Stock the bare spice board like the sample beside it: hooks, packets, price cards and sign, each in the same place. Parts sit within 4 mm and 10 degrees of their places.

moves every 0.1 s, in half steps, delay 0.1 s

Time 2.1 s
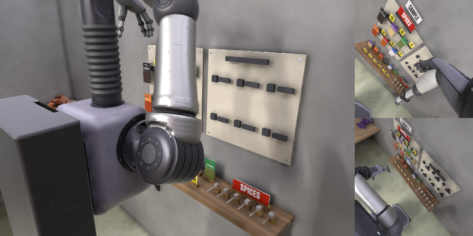C519 R471500452500600500569500572081t513490603i518589604m503590605r489590602e503488385

hold
Rm500499500
Ri498500500m500484499r500491501
Ri496500500m500463488r500464495
Ri496500500m501453468r502447473
Ri497500500m502465463r502458456
Rm501485474
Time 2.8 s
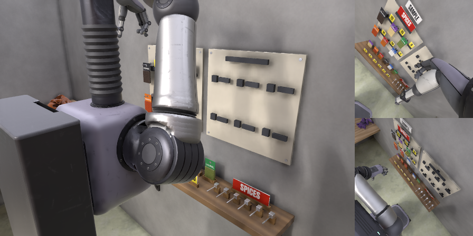C519 R471500452500600500569500572065t513490603i514589604m504544584r490542587e503488385

Rm501496489r501496482
Rm500499495r500499494
Rm500500496r500500496
hold
Rr500501498e507506511
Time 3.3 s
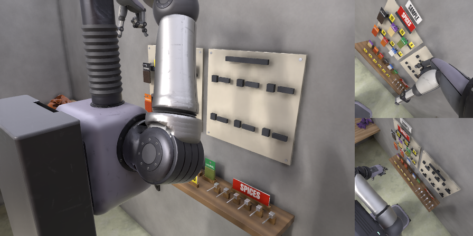C519 R471500452500600500569500572061t513489603i513589604m505537564r491533557e503488385

hold
hold
hold
hold
hold
B500503499
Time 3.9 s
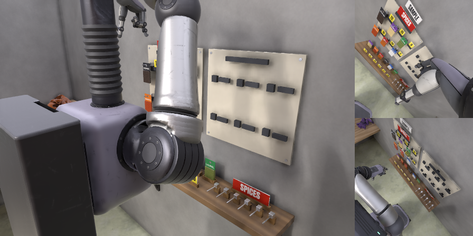C519 R471500452500600500570500572061t513489603i513589604m505537563r491534556e504489387

B500510497
B499521494
B499531490
B498541487
B498549485
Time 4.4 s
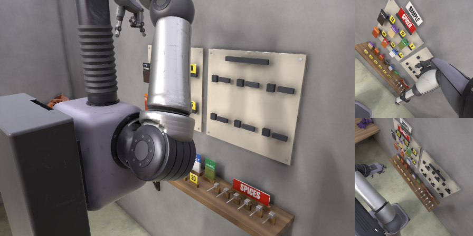C519 R467500456500600500571500571061t513489603i513589604m505537563r491534556e498489391

B498557483
B499562481
B499566479
B499569479
B498570478
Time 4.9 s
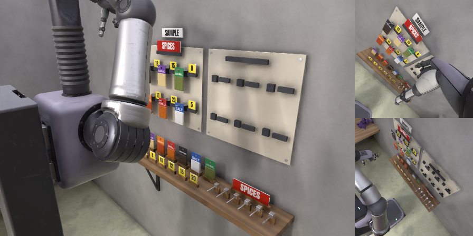C519 R450500477500600500575500566061t513489603i513589604m505537563r491534556e478489409

B498570479
B498567479
B499563481
B499558482
B499551484
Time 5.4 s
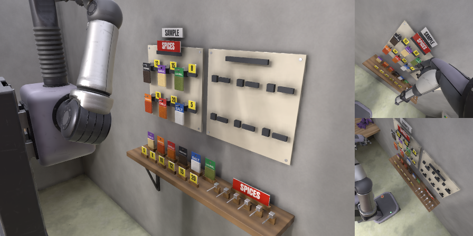C519 R432500502500600500580500560061t513489603i513589604m505537563r491534556e455489432

B498543486
B498533490
B499524493
B500513496
hold
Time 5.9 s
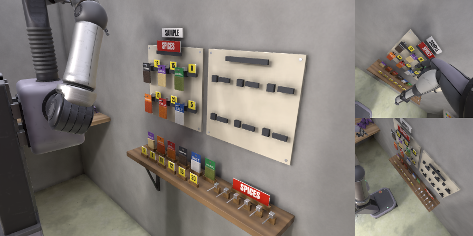C519 R422500518500600500583500556061t513489603i513589604m505537563r491534556e442489447

hold
hold
hold
hold
hold
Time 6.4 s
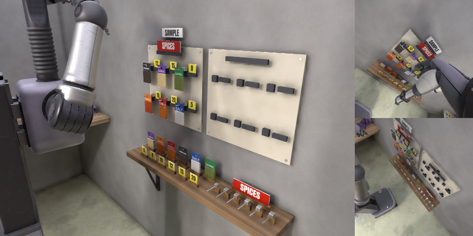C519 R423500518500600500583500556061t513489603i513589604m505537563r491534556e442489447

hold
hold
R500496500
R500484500e500484500
R500466500e500466500
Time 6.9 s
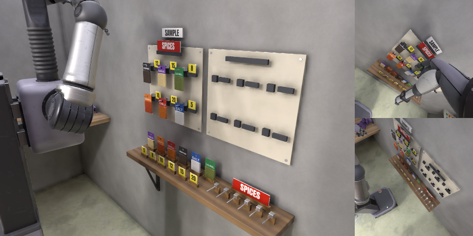C519 R423500518500600500583500556061t513489603i513589604m505537563r491534556e442489447

R500452500e500452500
R500450500e503448500
R500460500e503456500
hold
hold
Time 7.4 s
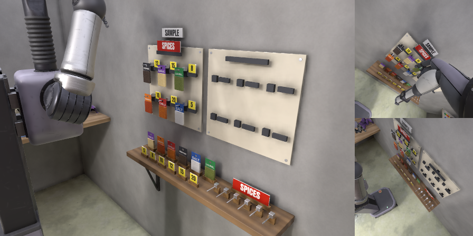C519 R423492518500600500583500556061t513489603i513589604m505537563r491534556e442480447

hold
hold
R516502495502504501500t500505501i500495501
R538510487502508504500t500512501i500489501
R574520474504516508500t500513501i500486501
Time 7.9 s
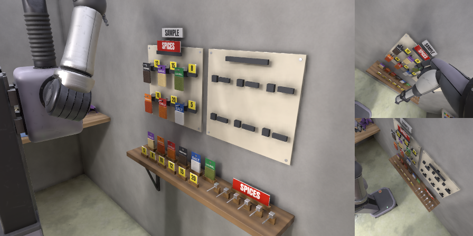C519 R424491518500600500583500555056t513492604i513585605m505537563r491534556e442479447

R602528463506522512500t500512500i500487500
R621534455506528515500t500512500i500487500
R629538451506530515500t500513500i500488500e586510425
R629544451506530515500t500512500i500488500e578514419
R626550449506530515500t500510500i500495500
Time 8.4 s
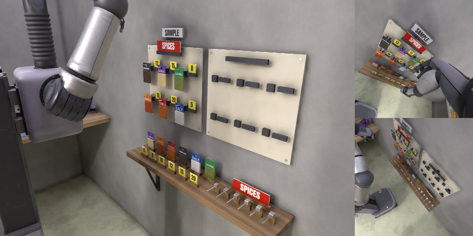C519 R446497510491599505591506541026t513513605i513564605m505537563r491534556e459480437

R620558447507534513500i500496500
R616566446508536509500t500505499i500491498m500500499r500500499
R611572445508538506500t500501500i500498500r500499500
R607578444508538506500t501508498i501492498r500500499
R603582443508538506500t501518495i502484495m500500497r500500498
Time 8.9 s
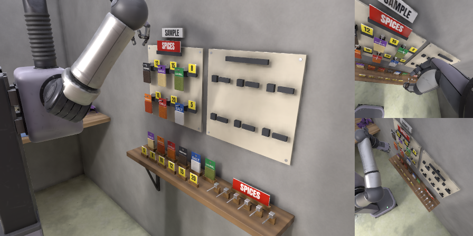C519 R470510499486598514598512518013t513521604i513556605m505537562r491534555e474486421

R598588442508540506500t499498501i499503501m500500501r500500501
R596590443508542506500t499493502r500500501
R590594443509544505500m500500502
R584598441510544503500
R578602442510546500500t500498500i500501500
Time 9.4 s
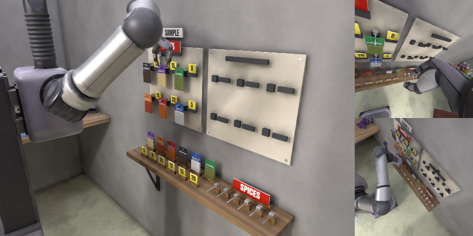C519 R491529488487596525598516490013t512522605i513557605m505537562r491534555e483496407

R576602442510546500500
R576602445510548500500
R575604447513548500500
R575604449514546498500
R574604451514546495500
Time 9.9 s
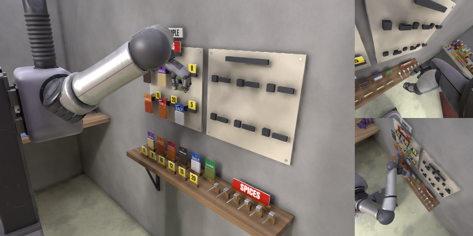C519 R508550476496593536589519459014t512521605i513558605m505537562r491534555e488507396

R574604454515546494500e516560470
R576604455515544491500
R580604456516542490500
R583602456515540487500
R586600455517538485500
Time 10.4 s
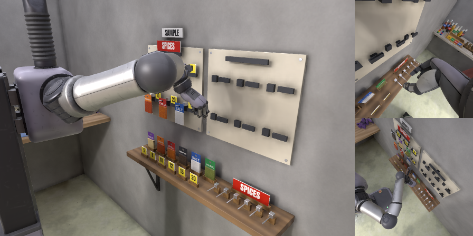C519 R525572467513589544573521435014t512521605i513558605m505537562r491534555e491519389

R588598455515534484500
R590598453515532484500
R592596450513524480500
R592592447510518477500
R591590442507514475500
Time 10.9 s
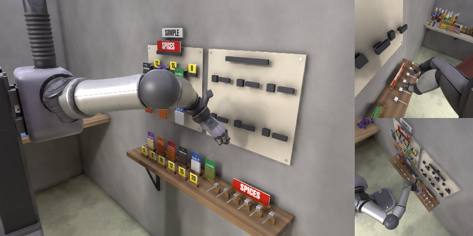C519 R545592457534581548560521423014t512521605i513558605m505537562r491534555e493528387

R589586438505512474500
R590584431503506474500
R588580426498498476500e504544501
R586576420494490478500e502546497
R582574414492486478500
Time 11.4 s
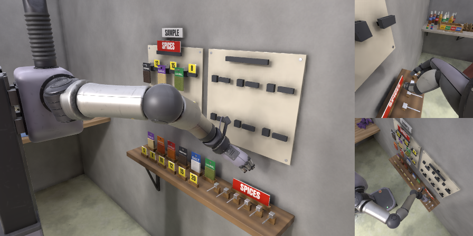C519 R564610444549572548559513420014t512521605i513558605m505537562r491534555e494536388

R576578419489484479500
R565586429489486481500
R553594448491490488500
R541598464
R527586478
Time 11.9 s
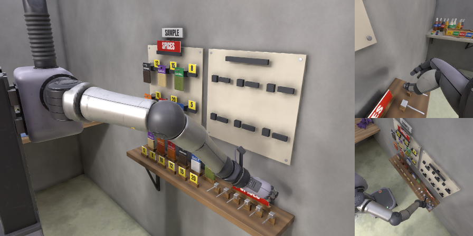C519 R579628429554569549567501426014t512521605i513558605m505537562r491534555e496547391

R516570490
R508542496
hold
hold
hold
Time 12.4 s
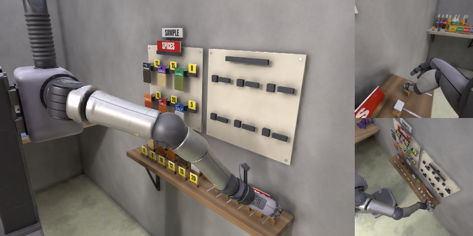C519 R582640427554569549567500426014t512521605i513558605m505537562r491534555e497557399

hold
R497498500
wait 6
R499494502
hold
hold
hold
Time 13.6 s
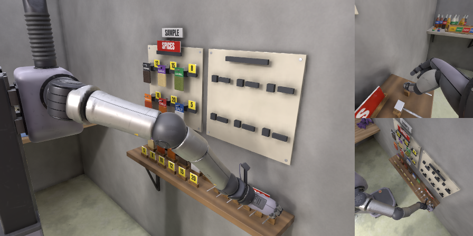C519 R582639427554569549567500426014t512521605i513558605m505537562r491534555e497557399

hold
R491510498
R485524496500498500500
R486536499
R493536502
R496526505
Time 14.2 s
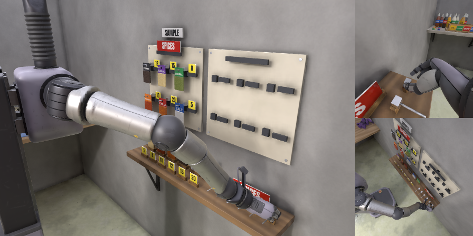C519 R581643426553569549568500426014t512521605i513558605m505537562r491534555e496559400

R498514503
hold
hold
hold
Rt500505500i500495500
Rt500506500
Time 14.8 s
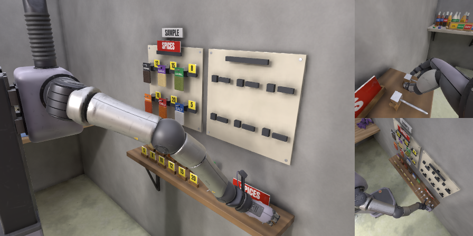C519 R581646426553569549568500426014t512521605i513558605m505537562r491534555e496562402

Ri500494500
Rt500505500i500494500
Rt500505500i501494500
Rt501504499i501496499
Rt501508497i502492497m500500498r500500498
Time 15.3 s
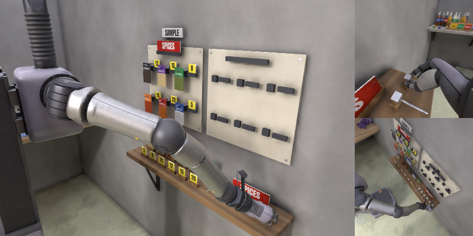C519 R581646426553569549568500426006t512526605i513552606m505536562r491534555e496562402

Rt501509497i501491496m500500497
R499496502t501511497i501490497r500500497
R499484502m500500497
R499468502r500500498
R498446499m500500497r500500498
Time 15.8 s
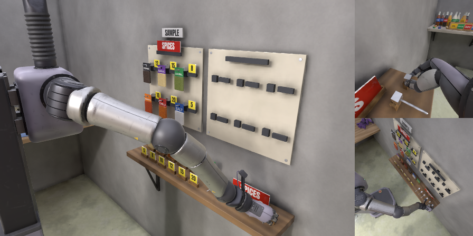C519 R581646427553569549568500426004t513527605i513551606m505537559r491534552e496561402

R497426500
R495402506t501510497m500500497r500500498e496436444
R490382513502500501500e491428437
R483370525503500502500m500500498r500501498
R479368534508500503500
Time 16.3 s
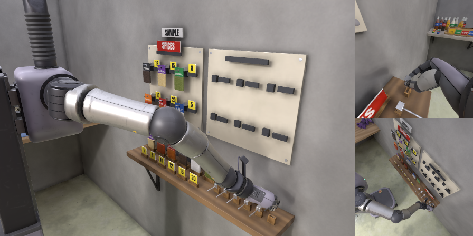C519 R580630427553569549568500426004t513527605i513551606m505537555r491534550e496550393

R475370542506498505500m500501498r500501498
R474370543508498506500
R474370543508498506500
R474370543508500506500
R474370543506500505500
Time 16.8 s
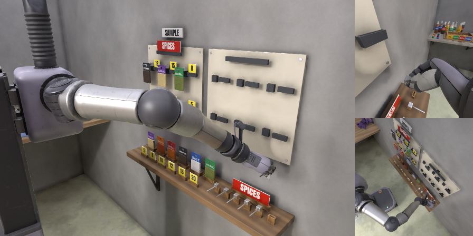C519 R576604435551568552568506427005t513527605i513551606m505538553r491535547e492537382

R476372544506500505500
R480376548506498505500
R489386553508498506500
R508410565e514468537
R526440574
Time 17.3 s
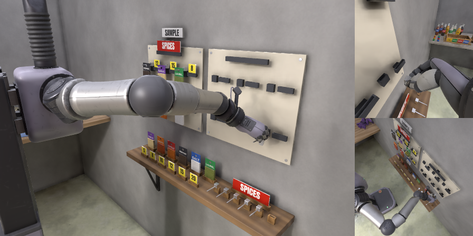C519 R572578444548568556568512427005t513527605i513551606m505538553r491535547e489529380

R538468568
R538488555
R525496532
hold
hold
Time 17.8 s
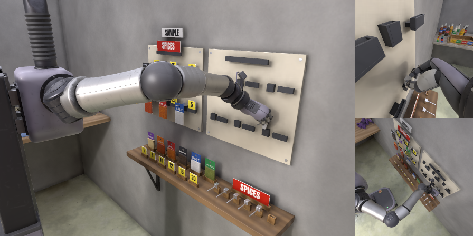C519 R578571456547568557568514428005t513527605i513551606m505538553r491535547e494524391

hold
hold
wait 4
R498498499504502498500
R498496496511504493500
R499498494515506491500
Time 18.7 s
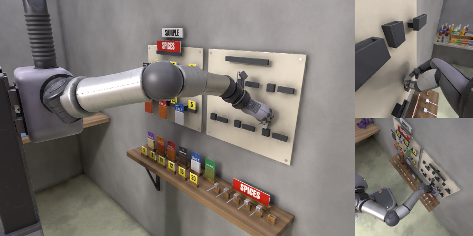C519 R578570457547567557568514428005t513527605i513551606m505538553r491535547e494524392

R499502494
R501506496504502495500
R498510499497500495500
R498508503493500492500
R494506505
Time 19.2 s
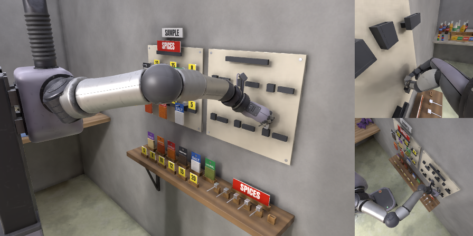C519 R579571455551562560566515427005t513527605i513551606m505538553r491535547e494526390

hold
R496498502498500499500
hold
hold
hold
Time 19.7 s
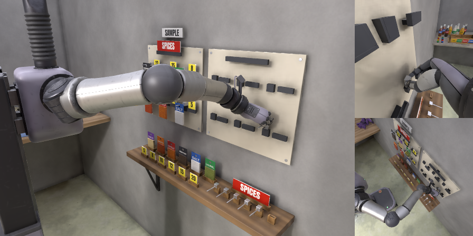C519 R579572456553562558567512427005t513527605i513551606m505538553r491535547e494526391

hold
R497498500
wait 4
R497500500t500509497i502489496r500501499
hold
hold
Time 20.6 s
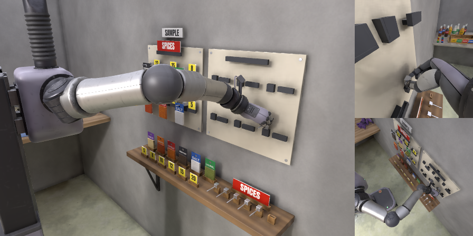C519 R579572456553562558567512427005t512527605i513551606m505538553r491536547e494526391

hold
hold
R497500500497500498500
R496504502495500496500
R495508503492500494500
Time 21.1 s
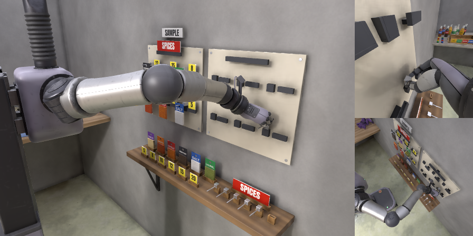C519 R579573456553562558567511426005t512526605i513550605m505538553r491536546e494526391

R494512505492500494500
R494512505491498493500
R494514505489498494500
R494510505t501511497i501491497
hold
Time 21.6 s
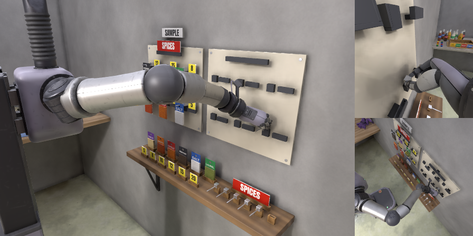C519 R578575457556563554568503427005t513526605i513550605m505538553r491536546e495526392

R497498500500500500500
R498498499502500501500
hold
hold
hold
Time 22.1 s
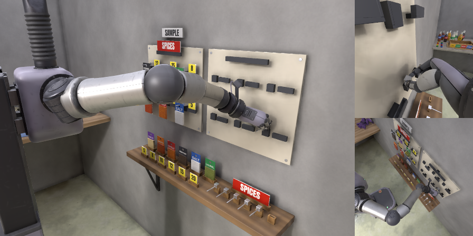C519 R578575457556563554568503427005t513527605i513550605m505538553r491536546e495526393

R497498500
Rt500509498i501492498
Rt500504499i501496499
R497498500499500502500t500499500i500501500
Rt500498500i500502500
Rt500497500i499503500
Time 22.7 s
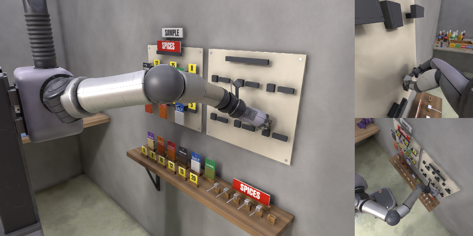C519 R578575457555564554568503426007t513525605i513552606m505538553r491536546e495526393

R496496499t500496500i500504500
R494494498t500496500i500505500m500500502r500499503
R485490490m500499505r500498505
R473484479501500498500m500499504r500498506
R452484460m500500503r500499505
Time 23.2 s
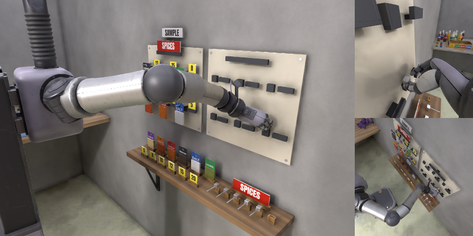C519 R577575455555564553568503426014t513521605i513557606m505537556r491534550e494526392

R433488440m500500502r500500504
R428508433
R436530440m500500502
R462564455499500502500m500500502r500500501
R486596469496500502500
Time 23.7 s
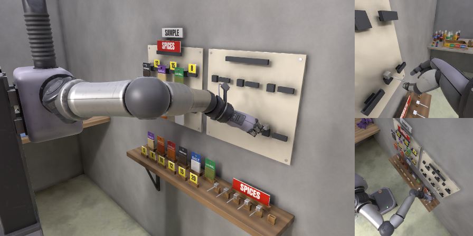C519 R565576444556563554568503426015t513520605i513558606m505537559r491534555e487530377

R504620478495500503500m500500502
R512632481493500502500m500500502
R513636480495500503500
R513638480495500503500m500500501
R513636480495500503500e532544550
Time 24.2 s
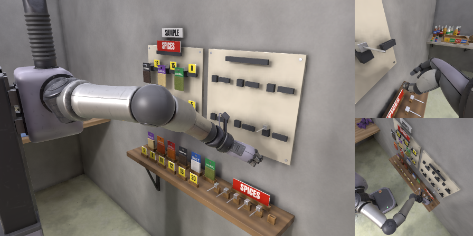C519 R566601439555566552568502426015t513520605i513558606m505537562r491534555e490535379

R512636481493500502500
R512634484
R514630488496498502500
R518620494
R517608498
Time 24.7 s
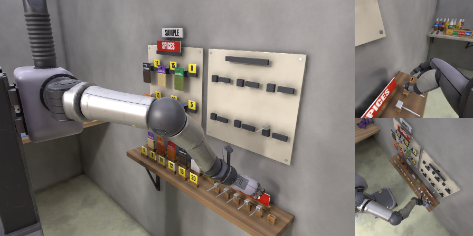C519 R570630435553569550568500427015t513520605i513558606m505537562r491534555e496545391

R513588503
R508568506
R503542505
hold
hold
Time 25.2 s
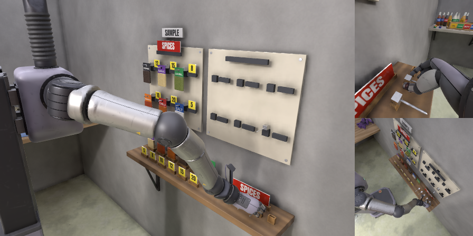C519 R572646436553569550568501427015t513520605i513558606m505537562r491534555e497557403

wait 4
R499496502
hold
hold
hold
Rt500506500i500494500
hold
Rt499506500i500493500
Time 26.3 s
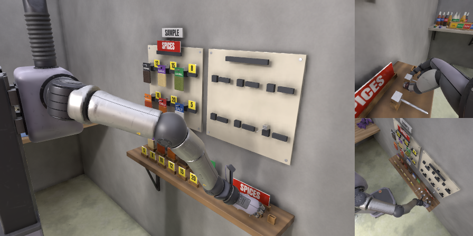C519 R572646436553569549568500427011t513523605i513555606m505537562r491534555e497558404

Rt499506500i500493500
Rt500504500i500498500
R499498502t501505498i501494498
Rt501509497i502490496m500500497r500500497
hold
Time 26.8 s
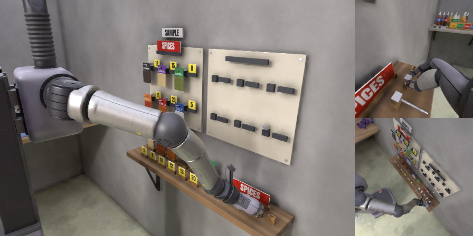C519 R573646436553569549568500427005t513526605i513551606m505537562r491534555e497558404

R499494502t501509497
R499480502m500500497r500500498
R497460500r500500498
R497434500m500500497r500500498
R495412503
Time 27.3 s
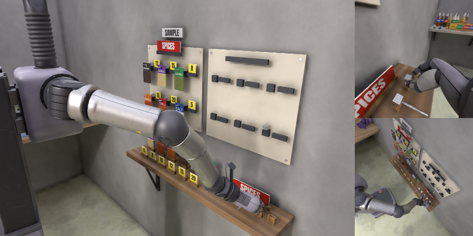C519 R573642436553569549568500427005t513527604i513551606m505537557r491534551e497556403

R488390516502500501500m500500497r500500498
R478376531503500502500e490428444
R466372547505500504500
R457372558506500505500m500501498r500501498
R452374564506500505500
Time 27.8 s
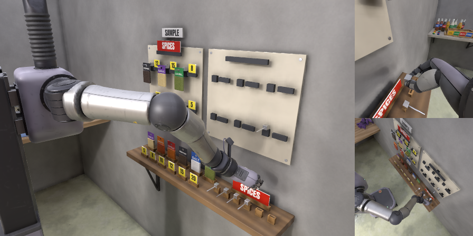C519 R569620441552569550568503427005t513527604i513551605m506537554r492534549e496542393

R453376567506500505500
R453376567506500505500
R454376566506500505500r500501499
R454376566506500505500e491458495
R454378568506498505500
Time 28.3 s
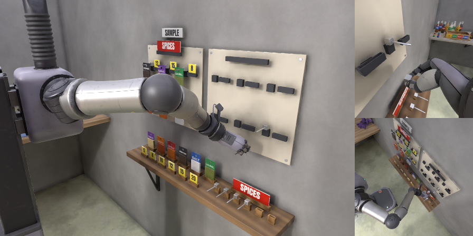C519 R560594454550568553567509427005t513527604i513551605m506538553r491536547e494531388

R457380571508498506500
R468390577506500505500
R491414587505500504500
R513444591
R528472581
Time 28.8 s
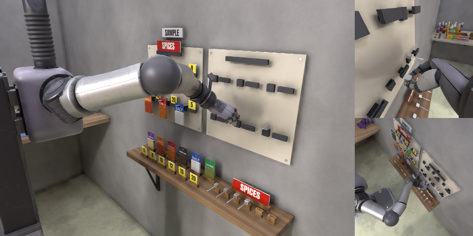C519 R554572470547568557567514427005t513527604i513551605m506538553r491536547e493521392

R532490560
R523498533
hold
hold
hold
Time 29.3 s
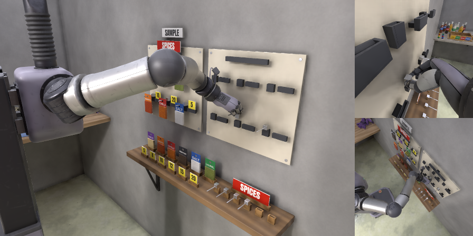C519 R559570479547568557567514427005t513527604i513551605m506538553r491536547e496519404

hold
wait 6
R497500500502500501500t503513496i502488496
R498504499505500504500t503515495i502486495
R501508496506500505500
R502510494
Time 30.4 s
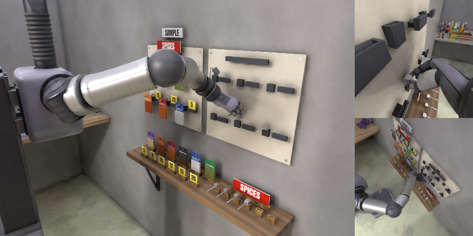C519 R559571479546567557567516428005t514527604i514550606m506538553r491536547e496519404

R501510496
R498510499497500498500
R495512503491500493500
R492512507489500489500
R492512507487500487500
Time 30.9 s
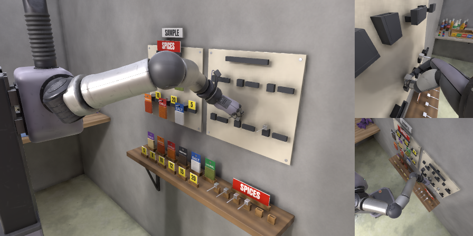C519 R559573478546567558567516428005t514527604i513550605m506538553r491536547e496520404

R494512505489500491500
R495512506492500494500
R496512505494500495500t500514496i502485495
R495510503495500496500
R496506502
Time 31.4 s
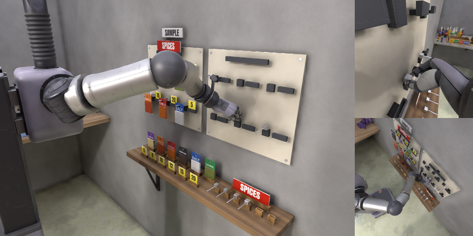C519 R559576479550568553568507427004t514527604i513551606m506538553r491536547e497520407

hold
hold
hold
R496500502499500502500t501508497i502492497
Rt500501500i500499500
Rt500499500i500501500
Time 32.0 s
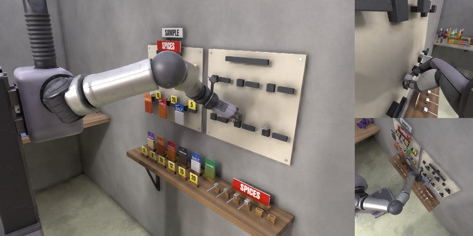C519 R559577479551569552568505427005t513527604i513551606m506538553r491536547e497520408

R497498500t500497500i499502500
R496496499t500497500i499503500
R492494494t500494500i500507500m500500502r500499502
R481488485t500496500i500505500m500499504r500499504
R467484471m500497505r500498505e492496458
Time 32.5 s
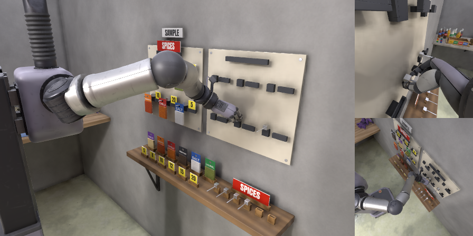C519 R558577479550569552568505427013t513522605i513557606m506538554r491535548e497520408

R444484451m500499506r500499505e486498433
R425492434m500500505r500499505e481506417
R431514429500500497500i500499499
R450538433
R484574442m500500502
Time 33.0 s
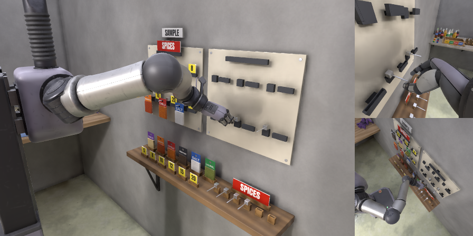C519 R547577467551569552568505427014t513520605i513558605m506536561r492533555e494520395

R512602449498500499500
R530622452497500498500
R537628453
R538630451497502498500
R537630450497502498500
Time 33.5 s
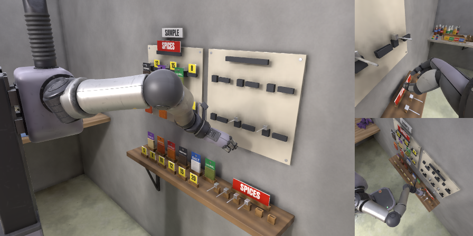C519 R550598457552569551568503427014t513520605i513558605m506536563r492534555e495529391

R537630450
R537628453497500498500e515564529
R539626457497500498500
R537624463
R534616473
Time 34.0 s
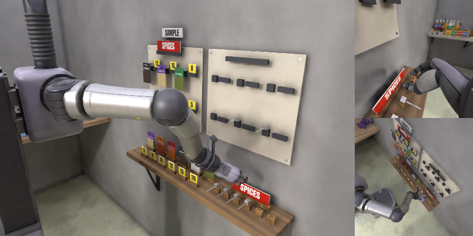C519 R559626447554569549567500426014t513520605i513558605m506536563r492534555e498541397

R531604483
R522582494
R513562500
R503536502
hold
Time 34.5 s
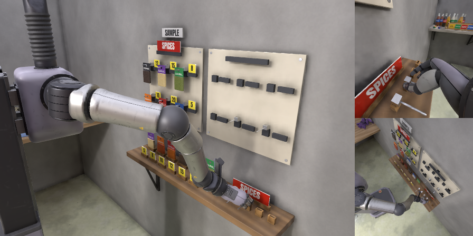C519 R564645444554569549567500426014t513520605i513558605m506536563r492534555e499554406

hold
hold
Rt500505500i500497500
Rt500506500i500496500
hold
Rt499505500i500496500
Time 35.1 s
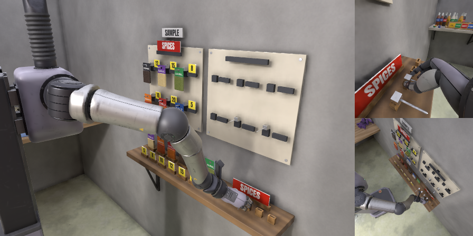C519 R564646444554569549567500426008t513525605i513555605m506536563r492534555e498556408

Rt499505500i500496500
Rt500505500i501496500
Rt501504499i501497499m500500499
Rt501508497i501493497m500500498r500500498
R500496500i501492497m500500497
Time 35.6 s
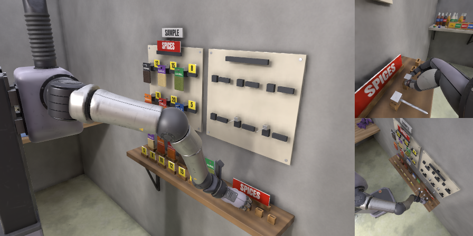C519 R564646444554569549567500426004t513528605i513553605m506536562r492534555e498556408

R500484500t501509497i501491498m500500497r500500497
R499466502m500500497
R497442500m500500497r500500498
R495420503r500500498
R485398516m500500497r500500498e499438453
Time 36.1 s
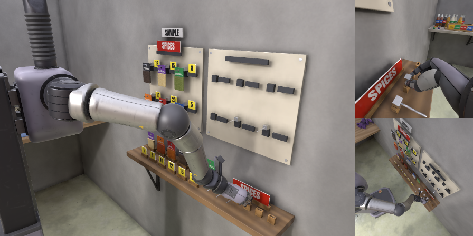C519 R565640444554569549567500426004t513528604i513552605m506536558r492534551e499553406

R474384533502500501500
R458382554503500502500m500500497r500501498
R449386569505500504500
R441390578506498505500
R439392582m500501499r500501498
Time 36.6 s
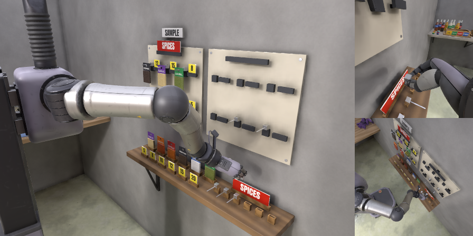C519 R558618453553569550567502426004t513528604i513552605m506536554r492534549e498539398

R437394580506500505500
R437394580505500504500
R439396582506500505500
R439394582
R439394582506498505500e497458530
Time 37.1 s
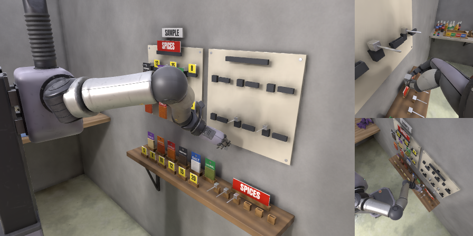C519 R545596469550568553567508426004t513528604i513552606m506537553r492535547e498528401

R440394580e494456536
R443398583506500505500
R451404586506500505500
R473424596
R499446598
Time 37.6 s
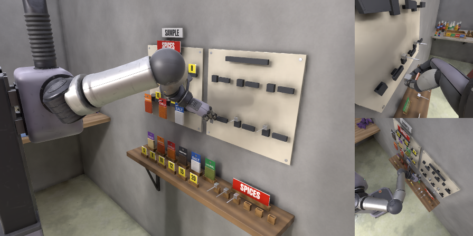C519 R534575486548568556567513427004t513528604i513552606m506537553r492535547e496519409

R522474586
R531490565
R523496538
R512498517
hold
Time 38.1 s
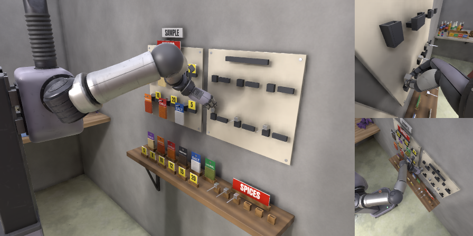C519 R538571501547568556567514427004t513528604i513552606m506537553r492535547e496516423

hold
hold
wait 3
R497500500500502500500t501513496i502487495r500501500
R496504502502504501500t501514496i502486495
R497508500503506502500i502486495
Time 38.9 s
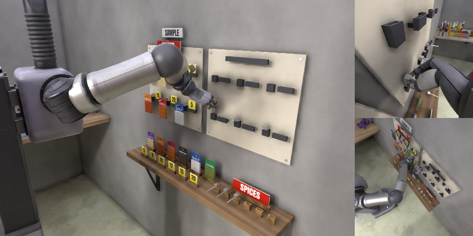C519 R539571501548568556567514427004t513528604i513552605m506537553r492536547e496517423

R498510499t502515495
R500512497501504498500
R498512499497502495500
R495512503492500491500
R492510507487500490500
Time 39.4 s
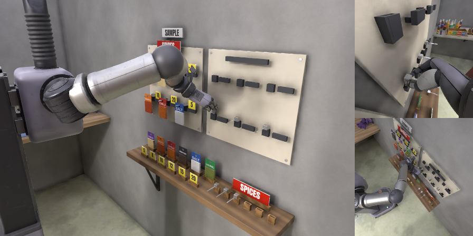C519 R539573501549567555565514425004t513528605i513552605m506537553r492536547e496518424

R492510507487500490500
R494512505489500491500
R495514503491500493500
R495514503492500494500
R495510503
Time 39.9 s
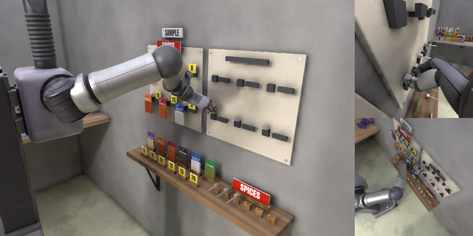C519 R538576501553568550565504424004t513528605i513552605m506537553r492536547e495518429

R496506502497500498500
hold
hold
hold
hold
hold
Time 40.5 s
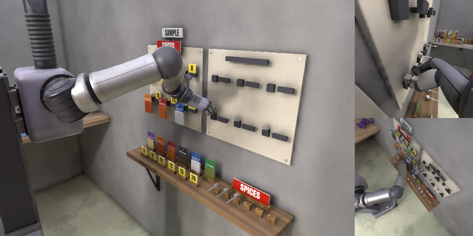C519 R538577502555568548565501424004t513528605i513552605m506537553r492536547e495519431

hold
R496500502
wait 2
Rt501509497i502491497
R497500500499500502500t500501500i500498500
Rt500499500i500501500
R497498500t500497500i500502500
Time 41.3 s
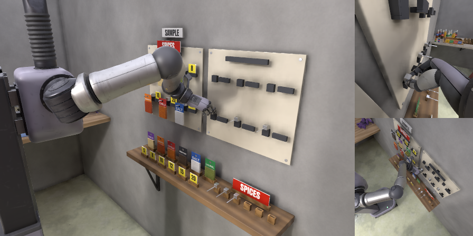C519 R538578502555568548565501424004t513528605i513552605m506537553r492536547e495519431

R496496499t500496500i500503500
R492494497t500493500i500505500m500500501r500499501
R481488485t500495500m500499505r500499504
R467484474501500498500i500502500m500499506r500498505
R446484453m499499506r500498505
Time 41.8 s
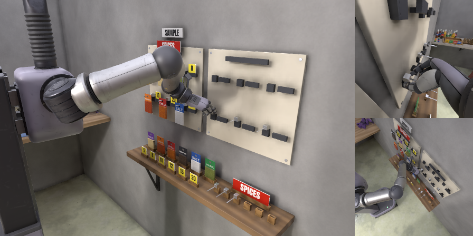C519 R537577501554569548565501424014t513521605i513558606m506537555r492535548e495518430

R429492435m499500504r500499504e503486444
R434510426r500500503
R455532427m500500502r500500502
R493560431
R525584433498498499500m500501501r500500501
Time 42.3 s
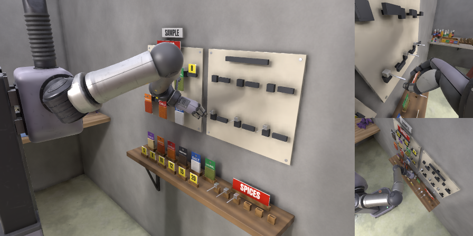C519 R526577489555568549565501424014t513521605i513558606m505536561r492534555e496516420

R545602433
R552610434
R555612433499498502500
R555610433
R555610433497498500500
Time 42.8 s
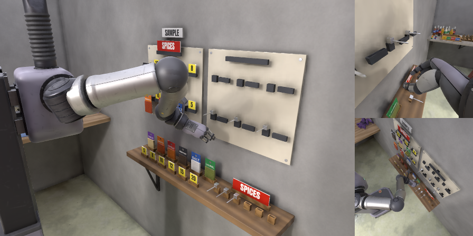C519 R534597475554568549566501425015t513521605i513558606m505537562r492534555e499525412

R555610433e507562478
R555610433
R555610433
R552610439
R551608448500498500500
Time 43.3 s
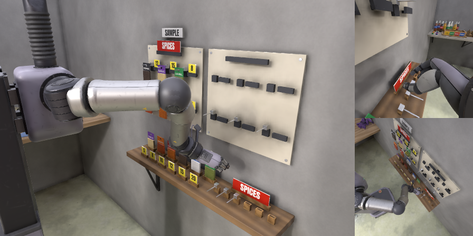C519 R546621461554569549567500426015t513521605i513558606m505537562r492534555e500538408

R545600462
R539592472
R525576487
R515558497
R506534502
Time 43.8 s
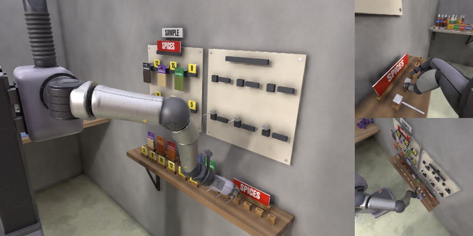C519 R556642453553569549568500426015t513521605i513558606m505537562r492534555e500551412

hold
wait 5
R499496502
hold
hold
hold
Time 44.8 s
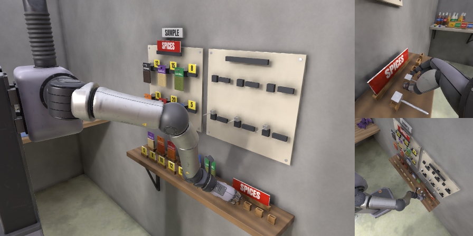C519 R557646453553569549568500426015t513521605i513558606m505537562r492534555e499555415

Rt500505500i500495500
Rt500506500i500494500
Rt500506500i500494500
Rt499505500i500494500
Rt499505500i500494500
Rt500504499i500495499
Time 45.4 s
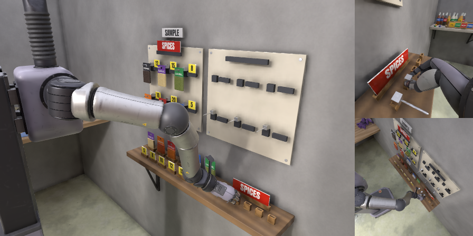C519 R557646453553569549567500426006t513526605i513553606m505537562r492534555e499554415

Rt501508497i501492497m500500498r500500498
Rt501509496i502491496m500500497
R499496502t501512497i502489497r500500497
R499484502m500500497
R499468502t501511497r500500498
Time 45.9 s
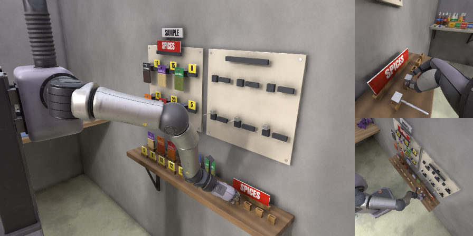C519 R557646453553569549567500426005t513527604i513551606m505537560r492534553e499554415

R497446500i501489496m500500497r500500498
R498426499
R500398497m500500498r500500498
R501380496m500500498r500500498
R504366495502500501500e488418427
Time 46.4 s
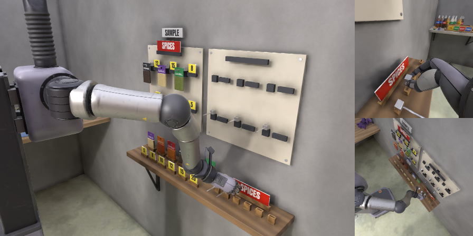C519 R557635453553569549567500426004t512527605i513551606m505537556r492534550e500546410

R506362492503500502500m500500498r500501498
R507360491505500504500
R509360489505500504500
R507360491505500504500
R507362491505500504500t502511497m500501499r500501499
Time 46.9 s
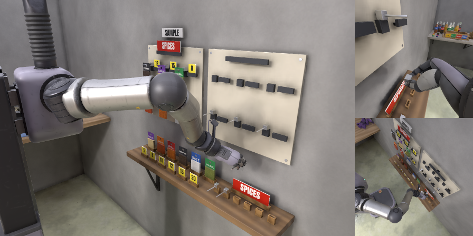C519 R558607451552569550567503426004t512527605i513551606m505537554r492535548e496530395

R507362491505500504500
R510362490505500504500
R509362489505498504500e462472448
R510360490e466478456
R509360489506500502500
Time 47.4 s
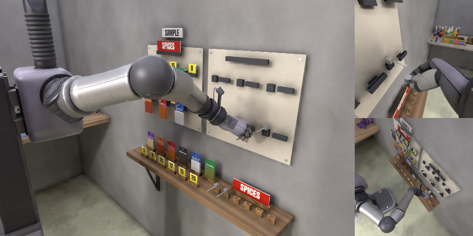C519 R561579449550569553567507426005t513527605i513551606m505538553r492536547e488520383

R510360490
R510360490505500504500
R509362492
R514364495505498504500
R520374500505500504500
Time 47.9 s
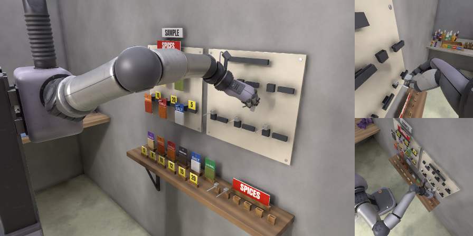C519 R563550447548568555567511427005t513527605i513551606m505538553r492536547e483515378

R538402517
R553434533
R556468542
R549486541
R529496528
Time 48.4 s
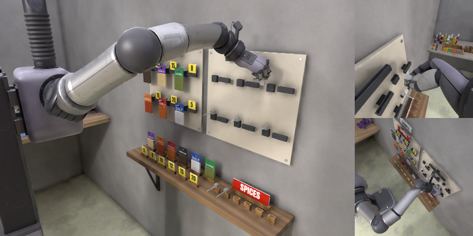C519 R571531450547568556567514427005t513527605i513551606m505538553r492536547e484506387

hold
R502498504
hold
hold
hold
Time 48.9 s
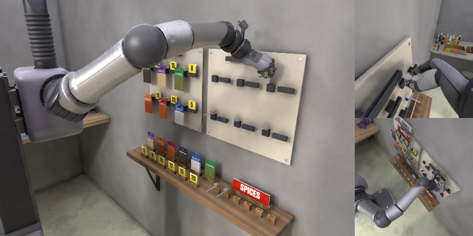C519 R575531453547568557567514427005t513527605i513551606m505538553r492536547e486505392

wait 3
R499498502t501515495i502486495
R503498505t502516494i503484494
R507498508503500500500
R509498512t502516495
R509498512
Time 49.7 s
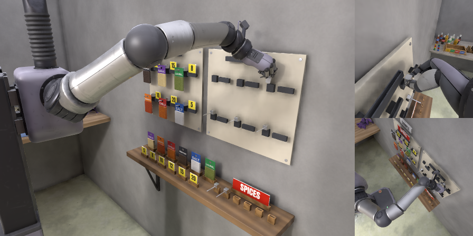C519 R576531454547567557567514427004t513528604i514551606m505538553r492536547e486505393

R509498512503498500500
R508498509
R508500509
R507498508502500501500
R503498505
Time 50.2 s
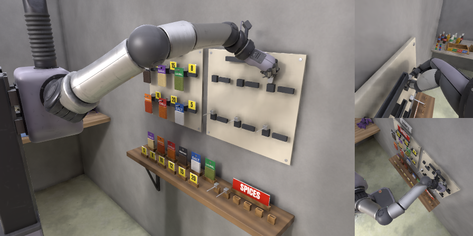C519 R578532456547567558568516428004t513528605i514551606m505538553r492536547e487506395

R500502503
R501506498
R502508497500500497500
R498510499495500494500
R495510503492500491500
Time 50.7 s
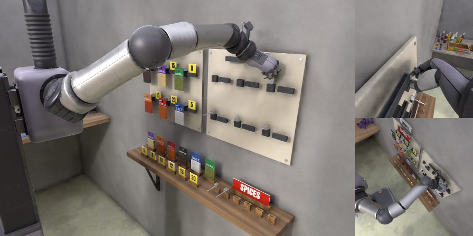C519 R579533456547566559568516428004t513528605i514551606m505538553r492536547e488506396

R491510508489500489500
R491512508487500490500
R494512505489500491500
R495512503492500494500
R495514503492500497500
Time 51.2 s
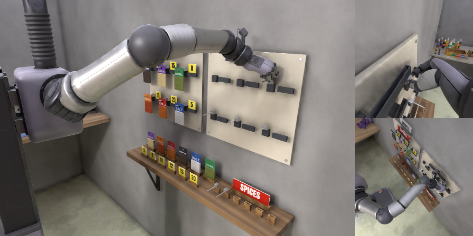C519 R579535457551567553568506427004t513528605i514551606m505538553r492536547e487506396

R495512503494500498500
hold
hold
hold
hold
hold
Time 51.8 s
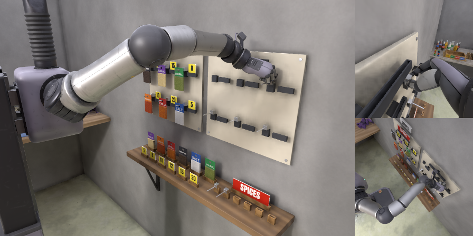C519 R579537457552568551568503427004t514528605i514551606m505538553r492536547e488506397

Rt501512496i501487496
Rt500504499i500496499
Rt500499500i500501500
R497498500499500502500t500498500i501502500
R496496499t500497500i500503500
R492494497t500496500i500504500
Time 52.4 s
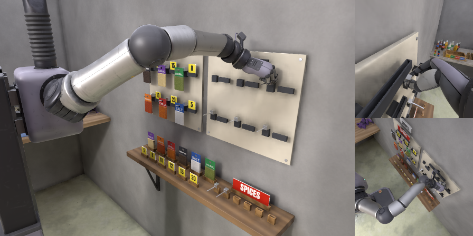C519 R578537457552568551568503427007t513526605i513553606m505538553r492536547e488506397

R481488488501500498500t500495500i500505500m500498503r500499504
R467484474i500503499m500500505
R443484450i499501499m500500505r500499505
R423494432t499499500m500500505r500499505
R421516438m500499503
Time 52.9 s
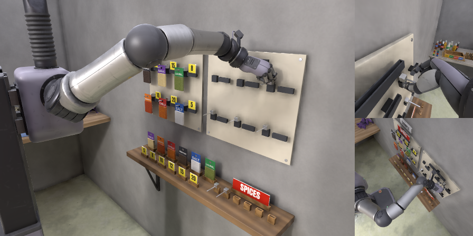C519 R574536453552568551568503427015t513521605i513558605m505538557r492535551e485505391

R430542456m500499503
R448580485m500500502r500500501
R464610507498500499500m500500502r500500501e511542483
R472630519e520536500
R476638524e526530515
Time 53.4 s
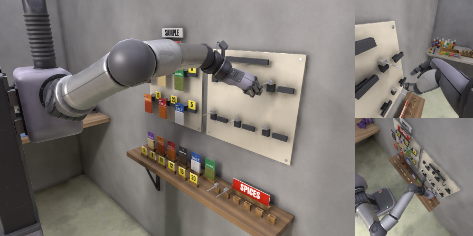C519 R561546445552568551568502427015t513520605i513558605m505537562r492534555e481513377

R474642523e530526526
R474642523500502500500e534526537
R474642523497502500500e538528545
R476640524
R476640524
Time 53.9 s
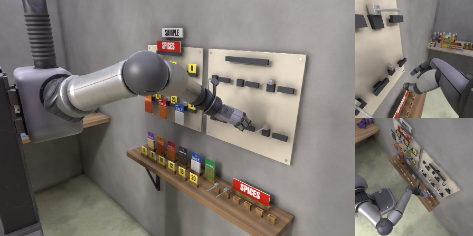C519 R557575449553568550568501426014t513520605i513558605m505536562r492534555e488518382

R476640524
R474642523
R476640524498500499500
R474640523
R476640524
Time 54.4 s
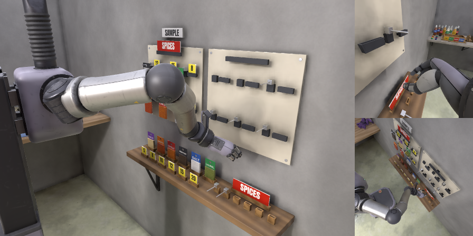C519 R552605454554569549567501426014t513520605i513558605m505536562r492534555e496527397

R476638527
R481632528
R485620529
R491606528
R497586520
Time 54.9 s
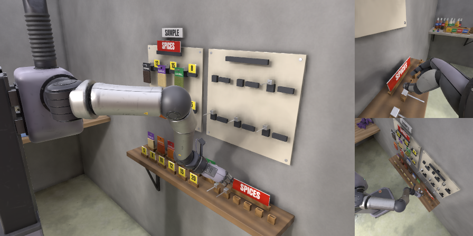C519 R549633460554569549567500426015t513520605i513558605m505536562r492534555e500544414

R500564513
R501536506
hold
R499502502
hold
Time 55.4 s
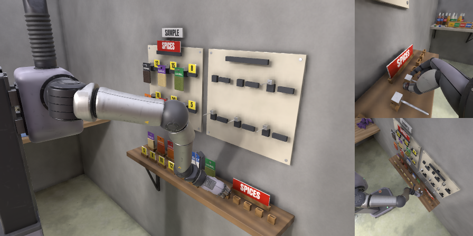C519 R549646462554569549567500426015t513520605i513558605m505536562r492534555e499555421

hold
Rt500506499i500496500
Rt500507499
Rt500506500i500495500
Rt500504500i500495500
Rt500504500i501495500
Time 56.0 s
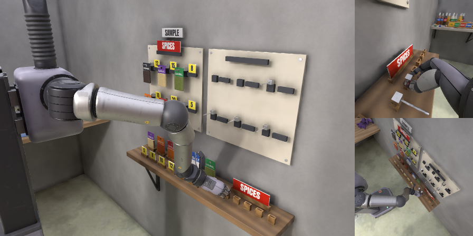C519 R549646462554569549567500426006t513526605i513554605m505536562r492534555e499555421

Rt500501499i500498499
Rt501506498i501495498m500500499r500500499
Rt501509497i501492497m500500497r500500497
R497496500
R497484500m500500497
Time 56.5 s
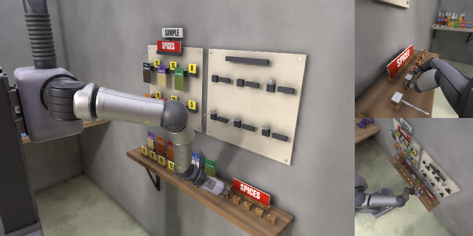C519 R549646462554569549567500426004t513527604i513552605m505537560r492534554e499555421

R497470500m500500497r500500498
R497446500r500500498
R497426500m500500497r500500498e507450468
R498400503e506430457
R498380503m500500498r500500498
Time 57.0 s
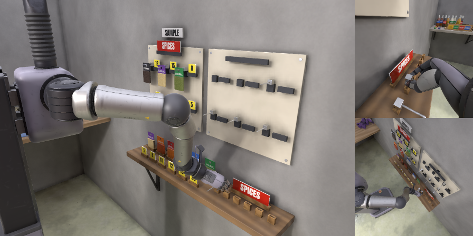C519 R549637462554569549567500426004t513528604i513552605m506537556r492534551e500549418

R496366505503500502500m500500498
R494362505
R494360505505500504500m500501498r500501498
R492360507505500504500e478426437
R492360507506500502500
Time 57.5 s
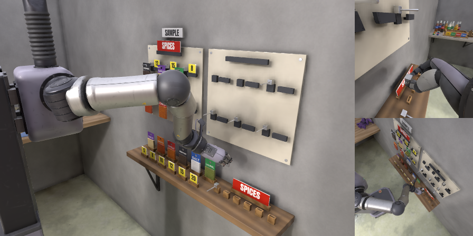C519 R548610463553569550567503426005t513528604i513552605m506537553r492534548e499532407

R492360507505500504500
R494360505r500501499
R494360505505500504500
R492360507
R492360507505500504500
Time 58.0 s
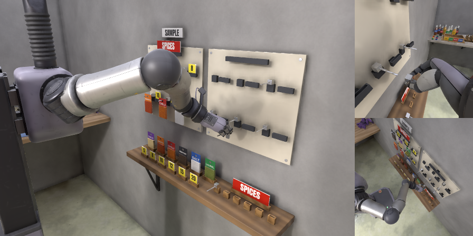C519 R547581464551568552567507426005t513528604i513552605m506538553r492536547e493518395

R492360507505500504500e469464465
R492362507505500504500
R492362507505498504500
R494362508
R499366512505500504500
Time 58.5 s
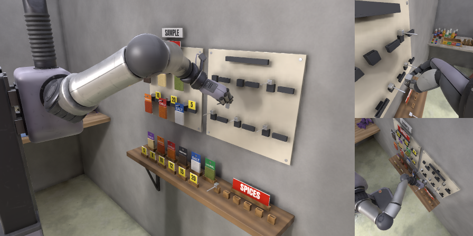C519 R546553465549568555567511427005t513528604i513552605m506538553r492536547e487510389

R507374521505500504500
R524402534
R540434549
R546468551
R543488546
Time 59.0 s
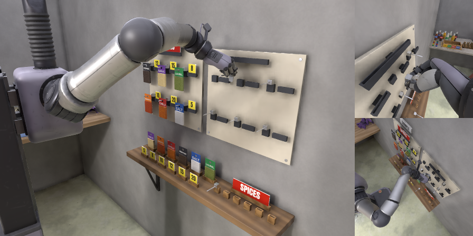C519 R550532471547568556567514427005t513528604i513552605m506538553r492536547e484502393

R528498529
hold
hold
R499498502501500498500
hold
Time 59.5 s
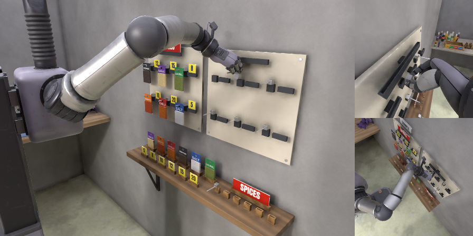C519 R555532475547568557567514427005t513528604i513552605m506538553r492536547e486501400

hold
R497498500
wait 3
R498498503t501509497i501491497
R501498506t501512496i502488496
R504498508502502501500t501513496i502487496
R507498511
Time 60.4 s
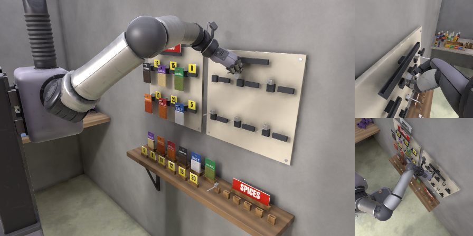C519 R555532476548567557567514427004t513528604i513552605m506538553r492536547e486501400

R509498512502502501500
R509498512503502500500
R507498511503502500500
R507498511503502500500
R507498511502502501500
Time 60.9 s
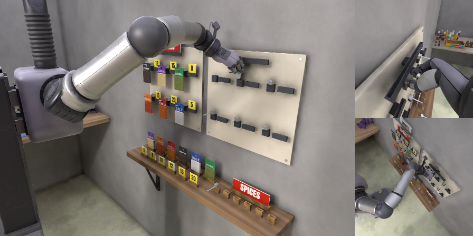C519 R557531478548567557566516426004t513528604i513552605m506538553r492536547e486501403

R507498511502502501500
R504500508502502501500
R502502501
R500506497
R500508497498500499500
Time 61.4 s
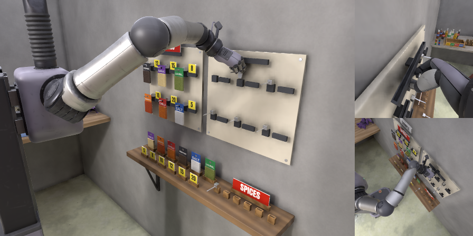C519 R559532479548566557565517426004t513528604i513552605m506538553r492536547e487501406

R497510500494500495500
R495510503490500490500
R492512507489500489500
R492510507489500489500
R494512505491500493500
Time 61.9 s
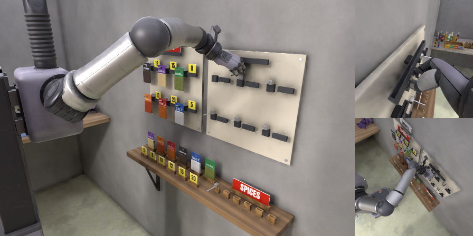C519 R559534479551567555565512425004t513528604i513552605m506538553r492536547e487501406

R495514503492500494500
R495514503492500497500
R495510503
R495506503497500498500
R496502502
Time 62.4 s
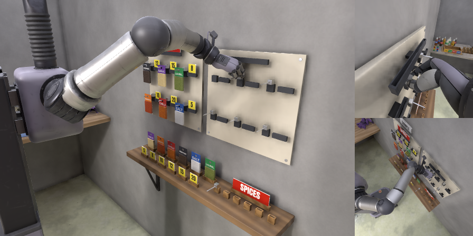C519 R559537480554568551566504425004t513528604i513552605m506538553r492536547e487501408

R496500502498500499500
hold
hold
Rt502509497i502490496
R497498500499500502500t501503499i501497499
Rt500499500i500501500
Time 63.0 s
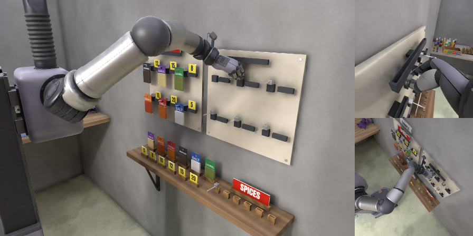C519 R558538480554568550566503425004t513528604i513552605m506538553r492536547e487501408

Rt499498500i499502500
R496496499t500497500i500503500
R492494497t500496500i500504500
R481488485t500496500i500503500m500500501r500500501
R467484474501500498500t500497500m500499504r500499504
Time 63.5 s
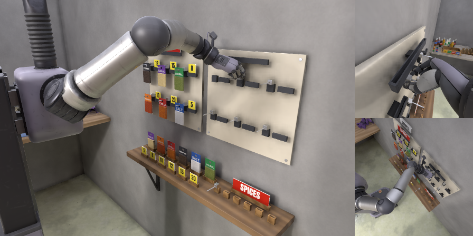C519 R558537479554568550566503425011t513524604i513556605m506538553r492536547e487501408

R443486453t500498500m500500505r500498505e486500433
R424492435m500500505r500498506
R422512434m500500505r500499505
R435538447m500499503
R455576470t500499500m500499503
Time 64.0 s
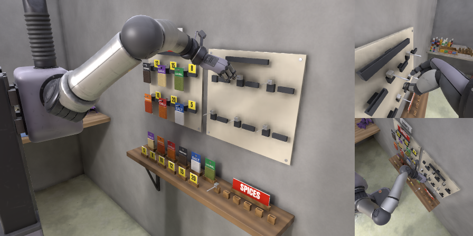C519 R546537468554567550566503425013t512522604i513558605m506537560r492533554e484501395

R475606490497500500500m500500502r500500501
R486630502
R491640505
R491642505
R491642505498498499500
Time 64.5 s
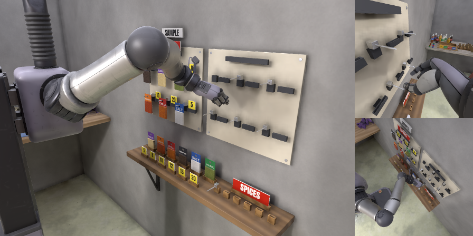C519 R542560466554568549566502425014t512521604i513558605m506537562r492534555e487506393

R491642505e538550545
R491642505e539558548
R491642505
R492642504497498500500
R492642504
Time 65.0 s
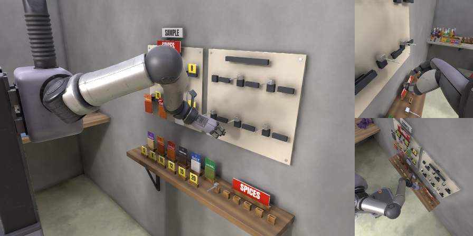C519 R541590467554568549566501425014t512521604i513558605m506537562r492534555e495517402

R491642505
R491642505498500499500
R491642505
R494638508498498499500
R497632510
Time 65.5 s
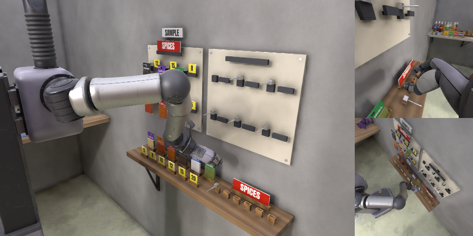C519 R539620468554569548566500425014t512521604i513558605m506537562r492534555e500533416

R500620513
R503608512
R504584511
R504562508
R501534506
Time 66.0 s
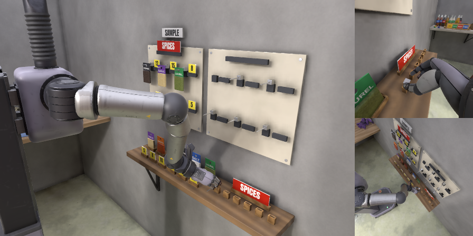C519 R540643471554569549567500426014t512521604i513558605m506537562r492534555e499551427

hold
hold
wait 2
R500498503500502500500
hold
hold
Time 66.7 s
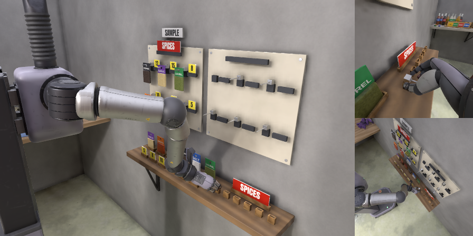C519 R540646471554569548567500426014t512521604i513558605m506537562r492534555e498555429

R499498502500502500500
hold
hold
hold
Rt500504500i500496500
hold
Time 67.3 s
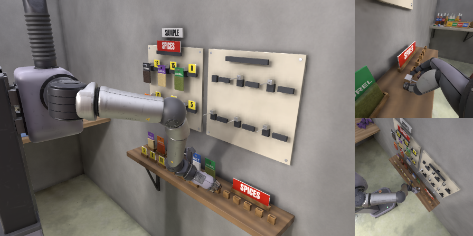C519 R541646471554569548566500425014t512521604i513557605m506537562r492534555e498555429

Ri500496500
Rt500503500i500496500
Rt500503500i500496500
Rt500503500i500495500
Rt500501500i500498500
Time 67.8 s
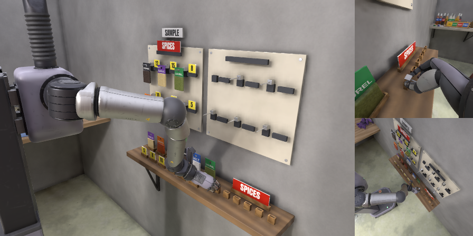C519 R541646471554569548566500425006t513525604i513552606m506537562r492534555e498555429

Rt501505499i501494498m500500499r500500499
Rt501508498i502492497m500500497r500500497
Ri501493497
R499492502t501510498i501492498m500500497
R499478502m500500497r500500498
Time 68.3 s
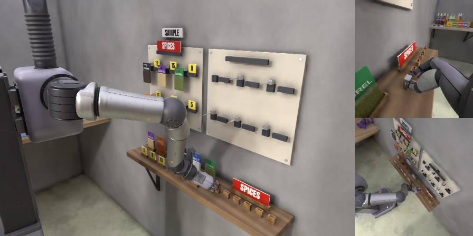C519 R541646471554569548566500425005t513526604i513550605m506537560r492534553e498555429

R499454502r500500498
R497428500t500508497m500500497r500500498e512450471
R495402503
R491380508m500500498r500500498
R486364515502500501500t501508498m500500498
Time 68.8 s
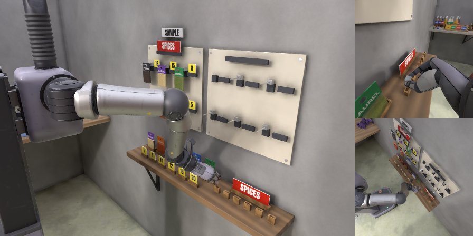C519 R541634471554569548566500425005t512527604i513551606m506537556r492534550e500547426

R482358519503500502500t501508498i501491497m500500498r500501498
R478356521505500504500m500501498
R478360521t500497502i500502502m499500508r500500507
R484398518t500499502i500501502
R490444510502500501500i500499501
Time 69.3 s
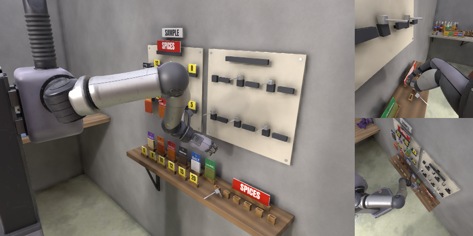C519 R537605475553569549566503425000t513532604i514545605m505537558r492534552e499528417

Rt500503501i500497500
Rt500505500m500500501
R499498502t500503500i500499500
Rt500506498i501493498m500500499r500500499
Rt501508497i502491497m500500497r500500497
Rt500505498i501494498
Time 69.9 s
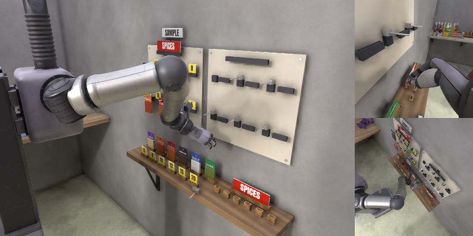C519 R537601476553569550566504425000t513534605i514543606m505537562r492534555e498524415

Rm500500497r500500498
R496502499499500502500t500504499i500496499r500500499
R493512499494498505500t500497499i499504500m500500501r500500501
R488522499490494510500t500490500i499512501m500500503r500500502
R486534499485492513500t500487500i498516501m500500504r500500503
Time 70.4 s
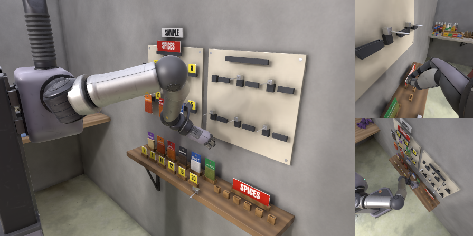C519 R536602476551570549566504425000t512532604i514543605m505537559r492534553e498524416

R481546495485490513500t500490500i498515500
R475558493484490510500i499509499
R469566491485490509500i500503499
R467570490487490507500
R466572489489490507500
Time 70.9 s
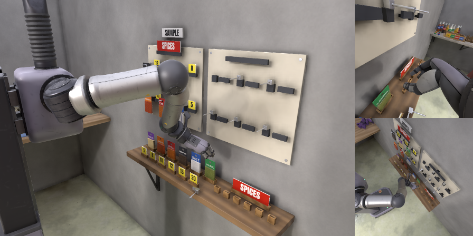C519 R532613474542579544571501430014t512521604i513558606m505537563r492534556e499527419

R466572489491492505500
R467572487491494505500
R467574487492494504500
R469574488494494505500
R468574485495494503500
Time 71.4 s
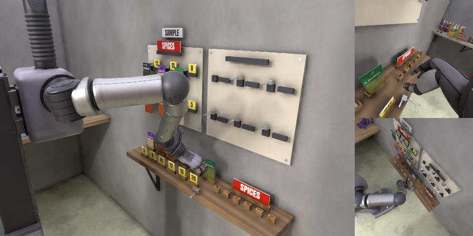C519 R525629471537584541575500433014t512521604i513558606m505537563r492534556e500535424

R470574487495496503500
R474574487495496503500
R479572491495496503500
R485564493495496503500
R489548494
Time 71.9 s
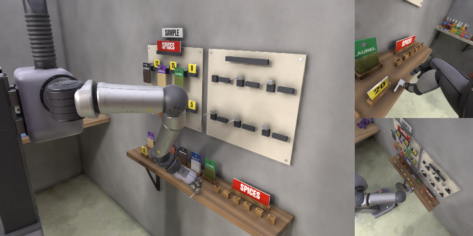C519 R520645469533586539577499436014t512521604i513558606m505537563r492534556e499545428

R494528498498498503500
hold
R497502500
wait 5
R500498503
R502500507
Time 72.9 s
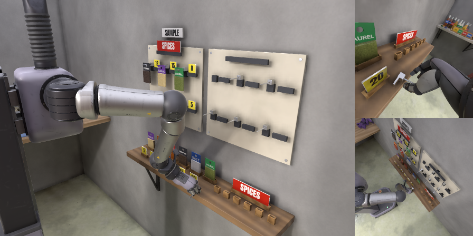C519 R519650468531587538578500437014t512521604i513558606m505537563r492534556e499550430

R505502509
R505506509501502498500
R507506511
R504506511
R506506512500500500500
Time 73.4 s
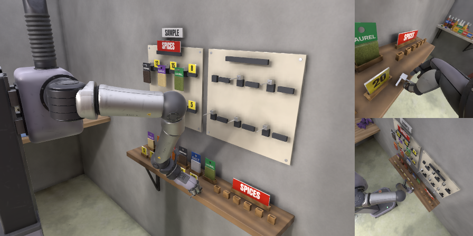C519 R520651469532587538577500436014t512521604i513558606m505537563r492534556e498551431

R505506509
R505506509
R505504506
hold
hold
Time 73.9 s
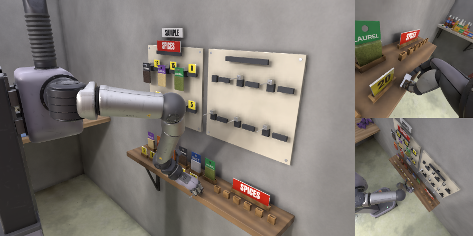C519 R522652471532587538577500436014t512521604i513558606m505537563r492534556e498552433

hold
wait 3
Rt500505500i500494500
hold
Rt500505500i500493499
Rt500504500i501493499
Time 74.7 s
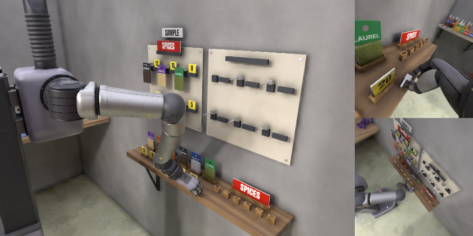C519 R522652472532587538577500436008t512525604i513553606m505537562r492534556e498552433

Rt501500500i500497500
Rt501504499i501495499m500500499r500500499
Rt501509497i502492497m500500497r500500497
Ri501492497
R497494500t500510497i501491497m500500497
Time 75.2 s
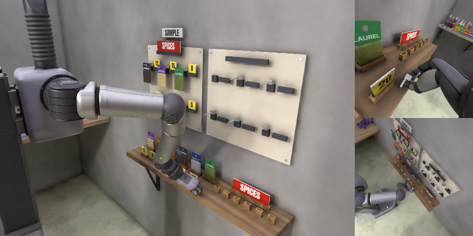C519 R522652472532587538577500436005t513526604i514550605m505537561r492534554e498552433

R497486500t500509498m500500497r500500498e503496490
R494474498r500500498
R488462493m500500497r500500498
R481454485
R473448479t501509498m500500498r500500498
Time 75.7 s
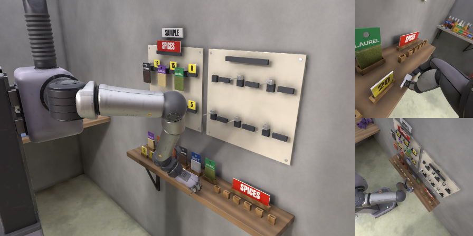C519 R521648471532587538577500436005t512526604i513550605m505537557r492534551e498550431

R473450476m500500498
R475456480
R481468485m500500498r500501498
hold
hold
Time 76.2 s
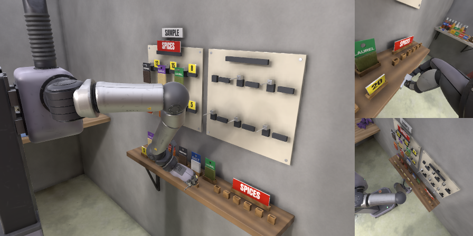C519 R516640467532587538577500436005t512526605i513550605m505537554r492535548e500543426

hold
Rt502509497r500501499
hold
hold
hold
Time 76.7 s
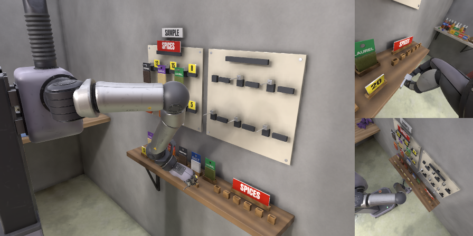C519 R516639467532587538577500436005t513526604i513550605m505537553r492536547e500542426

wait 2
R500498500497496498500
R501498498493490492500
R504496498487482487500
R507496498482474481500
R508496496479470478500
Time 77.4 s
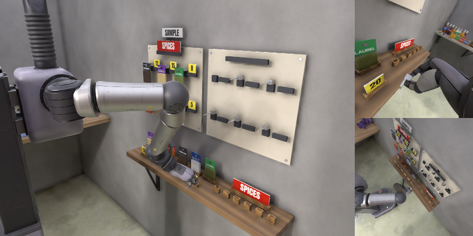C519 R517639466533587536581494441005t513526604i513550605m505537553r492536547e500542426

R509498495477468477500
R509498495476466476500
R509498495476466476500
R508496496476466476500
R508496496477466474500
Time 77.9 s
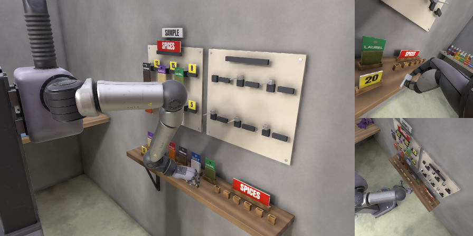C519 R519639465540587530589472465005t513526604i513550605m505537553r492536547e499542432

R509498495477466474500
R509498495476466476500
R509498495476466476500
R509498495476466476500
R509498495476466476500
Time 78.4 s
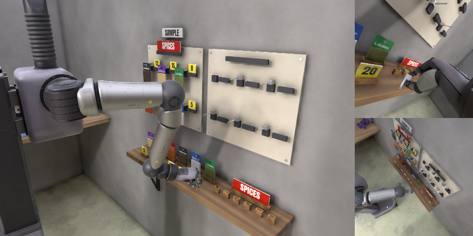C519 R522639463548584527588452493005t513526604i513550605m505537553r492536547e497544437

R509498495476466476500
R509498495476466476500
R511498493476466476500
R511498493477466474500
R511498493478466476500
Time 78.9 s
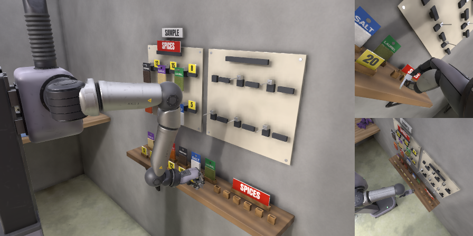C519 R525638462556579525576439523005t513526604i513550605m505537553r492536547e495546442

R508498493477466477500
R509498495476466476500
R509498495476466476500
R509498492476466476500
R511498493476466476500
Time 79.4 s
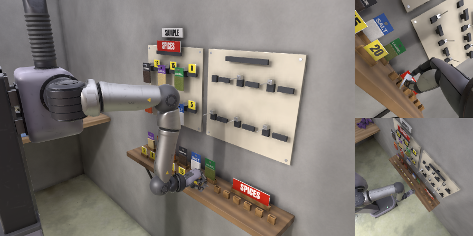C519 R527638461562573527556434550005t513526604i513550605m505537553r492536547e493549446

R511498493477466474500
R509498495477466474500
R509498492476466476500
R511498493476466476500
R509498492477466477500
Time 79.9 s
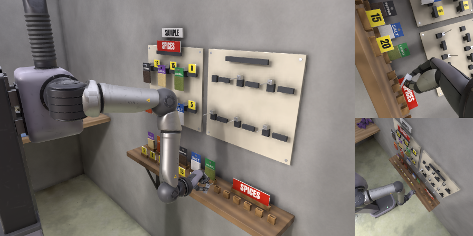C519 R530638459567567531529437572005t513526604i513550605m505537553r492536547e492552449

R511498493477466477500
R511498493476466476500t500509498
R511498493476466476500
R511498493477466474500
R511498493477466474500
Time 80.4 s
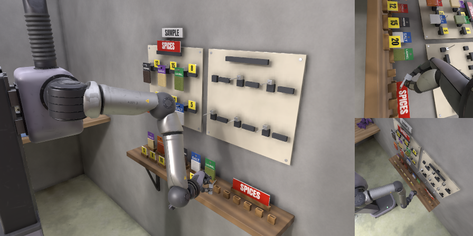C519 R533638458570561537500448585005t513526604i513550605m505537553r492536547e490556450

R511498493476466476500
R509498495476468476500
R508498493477468477500
R506498495477468477500
R506498495477468477500
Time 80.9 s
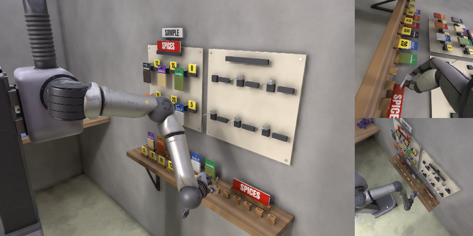C519 R535638457570556544471465589005t513526604i513550605m505537553r492536547e489559451

R506500495477468477500
R505500497479468478500
R505500497479470478500
R502500497479470478500
R502500497479470478500
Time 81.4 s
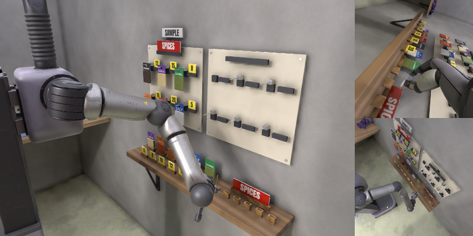C519 R536638456568552552447486584005t513526604i513550605m505537553r492536547e487562451

R505504497480470480500
R511516493485478483500
R516532490
R512544491
R506548495
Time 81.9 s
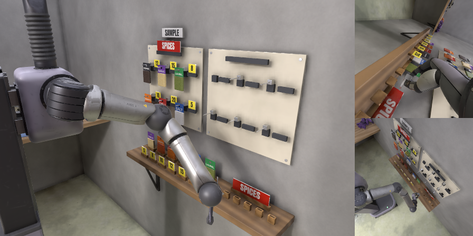C519 R539641455565550557433501575005t513526604i513550605m505537553r492536547e487566450

R501536498
hold
hold
hold
hold
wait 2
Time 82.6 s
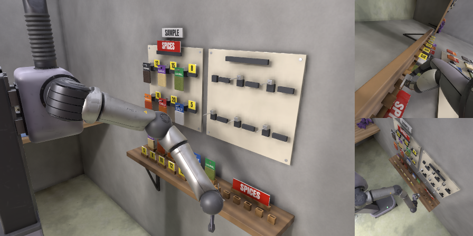C519 R539647454565550557434502575005t513526604i513550605m505537553r492536547e487571446

hold
R497500500
R497504500
R497510500
R498512499
R498514499
R498512499
R497512500
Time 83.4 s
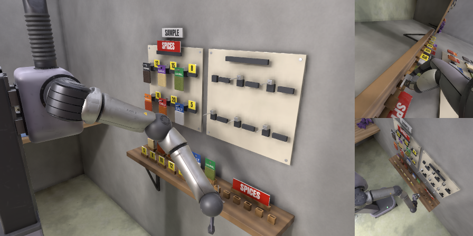C519 R539649454565550557434502575005t513526604i513550605m505537553r492536547e487572444

R497512500
R497510500
R499508502
R499506502
hold
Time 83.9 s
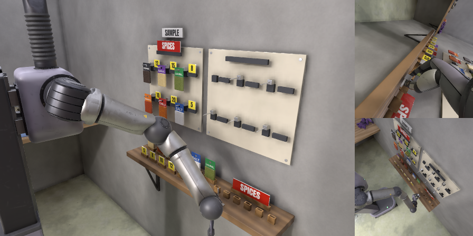C519 R539652454565550557434501575005t513526604i513550605m505537553r492536547e486574443

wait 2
R499500502
Rt501507498i501494498
Rt500503499i500498499
Rt500499500i500501500
Rt500498500i500502500
Rt500497500i499503500
R497500500500498500500t500496500i499504500
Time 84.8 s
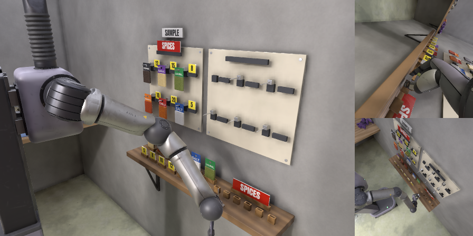C519 R539653454565550557434502575008t512524604i513552605m505537553r492536547e486575442

Rt501495500i500505500m500499504r500499503
Rt501497500i500504500m500500504r500499504
Rm500500503r500500505
Rm500498504r500499505
Rm500498504r500499504
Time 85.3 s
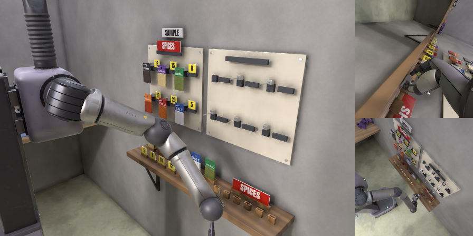C519 R539653454565550557433501574015t512520604i513558605m505537557r492535551e486575442

Rm500499503r500499503
hold
Rm500501501r500500501
Rm500501501
Rm500501501
Rm500501501
R499492502m500501501
R497484500
R492474497500502500500
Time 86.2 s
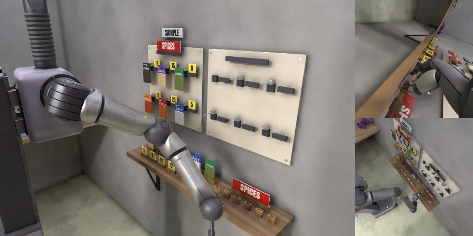C519 R539652454565550557433501574015t513519604i513558605m505536562r492534555e486575442

R488472493t500502500
R478474483
R465482470t500501500
R454486459
R444492451
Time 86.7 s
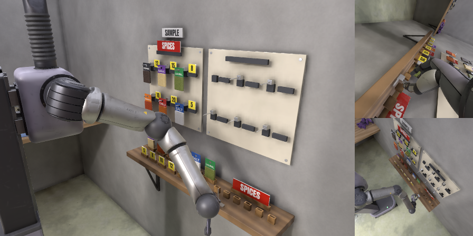C519 R535648450565550557434501575014t513521604i513558605m505537562r492534555e487571446

R443494453
R451494459
R463496469
R478496483
hold
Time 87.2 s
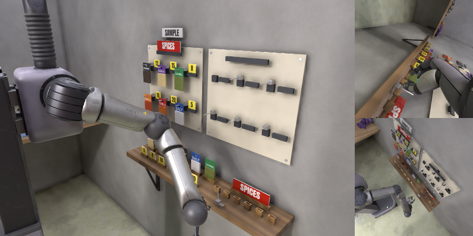C519 R526647442565550557434501575014t513521604i513558605m505537562r492534555e486572446

hold
hold
R499498502500508500500e511484496
R498498503500516503500e517470498
R496498505500522503500
R495500506501526506500
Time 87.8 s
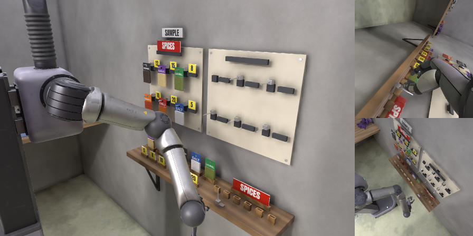C519 R525647441567550554436501577014t513521604i513558605m505537562r492534555e487570446

R495500506501532506500
R494498508499538507500
R494498508501542508500
R494498508501544508500
R494498508501544508500
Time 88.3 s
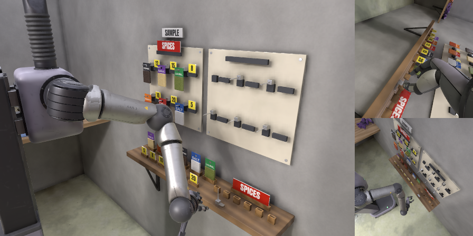C519 R525647442576553538456498590014t513521604i513558605m505537562r492534555e488565449

R494498508501544508500
R495498509501544508500
R495498509501544508500
R497498508499542507500
R497498508499542507500
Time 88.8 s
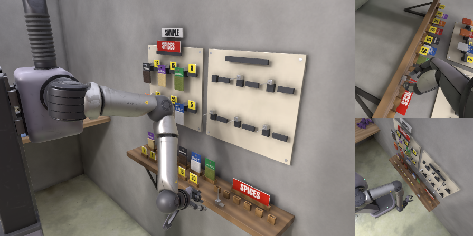C519 R524647443580558513487496599014t513521604i513558605m505537562r492534555e488558452

R498498509501542506500
R498498509502542507500
R498498509502542507500
R498498509501540508500
R498498509501540508500
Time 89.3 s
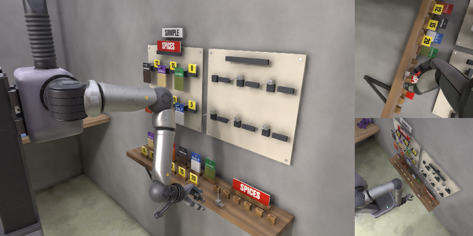C519 R524647443578562490517495598014t513521604i513558605m505537562r492534555e488552454

R499498507499540507500
R499498507499540507500
R499498507499540507500
R499496507502538507500
R499498507502538507500
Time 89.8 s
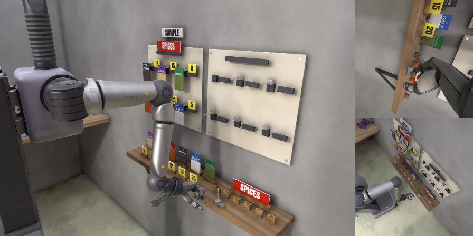C519 R524647444568566468545497589014t513521604i513558605m505537562r492534555e488546456

R501498506501538506500
R502498507499538507500
R501498508499536507500
R503496510498532506500
R509496517491522505500
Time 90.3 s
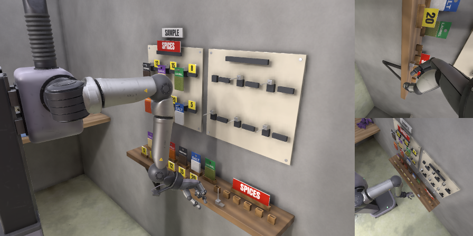C519 R524647445554569452567499574014t513521604i513558605m505537562r492534555e488542457

R516496528485510506500
R528494539485502506500
R534496544
R541496552503500502500
R543500552510500500500
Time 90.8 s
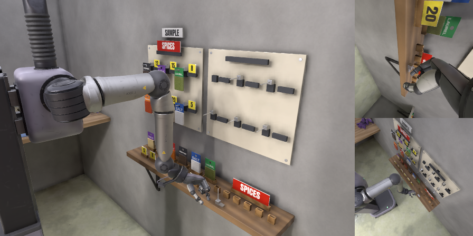C519 R528646450546567442573507568014t513521604i513558605m505537562r492534555e486540460

R545506543515502497500
R543512529512502494500
R532512515508502493500
hold
hold
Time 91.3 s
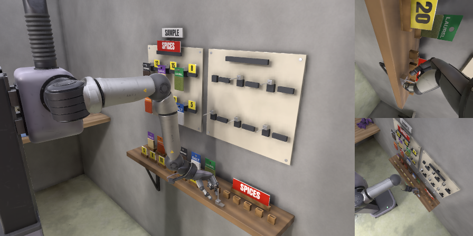C519 R537648458547570447574501567014t513521604i513558605m505537562r492534555e486543459

hold
hold
R497498500
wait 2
R500500500
R501504498502498501500
R504506495
R505508494
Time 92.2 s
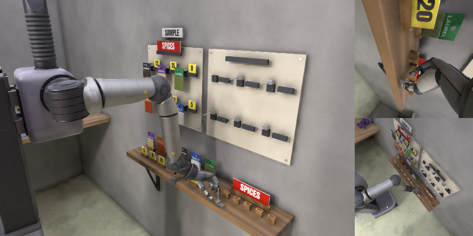C519 R538649458548570447574500567014t513521604i513558605m505537562r492534555e486544458

R505510491
R505510491
R506508492
R505506494
R504506495
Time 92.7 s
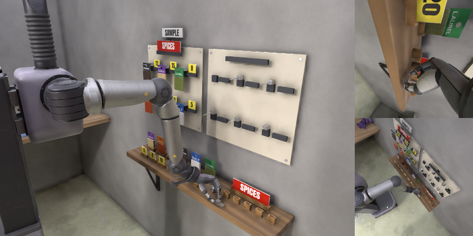C519 R539651456547571448574500567014t513521604i513558605m505537562r492534555e487546457

R501504496
hold
hold
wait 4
Rt500504500i500494500
hold
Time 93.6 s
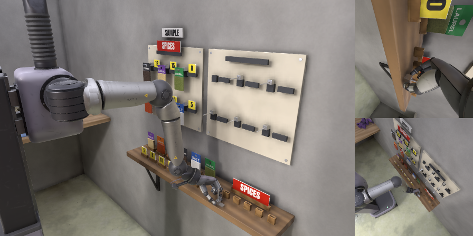C519 R540652456548571448574500567014t513521604i513558605m505537562r492534555e488547456

Rt500504500i500494500
Rt500504500i501494500
Rt500504500i501494500
Rt500501500i501497499
Rt500506498i501493497m500500499r500500499
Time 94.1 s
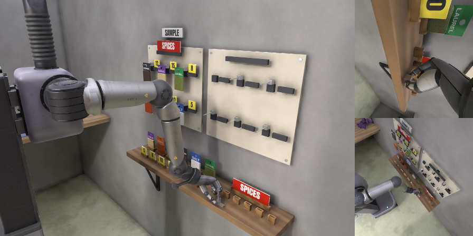C519 R540652456548571448574500567006t513525605i513551606m505537562r492534555e488547456

Rt501509497i501491496m500500497r500500497
R500494500i501492497
R499482502t501510498i501492498m500500497
R499464502m500500497r500500498
R497446500r500500498
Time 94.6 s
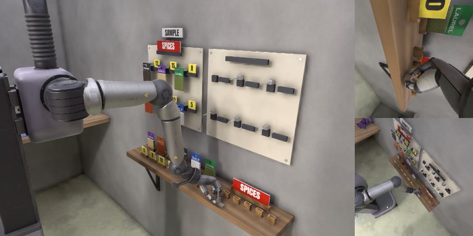C519 R540651456548571448574500567005t513526604i513550605m505537559r492534552e488546456

R497436500
R497436500i502490497m500500497r500500498
R497450500
hold
Ri501491497m500500498r500501498
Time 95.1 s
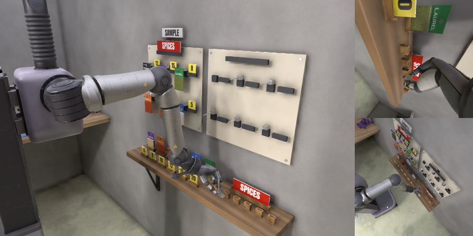C519 R540640456548571448574500568005t513526605i514550606m505537555r492534550e487535457

hold
hold
hold
Rt501509497m500501499r500501499
hold
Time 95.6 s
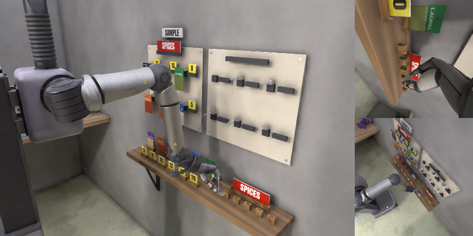C519 R540639456548571448574500567005t513526605i513550606m506537553r492535548e487534457

hold
R498486503506504499500e505488491
R495472506510508500500e505474487
R491452511520514500500
R489436514527520501500
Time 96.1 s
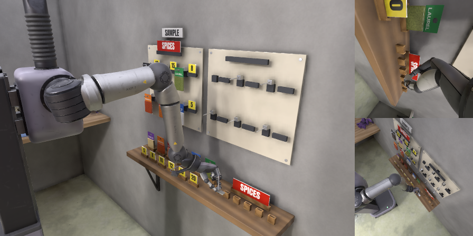C519 R540638456547572449575498566006t513526604i513550606m506538553r492536547e487532456

R486422517533526500500
R485416519536528500500
R484414520538528500500
R484414520538528500500
R484414520538528500500
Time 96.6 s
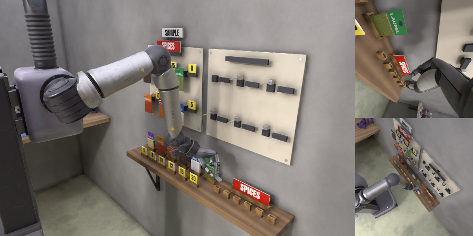C519 R537623460539583459585485551006t513526604i513550606m506538553r492536547e487518451

R484414520537528501500
R484414518537528501500
R482414519537528501500
R484414518537530501500
R484414520538530500500e477444449
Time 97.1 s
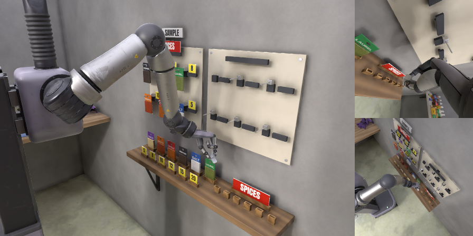C519 R534606464532592476593475527006t513526604i513550606m506538553r492536547e483503442

R484414520538530500500e475448448
R482414519537528501500e472450448
R484414518537528501500
R482416519537528501500
R482416519538528500500
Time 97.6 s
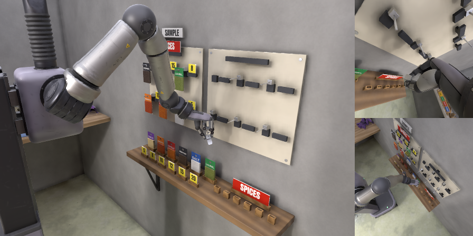C519 R531589469528596496596472500006t513526604i513550606m506538553r492536547e477491432

R482416519538528500500
R482416519538528500500
R482416519537528501500
R484416520537528501500
R482418519537528501500
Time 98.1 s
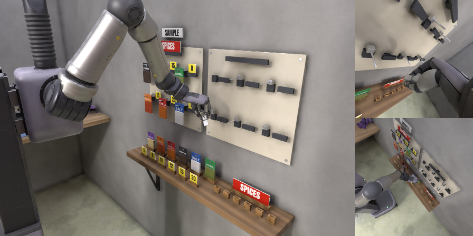C519 R528571473529594516593476473006t513526604i513550606m506538553r492536547e470484423

R482418519537528501500
R481418521538528500500
R481416521538528500500
R483416522538528500500
R481418521537528501500e491498465
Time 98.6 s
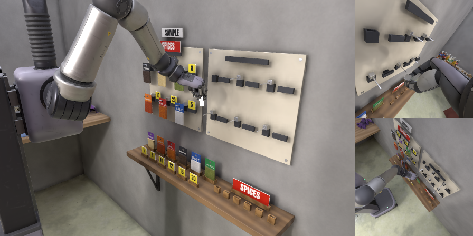C519 R525554478534587535585487450006t513526604i513550606m506538553r492536547e464480416

R481420521537528501500e511510460
R481420521537528501500e525518458
R485426519537528501500e531522466
R489440517533526500500e531522476
R496456518527522501500e530520488
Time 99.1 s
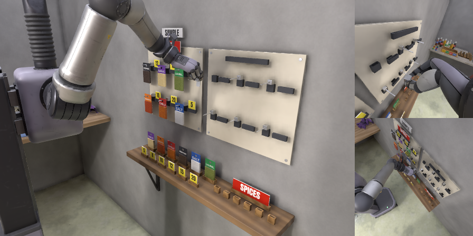C519 R521538482542576550573504432006t513526604i513550606m506538553r492536547e466481408

R511468529518514499500e525514510
R526472541
R543482552
R554492557
R560500560
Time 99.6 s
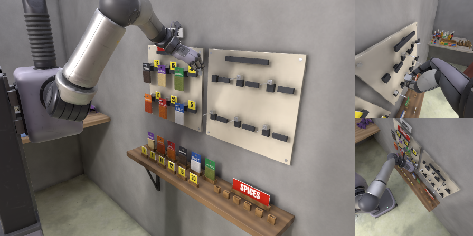C519 R525530488547569555566513426006t513526604i513550606m506538553r492536547e471484411

R561502558
R553502552
R545502543
R526500528
R512500514
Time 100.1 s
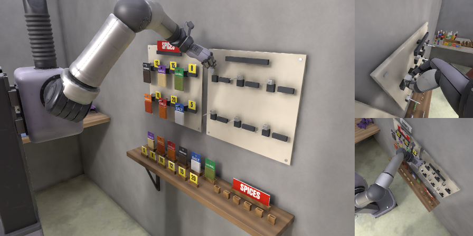C519 R537530500547570554566513426006t513526604i513550606m506538553r492536547e475488423

hold
hold
hold
hold
hold
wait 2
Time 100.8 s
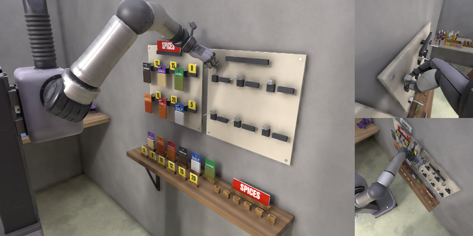C519 R539531501547569555566513426006t513526604i513550606m506538553r492536547e476489425

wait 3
R500500500502500501500t503513496i502487495
R500504500505502504500t502514496i502486495
R501508498506502505500t502515495
R501510496
R501512496502500501500
R498512499495500496500
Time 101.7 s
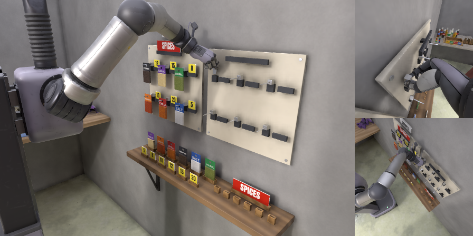C519 R539532501546569556565517426005t514526604i513550606m506538553r492536547e477489424

R495512503491500493500
R492512507486500489500
R492512507486500489500
R494512505489500491500
R495514503492500494500
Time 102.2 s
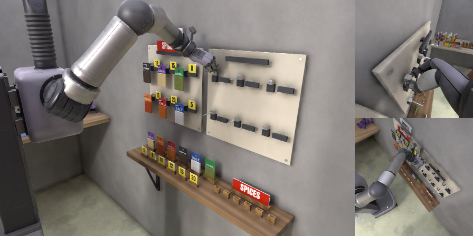C519 R539535501549570552566509426005t514527604i513550606m506538553r492536547e476489427

R495514503494500495500
R495512503
R495506503497500498500
hold
hold
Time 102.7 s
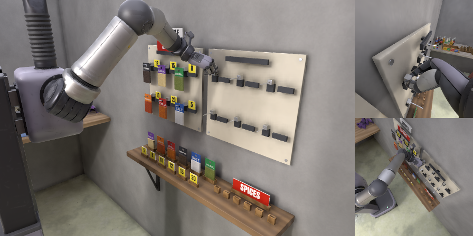C519 R539538501552570549566503425005t514527604i513550606m506538553r492536547e476489429

hold
Rt500508498i501492497
Rt500501500i500499500
Rt500499500i500501500
Rt501497500i500502500
Rt501496500i500503500
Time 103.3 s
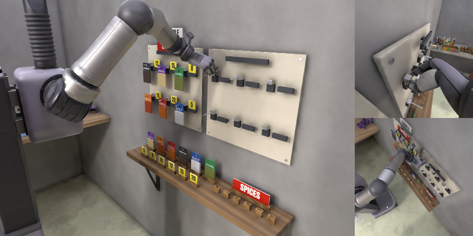C519 R539538502552570549566503425007t513525605i513552606m506538553r492536547e476489429

Rt500494500i499507500m500500502r500499502
Rt499496500m500498503r500499504
Rt499499500i500503499m500499506r500498505
Rm500500503r500499505
Rm500500502r500499504
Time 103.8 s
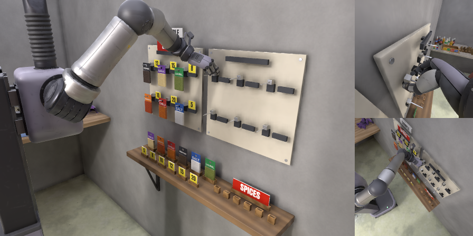C519 R538538502552570549566503425015t513520604i512558606m506537556r492534550e476489429

Rm500500502r500500503
hold
Rr500500501
Rm500500502
hold
Rm500500502
hold
R492492497m500500502
R487484490
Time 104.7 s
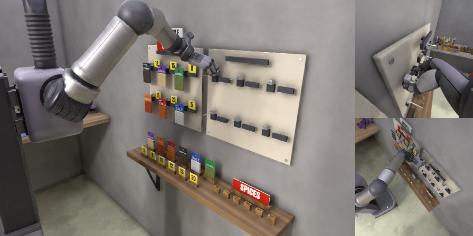C519 R539538502552570549566503425014t513521605i513558605m506537561r492534555e476489429

R476480479
R463480469
R451484459
R443488450
R438492446
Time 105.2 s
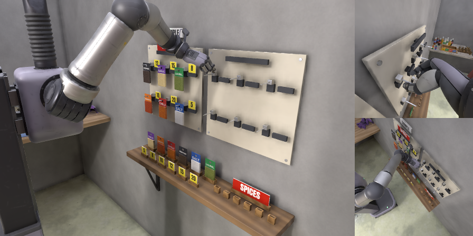C519 R533534496552570549566503425014t513521605i513558605m506537563r492534555e473486424

R436494445
R443494450e484490442
R451494459e498502448
R467496474e506506464
hold
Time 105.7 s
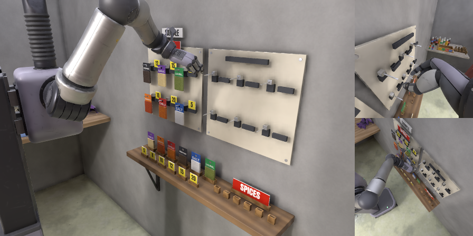C519 R521533485552570549566503425014t513521605i513558605m506537563r492534555e470483412

hold
hold
hold
hold
R498516499t500492500i500508500
R500540500501500498500t500484500i500516500
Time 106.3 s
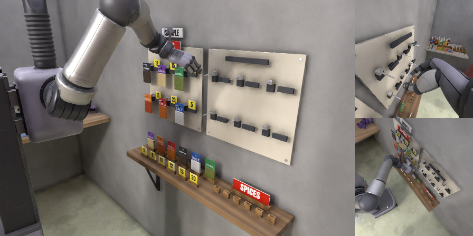C519 R520533485552570549566503425014t513521605i513558605m506537563r492534555e470484410

R501574498t500482500i500518500
R503602500502500494500
R504624498502498494500
R502636497502498494500
R502640497504498495500
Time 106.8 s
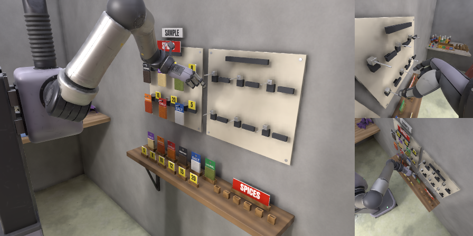C519 R521548484554568549566502425042t513502605i513577605m506537563r492534555e474487414

R504640495504500495500
R504640495505500494500
R502640497
R501640496504500495500
R502640497504500495500
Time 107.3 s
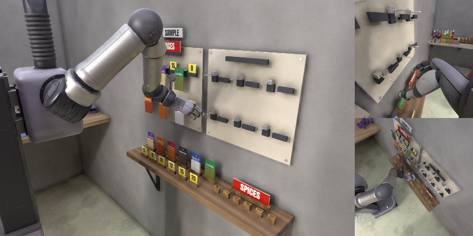C519 R522577483556565551567501426044t513501605i513577605m506537563r492534555e484497427

R504640495503500492500
R504638495503498492500e536612558
R502638494503498492500
R504638495
R510634503504500495500
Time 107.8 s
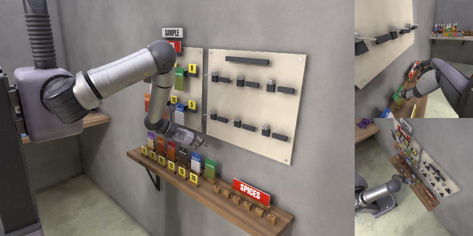C519 R524606482559561553567500426044t513501605i513577605m506537563r492534555e492518441

R520626510502500497500
R533614523
R543600533
R546580539
R542562538
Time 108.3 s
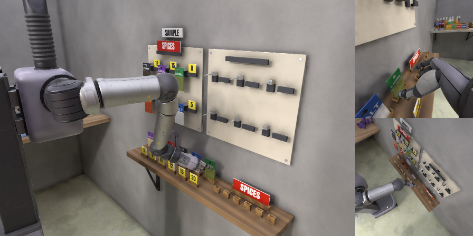C519 R529632485560559554567500426044t513501605i513577605m506537563r492534555e492542449

R535544533
R529530528
R519518518
hold
hold
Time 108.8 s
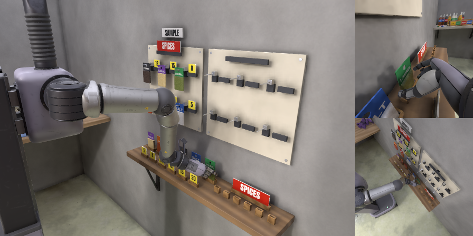C519 R536642492560559554567500426044t513501605i513577605m506537563r492534555e490553452

hold
hold
Rt500505500i500494500
hold
Ri500494500
Rt500504500i500494500
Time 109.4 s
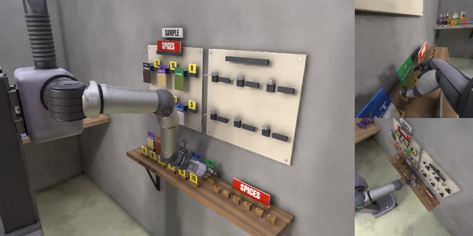C519 R537643492560559554567500426037t513505605i513572605m506537563r492534555e490554452

Ri500495500
Rt499500500i500499500
Rt500504500i500495500m500500499
Rt501509500i501490500m500500497r500500498
R499490502t501510500
R499476502t501511499i501490499m500500497r500500497
R497452500m500500497
R495426496r500500498
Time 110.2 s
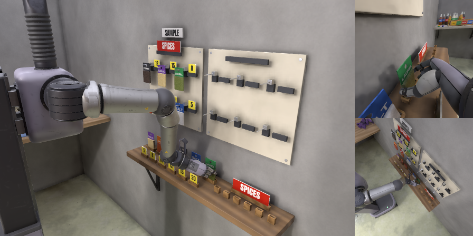C519 R537641492560559554567500426034t513506605i513568606m506537560r492534553e490552452

R488406483t500511500m500500497r500500498
R475398460
R468396440m500500497r500500498
R471394424
R486390421m500500498r500501498
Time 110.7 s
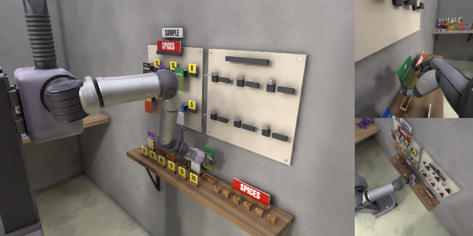C519 R534624487559559554567500426034t513507605i513569605m506537555r492534550e493535447

R505388422
R525386428
R539386434t501511499m500501499r500501499
R546386437
R548386439
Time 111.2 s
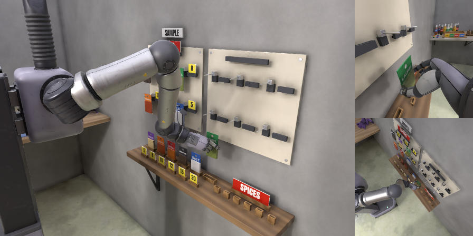C519 R536601472559559554567500426034t513507605i513569605m506537553r492535548e493513430

R548384439
R548384439
R551384438
R550386440
R550386440
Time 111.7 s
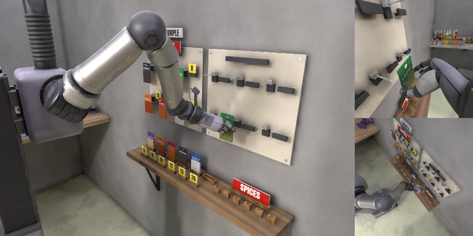C519 R547578459559559554567500426034t513507604i513569605m506538553r492535547e484497410

R550386440
R553390445
R558400454
R561420471
R556446490
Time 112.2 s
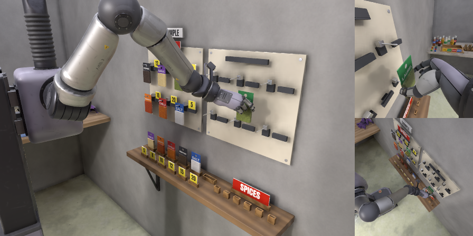C519 R558555446559559554567500426034t513507604i513569605m506538553r492535547e471487399

R543468503
R526486505
hold
hold
hold
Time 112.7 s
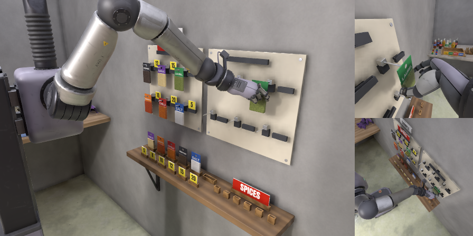C519 R566548445560559554567500426034t513507604i513569605m506538553r492535547e471486402

hold
R499500507500502497500
R504500511500504497500
R512500520500504497500
R522498524
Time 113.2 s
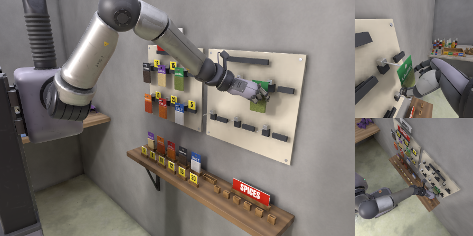C519 R567548446561559554567499425034t513507604i513569605m506538553r492535547e472487403

R526500528
R527500527
R520504520
R510506513
hold
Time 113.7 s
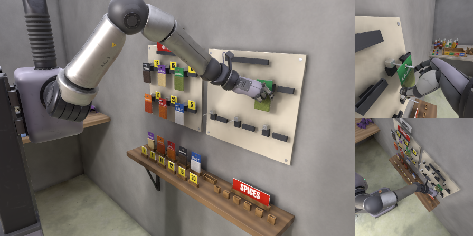C519 R572549451562558553566499425034t513507604i513569605m506538553r492535547e475488408

R500500503
hold
hold
hold
Rt501508500i500492499r500501499
R496498502499500502500t500503500i500497500r500501500
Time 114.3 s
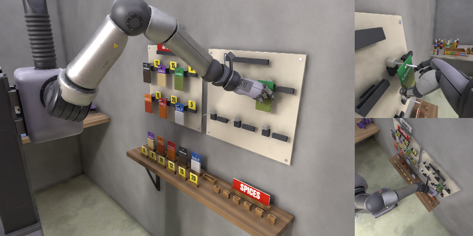C519 R573550451562558553566499425034t513507604i513569605m506538553r492535547e476489409

Rt500499500i500501500r500499500
Rt500498500i501502500r500499501
R496498499t500497500i501503500
R492498494t500496500i500504500
R480498484501500498500t500495500i500506500m500499504r500499503
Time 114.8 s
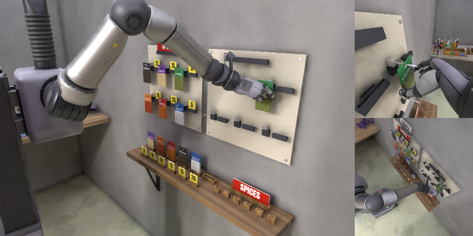C519 R572550451561559553566499425038t513504604i513572605m506538553r492535548e476489409

R465500473t499497500i499505500m500500505r500499505
R445502460m500500505
R429510455m500500505r500500504
R423532478m500499504r500500503
R426556511m500499503
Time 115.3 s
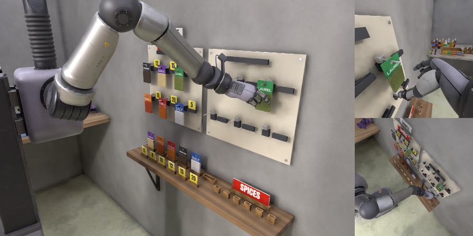C519 R564551444562558553566499425044t512500604i512578605m506537560r492534554e472487402

R431582543
R435596564
R433604572
R432604574500498500500
R432604574
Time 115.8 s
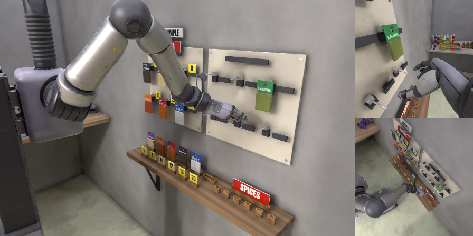C519 R550568454562558553566499425044t512500604i512578605m506536562r492534555e477491404

R432606574
R432606574
R431606575
R431606575
R431606575
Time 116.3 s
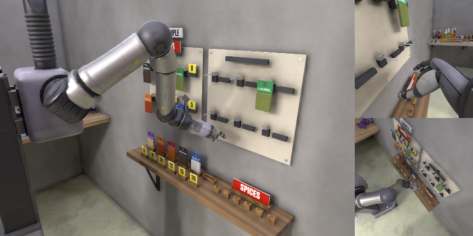C519 R536590469561558553566499425044t512500604i512578605m506536562r492534555e488503423

R432606574
R432606574
R432606574502498501500
R434606575
R445604577
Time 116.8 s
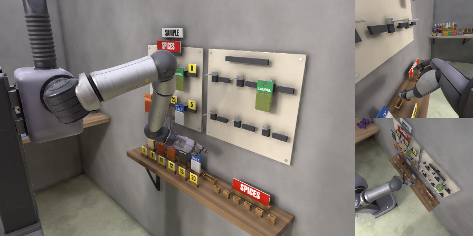C519 R523613484561558554566499425044t512500604i512578605m506536562r492534555e492522444

R461602579
R481600579
R498594577
R513580568
R524564557
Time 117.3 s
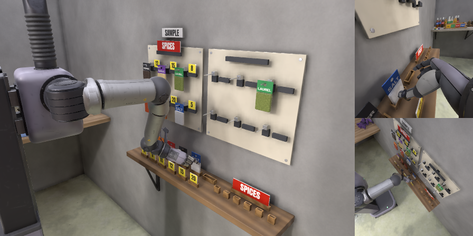C519 R517634500561558554567500425044t512500604i512578605m506536562r492534555e486545459

R528548545
R528534532
R520518520
hold
hold
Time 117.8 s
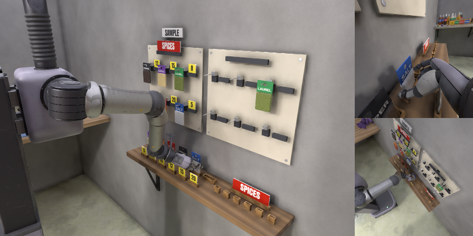C519 R522643508560559554567500426044t512500604i512578605m506536562r492534555e481557462

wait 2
Rt500505500i500495500
hold
Ri500495500
Rt500504500i500495500
Ri500495500
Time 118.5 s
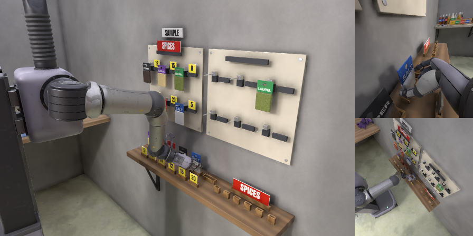C519 R523643508560558554567500426037t512505604i512573605m506536562r492534555e481557462

Rt500503500i500495500
Rt500502500i500497500
Rt501506500i501493500m500500499r500500499
Rt501510500i501490500m500500497r500500497
hold
R497492500t501512499i501490499m500500497
R497476500m500500497r500500498
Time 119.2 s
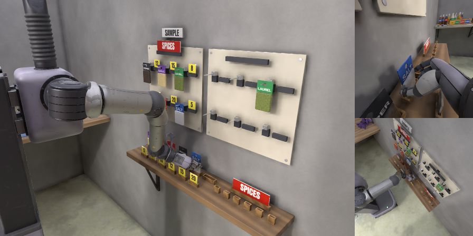C519 R523643508560558554567500426033t513507605i513569606m506536559r492534552e481557462

R497452498r500500498
R497422495t500510500m500500497r500500498
R488402480
R475394458m500500498r500500498
R473396431
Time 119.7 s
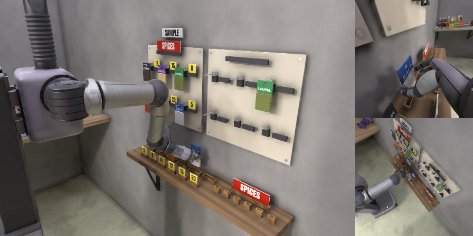C519 R522630507560558554567500426033t512507605i513569605m506536555r492534550e484547461

R482402410t501511499m500501498r500501498
R506412398
R535424393
R560436394
R576444397m500501500r499501499
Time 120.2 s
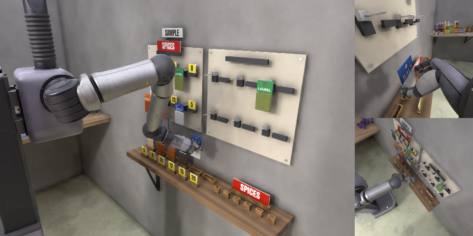C519 R522611488560558554567500426033t512507604i513569605m506537553r492535548e491526449

R583450397
R586450397
R586450397
R586448397
R584450398
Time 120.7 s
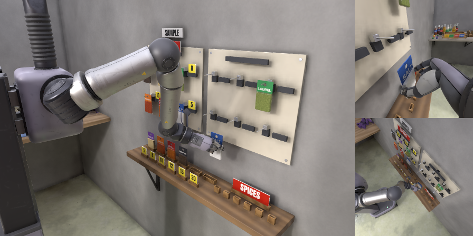C519 R540601466560558554567500426034t512507604i513569605m506538553r491536547e494513428

R584450398
R585452407
R587454421
R582460447
R571470477
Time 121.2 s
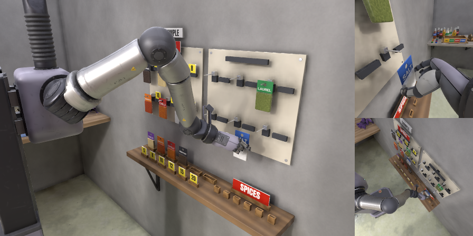C519 R558591447560558554567500426034t512507604i513569605m506538553r491536547e491507410

R551480497
R528490504
hold
hold
hold
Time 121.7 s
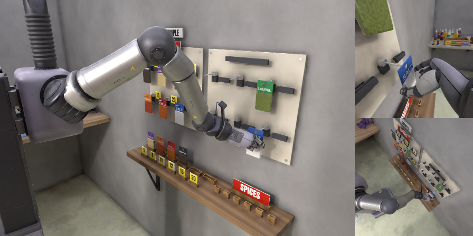C519 R567589446560559554567500426034t512507604i513569605m506538553r491536547e491506409

R501498506501502498500
R504498508
R512498517
R520498523498502499500
R525498527
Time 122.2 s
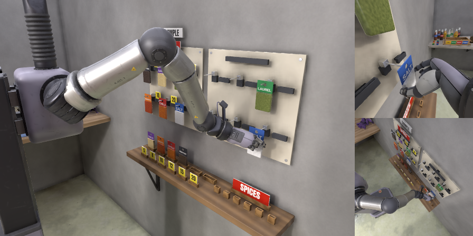C519 R568589447561558554566500425034t512507604i513569605m506538553r491536547e491507410

R526500528
R520504520
R512506514
hold
hold
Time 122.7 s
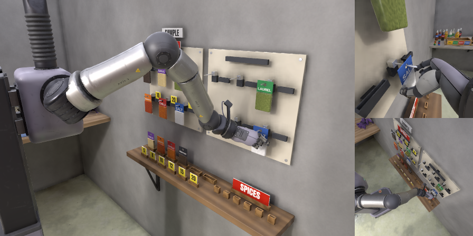C519 R573590451562558553566499425034t512507604i513569605m506538553r491536547e493509415

hold
Rt501508500i500492500
R497498500499500502500t500503500i500497500
Rt500499500i500501500
Rt500498500i500502500
R496498499t500497500i500503500
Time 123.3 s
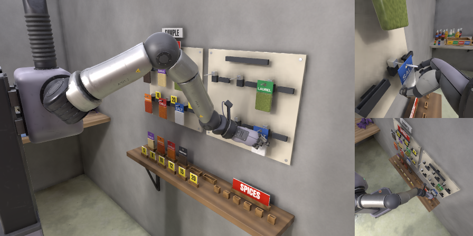C519 R573590451561559553566499425035t513506604i513570606m506538553r491536547e493510416

R492498497t500496500i500504500
R484498488501500498500t500495500i500506500m500499504r500499504
R472498478t500497500m500498506
R456498463m500499506r501499504
R441498452m500500505r501499504
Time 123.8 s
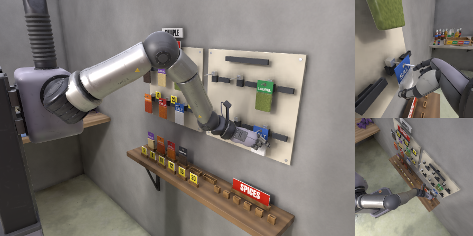C519 R571590450561558553566499425043t513501605i513577606m506537556r491535550e492509414

R443498453r500499504
R451498462m500500502r500499504
R470498477
Rm499500501
hold
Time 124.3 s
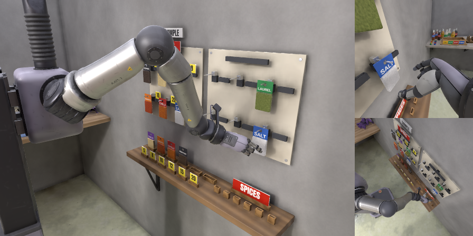C519 R561590441562558553566499425044t513501604i513577606m506537561r492534555e490506405

Rm500500501
hold
hold
B500503500
B498511500
B496523500
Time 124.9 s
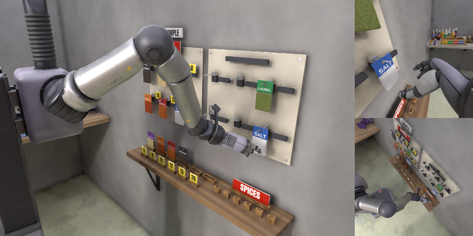C519 R561590441561558553566500425044t513501604i513577606m505537563r492534556e489506404

B494536500
B493547500
B491556500
B490562500
B490565499
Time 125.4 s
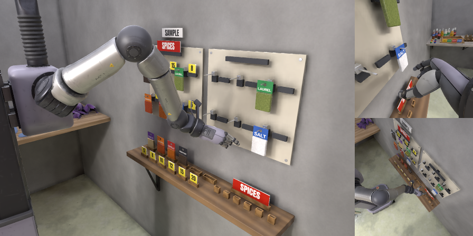C519 R545590458561558553566499425044t513501605i513577606m505537563r492534556e475505419

B490565499
B490563500
B491559500
B492552500
B494543500
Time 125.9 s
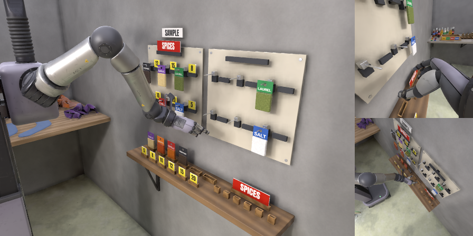C519 R522589482562558553566499425044t513501605i513577606m505537563r492534556e452506444

B495532500
B497520500
hold
hold
hold
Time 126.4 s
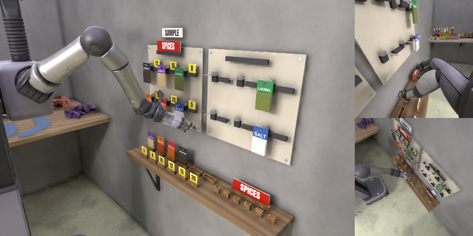C519 R513589492562558553566499425044t513501605i513577606m505537563r492534556e442506455

hold
hold
hold
hold
hold
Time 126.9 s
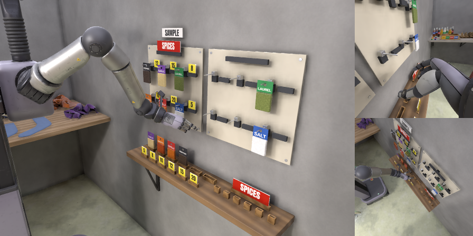C519 R514590491562558553566499425044t513501605i513577606m505537563r492534556e442506455

hold
hold
hold
R489510511
R479524524
R463546544
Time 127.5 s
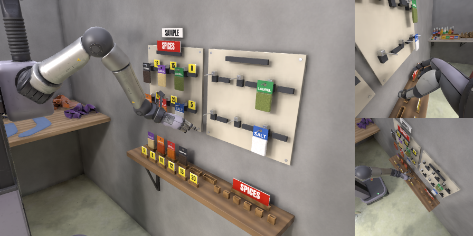C519 R513590492562558553566499425044t513501605i513577606m505537563r492534556e442506455

R448564561499498502500
R437578575
R430584580
R428586583500498500500
R428586583
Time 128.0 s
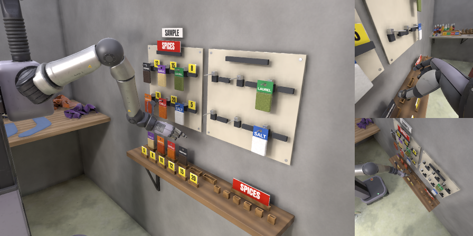C519 R502605505561559553566499425044t513501605i513577606m505537563r492534556e448514466

R430588583500496500500
R435588584
R448590583499496502500
R463590583
R483590580
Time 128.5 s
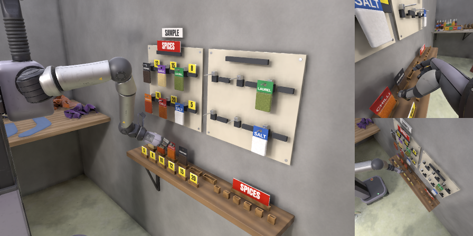C519 R490623522560559554568499426044t513501605i513577606m505537563r492534556e451531483

R501586577
R514574567
R523560556
R526544541
R527530531
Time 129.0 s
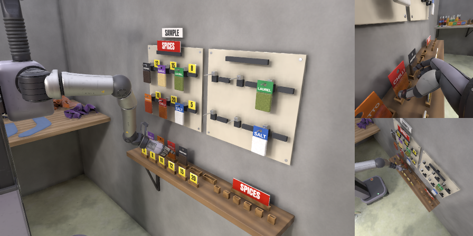C519 R491640536559559554568499427044t513501604i513577606m505537563r492534556e447549496

R518516519
hold
hold
hold
hold
hold
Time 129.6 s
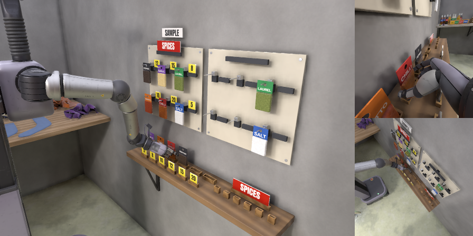C519 R494643539559560554568499427044t513501605i513577606m505537563r492534556e445554498

R498500499
hold
hold
R498498499
hold
hold
Rt500505500i500496500
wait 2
Rt500499500i500496500
hold
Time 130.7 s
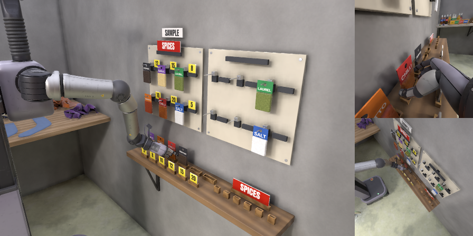C519 R494643539559560554568499427038t513504604i513574606m505537563r492534556e445554498

Ri500496500
Ri500496500
Ri500496500
Ri500496500
Ri500495500
Rt500503500i500499499
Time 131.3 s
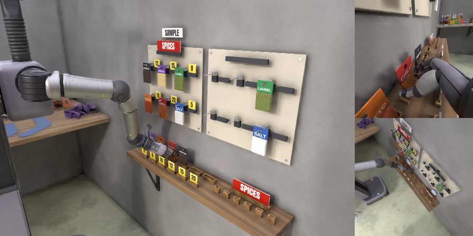C519 R495643539559560554568499427037t513502604i513567606m505537563r492534556e445554498

Rt500508500i500495499m500500498r500500499
Rt500513500i501492499m500500497r500500497
Rt500511500i501491499
R497490500t500511500i501489499m500500497
R498476499r500500498
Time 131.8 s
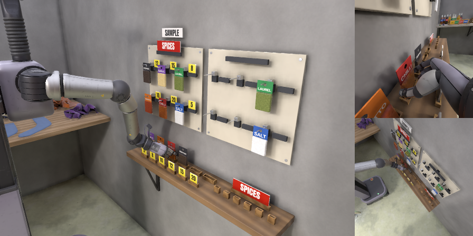C519 R495643539559560554568499427035t513505604i513567605m505537560r492534553e445554498

R498450499t501511500m500500497r500500498
R498422496r500500498
R489404481
R475396458m500500497r500500498
R473398431
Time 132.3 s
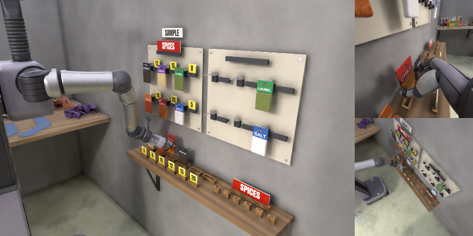C519 R494630537559560554568499427035t513504605i513566605m505537556r492534551e447544495

R482402410
R506414398m500501498r500501498
R535428393
R560442394
R577452395
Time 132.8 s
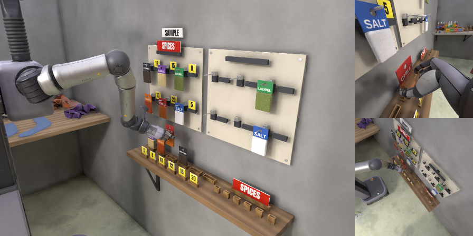C519 R495612518559559555568499427035t513504605i513566605m505538553r492535548e450524480

R583456397500502500500r500501499
R586456397
R587456398
R587456398
R587456395
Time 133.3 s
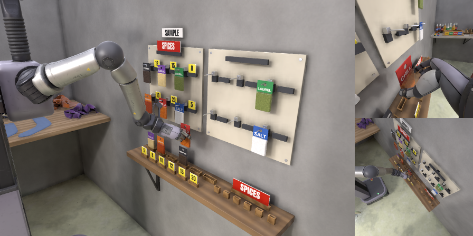C519 R513603497559559554568500426035t513504605i513566605m505538553r492536547e449516461

R587456395
R586456397
R586456397
R587458405
R588460416
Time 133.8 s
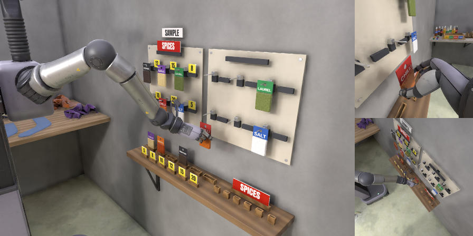C519 R531595476559559554568500426035t513504605i513566605m505538553r492536547e445515448

R583464443
R571472471
R551482494
R529490505
hold
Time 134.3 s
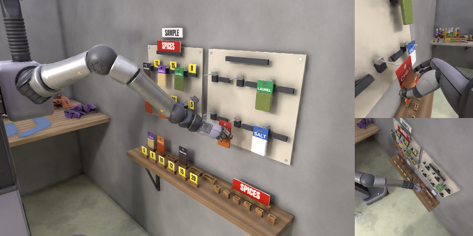C519 R546589466559560554568500426035t513504605i513566605m505538553r492536547e447518447

hold
hold
hold
R499496504501500498500
R503496510
R512496517500500497500
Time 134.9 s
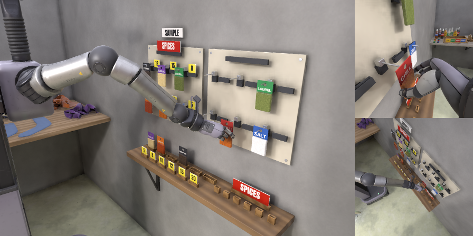C519 R547589467560559554568500426035t513504605i513566605m505538553r492536547e447519449

R519496525
R525498530
R526500528
R520502520
R512504514
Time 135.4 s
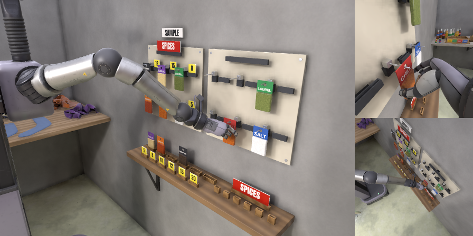C519 R552589471560559554568499426035t513504605i513566605m505538553r492536547e449521454

hold
hold
R497498500
hold
hold
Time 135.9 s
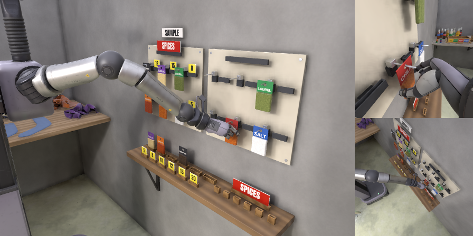C519 R553590473560559554568499426035t513504605i513566605m505538553r492536547e450523456

Rt500506500i500495500
Rt499500500i500500501
R499498502499500502500t500498500i500501500
Rt500497500i500502500
R496498499t500496500i500503499
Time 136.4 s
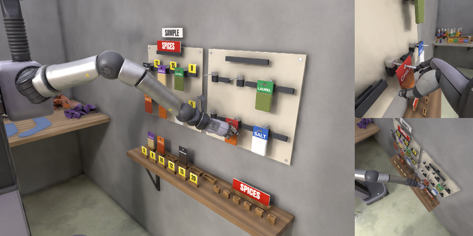C519 R553590473560559554568499426038t513502604i512568606m505538553r492536547e450523456

R491498495t500494500i500510500m500499502r500499502
R480498484501500498500t500498500m500499506r500499504
R468498473t500502500m500498506r500500506
R447498461m500500506r500499505
R431500459m500500504r500499504
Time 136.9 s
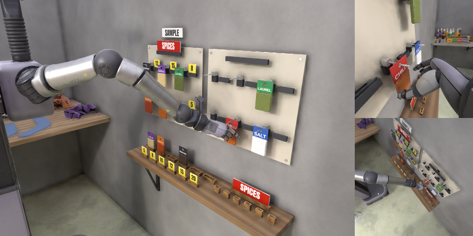C519 R550590470560559554568499426045t513499604i512578606m505536558r492535552e449522453

R420508483m500501503r500499503
R415516518
R413526556
R412532584
R411534595
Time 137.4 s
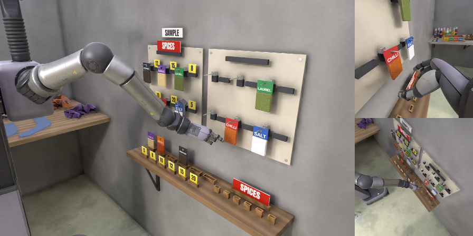C519 R534593471560559554568499426044t513501604i512578606m505537562r492534555e444516443

R410536599e513494551
R410536599502502501500
R408536601
R408536601
R410536599
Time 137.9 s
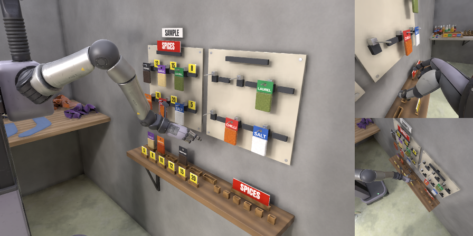C519 R516601491561559554567499426044t513501604i512578606m505537562r492534555e447515453

R410536599
R410536599
R408536601
R408536601
R408536601
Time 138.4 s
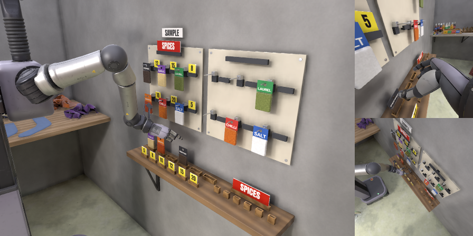C519 R497609512561559554567499426044t513501604i512578606m505537562r492534555e450520469

R410536599
R410536599
R410536599500502500500
R408536601
R408536601
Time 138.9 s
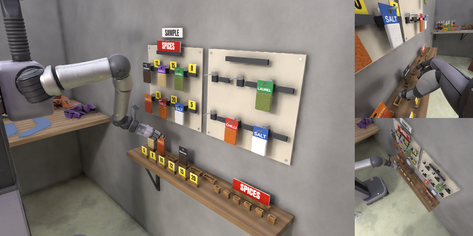C519 R479616532561559554566499425044t513501604i512578606m505537562r492534555e449529488

R408538601
R412540599
R428550599
R448560596
R475570590
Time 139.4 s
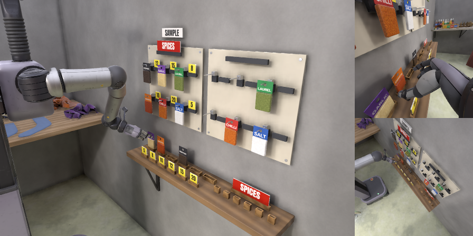C519 R462625553561559553566499425044t513501604i512578606m505537562r492534555e441542507

R497574582500500503500
R515568568
R525558555
R529542541
R527530531
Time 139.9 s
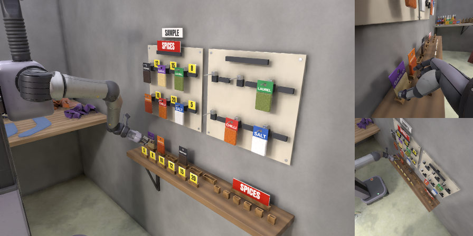C519 R463639568561559553565500424044t513501604i512578606m505537562r492534555e431558516

R516516518
hold
hold
R500500500
hold
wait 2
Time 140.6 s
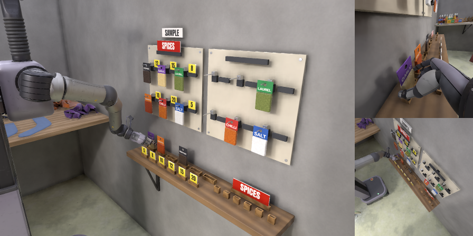C519 R466643571560559553566500425044t513501604i512578606m505537562r492534555e427564517

Rt500505500i500497500
hold
Ri500497500
Rt500504500i500497500
Ri500497500
Rt500499500i500497500
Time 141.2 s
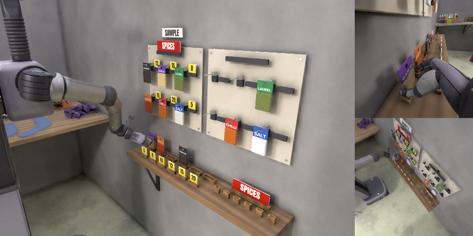C519 R466643571560559553566500425037t513506604i512574606m505537562r492534555e427564517

Ri500497500
Ri500497500
Ri500496500
hold
Ri500496500
Rt500504500i500498499
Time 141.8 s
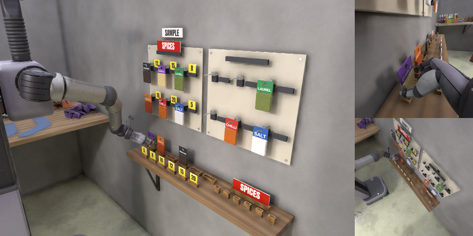C519 R466643571560559553566500425037t513504604i512569606m505537562r492534555e427564517

Rt501509500i501494499m500500498r500501498
Rt501512500i501492499m500500497r500500497
R498490499
R498476499t500512499i501489499m500500497r500500498
R498452499r500500498
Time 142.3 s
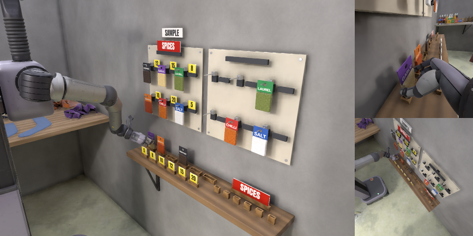C519 R466642571560559553566500425034t513506605i513568605m505537559r492534553e427563517

R498426496m500500497r500500498
R489406481r500500498
R476398459
R472396435t501511500m500500498r500500498
R477400416
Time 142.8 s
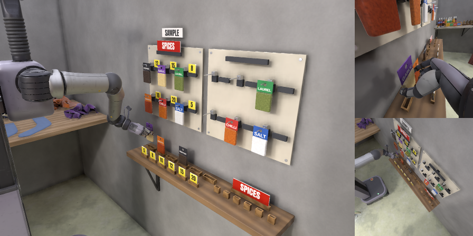C519 R464626567560559553566500425034t512506604i513568605m506537556r492534550e434550515

R500404406
R526414401m500501498r500501499
R552422401
R568428403
R577432405
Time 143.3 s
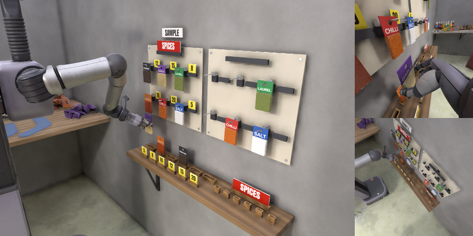C519 R468608548560559553566500425034t513506605i513568605m506538553r492535548e443529501

R578434406r500501499
R578434406
R578432406
R578432406
R578432406
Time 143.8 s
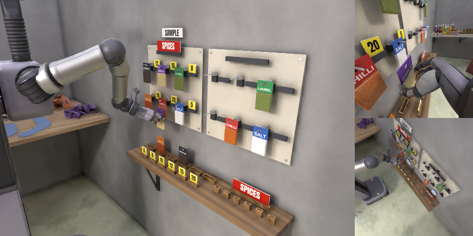C519 R484594529560559553566500425034t513506605i513568605m506538553r492536547e447515479

R579434409
R579434409
R579434409
R577432408
R578432406
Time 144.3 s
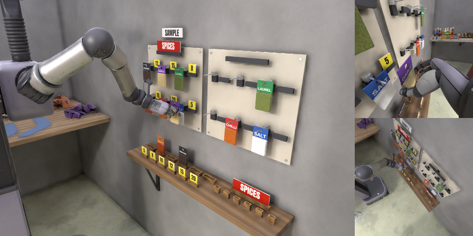C519 R501581509560559553566500425034t513506605i513568605m506538553r492536547e443506455

R580432408
R580434408
R579434409
R579434409501502498500
R579432409
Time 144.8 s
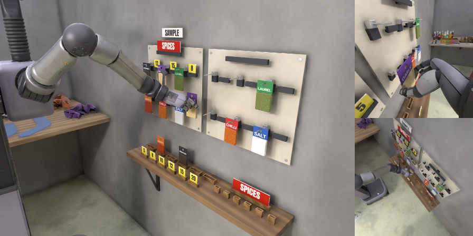C519 R518567490560559553566500425034t513506605i513568605m506538553r492536547e435503438

R580432408
R580432408
R579434415
R581440429e509488530
R577448453e520492546
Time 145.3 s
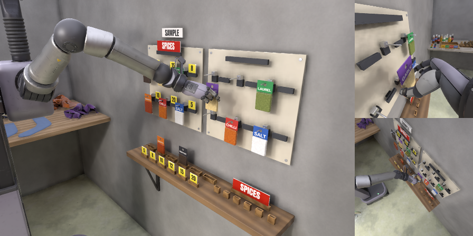C519 R535554471561559553566501425034t513506605i513568605m506538553r492536547e431501435

R567462479
R550476498
R528486507
hold
hold
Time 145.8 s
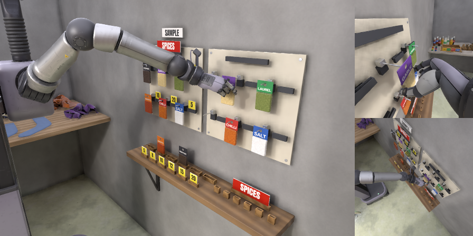C519 R547548467561559553566500425034t513506605i513568605m506538553r492536547e435500444

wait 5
R496498502
hold
hold
hold
R498500506500498500500
R501502511
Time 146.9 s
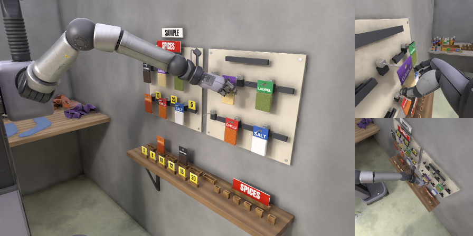C519 R547548468561559553565500424034t513506605i513568605m506538553r492536547e435500445

R511502519500496500500
R522500524t502511499i500489499
R526498528
R526500528
R520502520
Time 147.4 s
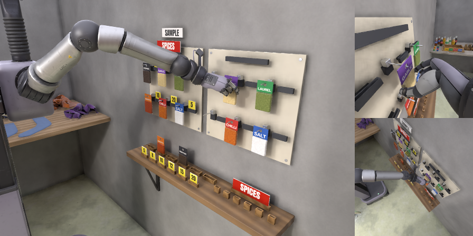C519 R550549471560559554567500426034t514506604i512568605m506538553r492536547e438501448

R511504511
R503504505
hold
Rt499511500
hold
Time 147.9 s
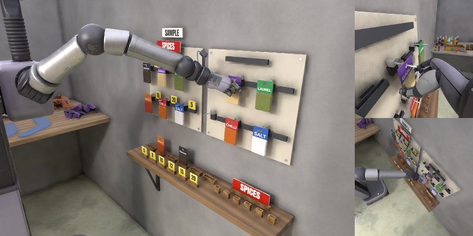C519 R553550474560559554567501426034t514507604i512568605m506538553r492536547e440504451

hold
Rt500505500i501495500
R499498502497500500500t501500500i500500501
Rt501499500i500501500
Rt500497500i500502500
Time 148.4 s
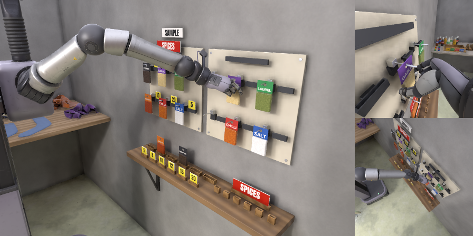C519 R553550474560559554567500426036t514505605i512570606m506538553r492536547e440504451

R496498499t500496500i500504500
R491498495t499494500i500508500m500499502r500499502
R480498484t499497500m500500505r500499504
R464498472501502498500t499499500m500500505r500498505
R442502457t499501500m500500505r500499505
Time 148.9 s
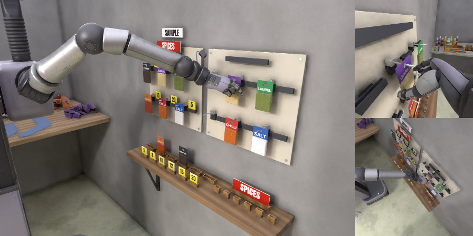C519 R552550472560560554567500426045t514500605i512577605m506537556r492535550e440503451

R426508455m500499504r500500504
R418528482m500499504r500500503
R418546517i501500500
R420566557500498500500
R423574579
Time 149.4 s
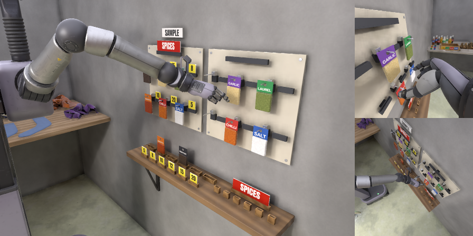C519 R537555468561559553566500425044t513501605i512578605m506536562r492534555e432501437

R421580588
R420582590
R418584588
R418584588
R420586590
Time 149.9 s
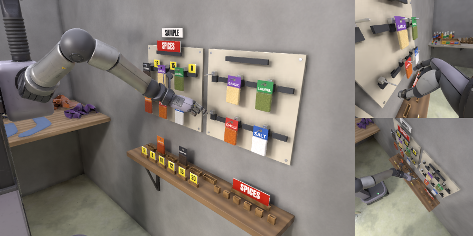C519 R521572485561559553566500425044t513501605i513578605m506536562r492534555e435507434

R420584590
R421586588
R419586587
R418586588
R418586588
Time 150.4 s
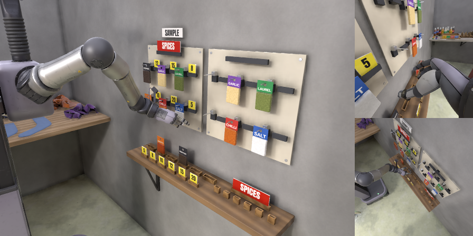C519 R505590503561559553566500425044t513501605i513578605m506536562r492534555e444513446

R418586588
R418586588
R418584588
R418586588
R420586590
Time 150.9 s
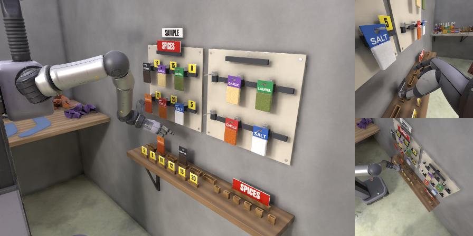C519 R488608522561559554567500425044t513501605i513578605m505536562r492534555e451524469

R423586589
R435588589
R449590587
R474592586
R493588581
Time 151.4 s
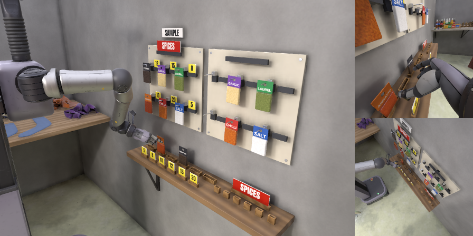C519 R475627540561559554566500425044t513501605i513578605m506536562r492534555e449542492

R512578573497498500500
R522564560
R527548547
R527534534
R520518520
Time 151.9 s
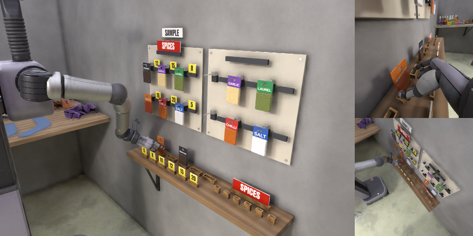C519 R478641553560560553567499426044t513501605i513578605m505536562r492534555e441558503

hold
hold
hold
R498498499
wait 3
R501498498
hold
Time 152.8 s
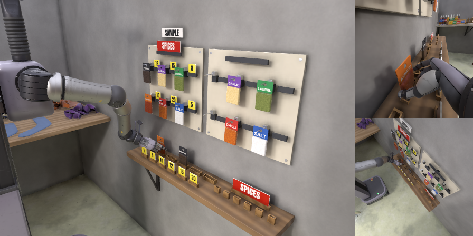C519 R480643555560560553567499426044t513501605i513578605m506536562r492534555e439561504

hold
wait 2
Rt500504500i500495500
hold
Rt500504500i500495500
Rt500499500i500495500
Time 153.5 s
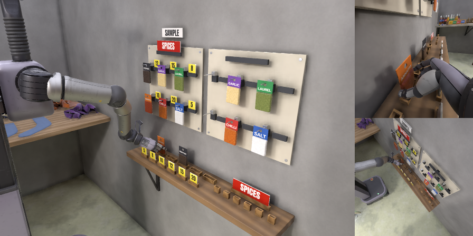C519 R481643555560560553567499426040t513503605i513574605m506536562r492534555e439561504

Ri500495500
Ri500495500
Ri500495500
Ri500495500
Ri500495500
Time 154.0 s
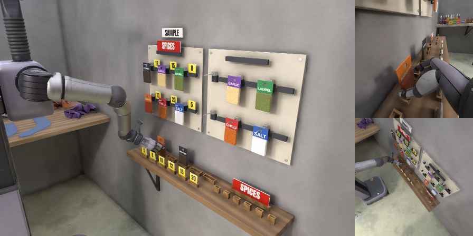C519 R481643555560560553567499426038t513501605i513567605m506536562r492534555e439561504

Rt500504500i500498499
Rt500509500i500495499m500500498r500500499
Rt500513501i500492499m500500497r500500497
R497490500t500511500i501491499
R497476500t500511500i501489499m500500497
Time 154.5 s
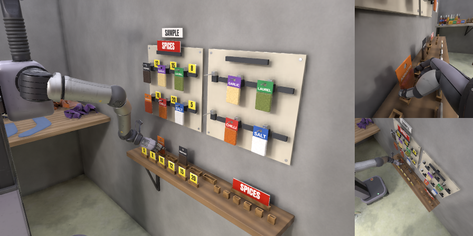C519 R481643555560560553567499426036t513503605i512565605m506537560r492534554e439561504

R497450498r500500498
R495422494m500500497r500500498
R487400477r500500498
R476392453e539408450
R474394426m500500498r500500498
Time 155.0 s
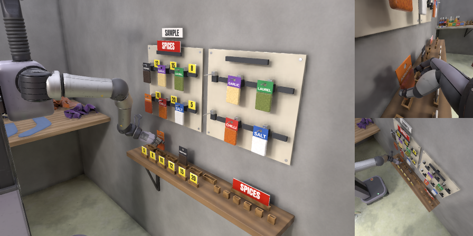C519 R480633554560560553567499426035t512503605i512565605m506537556r492534551e443551502

R484400406
R511412395
R539426391m500501498r500501499
R565440391
R579448392
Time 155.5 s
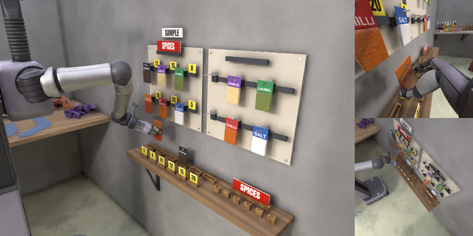C519 R480613535560560554567499426035t512503605i512565605m506537554r492534548e451533484

R585452394r500501499
R587452395
R587450395
R587450395
R587450395
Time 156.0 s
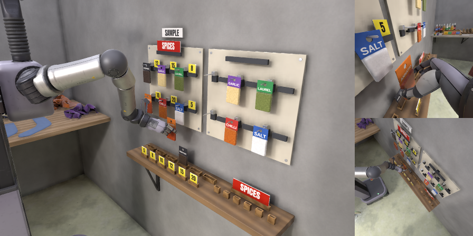C519 R498603513560560554567499426036t512503605i512565605m506538553r492535547e450522461

R587452395
R588452401
R589456415
R585460440
R573470471
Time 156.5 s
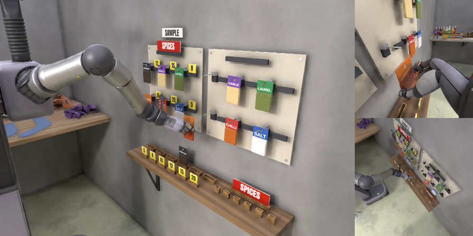C519 R516593492560560554567499426036t512503605i512565605m506538553r492536547e444518442

R552480492
R529488502
hold
hold
R499498502501500498500
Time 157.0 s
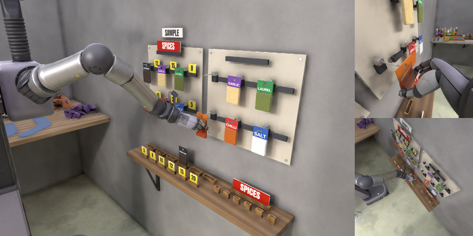C519 R527589489560560553567499426036t512503605i512565605m506538553r492536547e444517443

hold
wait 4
R496498502
hold
hold
hold
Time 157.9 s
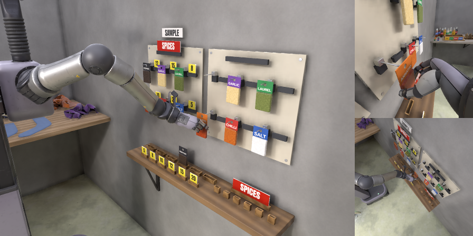C519 R527589489560559554567499426036t512503605i512565605m506538553r492536547e445517443

R502498507501500498500
R509496512501500496500
R515498519
R522498524
R526498528
R526500528
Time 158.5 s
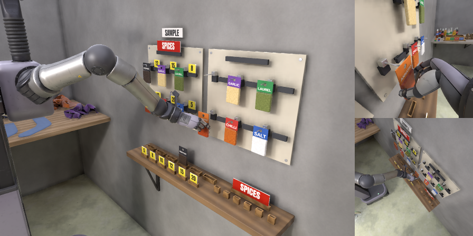C519 R529589491561558554567498426036t512503605i512565605m506538553r492536547e446518445

R520504520
R512504514
R503504505
hold
hold
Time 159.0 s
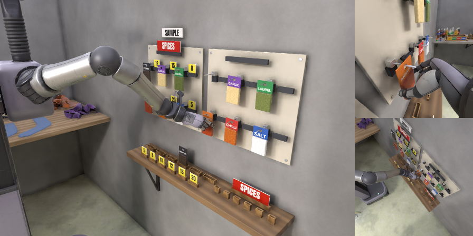C519 R534590495561558554567498426036t512503605i512565605m506538553r492536547e448519451

hold
Rt500505500i501494499
Rt499500500i500499500
R499500502499500502500t500499500i500502500
R497498500t500498500i500503500
R496498499t500497500i500504500
R491498495t500494500i500510500m500499502r500499502
R481498485501500498500t500497500m500500505r500499504
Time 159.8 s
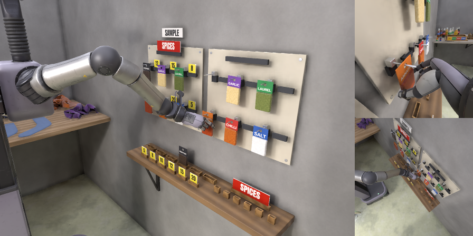C519 R533590495561558554567498426040t512500604i513568605m506538553r492536547e448519451

R470498474t500501500m500500505r500498505
R451500459t500504500m500500505r500499505
R433506453i500501500m500500504r500500504
R425524472m500500504
R428544502
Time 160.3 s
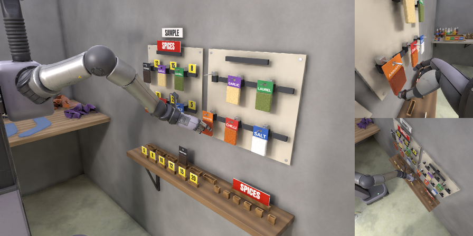C519 R527591489561558554567498426045t512500604i513577605m506537560r492534554e445519443

R433568534r500500501
R436584556499498502500
R437594568499498504500
R436596572
R436598572
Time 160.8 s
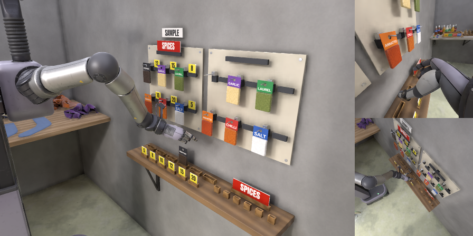C519 R513604494561558554567498426045t512500604i512578605m506537562r492534555e448524446

R439598572500498503500
R453598573
R471598573
R492594572
R507590569
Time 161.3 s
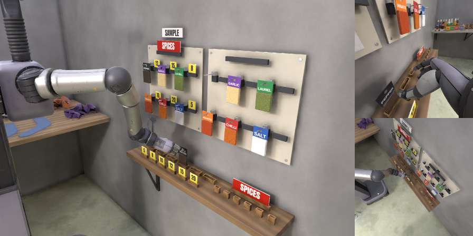C519 R502625509559559555568500427045t512500604i512578605m506537562r492534555e453538464

R520574562
R526560551
R528542539
R525528530
R516516518
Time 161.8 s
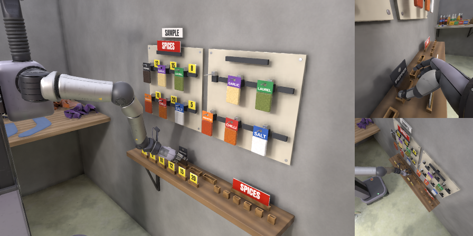C519 R506641521559560555568500427045t512500604i512578605m506537562r492534555e451553479

R508506509
hold
hold
hold
R495498503498500499500
R494496505498502499500
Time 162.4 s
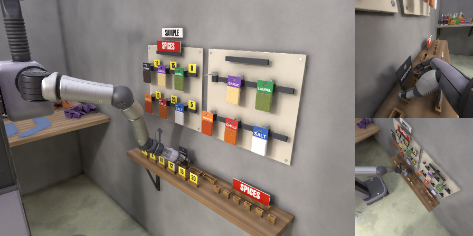C519 R509643524559560555568500427045t512500604i512578605m506537562r492534555e450556481

hold
hold
R498498503
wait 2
R497498500
Rt500505500i500496500
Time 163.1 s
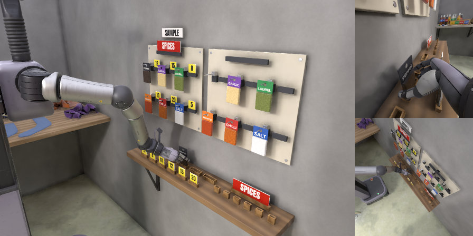C519 R508643524559560554568499426045t512500604i512578605m506537562r492534555e450556482

hold
Ri500496500
Rt500504500i500496500
Rt500504500i500496500
Rt500504500i500496500
Rt500499500i500499500
Rt500503500i500495500m500500499r500500499
Rt501508500i501491500m500500497r500500497
Rt501510500i501491500
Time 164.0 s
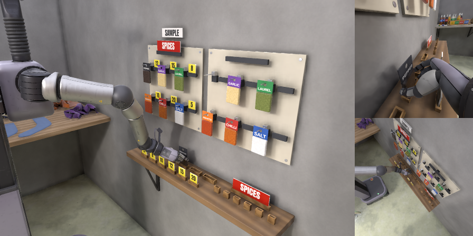C519 R508643524559560554568499426035t512506604i512571605m506537562r492534555e450556482

R499490502t501512499i501490499m500500497
R499476502m500500497r500500498
R498450499r500500498
R497422495t500510499m500500497r500500498
R486402482
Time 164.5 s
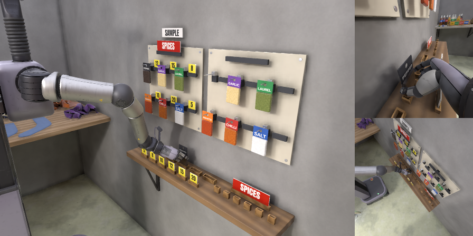C519 R508640524559560554568499426033t513508604i513570605m506537557r492534551e451553481

R472394458m500500498r500500498
R465390437m500500498e506406408
R468386427e497408394
R481382427m500501498r500501498e485410389
R499376436e474414393
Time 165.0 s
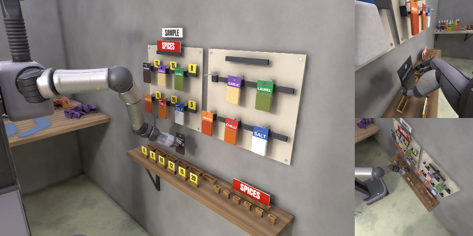C519 R504619515559560554568499426033t512508604i513570605m506537554r492534549e453535467

R515372445e464420396
R527370453
R533370455r499501499
R536370454
R536370454
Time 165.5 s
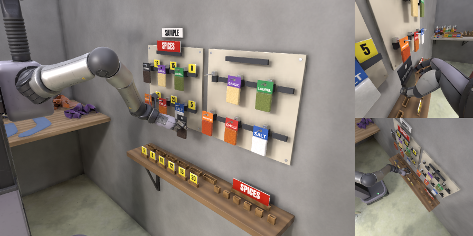C519 R507593503559560554568499426034t512508604i513570605m506538553r492535547e446519446

R536368454
R537368456501502498500
R537368456e449468448
R541374461
R546386467
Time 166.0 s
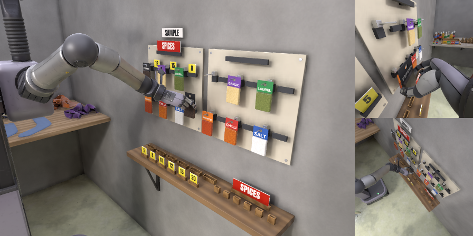C519 R515566494560559554567499426034t512508604i513570605m506538553r491536546e435509432

R549410483
R551440499
R543466510
hold
hold
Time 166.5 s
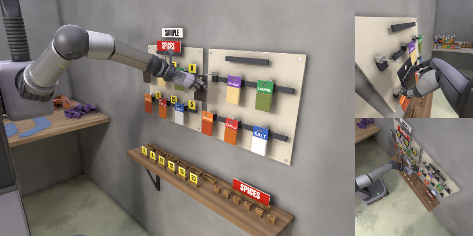C519 R525549490560559554567500426034t512508604i513570605m506538553r491536546e432504433

hold
Rt502510499
hold
R499498502501500498500
R499492504505502494500
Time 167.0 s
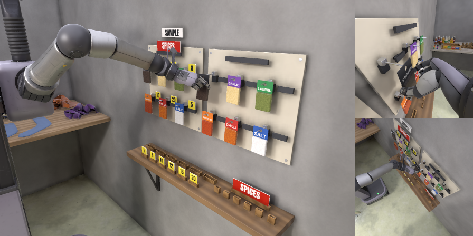C519 R527549490560559554567499426034t513508604i513570605m506538553r491536546e433504434

R501488506509502489500
R509488515507502491500
R518492522
R525496527
R526500528t500510500
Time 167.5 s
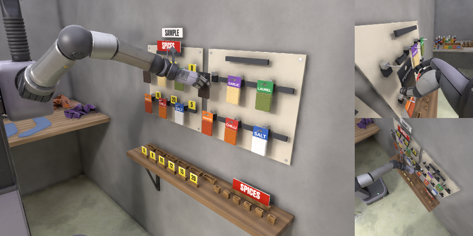C519 R528547492563554555566499425034t514508604i513570605m506538553r491536546e434505435

R518502522
R513506513
hold
R500502503
hold
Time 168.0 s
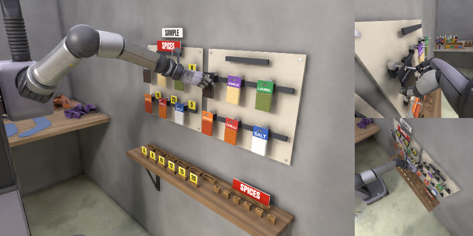C519 R532548496563554555566499425034t513508605i513570605m506538553r491536546e437504440

hold
Rt500505500i500495500
R497498500499500502500t500499500i500499500
Rt500498500i500502500
Rt500497500i500503500
R496498499t500497500i500504500
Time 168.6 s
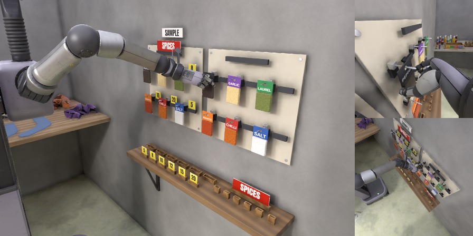C519 R532548496563554555566499425037t513506605i513571605m506538553r491536546e437504440

R492498497t500495500i500506500m500499502r500499502
R483498489m500499505r501498505
R473498479501500498500t499498500r501498507
R457498464m500500505
R446498453m500500505r500500504
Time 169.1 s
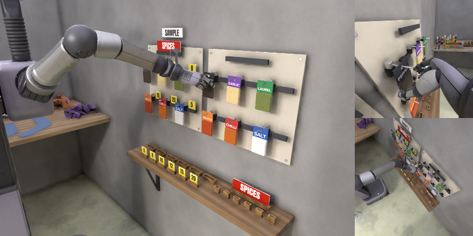C519 R530548494563554555566499425044t513501605i513578605m506537557r492534552e436504438

R444498454
R454498464
R470500479m500500501
hold
hold
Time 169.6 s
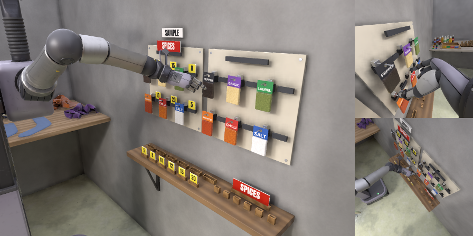C519 R521548486563554556566499425044t512501605i513578605m506537562r492534555e429507426

hold
hold
B500498500
B501490500
B503476500
B506461500
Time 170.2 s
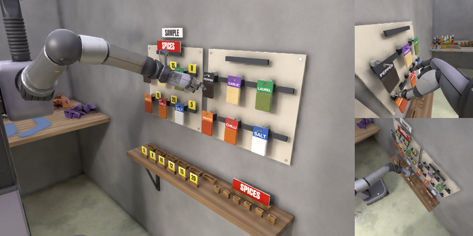C519 R521548485564554555566499425044t512501605i513578605m506537562r492534555e430507424

B507451499
R508504493 B507448499
B506454499
B505467500
B502484500
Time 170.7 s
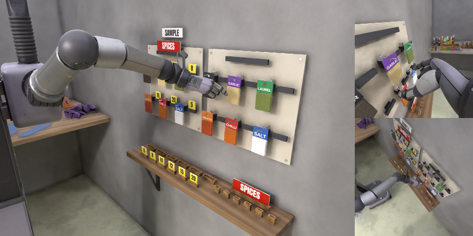C519 R539549465563554555566500425044t512501605i513578605m506537562r492534555e445507407

hold
hold
hold
hold
hold
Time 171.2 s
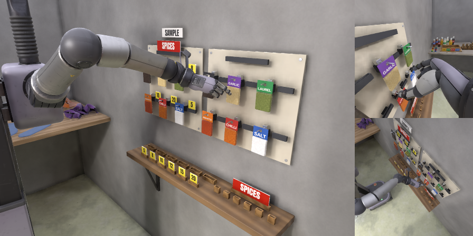C519 R539548464564554555566499425044t512501605i513578605m506537562r492534555e448507404

hold
hold
hold
hold
hold
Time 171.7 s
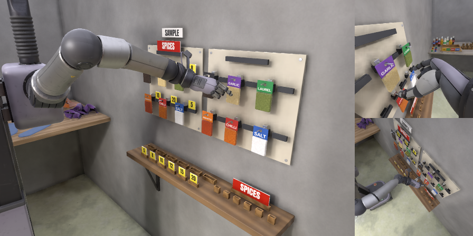C519 R540548464564554555566499425044t512501605i513578605m506537562r492534555e448507404

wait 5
R498498503
hold
hold
R494514505501500498500t500504500i500495500
R487534507502500497500
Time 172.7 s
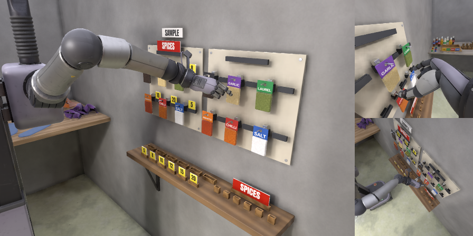C519 R540548464564554555566499425044t512501605i513578605m506537562r492534555e448507404

R477566513505500494500t500504500i500495500
R469592517506500492500t500503500i500496500
R463612522509500492500t500503500
R460622522510500490500t500499500i500499500
R459626524510500490500t500504500i500495500
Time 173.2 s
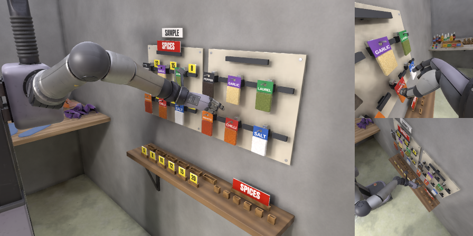C519 R535564466566549557566499425035t512507605i513570605m506537562r492534555e452514403

R457628522510500487500t500502500i500499500
R457628522510498487500t500503500i500497500
R457628522510498487500t501500500i500502500
R457628522510498490500t500499500
R457630522510500490500t500499500
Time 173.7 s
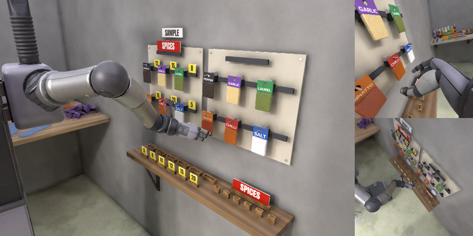C519 R527590471570539560566499425032t513509605i513569605m506537562r492534555e461526409

R457630522510500490500
R457630522510500490500
R459630524510498490500
R459628526510498490500
R467624530
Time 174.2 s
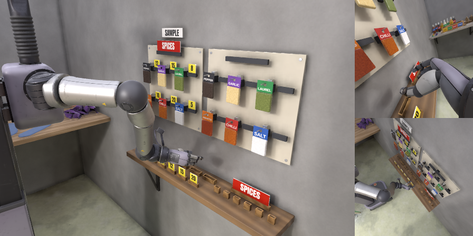C519 R520617476572529563566500425033t513508605i513570605m506537562r492534555e470541427

R474618533504500495500
R489606534
R499592534
R509568530
R513548525
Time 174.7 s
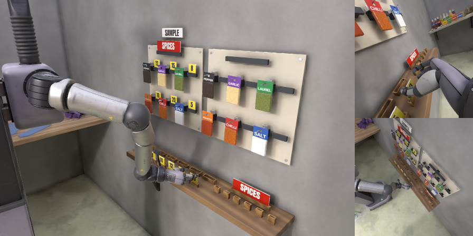C519 R517639482573525564566499425033t513508605i513570605m506537562r492534555e470562443

R510524516
hold
hold
hold
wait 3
Rt500505500i500495500
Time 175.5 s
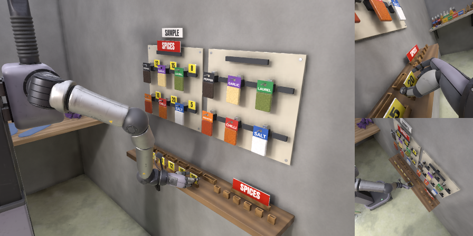C519 R518644485573525564566500425033t513508605i513570605m506537562r492534555e468568447

hold
Ri500495500
Rt500504500i500495500
Rt500504500i500495500
R499500502i500497500
Rt500506499i500495499m500500498r500500498
Rm500500497
Rt500507499i501493499r500500497
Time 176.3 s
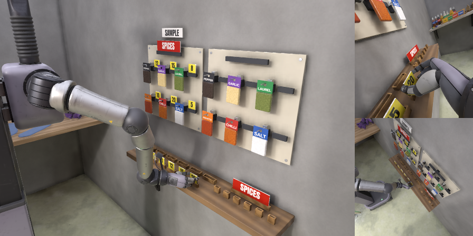C519 R518644485573525564566499425025t513513605i512564606m506537562r492534555e468568447

Rm500500497
hold
Rm500500497r500501498
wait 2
R497486500
R497472500
R498448499
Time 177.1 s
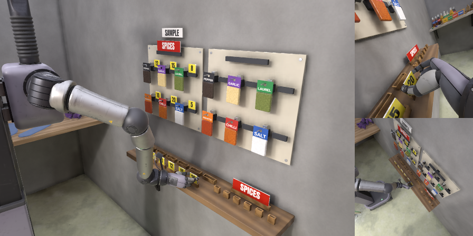C519 R518644485573526564566500425025t513513604i513564605m506537556r492535550e468568447

R501428498
R508404493
R516386482
R530380468
R542380456e498410412
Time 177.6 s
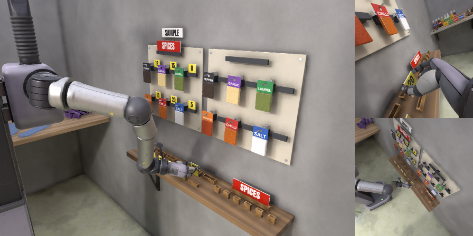C519 R520629484573526564566499425025t513513604i513564605m506537556r492535550e471555441

R548386449
R552386447500500500500
R552388447
R552386447
R550388445500500500500
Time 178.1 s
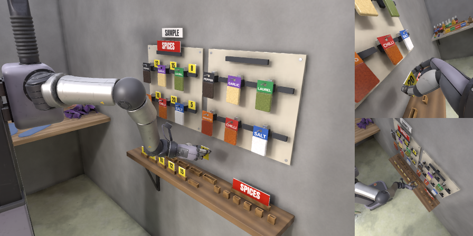C519 R530605474572526564566500425025t513513604i513564605m506537556r492535550e469537422

R550388445
R552388447
R553388448500500500500
R554392453
R558402462
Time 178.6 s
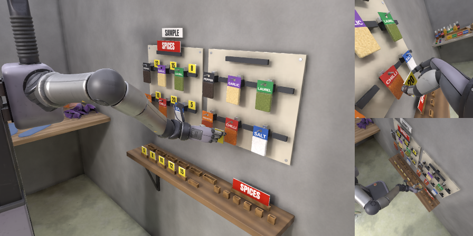C519 R541582462572526564566500425025t513513604i513564605m506537556r492535550e458530404

R567424486500500500500
R577448512
R586472536
R586488552
R572498554
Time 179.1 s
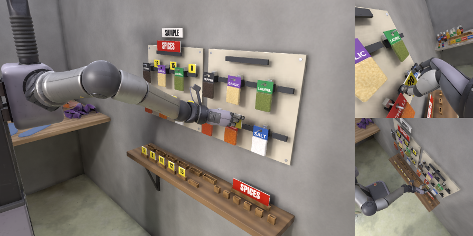C519 R555568459572527564566500425025t513513604i513564605m506537556r492535550e458524406

R553500546
R528500529
R512498514
hold
hold
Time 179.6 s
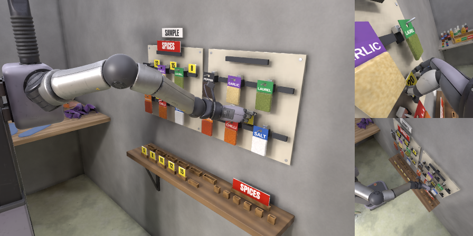C519 R566568467572527564566500425025t513513604i513564605m506537556r492535550e465523420

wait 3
R497498500
hold
hold
R498500499502500501500
R500504497508500503500
R501508496511502506500
R502510494511502506500
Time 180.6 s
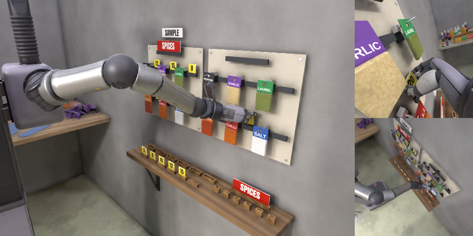C519 R566568467572526564566501425025t513513604i513564605m506537556r492535550e466523420

R502508497508500506500t501507499r500500499
R501508498503500502500
R500506500498500499500
R496508502494500495500
R495510503493500492500
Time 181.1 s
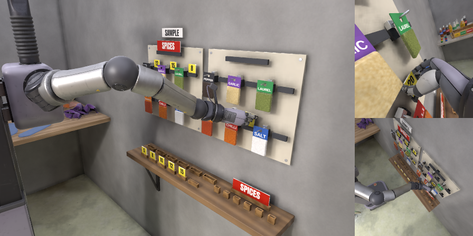C519 R567570466572525565566507425025t513513604i513564605m506537556r492535549e466524420

R494512505493500492500
R494512505493500492500
R495510503494500495500
hold
hold
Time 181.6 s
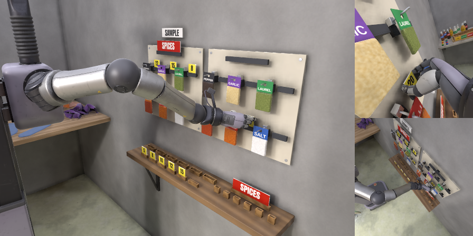C519 R567573467573525564566500425025t513513604i513564605m506537556r492535549e467526421

hold
Rt501505500i500495500
Rt500502500i500498500
Rt500499500i500501500
Rt500498500i500502500
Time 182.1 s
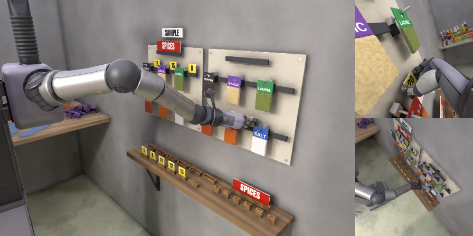C519 R567574467573525564566499425027t513512605i513565606m506537556r492535549e467526421

R496496499t500497500i500503500
R492494497t500496500i500504500
R481488485i500504500m500500502r500500502
R467484471m500500504r500499504
R441486449m500500505r500499504
R419492432r500499504e441522388
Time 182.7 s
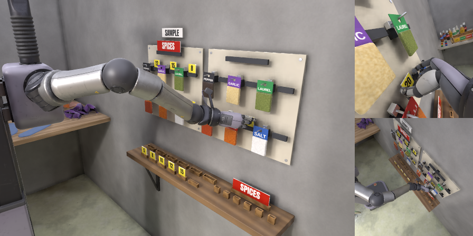C519 R564572464573526563566499425033t513508605i513570606m506537559r492534552e465525418

R408508439m500500503e435542386
R409526464499500502500e441556406
R414552506498500503500e472540455
R419572538495500506500e503516500
R419588558495500506500e529496535
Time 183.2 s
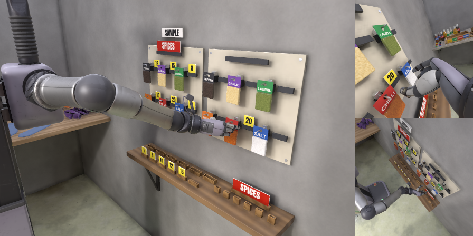C519 R546577455573527563565499424033t513508605i513570606m506537562r492533555e454532398

R418596566494500508500
R419600568494500508500
R419600568494500508500
R419600568494500508500
R417600570494500508500
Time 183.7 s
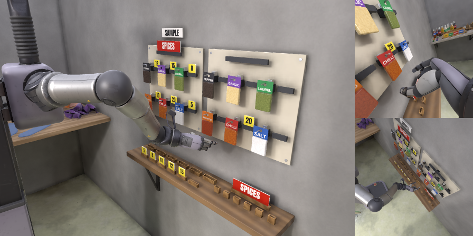C519 R530597468572533561565499424033t513508605i513570606m506537562r492533555e463532410

R417600570494500508500
R417600570494500508500
R419600568494500508500
R421600568493500509500
R433600567
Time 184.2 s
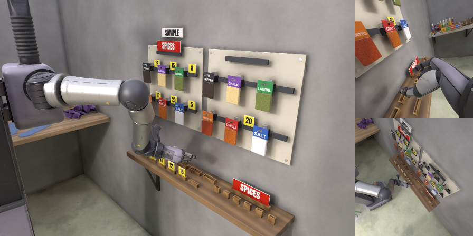C519 R513618482570540560565500424033t513508605i513570606m506537562r492533555e471541431

R447602565
R466600560
R481592554
R498572544
R508552532
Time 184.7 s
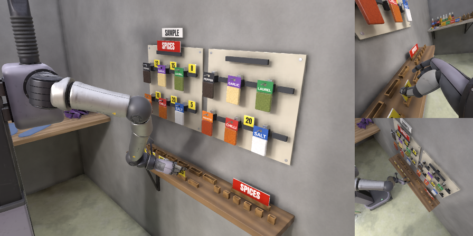C519 R505639495569542559565500424033t513508605i513570606m506537562r492533555e470559450

R511528519
hold
hold
hold
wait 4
R499498502498498499500
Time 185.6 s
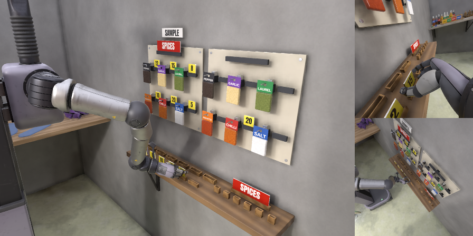C519 R506644498569543559565500424033t513508605i513570606m506537562r492533555e468564455

R498498503
hold
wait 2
Rt500504500i500497500
Rt500505500i500496500
Ri500496500
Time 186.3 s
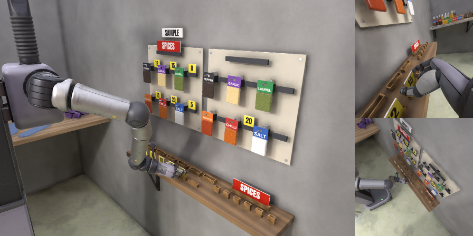C519 R506644498568543559566499425032t513509605i513569606m506537562r492533555e468564455

Rt499504500i500495500
Rt499504500i500495500
R499498502t500499500i500499500
Rt500504499i500495499m500500499
Rt501506499i501494499m500500497r500500498
Rt501507499i501494499
Rm500500497r500500497
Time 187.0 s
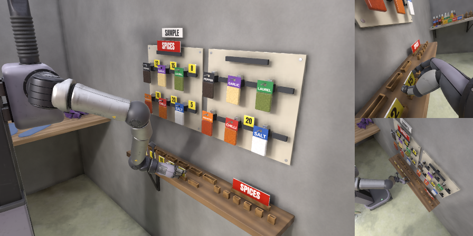C519 R506644498568543559566499425025t513513604i513564605m506537560r492534554e468564455

Ri500494499m500500497
Rr500500498
hold
hold
R497486500t500506500m500500499r500501499
R497470500
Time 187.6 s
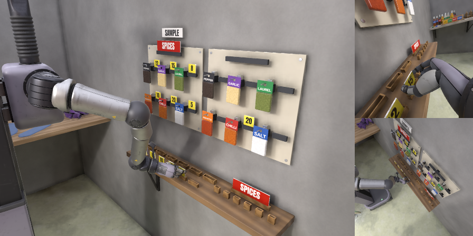C519 R506644498568543559566499425025t513513604i512564605m506537557r492534551e468564455

R499444502
R501420498
R509394492
R519378479e519408431
R531370466
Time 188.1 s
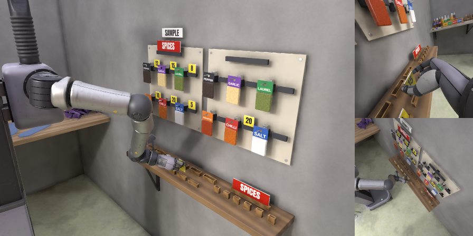C519 R507632498568543559566499425025t513513605i512564605m506537556r492534550e471555451

R540372455
R547374450
R548374449
R548374449
R548376449
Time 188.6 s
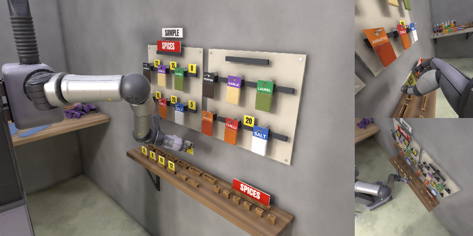C519 R515606489568543559566499425025t513513605i512564605m506537556r492534550e471536432

R548376449
R548376449
R548376449
R549376447
R551374448e446514420
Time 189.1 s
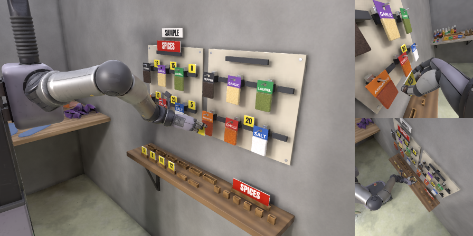C519 R526581478568543559566499425025t513513605i512564605m506537556r492534550e461525410

R549374450
R549374450
R549374450t499507499r500501499e469530458
R549374450e479530471
R551376448e490522484
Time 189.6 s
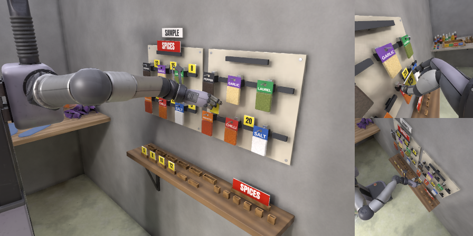C519 R536555467568543559566499425025t513513605i512564605m506537556r492535550e452529397

R551380451e498500499
R553388458
R563410481
R575436508
R586466536
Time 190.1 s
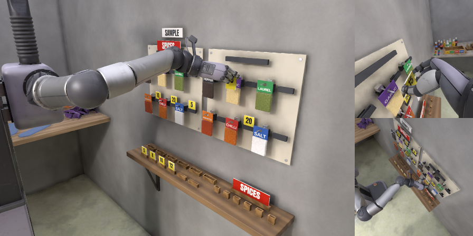C519 R548532458568543559566499425025t512513605i512564605m506537556r492535549e451528396

R589486552
R577498555
R557502547
R533500533
hold
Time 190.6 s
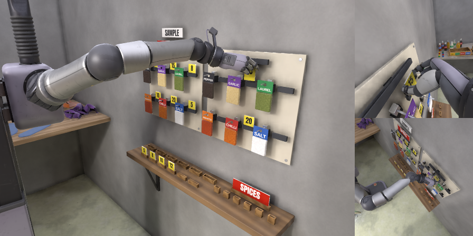C519 R565528466568543559566499425025t512513605i512564605m506537556r492535549e459515413

hold
R497498500
hold
Rt501506499
hold
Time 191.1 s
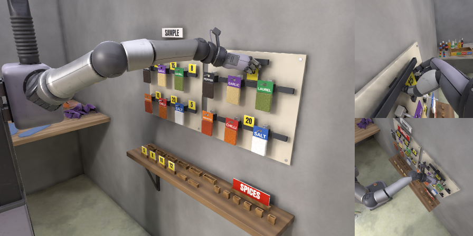C519 R567528468568543559566499425025t512513604i512564605m506537556r492535549e460515416

hold
hold
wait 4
R498502499505500504500
R501506496509500507500
R503508492513500510500
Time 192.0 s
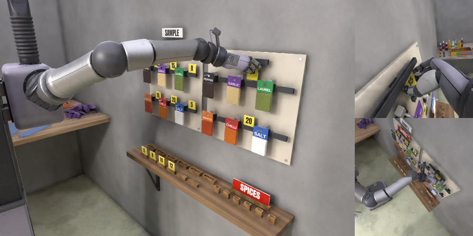C519 R567528468568543559566500425025t512513604i512564605m506537556r492535549e460515416

R503508492511500509500
R502508494
R501508496
R497508500497500498500
R496510502494500495500
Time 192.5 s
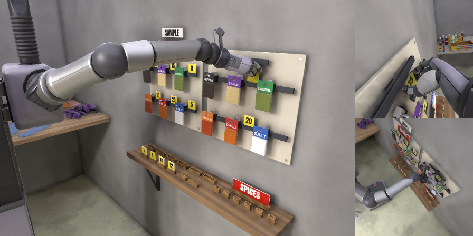C519 R568530466566542562566508425025t512513604i512564605m506537556r492535549e461515415

R494512505491500493500
R494512505493500492500
R494512505493500492500
hold
hold
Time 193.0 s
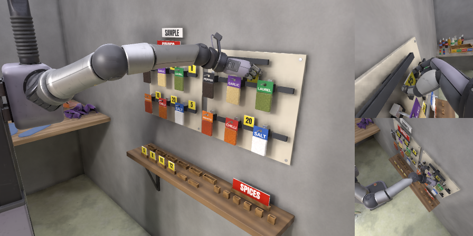C519 R567533467568542560566502425025t513513604i512564605m506537556r492535549e461516415

R498500503
hold
hold
R499498502499500502500t501505500i501495500
Rt500502500i500498500
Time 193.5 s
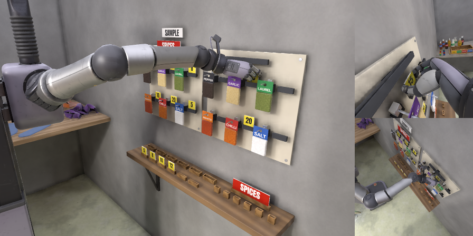C519 R567534467568542560566500425025t513513604i512564605m506537556r492535549e461517415

Rt500499500i500501500
R497498500t500498500i500502500
R496496499t500497500i500503500
R491494495t500496500i500504500
R480490487t500497500i500504500m500500502r500499502
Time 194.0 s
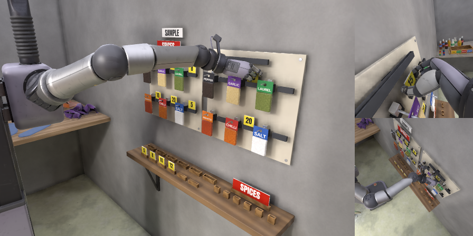C519 R567533467568543560566500425029t513511604i512567605m506537556r492535549e461516415

R467486474m500500504r500499504
R444486451m500500504r500499504
R422492434m500500504r500499503
R411506438r500500502
R410520460501498498500r500500502
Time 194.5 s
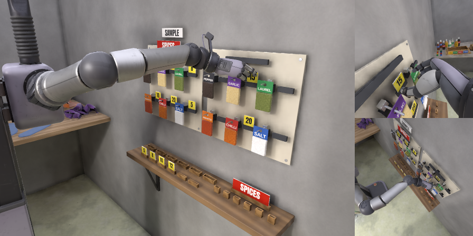C519 R558532458568543559566500424033t513508604i512570605m506537561r492534554e456520405

R416542500
R419562536
R422578561
R422588571
R421590575
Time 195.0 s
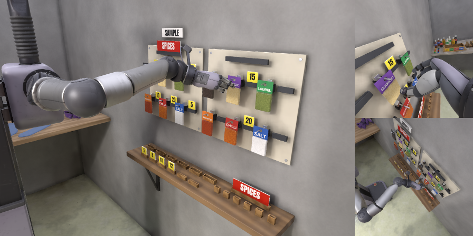C519 R541542461568542560566500425033t513508604i512570605m506537562r492534555e450533393

R420592577e520492520
R420592577e527474531
R420592577e536464545
R421592575e545458566
R421592575499500502500e553462582
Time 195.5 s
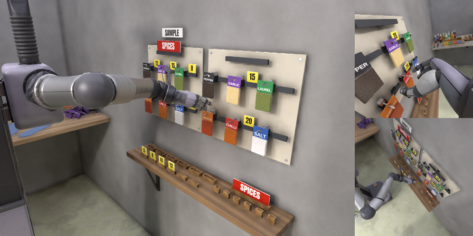C519 R525562476568542560566500425033t513508604i512570605m506537562r492534555e454530398

R421592575
R420592577
R420592577500500500500
R420592577
R420592577
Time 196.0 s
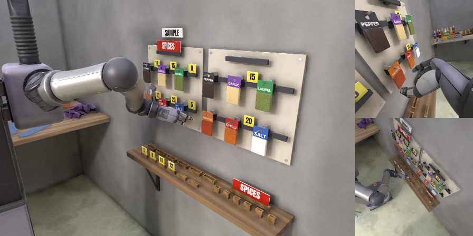C519 R509581491568543559566500425033t513508604i512570605m506537562r492534555e466525419

R418592576
R418592576
R418592576
R419592574
R419590574
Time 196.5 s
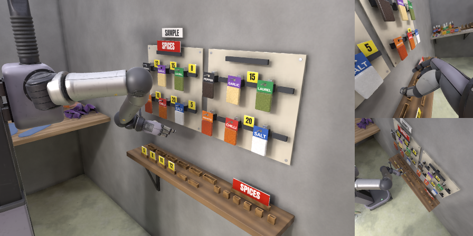C519 R492600507568542559566500425033t513508604i512570605m506537562r492534555e472535447

R419590574
R418590576
R421592575
R424594575
R435596571
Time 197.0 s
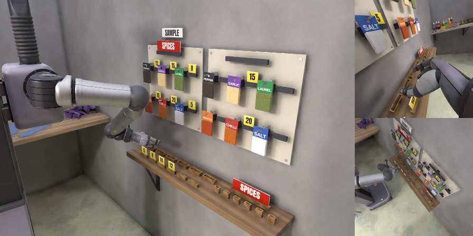C519 R476620522568542559566500425033t513508604i512570605m506537562r492534555e467554470

R448596566
R469594559
R485588552
R502570540
R511550529
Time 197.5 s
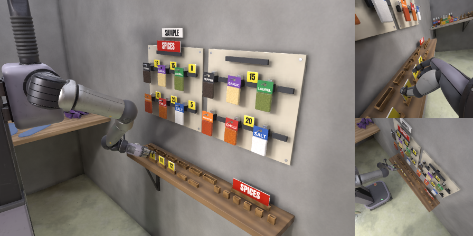C519 R468639535568542559566500425033t513508604i512570605m506537562r492534555e453571483

R512528517
R507512508
hold
hold
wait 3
R501500498
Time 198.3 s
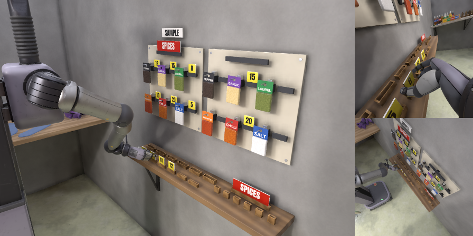C519 R470644538568543560566500425033t513508604i512570605m506537562r492534555e449575485

hold
hold
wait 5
R498496503
R496496505
hold
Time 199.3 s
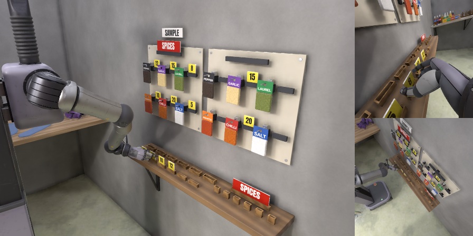C519 R470644538568543560566500425033t513508604i512570605m506537562r492534555e449575485

R498498503498500499500
hold
hold
hold
Rt500505500i500495500
hold
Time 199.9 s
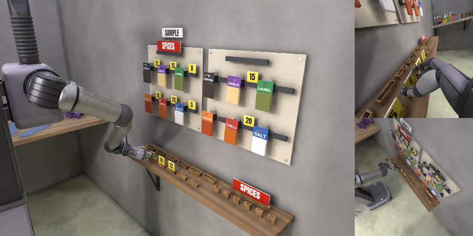C519 R470644539568543559566499425033t513508604i512570605m506537562r492534555e449575486

Rt500505500i500495500
Rt500504500i500495500
Rt499500500i500497500
Rt500503500i501496500r500500499
Rt500506499i501495499m500500497r500500497
Rt501508499i501494499
Ri500494499
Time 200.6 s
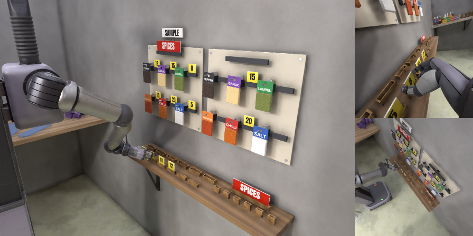C519 R470644539568543559566499425025t513512605i513564606m506537561r492534554e449575486

Rm500500497r500500498
Rr500500498
Rm500500497r500500498
hold
hold
R498486499r500501499
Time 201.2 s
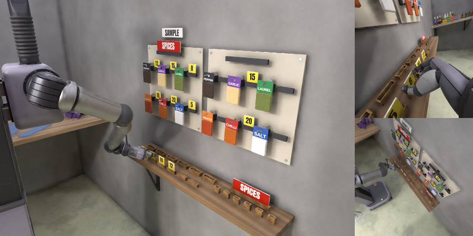C519 R470644539568543559566499425025t513513604i512564605m506537556r492534551e449575486

R498470499
R500444500
R501420498e539454485
R514404485e552438475
R529396467
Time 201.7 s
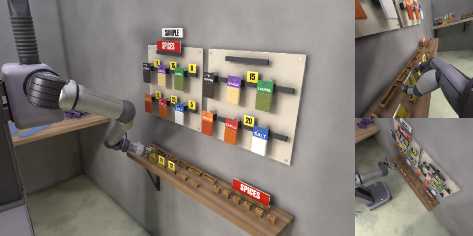C519 R470637538568543559566499425025t513513604i512564605m506537556r492535550e452570485

R550400445
R564408428
R574414418
R576416415
R578416413
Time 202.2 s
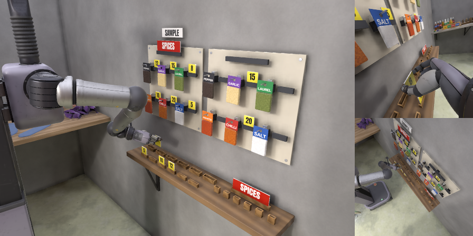C519 R480617528568543559566499425025t513513604i512564605m506537556r492535550e466554473

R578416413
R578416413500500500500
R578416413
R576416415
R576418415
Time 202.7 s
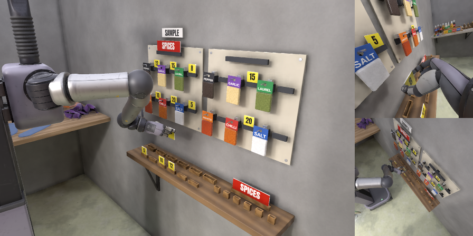C519 R497600510568543560566499425025t513513604i512564605m506537556r492535550e472536450

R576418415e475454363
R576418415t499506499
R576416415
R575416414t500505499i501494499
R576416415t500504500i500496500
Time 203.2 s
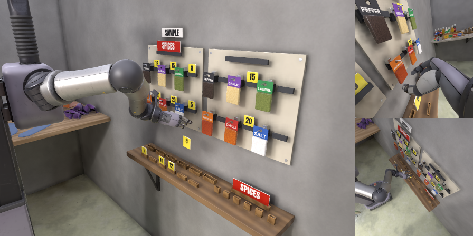C519 R514583492568543560566500425018t512518604i513559605m506537556r492535550e467526422

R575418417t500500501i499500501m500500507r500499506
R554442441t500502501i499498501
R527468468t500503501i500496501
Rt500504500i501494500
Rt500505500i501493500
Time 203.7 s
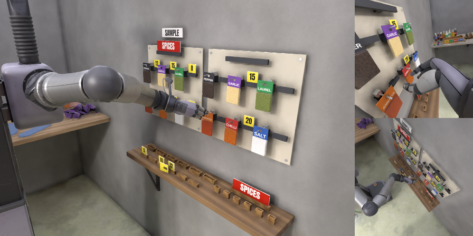C519 R527569477568543560566500425013t513521604i512555606m506537562r492534555e457528403

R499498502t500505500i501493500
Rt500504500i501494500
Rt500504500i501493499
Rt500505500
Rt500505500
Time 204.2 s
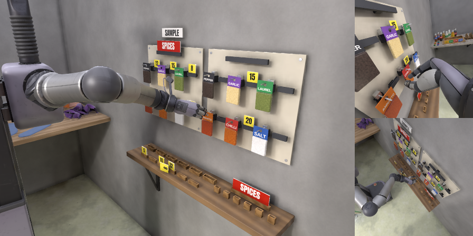C519 R527569477568543560566499425001t513527605i514545606m506537563r492534555e457528403

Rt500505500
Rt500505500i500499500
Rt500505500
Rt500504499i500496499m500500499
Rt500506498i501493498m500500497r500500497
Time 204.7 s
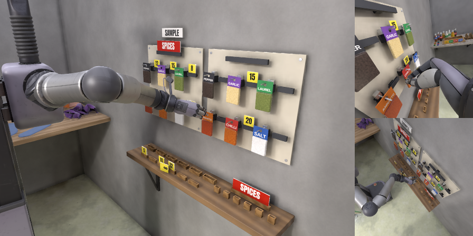C519 R527569477568543560566499425000t513533605i514544606m506537563r492534555e457528403

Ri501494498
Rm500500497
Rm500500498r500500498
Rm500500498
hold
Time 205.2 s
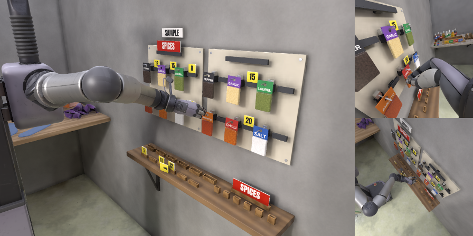C519 R527569477568543560566499425000t512534605i514542605m506537559r492534552e457528403

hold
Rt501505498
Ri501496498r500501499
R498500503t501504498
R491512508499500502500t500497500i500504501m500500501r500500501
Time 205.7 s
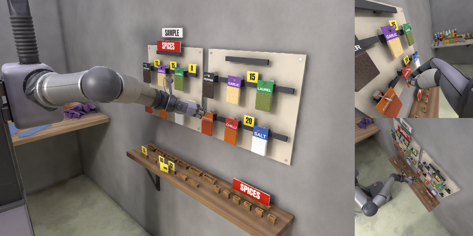C519 R527569477568543560566499425000t512534605i514542605m506537558r492534551e457528403

R481526515498500503500t500483501i499518502m500500503r500499503
R466552527495500506500t500475500i499526501m499500504r500499504
R453574537494500508500t500478499i499523499m499500504r500499503
R444592545491500508500t500487499m500500502r500500502
R438600550490500510500
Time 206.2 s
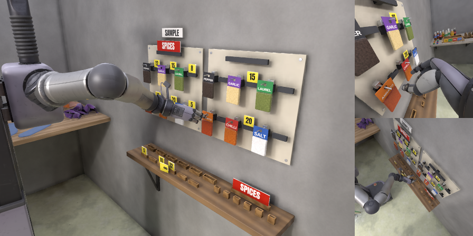C519 R523576480567546559566500425026t512513605i513566606m505537562r492534554e460527408

R437602552491500511500t500499500i499501499
R437602552491502511500
R437604552491502511500
R437604552491500511500
R435606551491500511500
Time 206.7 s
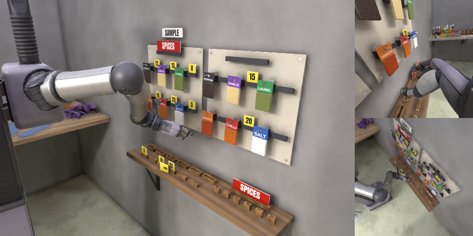C519 R510598490564554555566499424033t512508604i512570605m505537562r492534555e470529428

R435604551491500511500
R438602550490500513500
R442600551490500513500e500570584
R455594548e493574573
R466588544
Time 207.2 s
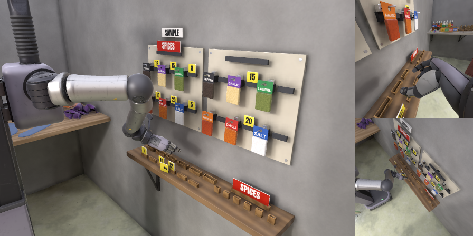C519 R498620500559563551565500424033t512508604i512570605m505537562r492534555e473542448

R479578540
R487570536
R494558531
R497548526
R498530516
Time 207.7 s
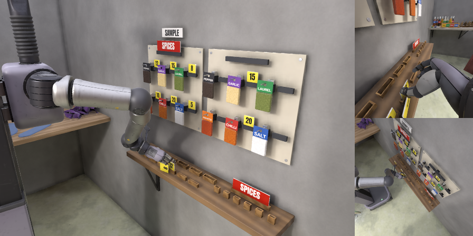C519 R493636509558564550565500424033t512508604i512570605m505537562r492534555e470555460

hold
R498504503
hold
hold
hold
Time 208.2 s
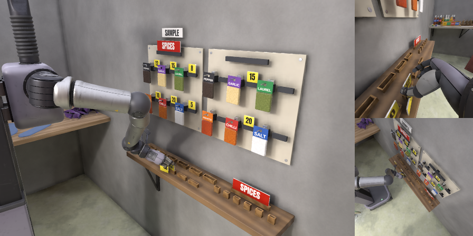C519 R493641511558564550565500424033t512508604i512570605m505537562r492534555e468558462

hold
hold
hold
hold
hold
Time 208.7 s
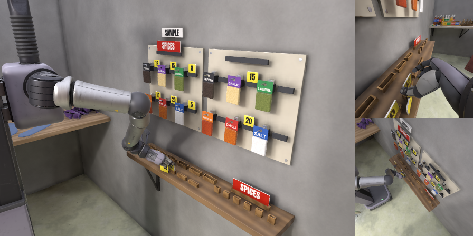C519 R493641511558565550565500424033t512508604i512570605m505537562r492534555e468558462

hold
hold
hold
hold
hold
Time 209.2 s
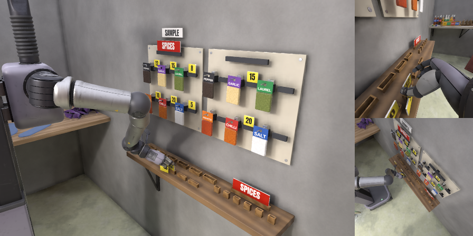C519 R493641511558565550565500424033t512508604i512570605m505537562r492534555e468558462

hold
R500504503
R503510505
R505514509
R507514508498498499500
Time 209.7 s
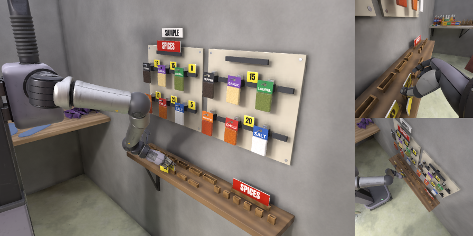C519 R493641511558565550565500424033t512508604i512570605m505537562r492534555e468559463

R502510507
hold
hold
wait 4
Rt500506500i500494500
hold
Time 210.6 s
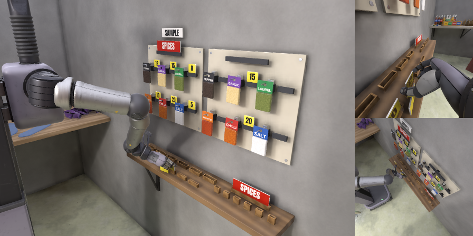C519 R494643512558565550566499425033t512508604i512570605m505537562r492534555e467560464

Ri500494500
Rt500504500i500495500
Rt501502500i501498500
Rt500505500i501495500m500500498r500500498
Rm500500497
Rt500506500i500494500r500500497
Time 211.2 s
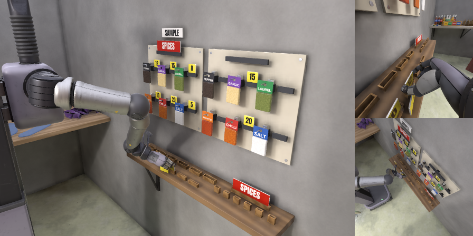C519 R494643512558565550566499425025t513513604i513565605m505537562r492534555e467560464

Rt500507499m500500497
Rr500500498
Ri501494499m500500497r500500498
hold
R500496500
R500486500r500501499
R500470500
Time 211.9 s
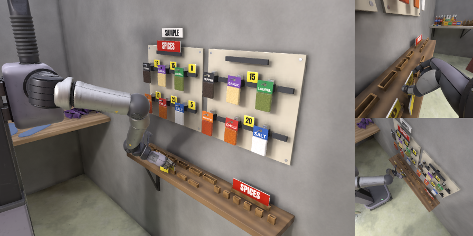C519 R494643512558565550566499425024t512514604i513564605m505537556r492534551e467560464

R499444502
R500416500
R506390492
R518374481
R529366469502502501500
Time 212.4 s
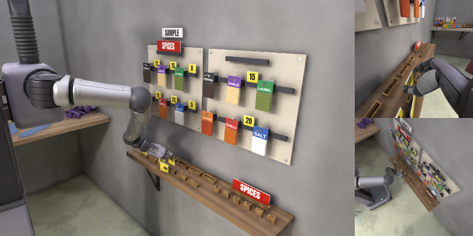C519 R495631512557565550566499425024t512514604i513564605m505537556r492535550e470551460

R536366460e510408409
R539366457
R540366455
R542366456
R542368456503500500500
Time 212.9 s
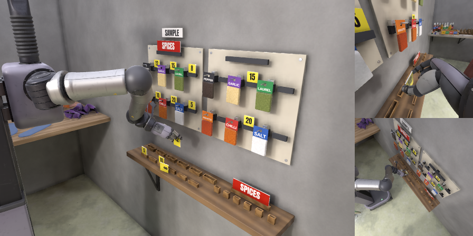C519 R502604504557565550566500424024t512514604i513564605m505537556r492535550e472532443

R542368456
R543368455t501506499
R543368455e460470405
R542368456502500501500e459482412
R542366456
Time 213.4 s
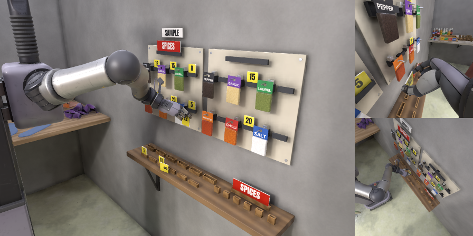C519 R512577494557564551566501425024t513514604i513564605m506537556r492535550e466520422

R543366455
R543366455
R543368455
R542368456
R545372459502500501500
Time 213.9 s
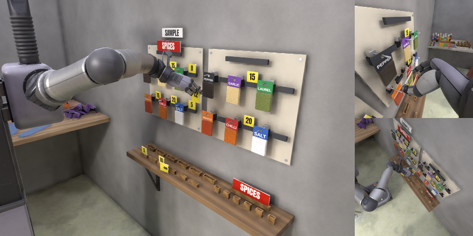C519 R521549485557564551566502425024t513514604i513564605m505537556r492535550e458518409

R552390475
R563414494
R577448522
R586474542
R579492549
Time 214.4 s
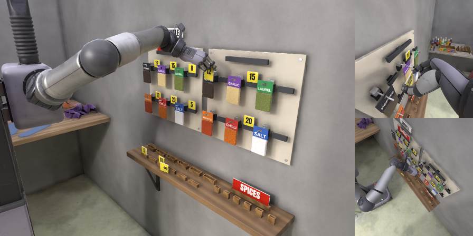C519 R533529480556564552566504425024t513514604i513564605m505537556r492535550e456512411

R561500545
R535502530
hold
hold
R498496503501500498500
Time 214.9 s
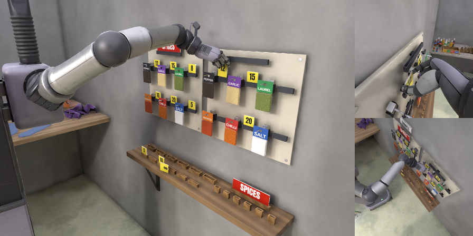C519 R545528488556565552566504425024t513514604i513564605m506537556r492535550e460509422

hold
R498498503
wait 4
R497498500
hold
hold
R496496502
hold
hold
R499498502
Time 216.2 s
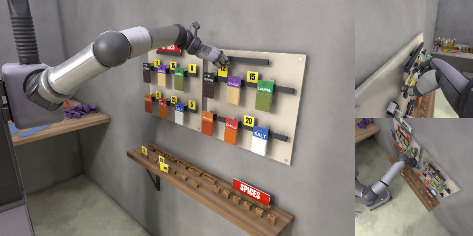C519 R545528488556564552566504425024t513514604i513564605m505537556r492535550e460509423

R502498504498502499500
R507500508
R507500511
R505500509499500502500
R505502504502500504500
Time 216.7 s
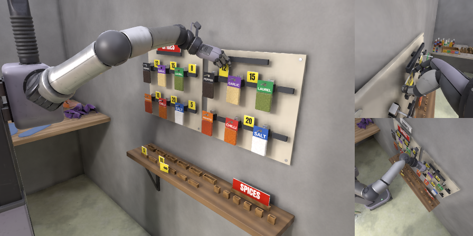C519 R546528489557564551565503424024t513514604i513564605m505537556r492535550e461508424

R504504498505500504500
R502506497
R500508497
R497508500497500498500
R495510503494500495500
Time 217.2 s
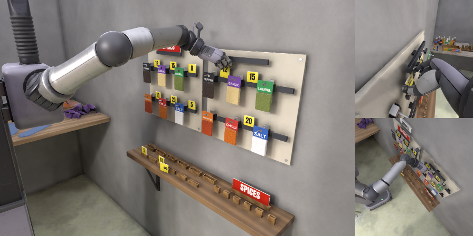C519 R547529489556564553565506424024t513514604i513564605m505537556r492535550e461509425

R494510505491500493500
R494512505491500493500
R494512505492500494500
R495510503
hold
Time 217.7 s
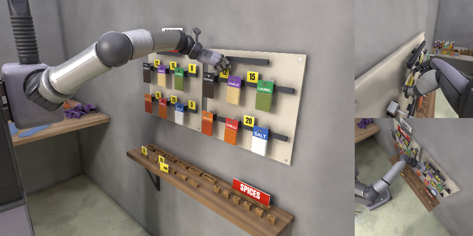C519 R547532489559565549565498424024t513514604i513564605m505537556r492535550e462509425

hold
hold
Rt501506500
Rt500503500i500497500
Rt499500500i500501500
Rt500499500i500502500
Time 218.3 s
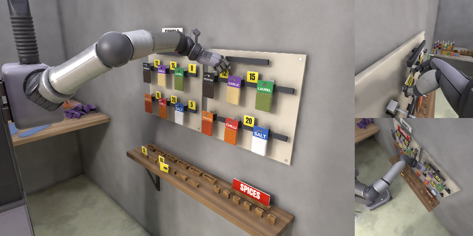C519 R547533490559565549565498424025t513513605i512565605m505537556r492535550e462509425

Rt500497500i500503500
R496496499t500496500i500503500
R492494497i500504500m500500501r500500501
R485490490m500500503r500499503
R475488483m500500504r500499504e494506472
R459488468m500500504r500499504e487512452
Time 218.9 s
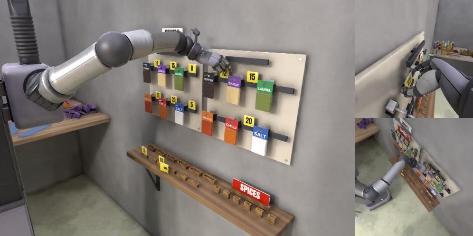C519 R546532489559565549565498424032t512509604i512570605m505537557r492535551e461509424

R443490453m500500503
R432494441
R428496439m500500501
R438498449
R454498464
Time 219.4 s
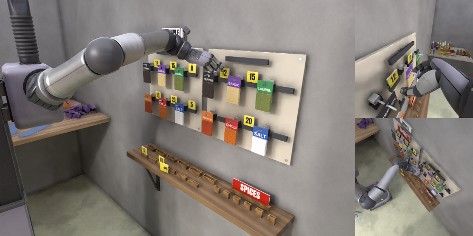C519 R535531479559564549565498424032t512509604i512570605m505537562r492534555e457513411

R474500482
hold
Rr500500501
hold
hold
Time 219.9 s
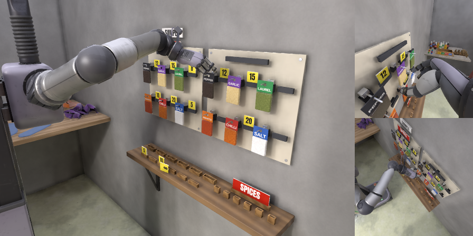C519 R530531474559565549565498424032t512509604i512570605m505537562r492534556e455516405

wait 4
Rt500499500i500501500m500500501
Rt500495501i502506501m499501510
Rt500488500i504512500m498512529
Rt500484499i505513500m499537540
Rt500486498i505512498m501548531
Ri504507498m502539513
Rm501522501
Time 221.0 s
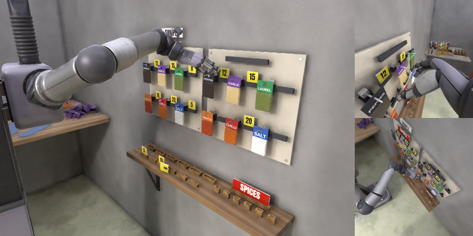C519 R530531474559565549565498424072t512493604i518586605m504568604r492534556e455516405

hold
hold
Rm500501500
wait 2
R494516508498496503500t500510501i500496500m500494500
R490536513495490506500t500516501i500490500m500488500
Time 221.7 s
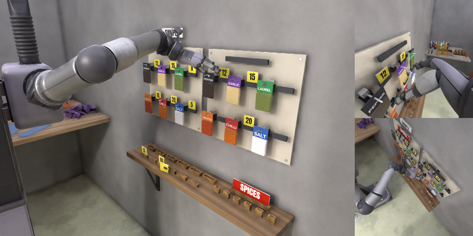C519 R530531474559565549565498424081t512490603i520586605m505590605r492534556e455516405

R481570521492482514500t500515501m500488500
R476596527488476521500t500512500m500488500
R469616534486470527500t500513500i500493499m500488500
R467624535487468530500t500513500i500490500m500488500
R462628536488466529500t500512500i500489500m500488500
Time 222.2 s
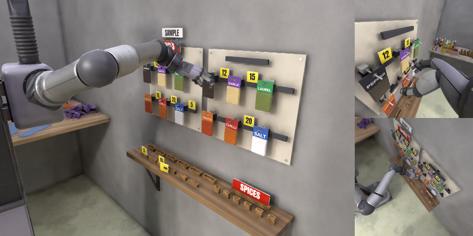C519 R526545479546573551574501433051t512510605i520574606m505572605r492534556e456519405

R459628534489466527500t500510500i500489500m500488500
R451626533492464527500t500505500i500488500m500489500
R448626531493464528500t500503500i500494500m500495500
R445624531495462526500t500503500i500494500m500496500
R444624530499462524500t501503499i500498499m500498499r500500499e512532504
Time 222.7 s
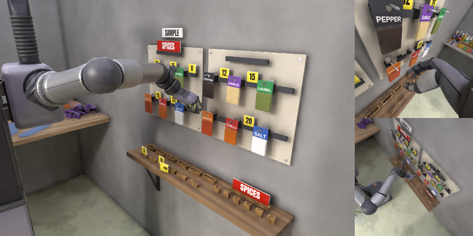C519 R517572486517583553587513452021t512523605i520557606m505555605r492534556e458523405

R445622531501460521500t500502500i500497500m500498500
R447622532504458521500t500503499i500497499m500498499
R453620534508456516500t500499500i501500500m500501500
R459616536513456510500t500499500i501500500m501500500r500500501
R470606538516456502500t500499500i500501500
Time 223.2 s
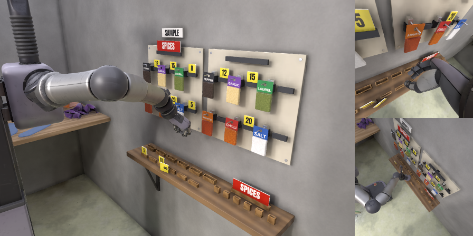C519 R505598492488583554594527479014t513526604i520553605m505553605r492534555e461529408

R479594537517458498500
R490580538518458494500
R496570538519458489500
R497560536520458488500m499500500
R497552533520458488500
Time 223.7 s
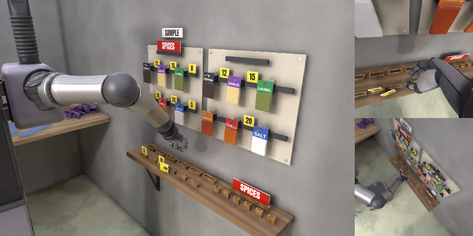C519 R501618500472577557596526512016t513525604i520553605m506553605r492534556e466535416

R494544531517456488500
R492536529515456487500
R489532524515456487500
R486528522514456488500
R484524518513454490500
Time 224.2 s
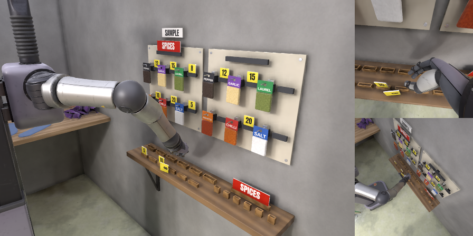C519 R500627506461573555589515544016t513525604i520553605m505553605r492534556e470541424

R481520518512454491500
R479518517511454493500
R479518514509456495500
R481516511508464496500
R487518507505474497500
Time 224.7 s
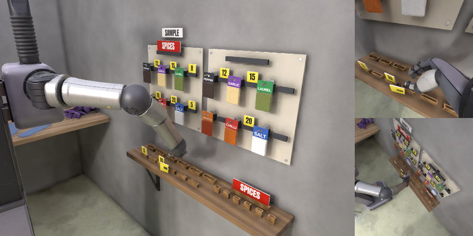C519 R496632509448572547570505571016t513525604i520553605m505553605r492534556e472546433

R492528504
R495540503501492498500
R496550502
R496550502
R497536500
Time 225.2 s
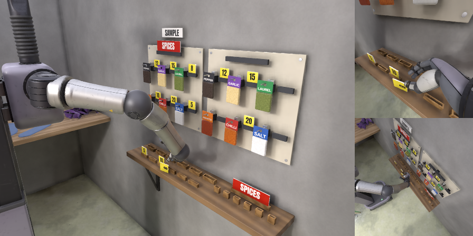C519 R494639510443571542561502579016t513525604i520553605m505553605r492534556e472552439

hold
hold
hold
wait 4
R496500502
R495504503503500500500
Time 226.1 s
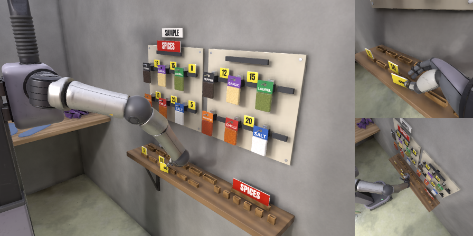C519 R494643510444571542561502579016t513525604i520553605m505553605r492534556e471556441

R491506505
R489508507
R489508507
R489510507
R489508507
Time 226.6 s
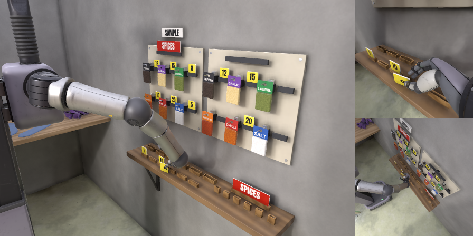C519 R492645511444571543561501579016t513525604i520553605m505553605r492534556e471558441

R489508507e500504510
R491508505
hold
R496502502
hold
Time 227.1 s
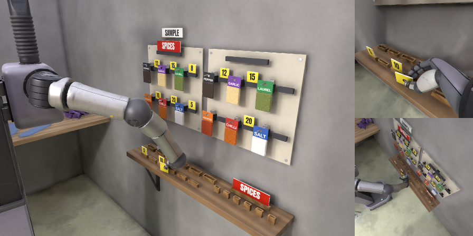C519 R491647512444571543561501579016t513525604i520553605m505553605r492534556e470559443

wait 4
Rt500504500i500496500m500496500
hold
Ri500496500m500496500
Rt500503500i500496500m500495500
Rt500503500i500496500
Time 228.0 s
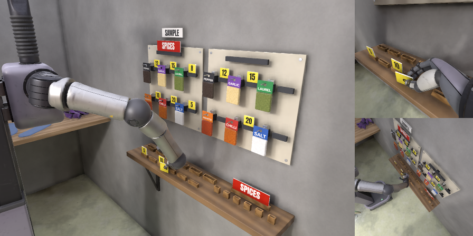C519 R491647512444571543561501579008t513529604i520550605m505549605r492534556e470559443

Rt500503500i500496500m500495500
Rt500503500i500495500m500495500
Rt500504500i500495500
Rt500503499i499499499m500499499r500500499
Rt501507497i499499498m500499498r500500497
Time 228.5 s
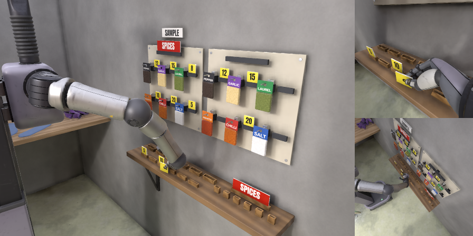C519 R491647512444571543561501579000t513531605i520544606m505544606r492534556e470559443

R497494500m500498498
R497484500t501508498i500496499m500496498r500500497
R492470497m500495498r500500498
R483460486t500506498i499495499r500500498
R470454477t500507498r500500498
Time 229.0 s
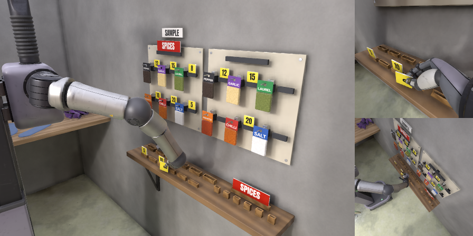C519 R491645512444571543561501579000t513533604i521545605m505544605r492534552e471557441

R462450468
R459452468
R464458472i499497499r500501498
R472468481
hold
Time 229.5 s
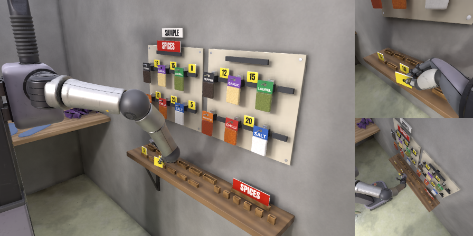C519 R484636506444571543561501579000t513532604i520544605m506544605r492534550e471548430

hold
hold
hold
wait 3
R501498498497500495500
R506496499493502489500
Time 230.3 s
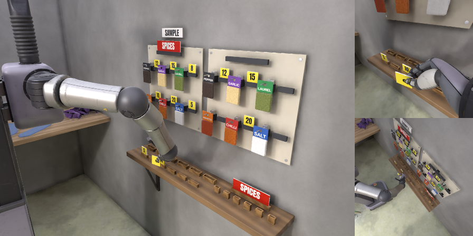C519 R482634505444571543561501579000t513532604i520545605m506544605r492535548e470546428

R508492499485502481500
R513492500478502473500
R514490501472502468500
R519490502469502465500
R519490502469502465500
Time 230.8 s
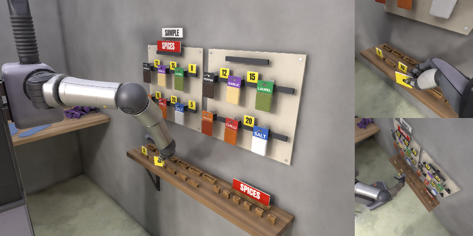C519 R485633504455582535562501578000t513532604i520545605m506544605r492535548e470542427

R519490502468502463500
R517490501468502463500
R517490501468502463500
R517490501470502464500
R519490502470502464500
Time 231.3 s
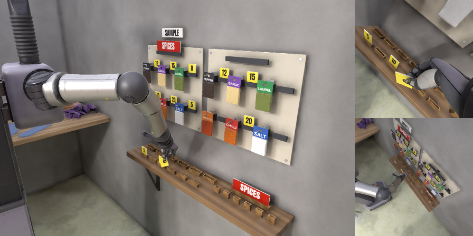C519 R490632504478596515564502577000t513532604i520545605m506544605r492535548e471535430

R519492502470502464500e503480535
R519492502468502463500e504484541
R517492501468502463500
R518492504468502463500
R516494502469502465500
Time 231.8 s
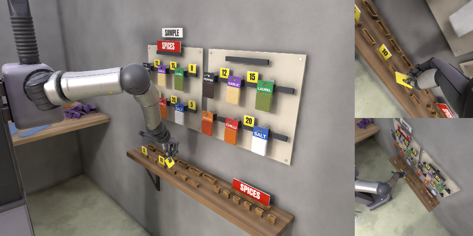C519 R495630503504600494566502576000t513532604i520545605m506544605r492535548e472531438

R516494502469502465500
R516496502470502464500
R516496502470502464500
R512500501470502464500e495510565
R510500503471502465500
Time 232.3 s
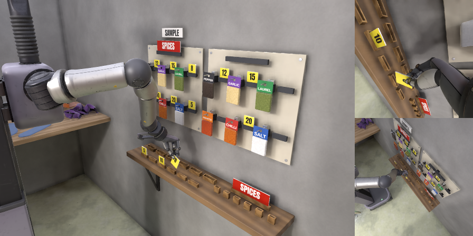C519 R500630503529592472567501574000t513532604i520545605m506544605r492535548e471529451

R506502502473502469500
R506504502477502472500
R512516501482502478500t501508498m499496499r499501500
R516532500487500485500
R516544500
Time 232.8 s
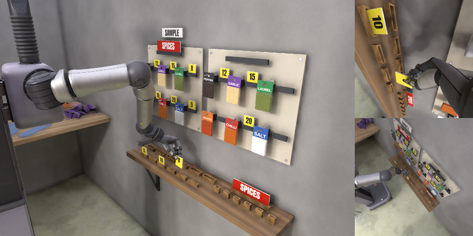C519 R502630503547577456568500573000t513533604i520545606m505544605r492535548e470532463

R510548500
R502536501
R499518502
hold
hold
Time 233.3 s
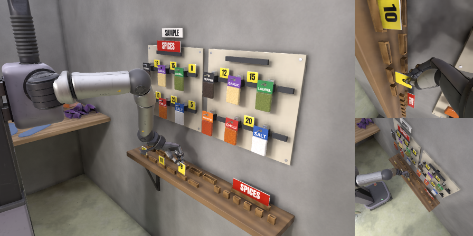C519 R505638503549574454568500573000t513533605i520545606m505544606r491536548e469539467

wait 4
R498500499
R498504499500498497500
R500508497502498497500
R501508496504498501500
R502506494
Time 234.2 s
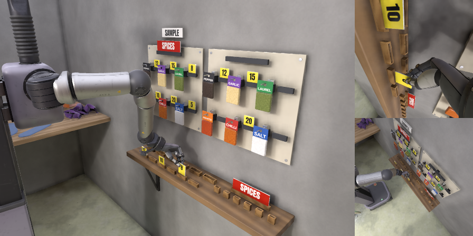C519 R505639502550574455568499574000t513533605i520545606m505544606r491536548e469540467

R502506494
R500508497500500500500
R497508500497500498500
R495508503495500494500
R496508505493500492500
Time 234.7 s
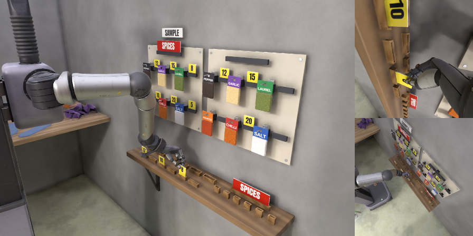C519 R505641501550574456567499574000t513533605i520545606m505544606r491536548e469541467

R495510506493500492500
R495512503494500495500
R495512503494500495500
R496508502
R496504502
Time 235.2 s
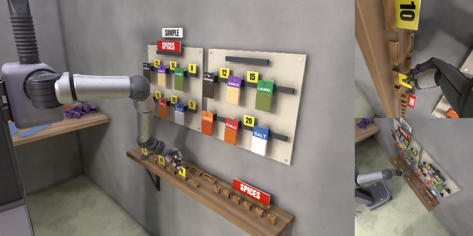C519 R505643502553570452567499574000t513533605i520545606m505544606r491536548e468545470

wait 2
Rt501506498i500498499m500497498
Rt500502499i500499499m500499499
Rt500499500i500501500m500501500
Rt500498500i500502500m500502500
Rt500497500i500503500m500503500
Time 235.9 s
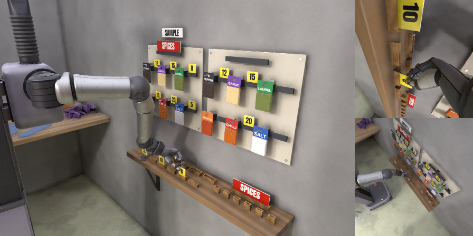C519 R505644502553569452567499574002t513531605i520546605m505545606r491536548e468546471

Rt500496500i500504500m500504500
Rt500495500i500506500m500508500r500499503
Rm500506500r500499504
Rr500499505
Rr501499504
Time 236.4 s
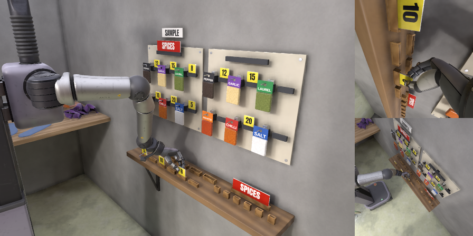C519 R505644502553569452567499574014t513526605i520552605m505553606r491535552e468546471

hold
Rm500500499
Rr500500501
hold
hold
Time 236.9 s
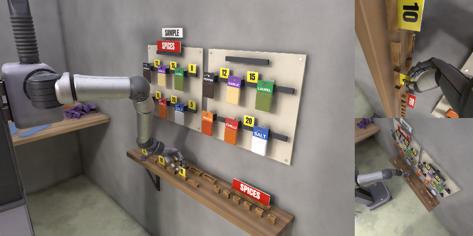C519 R505644502553569452567499574015t513526605i520553605m505553605r492534555e468546471

hold
hold
R494492505
R490486510
R486476512e501484498
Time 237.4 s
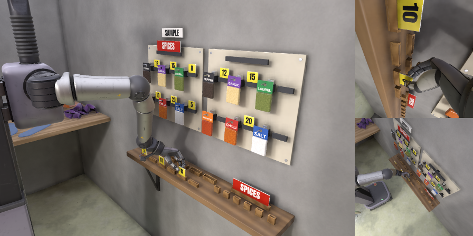C519 R505643503553569452567499574015t513526605i520553605m505553605r492534555e468545471

R485468513e502482497
R488454509
R494444505
R496444502
R497454500
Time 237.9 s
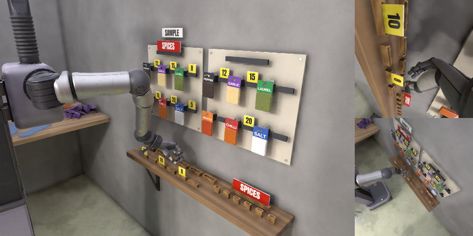C519 R503635504554569452567499574015t513526605i520553605m505553605r492534555e468540470

R497470500
hold
hold
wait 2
Rt500499500i500502500
Rt499491501i499511502m500494497
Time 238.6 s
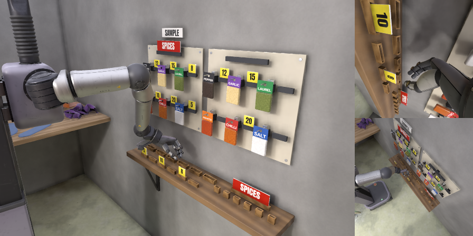C519 R502631504553569452567499574015t513526605i520553605m505553605r492534555e468535469

Rt499479502i498523502m499485481
Rt500470499i496528499m500484467
Rt501473497i494524496m500491465
Rm501498481
Ri496507498m501499492
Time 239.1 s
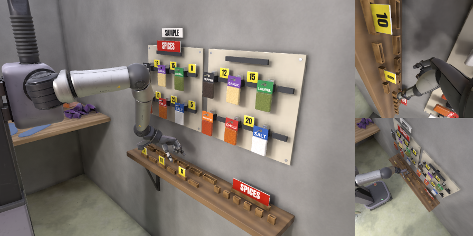C519 R502631504554569452567499574054t513495605i515585605m505536568r492534555e468535469

Rm500500496
Ri499500500
Rm500501498
R497498500503502500500t500513501i500492502
R498496499508504499500t500516501i500484501
R498496496518508499500t500514501i500485501
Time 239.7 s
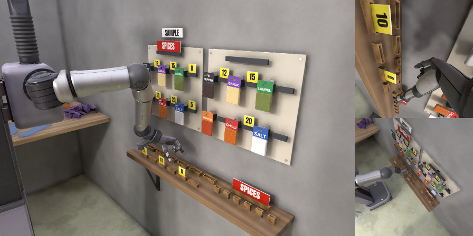C519 R502631504553570452568499574051t513497604i513584605m505536563r492534555e468535469

R499494494528514499500t499505500i500490500
R499494492536518500500t499504500i500496500
R499494492540522501500t500506500i500496500m500500499
R497494490543522500500t500502500i500499500m500500499
R497494490544522499500t500502500i500496500
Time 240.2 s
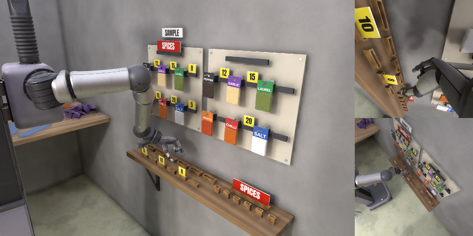C519 R502630503548579463575484564032t512509605i513570605m505537562r492534555e470536464

R497494490544522499500t500499500i500501500m500500501
R496496489544522499500m500500501e509520456
R497496490544522499500e508522458
R497496490544522499500e506522459
R499494489542522498500e505520461
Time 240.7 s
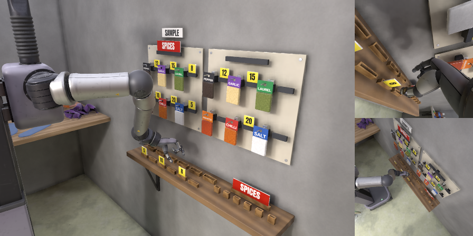C519 R502630502544588482584466543033t512508605i513570605m505536563r492534555e472539455

R496496489543522500500
R496496489543522500500
R497496490543522500500
R497496490542522498500
R497496490542522498500
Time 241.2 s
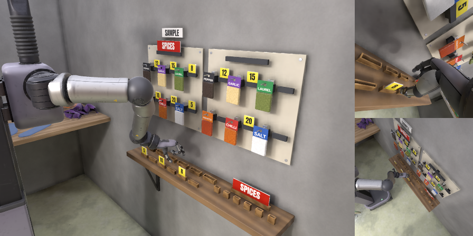C519 R502629500543590503589457517033t512508605i513570605m505536563r492534555e473543447

R495498491544522499500
R496498492544522499500
R496500492543522500500
R497498490541522499500
R497500490541522499500
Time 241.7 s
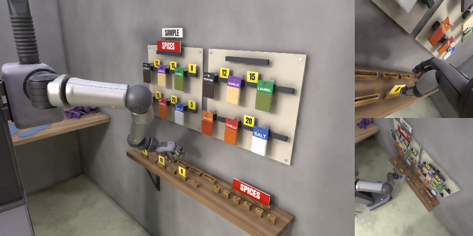C519 R502629499546586523589456489033t512508605i513570605m505536563r492534555e472547442

R496500492541522499500
R496500492541522499500
R496500492541520499500
R496500492541520499500
R497502495541520499500
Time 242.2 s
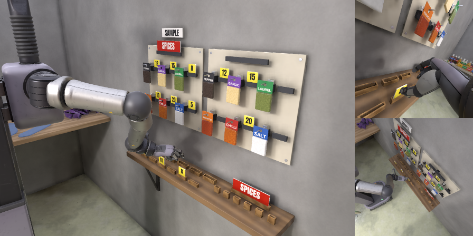C519 R501629498551576540585463463033t512508605i513570605m505536563r492534555e472552438

R497502495541522499500
R497502495541522499500
R497502495541522499500e491530488
R497502495541520499500
R497502495540520498500
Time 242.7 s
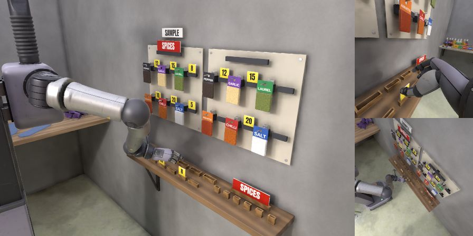C519 R501629497558562553578477441033t512508605i513570605m505536563r492534555e470557436

R497504495540520498500
R497504498537520498500
R497504498536518500500
R500510497528514499500
R502522494520510500500
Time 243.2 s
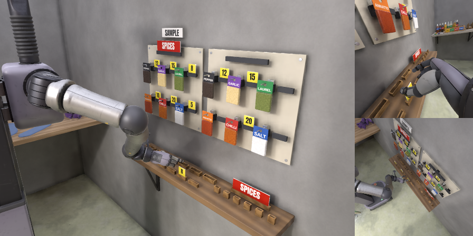C519 R501630496566546559569495427033t512508605i513570605m505536563r492534555e469562435

R507544498
R515564507506502499500
R522572514
R524560518
R519540518
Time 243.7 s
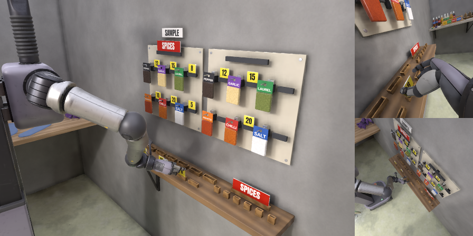C519 R504640497568542560566500425033t512508605i513570605m505536563r492534555e467569439

hold
hold
hold
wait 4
Rt500504500i500495500
hold
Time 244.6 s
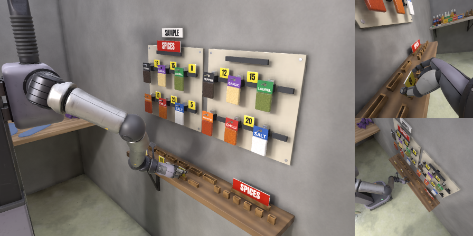C519 R506644498568542560566500425033t512508605i513570605m505536563r492534555e466572443

Rt500504500i500495500
Rt500504500i500495500
Rt500504500i500495500
Rt500501500i500498500
Rt501506499i501495499m500500498r500500499
Rm500500497r500500497
Rt500507499i500494499
Ri500493499m500500497
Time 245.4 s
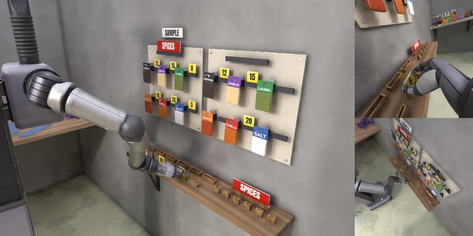C519 R506644498568542560566500425025t513513604i513564605m505537560r492534553e466572443

Rr500500498
Rm500500497r500500498
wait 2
R499488502m500500499r500501499
R499474502
R499448502
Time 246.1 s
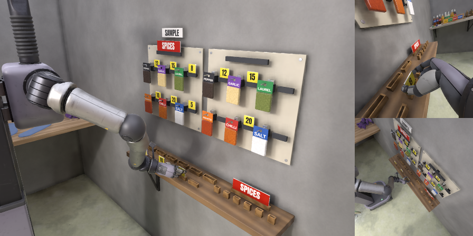C519 R506644498568542560566500425025t513513604i512564605m505537556r492534551e466572443

R500424500
R509400489e516442447
R523386474e513434429
R538384458
R550386445
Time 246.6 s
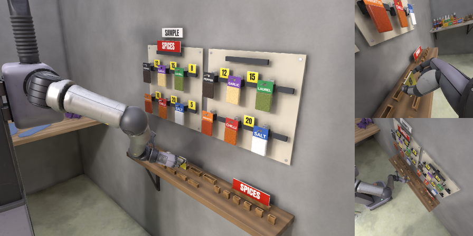C519 R508628497568542560566500425025t513513604i512564605m505537556r492535550e469562435

R556390437
R560392436
R562394434
R562396434
R561396431
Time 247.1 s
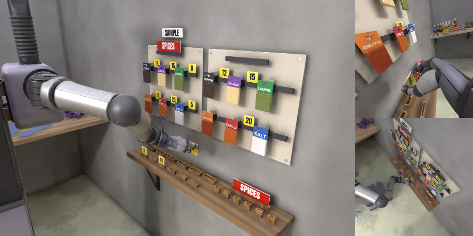C519 R520606484568542560566500425025t513513604i512564605m505537556r492535550e466548416

R560394433
R560394433
R562394434
R562394434
R563394432
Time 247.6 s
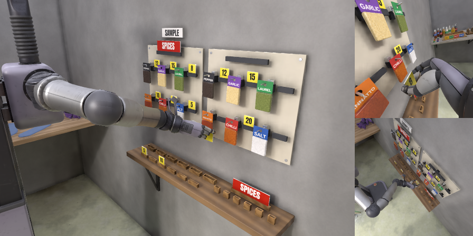C519 R533584470568542560566500425025t513513604i512564605m505537556r492535550e456542400

R562394434
R562394434
R562394434
R562394434
R560394433
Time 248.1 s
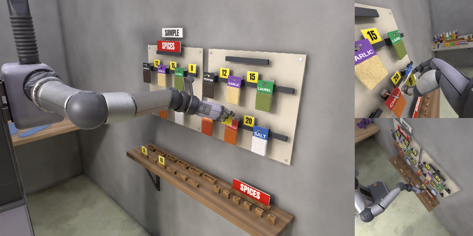C519 R546563456568542560566500425025t513513604i512564605m505537556r492535550e450541393

R560394433
R562394434
R562394434
R562398440
R563406448
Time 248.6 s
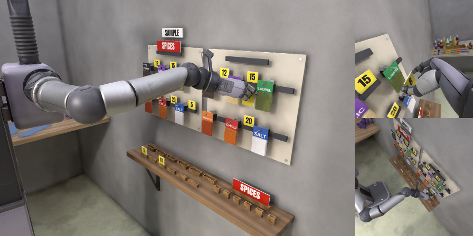C519 R559542442568542560566500425025t513513604i512564605m505537556r492535550e451537394

R572426475e543460556
R580450504e557462577
R588474533
R590490550
R575500553
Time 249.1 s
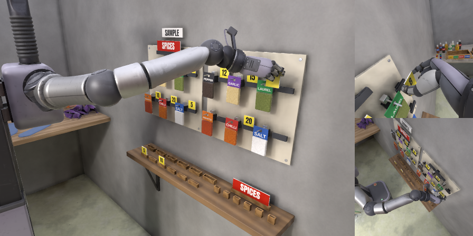C519 R575527437568542560567500425025t513513604i512564605m505537556r492535550e460529406

R556502546
R531502529
hold
hold
hold
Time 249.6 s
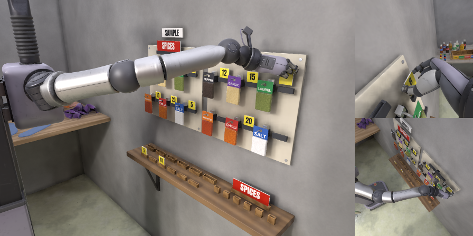C519 R586528445568542560566500425025t513513604i512564605m505537556r492535550e468527424

hold
hold
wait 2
R494496501
hold
hold
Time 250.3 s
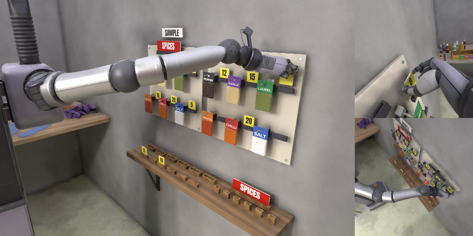C519 R586528445568542560566500425025t513513604i512564605m505537556r492535550e468527425

hold
hold
Rt499506499i501493499
hold
hold
R497500500502500501500
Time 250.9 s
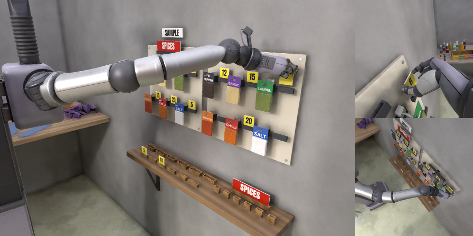C519 R586528445568542560566500425025t511513604i512564605m505537556r492535550e468527424

R498504499506500505500
R501508496509502507500
R502508494509502507500
R502508494508500506500
R500508497
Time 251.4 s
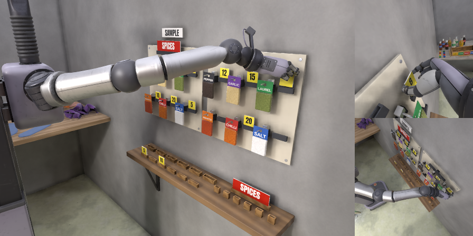C519 R587529444567542561565506425025t511513604i512564605m505537556r492535550e469527426

R498508499500500500500
R497508500497502495500
R493510502493500492500t502506500
R491510505492500491500
R491512505492500494500
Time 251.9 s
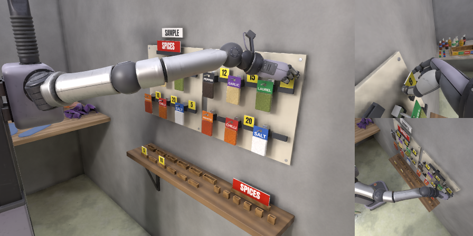C519 R587531444568541561566504425025t512513604i512563605m505537556r492535550e469528426

R494510505494500495500
hold
hold
hold
hold
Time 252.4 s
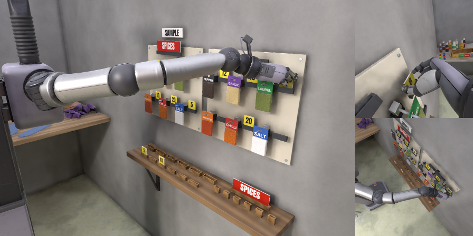C519 R587533445569541560566500425025t513513605i512563605m505537556r492535550e468529422

Rt500504500i501497500
Rt500501500i500499500
Rt500499500i500501500
Rt500497500i500502500
R494496501t500496500i500504500
R491494495t500496500i500504500
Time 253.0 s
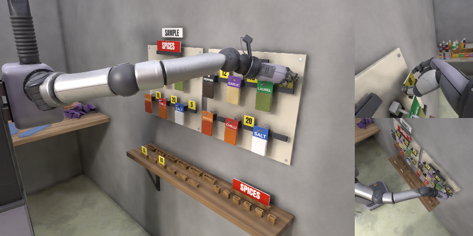C519 R587533445569542560566500425028t513511605i513565605m505537556r492535550e468529422

R480490487t500498500i500504500m500500502r500499502
R465486473m500500504r500499504
R440486450m500500505
R419492434m500500504r500500503
R407502440
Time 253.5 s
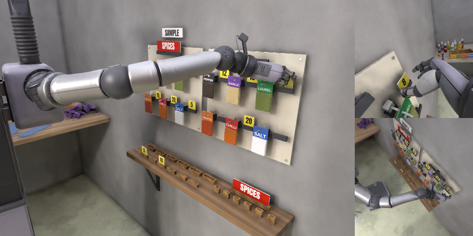C519 R581532439569542559566500424033t512508605i513570605m505536560r492534554e465529415

R407516463
R411536507501498498500m500500501r500500501
R413554546
R412566574502500497500
R411570585
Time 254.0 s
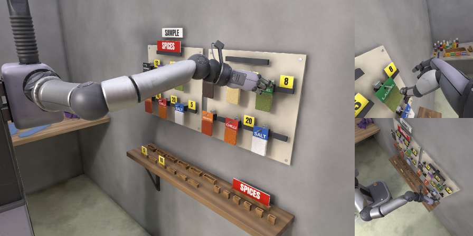C519 R563538437569541560566500425033t512508605i513570605m505536562r492534555e452536395

R410572589502500497500
R410574589502498497500
R411574591
R411574588502498497500
R413574589
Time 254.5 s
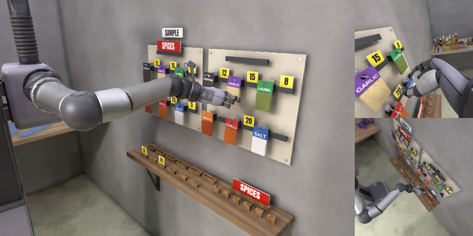C519 R545553455570538560565499424033t512508605i513570605m505536562r492534555e448541391

R410574589504500498500
R411574591
R410574589502500497500
R413574589
R411574588502498497500e556502564
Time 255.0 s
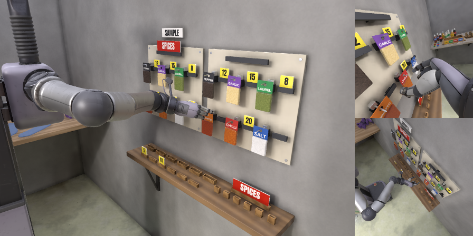C519 R526569473571536561565499424033t512508605i513570605m505536562r492534555e453540395

R413574589e561510575
R411576588
R411574588502500497500
R410574589
R410574589502500497500
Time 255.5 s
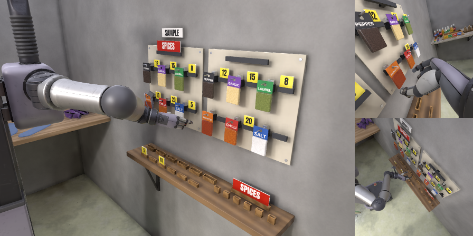C519 R508584491571533562566499425033t512508605i513570605m505536562r492534555e465542412

R410574589
R411574588502500497500e519568632
R411574588
R411574588502500497500
R408574588503498500500e481564632
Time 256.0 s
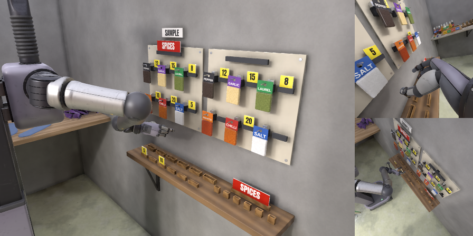C519 R491600509572531562566499425033t512508605i513570605m505536562r492534555e472553439

R417568580e475510658
R427558570501500498500e468478665
R438550563e457476652
R433554567501502496500e441504634
R424562575502500497500e426534617
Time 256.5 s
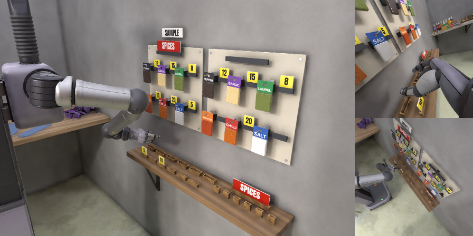C519 R475613524572529563566499425033t512508605i513570605m505536562r492534555e466557470

R416570582e414560600
R415576586504500498500e406572581
R426582582
R441588576
R462590564e405580527
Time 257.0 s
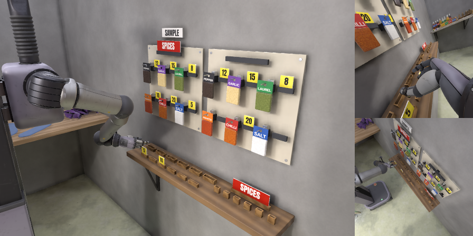C519 R459629541573526563565500424033t512508605i513570605m505536562r492534555e449568490

R483588555
R501570541
R513550528
R515528517
hold
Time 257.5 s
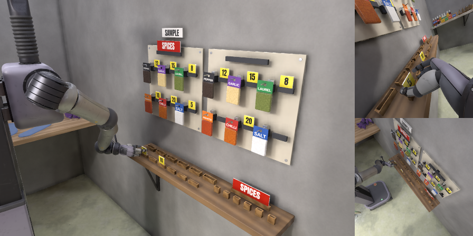C519 R457644551573526563565500424033t512508605i513570605m505536562r492534555e431582495

hold
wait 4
R501500498
R501502498
hold
hold
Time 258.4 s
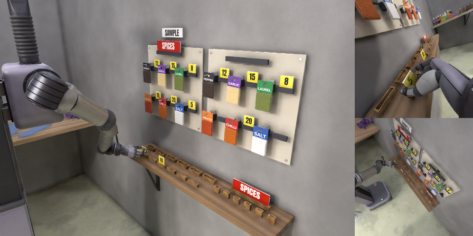C519 R458645551573527563565500424033t512508605i513570605m505536562r492534555e429583495

hold
R500498500
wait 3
R499496502500498500500
R500494503
R500494503
hold
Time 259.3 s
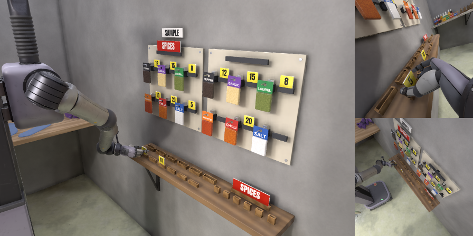C519 R458645552572527564566500425033t512508605i513570605m505536562r492534555e430583495

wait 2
Rt500504500i500495500
hold
Rt500504500i500495500
Rt500504500i500495500
Rt500504500i500495500
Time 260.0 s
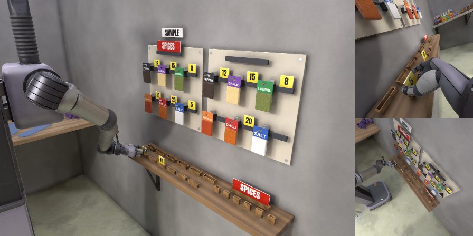C519 R458644552572527564566500425027t513511605i513565605m505536562r492534555e430583495

Rt500501500i500498500
Rt500505499i500495499m500500498r500500498
Rm500500497
Rt501507499i501494499r500500497
Rm500500497
Rt500506499r500500498
Rm500500497r500500498
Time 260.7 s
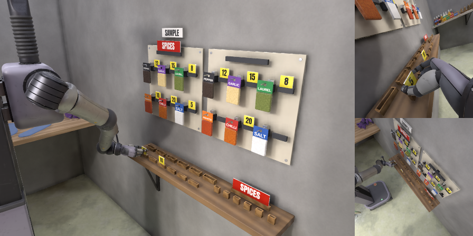C519 R458644552572527564566500425025t513513604i513563605m505536559r492534552e430583495

hold
hold
R497486500m500501499r500501499
R497472500
R500444500
R502424497
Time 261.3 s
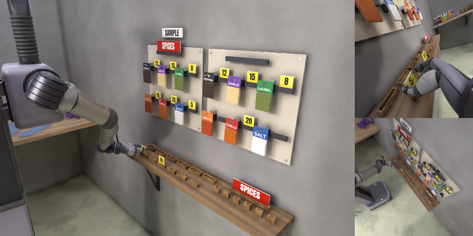C519 R458642552572527564566500425025t512513604i513563605m505537556r492535550e431581495

R514412485
R527412468
R552422444
R570434423
R584444408
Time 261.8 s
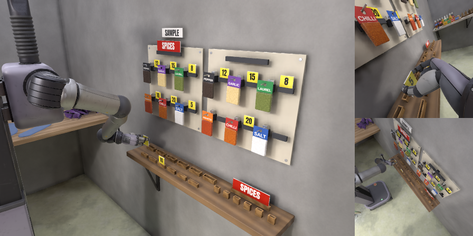C519 R464625546572527564566500425025t512513604i513563605m505537556r492535550e446569493

R586448402
R588448401
R588448401
R589448402
R589448402498502499500
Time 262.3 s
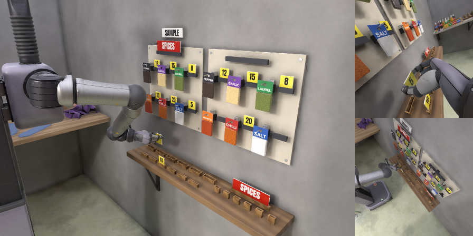C519 R482615526572527564566500425025t512513604i513563605m505537556r492535550e464555477

R588448401
R588448401
R588450401
R589448402t501506500
R586450402
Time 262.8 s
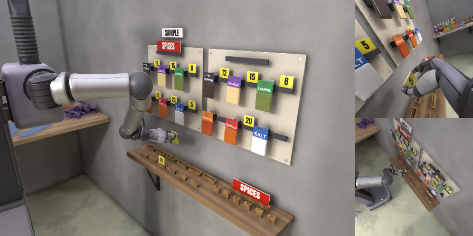C519 R501604506572527564566499425025t512513604i513563605m505537556r492535550e472540456

R586448402
R586448402
R586448402e475456382
R586448402
R586448402499502502500
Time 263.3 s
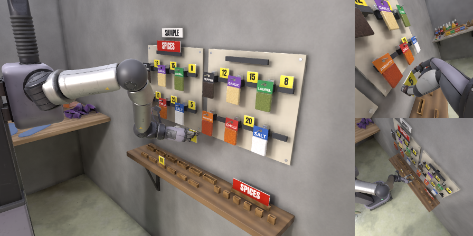C519 R520594485572527564566499425025t513513605i513563605m505537556r492535550e470527433

R589448402
R589448402
R588448404
R586450402
R586448402498500499500
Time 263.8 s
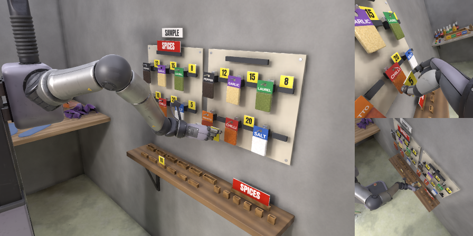C519 R539583465573528563566499425025t513513605i513563605m505537556r492535550e462522413

R588448401
R589448402
R588448404
R589450409
R590452418499502502500
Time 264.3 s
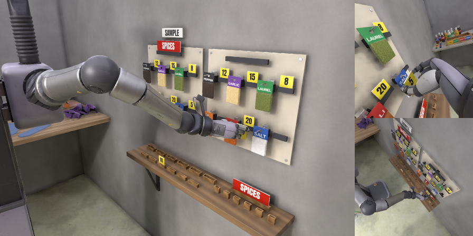C519 R557573445572528563566499425025t513513605i513563605m505537556r492535550e457522405

R592462450
R595472485
R596486524
R593494550
R577500558
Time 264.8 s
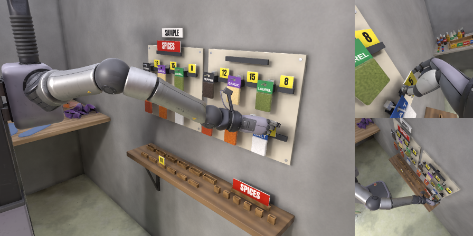C519 R577567438573529562565499424025t513513605i513563605m505537556r492535550e462524412

R556502552
R531502535
hold
hold
hold
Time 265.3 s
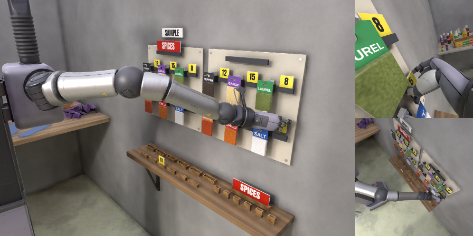C519 R587568445573529562565499424025t513513605i513563605m505537556r492535550e470531427

hold
hold
hold
R496496502
R493496502
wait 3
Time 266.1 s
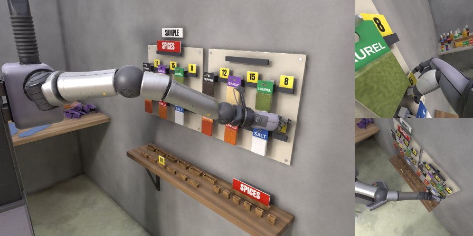C519 R587568446573529562565499424025t513513605i513563605m505537556r492535550e470531428

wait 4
R499498502502498501500
R500502500505498504500
R501508496508498506500
R502510494509498507500
R502510494509500507500
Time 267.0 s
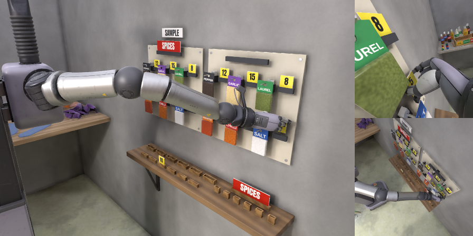C519 R587568445572528564566502425025t513513605i513563605m505537556r492535550e470532427

R501508496506500505500
R500506497
R498506499498500499500
R496508502495500494500
R495508503492500491500
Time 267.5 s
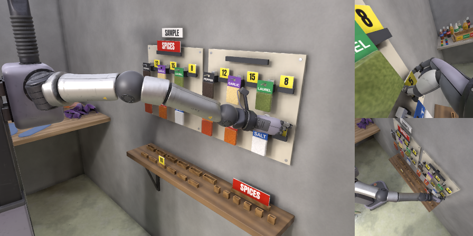C519 R588571444571528565566507425025t513513605i513563605m505537556r492535550e470535427

R494512505492500491500
R494512505492500494500
hold
R495504503497500498500
hold
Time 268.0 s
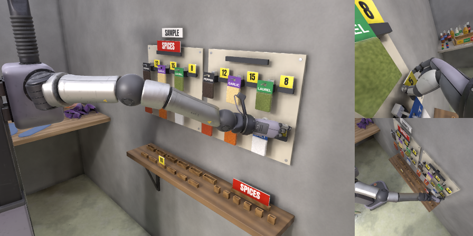C519 R587573445572528563566500425025t513513605i513563605m505537556r492535550e470537427

hold
hold
Rt501504500i500496500
R497498500499500502500t500501500i500499500
Rt500499500i500501500
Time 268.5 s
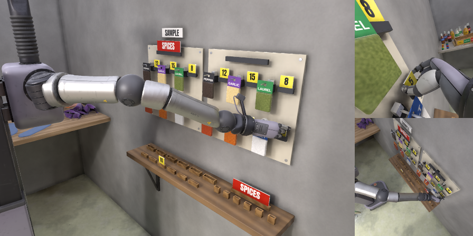C519 R587573445572528563566499425026t513512605i513563605m505537556r492535550e470537427

Rt500498500i500502500
R496496499t500496500i500503500
R491492495t500496500i500504500
R481488485t500498500i500504500m500500502r500500502
R465482473501500498500i500503500m500499504r500499503
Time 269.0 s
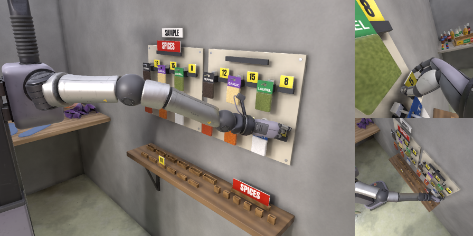C519 R587573445572529563566499425031t513509605i513567605m505537556r492535550e470537427

R441484452m500500504r500499504
R420490433m500500504r500499503
R408502439m500500503r500500502
R406512462
R407528509r500500501
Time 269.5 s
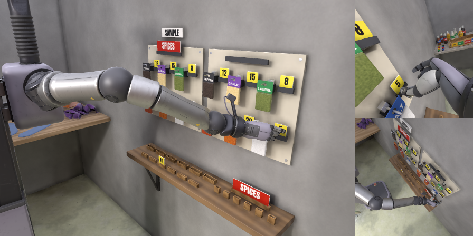C519 R576571434572528563566499425033t513508605i513570605m505537561r492534554e463530410

R409540548
R408550578e485502481
R407554587
R406556591501500498500
R404558590
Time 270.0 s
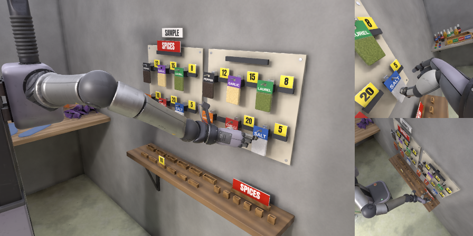C519 R557580442572528563566499425033t513508605i513570605m505537562r492534555e456530400

R406558591
R406558591
R406556591
R405558593
R406558591
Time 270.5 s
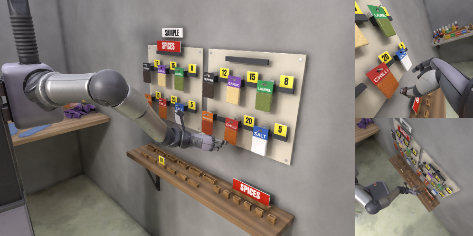C519 R538592461573527563566499425033t513508605i513570605m505537562r492534555e461531407

R406558591
R406558591
R405558593503498500500
R403558592
R404558590
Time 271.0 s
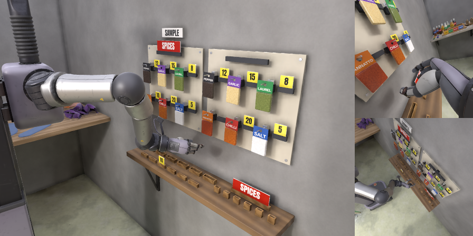C519 R519604479573527563566499425033t513508605i513570605m505537562r492534555e470536426

R404558590
R406558591
R406558591
R406558591
R406558591
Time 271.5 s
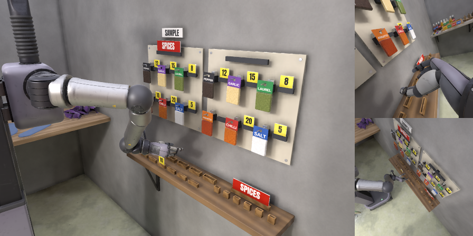C519 R499616498572526564566500425033t513508605i513570605m505537562r492534555e472550448

R408562588501500498500
R422570584
R440580577
R463586567
R481584556
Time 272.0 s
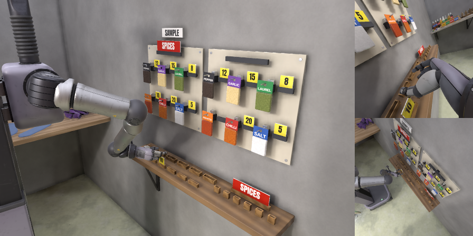C519 R482630516573525564566500425033t513508605i513570605m505537562r492534555e464567467

R500568543
R509550530
R512528517
hold
hold
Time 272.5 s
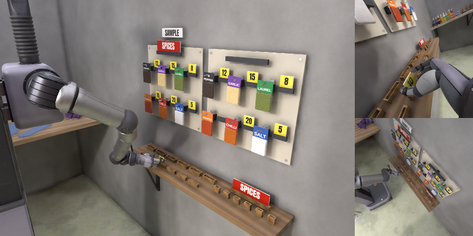C519 R482644525573525564566500425033t513508605i513570605m505537562r492534555e455578475

hold
hold
hold
hold
R500500500
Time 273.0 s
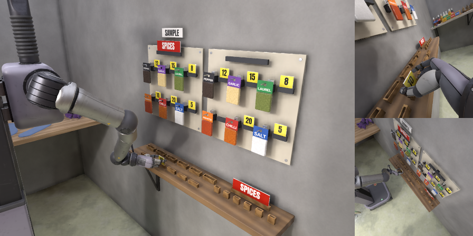C519 R482644525573525564566500425033t513508605i513570605m505537562r492534555e454578475

hold
hold
hold
R498498499
hold
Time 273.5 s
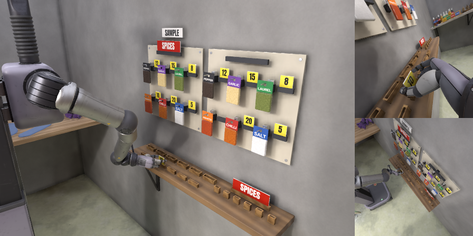C519 R482644525573525564566500425033t513508605i513570605m505537562r492534555e454578475

hold
hold
hold
hold
hold
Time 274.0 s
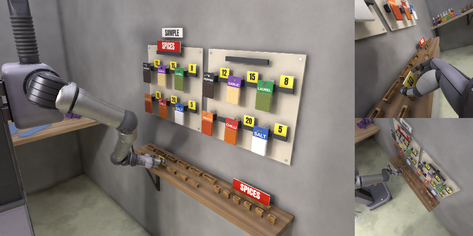C519 R482644525573525564566500425033t513508605i513570605m505537562r492534555e455578474

hold
hold
hold
R499500502498500503500
R499498504496498505500
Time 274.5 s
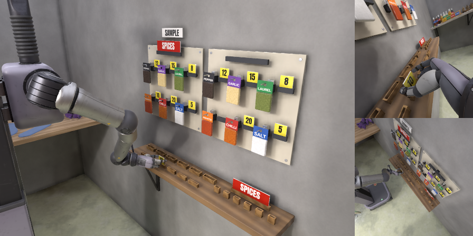C519 R482644525573525564566500425033t513508605i513570605m505537562r492534555e455578474

R499498504
hold
hold
hold
hold
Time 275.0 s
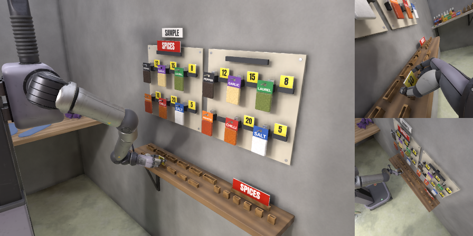C519 R482644525571528564567500426033t513508605i513570605m505537562r492534555e455577474

hold
Rt500505500i500495500
hold
Ri500495500
Rt500504500i500495500
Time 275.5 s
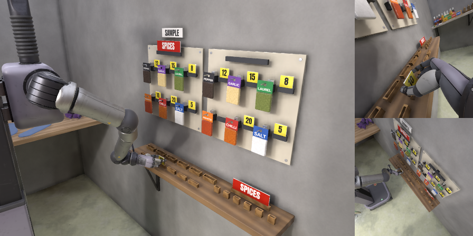C519 R482644525571528564567500426028t513511605i513566605m505537562r492534555e455577474

Rt500504500i500498500
Ri500497500
Rt500505499i501495499m500500498r500500498
Ri501494499m500500497
Rt500506499i501493499r500500497
Rm500500497
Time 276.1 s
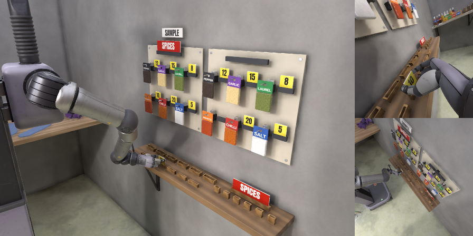C519 R482644525571528564567500426025t513513604i513564605m505537560r492534554e455577474

Rr500500498
Rm500500497r500500498
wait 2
R499488502i500494499r500501499
R499472502
R500446500
R501422498
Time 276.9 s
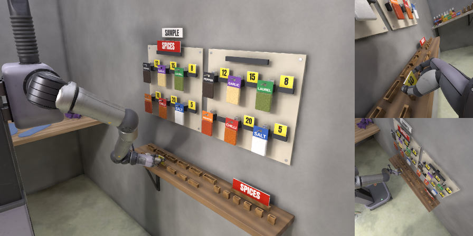C519 R482643525571528564567500426025t513513604i513564605m505537556r492534550e456576474

R511402486
R525390471
R544390453e556414435
R558396439
R565402429
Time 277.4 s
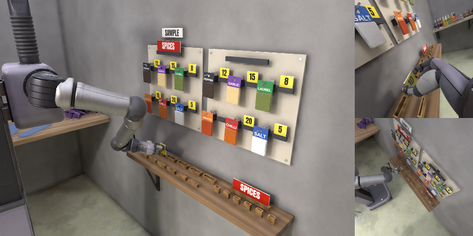C519 R486624521571528564567500426025t513513604i513563605m505537556r492535550e466562468

R568404426500502500500
R569404425
R569402427
R569404425
R568404426
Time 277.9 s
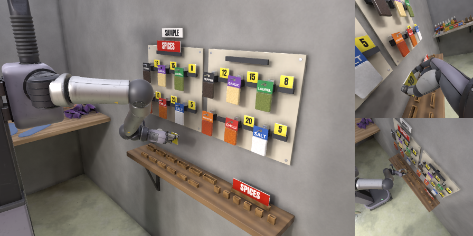C519 R500604506572528564566500425025t513513604i513563605m505537556r492535550e473543448

R568404426
R568404426499500502500
R568404426
R569404427e448476375
R569408432500502500500
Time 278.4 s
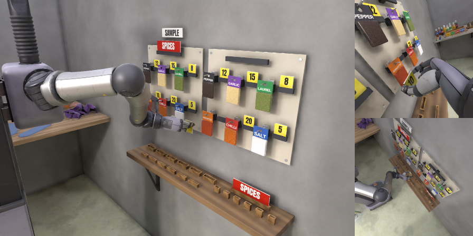C519 R515585491571529564566500425025t513513604i513563605m505537556r492535550e468529423

R571416441
R577434469
R586454501
R591476530
R591490549
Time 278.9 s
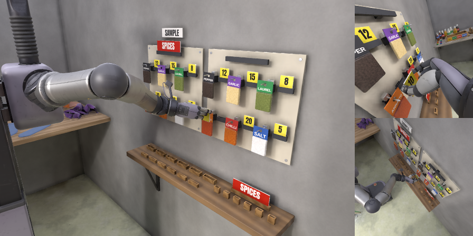C519 R531569481572529563566500425025t513513604i513563605m505537556r492535550e461527409

R576498552
R557500544
R531500529
hold
hold
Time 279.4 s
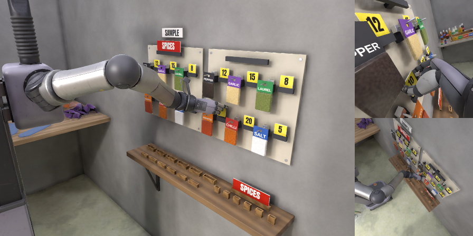C519 R546568489572529563566500425025t513513604i513563605m505537556r492535550e467523423

hold
hold
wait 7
R497500500503498502500
R500504497508498503500
R501506496511498506500
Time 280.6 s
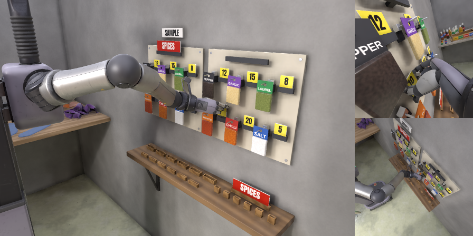C519 R547568490572529563566501425025t513513604i513563605m505537556r492535550e467523423

R502508494512498507500
R504508495
R501508496
R498508499498500499500
R496508502494500495500
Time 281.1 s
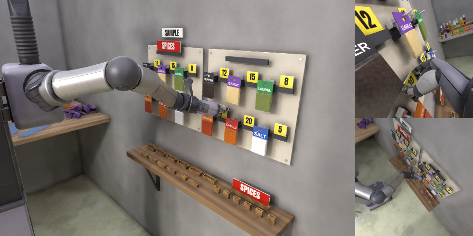C519 R547570489570528566567508426025t513513604i513563605m505537556r492535550e467525422

R494510505492500494500
R495512506491500493500
R495512506492500494500
R495510503494500495500
R496506502
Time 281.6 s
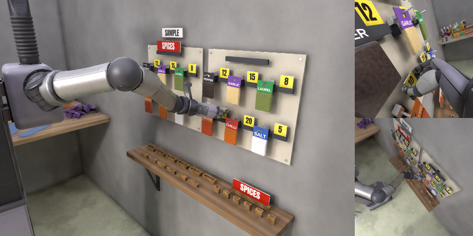C519 R547573489571528564567502426025t513513604i513563605m505537556r492535550e467525423

hold
hold
hold
Rt501505500i500496500
Rt500502500i500499500
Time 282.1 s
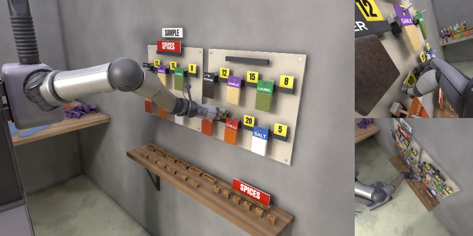C519 R547574489571529564567500426025t513513604i513563605m505537556r492535550e468526424

Rt500499500i500501500
Rt500498500i500502500
R496496499t500496500i500503500
R492494497t500496500i500504500
R486490492t500497500i500504500m500500502r500500502
R476486482t500499500m500500504r500499504
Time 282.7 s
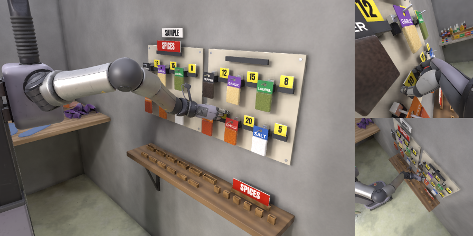C519 R546574489571529564567500426030t513509605i512567605m505537556r492535550e468526424

R460488466m500500505r500499504
R444490451m500500504r500500503
R432494441r500500502
R428496439
R439498452m500500501
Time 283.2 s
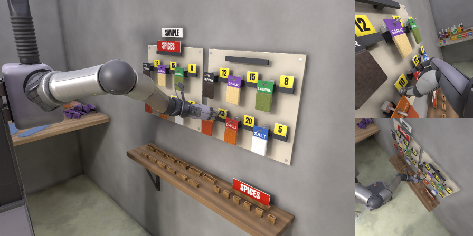C519 R539572482571529564567500426033t513508605i512570605m505537561r492534555e463526413

R453500466
R474500482
hold
hold
hold
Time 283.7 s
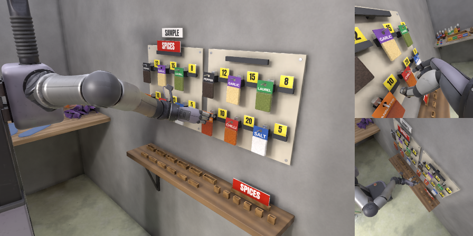C519 R530572474571529564567500426033t513508605i512570605m505537562r492534555e457531402

hold
hold
hold
hold
hold
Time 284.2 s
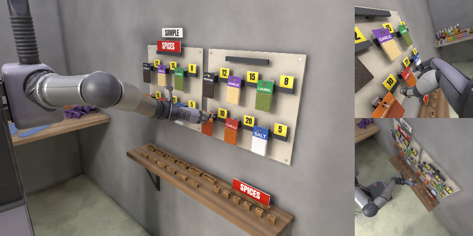C519 R530572474571529564567500426033t513508605i512570605m505537562r492534555e457531402

hold
Rt500498500i501504500m500500504
Rt500492501i503510501m499502520
Rt500485500i504515500m499521537
Rt500484498i505512499m500549536
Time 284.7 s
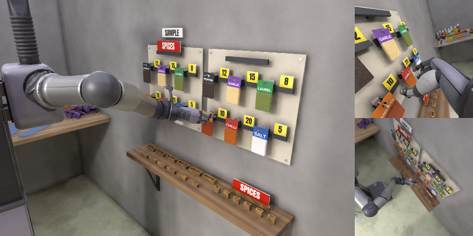C519 R530572474571529564567500426037t513505605i513575606m505536569r492534555e457531402

Ri505509498m501550521
Rm501529505
Rm501513499
hold
Rm500503500
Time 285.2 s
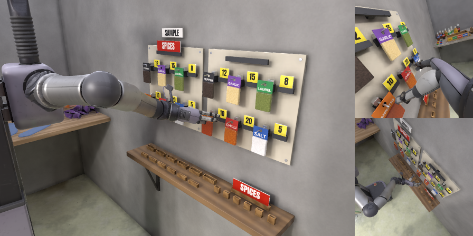C519 R530572474571529564567500426081t513490603i520590604m505587605r492534555e457531402

hold
hold
hold
B501495500
B502486500
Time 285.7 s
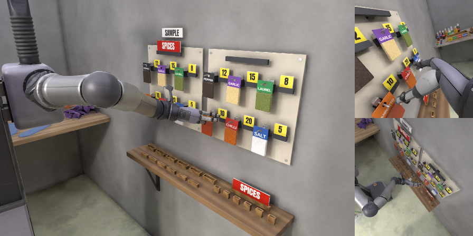C519 R530572474571529564567500426081t513490603i520590604m505590605r492534555e457531402

B504474500
B505463500
B507453500
B508445500
B509439500
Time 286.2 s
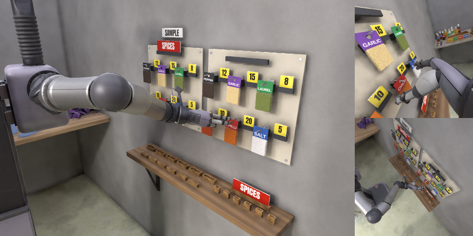C519 R540572463571529564567500426081t513490603i520590604m505590605r492534555e467531391

B509435500
R497498500 B510433500
B510432501
B510433501
B509437500
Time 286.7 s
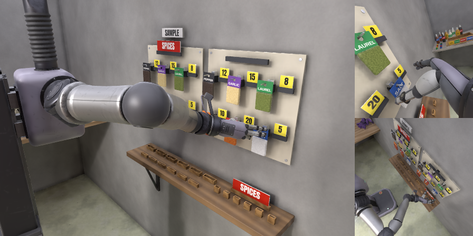C519 R563572438571529564567500426081t513490603i520590604m505590605r492534555e490531365

B508443500
B507450500
B506458500
B505468500
B503478500
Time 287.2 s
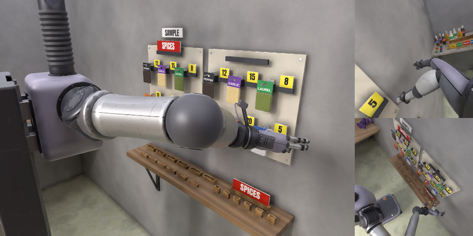C519 R583572416571529564567500426081t513490603i520590604m505590605r492534555e510531344

B501490500
hold
hold
hold
hold
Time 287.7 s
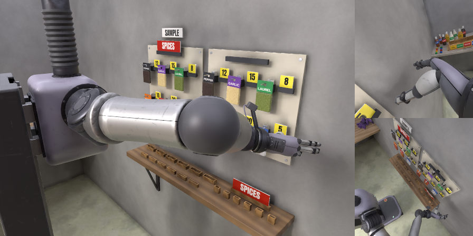C519 R586571412571529564567500426081t513490603i520590604m505590605r492534555e514531340

hold
hold
hold
hold
hold
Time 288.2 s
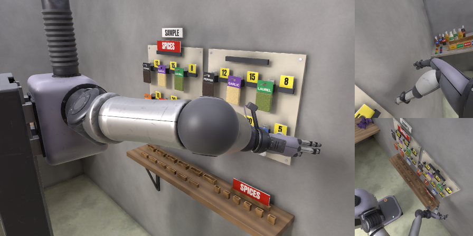C519 R586572412571529564567500426081t513490603i520590604m505590605r492534555e514531339

hold
R495504503496496499500t500513501i500492501m500492500
R492510507490492500500t500517501i500488501m500488500
R486520515481484498500t500515501i500487501m500488500
R482526519474478497500t500514500i500488500m500488500
R479534524470472497500t500514500i500488500m500488500
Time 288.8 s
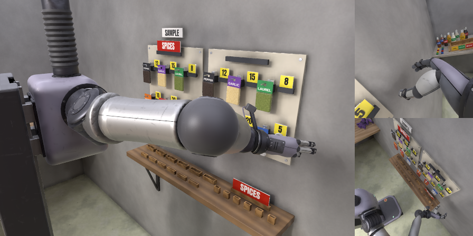C519 R585573413569531566570497429062t513504604i520578605m505579605r492534555e514531339

R477536526467470497500t500513500i500489500m500488500
R476538527465468496500t500511500i500488500m500488500
R476538527465468496500t500508500i500488500m500488500
R476538527464468497500t500502500i500494500m500495500
R476538527464468497500t500502500i500495500m500495500
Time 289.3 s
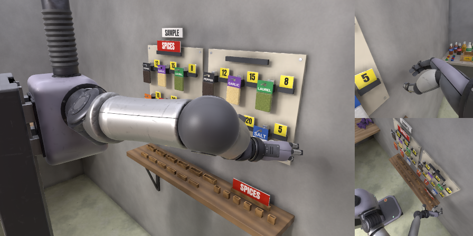C519 R581581418555545570583480447025t513522604i520559606m505560605r492534555e514531340

R476536527464468497500t500502499i500498499m500498499
R476538527465468496500t500505499i500497499m500497499r500500498
R476538527465468496500t500500499m500499500r499500500
R476538527465470496500t500503500i500497500m500498500r500500499
R475536529465470496500t500502500r500500498
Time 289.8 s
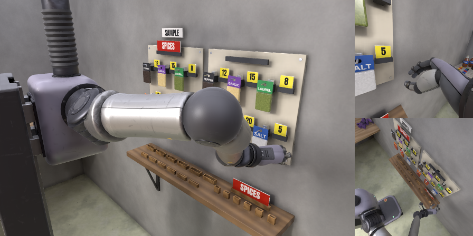C519 R576590423541562567591468474016t513526604i520554605m505555605r492534554e516528343

R475538529464470497500
R475538529464468497500t500498501i500502501m500500501r500500502
R477538530464468497500t500497501
R477538530465468496500i500502500
R475538529465468496500
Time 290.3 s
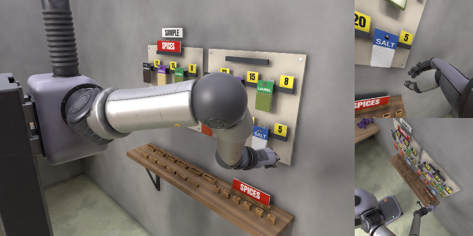C519 R571598429529577557592462504016t513525604i520553606m505554606r492534555e519524351

R475538529465468496500
R474538530464468497500
R475538532464470497500
R475538532464470497500
R478536528465470496500
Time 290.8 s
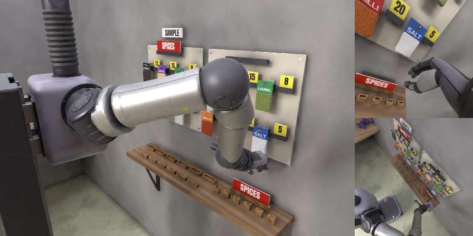C519 R565607434520589542587465534017t513525605i520554605m505554606r492534556e523519363

R479534527465470496500
R485528526467470497500
R487526526470472497500
R490524525472476496500
R493526528477480497500
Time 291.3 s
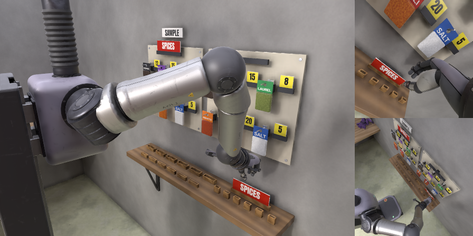C519 R562615439515596523576474559017t513524605i520554605m505554606r492534556e524516377

R500536538
R508548552
R517552559
R527550559
R533544559500500500500
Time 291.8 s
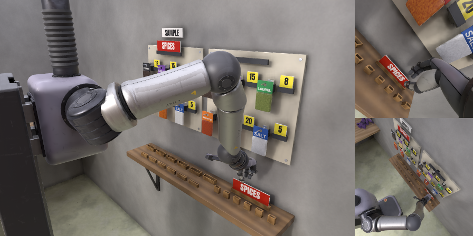C519 R563623447515598514570479568017t513524605i520554605m505554606r492534556e526520390

R534542557
R531536552
R524530544
R515518529
hold
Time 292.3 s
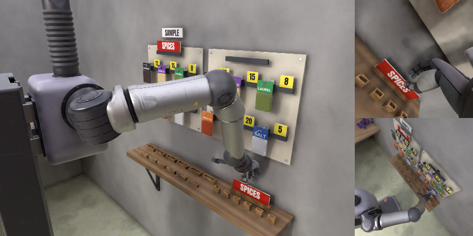C519 R570632458514598514571480568017t513524605i520554605m505554606r492534556e526531400

hold
hold
hold
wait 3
R501506496501500498500
R505516491501500496500
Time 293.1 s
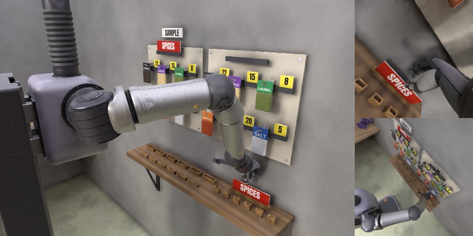C519 R570633460515598514570480568017t513524605i520554605m505554606r492534556e526533402

R505526491
R505532497
R503534500
R503530502
hold
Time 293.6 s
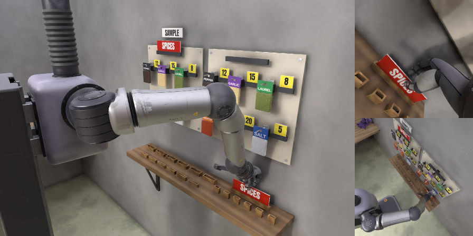C519 R572639459516598515570478568017t513524605i520554605m505554606r492534556e527539401

hold
R497500500
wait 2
Rt500506500i500496500m500494499
hold
Rt500506500i500495500m500494500
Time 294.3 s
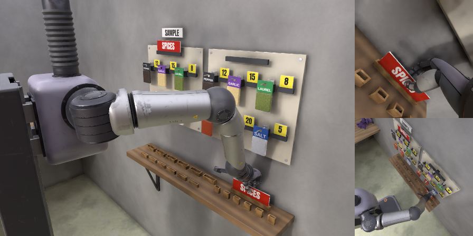C519 R572641459516598515570478568015t513525605i520553605m505553606r492534556e527541402

Rt500505500i500495500m500495500
Rt500505500i500495500m500495500
Rt500505500i500495500m500495500
R499498502t500501500i500495500m500499500
Rt500505498i500499499m500498498
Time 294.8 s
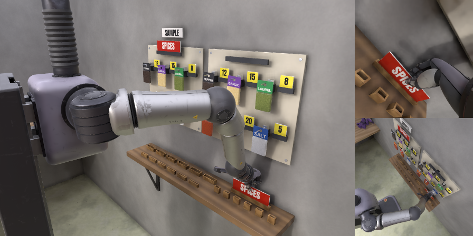C519 R572641459516598515570478568001t513532605i520546606m505545606r492534556e527541402

Rt501510496i499498498m500496497r500500498
Rt501511496i499498498
Ri499496499r500500497
R496498502m499495498
Rr500500498
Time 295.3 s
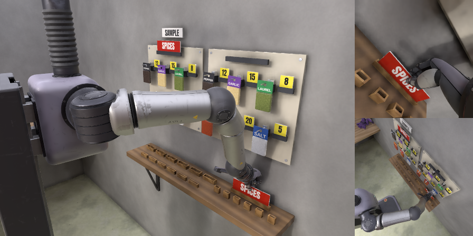C519 R572641459516598515570478568000t513534604i520546605m506545605r492534553e527541402

Ri499496498r500500498
hold
R499486502r500500498
R498474499e514504443
R497454498r500500498
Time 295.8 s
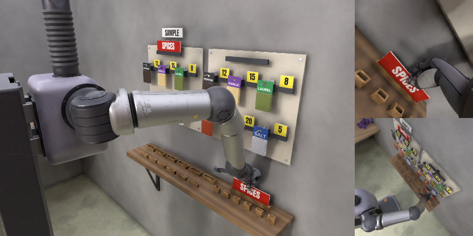C519 R572640459516598515570478568000t513534604i520546605m505545605r492534550e527541402

R492438494e517500397
R475436483
R450448466r500501499
R427454448e498512366
R408452439e483536340
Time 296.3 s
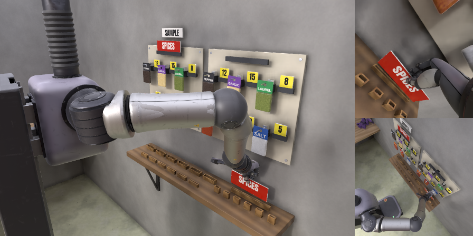C519 R567630456517598515570478568000t513534604i520546605m505545605r492534548e529539385

R417430443
R435404460500498500500r500501499
R457380487
R472368503
R483362512
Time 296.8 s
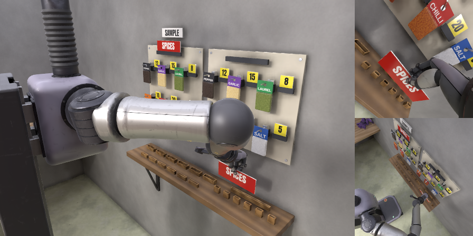C519 R553613447516597515570478568000t513534604i520546605m505545605r492536547e526538361

R487358513502500501500e478432476
R489356514
R489356514
R488356516
R488356516499500502500e473440492
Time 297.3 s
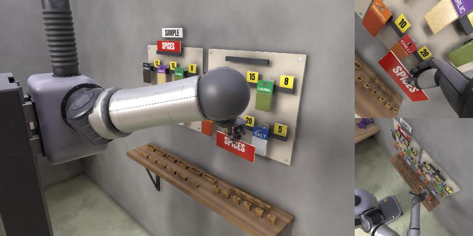C519 R551584450516597516570477568000t513534604i520546605m505545605r492536547e521523356

R486356515
R486356515500500503500
R486356515
R488356516e481458505
R488356516e483462512
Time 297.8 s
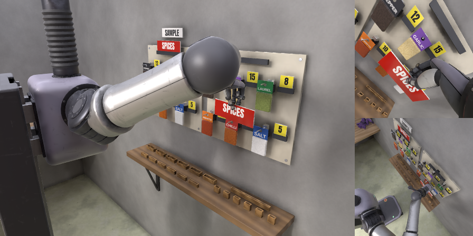C519 R549554452515598516570478568000t513534604i520546605m505545605r492536547e516511355

R488358516
R488358516502500501500
R488356516
R489356517502500501500
R494360521
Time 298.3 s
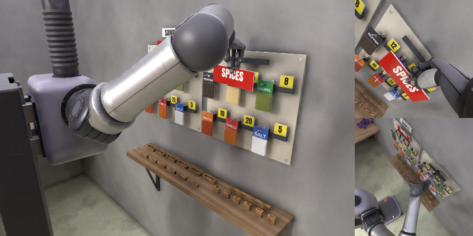C519 R547525455514598517571478567000t513534604i520546605m505545605r492536547e512502358

R510378536
R528404552
R550440569
R564472578500500500500
R563496569
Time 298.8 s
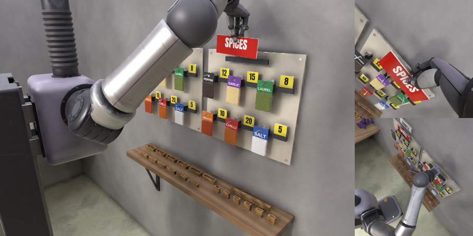C519 R552504464513598517571479568000t513534604i520546605m505545605r492536547e509494372

R552506553
R531506532
R513502515
hold
hold
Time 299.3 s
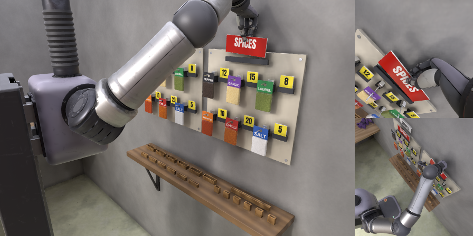C519 R560504473513598517571479568000t513534604i520546605m505545605r492536547e511495385

hold
hold
Rt500508498
hold
hold
hold
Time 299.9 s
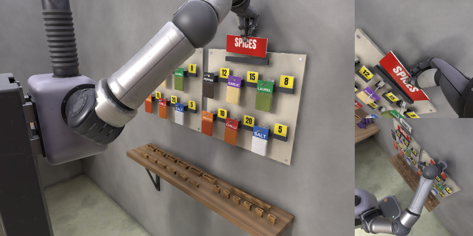C519 R561504473513598517571479567000t513533605i520546605m505545605r492536547e511495385

hold
R497500500498498499500
R498504499497496498500
R500510500495494496500
R500512500
R500514500
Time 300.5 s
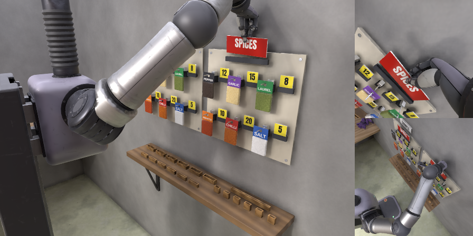C519 R561505473514598516569479569000t513533605i520546605m505545605r492536547e512495385

R498512499
R498512499498500499500
R497512500497500498500
R496512505495500496500
R498512506
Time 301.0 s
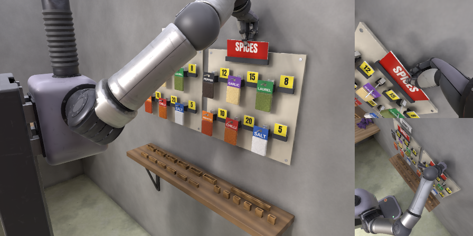C519 R561508472515598514568479570000t513533605i520546605m505545605r492536547e512496384

R498512506498500496500
R498510506498500496500
Rt500509497
R496500502
hold
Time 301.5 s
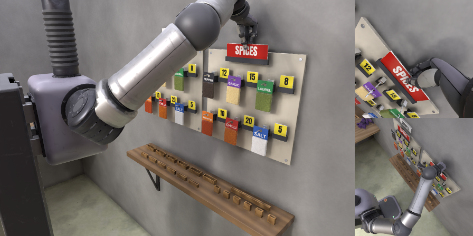C519 R562511473517598512568479570000t513534605i520546605m505545605r492536547e513496384

hold
hold
R498500503499500502500t500506498i499498499m500497499
Rt500501500i500499500m500499500
Rt500499500i500501500m500501500
Rt500497500i500503500m500503500
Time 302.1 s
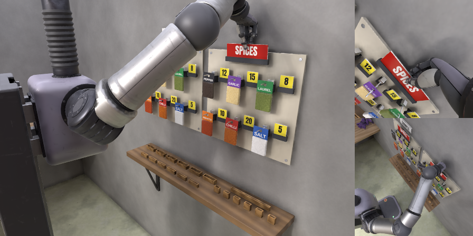C519 R561510473517598512568480570000t512533605i520546605m505545606r492536547e513496385

R497496500t500497500i500504500m500504500
R497490500t500493500i500506500m500506500r500499501
R494478498t500486499i500514500m500513499r500499504
R492466497t500480499i500519500m500520499r500498505
R483458489t500481499i500518500m500519500r500499505
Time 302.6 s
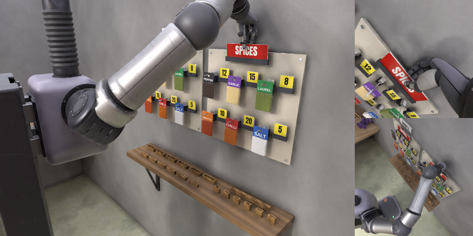C519 R561509473517598512568480570022t512522605i520557605m505555605r492535549e512496385

R473456479501500498500m500517500r500499504
R454464461m500513500r500500503
R432472441m500503500r500500502
R415478426m500499500
R412480424m500497500
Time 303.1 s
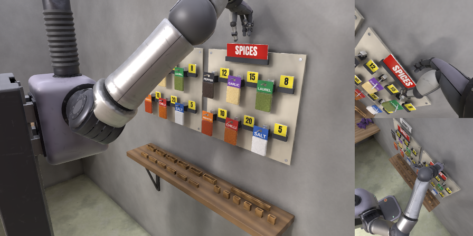C519 R553502466517598512568479570054t512506604i520572605m505575605r492534555e510493379

R427486438
R445490457
R467494477
hold
hold
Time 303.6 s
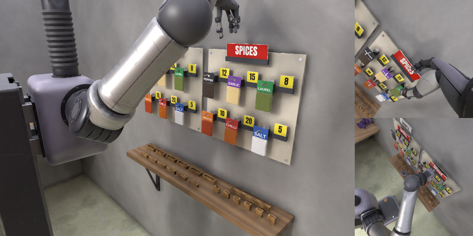C519 R541499455517598513568479570054t512506604i520572605m505572605r492534555e506492365

hold
hold
hold
hold
hold
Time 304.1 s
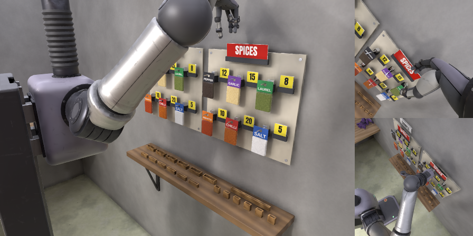C519 R541499455517598512568479570054t512506604i520572605m505572605r492534555e506492365

hold
hold
hold
hold
hold
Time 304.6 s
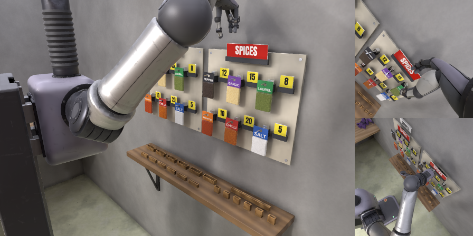C519 R541499455517598512568479570054t512506604i520572605m505572605r492534555e506492365

done
